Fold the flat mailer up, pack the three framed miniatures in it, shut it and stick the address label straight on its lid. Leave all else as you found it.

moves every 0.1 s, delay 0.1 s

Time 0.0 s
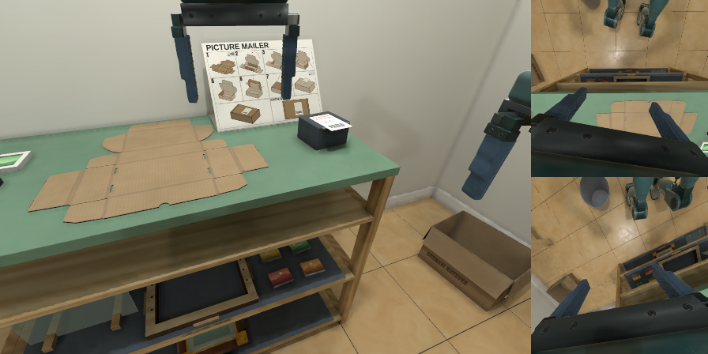C533 R575545312500600499401500488110e622502255 L491525336500600500401500488110e444485279 E494534

hold
R500497500 L500497500
R500490500e500491500 L500490500e500491500
R500482500e500482500 L500482500e500482500
R500477500e500477500 L500476500e501477500
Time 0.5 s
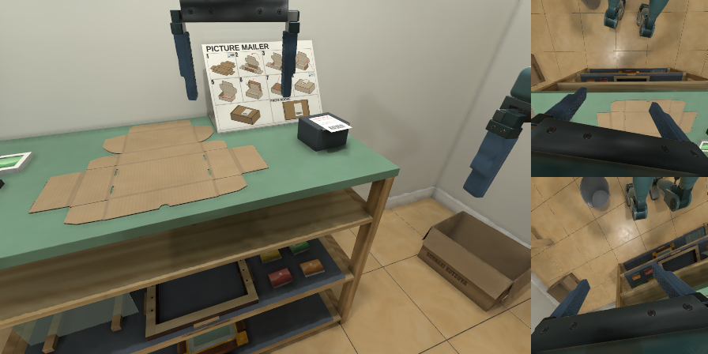C533 R575545312500600499401500488110e622502255 L491524336500600500401500488110e444484279 E494534

R500475500e499477500 L500475500e501478500
R500476500e499477500 L500477500e501479500
R500482500e500480500 L500482500e499479500
R500491500e502487500 L500491500e498484500
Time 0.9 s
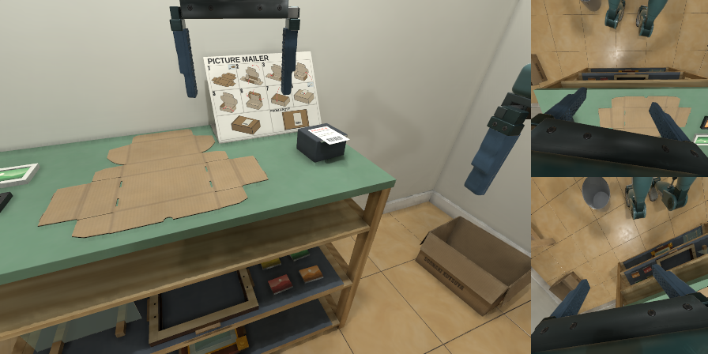C533 R575544312500600499401500488110e622502255 L491524336500600500401500488110e444484279 E494534

hold
hold
hold
hold
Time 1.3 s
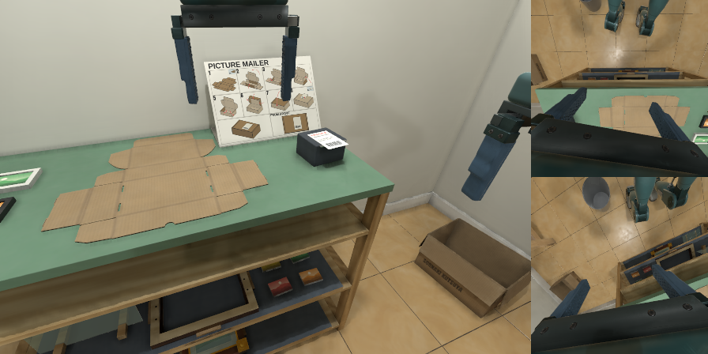C533 R575545312500600499401500488110e622502255 L491525336500600500401500488110e444484279 E494534

hold
B505502505
B517506515
B532511527
B544515538
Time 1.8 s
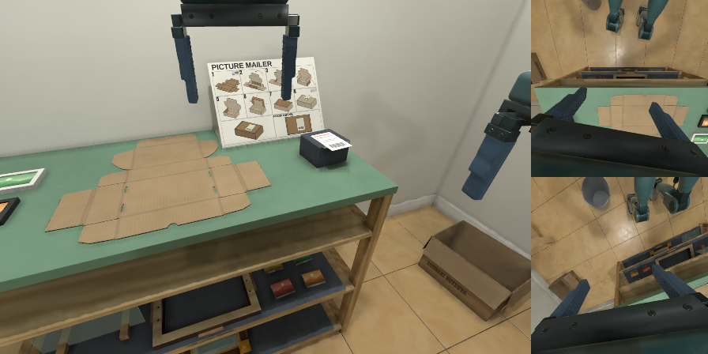C533 R575545312500600500401500488110e620503259 L491525336500600500401500488110e442484281 E494534

B551518545
B554520548
B552519546
B544516539
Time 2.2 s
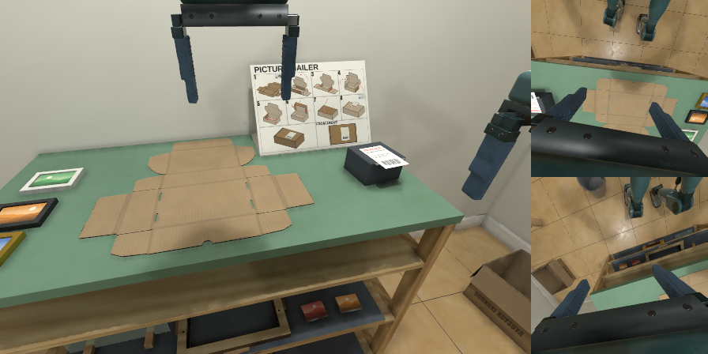C533 R575545312500600499401500488110e620502259 L491525336500600500401500488110e442484281 E494534

B532511529
B517506516
hold
hold
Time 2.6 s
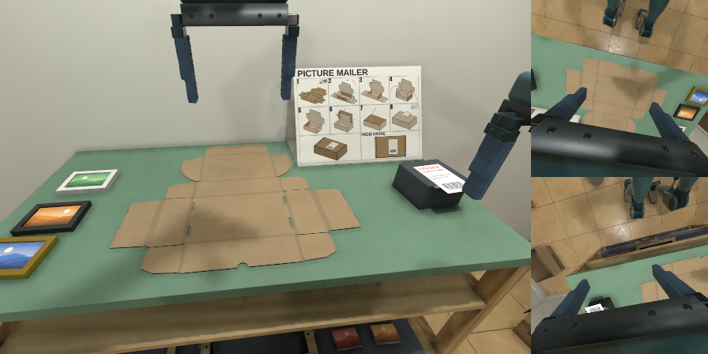C534 R575545312500600499401500488110e622502254 L491525336500600499401500488110e444484279 E494534

hold
hold
hold
hold
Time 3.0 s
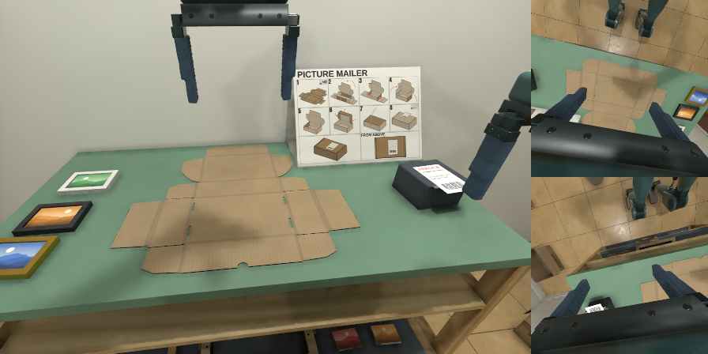C533 R575545312500600499401500488110e622502255 L491525336500600500401500488110e444484279 E494534

hold
E504507
E513526
E523546
E525551
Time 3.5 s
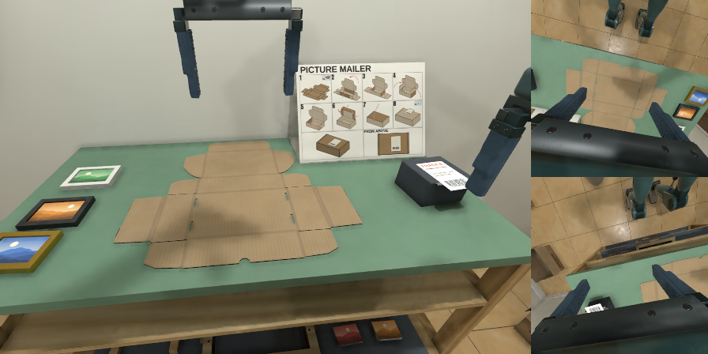C536 R577544310500600499400500491110e623501252 L494524336500600500400500491110e445483281 E495537

E519537
hold
hold
hold
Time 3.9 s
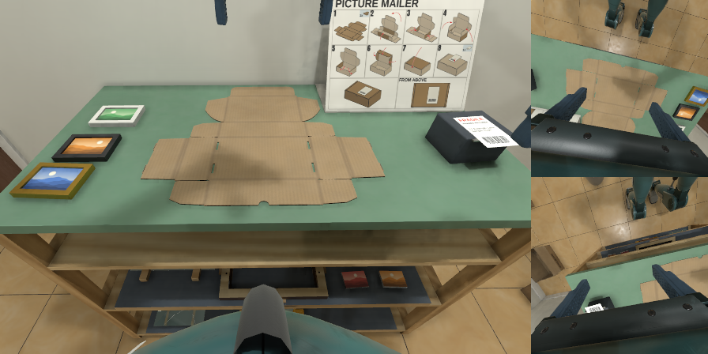C545 R583541306500600499400500499110e624498244 L502521338500600500400500499110e449480287 E500546

hold
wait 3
L498502503
L493507508501500500500
L487513516503500499500e485508510
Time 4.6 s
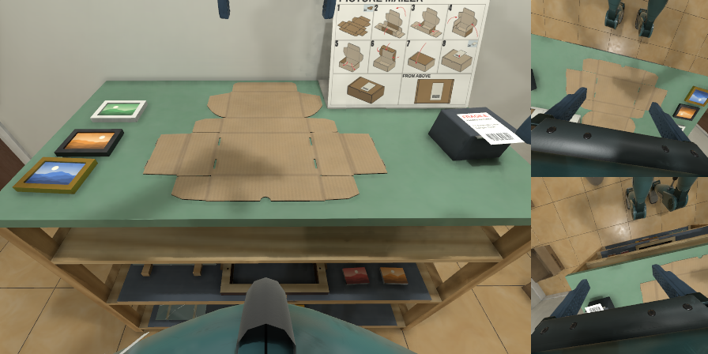C546 R583541305500600499400500499110e624498244 L502521339500600500400500499110e449481288 E500546

L480519523504500499500e477514516
L474525530505501499500e472520519
L470530535507501499500e467524520
L466535538509501498500e462529520
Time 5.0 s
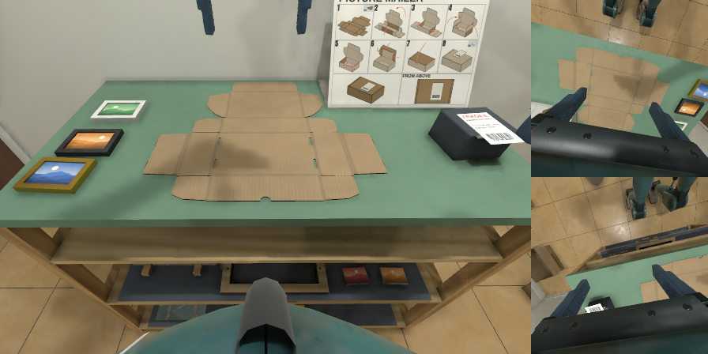C546 R583541305500600499400500499110e624498244 L493530350501600506400501500110e437488295 E500546

L461538540511501498500e458534518
L458539541513501498500e456538514
L457537539514500498500e456541510
L455535536515499499500e457542505
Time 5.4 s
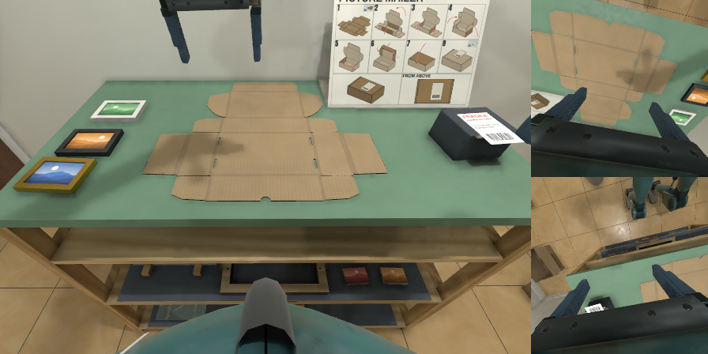C546 R583541305500600499400500499110e624498244 L476547366504597523400504502110e419504301 E500546

L454531533516499500500e459540500
L455527529516499501500e463536495
L458522523515499501500e467533492
L462517518513498502500e472529490
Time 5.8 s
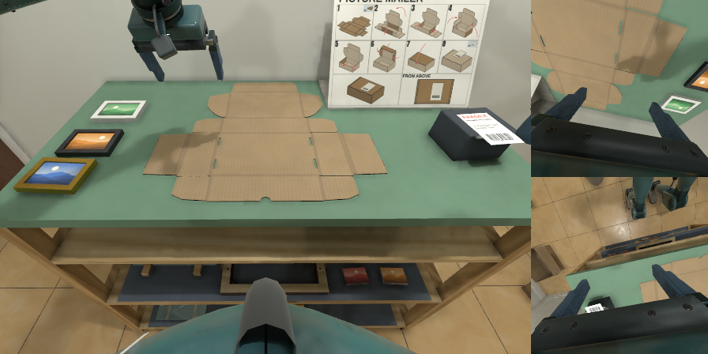C546 R583541305500600499400500499110e624498244 L457560379503590544400503501110e403520300 E500546

L468511513511498502500e478524491
L476508509508499502500e484517492
L485505505505499501500e490509494
L494502502503500501500e496505498
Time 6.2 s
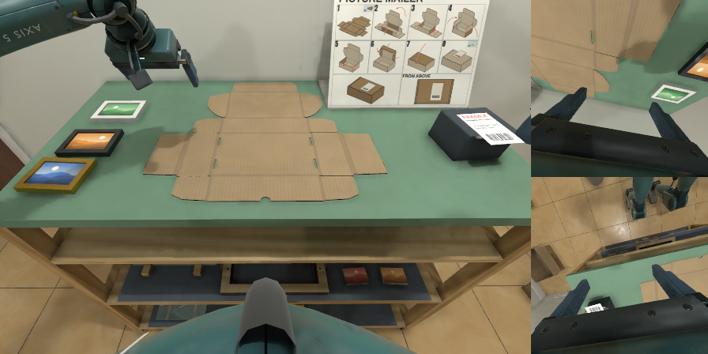C546 R583541305500600499400500499110e624498244 L444564384500583556400500500110e396528296 E500546

Le499500499
hold
hold
hold
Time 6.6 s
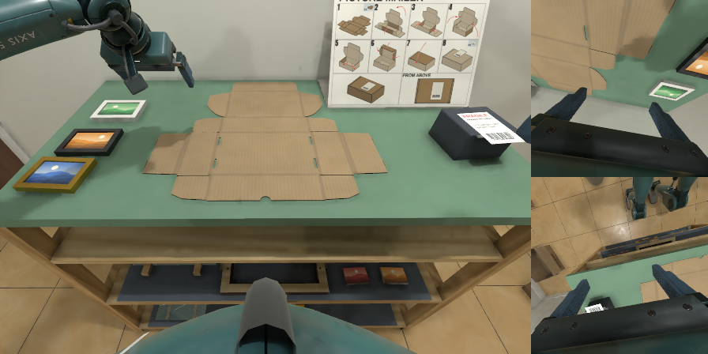C546 R583541305500600499400500499110e624498244 L443564384500582558400500500110e395527296 E500546

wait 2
R501500500
R503501500501501501500
R506501501502503502500
R509502502502504503500e506507493
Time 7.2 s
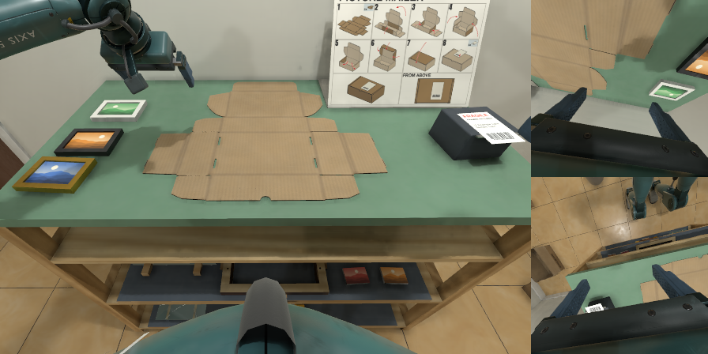C546 R584541305499600500400499500110e625500243 L444564384500582558400500500110e395527296 E500546

R512503502503505504500e506509490
R514504502504506504500e508514489
R515505503504507505500e509518490
R515507504504507506500e510521490
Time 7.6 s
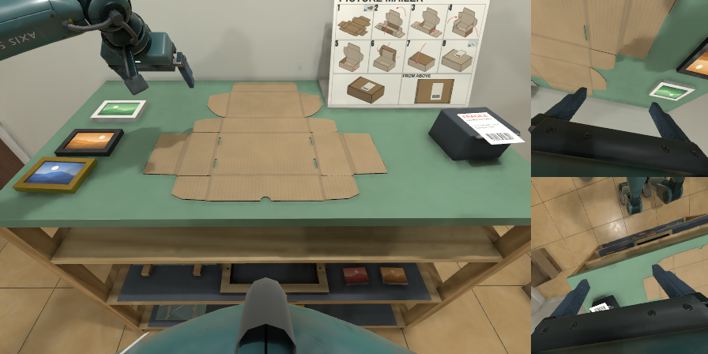C546 R589543306493600505401493508110e628506239 L444565384500582558400500500110e395528296 E500546

R515510505504507507500e510524491
R514512506504507508500e511529492
R511514508504507509500e510532496
R507516511504506509500e509533499
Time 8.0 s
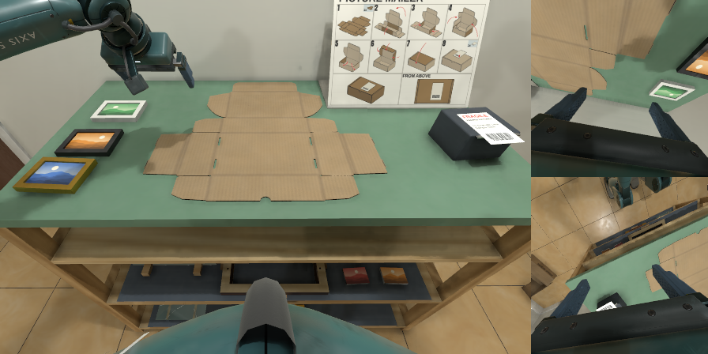C546 R595547309483598512403481518110e633518236 L444565384500582558400500500110e395528296 E500546

R503518514504505509500e507533505
R498518516504503509500e506535509
R492519519504501509500e505535514
R486518522504500508500e502534520
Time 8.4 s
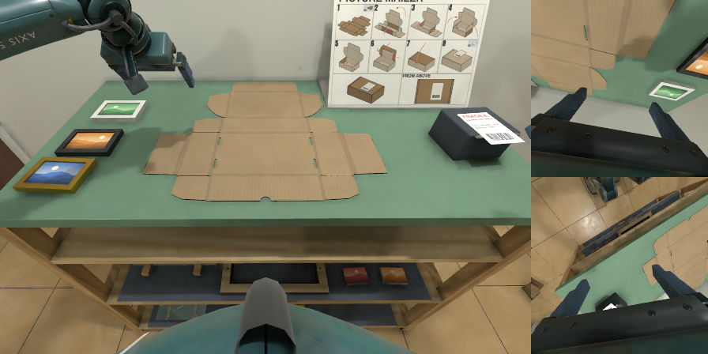C546 R596554315470594519408466522110e635532239 L444564384500582558400500500110e395528296 E500546

R480516525503498507500e499531526 Le501499500
R474514527503496506500e497526531
R467510529504495504500e494520535
R463508529504494502500e491516538
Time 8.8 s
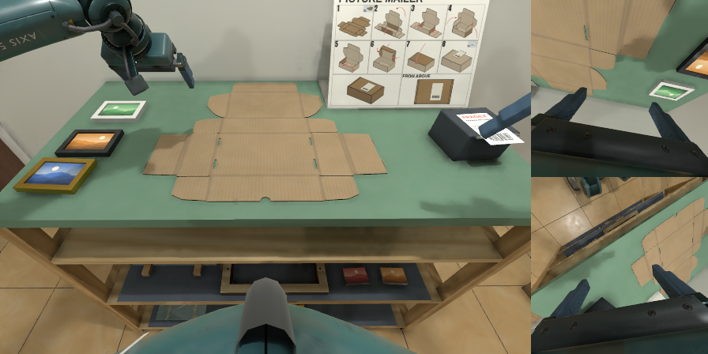C546 R586561326460589522412456517110e634544252 L444565384500582558400500500110e395528296 E500546

R463504529505494499500e489510538
R464501529506495497500e487502538
R467499529506496495500e487495535
R472497530507497493500e485490535
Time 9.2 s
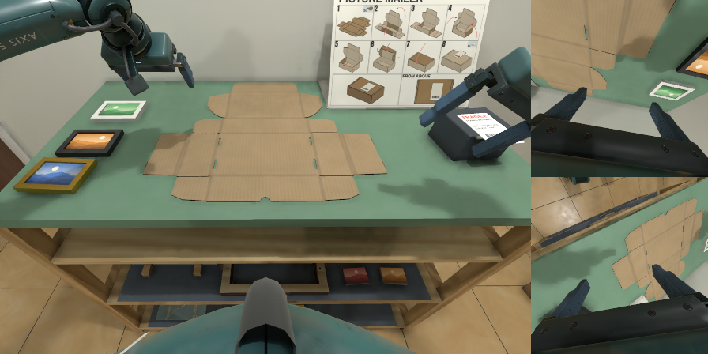C546 R571563338460588525410457506110e628546269 L444565384500582558400500500110e395528296 E500546

R476495530508499491500e486486530
R480493529508500489500e485482528
R483491528509500489500e485480525 Le500498500
R485490526510501489500e485479521
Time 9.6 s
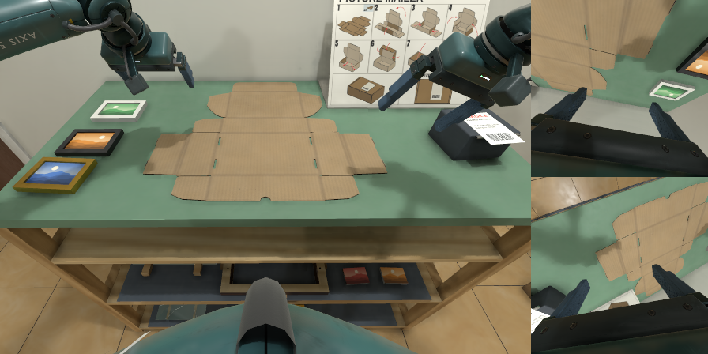C546 R561561350472590534404470500110e621539281 L444565384500582558400500500110e395528296 E500546

R488489523510501489500e486480518 Le500503500
R490487521509501489500e487477514
R493487519508501490500e488477511
R494487516508501491500e489480509
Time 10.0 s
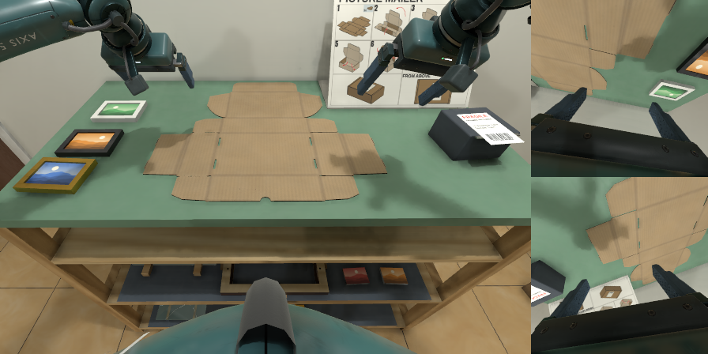C546 R556555360487588546401486499110e616529288 L444564384500582558400500500110e395528296 E500546

R496488513508501492500e491485507
R497490511506501493500e493488505
R498491509505501495500e494488503
R499494506503501497500
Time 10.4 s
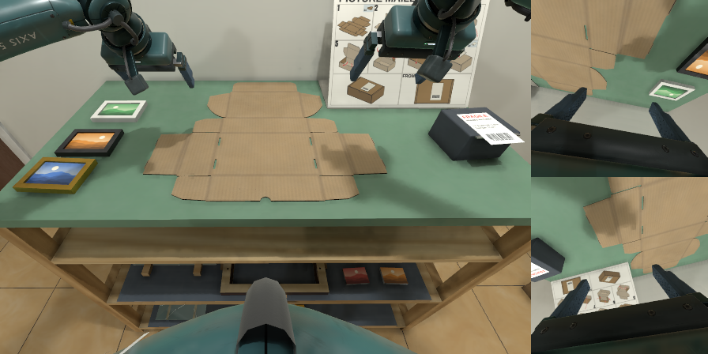C546 R554551366498583555400498499110e612523290 L444565384500582558400500500110e395528296 E500546

R500496503502500498500
R500499501
hold
hold
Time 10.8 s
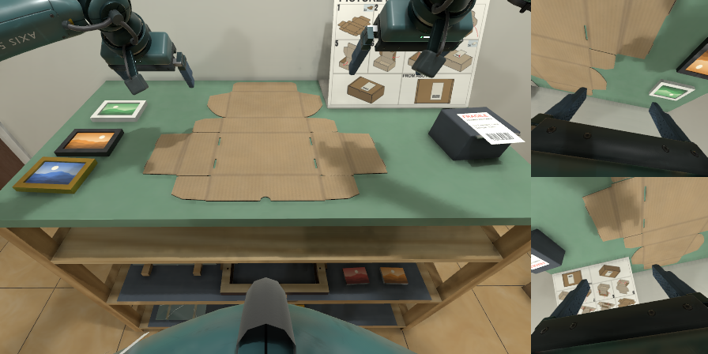C546 R554550367500582557400500499110e611522291 L444564384500582558400500500110e395528296 E500546

hold
hold
R500500499
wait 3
R500511508500500500484 L500507503500500500484
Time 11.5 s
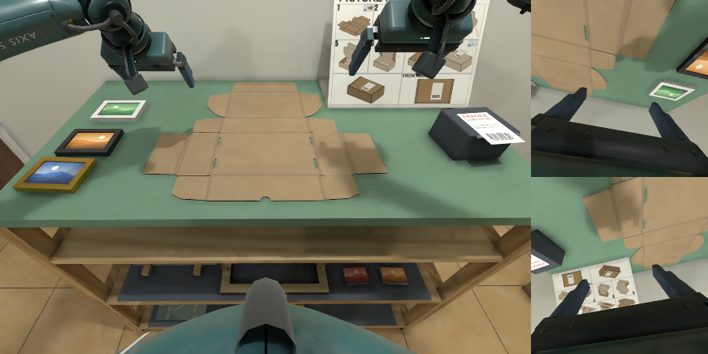C546 R554550367500582557400500499110e612522290 L444564384500582558400500500110e395528296 E500546

R500522515500500500469 L500514506500500500469
R500528519 L500518507
R500527519500500500467 L500517507500500500466
R501526518 L500516506
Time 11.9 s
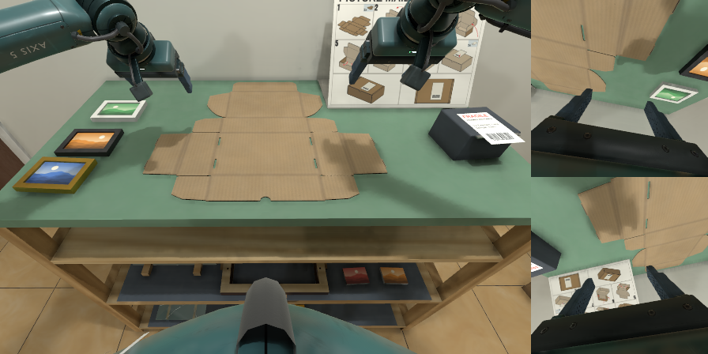C546 R554559373500582557400500499082e609527293 L444570386500582557400500500083e396531297 E500546

R501527518500500500469 L500517507500500500468
R500527518 L500516507
R500526519501500500472 L500517506500500500471
R500526519 L500517506
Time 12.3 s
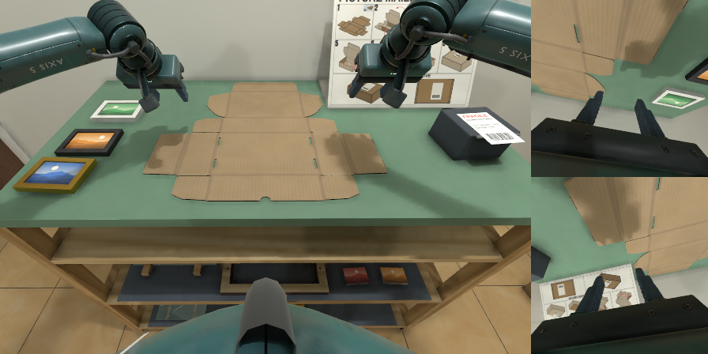C546 R554570381500582557400500499046e607531297 L443577389500582557400500500047e398534299 E500546

R500527518500500500474 L501517507500500499473
R500526518 L500516507
R500526518500500500476 L500516506500500500475
R500526518 L500517506
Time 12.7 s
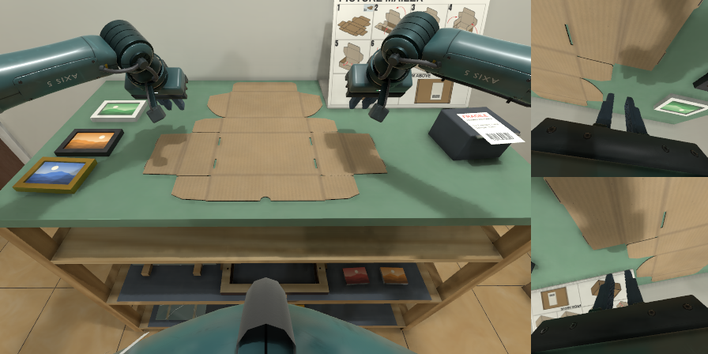C546 R554581389500582557400500500012e602536301 L444584392500582557400500500012e400537300 E500546

R501525517 L500515506
R500515511 L500509504
L500503501
R500499500 L500500500
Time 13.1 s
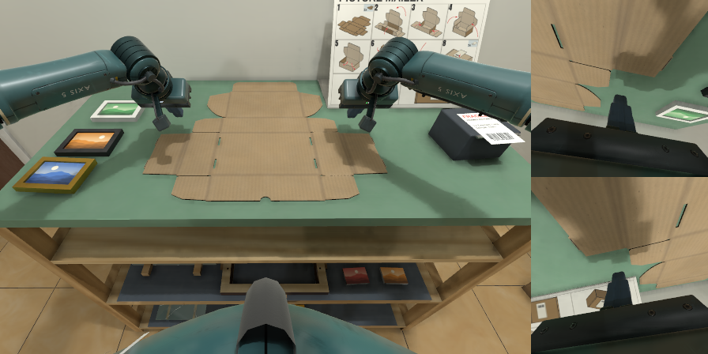C546 R554590394500582557400500500000e599540303 L444589394500582557400500500000e401539301 E500546

hold
R500502500 L500502500
R500513500 L499512500
R501524500 L498524499
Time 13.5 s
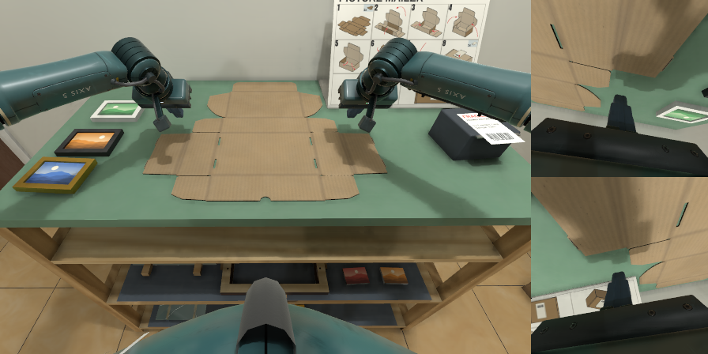C546 R554590394500582557400500500000e599541303 L444590394500582557400500500000e401540301 E500546

R501527500 L498528499
R501520496 L499523496
R500511486 L500513487
R500504476 L500505477
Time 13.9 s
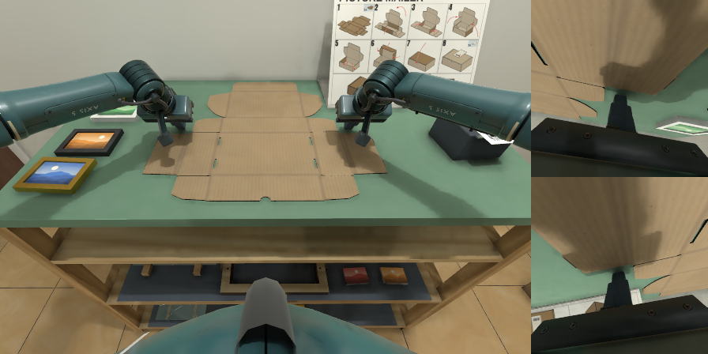C546 R554600393500582557400500500000e600544302 L443600393500582558400500500000e400544300 E500546

R500502466e521496485 L499505465
R500503458e524494482 L499505456
R500503455e524497480 L500505452
R500503454 L500505451
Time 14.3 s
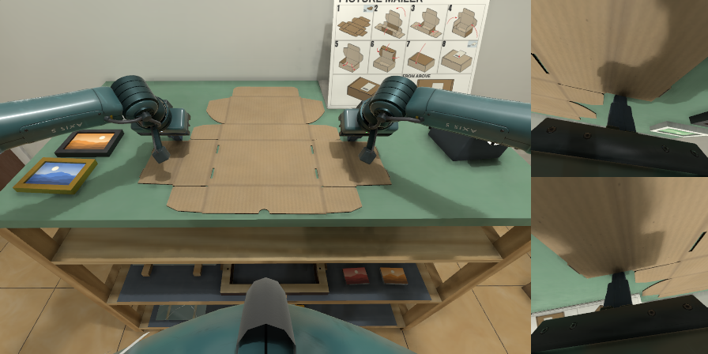C546 R554599379500581558400500500000e609542295 L443599379500581559400500500000e390543293 E500546

R500503454 L499505452
R500503454 L499505453
R500503461 L500505458
R500503470 L500505466
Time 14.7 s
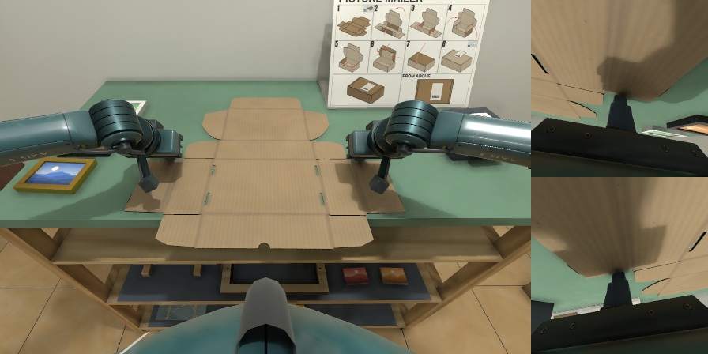C545 R554600360500581559400500500000e617543287 L443600361500581559400500500000e383543284 E500546

R500503482 L500505479
hold
hold
hold
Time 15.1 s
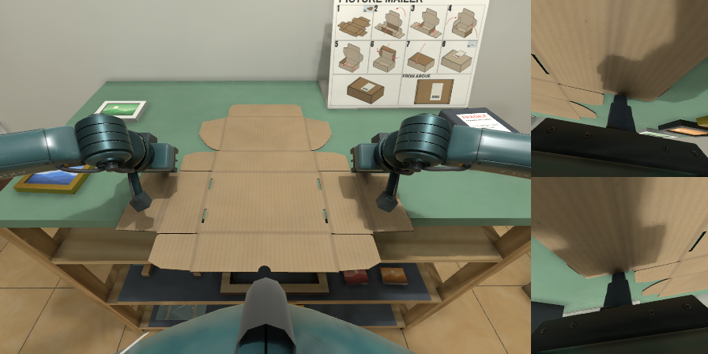C546 R554600354500581558400500500000e619543285 L443600354500581559400500500000e381543282 E500546

R498488500498500500510 L500491504496498497500
R495475499496501500523 L500479511494497493500
R486473491495501500500 L500476514492494487500
R476485478493500500531 L499486510488491481500
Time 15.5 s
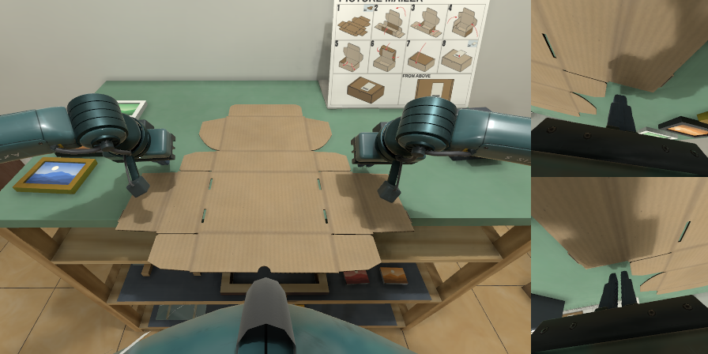C546 R552592353500584554400500501016e617540287 L443594358506585552401510494000e381541283 E500546

R467492469493500500500 L499492509486489478500
R462495463494500500526e481492520 L499493509486489478500e499501499
R459496461494500500500 L499493509487489478500e499500499
R459497460494500500522 L498494509487489478500
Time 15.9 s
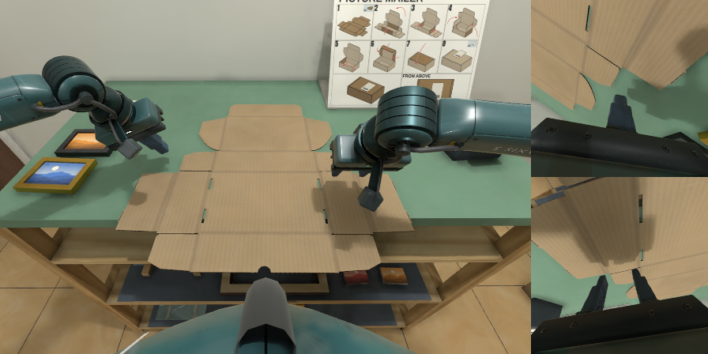C546 R537589338500589546400500500052e609537295 L443590361527589538411538474000e381541282 E500546

R458499460493500500500 L498495509487489478500
R457500461493500500517 L498495509487489477500
R456501462493500500500 L498496509487489477500
R456502464493500500511 L498497508486489478500
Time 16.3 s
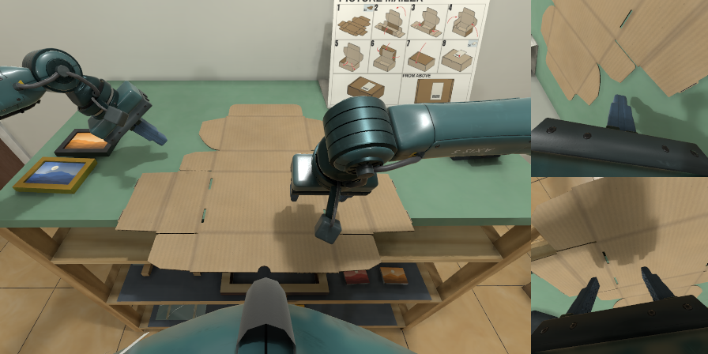C546 R519589321501593538400500501077e593536306 L442588365550582528434557451000e381544283 E500546

R455505466493500501500 L499497507486490478500
R454508467492500501512 L499496507487490478500
R455513468491500500500 L498497506487489478500
R459518471492499500506 L498498506487489478500
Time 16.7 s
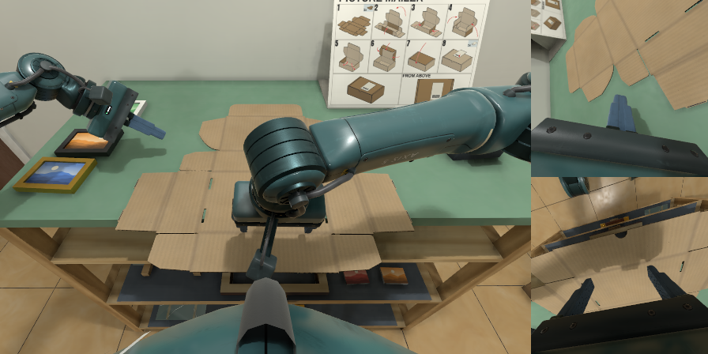C546 R500592306501596527400500501097e571539313 L441587368571567522463562431000e383549284 E500546

R474526482494499501500 L499499505487489478500
R490531494496500501500 L500499504486489479500
R499533503 L501500503484491480500
R501531506 L502500502481493482500
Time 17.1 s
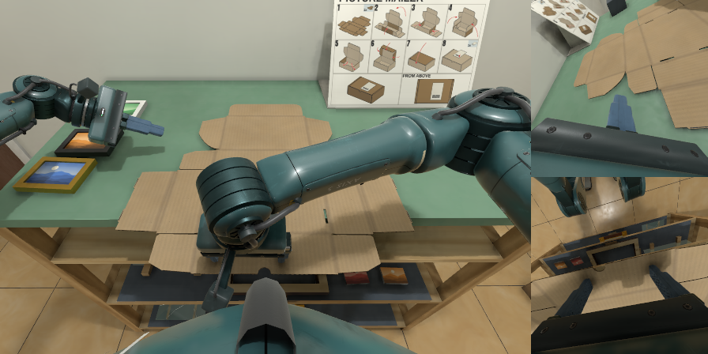C546 R493604302500598521400500501100e564546314 L441586370586547523494553415000e384554284 E500546

R501520505 L503502501479495484500
L505502501477497486500
L506503500476498486500
L510503499477499487500e515505513
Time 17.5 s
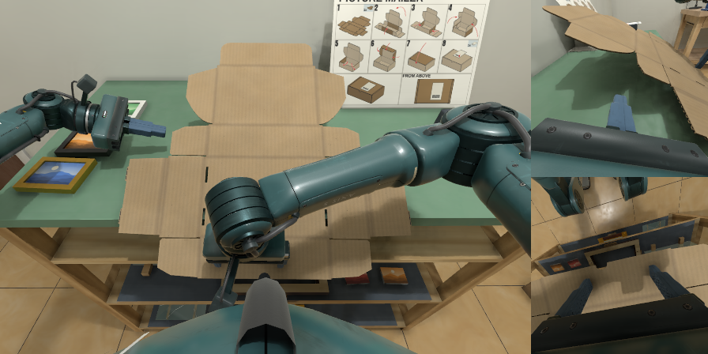C546 R493609303500598521400500500100e565549313 L443587370593532515508521403000e389558288 E500546

L522505496483503490500e516505513
L536506493489508494500
L543507491493510496500
L543507491496511496500
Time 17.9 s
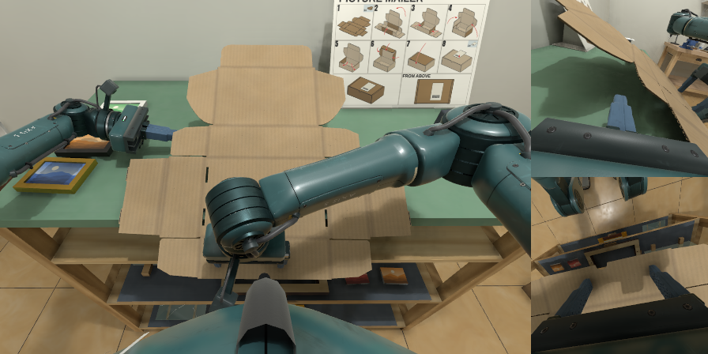C546 R493609303500598521400500500100e565549313 L456589368597523501500501400000e397561294 E500546

L542507490498511496500
R500497499 L540506490499511497500
R500480495501500500500 L525504494
R500462494503500500500
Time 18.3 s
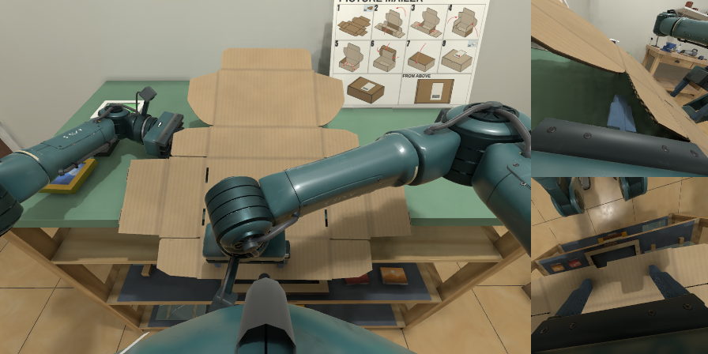C546 R493606302500598521400500500100e564547313 L471592364597519486486500401000e407564299 E500546

R499462512508500499500 L500500500500500500500
R500472534512500499500
R501482548513500500500
R501487552512500500500
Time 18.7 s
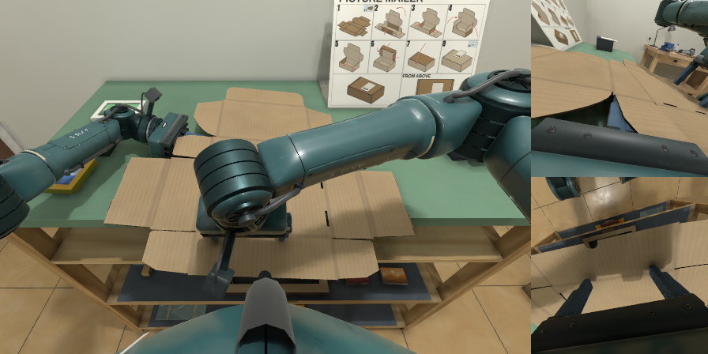C546 R493593314500594535400500500100e565538314 L471592364597519486486500401000e407564300 E500546

R501490553512500500500
R501493551512500500500
R501502537512500500500
R500511521512500500500
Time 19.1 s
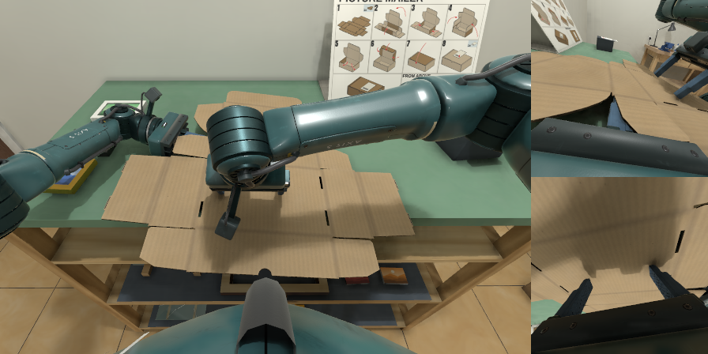C546 R493591334500586550400500500100e567535314 L471592365597519487486500401000e407564300 E500546

R500518508509500500500
R500521502
R500521499501500500500
R500523498
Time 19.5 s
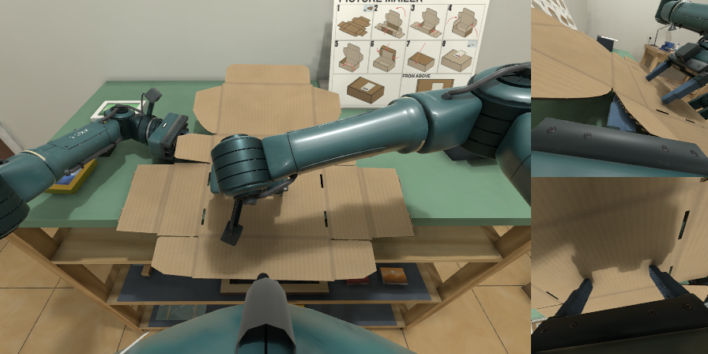C545 R493596337500581559400499500100e566538314 L471593365597520487487500401000e407564300 E500546

R500522498
hold
hold
L500498500
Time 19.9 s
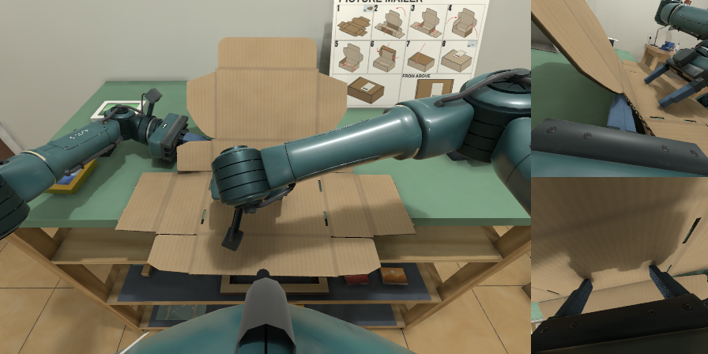C545 R493599337500580559400500500100e566539314 L471592365597519487486500401000e407564300 E500546

hold
L500498498500501500500
L502493489500504500500
L503487479500507502500
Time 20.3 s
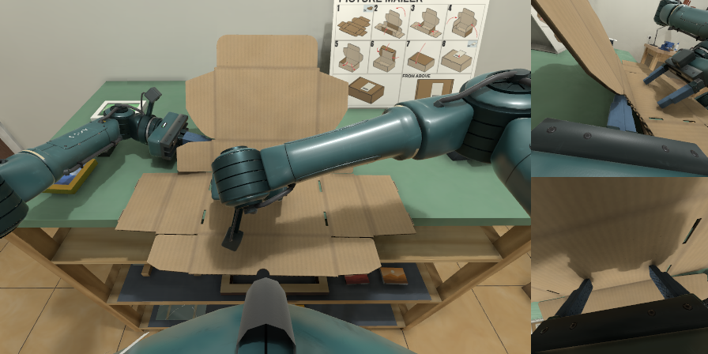C545 R493599337500580559400500500100e566539314 L471591363597520485484500401000e406564299 E500546

L503487473501510506500
L502491472503511511500
L501495475505513516500
L500500478507514520500
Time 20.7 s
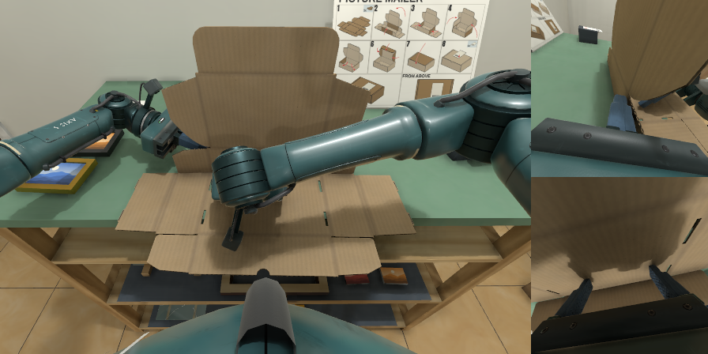C545 R493599337500580559400500500100e566539314 L472587352589535472470501405000e400558298 E500546

R501512497 L499504479508515521500e498474505
L498509478509515521500
R501512498 L498514478510515521500
L498517480510513520500
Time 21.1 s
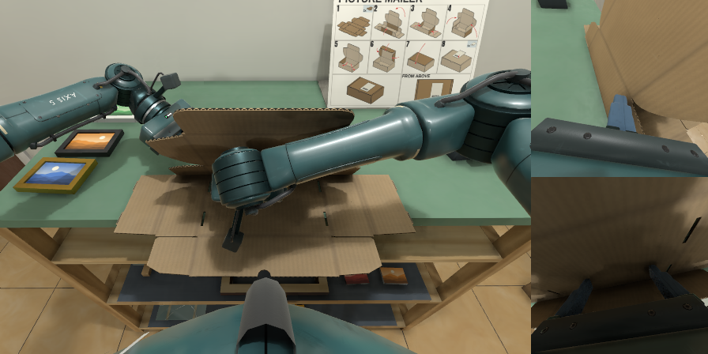C545 R493599336499581559400500499100e566539314 L472589344567564463450502413000e399548299 E500546

L497514485505509513500
hold
hold
hold
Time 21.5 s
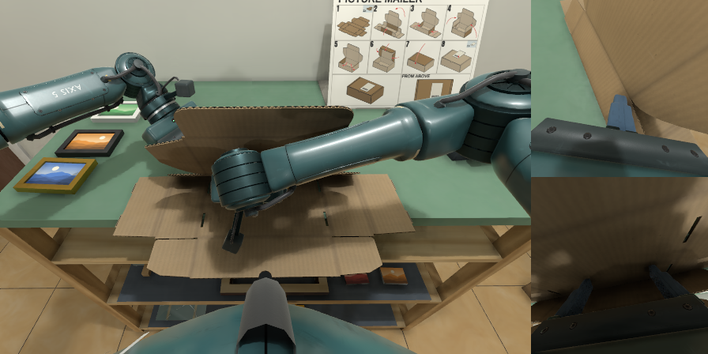C545 R492599336499580560400500499100e566539314 L472590342558573464445503417000e399545300 E500546

L497501502493494493500
L496494510488487484500
L496492516487483479500
L497494519488483478500
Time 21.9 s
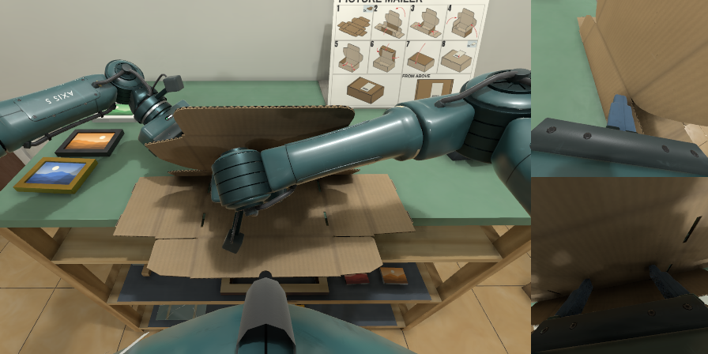C545 R493599336499581559400500499100e566539314 L472587346576556466458502409000e397551297 E500546

L498500525490483477500
L498506530492482478500
L498515532494483483500
L495519532497485488500
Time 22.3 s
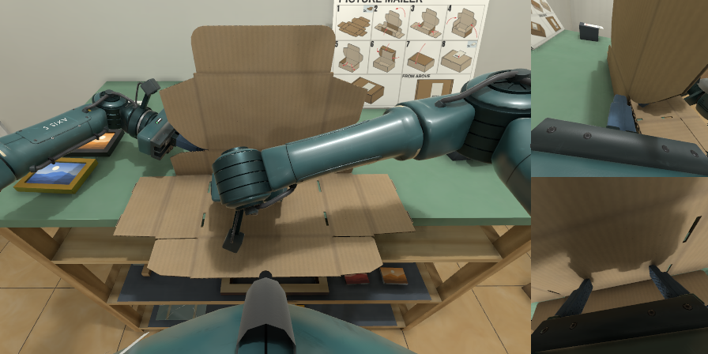C545 R493599336499581559400500499100e566539314 L471588357595526483482500402000e398561295 E500546

R502512501494502500500 L477511526500488495500
R502512501491502500500 L456500517501491500500e487494492
R502513501490502500500 L444493510502491503500e476487486
R502512501490501500500 L446492504502490503500e472488480
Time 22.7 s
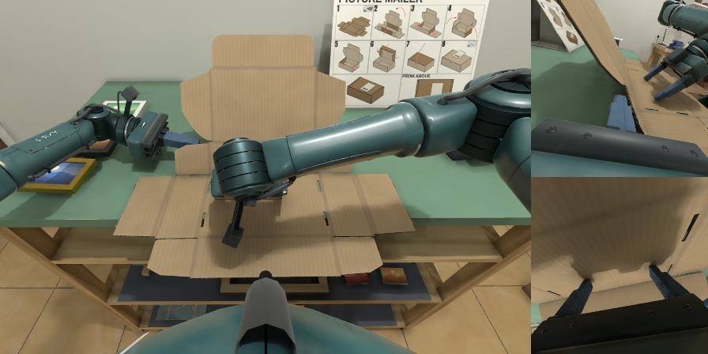C545 R493599336499585553400500499100e567539314 L456589364597524498497502400000e395561293 E500546

R501512501490501500500 L457493488502490503500
R501512501490501500500 L470496471501492503500
R501512501490501500500 L484498456499496501500
R501512500490501500500 L493500448
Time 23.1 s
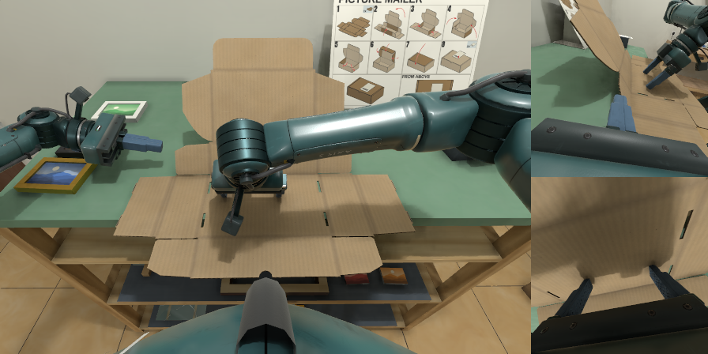C545 R493600336499591541400500499100e567540314 L442587353596527509509504400000e379557275 E500546

R501512500491500500500 L498501444499500499500
R502512500491500500500 L498501443499500498500
R502512501491500500500 L499502444498500497500
R501512500491500500500 L500504444499500495500
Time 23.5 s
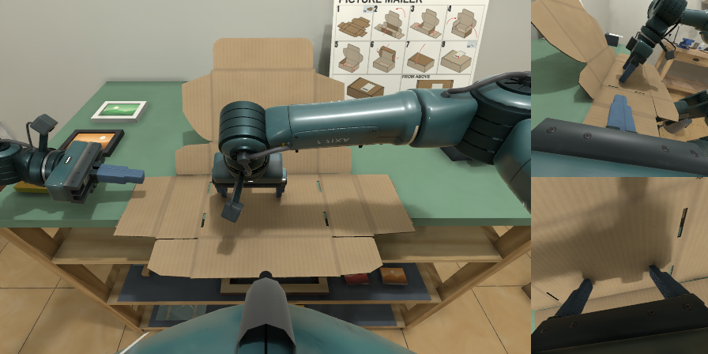C545 R493600336499595531400500499100e568540314 L442587329596525510510502401000e369551255 E500546

R501512500491500500500 L501508444500499493500
R501512500491500500500 L502512446500498492500
R502512500491500500500 L505520450500498489500
R501512500491500500500 L507528456500498485500
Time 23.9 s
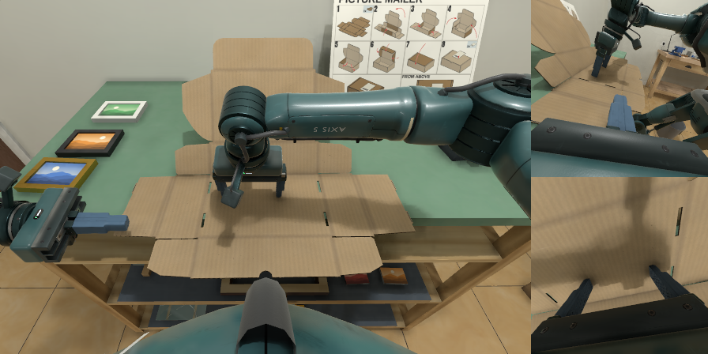C545 R493600336500598519400500499100e567541314 L443592305598513513513501401000e366542241 E500546

L508539468501498482500
L508545480502498482500e507540520
L506532490502499488500
hold
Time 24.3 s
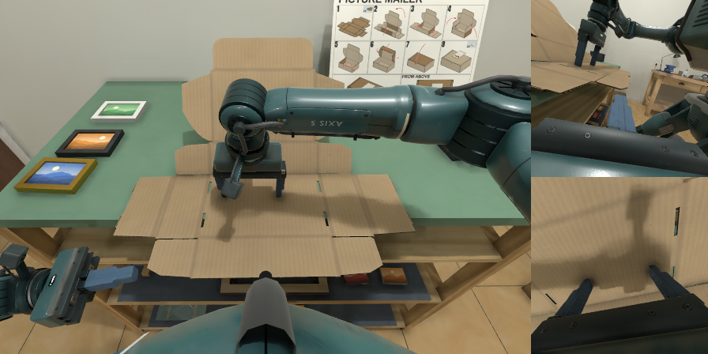C545 R493600336500599515400500499100e567541314 L446607295598489516516500401000e368554246 E500546

L500502500
L500501501
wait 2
L500501502
hold
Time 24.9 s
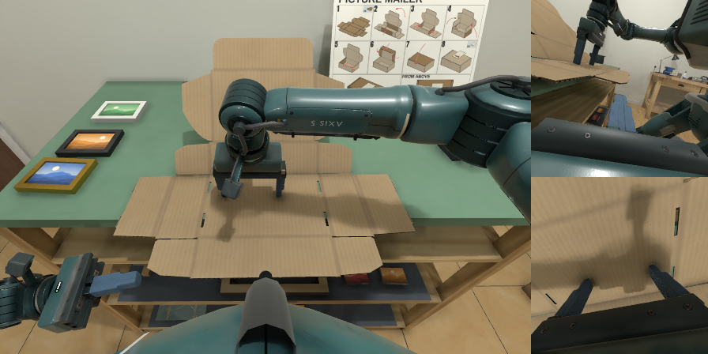C545 R493600336500599515400500499100e566541314 L446607295598489516516500401000e368555246 E500546

hold
hold
L521500504
L543500507500500499500
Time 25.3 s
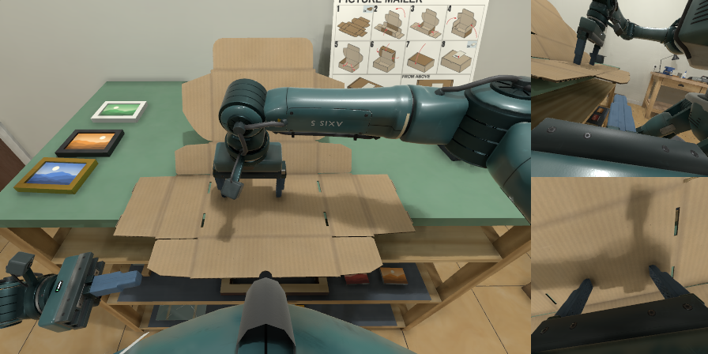C545 R493600336500599515400500499100e566541314 L449607296598490516516500401000e368556247 E500546

L553500506
L550499504
L539490500499500501500
L525481497499500503500
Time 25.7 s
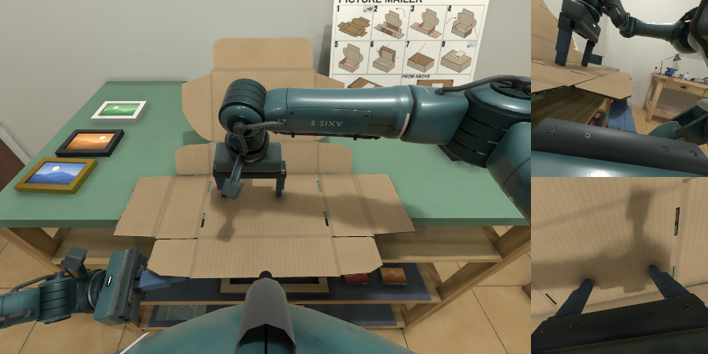C545 R493600336500599515400500499100e566541314 L470605297598489516516500401000e371564252 E500546

L511472500499499507500
L504467506498498510500
L501466516498499512500
L501469523498501513500
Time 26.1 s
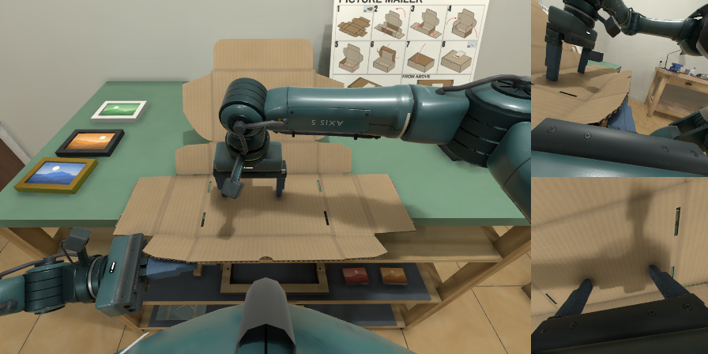C545 R493600337500599515400500499100e567541314 L472594300598503518518500402000e368554249 E500546

R501514500 L501477531498502514500
L500487536498502514500
L499498539498504513500e506497528
R501512500499499500500 L499505537499505510500e509500532
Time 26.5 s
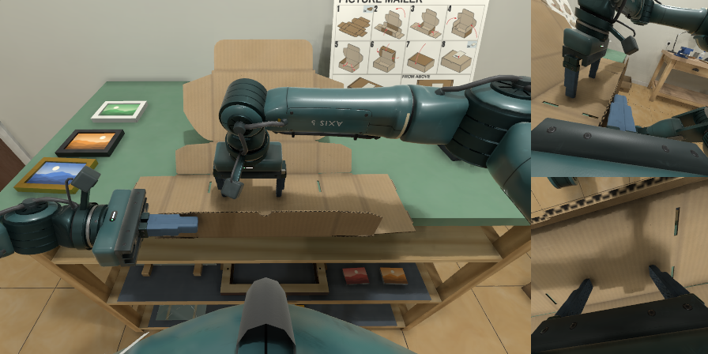C545 R493600337500599515400500499100e567541314 L472587313596524512513500401000e369550256 E500546

L499506526499503506500
L499504510499500503500
L499500488499495505500
L499499469499491510500
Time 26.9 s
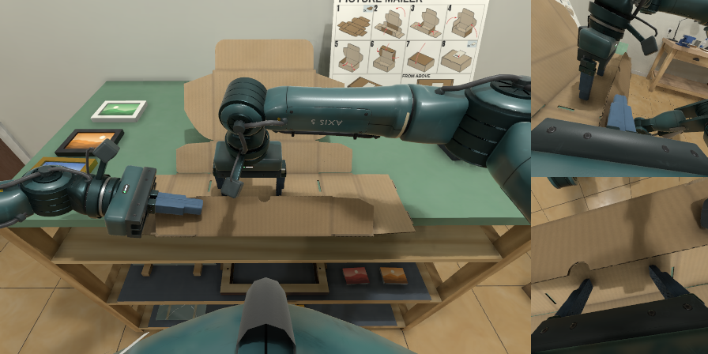C545 R493600337500599515400500499100e566541314 L472587316594532511512500401000e370548260 E500546

L499505459498493513500
L498513461498498515500
L491521473501501517500
L481525485506503519500
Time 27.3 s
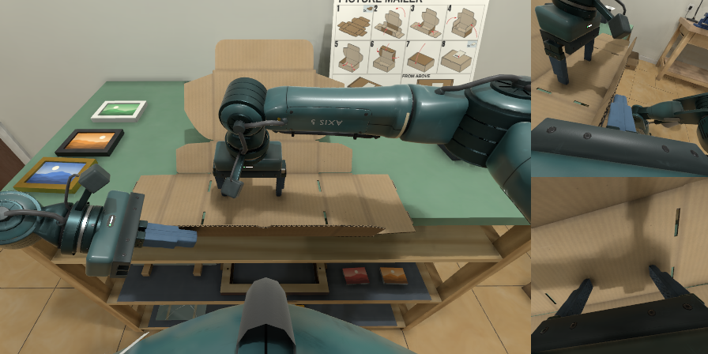C545 R493600337500599515400500499100e566541314 L471591301585551516517503401000e367542249 E500546

L469521496508505516500
L463514504508505512500
L474507505505503507500
hold
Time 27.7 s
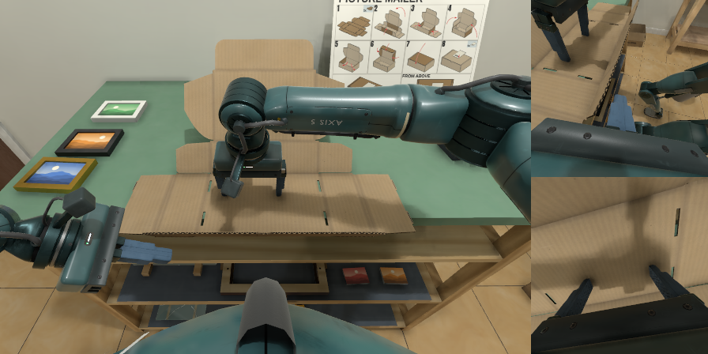C545 R493600337500599515400500499100e566541314 L459597300575564518509516402000e366540241 E500546

hold
hold
L496493516
L494485531499501500500
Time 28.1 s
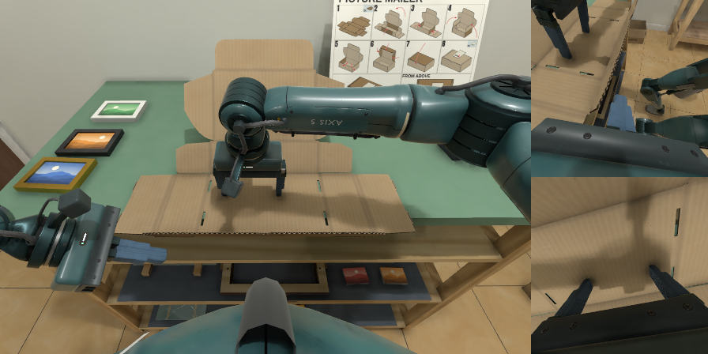C545 R493600337500599515400500499100e566541314 L458596302575564517509516402000e366540242 E500546

L500483539497502500500
L510485538496502499500
L522490533494502499500e511499548
L531496526493503499500e516500550
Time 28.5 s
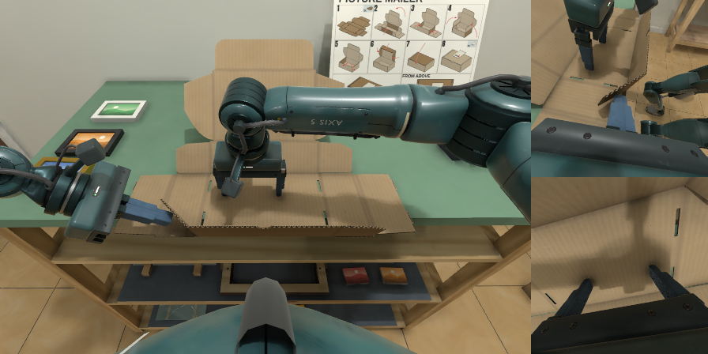C545 R493600337500599515400500499100e566541314 L461590317576564511506510401000e369541258 E500546

L537502513490504499500e518501547
L539508500489505499500
L536511487489505500500
L530513480490504501500
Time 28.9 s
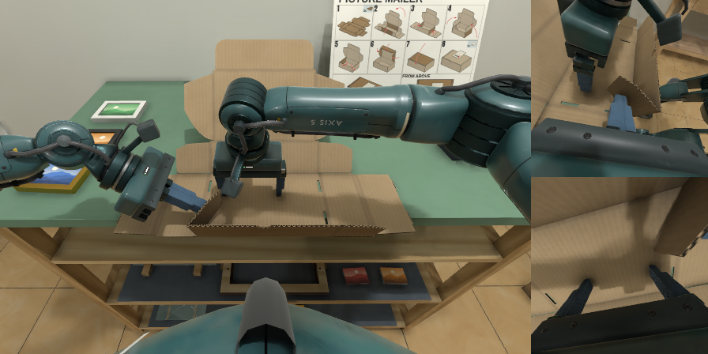C545 R493600337500599515400500499100e566541314 L477592318577564496499495400000e377543276 E500546

L517509485494503501500
L503503497498501500500
L486494512504498499500
L471488521510495499500
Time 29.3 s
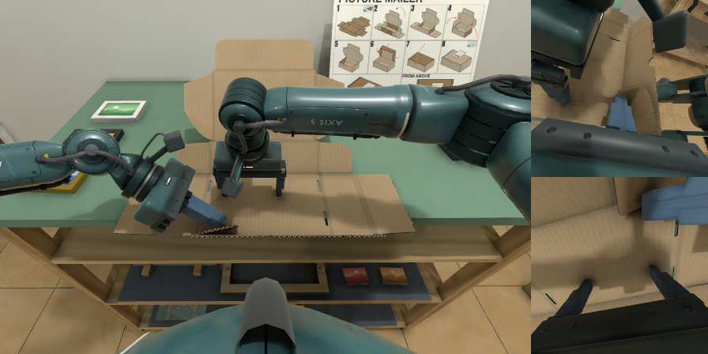C545 R493600337500599515400500499100e566541314 L479593316576564493497492400000e377543277 E500546

L459488515513494500500
L455491505513494500500
L456493513510495501500
L459494528506497501500
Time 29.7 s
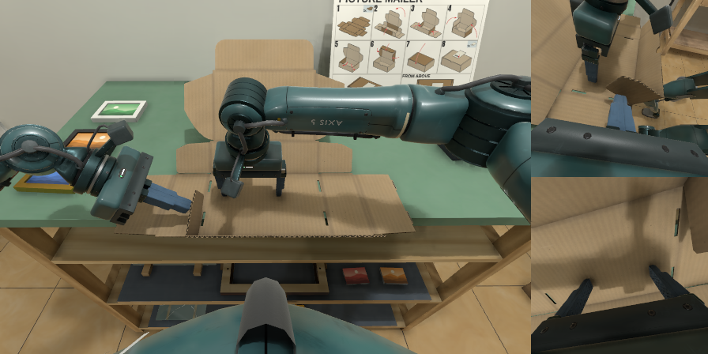C545 R493600337500599515400500499100e566541314 L461589321576564511506510401000e370541261 E500546

L464498539502499500500
L468502544500500498500
L473506547498501498500e510502526
L478509549497502498500
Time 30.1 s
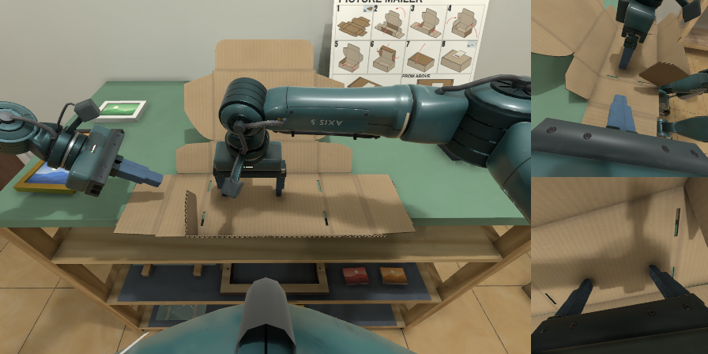C545 R493600337500599515400500499100e566541314 L447589338577563512506511401000e372542266 E500546

L489511551497503497500
L500514551497503497500
L508515550497504496500
L513516545497505496500
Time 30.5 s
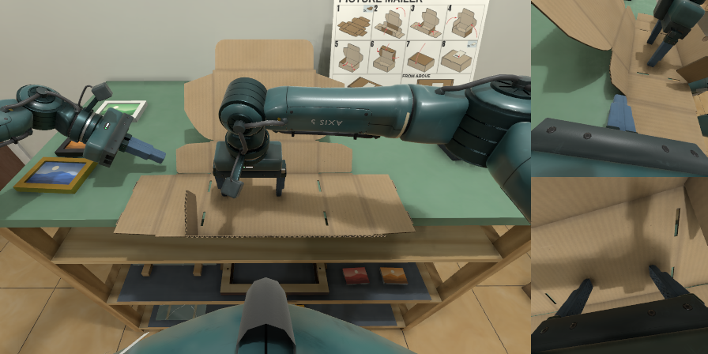C545 R493600337500599515400500499100e566541314 L445594359581559505501506400000e384547285 E500546

L525514526
L534509506
L525501487503496504500e487492489
L510495475506492508500e469482472
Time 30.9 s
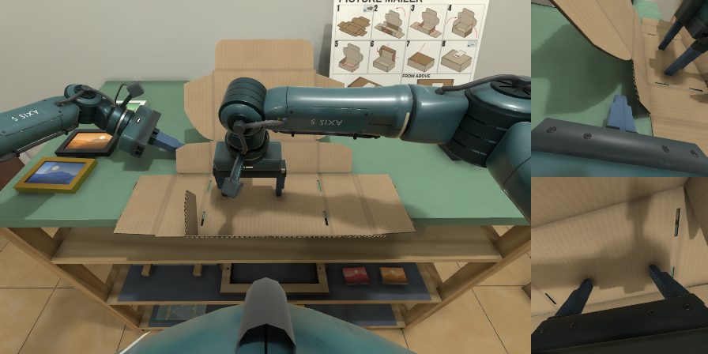C545 R493600337500599515400500499100e566541314 L456597364581559504500506400000e390550292 E500546

L502488469508491508500e466479466
L507483467507494505500
L516481469506496502500
L525488473506497502500
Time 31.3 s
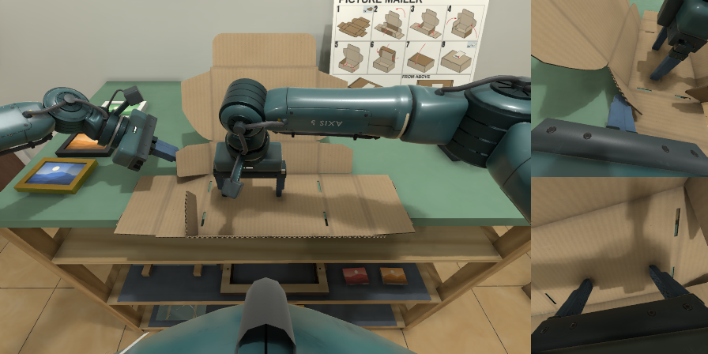C545 R493600337500599515400500499100e566542314 L459591350574564519509517402000e378542279 E500546

L534495481506497502500
L539502491506497502500
L539508503507497502500
L535515515507497502500e521493528
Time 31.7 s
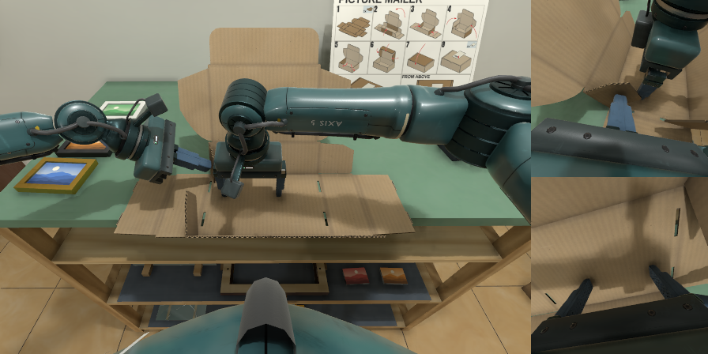C545 R493600337500599515400500500098e567541314 L473590346571564529514528405000e380539281 E500546

L531518517504498501500
L524518512501500501500
L499503501499501500500
L478488487496502499500
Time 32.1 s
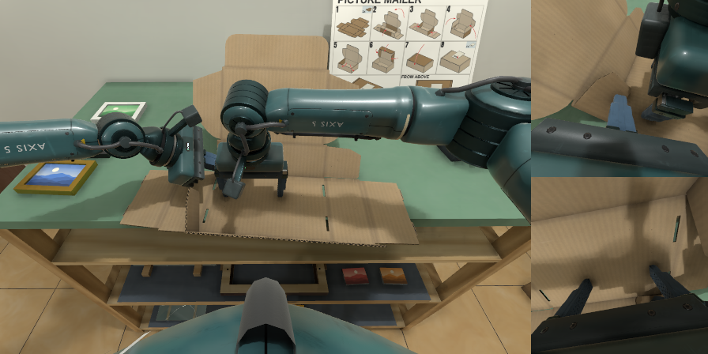C545 R493601337500599515400500499101e567542314 L480594349570564532514532406000e385539288 E500546

L464484486493503498500
L456489496491504497500
L461495504492504497500
L479498504495503498500
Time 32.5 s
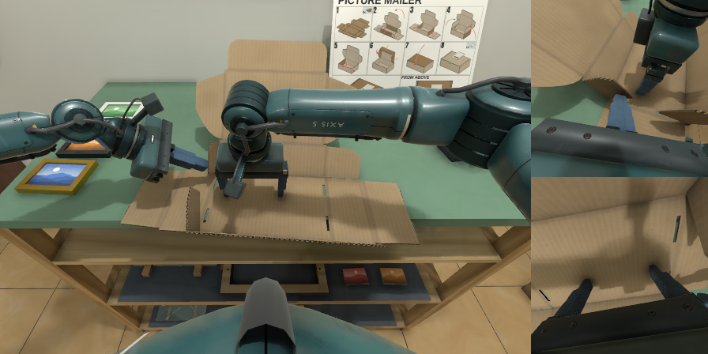C545 R494601337500599515400500499100e567542314 L465589346573564522511521403000e377541278 E500546

hold
hold
hold
hold
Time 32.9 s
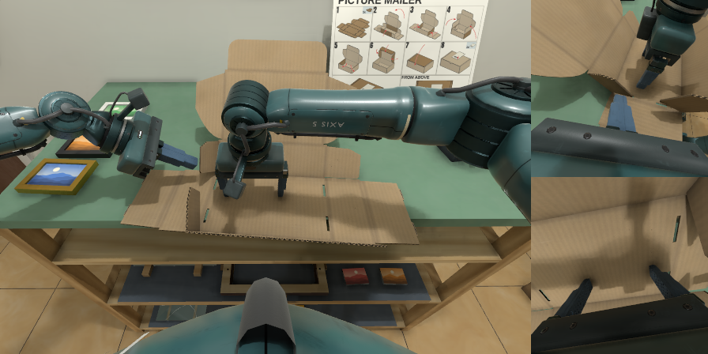C545 R493601337500599515400500499100e567542314 L463589347574564520510520402000e377541277 E500546

L499501501
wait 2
L479494490499500498500
L459487478498499496500
L449491471498496495500
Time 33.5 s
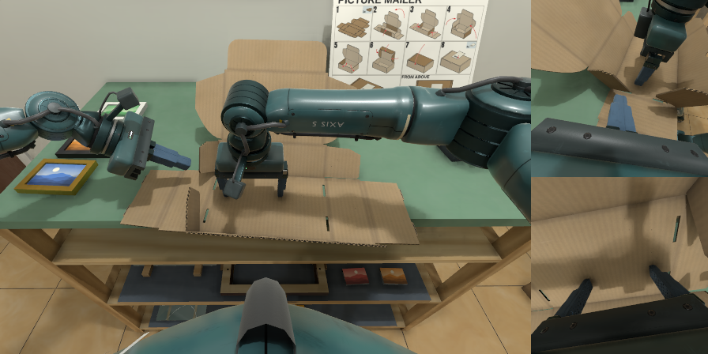C545 R493601337500599515400500499100e567542314 L455586342575563520511518402000e373541269 E500546

L450499469498493496500
L451506467498492496500
L453509466498491496500
L455516467497488496500e494497443
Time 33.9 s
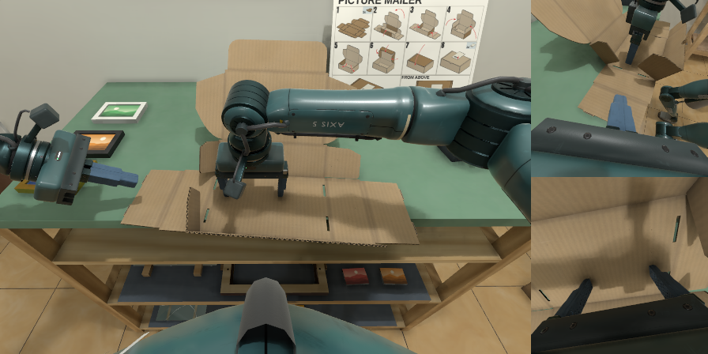C545 R493601337500599515400500499100e567542314 L435587328576558528524515404000e366540244 E500546

L460523470497487496500e499498451
L477538481498492497500e500501478
L496549493499497498500
L514545500
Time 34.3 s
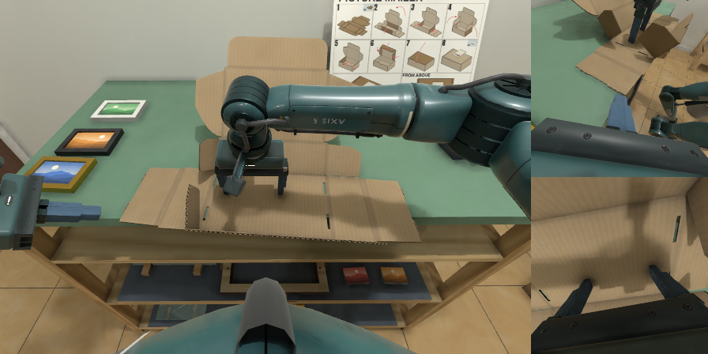C545 R493599337500599515400500499100e567541314 L425600319575556536536511407000e366538233 E500546

L524531501
L534518503
L534504504
L525485504
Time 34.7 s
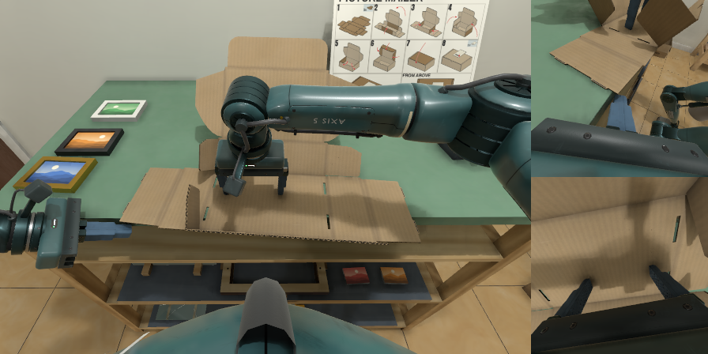C545 R493599337500599515400500499100e567541314 L436608318575556536536511407000e366541240 E500546

L517469505
L514459508500500500500
L515458510501502500500
L520462512501505501500
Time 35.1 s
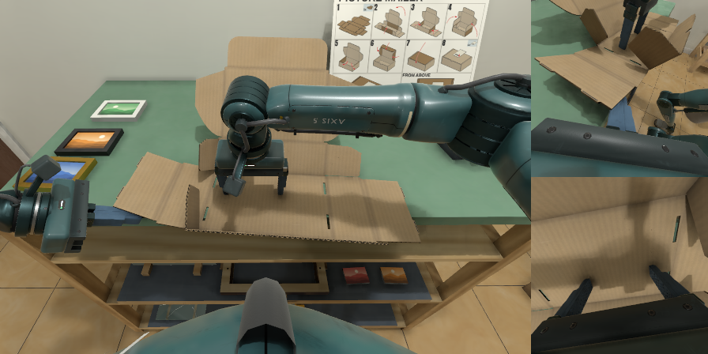C545 R493599337500599515400500499100e567541314 L443593321575557535535511407000e366540240 E500546

L524467514501507501500e501498525
R498512496e499504501 L528470518500508501500e504495534
Re499506500 L529472516499509502500e507493538
L530474514499509502500
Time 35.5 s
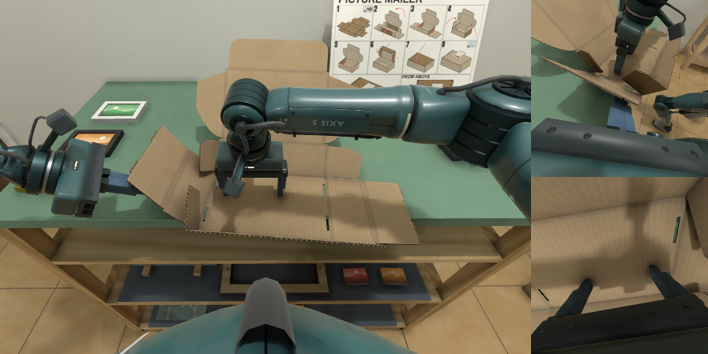C545 R493600337500599516400500499100e567541314 L454581326577559525523512403000e367539253 E500546

L532478513499510502500
L536483511499510503500
L536488508499509504500
L524494505
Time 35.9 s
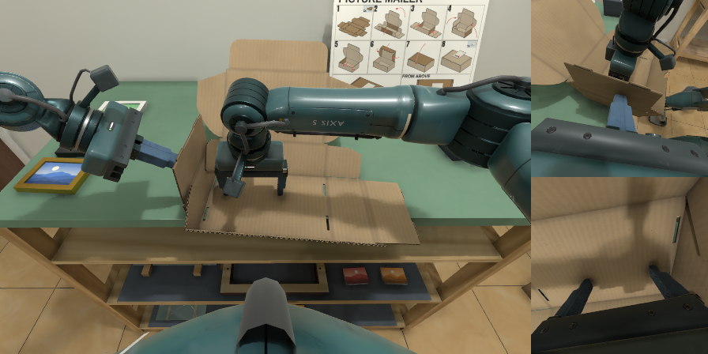C545 R493600337500599516400500499100e567542314 L469573331577563513508511401000e374536271 E500546

L506498502500502501500
L485498502500501501500
L470496503499502502510
L465493503498502503509
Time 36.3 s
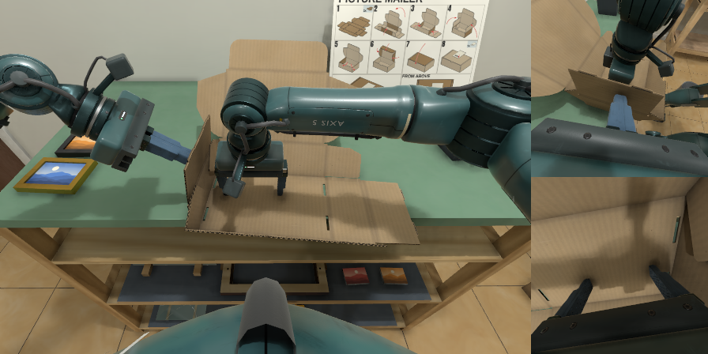C545 R493600337500599516400500499100e567542314 L465571331575565511505511401001e373536270 E500546

L469490503498502505519
L474484503498502506500e499490496
L478480502498502506500
L486486501
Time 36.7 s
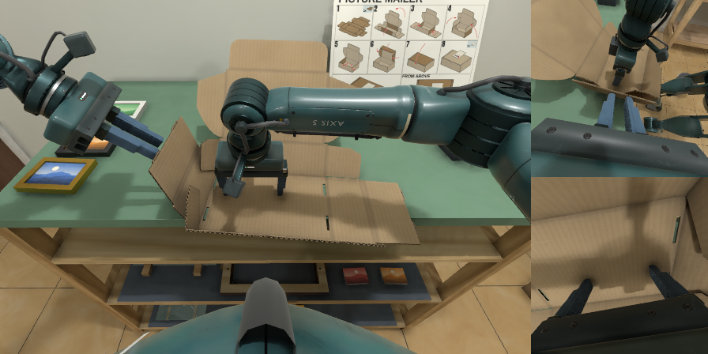C545 R493600337500599516400500499100e567542314 L453564332570571507502508400020e372533267 E500546

hold
hold
hold
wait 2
R505489492498506502497 L510499502498502505511
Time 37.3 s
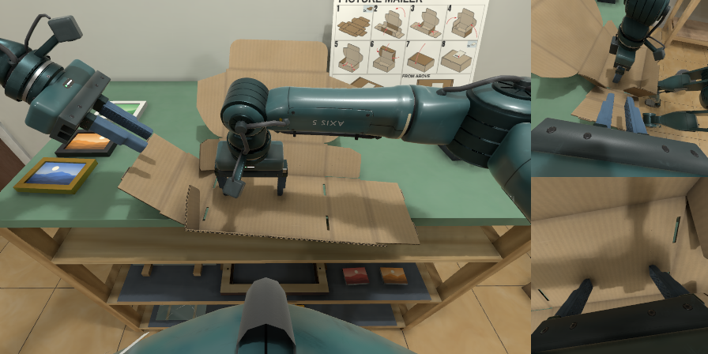C545 R493600337500599516400500499100e567542314 L452563332570571506501508400020e372532267 E500546

R512466487498513505490 L520497503497503509522
R523448488501517510500 L526495502497504511500
R530449486502518514490 L526497501497504511519
R538458486502519517500 L526500501497503511500
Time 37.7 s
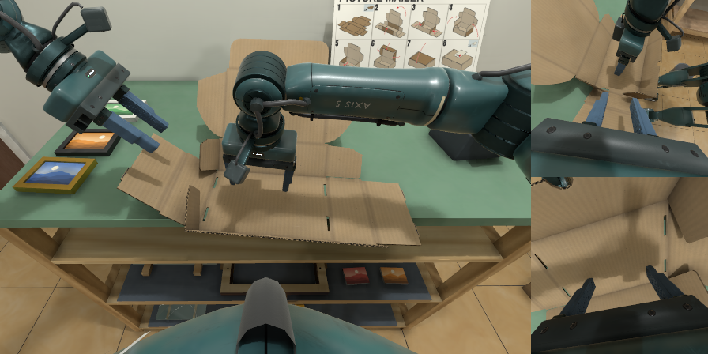C546 R500585333493598516402490518086e581535311 L460562333561580500496503400046e379527279 E500546

R543468485501520518489 L529502501498502510511
R541482485497521518500 L533505500499501508500e525485525
R537495485493521518488 L536509499500501507508
R537501486491521519500 L536515499501500506500
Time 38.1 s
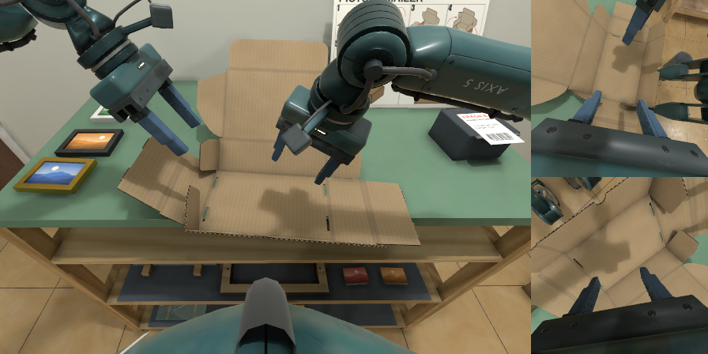C545 R517574327473594520418467546066e606537298 L473563333549587496493500400066e390521290 E500546

R539501485491521519487 L535518499501500506510
R539501484491520518500 L533522498501500507500
R539502483491520518487 L530525498501500507500
R537503483491521518500 L527529498500500505500
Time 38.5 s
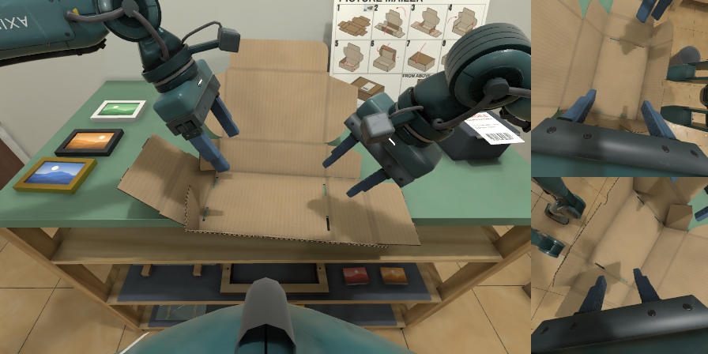C546 R533574320455587520447456572044e626542273 L488571333540592497492500400080e402520299 E500546

R533503483490521518486 L523531498500500503500e522504514
R528504482490520518500 L519534499
R524508479489519518483 L515535499501500501500
R519521471488516516500 L510535499
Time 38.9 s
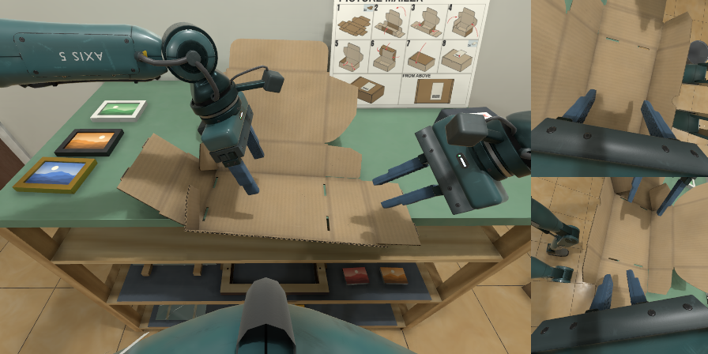C546 R547575313439576524484459590021e635539245 L497585332536593497492500400080e410523305 E500546

R514535465487514515483 L506532500500500501500
R507542465486513514500 L502526500
R497542471487511512500 L501520500
R475533486491506507500 L500517500
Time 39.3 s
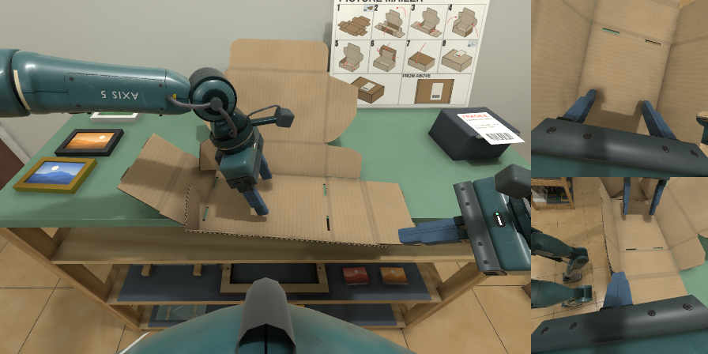C546 R551590299429566524512477597000e635533229 L500597332534594497492500400080e413529307 E500546

R458522499495501503500 L500516500
R467510504 L500511500
R488503503
R499500501
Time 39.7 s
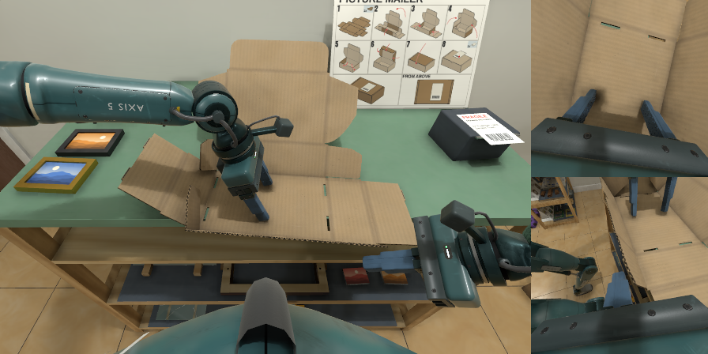C545 R539598297426564522515484598000e635540241 L500600332535594497492500400080e413530307 E500546

hold
hold
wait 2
R501501502
hold
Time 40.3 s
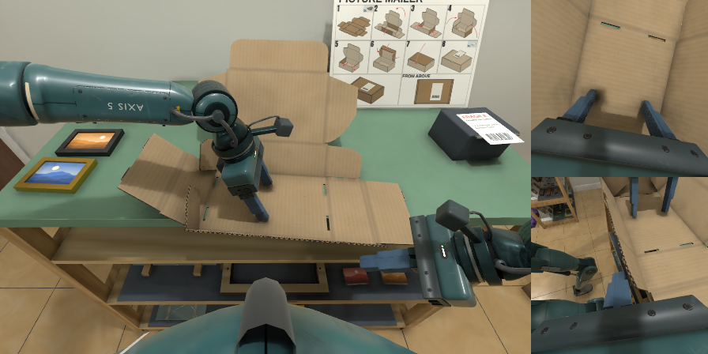C545 R539597297427564522515483597000e635540241 L500600332535594497492500400080e413530307 E500546

R501501502
hold
hold
hold
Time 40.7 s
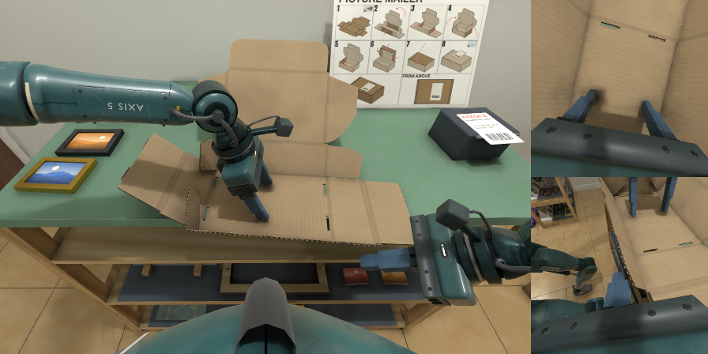C545 R539598298427564522515483597000e635540241 L500600332535594497492500400080e413530307 E500546

R507492514
R511484527499500500500
R505481535497499501500
R493484536495498502500
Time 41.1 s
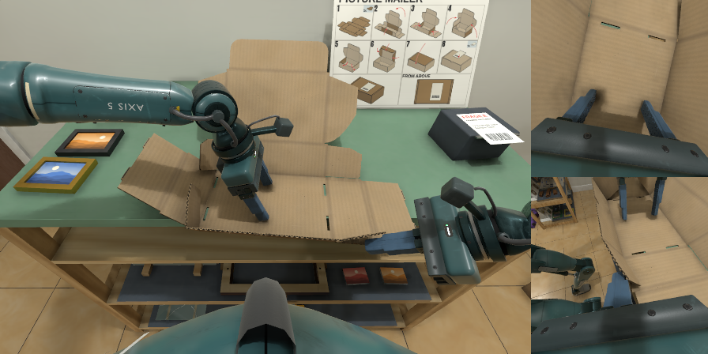C545 R542592307426564520514485598000e635541245 L500600332535594497492500400080e413530307 E500546

R480489533494498502500e492513545
R471495527493497501500e487513550
R465502516491496501500
R462507504489495502500
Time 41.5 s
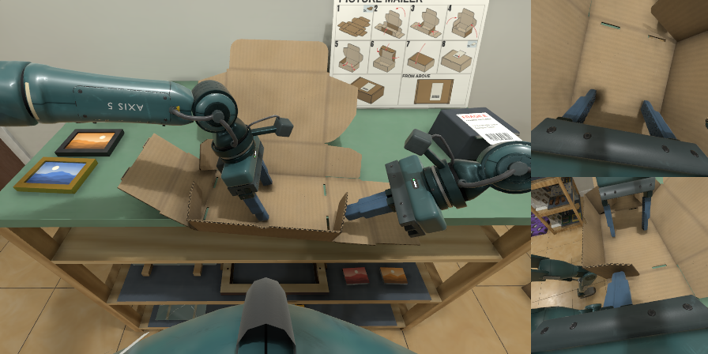C545 R531590317424565509510497599000e630548265 L500600332535594497492500400080e413530307 E500546

R464511491489495501500
R469514484490496500500
R482510488494498500500
R496503497
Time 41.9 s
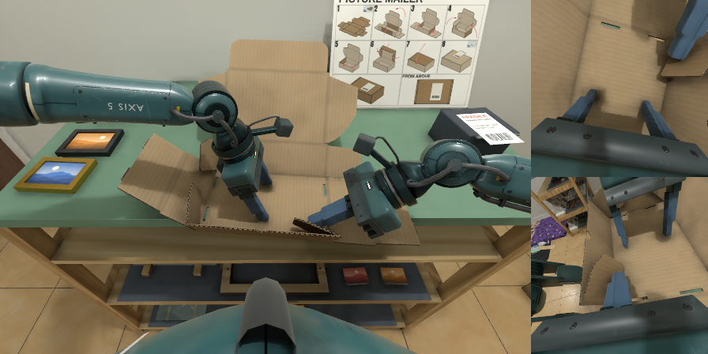C545 R518594312424565496504510599000e624553276 L500600332535594497492500400080e413530307 E500546

R515494510505502500500
R531487518510505500500
R542487510513506499500
R546491501513506499500
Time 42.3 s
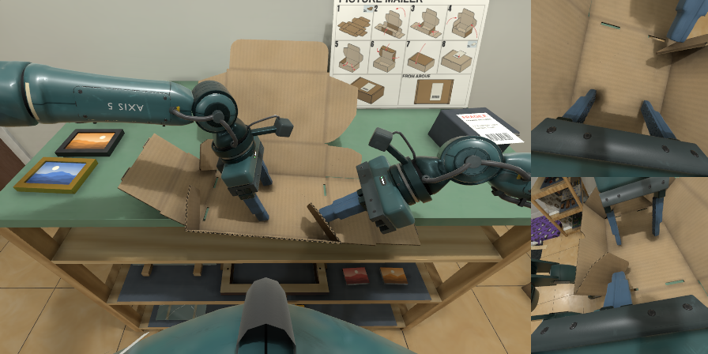C545 R529590317424565508509498600000e629549266 L500600332535594497492500400080e413530307 E500546

R545494509510504499500
R543495525506503499500
R539498537502501500500
R534502543
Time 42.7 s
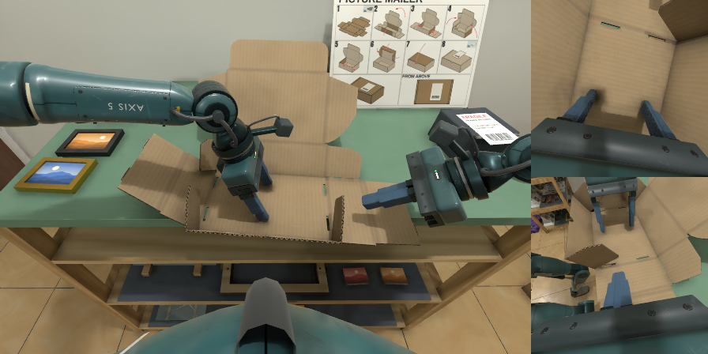C545 R547588325425564519514488598000e633545255 L500600332535594497492500400080e413530307 E500546

R529506546498499502500
R525509548497498503500e489509531
R519511550497497503500
R512513551497497503500
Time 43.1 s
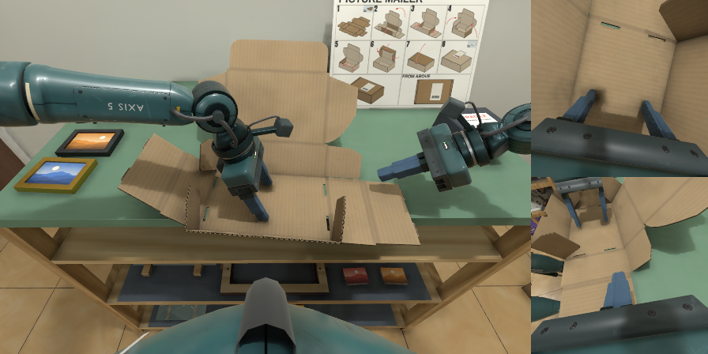C545 R558591345422561514511491599000e628549268 L500600332535594497492500400080e413530307 E500546

R500516549497496504500
R488516544497495504500
R473513527
R466508508500500500500
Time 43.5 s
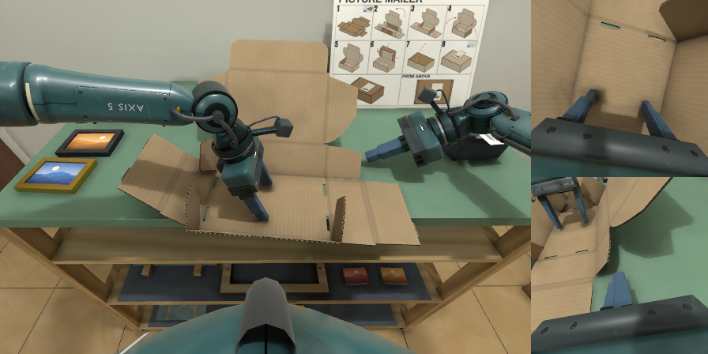C545 R553596362418557507505496600000e616556286 L500600332535594497492500400080e413530307 E500546

R475501487504505495500
R489493472507509491500
R493484466508509492500
R487480467506506495500
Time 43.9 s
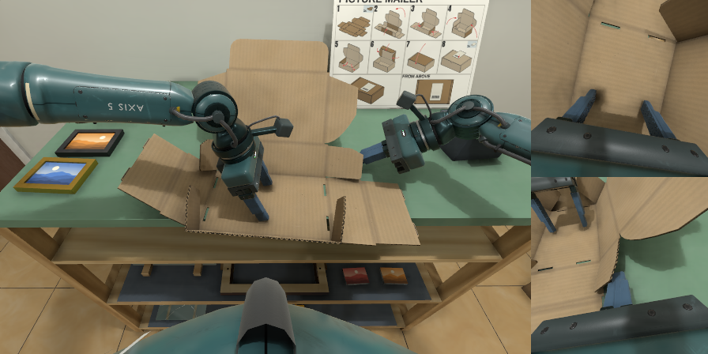C545 R546594352425564519514487598000e623552277 L500600332535594497492500400080e413530307 E500546

R477484473506504497500
R469491478506503498500
R462498488506503498500e496494509
R460504501507503497500
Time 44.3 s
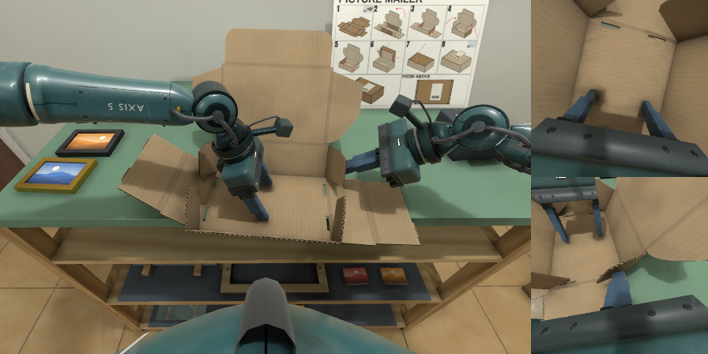C545 R534589343430565530519477595000e626548274 L500600332535594497492500400080e413530307 E500546

R463511513507503497500
R469517520506503497500
R482514516
hold
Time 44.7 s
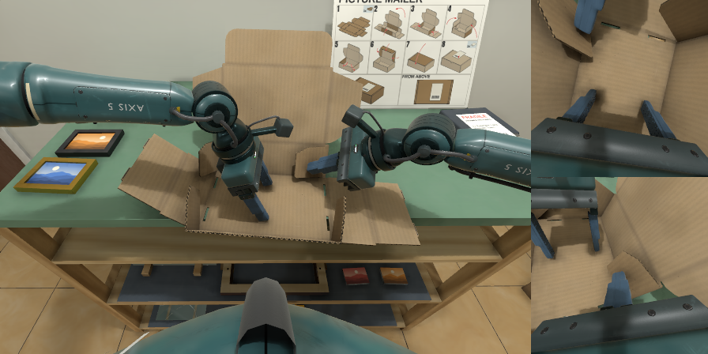C545 R521594348433565538521468592000e619550284 L500600332535594497492500400080e413530307 E500546

R511495494498499501500
R525485483495498503500
R538485486493497504500
R544491496491495504500
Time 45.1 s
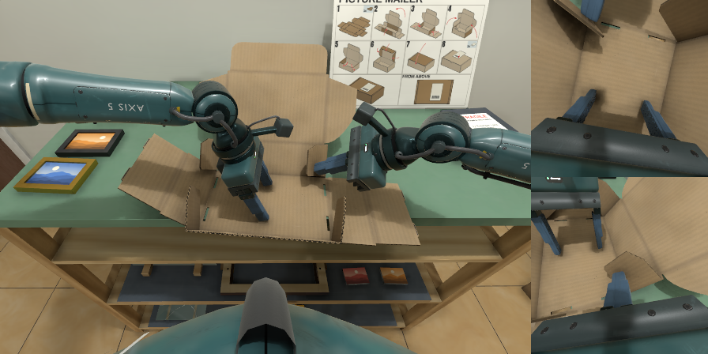C545 R530589344431564532520474594000e624548276 L500600332535594497492500400080e413530307 E500546

R532496501493496503500
R513498502
R502501501
hold
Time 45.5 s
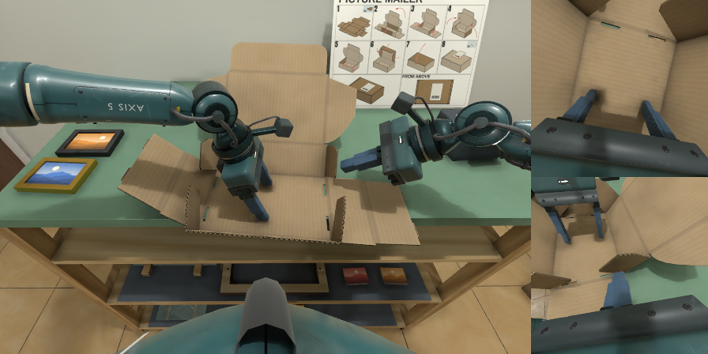C545 R538588344428564526517480596000e626548273 L500600332535594497492500400080e413530307 E500546

hold
hold
R518494485499503502500
R537487468499506503500
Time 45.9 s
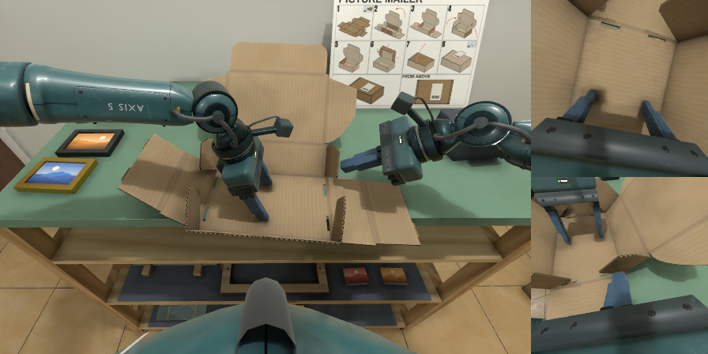C545 R541587341428564527519481596000e628547269 L500600332535594497492500400080e413530307 E500546

R546489459499508504500
R544497459498509504500
R543504459498510504500
R543508458498510504500
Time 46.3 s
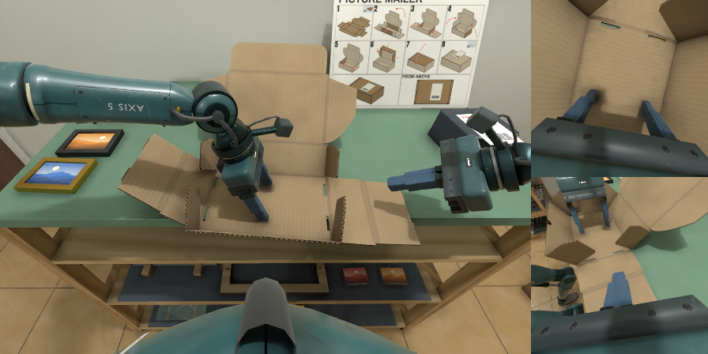C545 R560585324429560536533484593000e635538240 L500600332535594497492500400080e413530307 E500546

R542513457498511505500e494479435
R538521460498511505500e490486443
R523536473499509504500 Le502501501
R505549488499505502500
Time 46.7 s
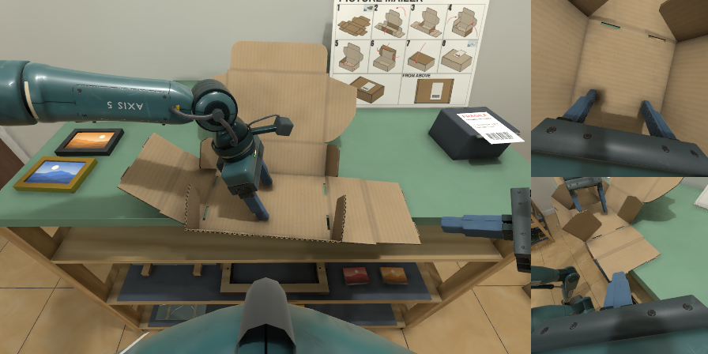C545 R575593308431556546548488587000e633532218 L500599332535594497492500400080e413529308 E500546

R488547499499502501500
R477534504
R469518507
R467505508
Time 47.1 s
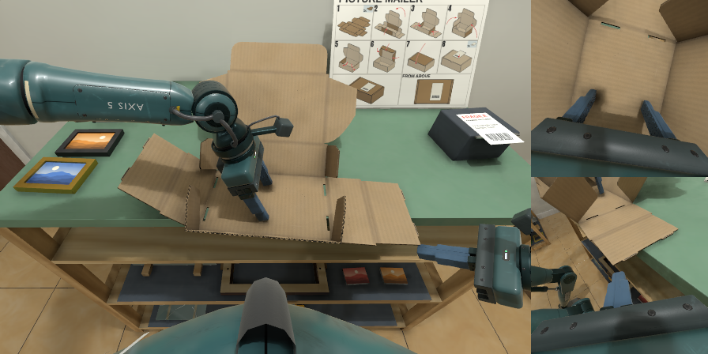C545 R566608309431556547550489586000e635536229 L500600332535594497492500400080e413529307 E500546

R476485507
R486468505
R489461506500499499500
R486462509500498499500
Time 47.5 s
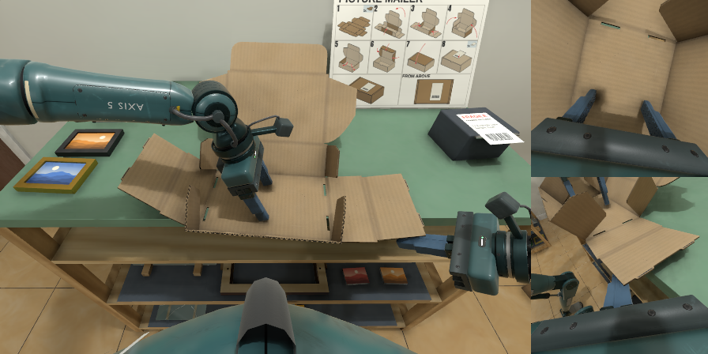C545 R558597311431556546549488586000e635534231 L500600332535594497492500400080e413529307 E500546

R482465514500496499500
R478467518500493499500
R476469520499491499500
R474471521498491499500
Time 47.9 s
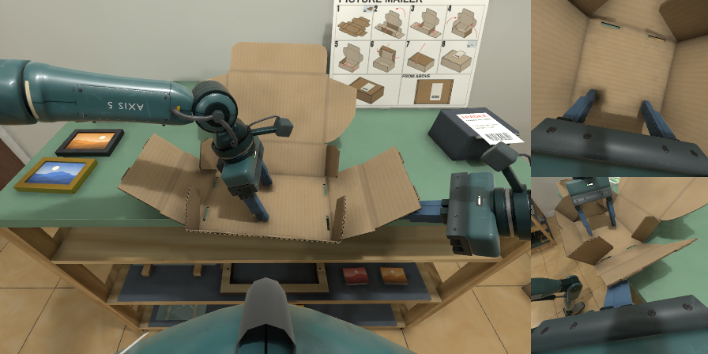C545 R550583317429558539540488591000e635537239 L500600332535594497492500400080e413529307 E500546

R471475520498491498500
R469478519498490498500e492513550
R465483517499490497500
R465488514499491496500
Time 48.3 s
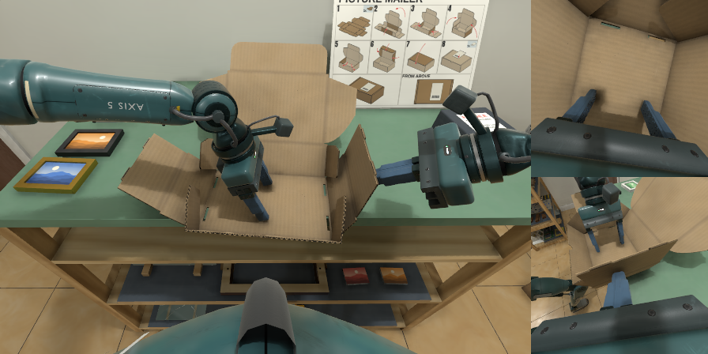C545 R536573325426562527526489596000e632543259 L500600332535594497492500400080e413529307 E500546

R477495508
R494498504
R515499500499499499500
R530497498498498498510
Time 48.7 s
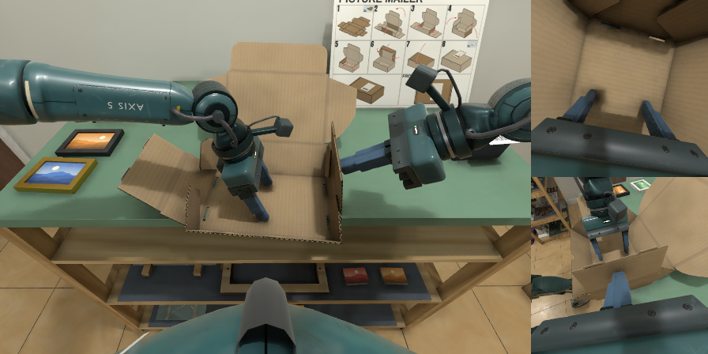C545 R533571326427564523521489597000e630544265 L500600332535594497492500400080e413529307 E500546

R534493498498498500509
R531489498498497503520
R527484499499497506500
R522480499499498508500
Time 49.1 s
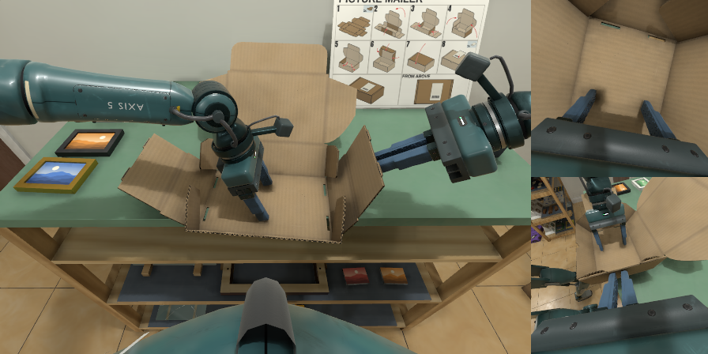C545 R546566325424562519518492598018e633542256 L500600332535594497492500400080e413529307 E500546

R512486500
R504495501499499502500
hold
hold
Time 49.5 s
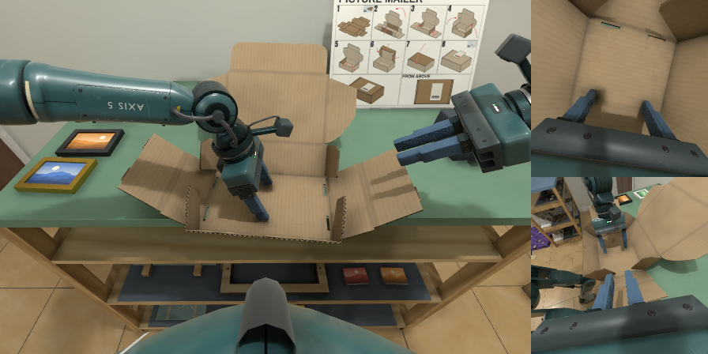C545 R549562325421558517517494598020e634541253 L500600332535594497492500400080e413529307 E500546

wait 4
R500502501
hold
hold
hold
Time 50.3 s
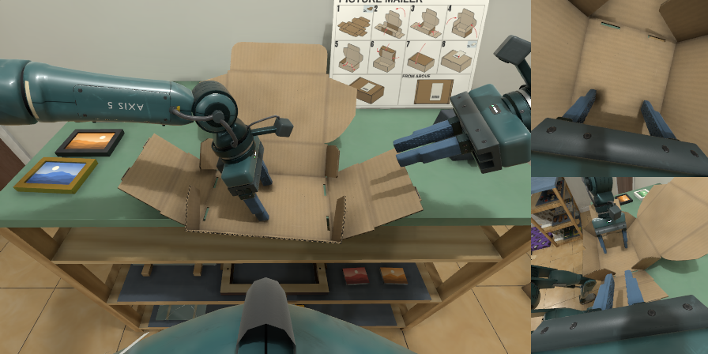C545 R549563325421558517517494598020e634541253 L500600332535594497492500400080e413529307 E500546

R489501506499499503515
R479502511498499507530
R475504513497498509500
R477504511497498509535
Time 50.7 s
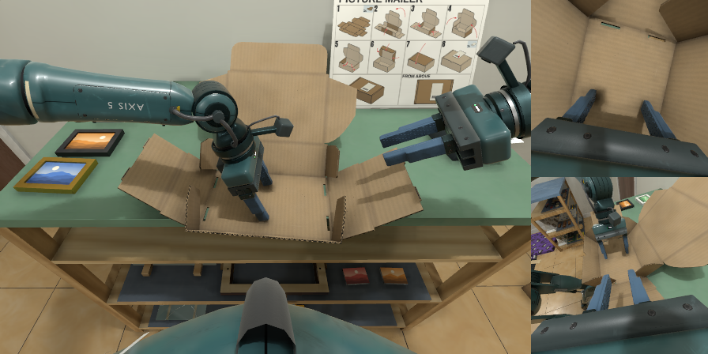C545 R542564328416552514515498599040e632544260 L500600332535594497492500400080e413529307 E500546

R479505510498499509500
R481506510498499509532
R483506509498498509500e493508515
R484507508498498508529
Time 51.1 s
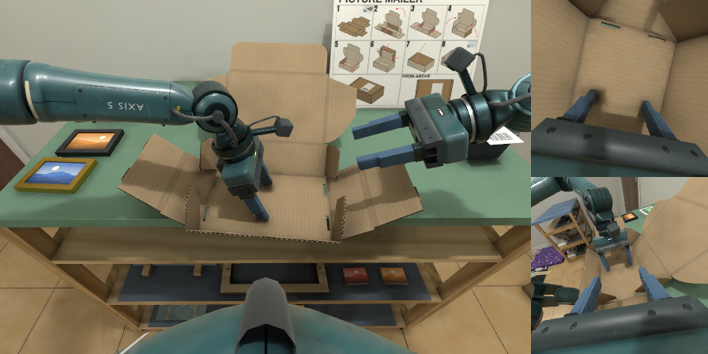C545 R534566331409541510513503599076e629548267 L500600332535594497492500400080e413529307 E500546

R486508507498499508500
R488509505497499509525
R491510505497498509500
R492511504498498508500 L499507500500499501500
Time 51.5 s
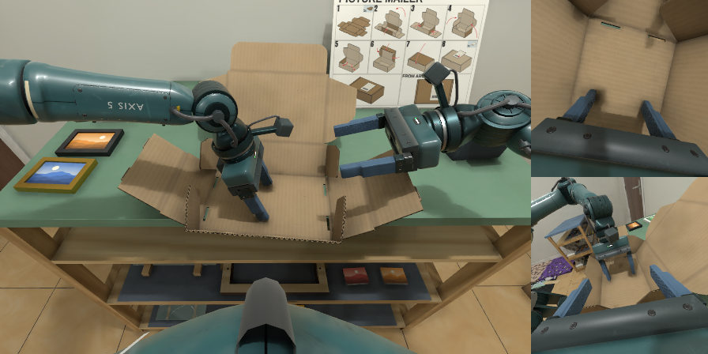C545 R529569334405530507510508599110e626553270 L500600332535594497492500400080e413529307 E500546

R493514503499499505500 L498488500501498500500
R494517502 L496464500501495499495
R496519500 L490446501502489497500
R497519498 L480445501502483496493
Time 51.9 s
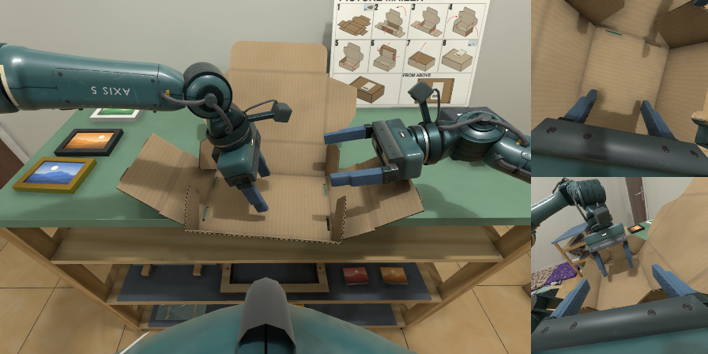C546 R526575334403525506508509599110e625557271 L498587332536593501501501400075e409523304 E500546

R498513492498500500500 L471452502502479495500e466475473
R498510486497500499496 L465460504502478495492
R499511486 L466474507498478492500
R499511490498500500495 L469485509494479488493
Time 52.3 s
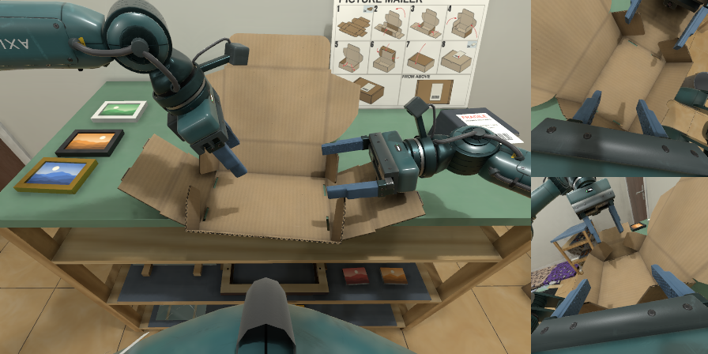C545 R525578330404526506509508599105e626558269 L484570334542589515532501405062e394516292 E500546

R499512494501500500500 L469492511492479487500
R499513497504500499500 L467493511492479487493
R499513500502500498500 L464494512493479486500
R497514501500499498488 L462495514493480486493
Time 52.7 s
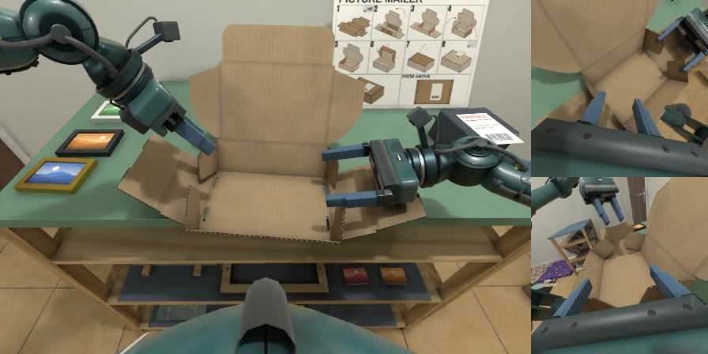C545 R525579329403525508509502600102e626558267 L470566338554582521558482421048e381522280 E500546

R495515500 L461496514493480487500
R495515501499500499487 L462496514492479487493
R495517501 L463497513492479486500
R495516501500500499488 L464498513492479486496e487510474
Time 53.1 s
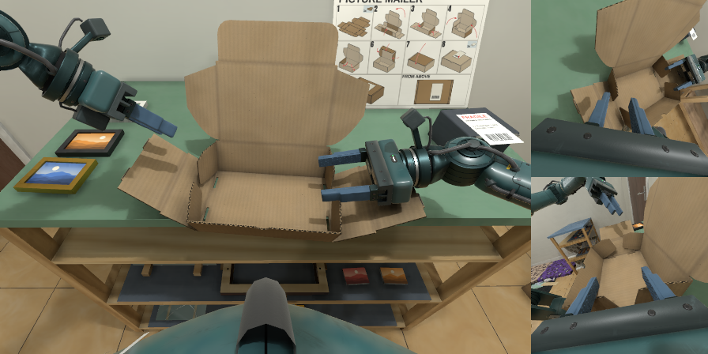C545 R523580329403525507508503600075e625560269 L454564343562573531573461444034e373529268 E500546

R496518501 L468501511492480486500e489508475
R496517501500500499489 L471503508491481485500
R497520501501500498500 L474512505490483484500
R498518501501500498489 L475521503489485483500
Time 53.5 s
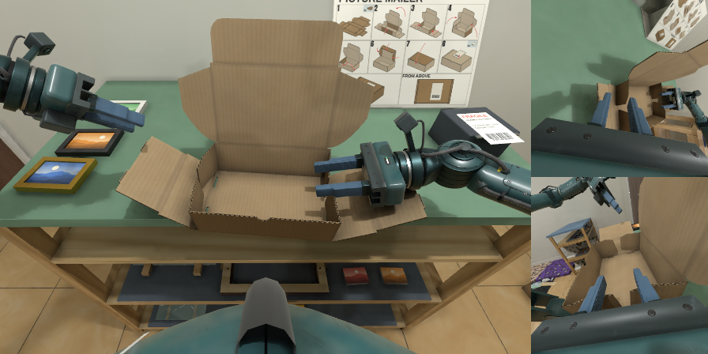C545 R521582330403524508508501600048e624561270 L441566346567563540574439472030e369533258 E500546

R500518501500500498500 L477530500488485482500
R501513500 L479532499488486483500
L487522499493492490500
hold
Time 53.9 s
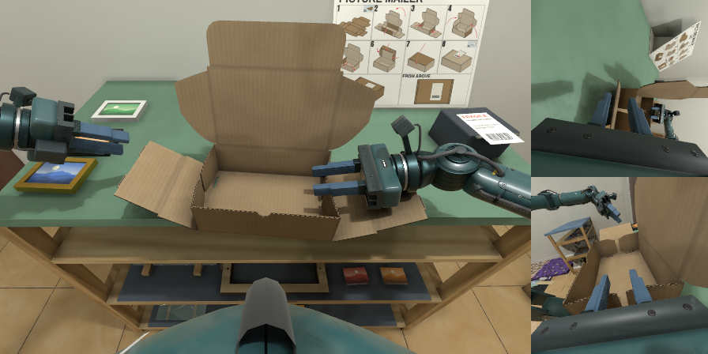C545 R521583330403525508508499600035e624562270 L432577345572553544561421495030e367537251 E500546

hold
hold
hold
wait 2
L502500502
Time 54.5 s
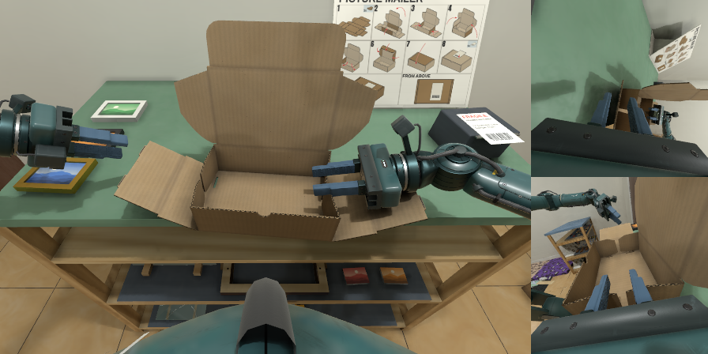C545 R521583330403524508508499600035e624562270 L432577345572553544561421494030e367537251 E500546

hold
hold
hold
L497519502
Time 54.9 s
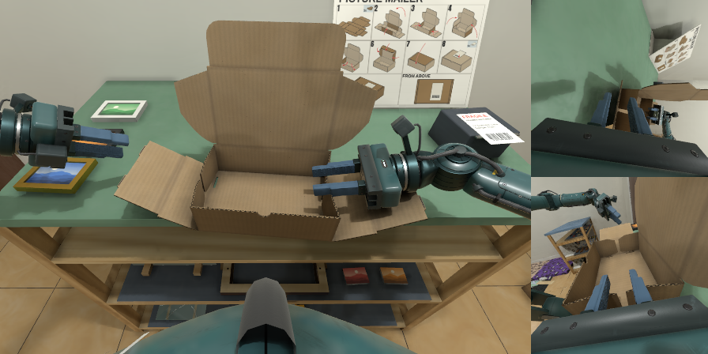C545 R521583330403525508508499600035e624562270 L433577345572553544561421494030e367537251 E500546

L496535503499500500503
L509535501
L526522500500500500512
L537504498
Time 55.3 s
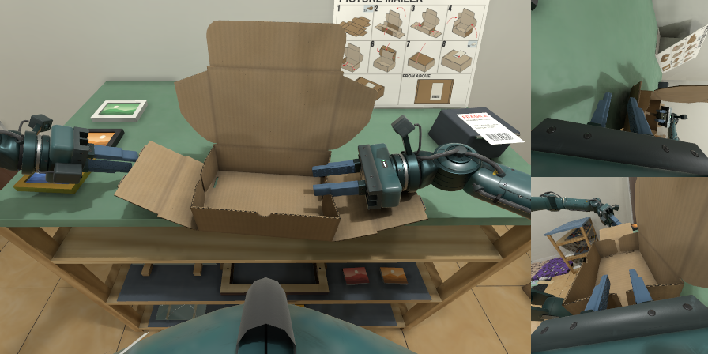C545 R521583330403525508508499600035e624562270 L437589345572553544561421495030e368539255 E500546

Re500501499 L539488497500499500524e504491513
L539478496500500502500
L539475497500501504521
L534478500500501505500
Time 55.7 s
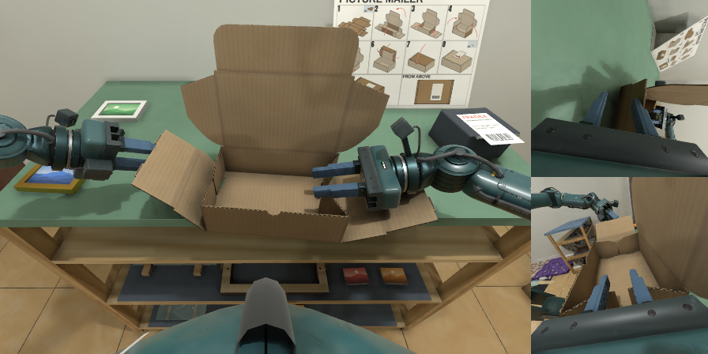C545 R521584330403525508508499600036e624562270 L452581344571554545563422495052e370535261 E500546

L531483503500500504500
L529488504500500504500
L530493503500500505500
L531499501501500508500
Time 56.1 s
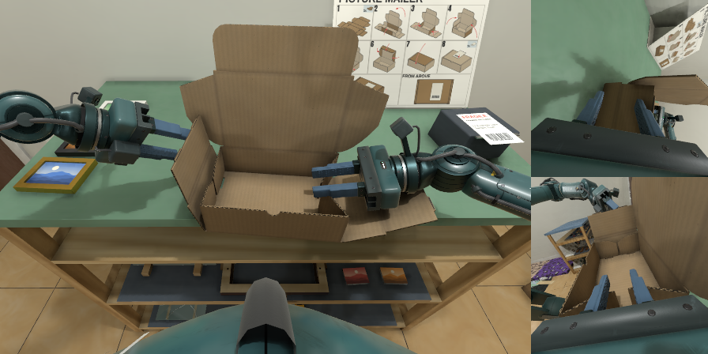C545 R521584330403525508508500600036e624562270 L465575345567559545568427495055e375527270 E500546

L530504499501500512500
L526512498501500519500e527476532
L520518499501500525503e532478534
L513523499502500528503e537478533
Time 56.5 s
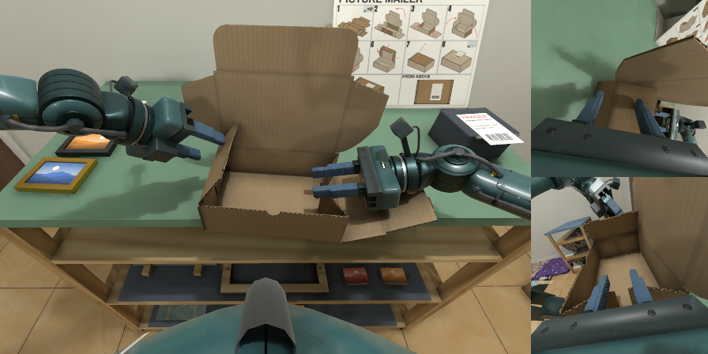C545 R521585330403525508508499600036e624562270 L475579345550573546584447493057e386517284 E500546

L506524500502500528500e540479530
L501524500502500528500e543482528
L498524501502500527490e542485525
L495528501501500523500
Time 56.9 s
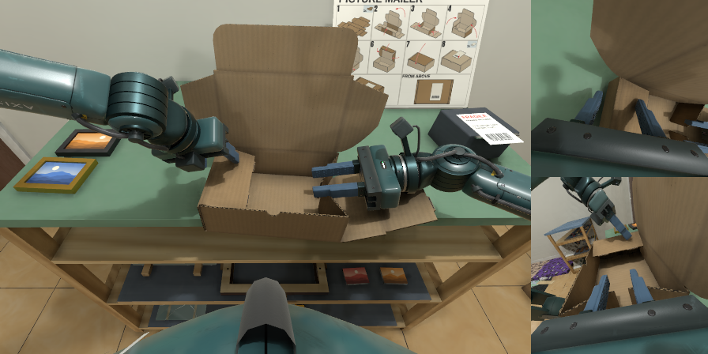C545 R521584330403525508508500600037e624562270 L477587345519585549598483491056e403508295 E500546

L492530501501499518478
L491523501500499510500
L492512501499500504483e498509503
L492504502
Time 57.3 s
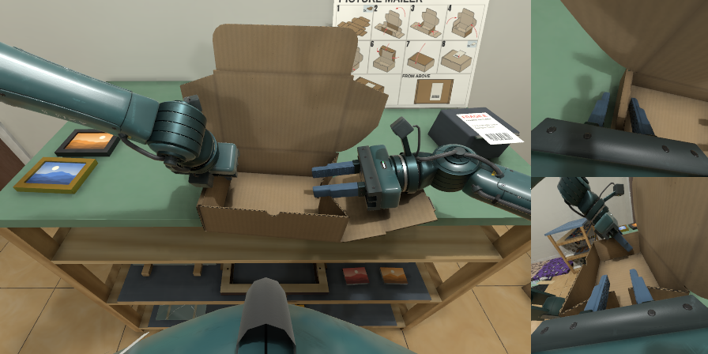C545 R521584330403525508508500600037e624562270 L475595345505586550600499491027e409510300 E500546

L491499502499499501485
L491497502
L493496502500499501484
R503510500 L494496502
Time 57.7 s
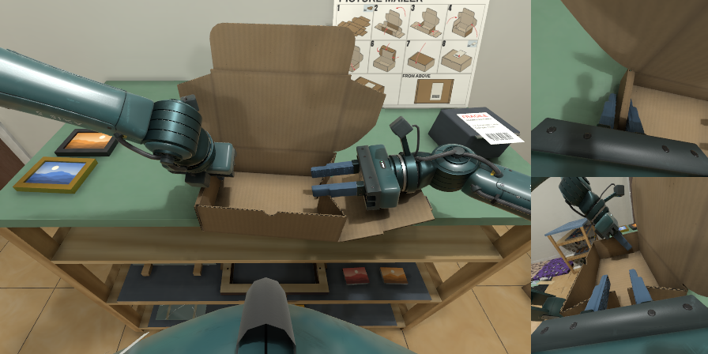C545 R520584330403524508508500600034e624562270 L473594344504587550600500492009e408510299 E500546

hold
hold
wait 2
R506509500499500498509 L499500502
R507508500500501498515 L502502502
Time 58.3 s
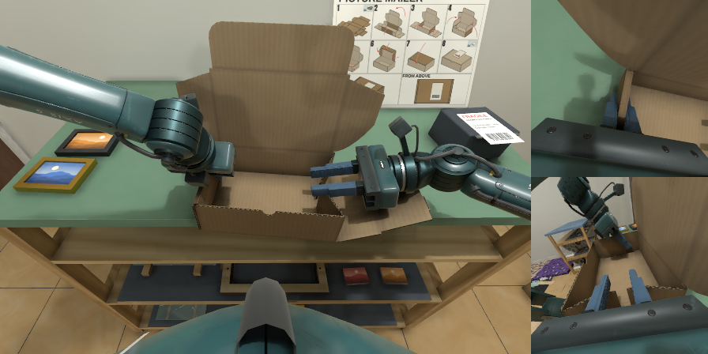C545 R520584330403524508508500600034e624562270 L473594344503587550600501492009e409510300 E500546

R509507500 L503505502
R510510500 L502508502
R508510500 L500510501
L500514501
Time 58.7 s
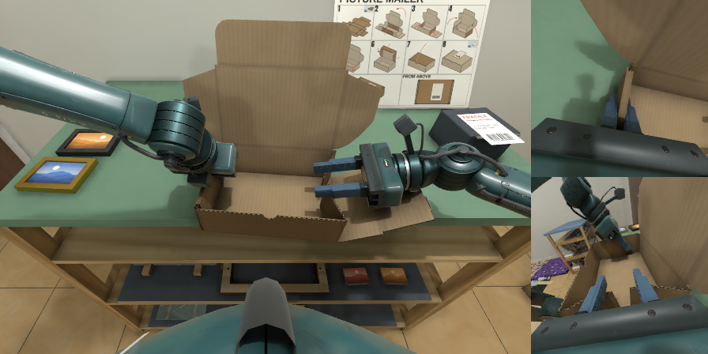C545 R522583330403524509509498600046e625561270 L474595345504587550600500492009e409511300 E500546

L500518501
L501522501
L501523501499500500509
hold
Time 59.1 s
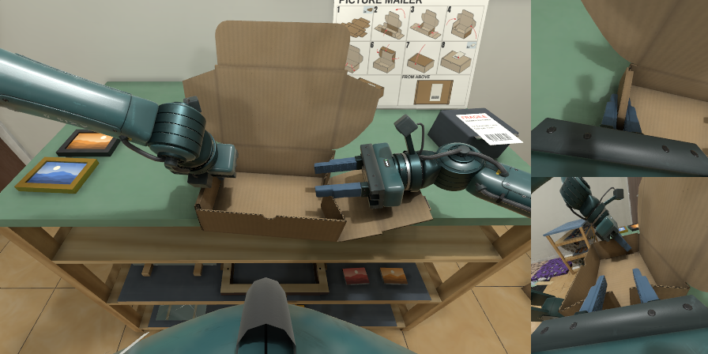C545 R522583331404524510509499600047e625561270 L474595346504586551600500492009e409512301 E500546

hold
L500516502502500500510
L500515503503501501504
L498514504504500503500
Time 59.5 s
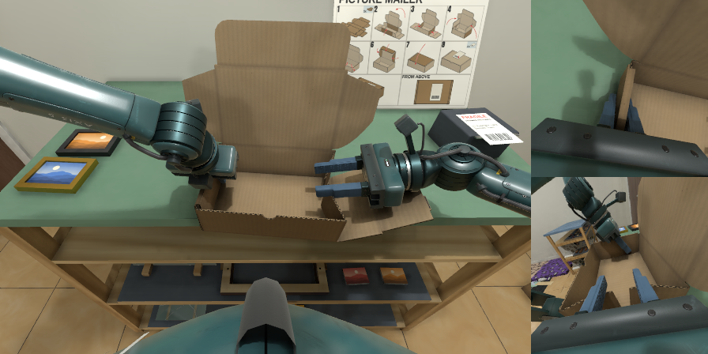C545 R522583330403524509509499600046e625561270 L474597344504589546600500492018e409512301 E500546

L497514504505500505505
L496513504506499506500
Le509503506
hold
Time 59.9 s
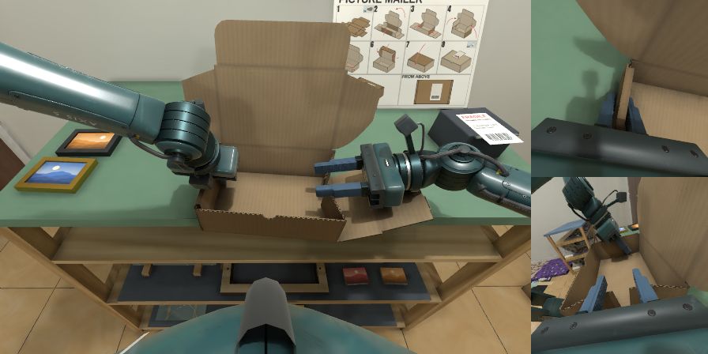C545 R522583330403524509509499600046e625561270 L474597344500588547599506491019e412511302 E500546

hold
hold
hold
hold
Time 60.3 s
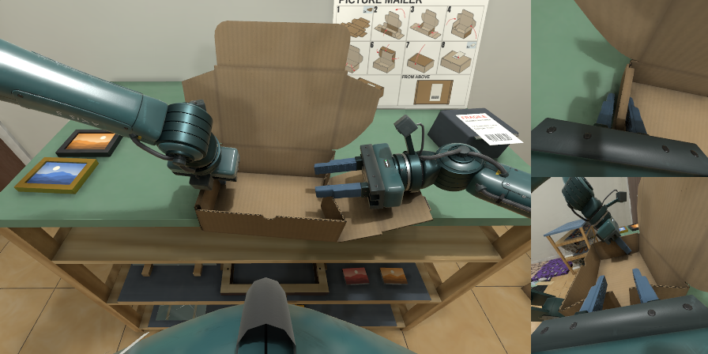C545 R522583330403524509509499600046e625561270 L474597344499588547599506491019e412510302 E500546

R505495501499502497507 L499513504504499499495
R509480501497505495520 L500512504504499497490
R525468500496511492500 L501511504505499496500
R538466500494516490500 L501511504505499496500
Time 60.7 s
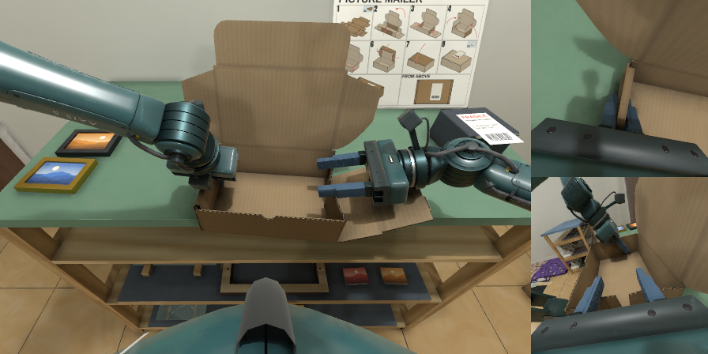C545 R525577330405529513514501599066e628554266 L474597344502589546600502491010e410511301 E500546

R541474501489519493500
R536485504485519497489 L500511504
R531492508482519501500 L500511504505500500500
R528494510480520503483
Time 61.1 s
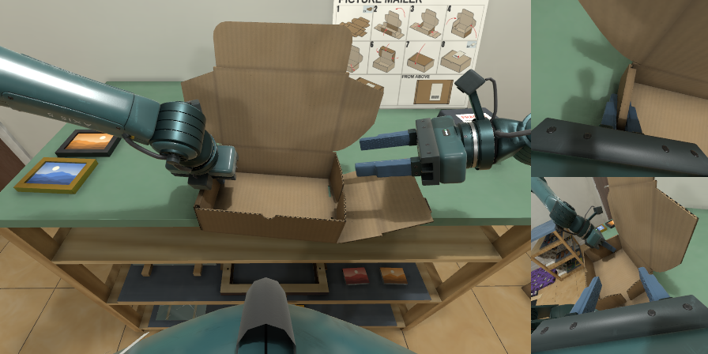C545 R541568331415542532541515590058e634543253 L474597344504589546600500491010e409511301 E500546

R527495511480520504500
R527495511480520505490
R527497511479521505500
R526498509479521504493
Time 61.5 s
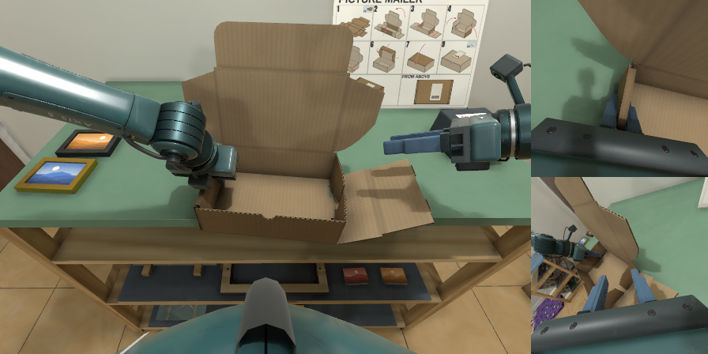C545 R553565335423548543563542566036e635540247 L474597344504589546600500491010e409511301 E500546

R524500504480520505500
R523503500481520508500
R524511497483520511500
R524521496484519513500
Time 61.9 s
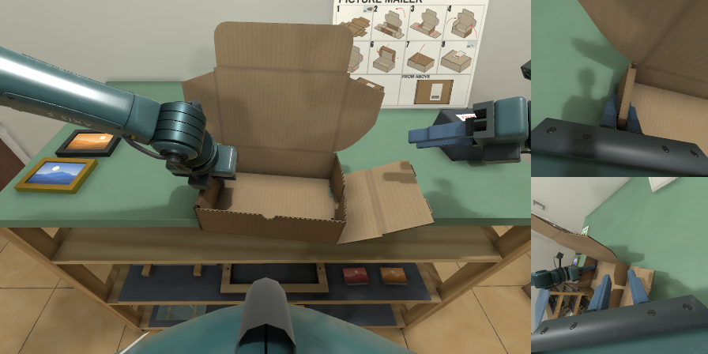C545 R563565336432555549572562530030e635538241 L474597344504589546600500491010e409511301 E500546

R523530495485519514500
R522533495486519514500
R514524497491512509500
hold
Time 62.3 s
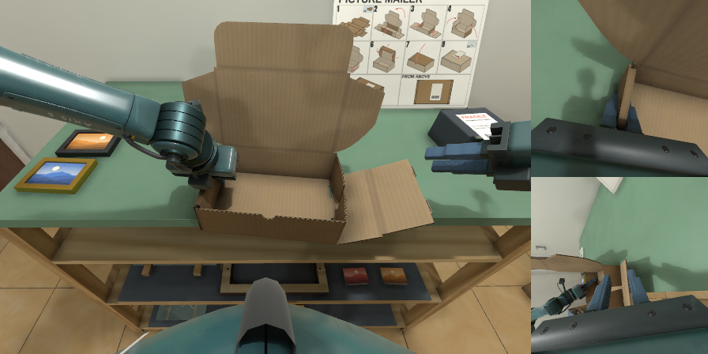C545 R573577333436553556562579496030e635535234 L474597344504589546600500491010e409511301 E500546

hold
hold
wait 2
R499500501
hold
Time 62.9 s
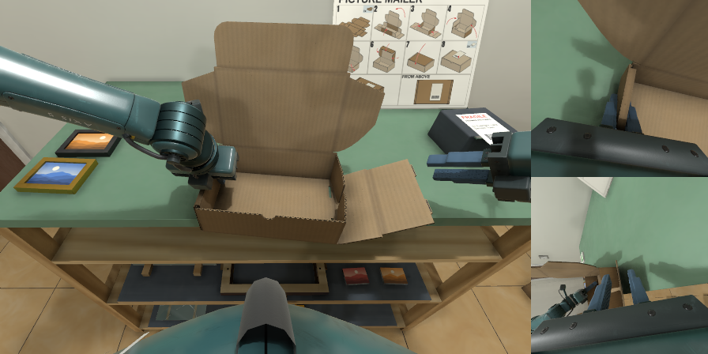C545 R573578333436553556561579495030e635535234 L474597344504589546600500491010e409511301 E500546

hold
hold
R504519499499501500500e501503499
R504535497499502500503e501505500
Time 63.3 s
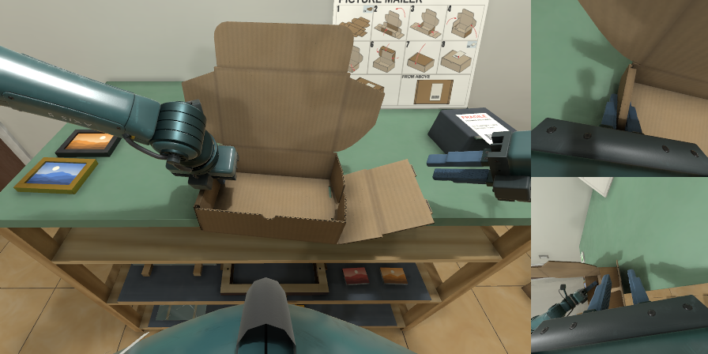C545 R573580332437553556561579494030e635535234 L474597344505589546600500491010e409511301 E500546

R491535499
R474523502500500500510
R464504504
R462486505500500499512
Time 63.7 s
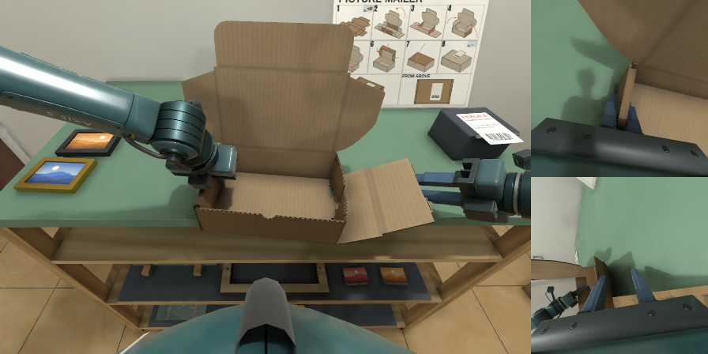C545 R566588333437553557561579494041e635538239 L474597344504589546600500491010e409511301 E500546

R459479504499499498500
R459479504498499496505
R467479507499500495500
R472483509500500495500
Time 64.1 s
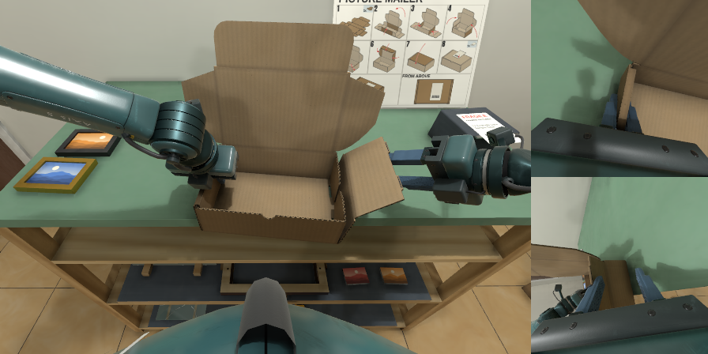C545 R550578334439555556563577493055e635541248 L474597344504589546600500491010e409511301 E500546

R472488511500500495500
R471492511499500495500
R470498509499500493500e486507541
R470504506499501488500e483503545
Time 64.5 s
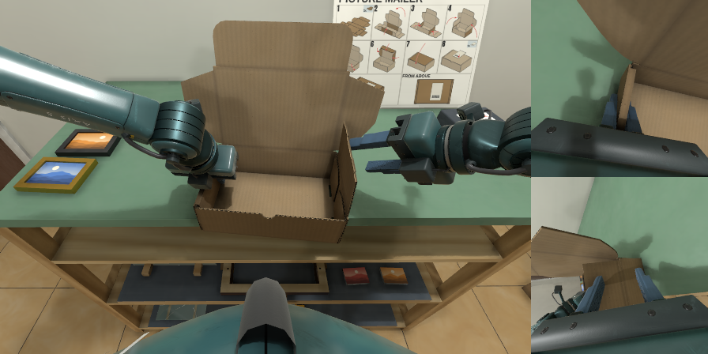C545 R538575338444561556570571493055e630545264 L474597344505589546600500491010e409512301 E500546

R474511504498500481500
R479517503497500476503
R486521502496500473500
R492523502496500471500
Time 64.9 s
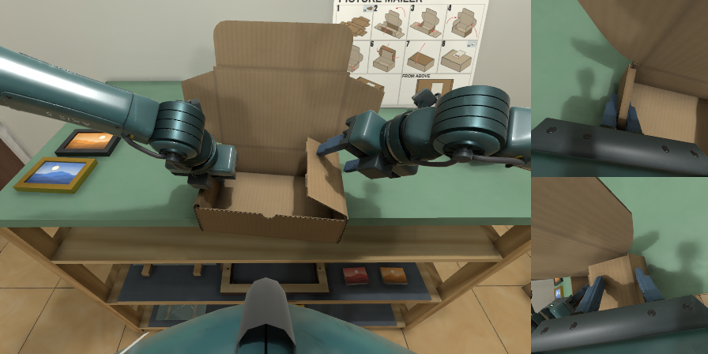C545 R530580339466577554589545491055e619545285 L474597344504589546600500491010e409511301 E500546

R497525501496500471500
R500527501496500473493
R504529500496500478500
R508529500497500483479
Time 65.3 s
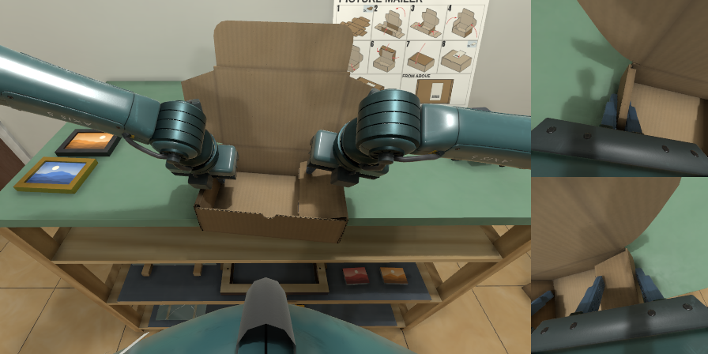C545 R530589339498586551599508489049e605545299 L474597344504589546600500491010e409511301 E500546

R508523500498499491500e494502504
R507514500498499497483
R506506500
R505501500499500500490
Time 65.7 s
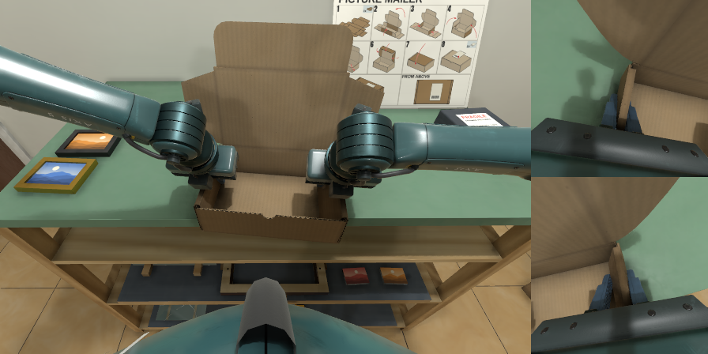C545 R532595339504586550599501490026e604545300 L474597344504589546600500491010e409511301 E500546

R505498500499500499490
R505497500499500499490
R503498501499500498490
R502500501499500499490
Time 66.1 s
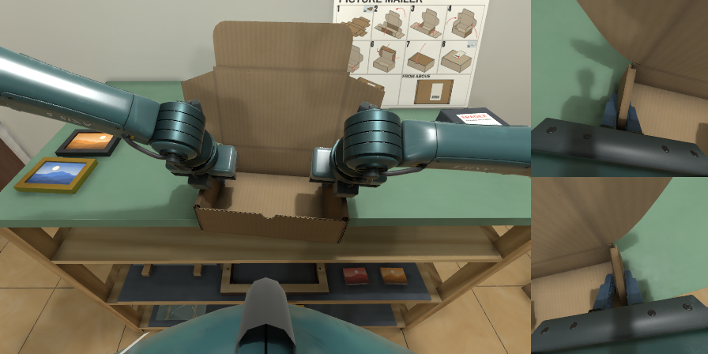C545 R533593338504586550599501490017e605545298 L474597344505589546600499491009e409511301 E500546

R501501501499500499492
R500501501500500499493
R499501501500500499494
R498500501500500499495
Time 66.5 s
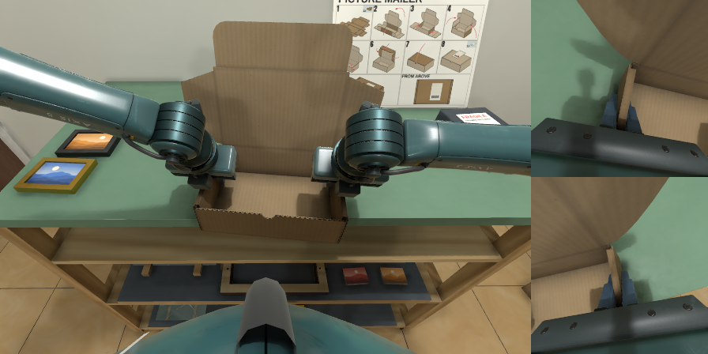C545 R534593338505587550599500490009e605545298 L474597344505589546600500491010e409511301 E500546

hold
hold
R498505501 L500503503
R499508503 L502497504505500500500
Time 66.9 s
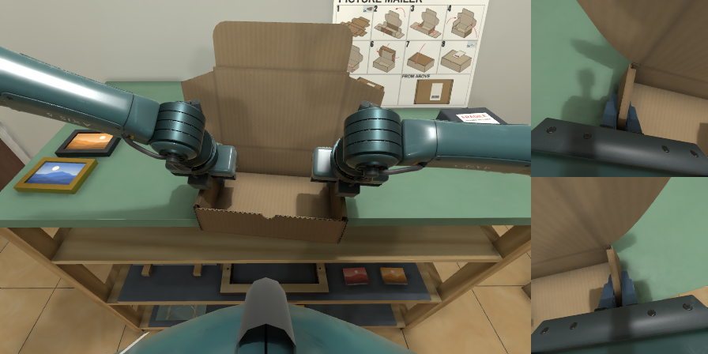C545 R534594338505587550599500490009e605545298 L474597344504589546600500491010e409511301 E500546

R499507512500499500500 L502495512505499499500
R499507524500497500500 L501497520504498499500
R499507530500496500500 L501499523503497499500e507501504
R498507530500496500500 L501499523503497499500
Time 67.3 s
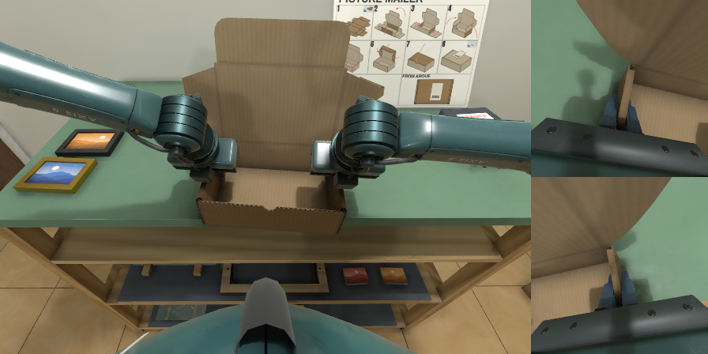C545 R534594346504586550600500493009e605545299 L474596350503588548600500494010e411512301 E500546

R498507530500497500500 L501498523502496500500
R498507531500497500500 L501499523501496500500
R499507531500496500500 L501500523501496499500
R499507528500497500500 L501500521502497499500
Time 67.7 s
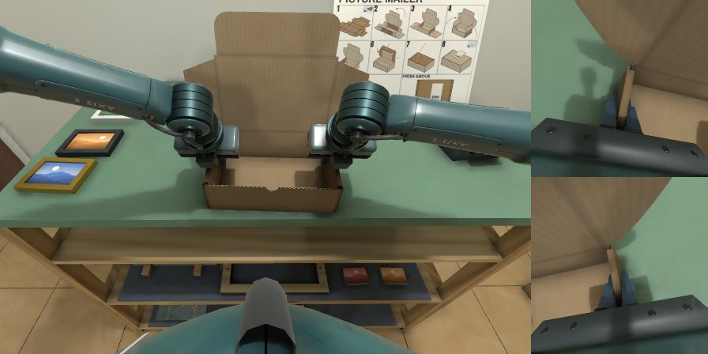C545 R533594358501586550600500499009e602545301 L473596359500587549600501499010e413513304 E500546

R499510518 L501503514
R499513507 L502506505501499499500
R499516502500500500500 L502509501
R500520502 L502512501
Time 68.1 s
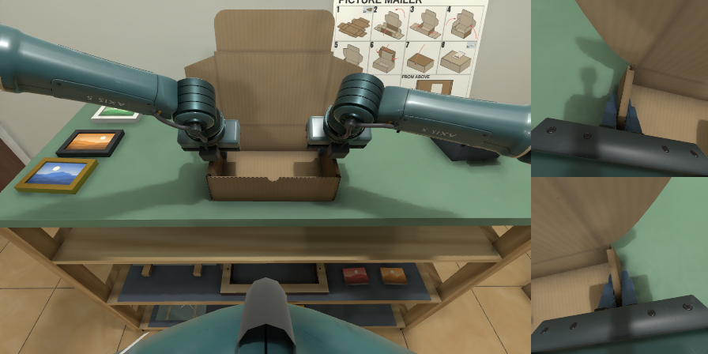C545 R533594363500586550600500500009e600545302 L473596363500587550600500501010e414515305 E500546

R500523502 L502515501
R500525502499500500509 L502518501
R500525502
hold
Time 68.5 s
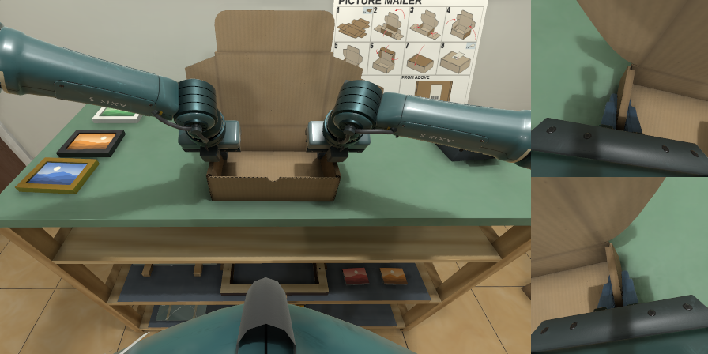C545 R533596363500587550600500500010e600546302 L473597363499587549600500501010e415515305 E500546

R499517503
R500516503501500500510 L501516502502500500504
R501515504502500498504 L501516502502500502500e506503503
R502514504502500496500e497501502 L500516502503500504508e509502504
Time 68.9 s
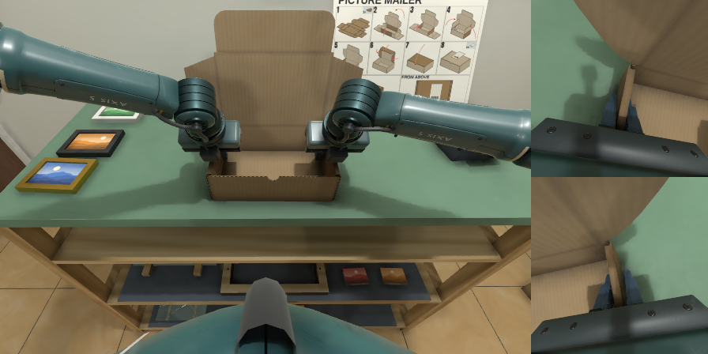C545 R533597362500588548600499501016e600546303 L473597363499588547600501500014e415515305 E500546

R503514504503500495503 L498515503504500505500
R503514504503501495500 L498515503504499505500
R503514504503501496500
hold
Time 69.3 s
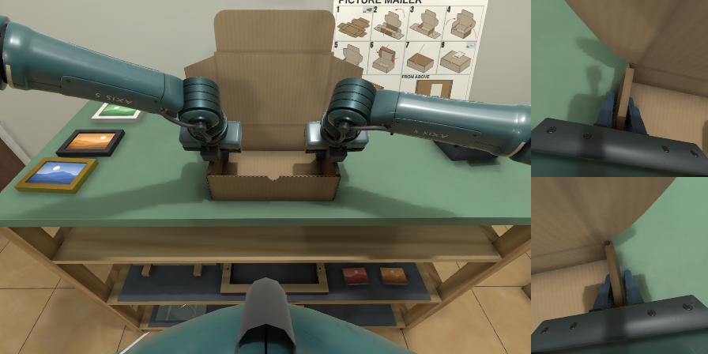C545 R534597362505588547600494501019e598545304 L473597363496588547600505500019e417514306 E500546

L499514503504499502500
hold
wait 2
R500499504504501502503 L501491503504499498506
R500485503503501504505 L503467502503501495519
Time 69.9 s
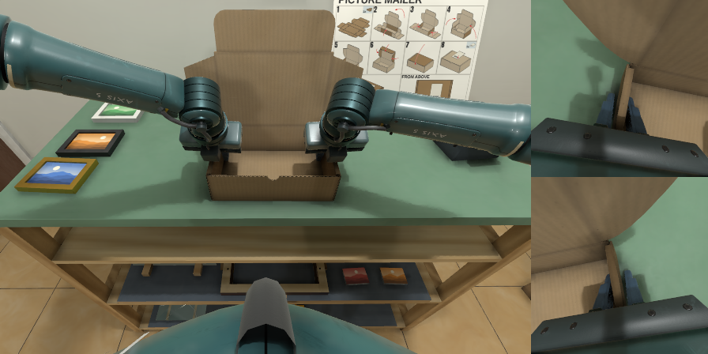C545 R534597362505588547600494501020e599545303 L473597363496588547600505499019e416514305 E500546

R500472501503500504500 L501448495501506497500e482475482
R499465496502498503500 L496447483497511501520e481474479
R501466492500496501500 L487468469493515504500e475483478
R502470489499494500500 L480489458491518505513e467494477
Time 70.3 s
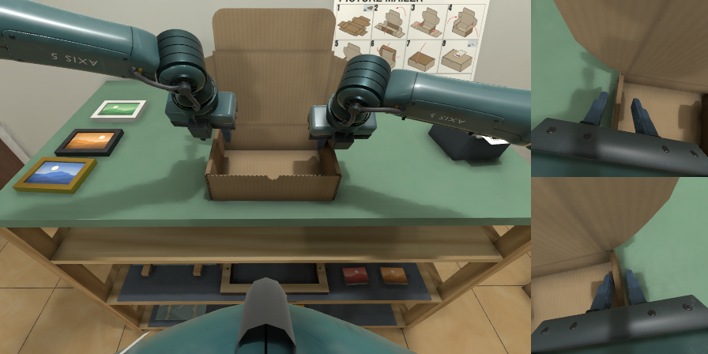C545 R534585361499587549600499503024e602539301 L472578358503590544599503488051e407504296 E500546

R502475488501491501500 L471499453491518505500e461500473
R503482489502489502500 L466501454492516504509e459504469
R505487491504487504500 L461503456492515504500e459508466
R504490493505485506503 L458503458493514504507
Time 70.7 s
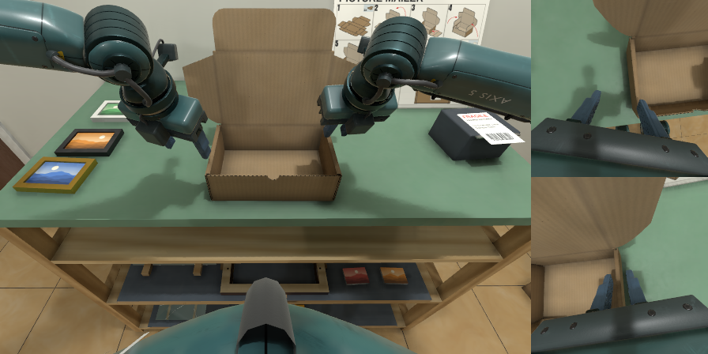C546 R535575356491587549599501516024e608537296 L460576338507594532593506464069e391506283 E500546

R505493493506484507500 L456503460493513504500
R506493493506484507500 L455504462493512503506
R507493493506484506500 L454504463494511503500
R508493492506484506500 L453504463494510503505
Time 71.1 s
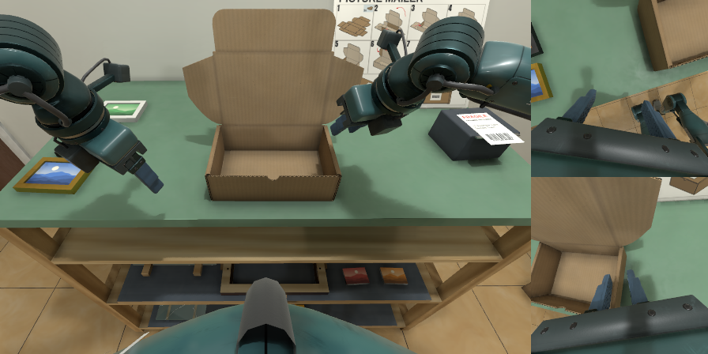C546 R537572353471580552592508539027e618539285 L441577322507597522584506446082e374516264 E500546

R509494492505484506500 L452504464494509503500
R509493492506484507500 L452504465494509503506
R510494492506484507500 L452505465495509503500
R511494491506484506500 L451505466495509503504
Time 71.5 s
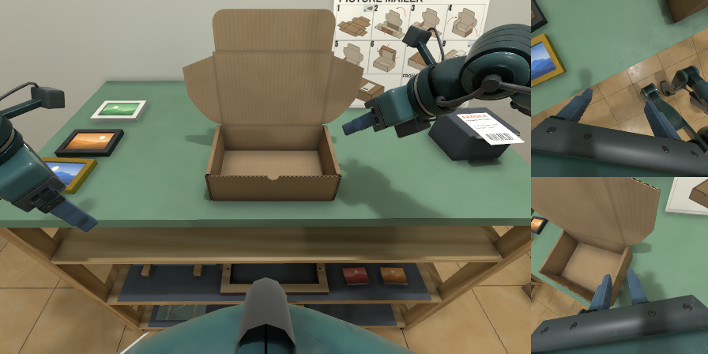C546 R541568350451572550579512560027e626541274 L422579307506599515576505435093e366536242 E500546

R512495491506485506500 L451505467495508503500
R513495491506484506500 L451505467495508503505e506538456
R513496491506484506500 L451505467495508503500e509526457
R514496490506484507503 L451505466495507503504e510514455
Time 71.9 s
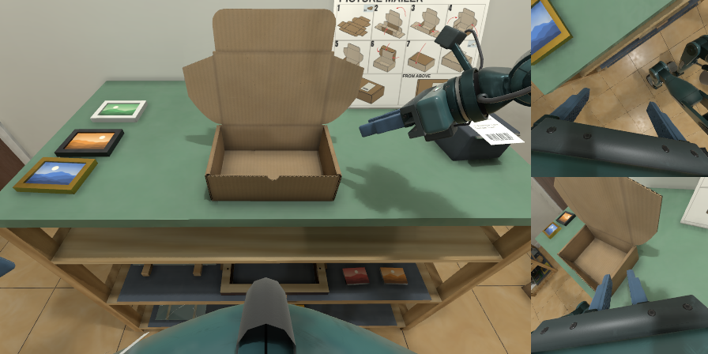C546 R546566346434563542562512578027e630542264 L401580293504600509567503426102e368552223 E500546

R514497490506484507500 L451506467496507503500e512505457
R515498490506484506500 L450506467496507503504e512496458
R515498490506484506500 L449505467496507502500e513488461
R514498490506485506500 L452505469496506502500e512483466
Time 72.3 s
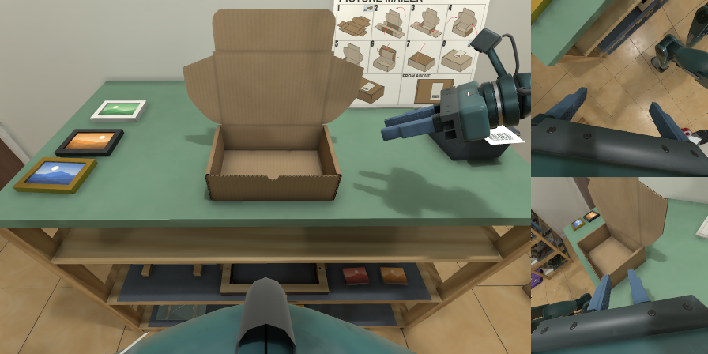C546 R553564342420552530541510591030e632543259 L381582279502600503559501419110e373552205 E500546

R509499493504490504500 L470503481497504502500e507486479
L489501493e502494492
R500501500 L498500499
hold
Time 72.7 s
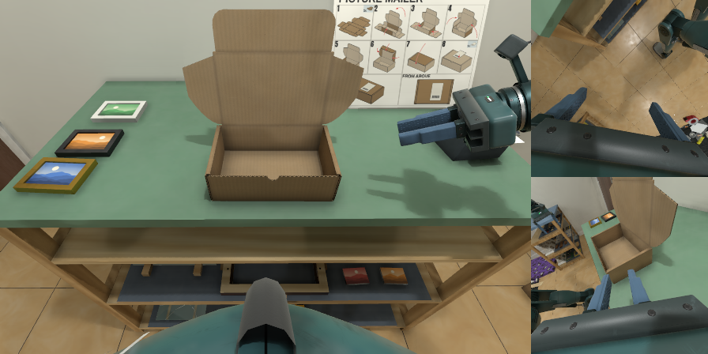C546 R556564339415547523530508595030e632544258 L371583272500600500555500416110e375548200 E500546

hold
hold
R500500500
R500500499 L499500500
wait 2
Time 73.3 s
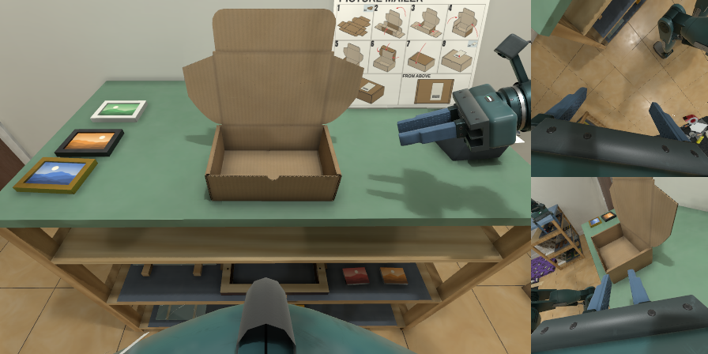C546 R556564339415547523530508595030e632544258 L370583272500600500555500416110e375548200 E500546

hold
B499501497
B499505488
B500511475
B500517461
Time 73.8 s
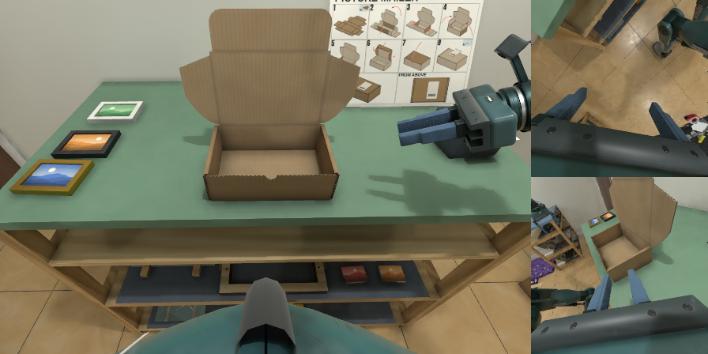C545 R556564339415547523530508595030e632544258 L370583272500600500555500417110e375548200 E500546

L499501500 B500522449
B500527439
B500530432
B501532426
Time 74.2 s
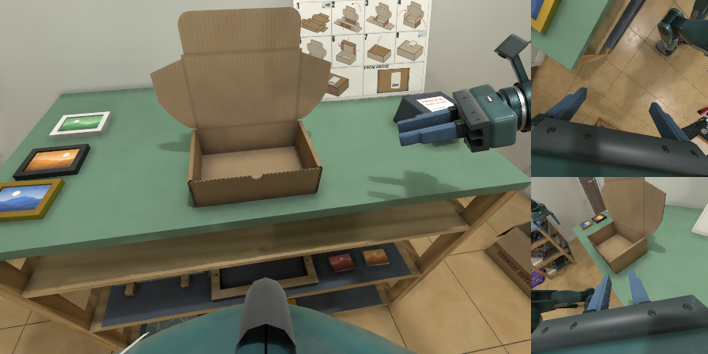C546 R556564339415547523530508595030e632544258 L370583272500600500555500417110e375548200 E500546

B501533423
B501533423
B500532426
B500531430
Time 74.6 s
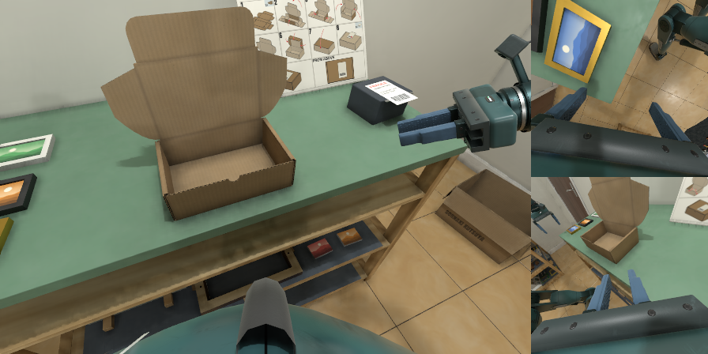C546 R556564339415547523530508595030e632544258 L370583272500600499555499416110e375548200 E500546

B501528437
R500500500 B501523446
B500518457
B499513469
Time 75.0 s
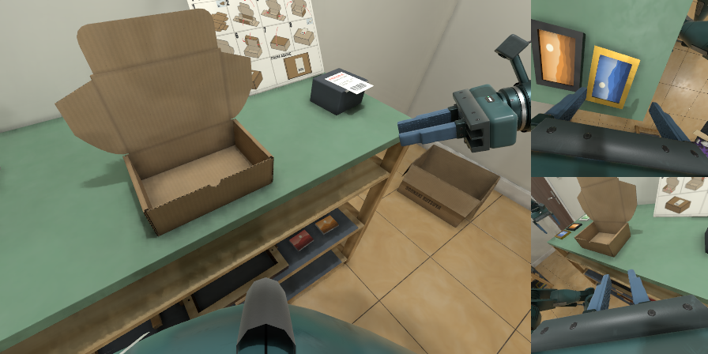C546 R556564339415547523530508595030e632544257 L370583272500600499555499416110e375548200 E500546

B500507483
hold
hold
hold
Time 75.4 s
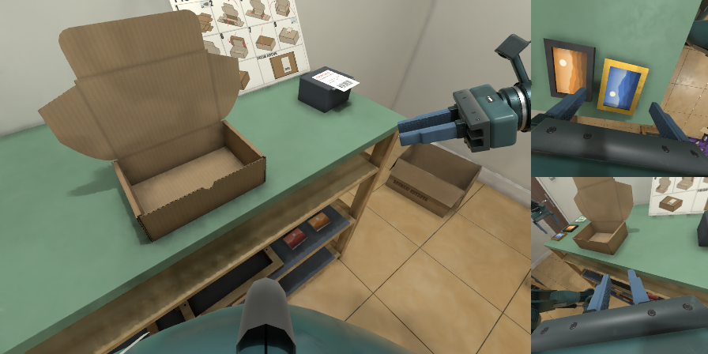C546 R556564339415547523530508595030e632544258 L370583272500600499555499417110e375548200 E500546

hold
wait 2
E506500
E528500
E561500
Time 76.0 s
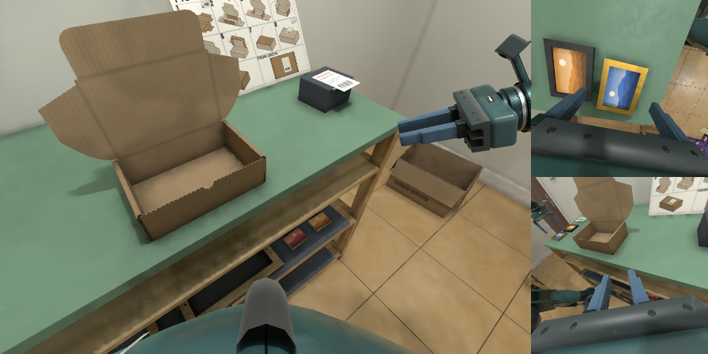C546 R557564338415547524531508595030e633544256 L371583273500600500554500416110e375548201 E501546

E595500
E618500
E624500
E613500
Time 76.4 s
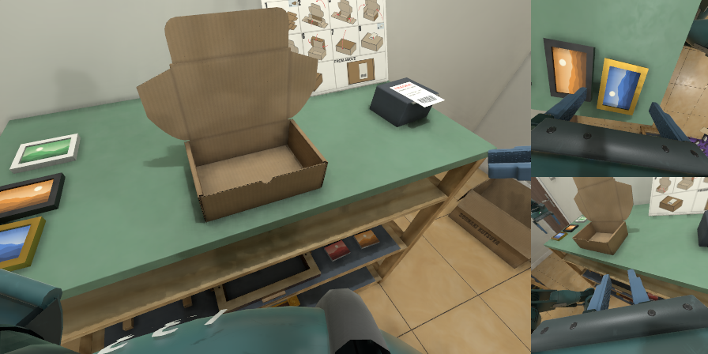C546 R594564309431547554565508576030e632544204 L396583320500600500518500402110e373548251 E523546

E584500
E549500
hold
hold
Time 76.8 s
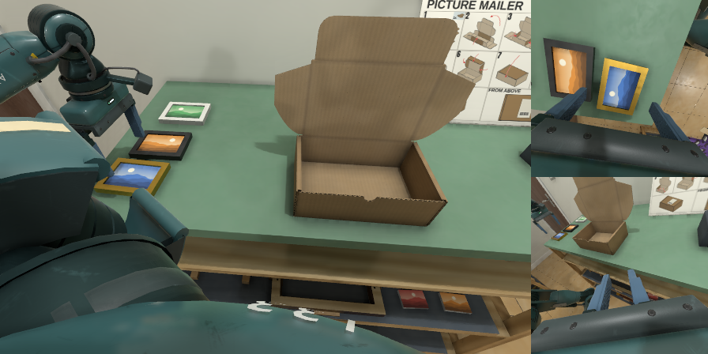C546 R615564272453547575587508549030e615544161 L433583350500600500483500401110e388548294 E543546

hold
hold
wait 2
L498514498e497494492
L496528497500500500497e496491488
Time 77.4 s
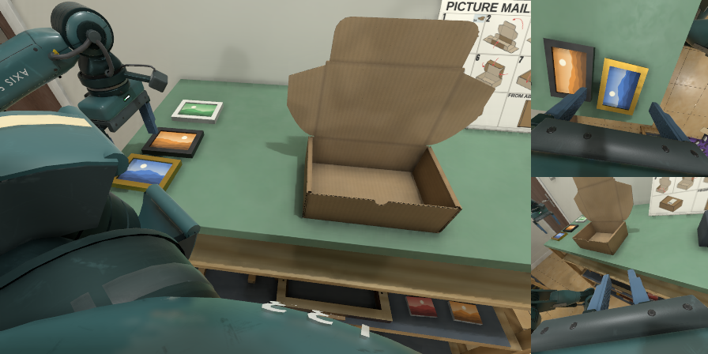C546 R615564271454547576588508548030e614544159 L435584351500600500482500402110e388547294 E544546

L496532497
L498528499
L499524500
L499521500501500500480
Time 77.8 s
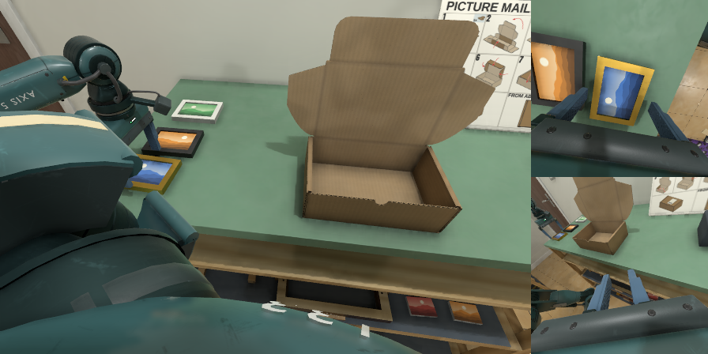C546 R615564271454547576588508548030e614544159 L433596350500600499482499402107e387545291 E544546

L500513501
hold
hold
L500501501
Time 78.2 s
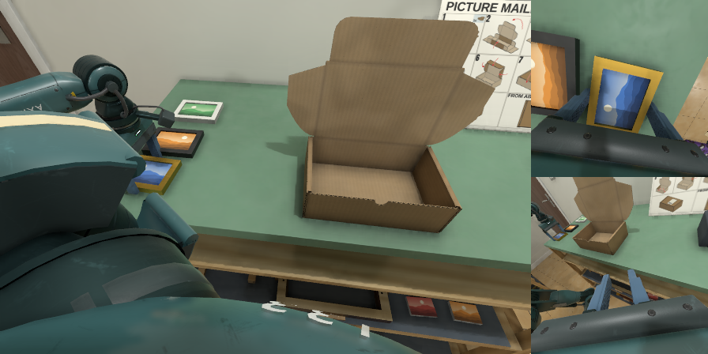C545 R615564271455547576588508548030e614544159 L433601350500600500482500402094e387545291 E544546

L500501501500500500492
L500500501
L500491501
L500481501e501502502
L501476500e500503501
L501477500e501502503
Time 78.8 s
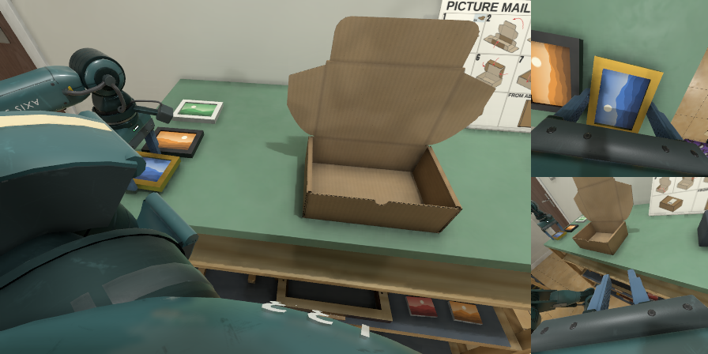C546 R615564271454547576588508548030e614544159 L433596350500600500482500402094e387546291 E544546

L500485500e501500503
hold
hold
hold
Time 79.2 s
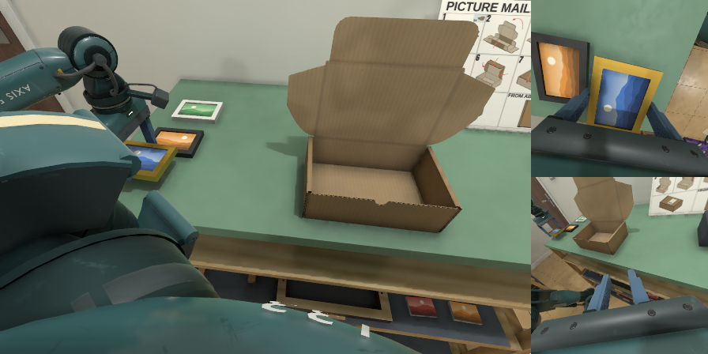C546 R615564271454547576588508548030e614544159 L433591350500600500482500402094e387546292 E544546

L526491495
L552483491500499500500
L564480489
L564482489499499499500e522493551
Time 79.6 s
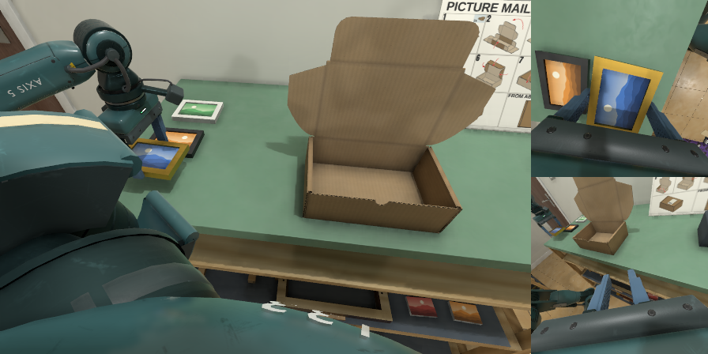C546 R615564271455547576588508548030e614544159 L447586348499600500483500402094e391543304 E544546

L564484489499499499500e530492555
L565485490500499500500
L566487490500498500500
L566490490
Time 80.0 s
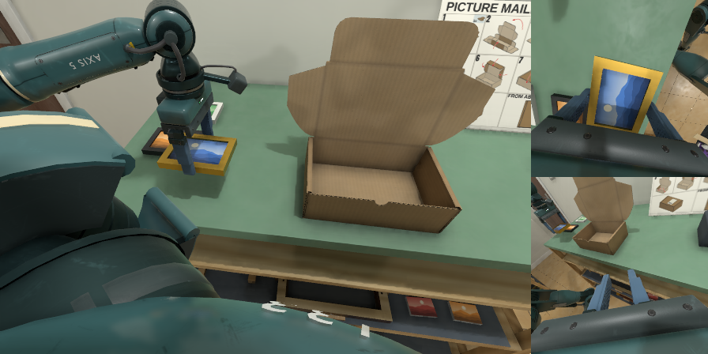C546 R615564271455547576588508548030e614544159 L475580344499600500484500401094e407538328 E544546

L566493491500499499500
L566496492500499499500
L567497492
L567498493e567486525
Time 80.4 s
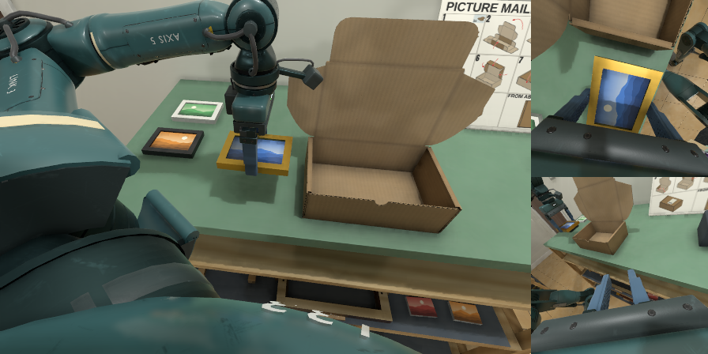C546 R615564271455547576588508548030e614544159 L502577341499600500486500401094e432533346 E544546

L567498494e566488518
L567499496e567490511
L567502496500499499500e565496506
L564507497e563499500
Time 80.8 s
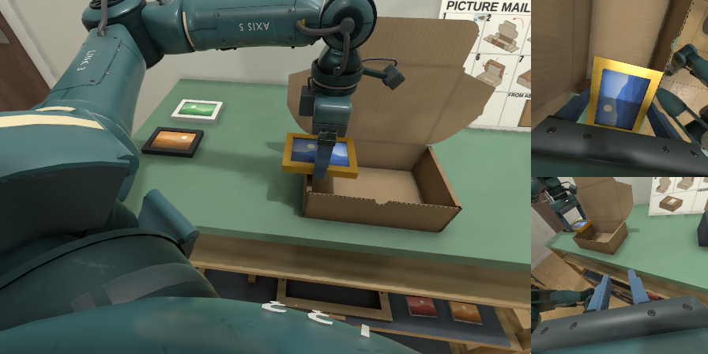C546 R615564271455547576588508548030e614544159 L531576338499600500486500401094e461528351 E544546

L549520499500500499500
L532533502
L517541503
L508543503
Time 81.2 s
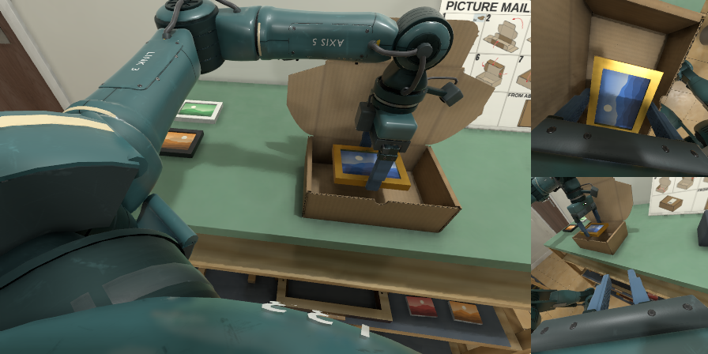C546 R615564271455547576588508548030e614544159 L549586338499600500487500401094e476533351 E544546

L502536502
L500525502
L500513501
hold
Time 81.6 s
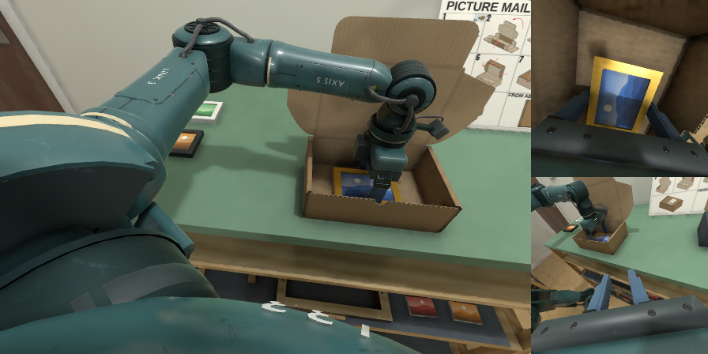C546 R615564271455547576588508548030e614544159 L550600338500600500487500401094e477538351 E544546

hold
hold
L500501500499500500510
L500501500499500500509
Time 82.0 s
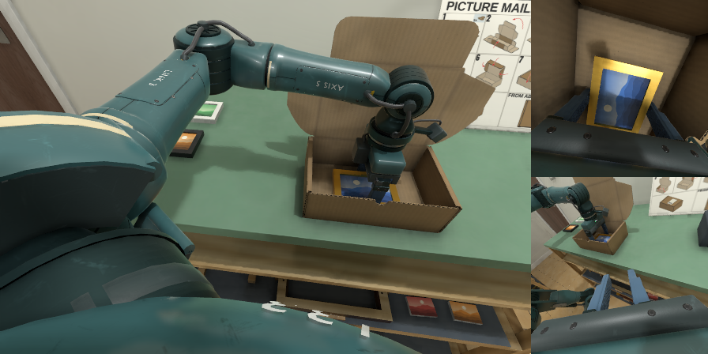C546 R615564271455547576588508548030e614544159 L550600338500600500487500401097e477538351 E544546

hold
hold
hold
hold
L499491500
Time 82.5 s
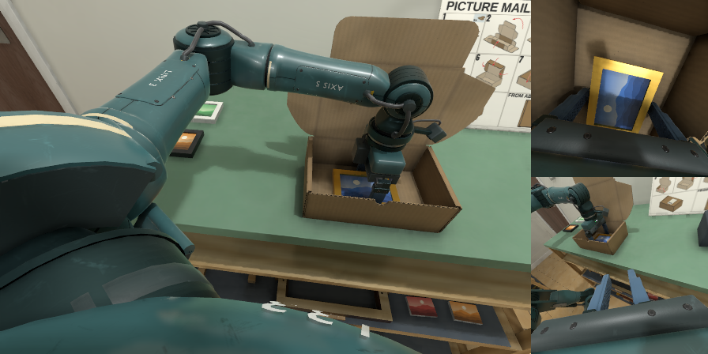C546 R615564271454547576588508548030e614544159 L550600338500600500487500401103e477538351 E544546

L499475500
L495457499501500500503
L487445499
L470451499500500500503e471478502
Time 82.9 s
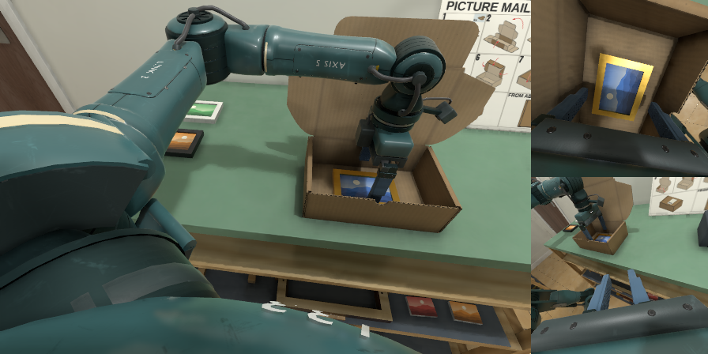C546 R615564271454547576588508548030e614544159 L548584338500600501487501401106e474531351 E544546

L450471501e452486502
L436490503
L431498504
L431500504
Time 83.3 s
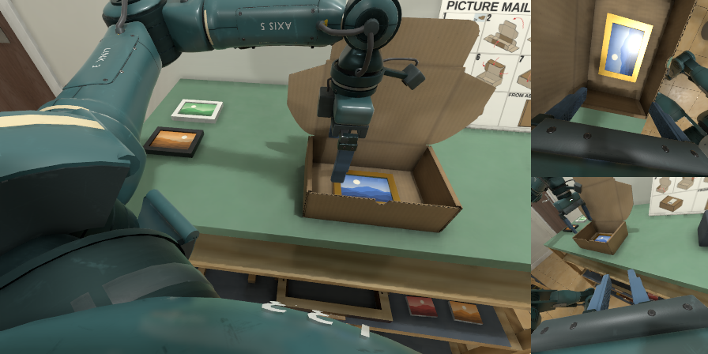C546 R615564271454547576587508548030e614544159 L524576339501600500487500401109e450529350 E544546

L430502504
L432503509
L434503518
L436503525
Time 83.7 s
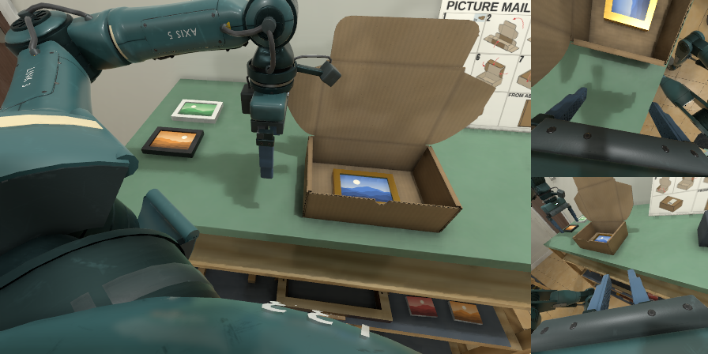C546 R615564271454547576587508548030e614544159 L495576343501600500487500401109e421534340 E544546

L437504530
L439504533
L440505536
L442506538
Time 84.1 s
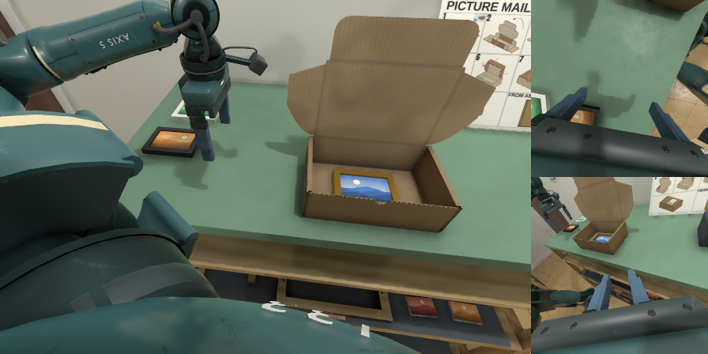C546 R615564271454547576588508548030e614544159 L469578356501600500487500401109e403539324 E544546

Re500500501 L443507540e483507478
L446509542501499501500e490505486
L449511546e496502494
L461511537
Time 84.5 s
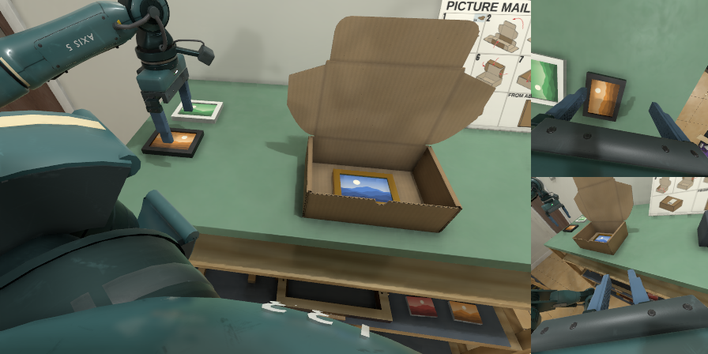C546 R615564271454547576588508548030e614544159 L447582373500600500488500401109e398541318 E544546

L481506519
hold
L500500501
hold
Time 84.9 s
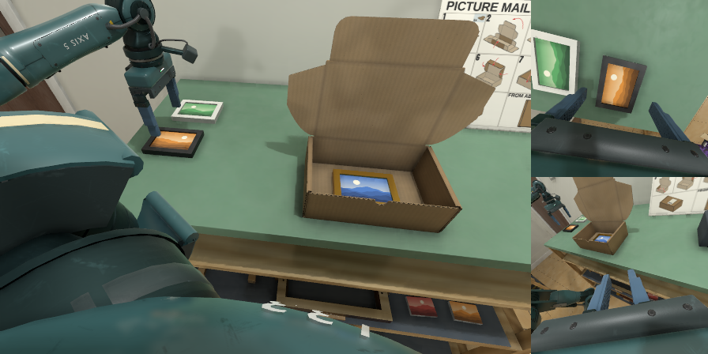C546 R615564271454547576588508548030e614544159 L442583378500600500488500401109e398540318 E544546

L500508501500500500500
L500522501
L499530500
L499530500
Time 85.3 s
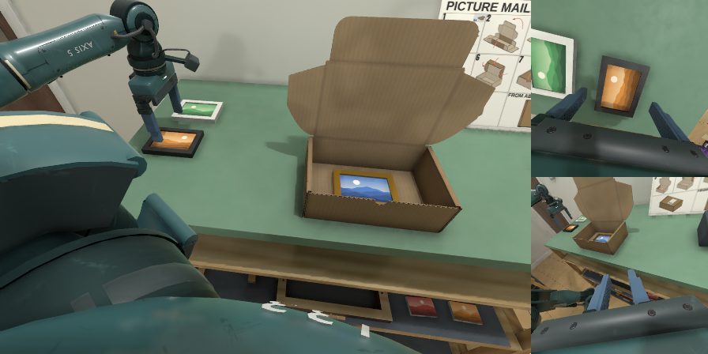C546 R615564271454547576588508548030e614544159 L441591378500600500488500401109e398540317 E544546

L500527500
L500524500
L500517500
hold
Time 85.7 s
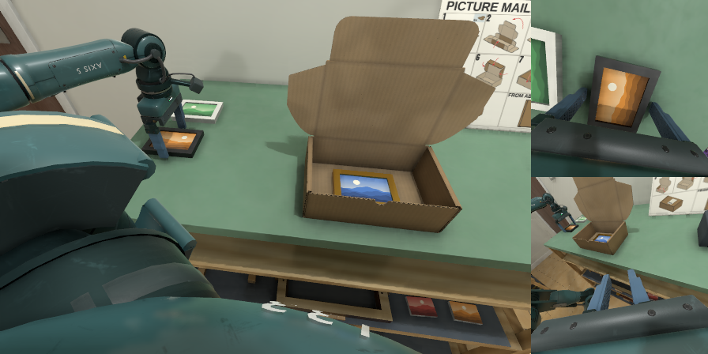C546 R615564271455547576588508548030e614544159 L441601378500600500488500401109e398540317 E544546

hold
L501500500500500500478
hold
hold
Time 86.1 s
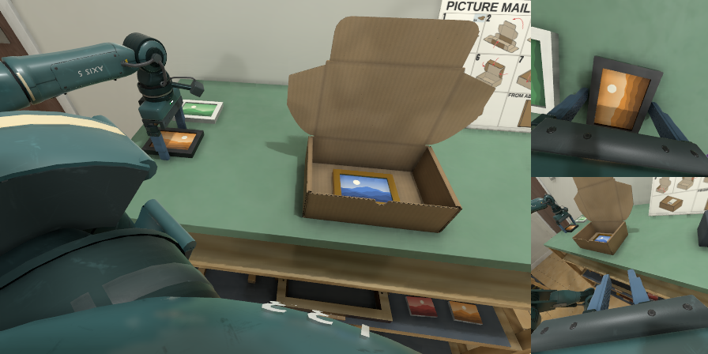C546 R615564271455547576588508548030e614544159 L441601378500600500488500401097e398540317 E544546

hold
hold
hold
L500500500500500500492
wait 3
L500498500
L500490500e500503499
L500480500e499504498
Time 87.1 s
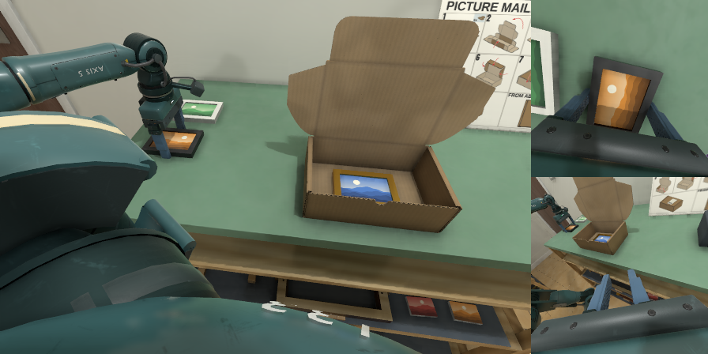C546 R615564271454547576588508548030e614544159 L441600378500600500488500401094e398540317 E544546

L500476500
L500477500
L500486500
L500494500
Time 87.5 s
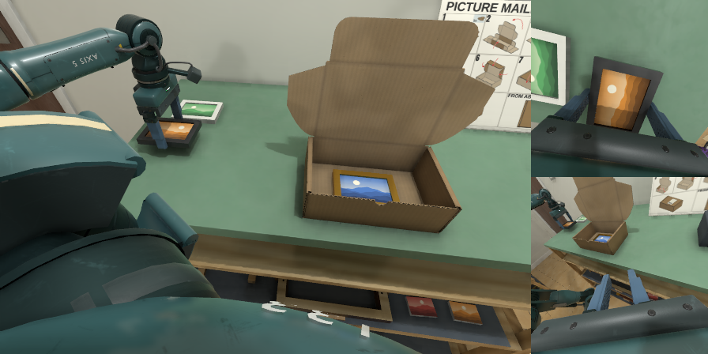C546 R615564271454547576588508548030e614544159 L441591378500600500488500401094e398541317 E544546

hold
hold
L516485484
L533471467
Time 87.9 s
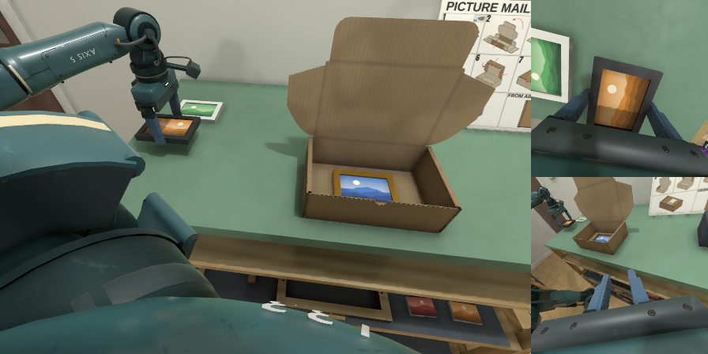C546 R615564271454547576588508548030e614544159 L442590377500600500488500401094e398541317 E544546

L543470460
L548479460
L552487462
L555492463
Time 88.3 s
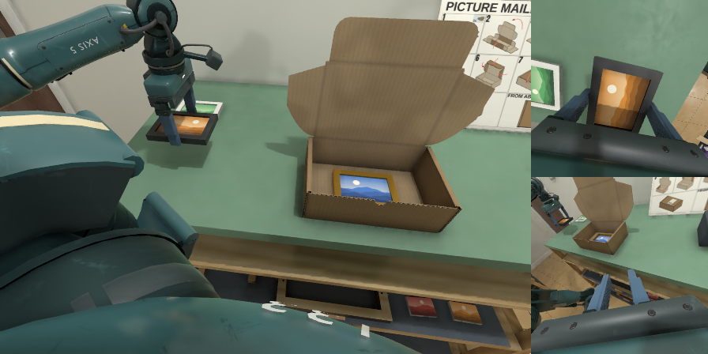C546 R615564271455547576588508548030e614544159 L461579361499600501488500401094e401539322 E544546

L558496464499501499500
L559497466
L560498468
L561498471500500500500e551487536
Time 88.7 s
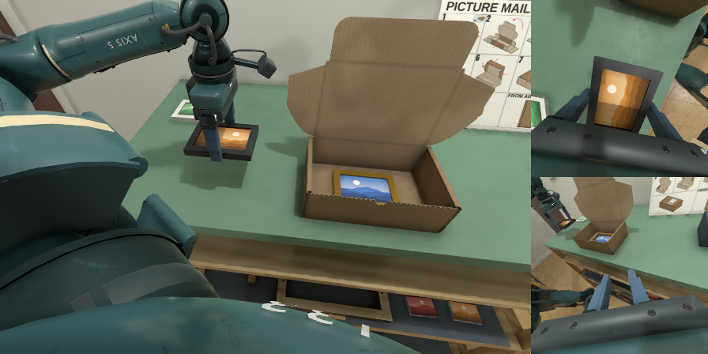C546 R615564271455547576588508548030e614544159 L485577347500600500487500401094e416536336 E544546

L563498478e558484534
L565497485e564484529
L566499491
L567499496
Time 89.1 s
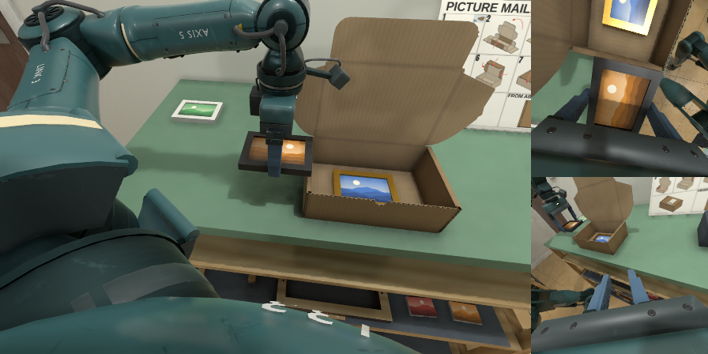C546 R615564271455547576588508548030e614544159 L512576339499600500487500401094e442530349 E544546

L568500498
L566504497
L558513498
L547523500500500499500
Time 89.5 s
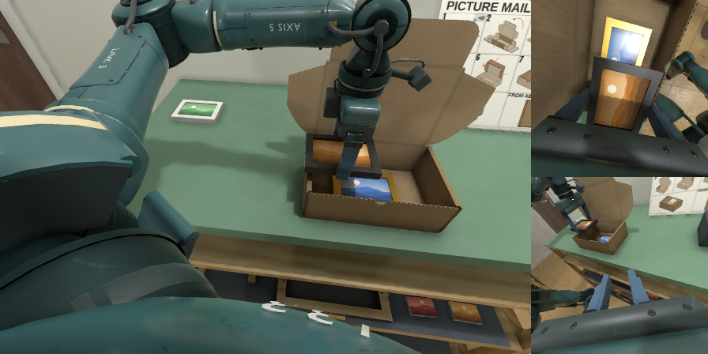C546 R615564271455547576588508548030e614544159 L539578338499600500487500401094e469529351 E544546

L529534501
L514540502
L505535502
L501525501e502508500
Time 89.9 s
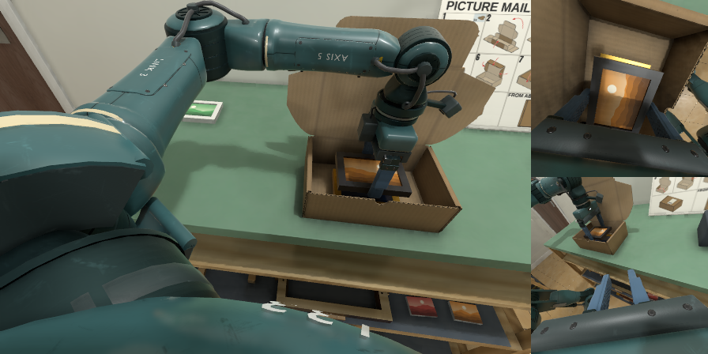C546 R615564271455547576588508548030e614544159 L550592338499600500487500401094e477536351 E544546

L500513500
hold
hold
L500500501500500500510
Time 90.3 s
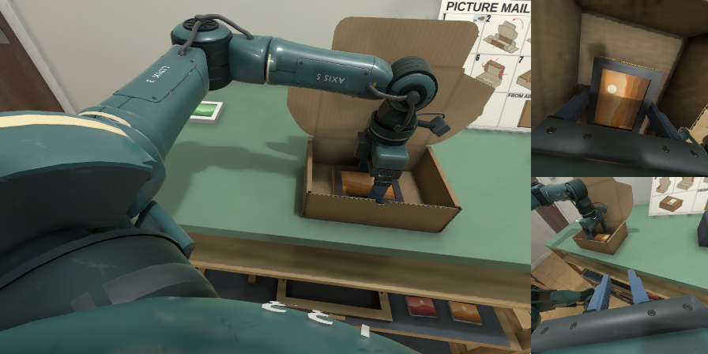C546 R615564271455547576588508548030e614544159 L550597338500600500487500401094e477536351 E544546

L500500501500500500509
hold
hold
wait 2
L500497500
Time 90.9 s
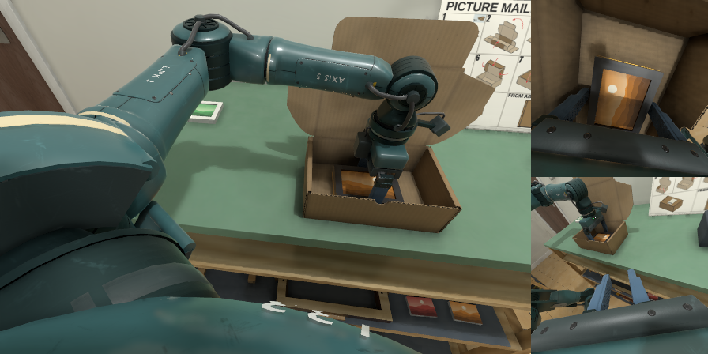C546 R615564271454547576588508548030e614544159 L550597338500600500487500401103e477536351 E544546

L499484500
L497467499500500500503
L486456499
L471455499500500500505
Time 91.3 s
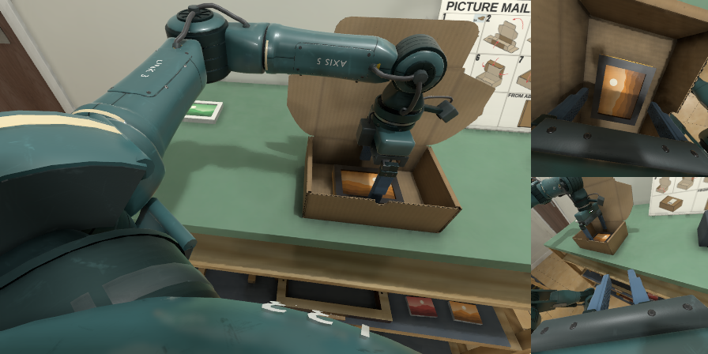C546 R615564271454547576588508548030e614544159 L548585338500600500487500401106e474531351 E544546

L453469501
L439486503
L432497503
L432500502
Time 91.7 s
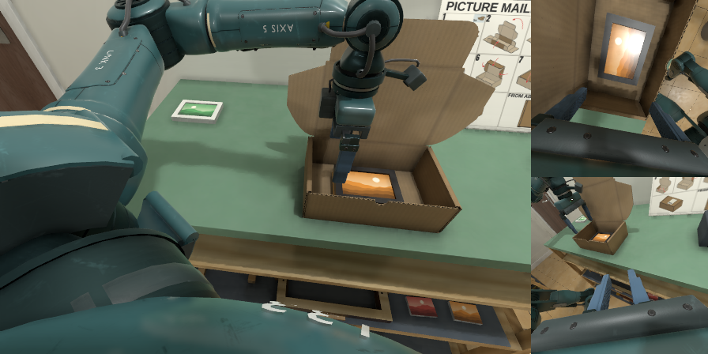C546 R615564271454547576587508548030e614544159 L525576339501600500487500401110e451530351 E544546

L432502504
L433502508
L434503516
L436503523
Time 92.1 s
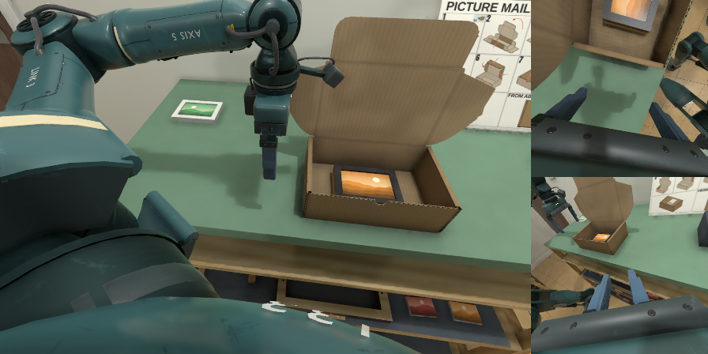C546 R615564271454547576587508548030e614544159 L496577342501600500487500401110e422535341 E544546

L439504529
L440504532
L442505536
Re499500500 L444505539e477509474
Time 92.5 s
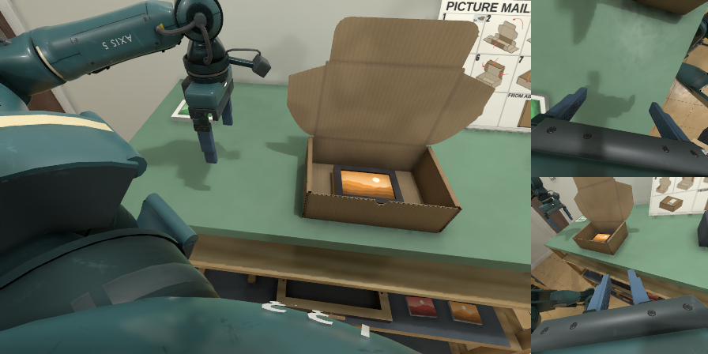C546 R615564271454547576588508548030e614544159 L471578355501600500487500401110e404538325 E544546

L450505545e487508484
L457505550
L468506557
L479505563501499501500
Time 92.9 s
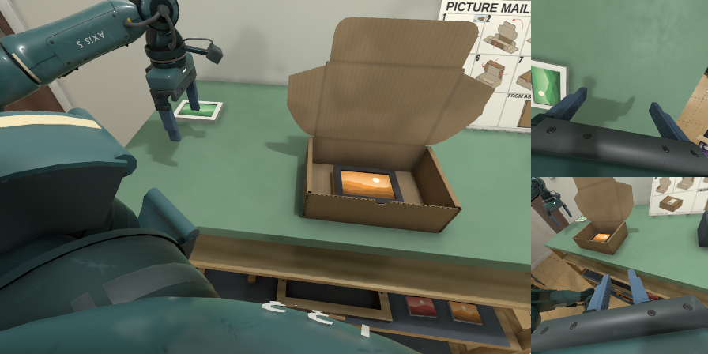C546 R615564271455547576588508548030e614544159 L452581376501600499487499401110e402540323 E544546

L488505567
L494505567
L500505562
L505504557
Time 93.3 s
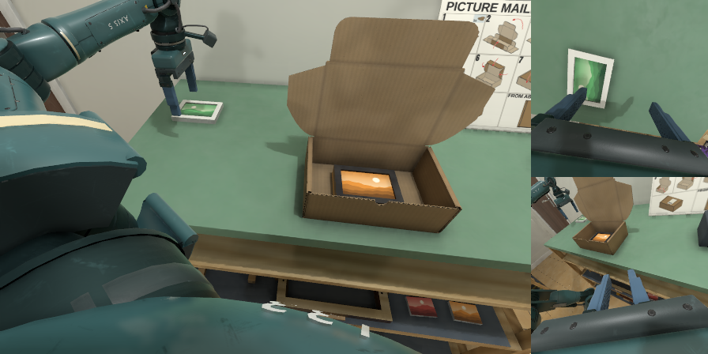C546 R615564271455547576588508548030e614544159 L448583402500600499488499401110e416537336 E544546

L506503544
L504501523
L502500508
L501500502
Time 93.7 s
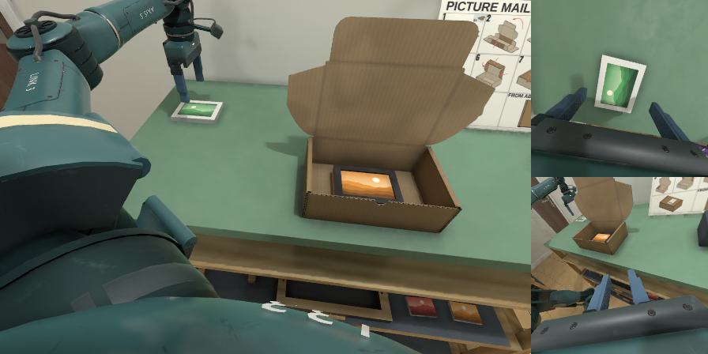C546 R615564271455547576588508548030e614544159 L449583414500600499488499401110e427535343 E544546

hold
hold
L500514500
L500528500
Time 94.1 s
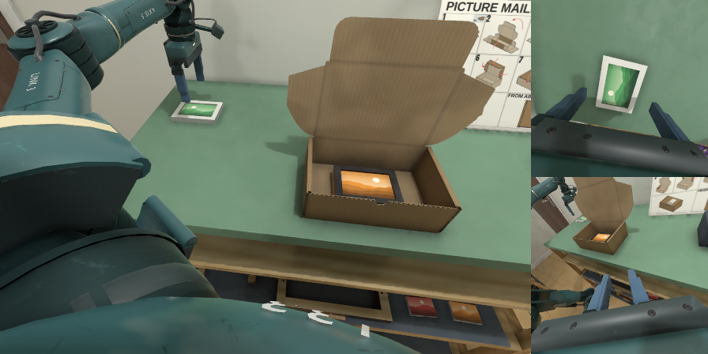C546 R615564271455547576588508548030e614544159 L450585414500600500488500401110e427536343 E544546

L500533500
L500529501
L500524501
L501520500
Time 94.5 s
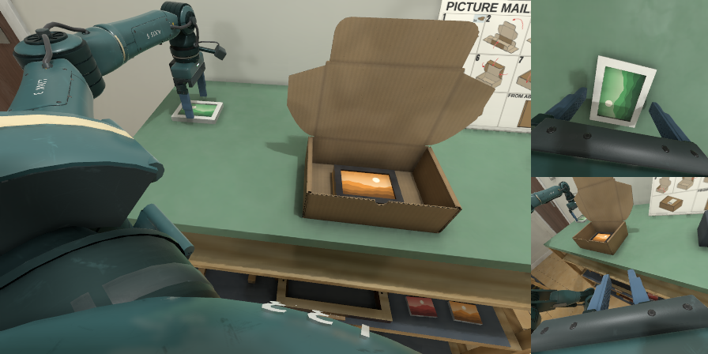C546 R615564271454547576588508548030e614544159 L450598414500600500488500401110e427539343 E544546

L500512500
L500504500
hold
L500500500500500500477
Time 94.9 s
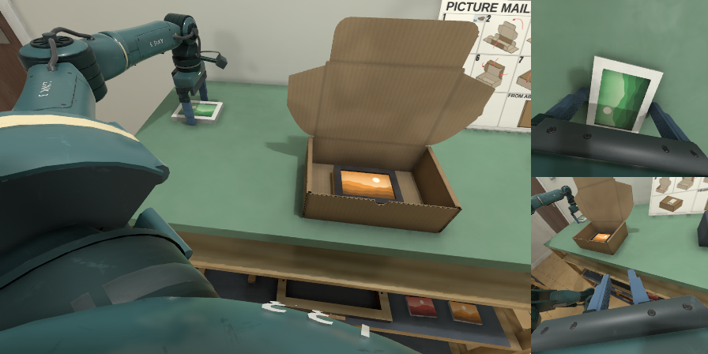C546 R615564271454547576588508548030e614544159 L450601414500600500488500401110e427540343 E544546

L500500500
hold
hold
hold
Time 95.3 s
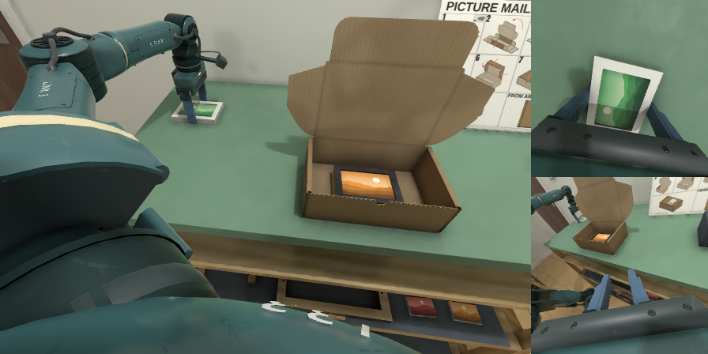C546 R615564271454547576588508548030e614544159 L450601414500600500488500401094e427540343 E544546

hold
L500500500500500500492
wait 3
L500498500
L500490500
L500481500
L500476499
L500477500
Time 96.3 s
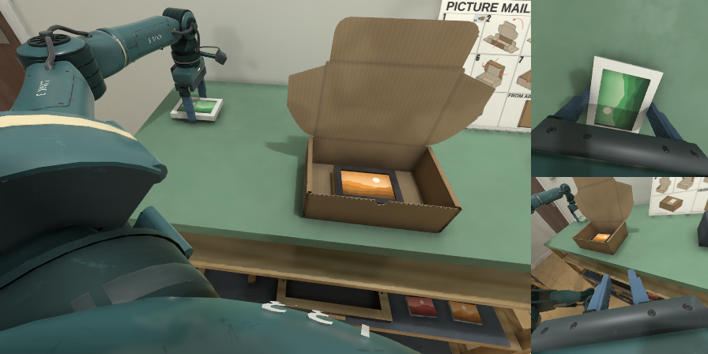C546 R615564271454547576588508548030e614544159 L450596414500600500488500401094e426539343 E544546

Re500500499 L500485500e500493500
hold
hold
hold
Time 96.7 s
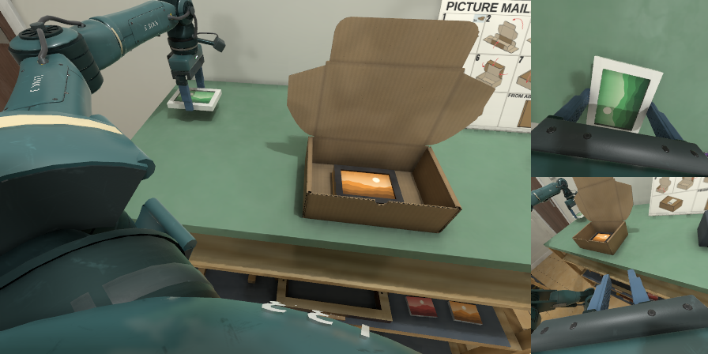C546 R615564271455547576588508548030e614544159 L450591414500600500488500401094e426537343 E544546

L498495480
L496490459
L496486446
L500486441
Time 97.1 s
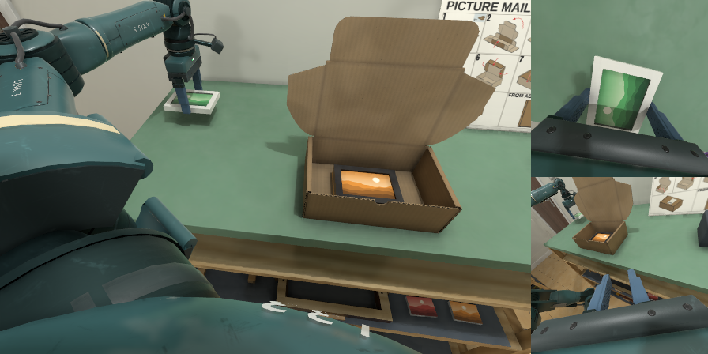C546 R615564271454547576588508548030e614544159 L449588403499600501488501401094e413537334 E544546

L505486437
L510486436
L517487439
L526488443499501500500e491505486
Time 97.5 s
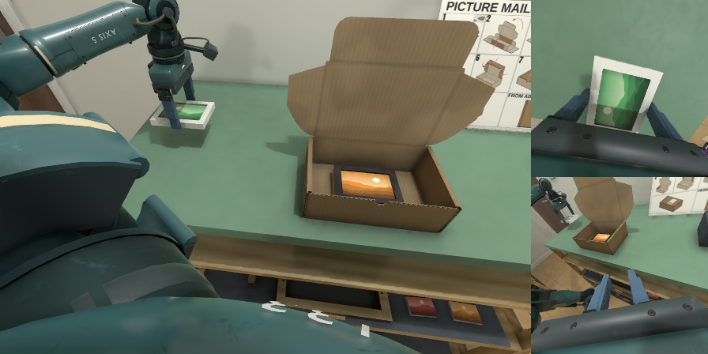C546 R615564271454547576587508548030e614544159 L452582377500600501488501401094e401539322 E544546

L537490448
L546492454
L552494460
L555496464
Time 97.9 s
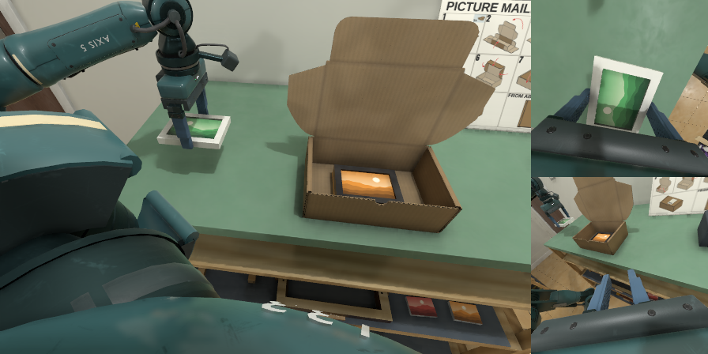C546 R615564271454547576588508548030e614544159 L468578357499600501487501401094e404538326 E544546

L557497467
L558497469
L560497473e551487535
L562498479
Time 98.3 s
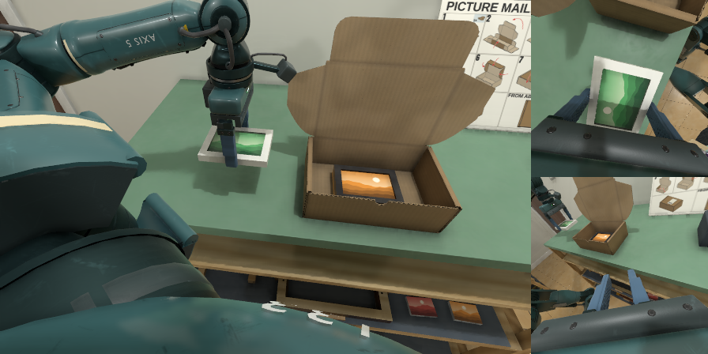C546 R615564271455547576588508548030e614544159 L492577343499600500487500401094e422534341 E544546

L564497486
L565499492
L566499497
L566500497e563492509
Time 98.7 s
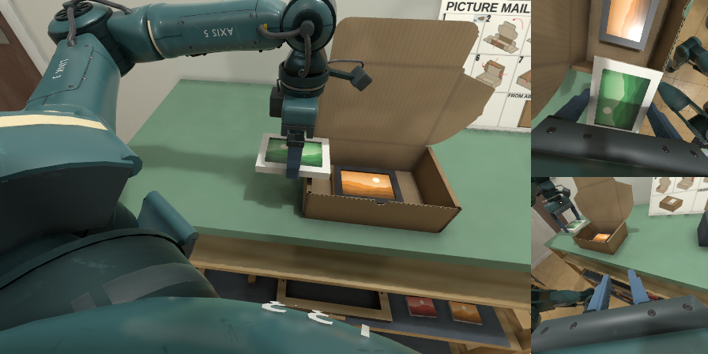C546 R615564271455547576588508548030e614544159 L519577339499600500487500401094e450531351 E544546

L564504497e562494503
L561510498500500499500e558498498
L548520500e544508497
L529531502e525514498
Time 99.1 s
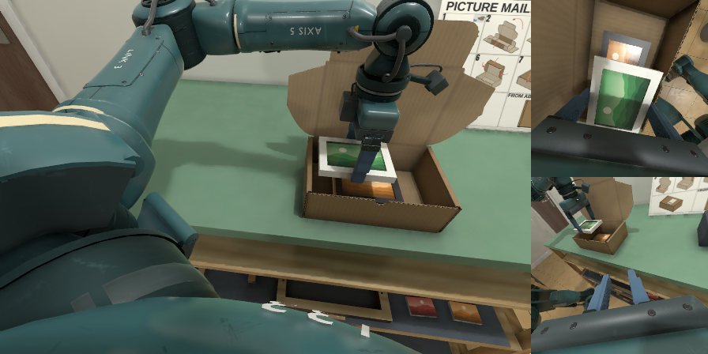C546 R615564271455547576588508548030e614544159 L545579338499600500487500401094e474530351 E544546

L513534502e509516500
L504529501e504511500
L501518501e501506500
L500508501
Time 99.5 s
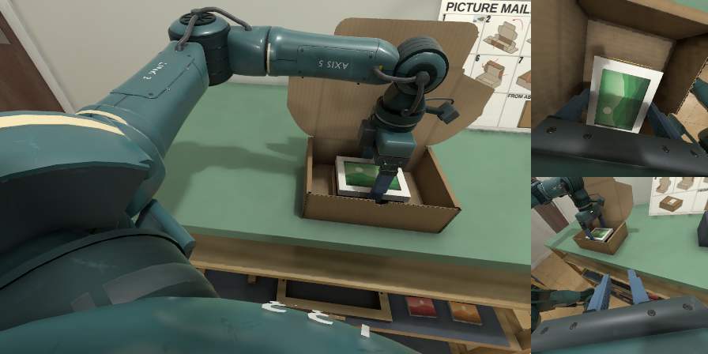C546 R615564271454547576588508548030e614544159 L550593338499600500487500401094e477535351 E544546

hold
hold
hold
L500501500500500500510
L500501500500500500509
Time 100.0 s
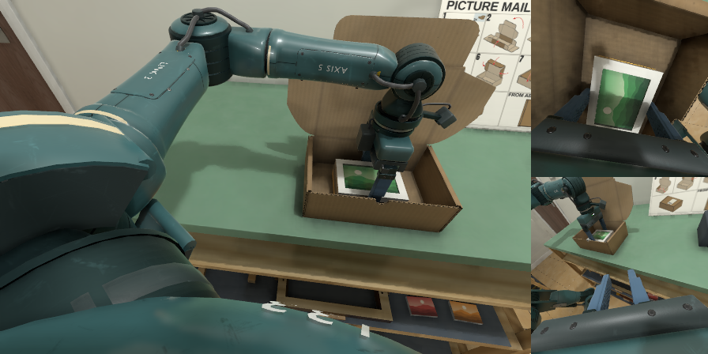C546 R615564271455547576588508548030e614544159 L550593338500600500487500401094e477535351 E544546

hold
L500500500
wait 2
L499492500
L499477500
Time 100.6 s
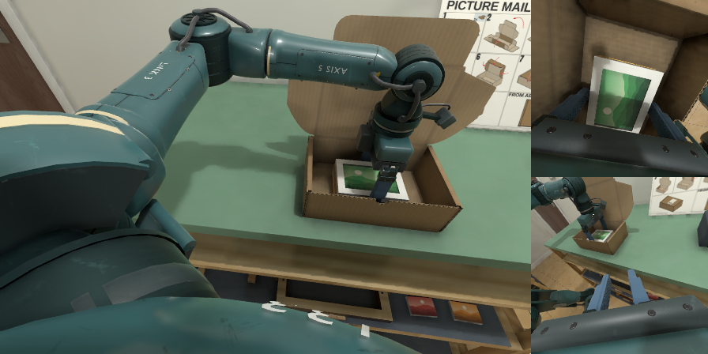C546 R615564271454547576588508548030e614544159 L550593338500600500487500401103e477534351 E544546

L493464499500500498496
L483459498500499495500
L473462497501498491482
L466470496501496485500
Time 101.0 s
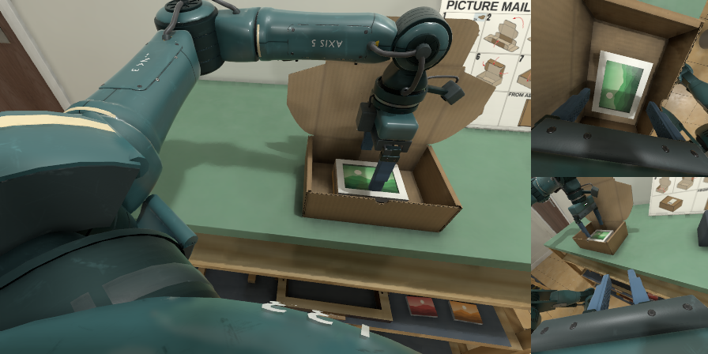C546 R615564271454547576587508548030e614544159 L546578338505600501488501401095e467529351 E544546

L459479494501496482479
L451486493501495481500
L459491494501496485500
L479497496500498492500
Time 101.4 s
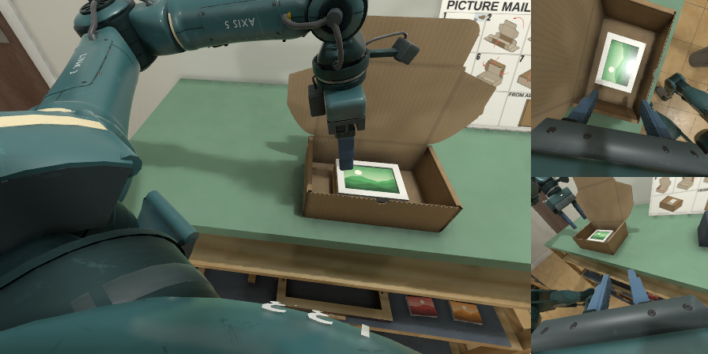C546 R615564271454547576587508548030e614544159 L527569335530595504496506400069e436532347 E544546

hold
L501501500
hold
B500498503
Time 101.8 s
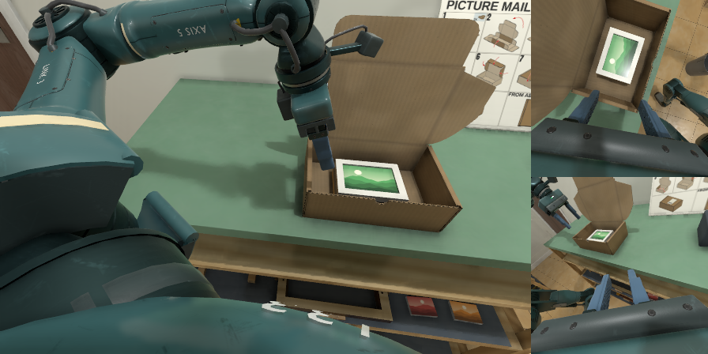C546 R615564271454547576588508548030e614544159 L525569334534594505497506400069e434532346 E544546

B501494512
B501488526
B502482539
B503477551
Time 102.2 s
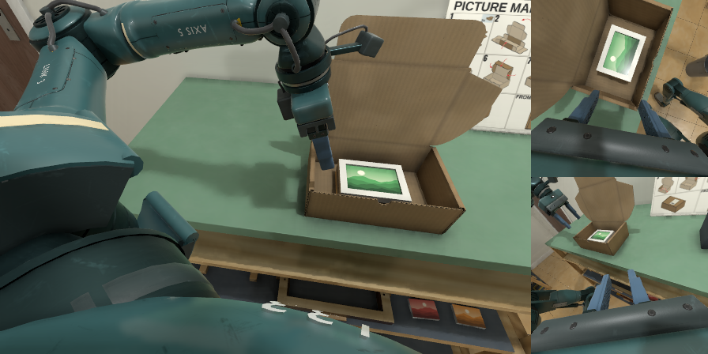C546 R615564271455547576588508548030e616544160 L525569334534594504497506400069e433532344 E544546

B504472561
B504468568
B505466573
B505465576
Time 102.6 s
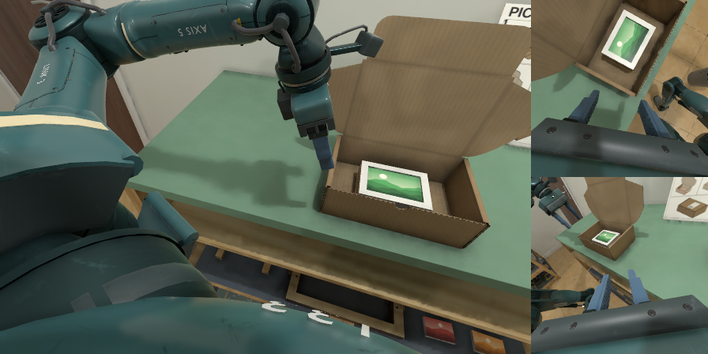C546 R615564271454547576587508548030e617544161 L525569334534594504497506400069e432532343 E544546

B505465576
B505466574
B505468569
B504472562
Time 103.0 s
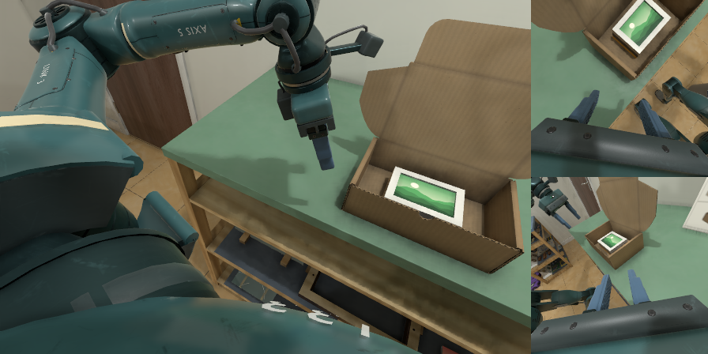C545 R615564271454547576587508548030e617544161 L525569334534594505497506400069e432532344 E544546

B503476552
B503482541
B502487528
B501494514
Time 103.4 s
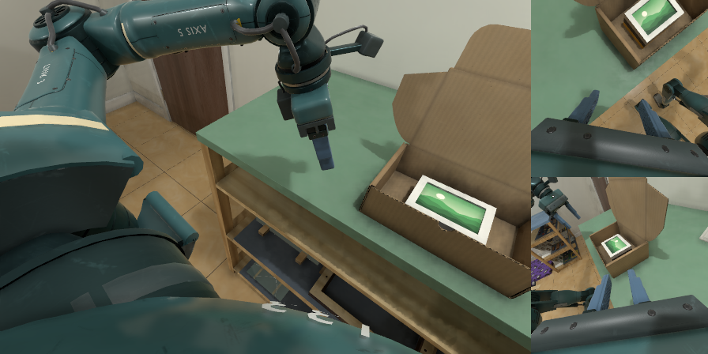C545 R615564271454547576587508548030e615544160 L525569334534594505497506400069e433532346 E544546

hold
hold
hold
hold
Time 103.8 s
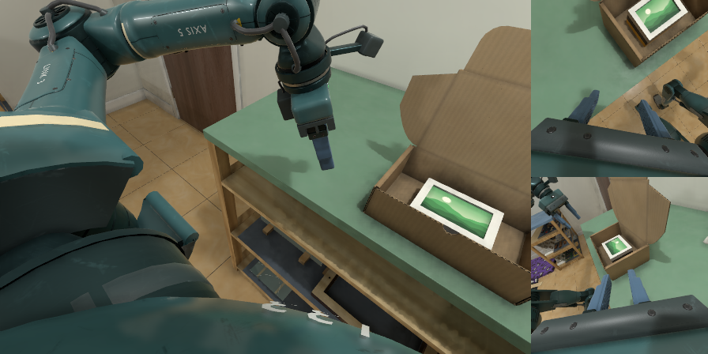C546 R615564271454547576587508548030e614544159 L525569334534594504497506400069e434532346 E544546

hold
E490500
E466500
E432500
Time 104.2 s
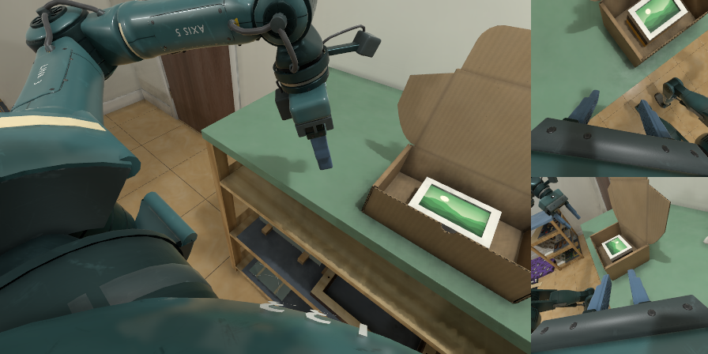C546 R613564275451547574586508551030e617544164 L520569335534594506501506400069e429532343 E542546

E400500
E379500
E376500
E391500
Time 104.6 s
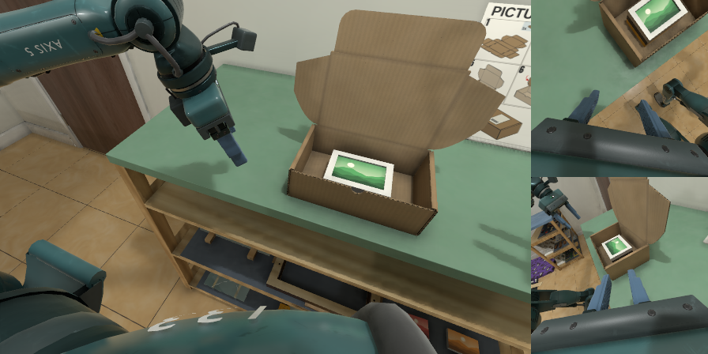C546 R582564321424547545554508584030e635544222 L472569333528594520545506411069e387532300 E515546

E423500
hold
hold
hold
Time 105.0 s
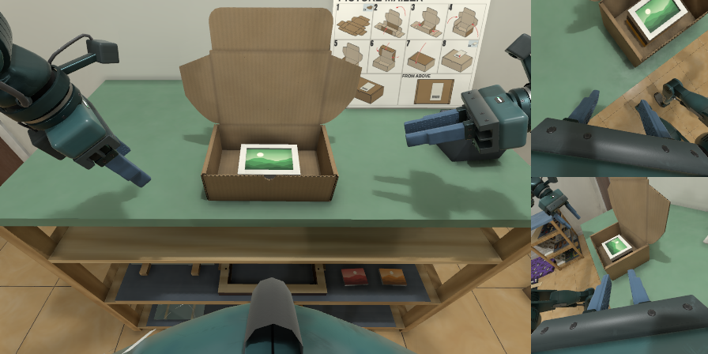C546 R556564339415547523530508595030e632544257 L447569323522594527566506425069e373532269 E500546

hold
hold
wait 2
R503495514501500503504 L495491517504504490494
R506489528503501507510 L489482534509507479489
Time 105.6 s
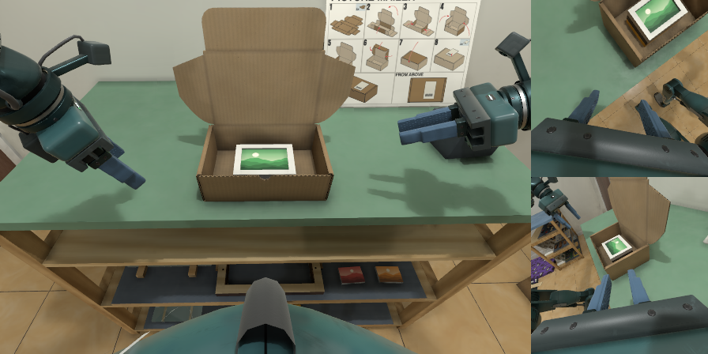C545 R556563341414545523530508595034e632545259 L446568325527592528565504424068e372533266 E500546

R506488534503501509500 L487480541511508474500
R505489533503501509505 L491481539512509475493
R505489534504502509500 L495484538512509475500
R505490535504502510507 L497486537512508475494
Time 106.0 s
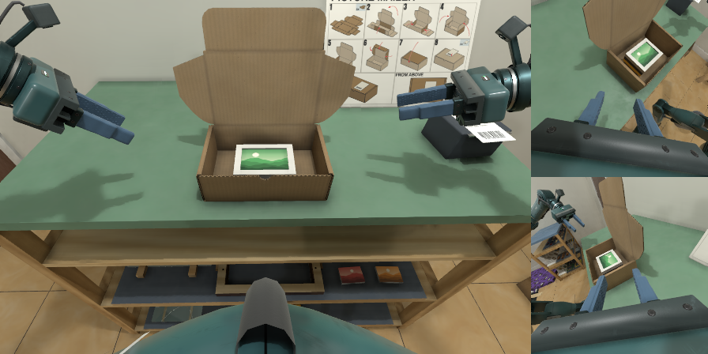C546 R559558356409533527530507595045e628549269 L442560341562570536555494417052e369537259 E500546

R503491535504502511500 L499489535512508475500
R502492535504502511508 L501491534512508475494
R500494535505502512500 L503493533512508474500
R498496535505502513503 L505494531512509474494
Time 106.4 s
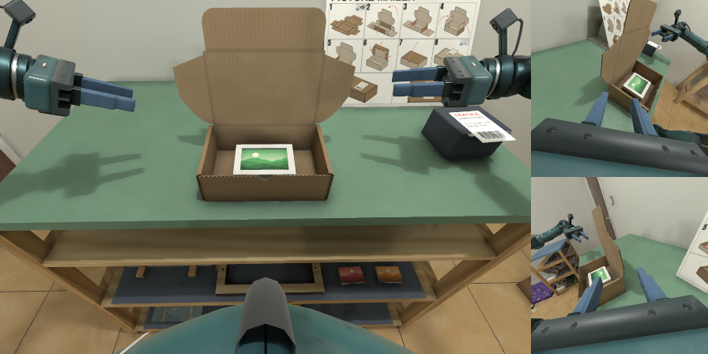C546 R559554371406515530531507595061e620554280 L442556356586536536542491410040e372544265 E500546

R494498535504500511500 L506496530511509475500
R489499533503497508500 L508498529510509476500e524527535
R483501526502495505500 L515502527507513484500
R480503519500494502500 L524504524503518493500
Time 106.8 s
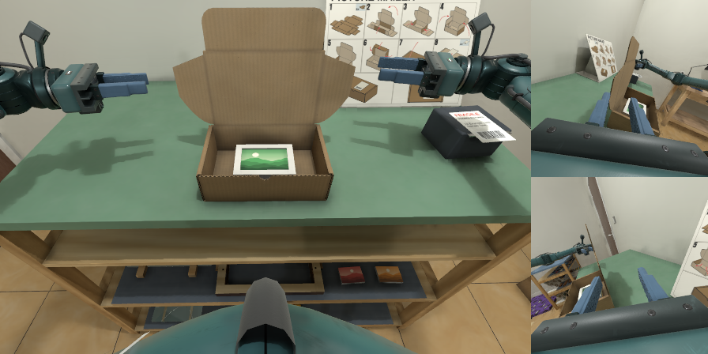C546 R555554384404502527527506596064e607557294 L446556368597502524524493403034e382554281 E500546

R483503514500495500500 L525503518501517498500
R490502507 L514502510500509500500
L503501503
L499500499500500500500
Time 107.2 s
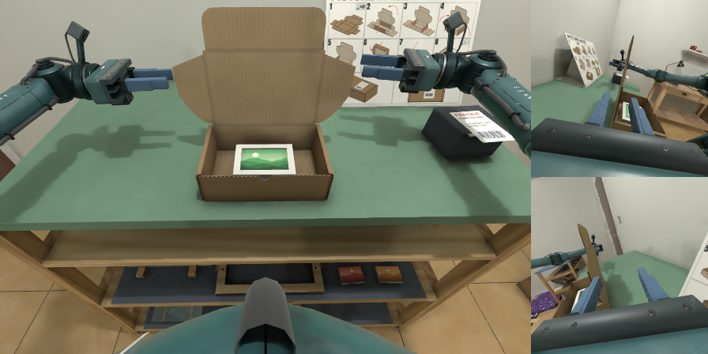C546 R550555387403501522522506597064e599556300 L452556373600500508508494401034e394555294 E500546

hold
R500500501
hold
hold
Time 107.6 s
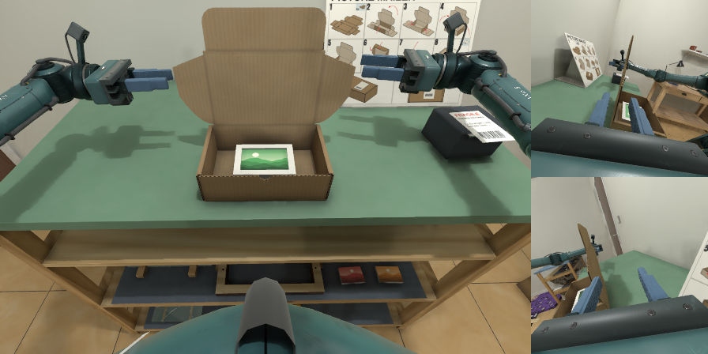C546 R550555387403502523523506597064e599556300 L452557373600500508508494401034e394555294 E500546

hold
R495500501 L515500500500501500497
R490500501 L530499500500503500495
R488501501500499500500 L538499500500503500500
R489501501 L536499499500503500497
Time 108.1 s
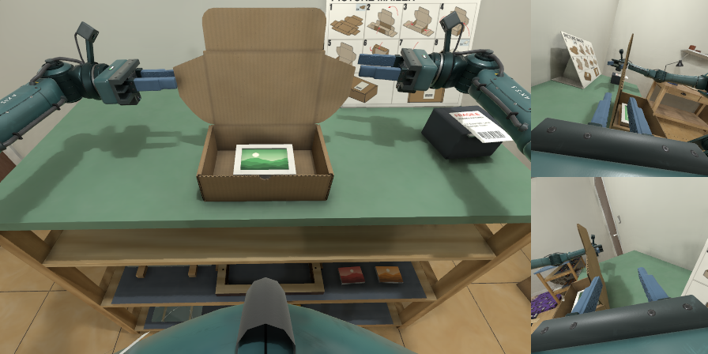C546 R547555388403502522522506597064e598556301 L460556373600500506506494400029e397556296 E500546

R488499499500499500500 L536500499500503500500
R488499498500499500500 L533500499500503500474
R492499497502499500500 L521500496503502500500
R495499495504499500500 L507500493507500500500
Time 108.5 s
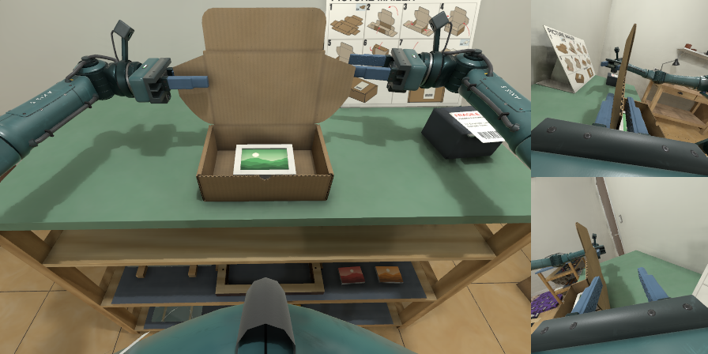C546 R543555387402501521521506598064e598557301 L474556373600500501501494400013e402557299 E500546

R496498493506499500500 L500500493507499500500
R496497492507499500500 L499500495506500500500
R497497492507499500500e508501494 L500500496505500500500
R498496489506499500500 L500500496505500500500
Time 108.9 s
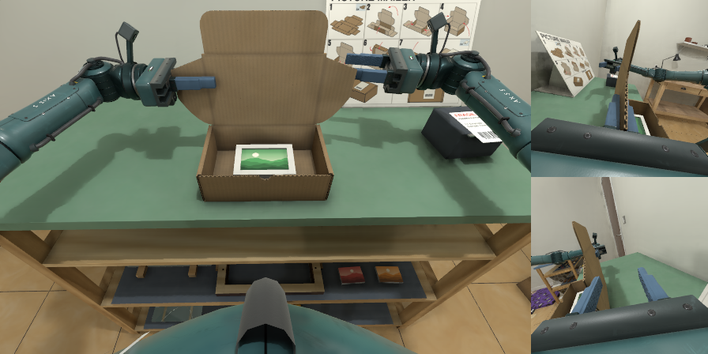C546 R541554384402500520520497598064e600558299 L475556370600500502502503400002e399558297 E500546

R497498481503495500500
R494501473501491500500
R487502472500490500500
R479502475500490499500
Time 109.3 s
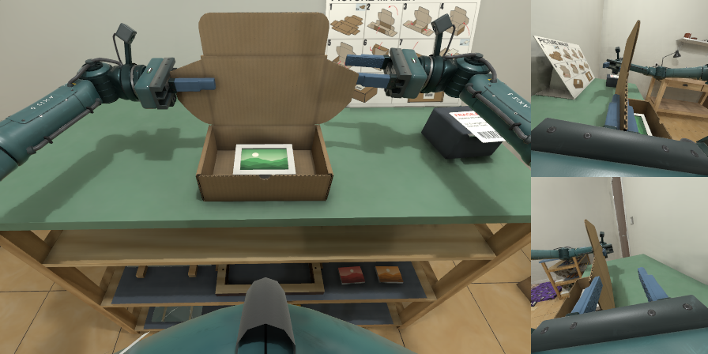C546 R539553376401499511511493599063e604560295 L475556369600500501501507400002e399558297 E500546

R472502480500490499500
R468502485500492499496 L501500501
R466502491500495500500
R465501495500498500487
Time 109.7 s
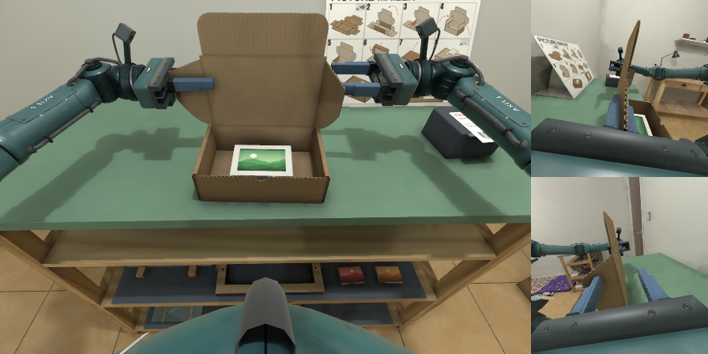C546 R528554368400500499499493600059e602561297 L475556369600500501501507400002e399558297 E500546

R468501499
R472500502500501500481
R479499505
R485499506500501500478
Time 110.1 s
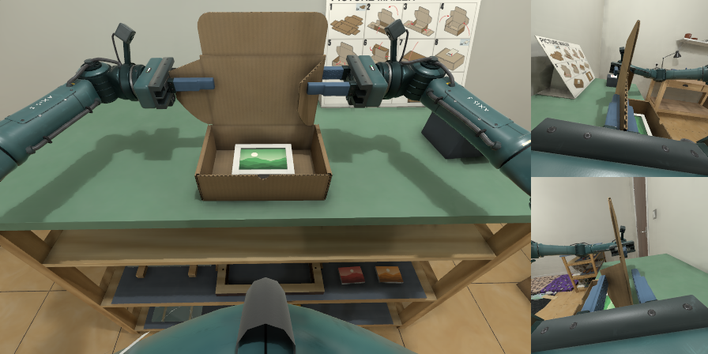C546 R516554367400500498498493600034e597562299 L475556370600500502502507400002e399558296 E500546

R492500505
R496500502500500500477
R498500501
R497500500
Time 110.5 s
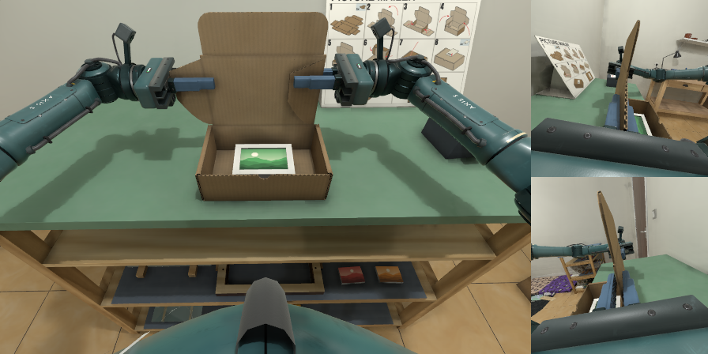C546 R513554369400500498498493600010e595562301 L475556369600500502502507400002e399558296 E500546

hold
hold
hold
L501500500500500500528
hold
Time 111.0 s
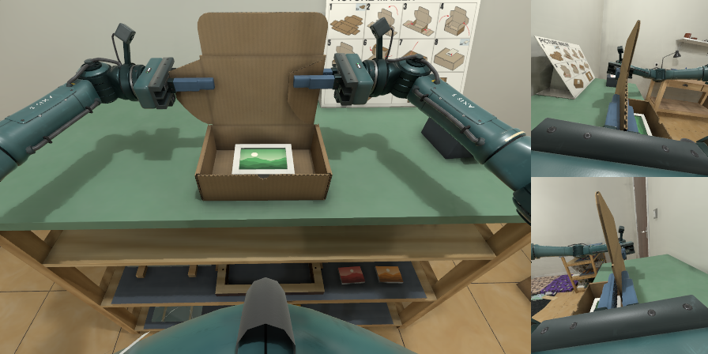C546 R512554369400500497497493600009e595562301 L475556369600500502502507400004e399558296 E500546

hold
hold
hold
hold
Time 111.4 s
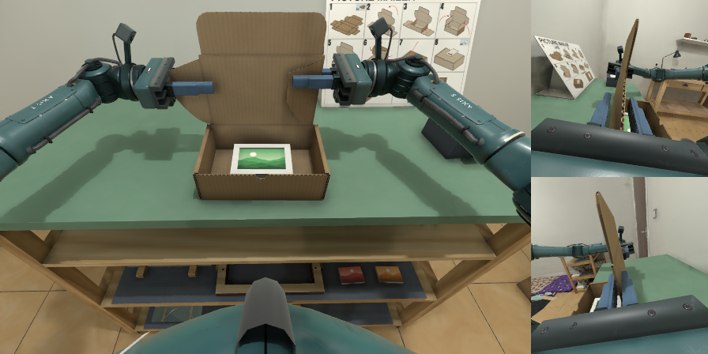C546 R512554369400500498498493600009e595562301 L475556369600500502502507400030e399558296 E500546

L500488499500500500506e497492500
L498468497e493483500
L501453496500500500506e493477501
L507450495
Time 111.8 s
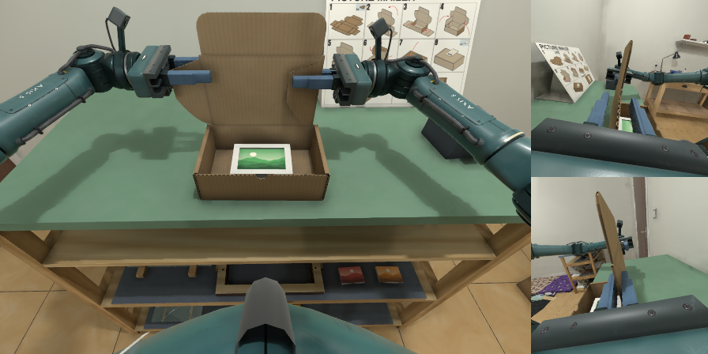C546 R512554369400500498498493600009e595562301 L475545369600500502502507400040e397552297 E500546

L520458494
L536473491
L537487485
L523496477
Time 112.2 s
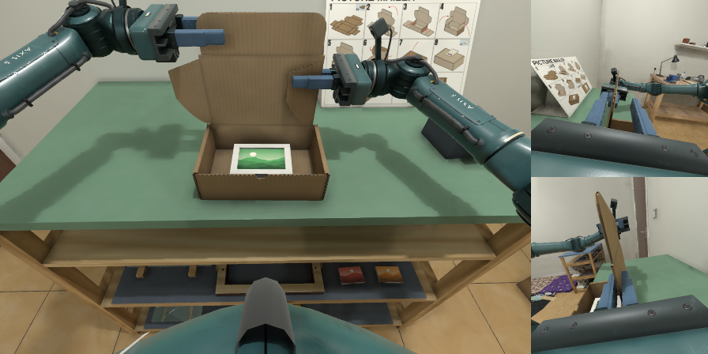C546 R512554369400500498498493600009e595562301 L487532364600500502502507400040e398548299 E500546

L507502473
L502509472
L502517474
L502524477
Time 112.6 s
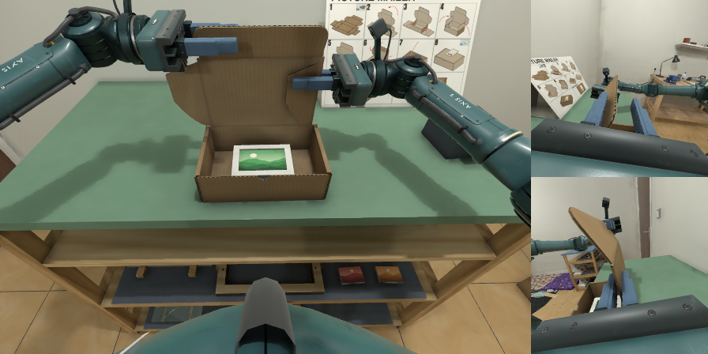C546 R512554368400500495495491599009e594562301 L489535354600500503503507400041e392550293 E500546

L501529484
L501532491
L500533500e501513497
L500533507e505512501
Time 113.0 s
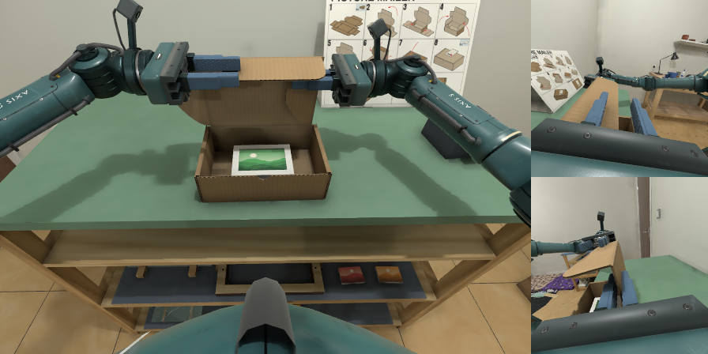C545 R512554368400500495495492600010e594562301 L489546351600500502502508400040e390556290 E500546

L500527509e506511502
L500516506e504507501
hold
hold
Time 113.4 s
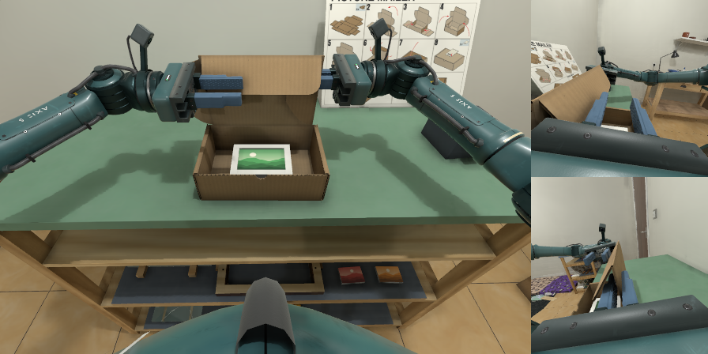C546 R512554369400500498498493600009e595562301 L490552352600500502502507400040e392559290 E500546

hold
L494483496
L487465492500500500505
L475460498
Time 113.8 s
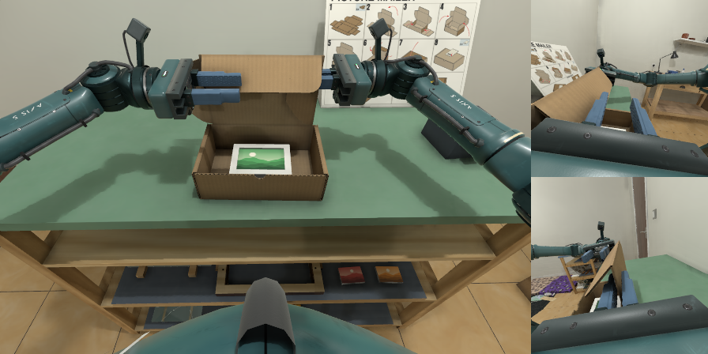C546 R512554369400500498498493600009e595562301 L487545351600500502502507400040e389555289 E500546

L464470508500500500509
L457479517
L456486523500500500507
L463492532500497499500e505492507
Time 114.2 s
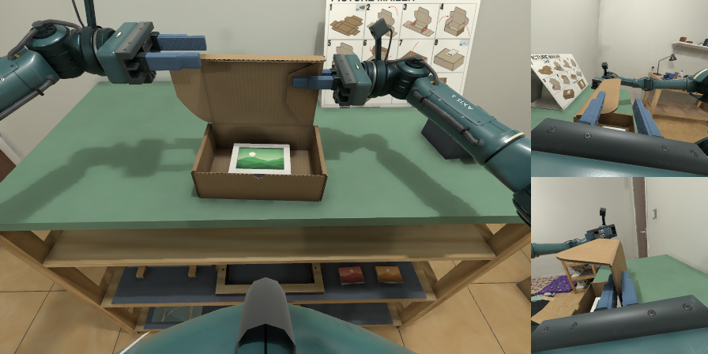C546 R512554369400500498498493600009e595562301 L471535357600500502502507400056e387550288 E500546

L472498540500494499506e511492513
L480502546500492500500
L484505547500491500500
L487517540500490499500
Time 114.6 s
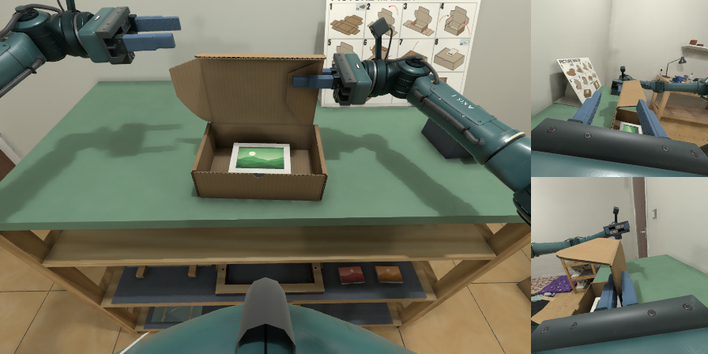C546 R512554369400500498498493600009e595562301 L460535375599499512512507401062e394547295 E500546

L488526530500489499500
L492522517
L497508506500497500500
hold
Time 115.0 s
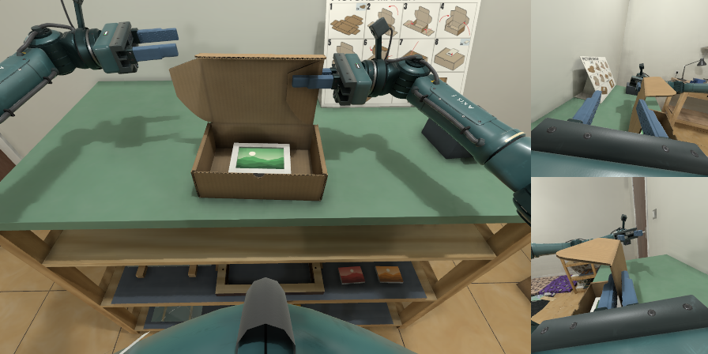C546 R512554369400500498498493600009e595562301 L457543383598498522522507403062e396550297 E500546

hold
L499512504501501500500
L499523506501502500500
L501526501501503500500
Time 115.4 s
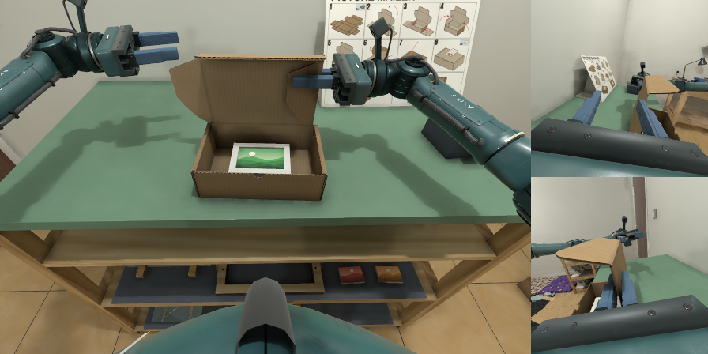C546 R512554369400500498498493600009e595562301 L457547384598498521521508402062e399552298 E500546

L502521492501504500500
L505513479501507500500
L509507469501509501500
L518503469501511502503
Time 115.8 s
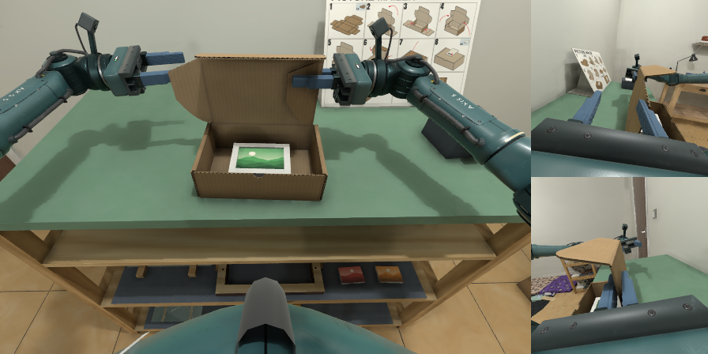C546 R512554368400500497497493600009e595562301 L459553377599498512512509401062e397556296 E500546

L528504474500511502500
L536503482500509501497
L540503488500506501484e509501506
L539502494e510500507
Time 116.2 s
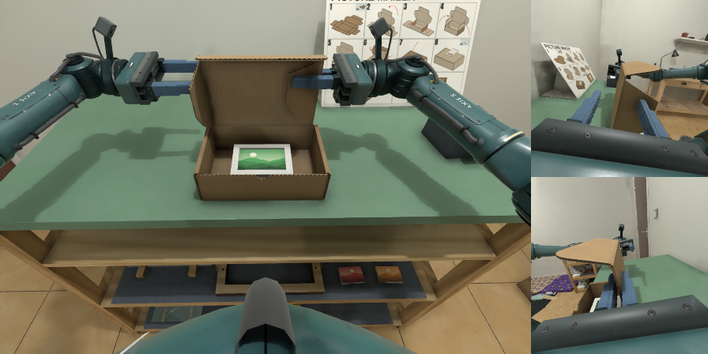C546 R512554369400500497497493600009e595562301 L472554368600500499499509400055e398557296 E500546

L536500499500500500477e510500507
L528499503
L519499507500499500476
L512499505500500500500
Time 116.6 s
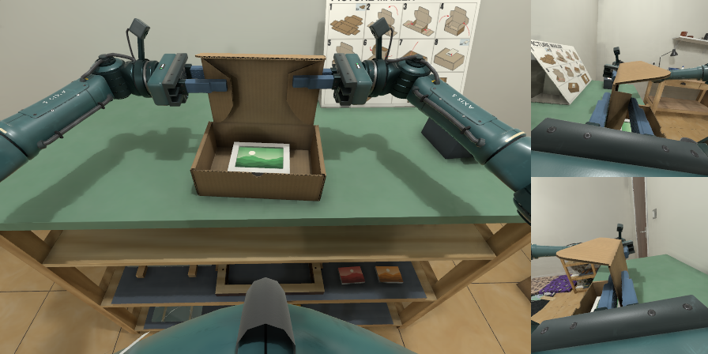C546 R512554369400500498498493600009e595562301 L483554369600500499499509400024e403557300 E500546

L506500502500500500476
hold
L502500500
hold
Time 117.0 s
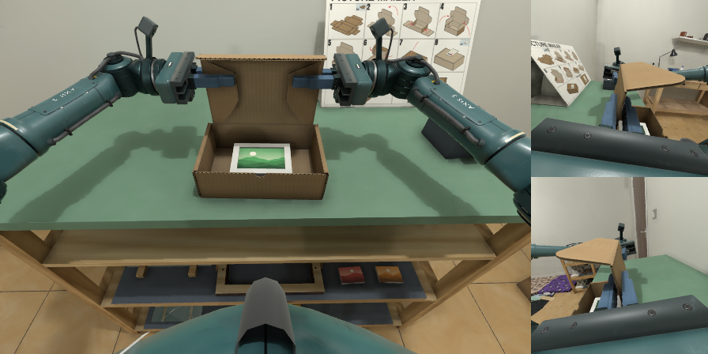C546 R512554369400500498498493600009e595562301 L485554369600500498498509400010e404557300 E500546

hold
hold
R498502491508500500500 L496501495507499500510
R498504483517500500500 L489503489513499500522
R499506478522500499500e515508487 L486504487515498499500
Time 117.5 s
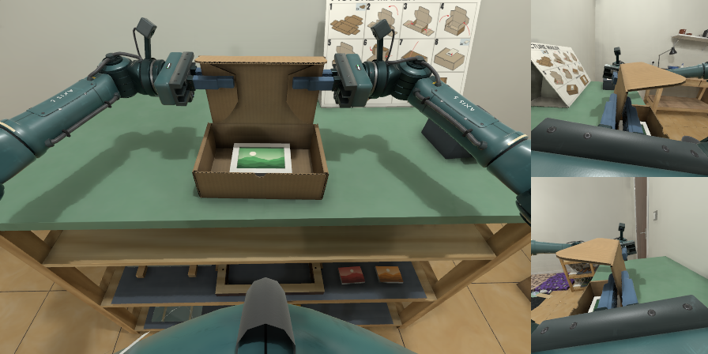C546 R512555366400500499499481598009e597564298 L483555367600500498498517402021e401558298 E500546

R499508479522499499500e514508486 L489504486516499499500
R500510480522499499500 L494507483519500499500
R500512481522499500500 L497509480522500499500
R500514482522499500500 L498512480524499500500
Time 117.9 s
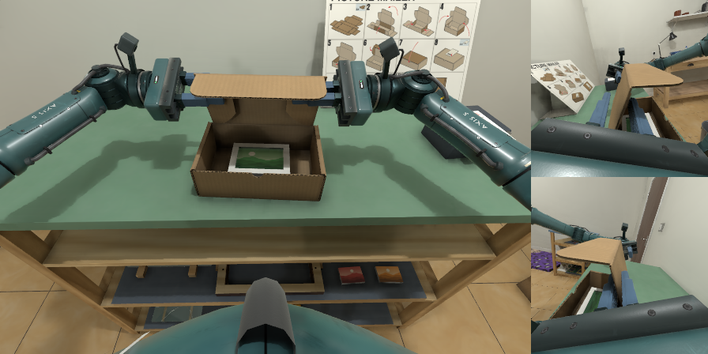C546 R512558357400501499499451587009e603568293 L480558360600500498499544410032e395562292 E500546

R501515484522499499500 L499513481524499500500
R501517485522500499500 L499515482524500499500
R501518487522500499500 L500517484524501499500
R501520488522500499500 L500519485524500500500
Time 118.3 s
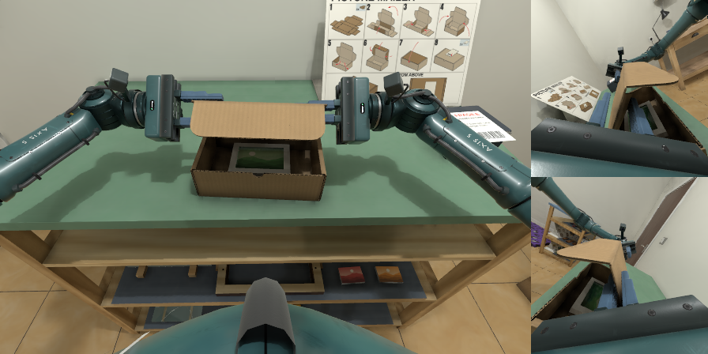C546 R511564350400502500498426567009e605574287 L480564352600500499499573431032e392568286 E500546

R501519490520499499500 L496518488522500500500
R501513494512499499500 L478511495514500499500e491502489
L459503502503500500500
L456499502494499500500
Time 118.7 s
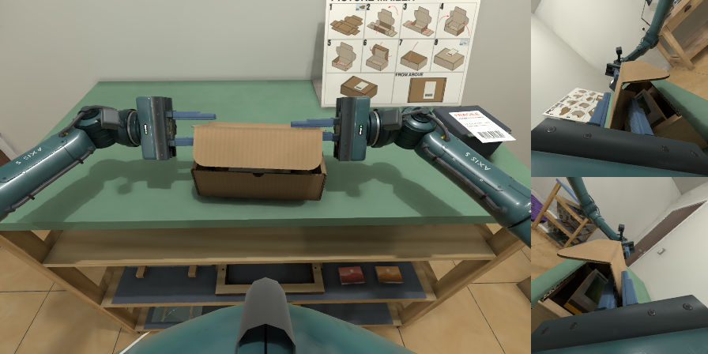C546 R511568347400502499498414552009e605577284 L471569349600500499499585448032e388570280 E500546

R501502500500500500500 L466498497487498500496
R501502501 L480499494479496501500
L490499494474494502497
L495500492472494502500
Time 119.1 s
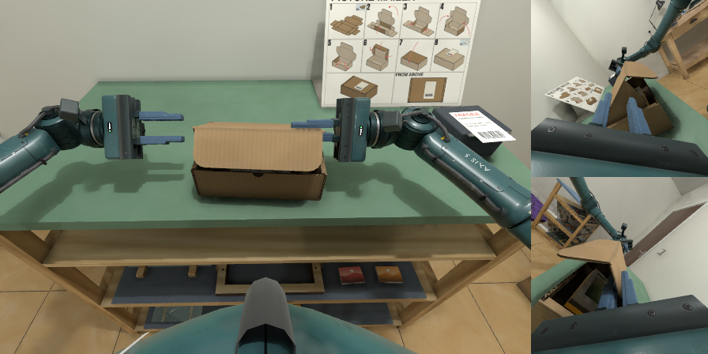C546 R511568347400502499498414551009e605577284 L461568347600502505502568427026e381566274 E500546

L495500492472493502500
L494499491472493502500
L495498490472493501495
L496499489472494501500
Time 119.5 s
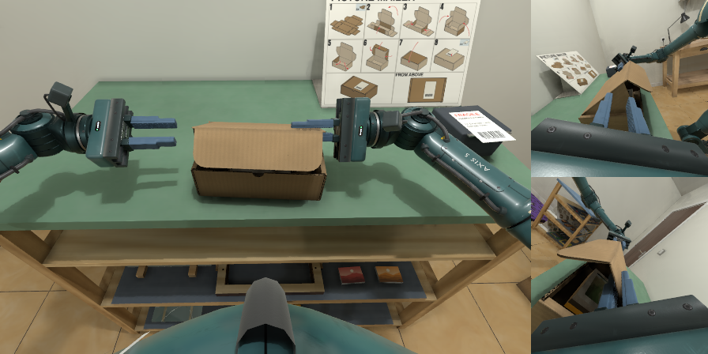C546 R511568347400502499498414551009e605577284 L459568343599508513510533406021e375560267 E500546

L496499490472494502500
L495500490472493502500
L496500489472493502495
L497499489472494501500
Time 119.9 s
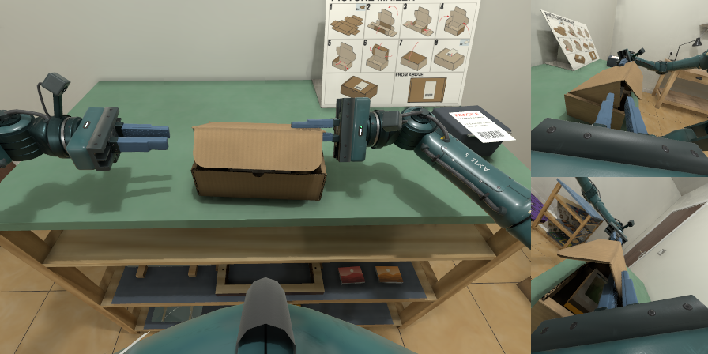C546 R511568347400502499498414551009e605577284 L457567339597517518520493402016e371553261 E500546

L498500489474494502495
L501501485484493507500
L506502480496493512496
L517504475507494517500
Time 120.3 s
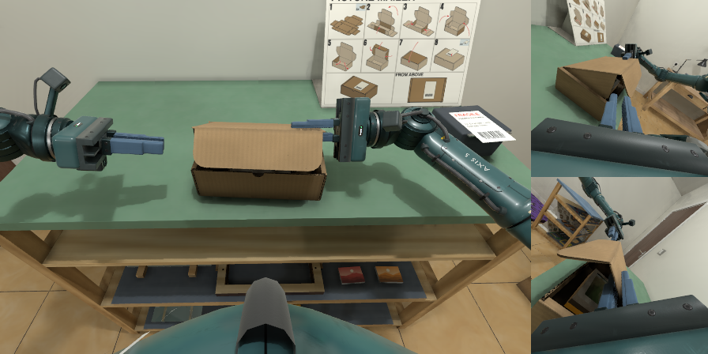C546 R511568347400502499498414551009e605577284 L458568332593530523531472409003e369547255 E500546

L527506472513495519495
L534505477513496516500e500490503
L537504485510497511500e503493517
L540502492507499507500
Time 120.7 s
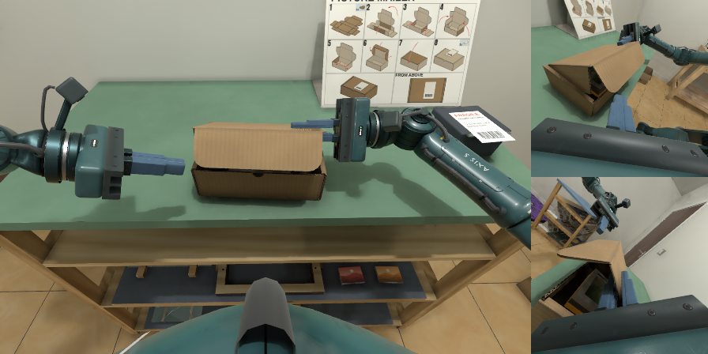C545 R511569347400502499498414551009e605578284 L471570323582545535541496409000e368543256 E500546

L546502499
L543501504
L525501503500499500500
hold
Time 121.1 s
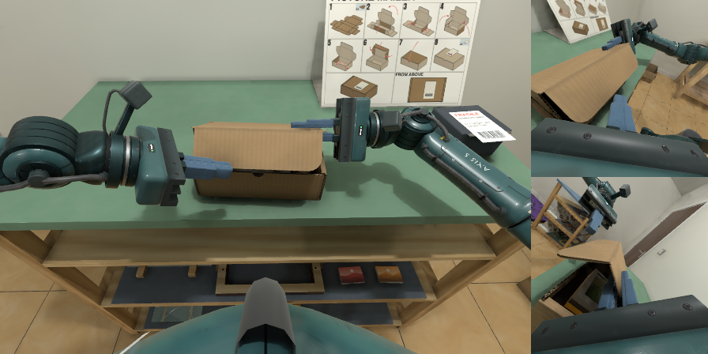C546 R511568347400502499498414551009e605577284 L487570323581547536541500409000e375545272 E500546

hold
L500500501
hold
hold
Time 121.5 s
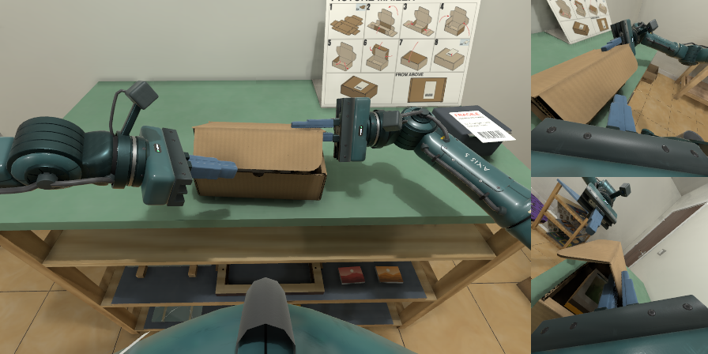C546 R511568347400502499498414551009e605577284 L487570323581547537541500409000e375545272 E500546

hold
hold
L499501501
hold
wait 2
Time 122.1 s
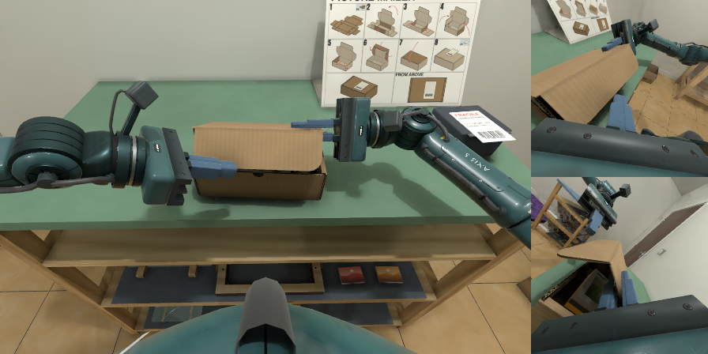C546 R511568347400502499498414551009e605577284 L487570323581547536541500409000e375545272 E500546

L499501510500501500500
L498502521500502500500
L498505525
L499508524500501500500
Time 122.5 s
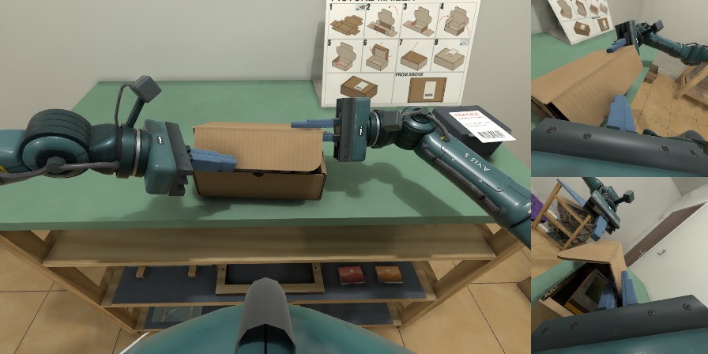C546 R511568347400502499498414551009e605577284 L486571329581547535539500408000e376546274 E500546

R501502500 L500510523
R501503499500500499500 L501511522
R501507497505500499500 L501510514e506501508
R501511496511500499500 L500510506
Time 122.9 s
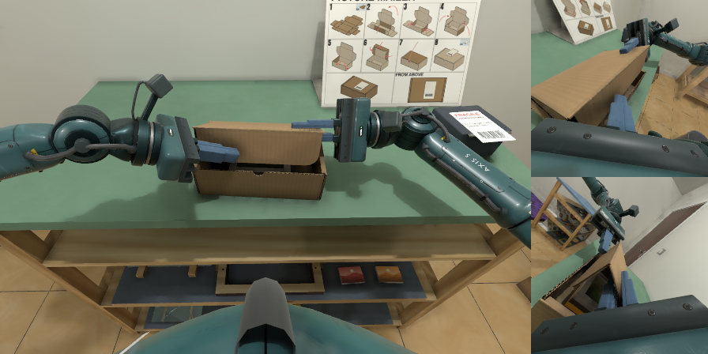C546 R512569347400502500498412548009e605578284 L487576337582547534539500408000e379548278 E500546

R500514495513499499500 L499508499
R500515494513499499500 L500504496
R499511495508499499500 L500501497
R499506497503499499500
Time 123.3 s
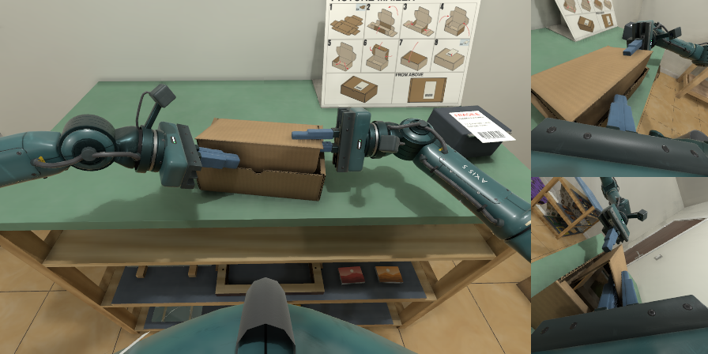C546 R512574346400502501498405532009e605581281 L487578336581547534539500408000e378548278 E500546

R499503498
hold
hold
L502479498500504500500
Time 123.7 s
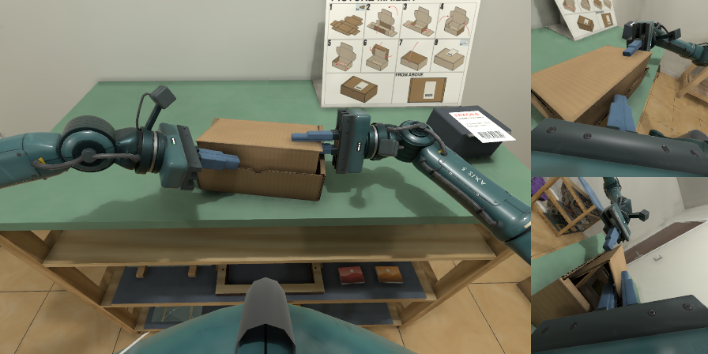C546 R512574346400503501498405532009e605581281 L487579336581547534539500408000e378548278 E500546

L506462498500508500500
L513463509
R499501499499499499510 L517479520
L516499522500501500500
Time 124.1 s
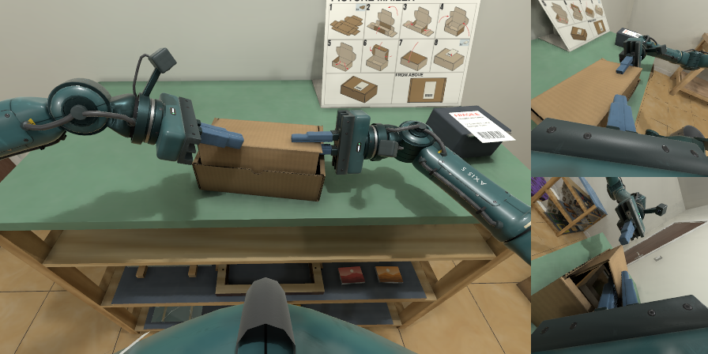C546 R512574345400503501497405532012e605581281 L491566340584547528532500405000e382545284 E500546

R500500499499499500510 L512513516
L506514508
R503499500500501500500e505496498
R522499498501508498500
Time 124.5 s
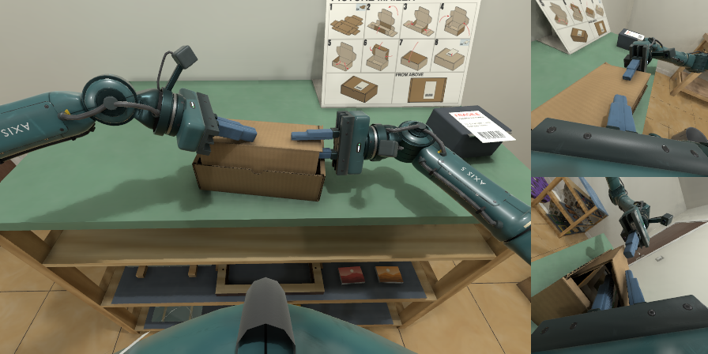C546 R512575345400503500497405532022e606581281 L494569344584547527531500405000e386547288 E500546

R542500496501515495500
R553500494500522493500
R550499493499525492500 L500502499
R532497491490520497500 L500508497
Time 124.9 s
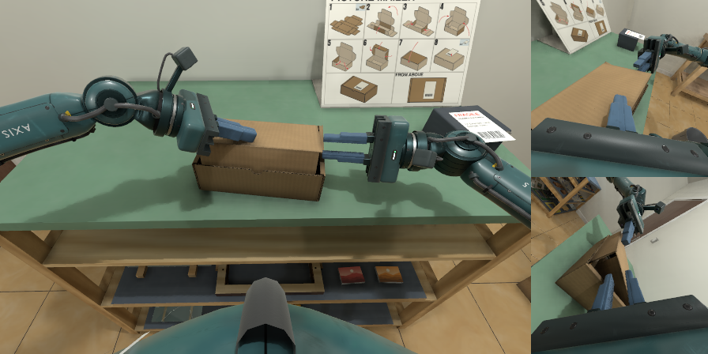C546 R531575343405513529497406533022e623571263 L494570344584547528531500405000e386547287 E500546

R514495490480513505503 L500516495
R506494491475510510500 L500520495
R506494491474510511500 L500520495
R507494490474509510500 L499519496
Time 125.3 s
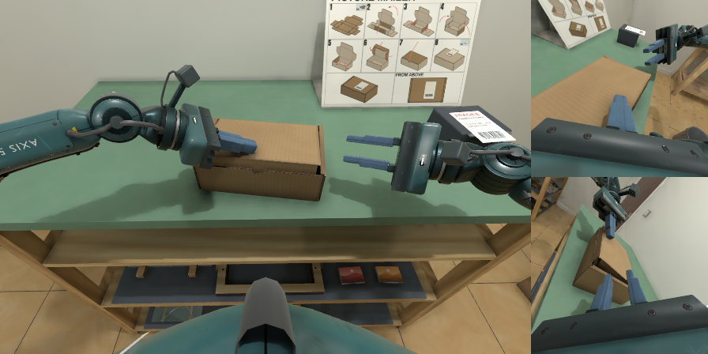C546 R536572339410516541514422561025e629562255 L494577342584547528531500405000e385550286 E500546

R507494491474509510500 L499519498
R508494492474509510500 L500512500
R508495492474510510503 L500505500
R508496493474510510500
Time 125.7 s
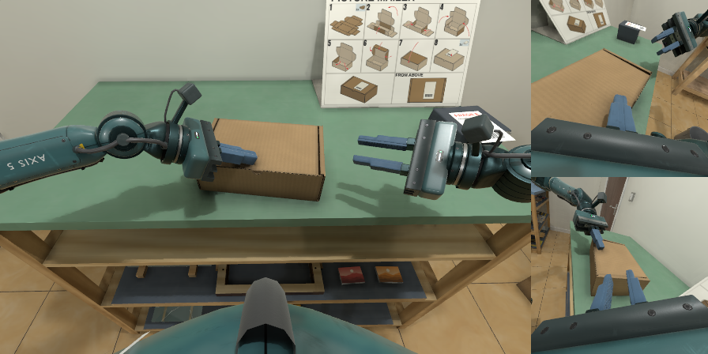C545 R540570335414520547534454582028e633552251 L494581342584546528531500405000e385552286 E500546

R509496494474509510500
R510496495474509510500
R510497495474510510500
R511499496474510511500
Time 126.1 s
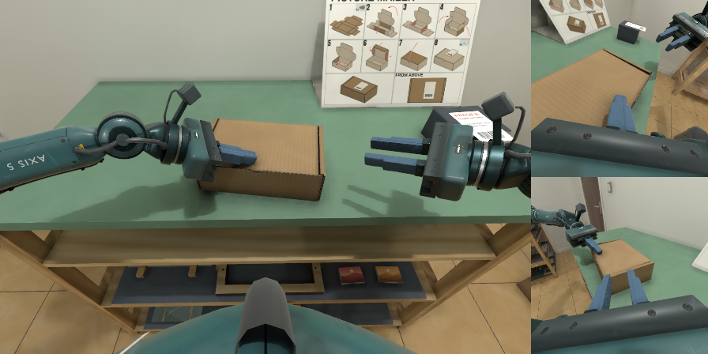C545 R544568333417527550550493586028e635544247 L494581342584546528531500405000e385552286 E500546

R513499497474509511506
R519500497475509513500
R526500497476509514508
R531501497477509516500
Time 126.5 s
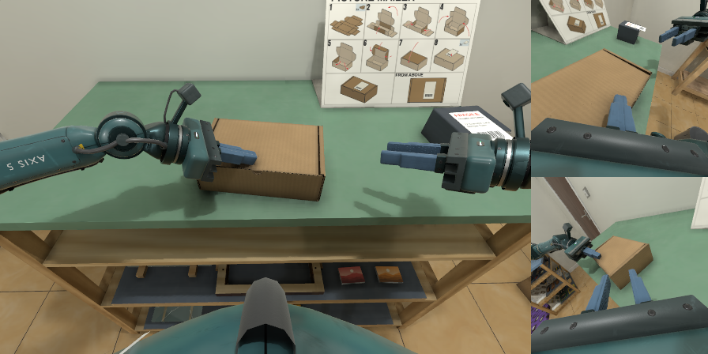C545 R552568331419531550558534574038e635538241 L494581342584546528531500405000e385552286 E500546

R534502498477510516503
R536503500477510516500
R538503502477509516504e499492490
R540504505478509516500e499495493
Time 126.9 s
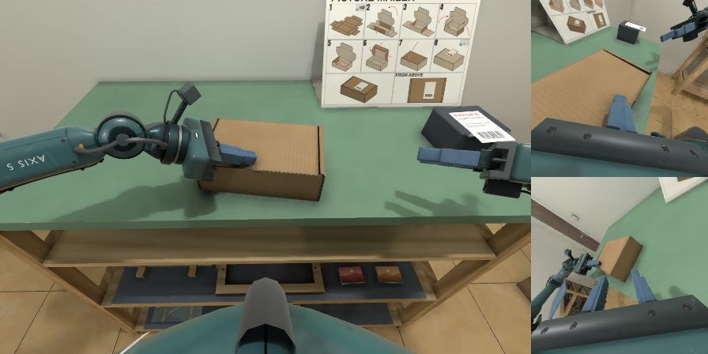C545 R567569331419529551555569548045e635532235 L494581342584546528531500405000e385552286 E500546

R543505507478509515504e500497496 Le499496501
R545507508477509515500
R547507510477509516504
R549510512477510516500
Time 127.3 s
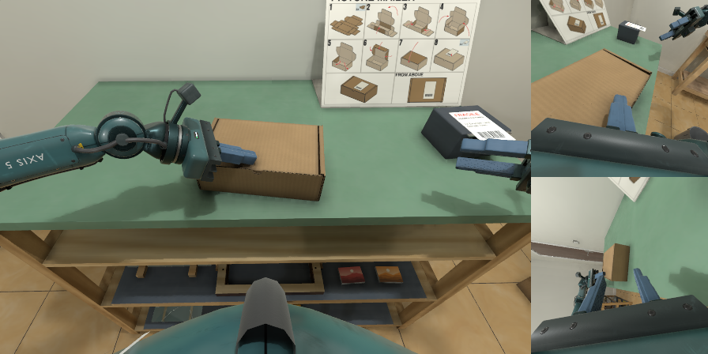C545 R586571334420528553540590514053e635531234 L494581342584546528531500405000e385551286 E500546

R552511515477510516503
R554512517477509515500
R555514519478509515504
R554515521479509514500
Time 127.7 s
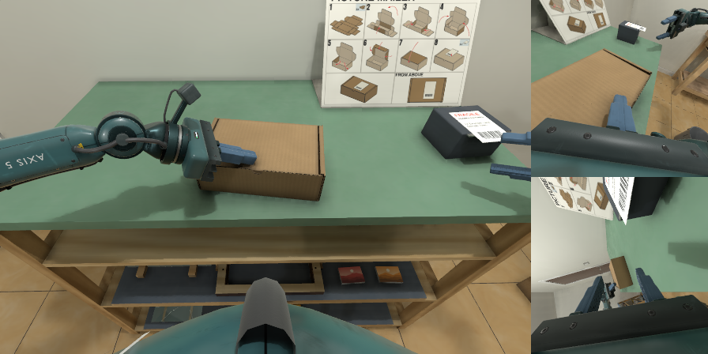C545 R609576341421528554518596478060e635539241 L494581342584546528531500405000e385551286 E500546

R550515521481508513500
R532510514488505508500
R511504506495502503500
hold
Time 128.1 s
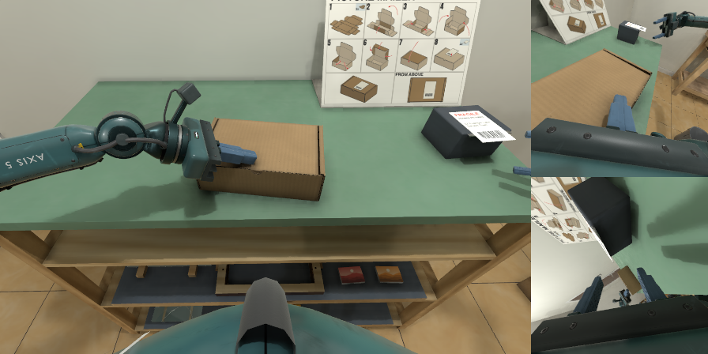C546 R623580347421528555504591459060e633548251 L494581342584546528531500405000e385551286 E500546

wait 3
R500500501
hold
hold
R500500501
hold
hold
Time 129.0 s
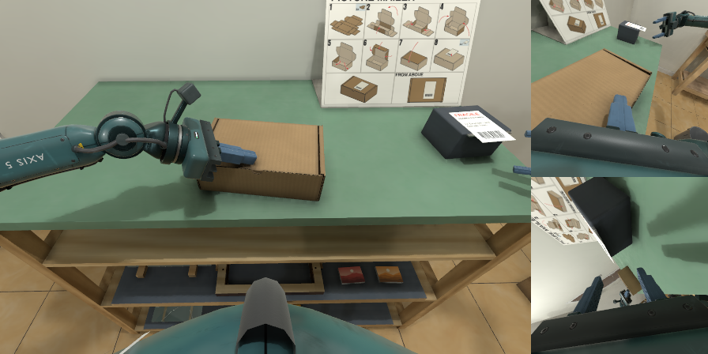C545 R623580347421528555504591459060e634548251 L494581342584546528531500405000e385551286 E500546

R498501511500500500483 L493491504499500503500
R496502521500500500471 L486478509498501505500
R495503525500499500500 L484474521498503509500
R496502524500499500483 L485482529497504513500
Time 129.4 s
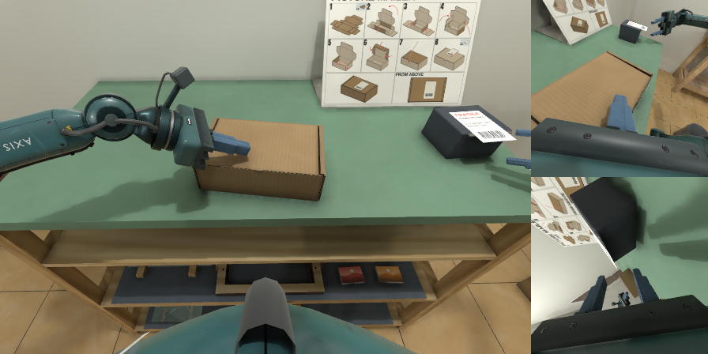C546 R621580354421528554505591460038e631553258 L489574346581553525530501404000e385547287 E500546

R497502523 L488488536497504513500
R498502521500500500485 L490493538498503511500
R499500513 L492496539498503510500
R499498506500501500479 L494498537499502509500
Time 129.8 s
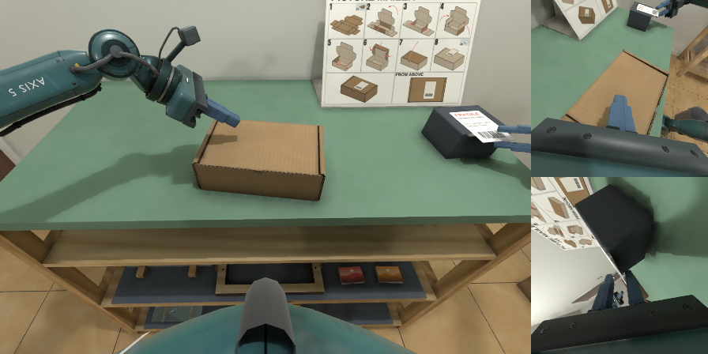C546 R620581362421528554505591460015e627556267 L485571362572567519524501403000e395542296 E500546

R500497501 L497499523499501505500
R500497500 L498500508500500502500
L499500501
hold
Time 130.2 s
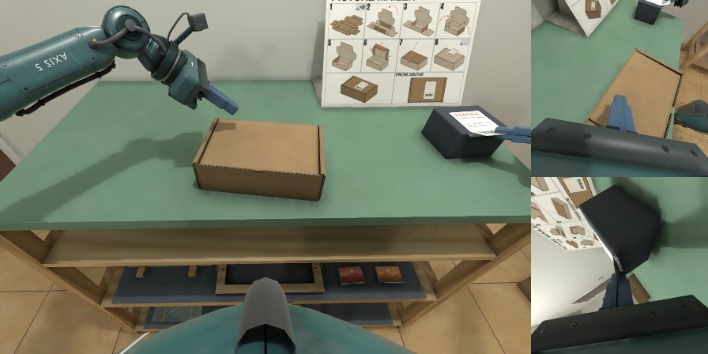C546 R620580362421528555505591460000e627555267 L484570368569570517523501403000e399541300 E500546

hold
R501499498
R501495493
R502489485 L500500500
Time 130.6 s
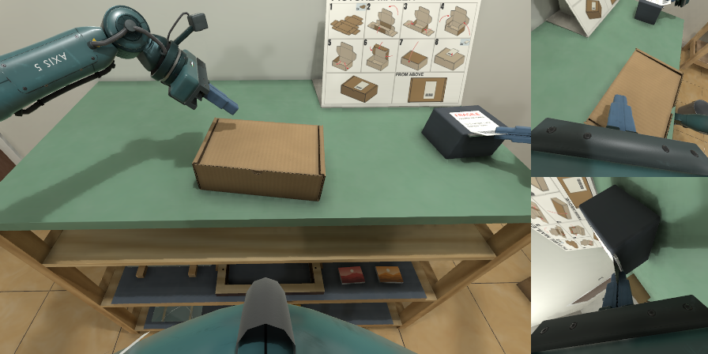C546 R620579361421528555505591460000e628555266 L484571367569570517523502403000e399541300 E500546

R504480478
R503474478
R502470478499499500500
R502469478498499500500
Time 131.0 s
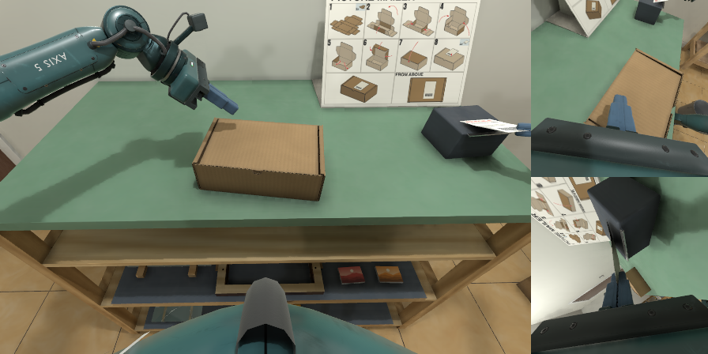C546 R622569352421529554505591459000e633548255 L484570368569570518523502403000e399541300 E500546

R503469479496500500500
R502471480495500499500
R501481487496500499500
hold
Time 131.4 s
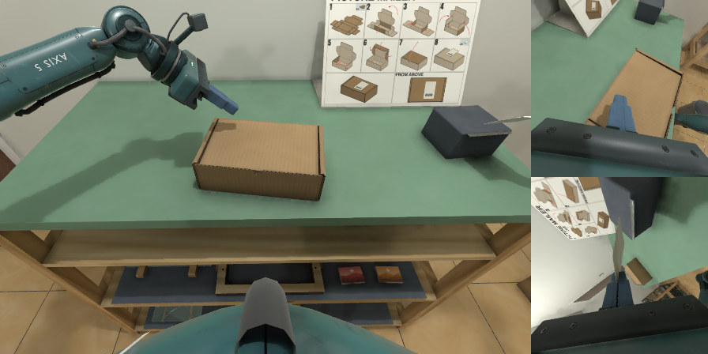C546 R623558345422533553506588454000e635542247 L484570368569570518523502403000e399541300 E500546

hold
hold
hold
hold
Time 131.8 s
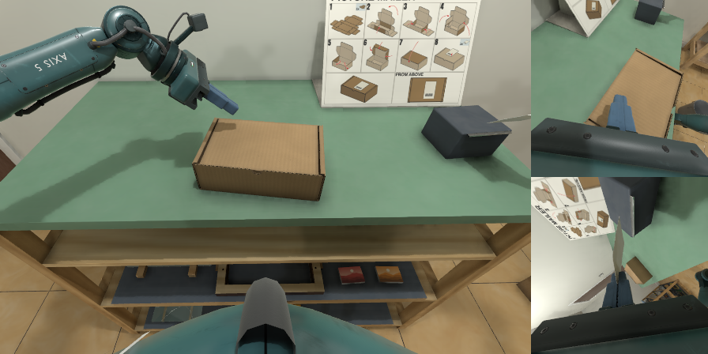C546 R622558345422533553506588453000e635542247 L484570368569570518523502403000e399541300 E500546

R475500496500501500500
R450499492499502500500
R438499490499503500500
R438500492499504501500
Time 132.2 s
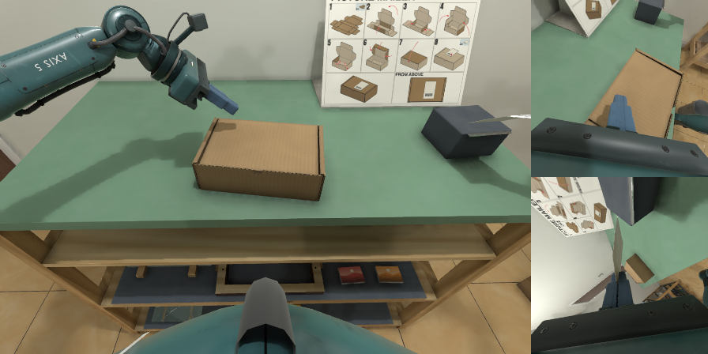C546 R606557342423533554505588453000e635535238 L484570368569570518523502403000e399541300 E500546

R438501493499504501500e500491484
R438500495499503500500e499496492
R437498497499503500500e500499500
R438501498498504500500
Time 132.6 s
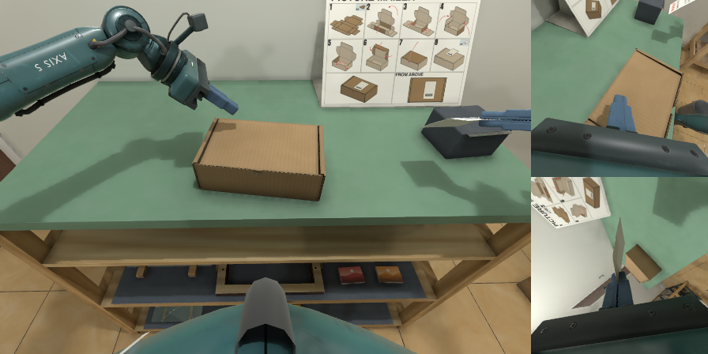C546 R579557340426534558502587451000e635532235 L484570368569570518523502403000e399541300 E500546

R444499500499504500500
R449500501499503500500
R453500502499502501500
R455500503499502501500
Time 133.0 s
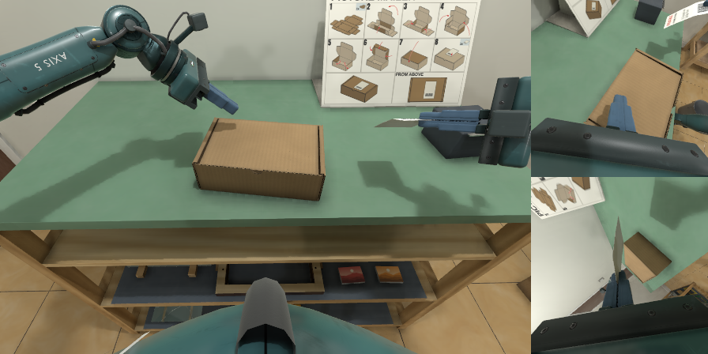C546 R557557340429535560500586449000e635538242 L484570368569570518523502403000e399541300 E500546

R457500504500503500500e496525531
R455499505500503500500
R451499506499503500500
R448501508498504500500
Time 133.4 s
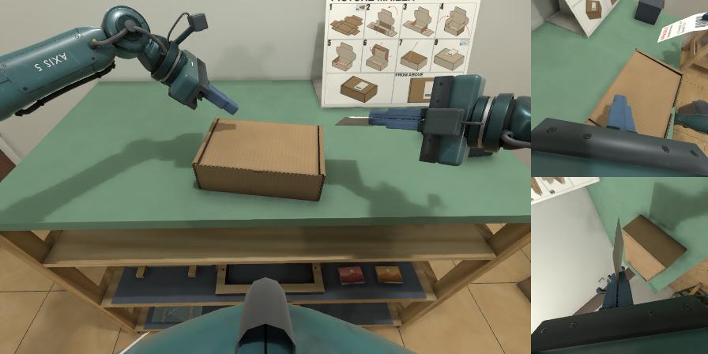C546 R537558341431536562498586449000e631550259 L484571368569570518523502403000e399541300 E500546

R444500511499505500500
R442499512499505501500
R444500512499504501500e452527555
R449503511499503500500e452518546
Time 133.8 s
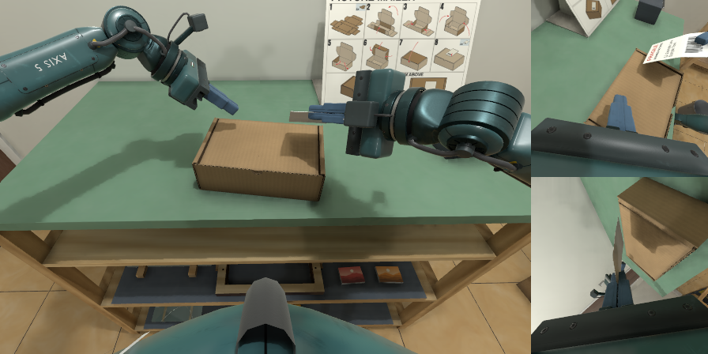C546 R513557346434537566494585447000e614565283 L484571368569570518523502403000e399541300 E500546

R459509511499502500500e460515532
R471512509498501500500
R486509505
hold
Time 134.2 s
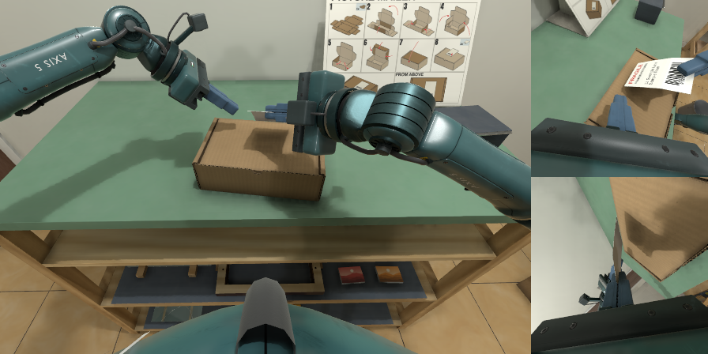C546 R500561349436538566493584446000e601570293 L484570368569570518523502403000e399541300 E500546

hold
hold
hold
R500508498
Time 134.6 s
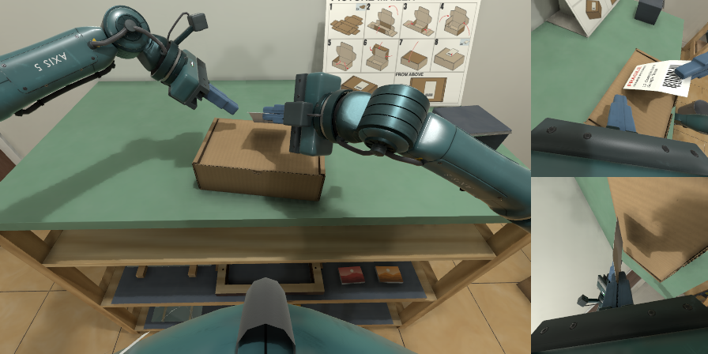C546 R500561349436538566493584446000e601570293 L484570368569570518523502403000e399541300 E500546

R500517496
R499523494500501500500
R499524494e496523487
R499523492e496524485
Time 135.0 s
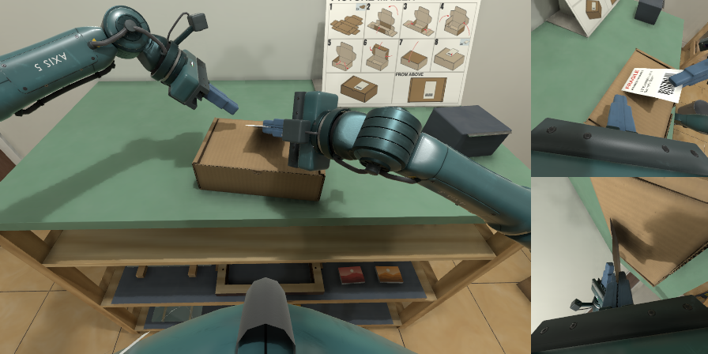C546 R500569347436538567493584446000e601577289 L484570368569570518523502403000e399541300 E500546

R499521490e496523484
R499519491501500500500e495523484
R499518494502500500500e493523483
R499511498e496514489
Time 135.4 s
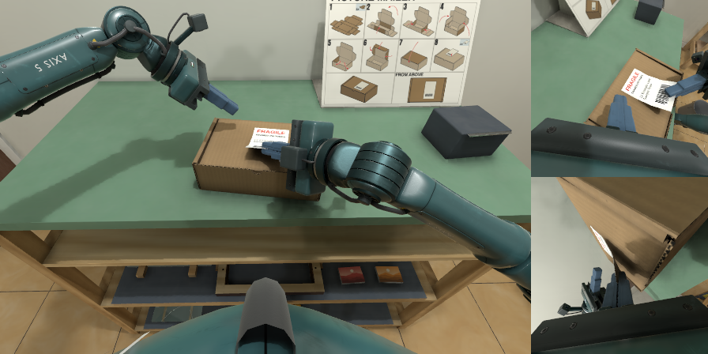C546 R500578344436537567493584447000e599586282 L484571368569570518523502403000e399541300 E500546

Re498505496
hold
hold
L515502498
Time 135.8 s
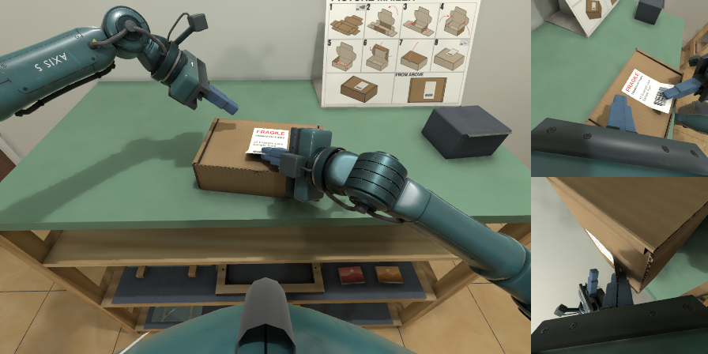C546 R499579344436537568493585447000e599588281 L484571368569570518523502403000e399541300 E500546

L530505496
L537510495
L534513495
L528517495
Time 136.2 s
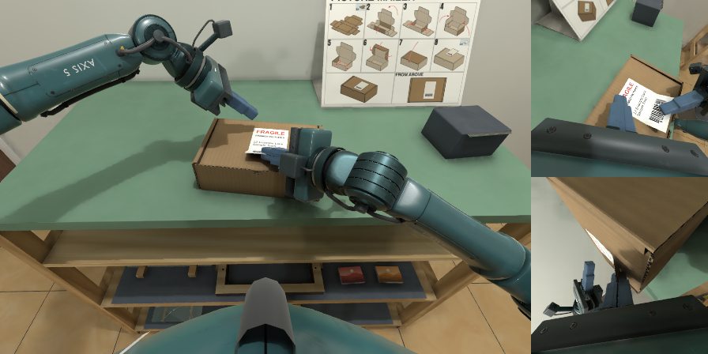C546 R499579344436537568493585447000e599588281 L497574366569570517523502403000e406542304 E500546

L521518496
L514517498
R500500500500500500510 L509515498e506503503
R500499500500500500508 L504509499
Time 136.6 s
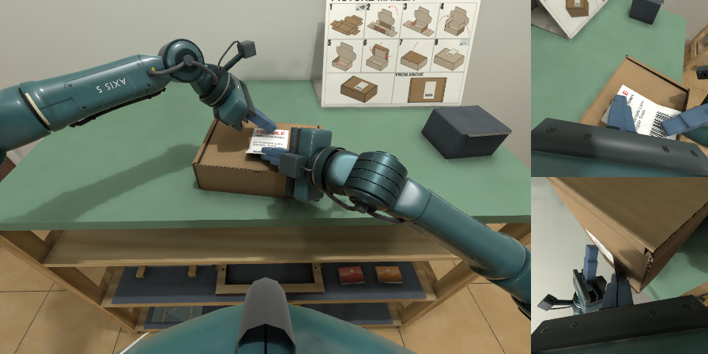C546 R499579344436537568493585447004e599588281 L504580365569570518523502403000e410544306 E500546

R500498500500500500509
R500498501
R500498499
R499498488
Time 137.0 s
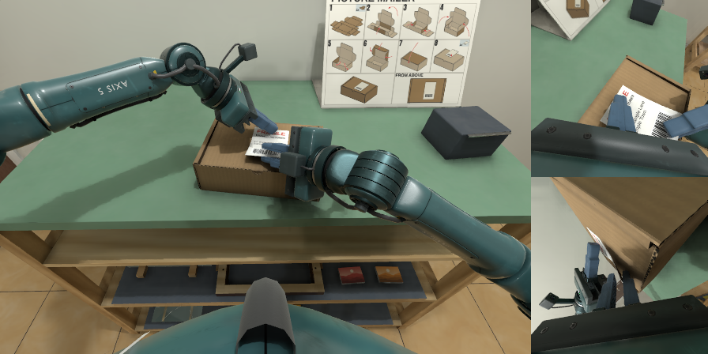C545 R499578343436537568493585447013e599588281 L504581365569570519523502403000e410544306 E500546

R501496477500499500510
R517491472500495500500
R537487473500491500511 L501506497499501501528
R550484478500489500500 L499498485
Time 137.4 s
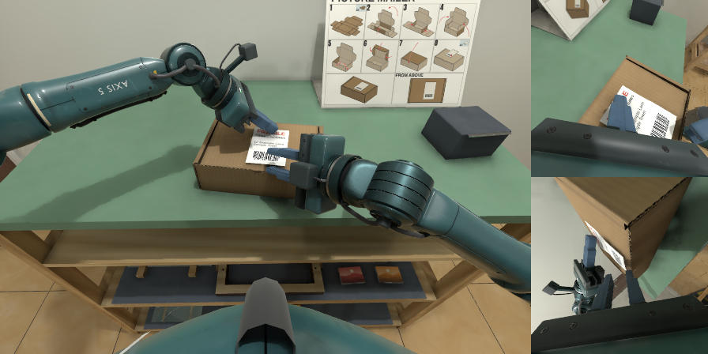C545 R507574333432537563497585447031e609583274 L504581365570570518523502403003e409544306 E500546

R552483485500490500510 L496492473
R547482491500492500500 L495495470
R542484495500493500500 L496505471
R539486497500494500509 L497513475
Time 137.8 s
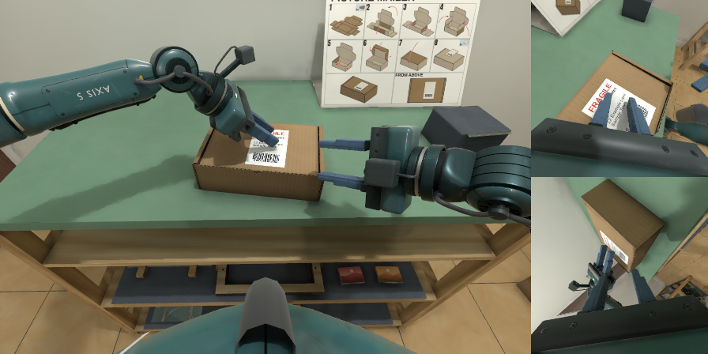C546 R527568328425537554504585447041e630559257 L503580353569570518523502403028e402542302 E500546

R537487499500495500500 L498510484
R535488500500495500500
R534489501500495500500 L499507498
R524492501500496501500 L495500501
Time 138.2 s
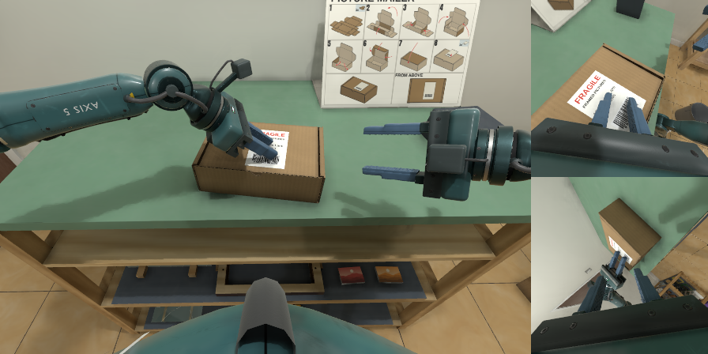C545 R542563328421537549508585447050e635542245 L502581349570569518523503403028e400543300 E500546

R509496500 L490492501
L487494503
L486506503
L489513502
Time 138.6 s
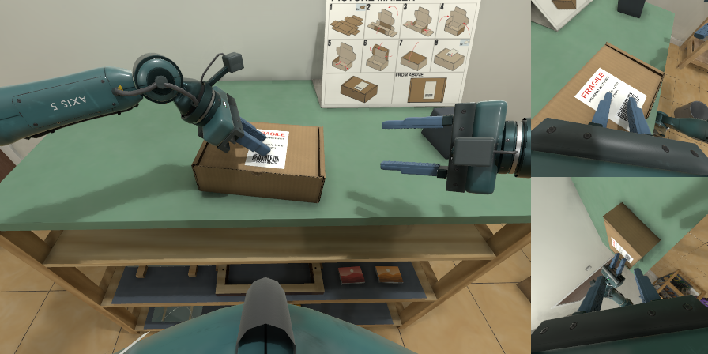C546 R544561328420537547508585448050e635539243 L498581349569570517523502403028e397543298 E500546

L495508501
L498500507
L501491515
L503494523
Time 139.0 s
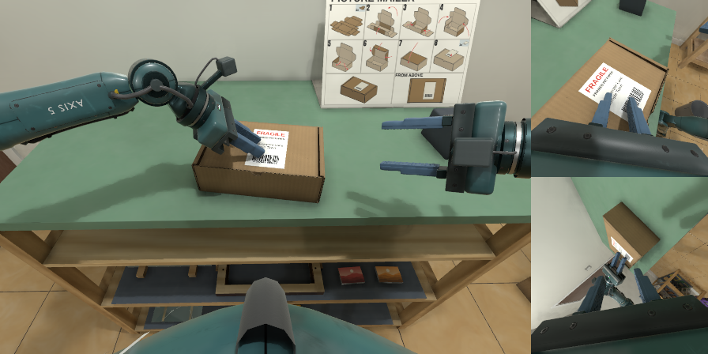C546 R544561328420537547508585448050e635539243 L496580352569570517523502403028e398543299 E500546

L504506524
L503513517
L502508508
L507501501
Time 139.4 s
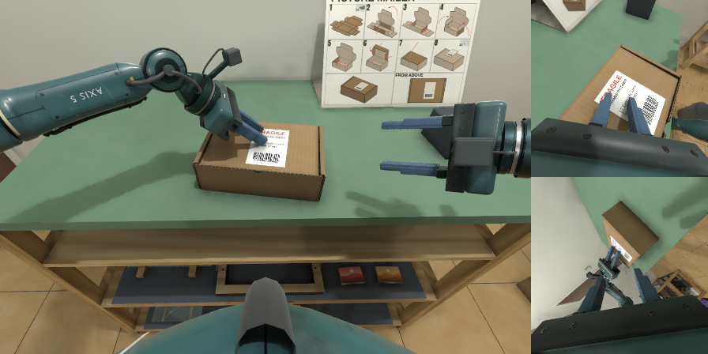C545 R544561328420537547508585448050e635539243 L498581360569570517522502403028e402545302 E500546

L517492499
L527494497e515491509
L530505495
L521513496
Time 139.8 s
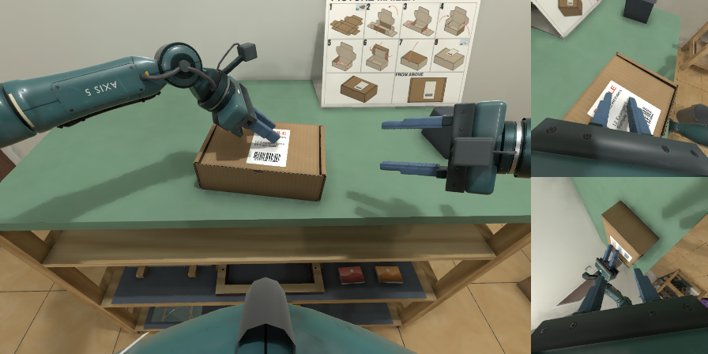C546 R544561328420537547508585448050e635539243 L507580358569570517523502403028e408542305 E500546

L509509499
L501501493
R501501501 L500492484
L498495477
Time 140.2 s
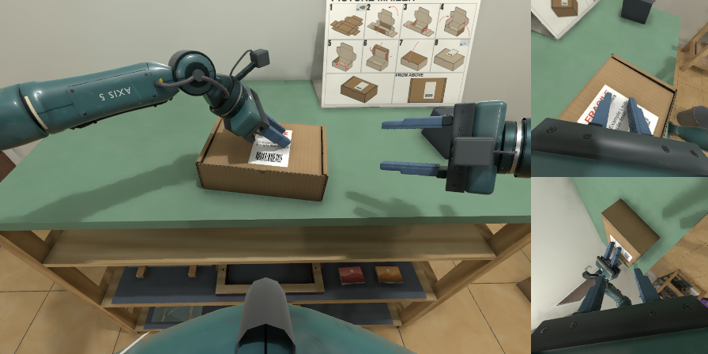C546 R544561328420537547508585447050e635539243 L509580355569570517523502403028e408542305 E500546

L496506476
L497513482
L499509493
hold
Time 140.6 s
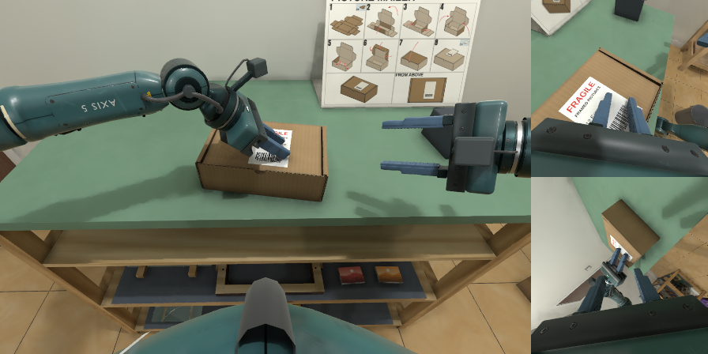C546 R544561328420537547508585448050e635539243 L508581348570569518523503403028e404542303 E500546

hold
hold
L482491505499500501503
L464476510499500501508
L453466512500500499500
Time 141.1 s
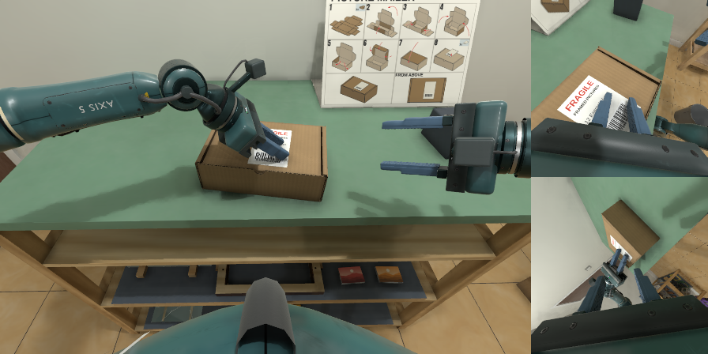C546 R544561328420537547508585447050e635539243 L503578349569570518523502403034e400541300 E500546

L450468508499500499505
L448472505499500499500
L446476501500500498505e471494475
L444481498
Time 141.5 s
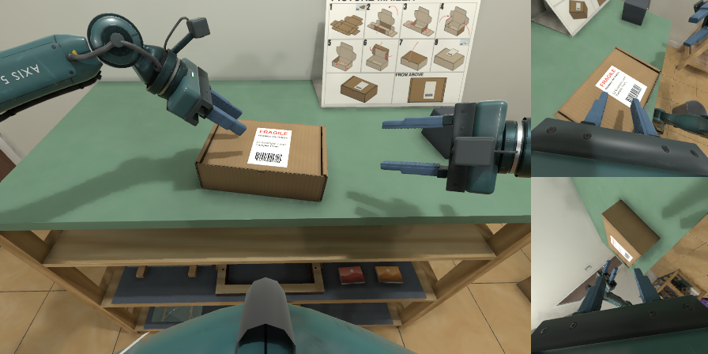C546 R544561328420537547508585448050e635539243 L482565352570569517523501403045e388538290 E500546

L443484495500501499504
L443490492499501499500
L447494491
L466497494500500499500
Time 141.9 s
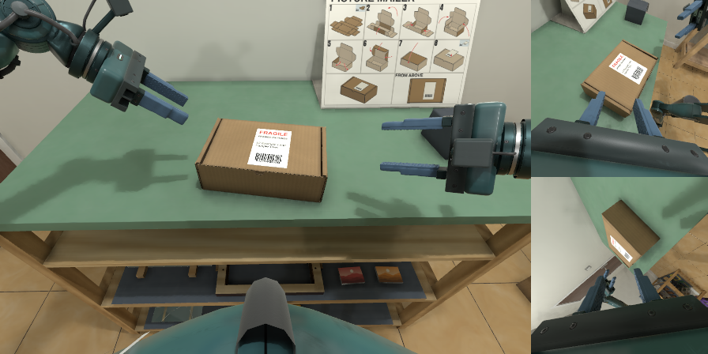C546 R544562328420537547508585448050e635539243 L458560349572567517523500403050e378539277 E500546

L488499498
hold
hold
hold
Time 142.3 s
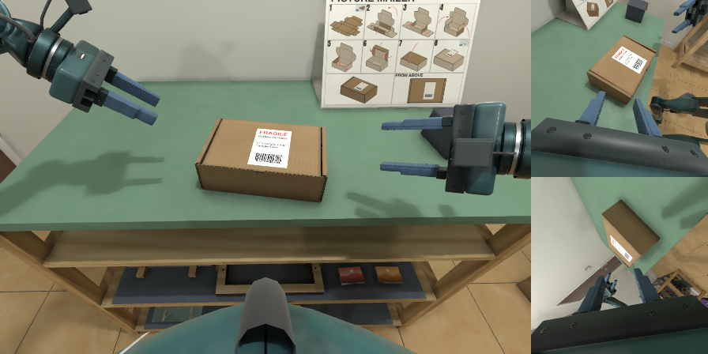C546 R544562328420537547508585448050e635539243 L452559348573567517523500403050e376539275 E500546

hold
hold
hold
hold
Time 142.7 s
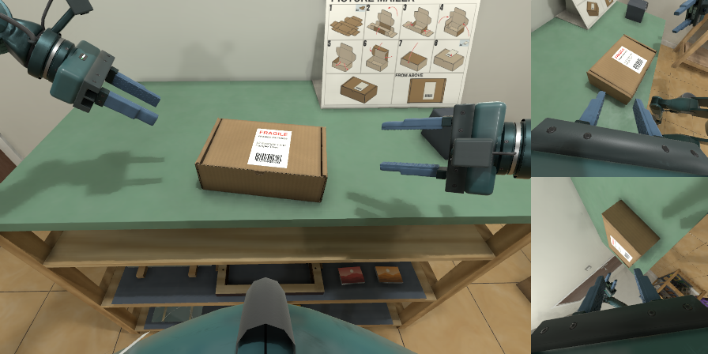C546 R544562328420537547508585448050e635539243 L452559348572567517523500403050e376539275 E500546

hold
hold
hold
hold
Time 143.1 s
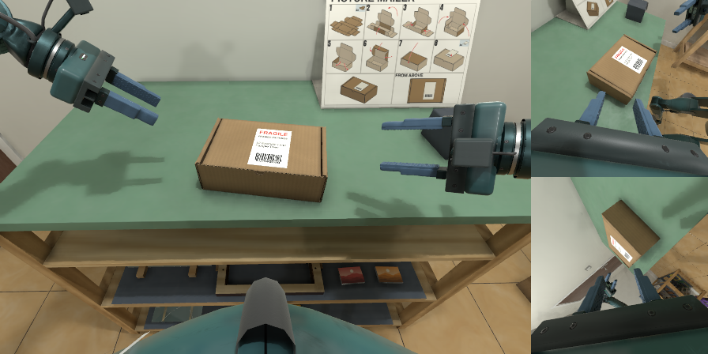C546 R544562328420537547508585448050e635539243 L452559348572567517523500403050e376539275 E500546

done
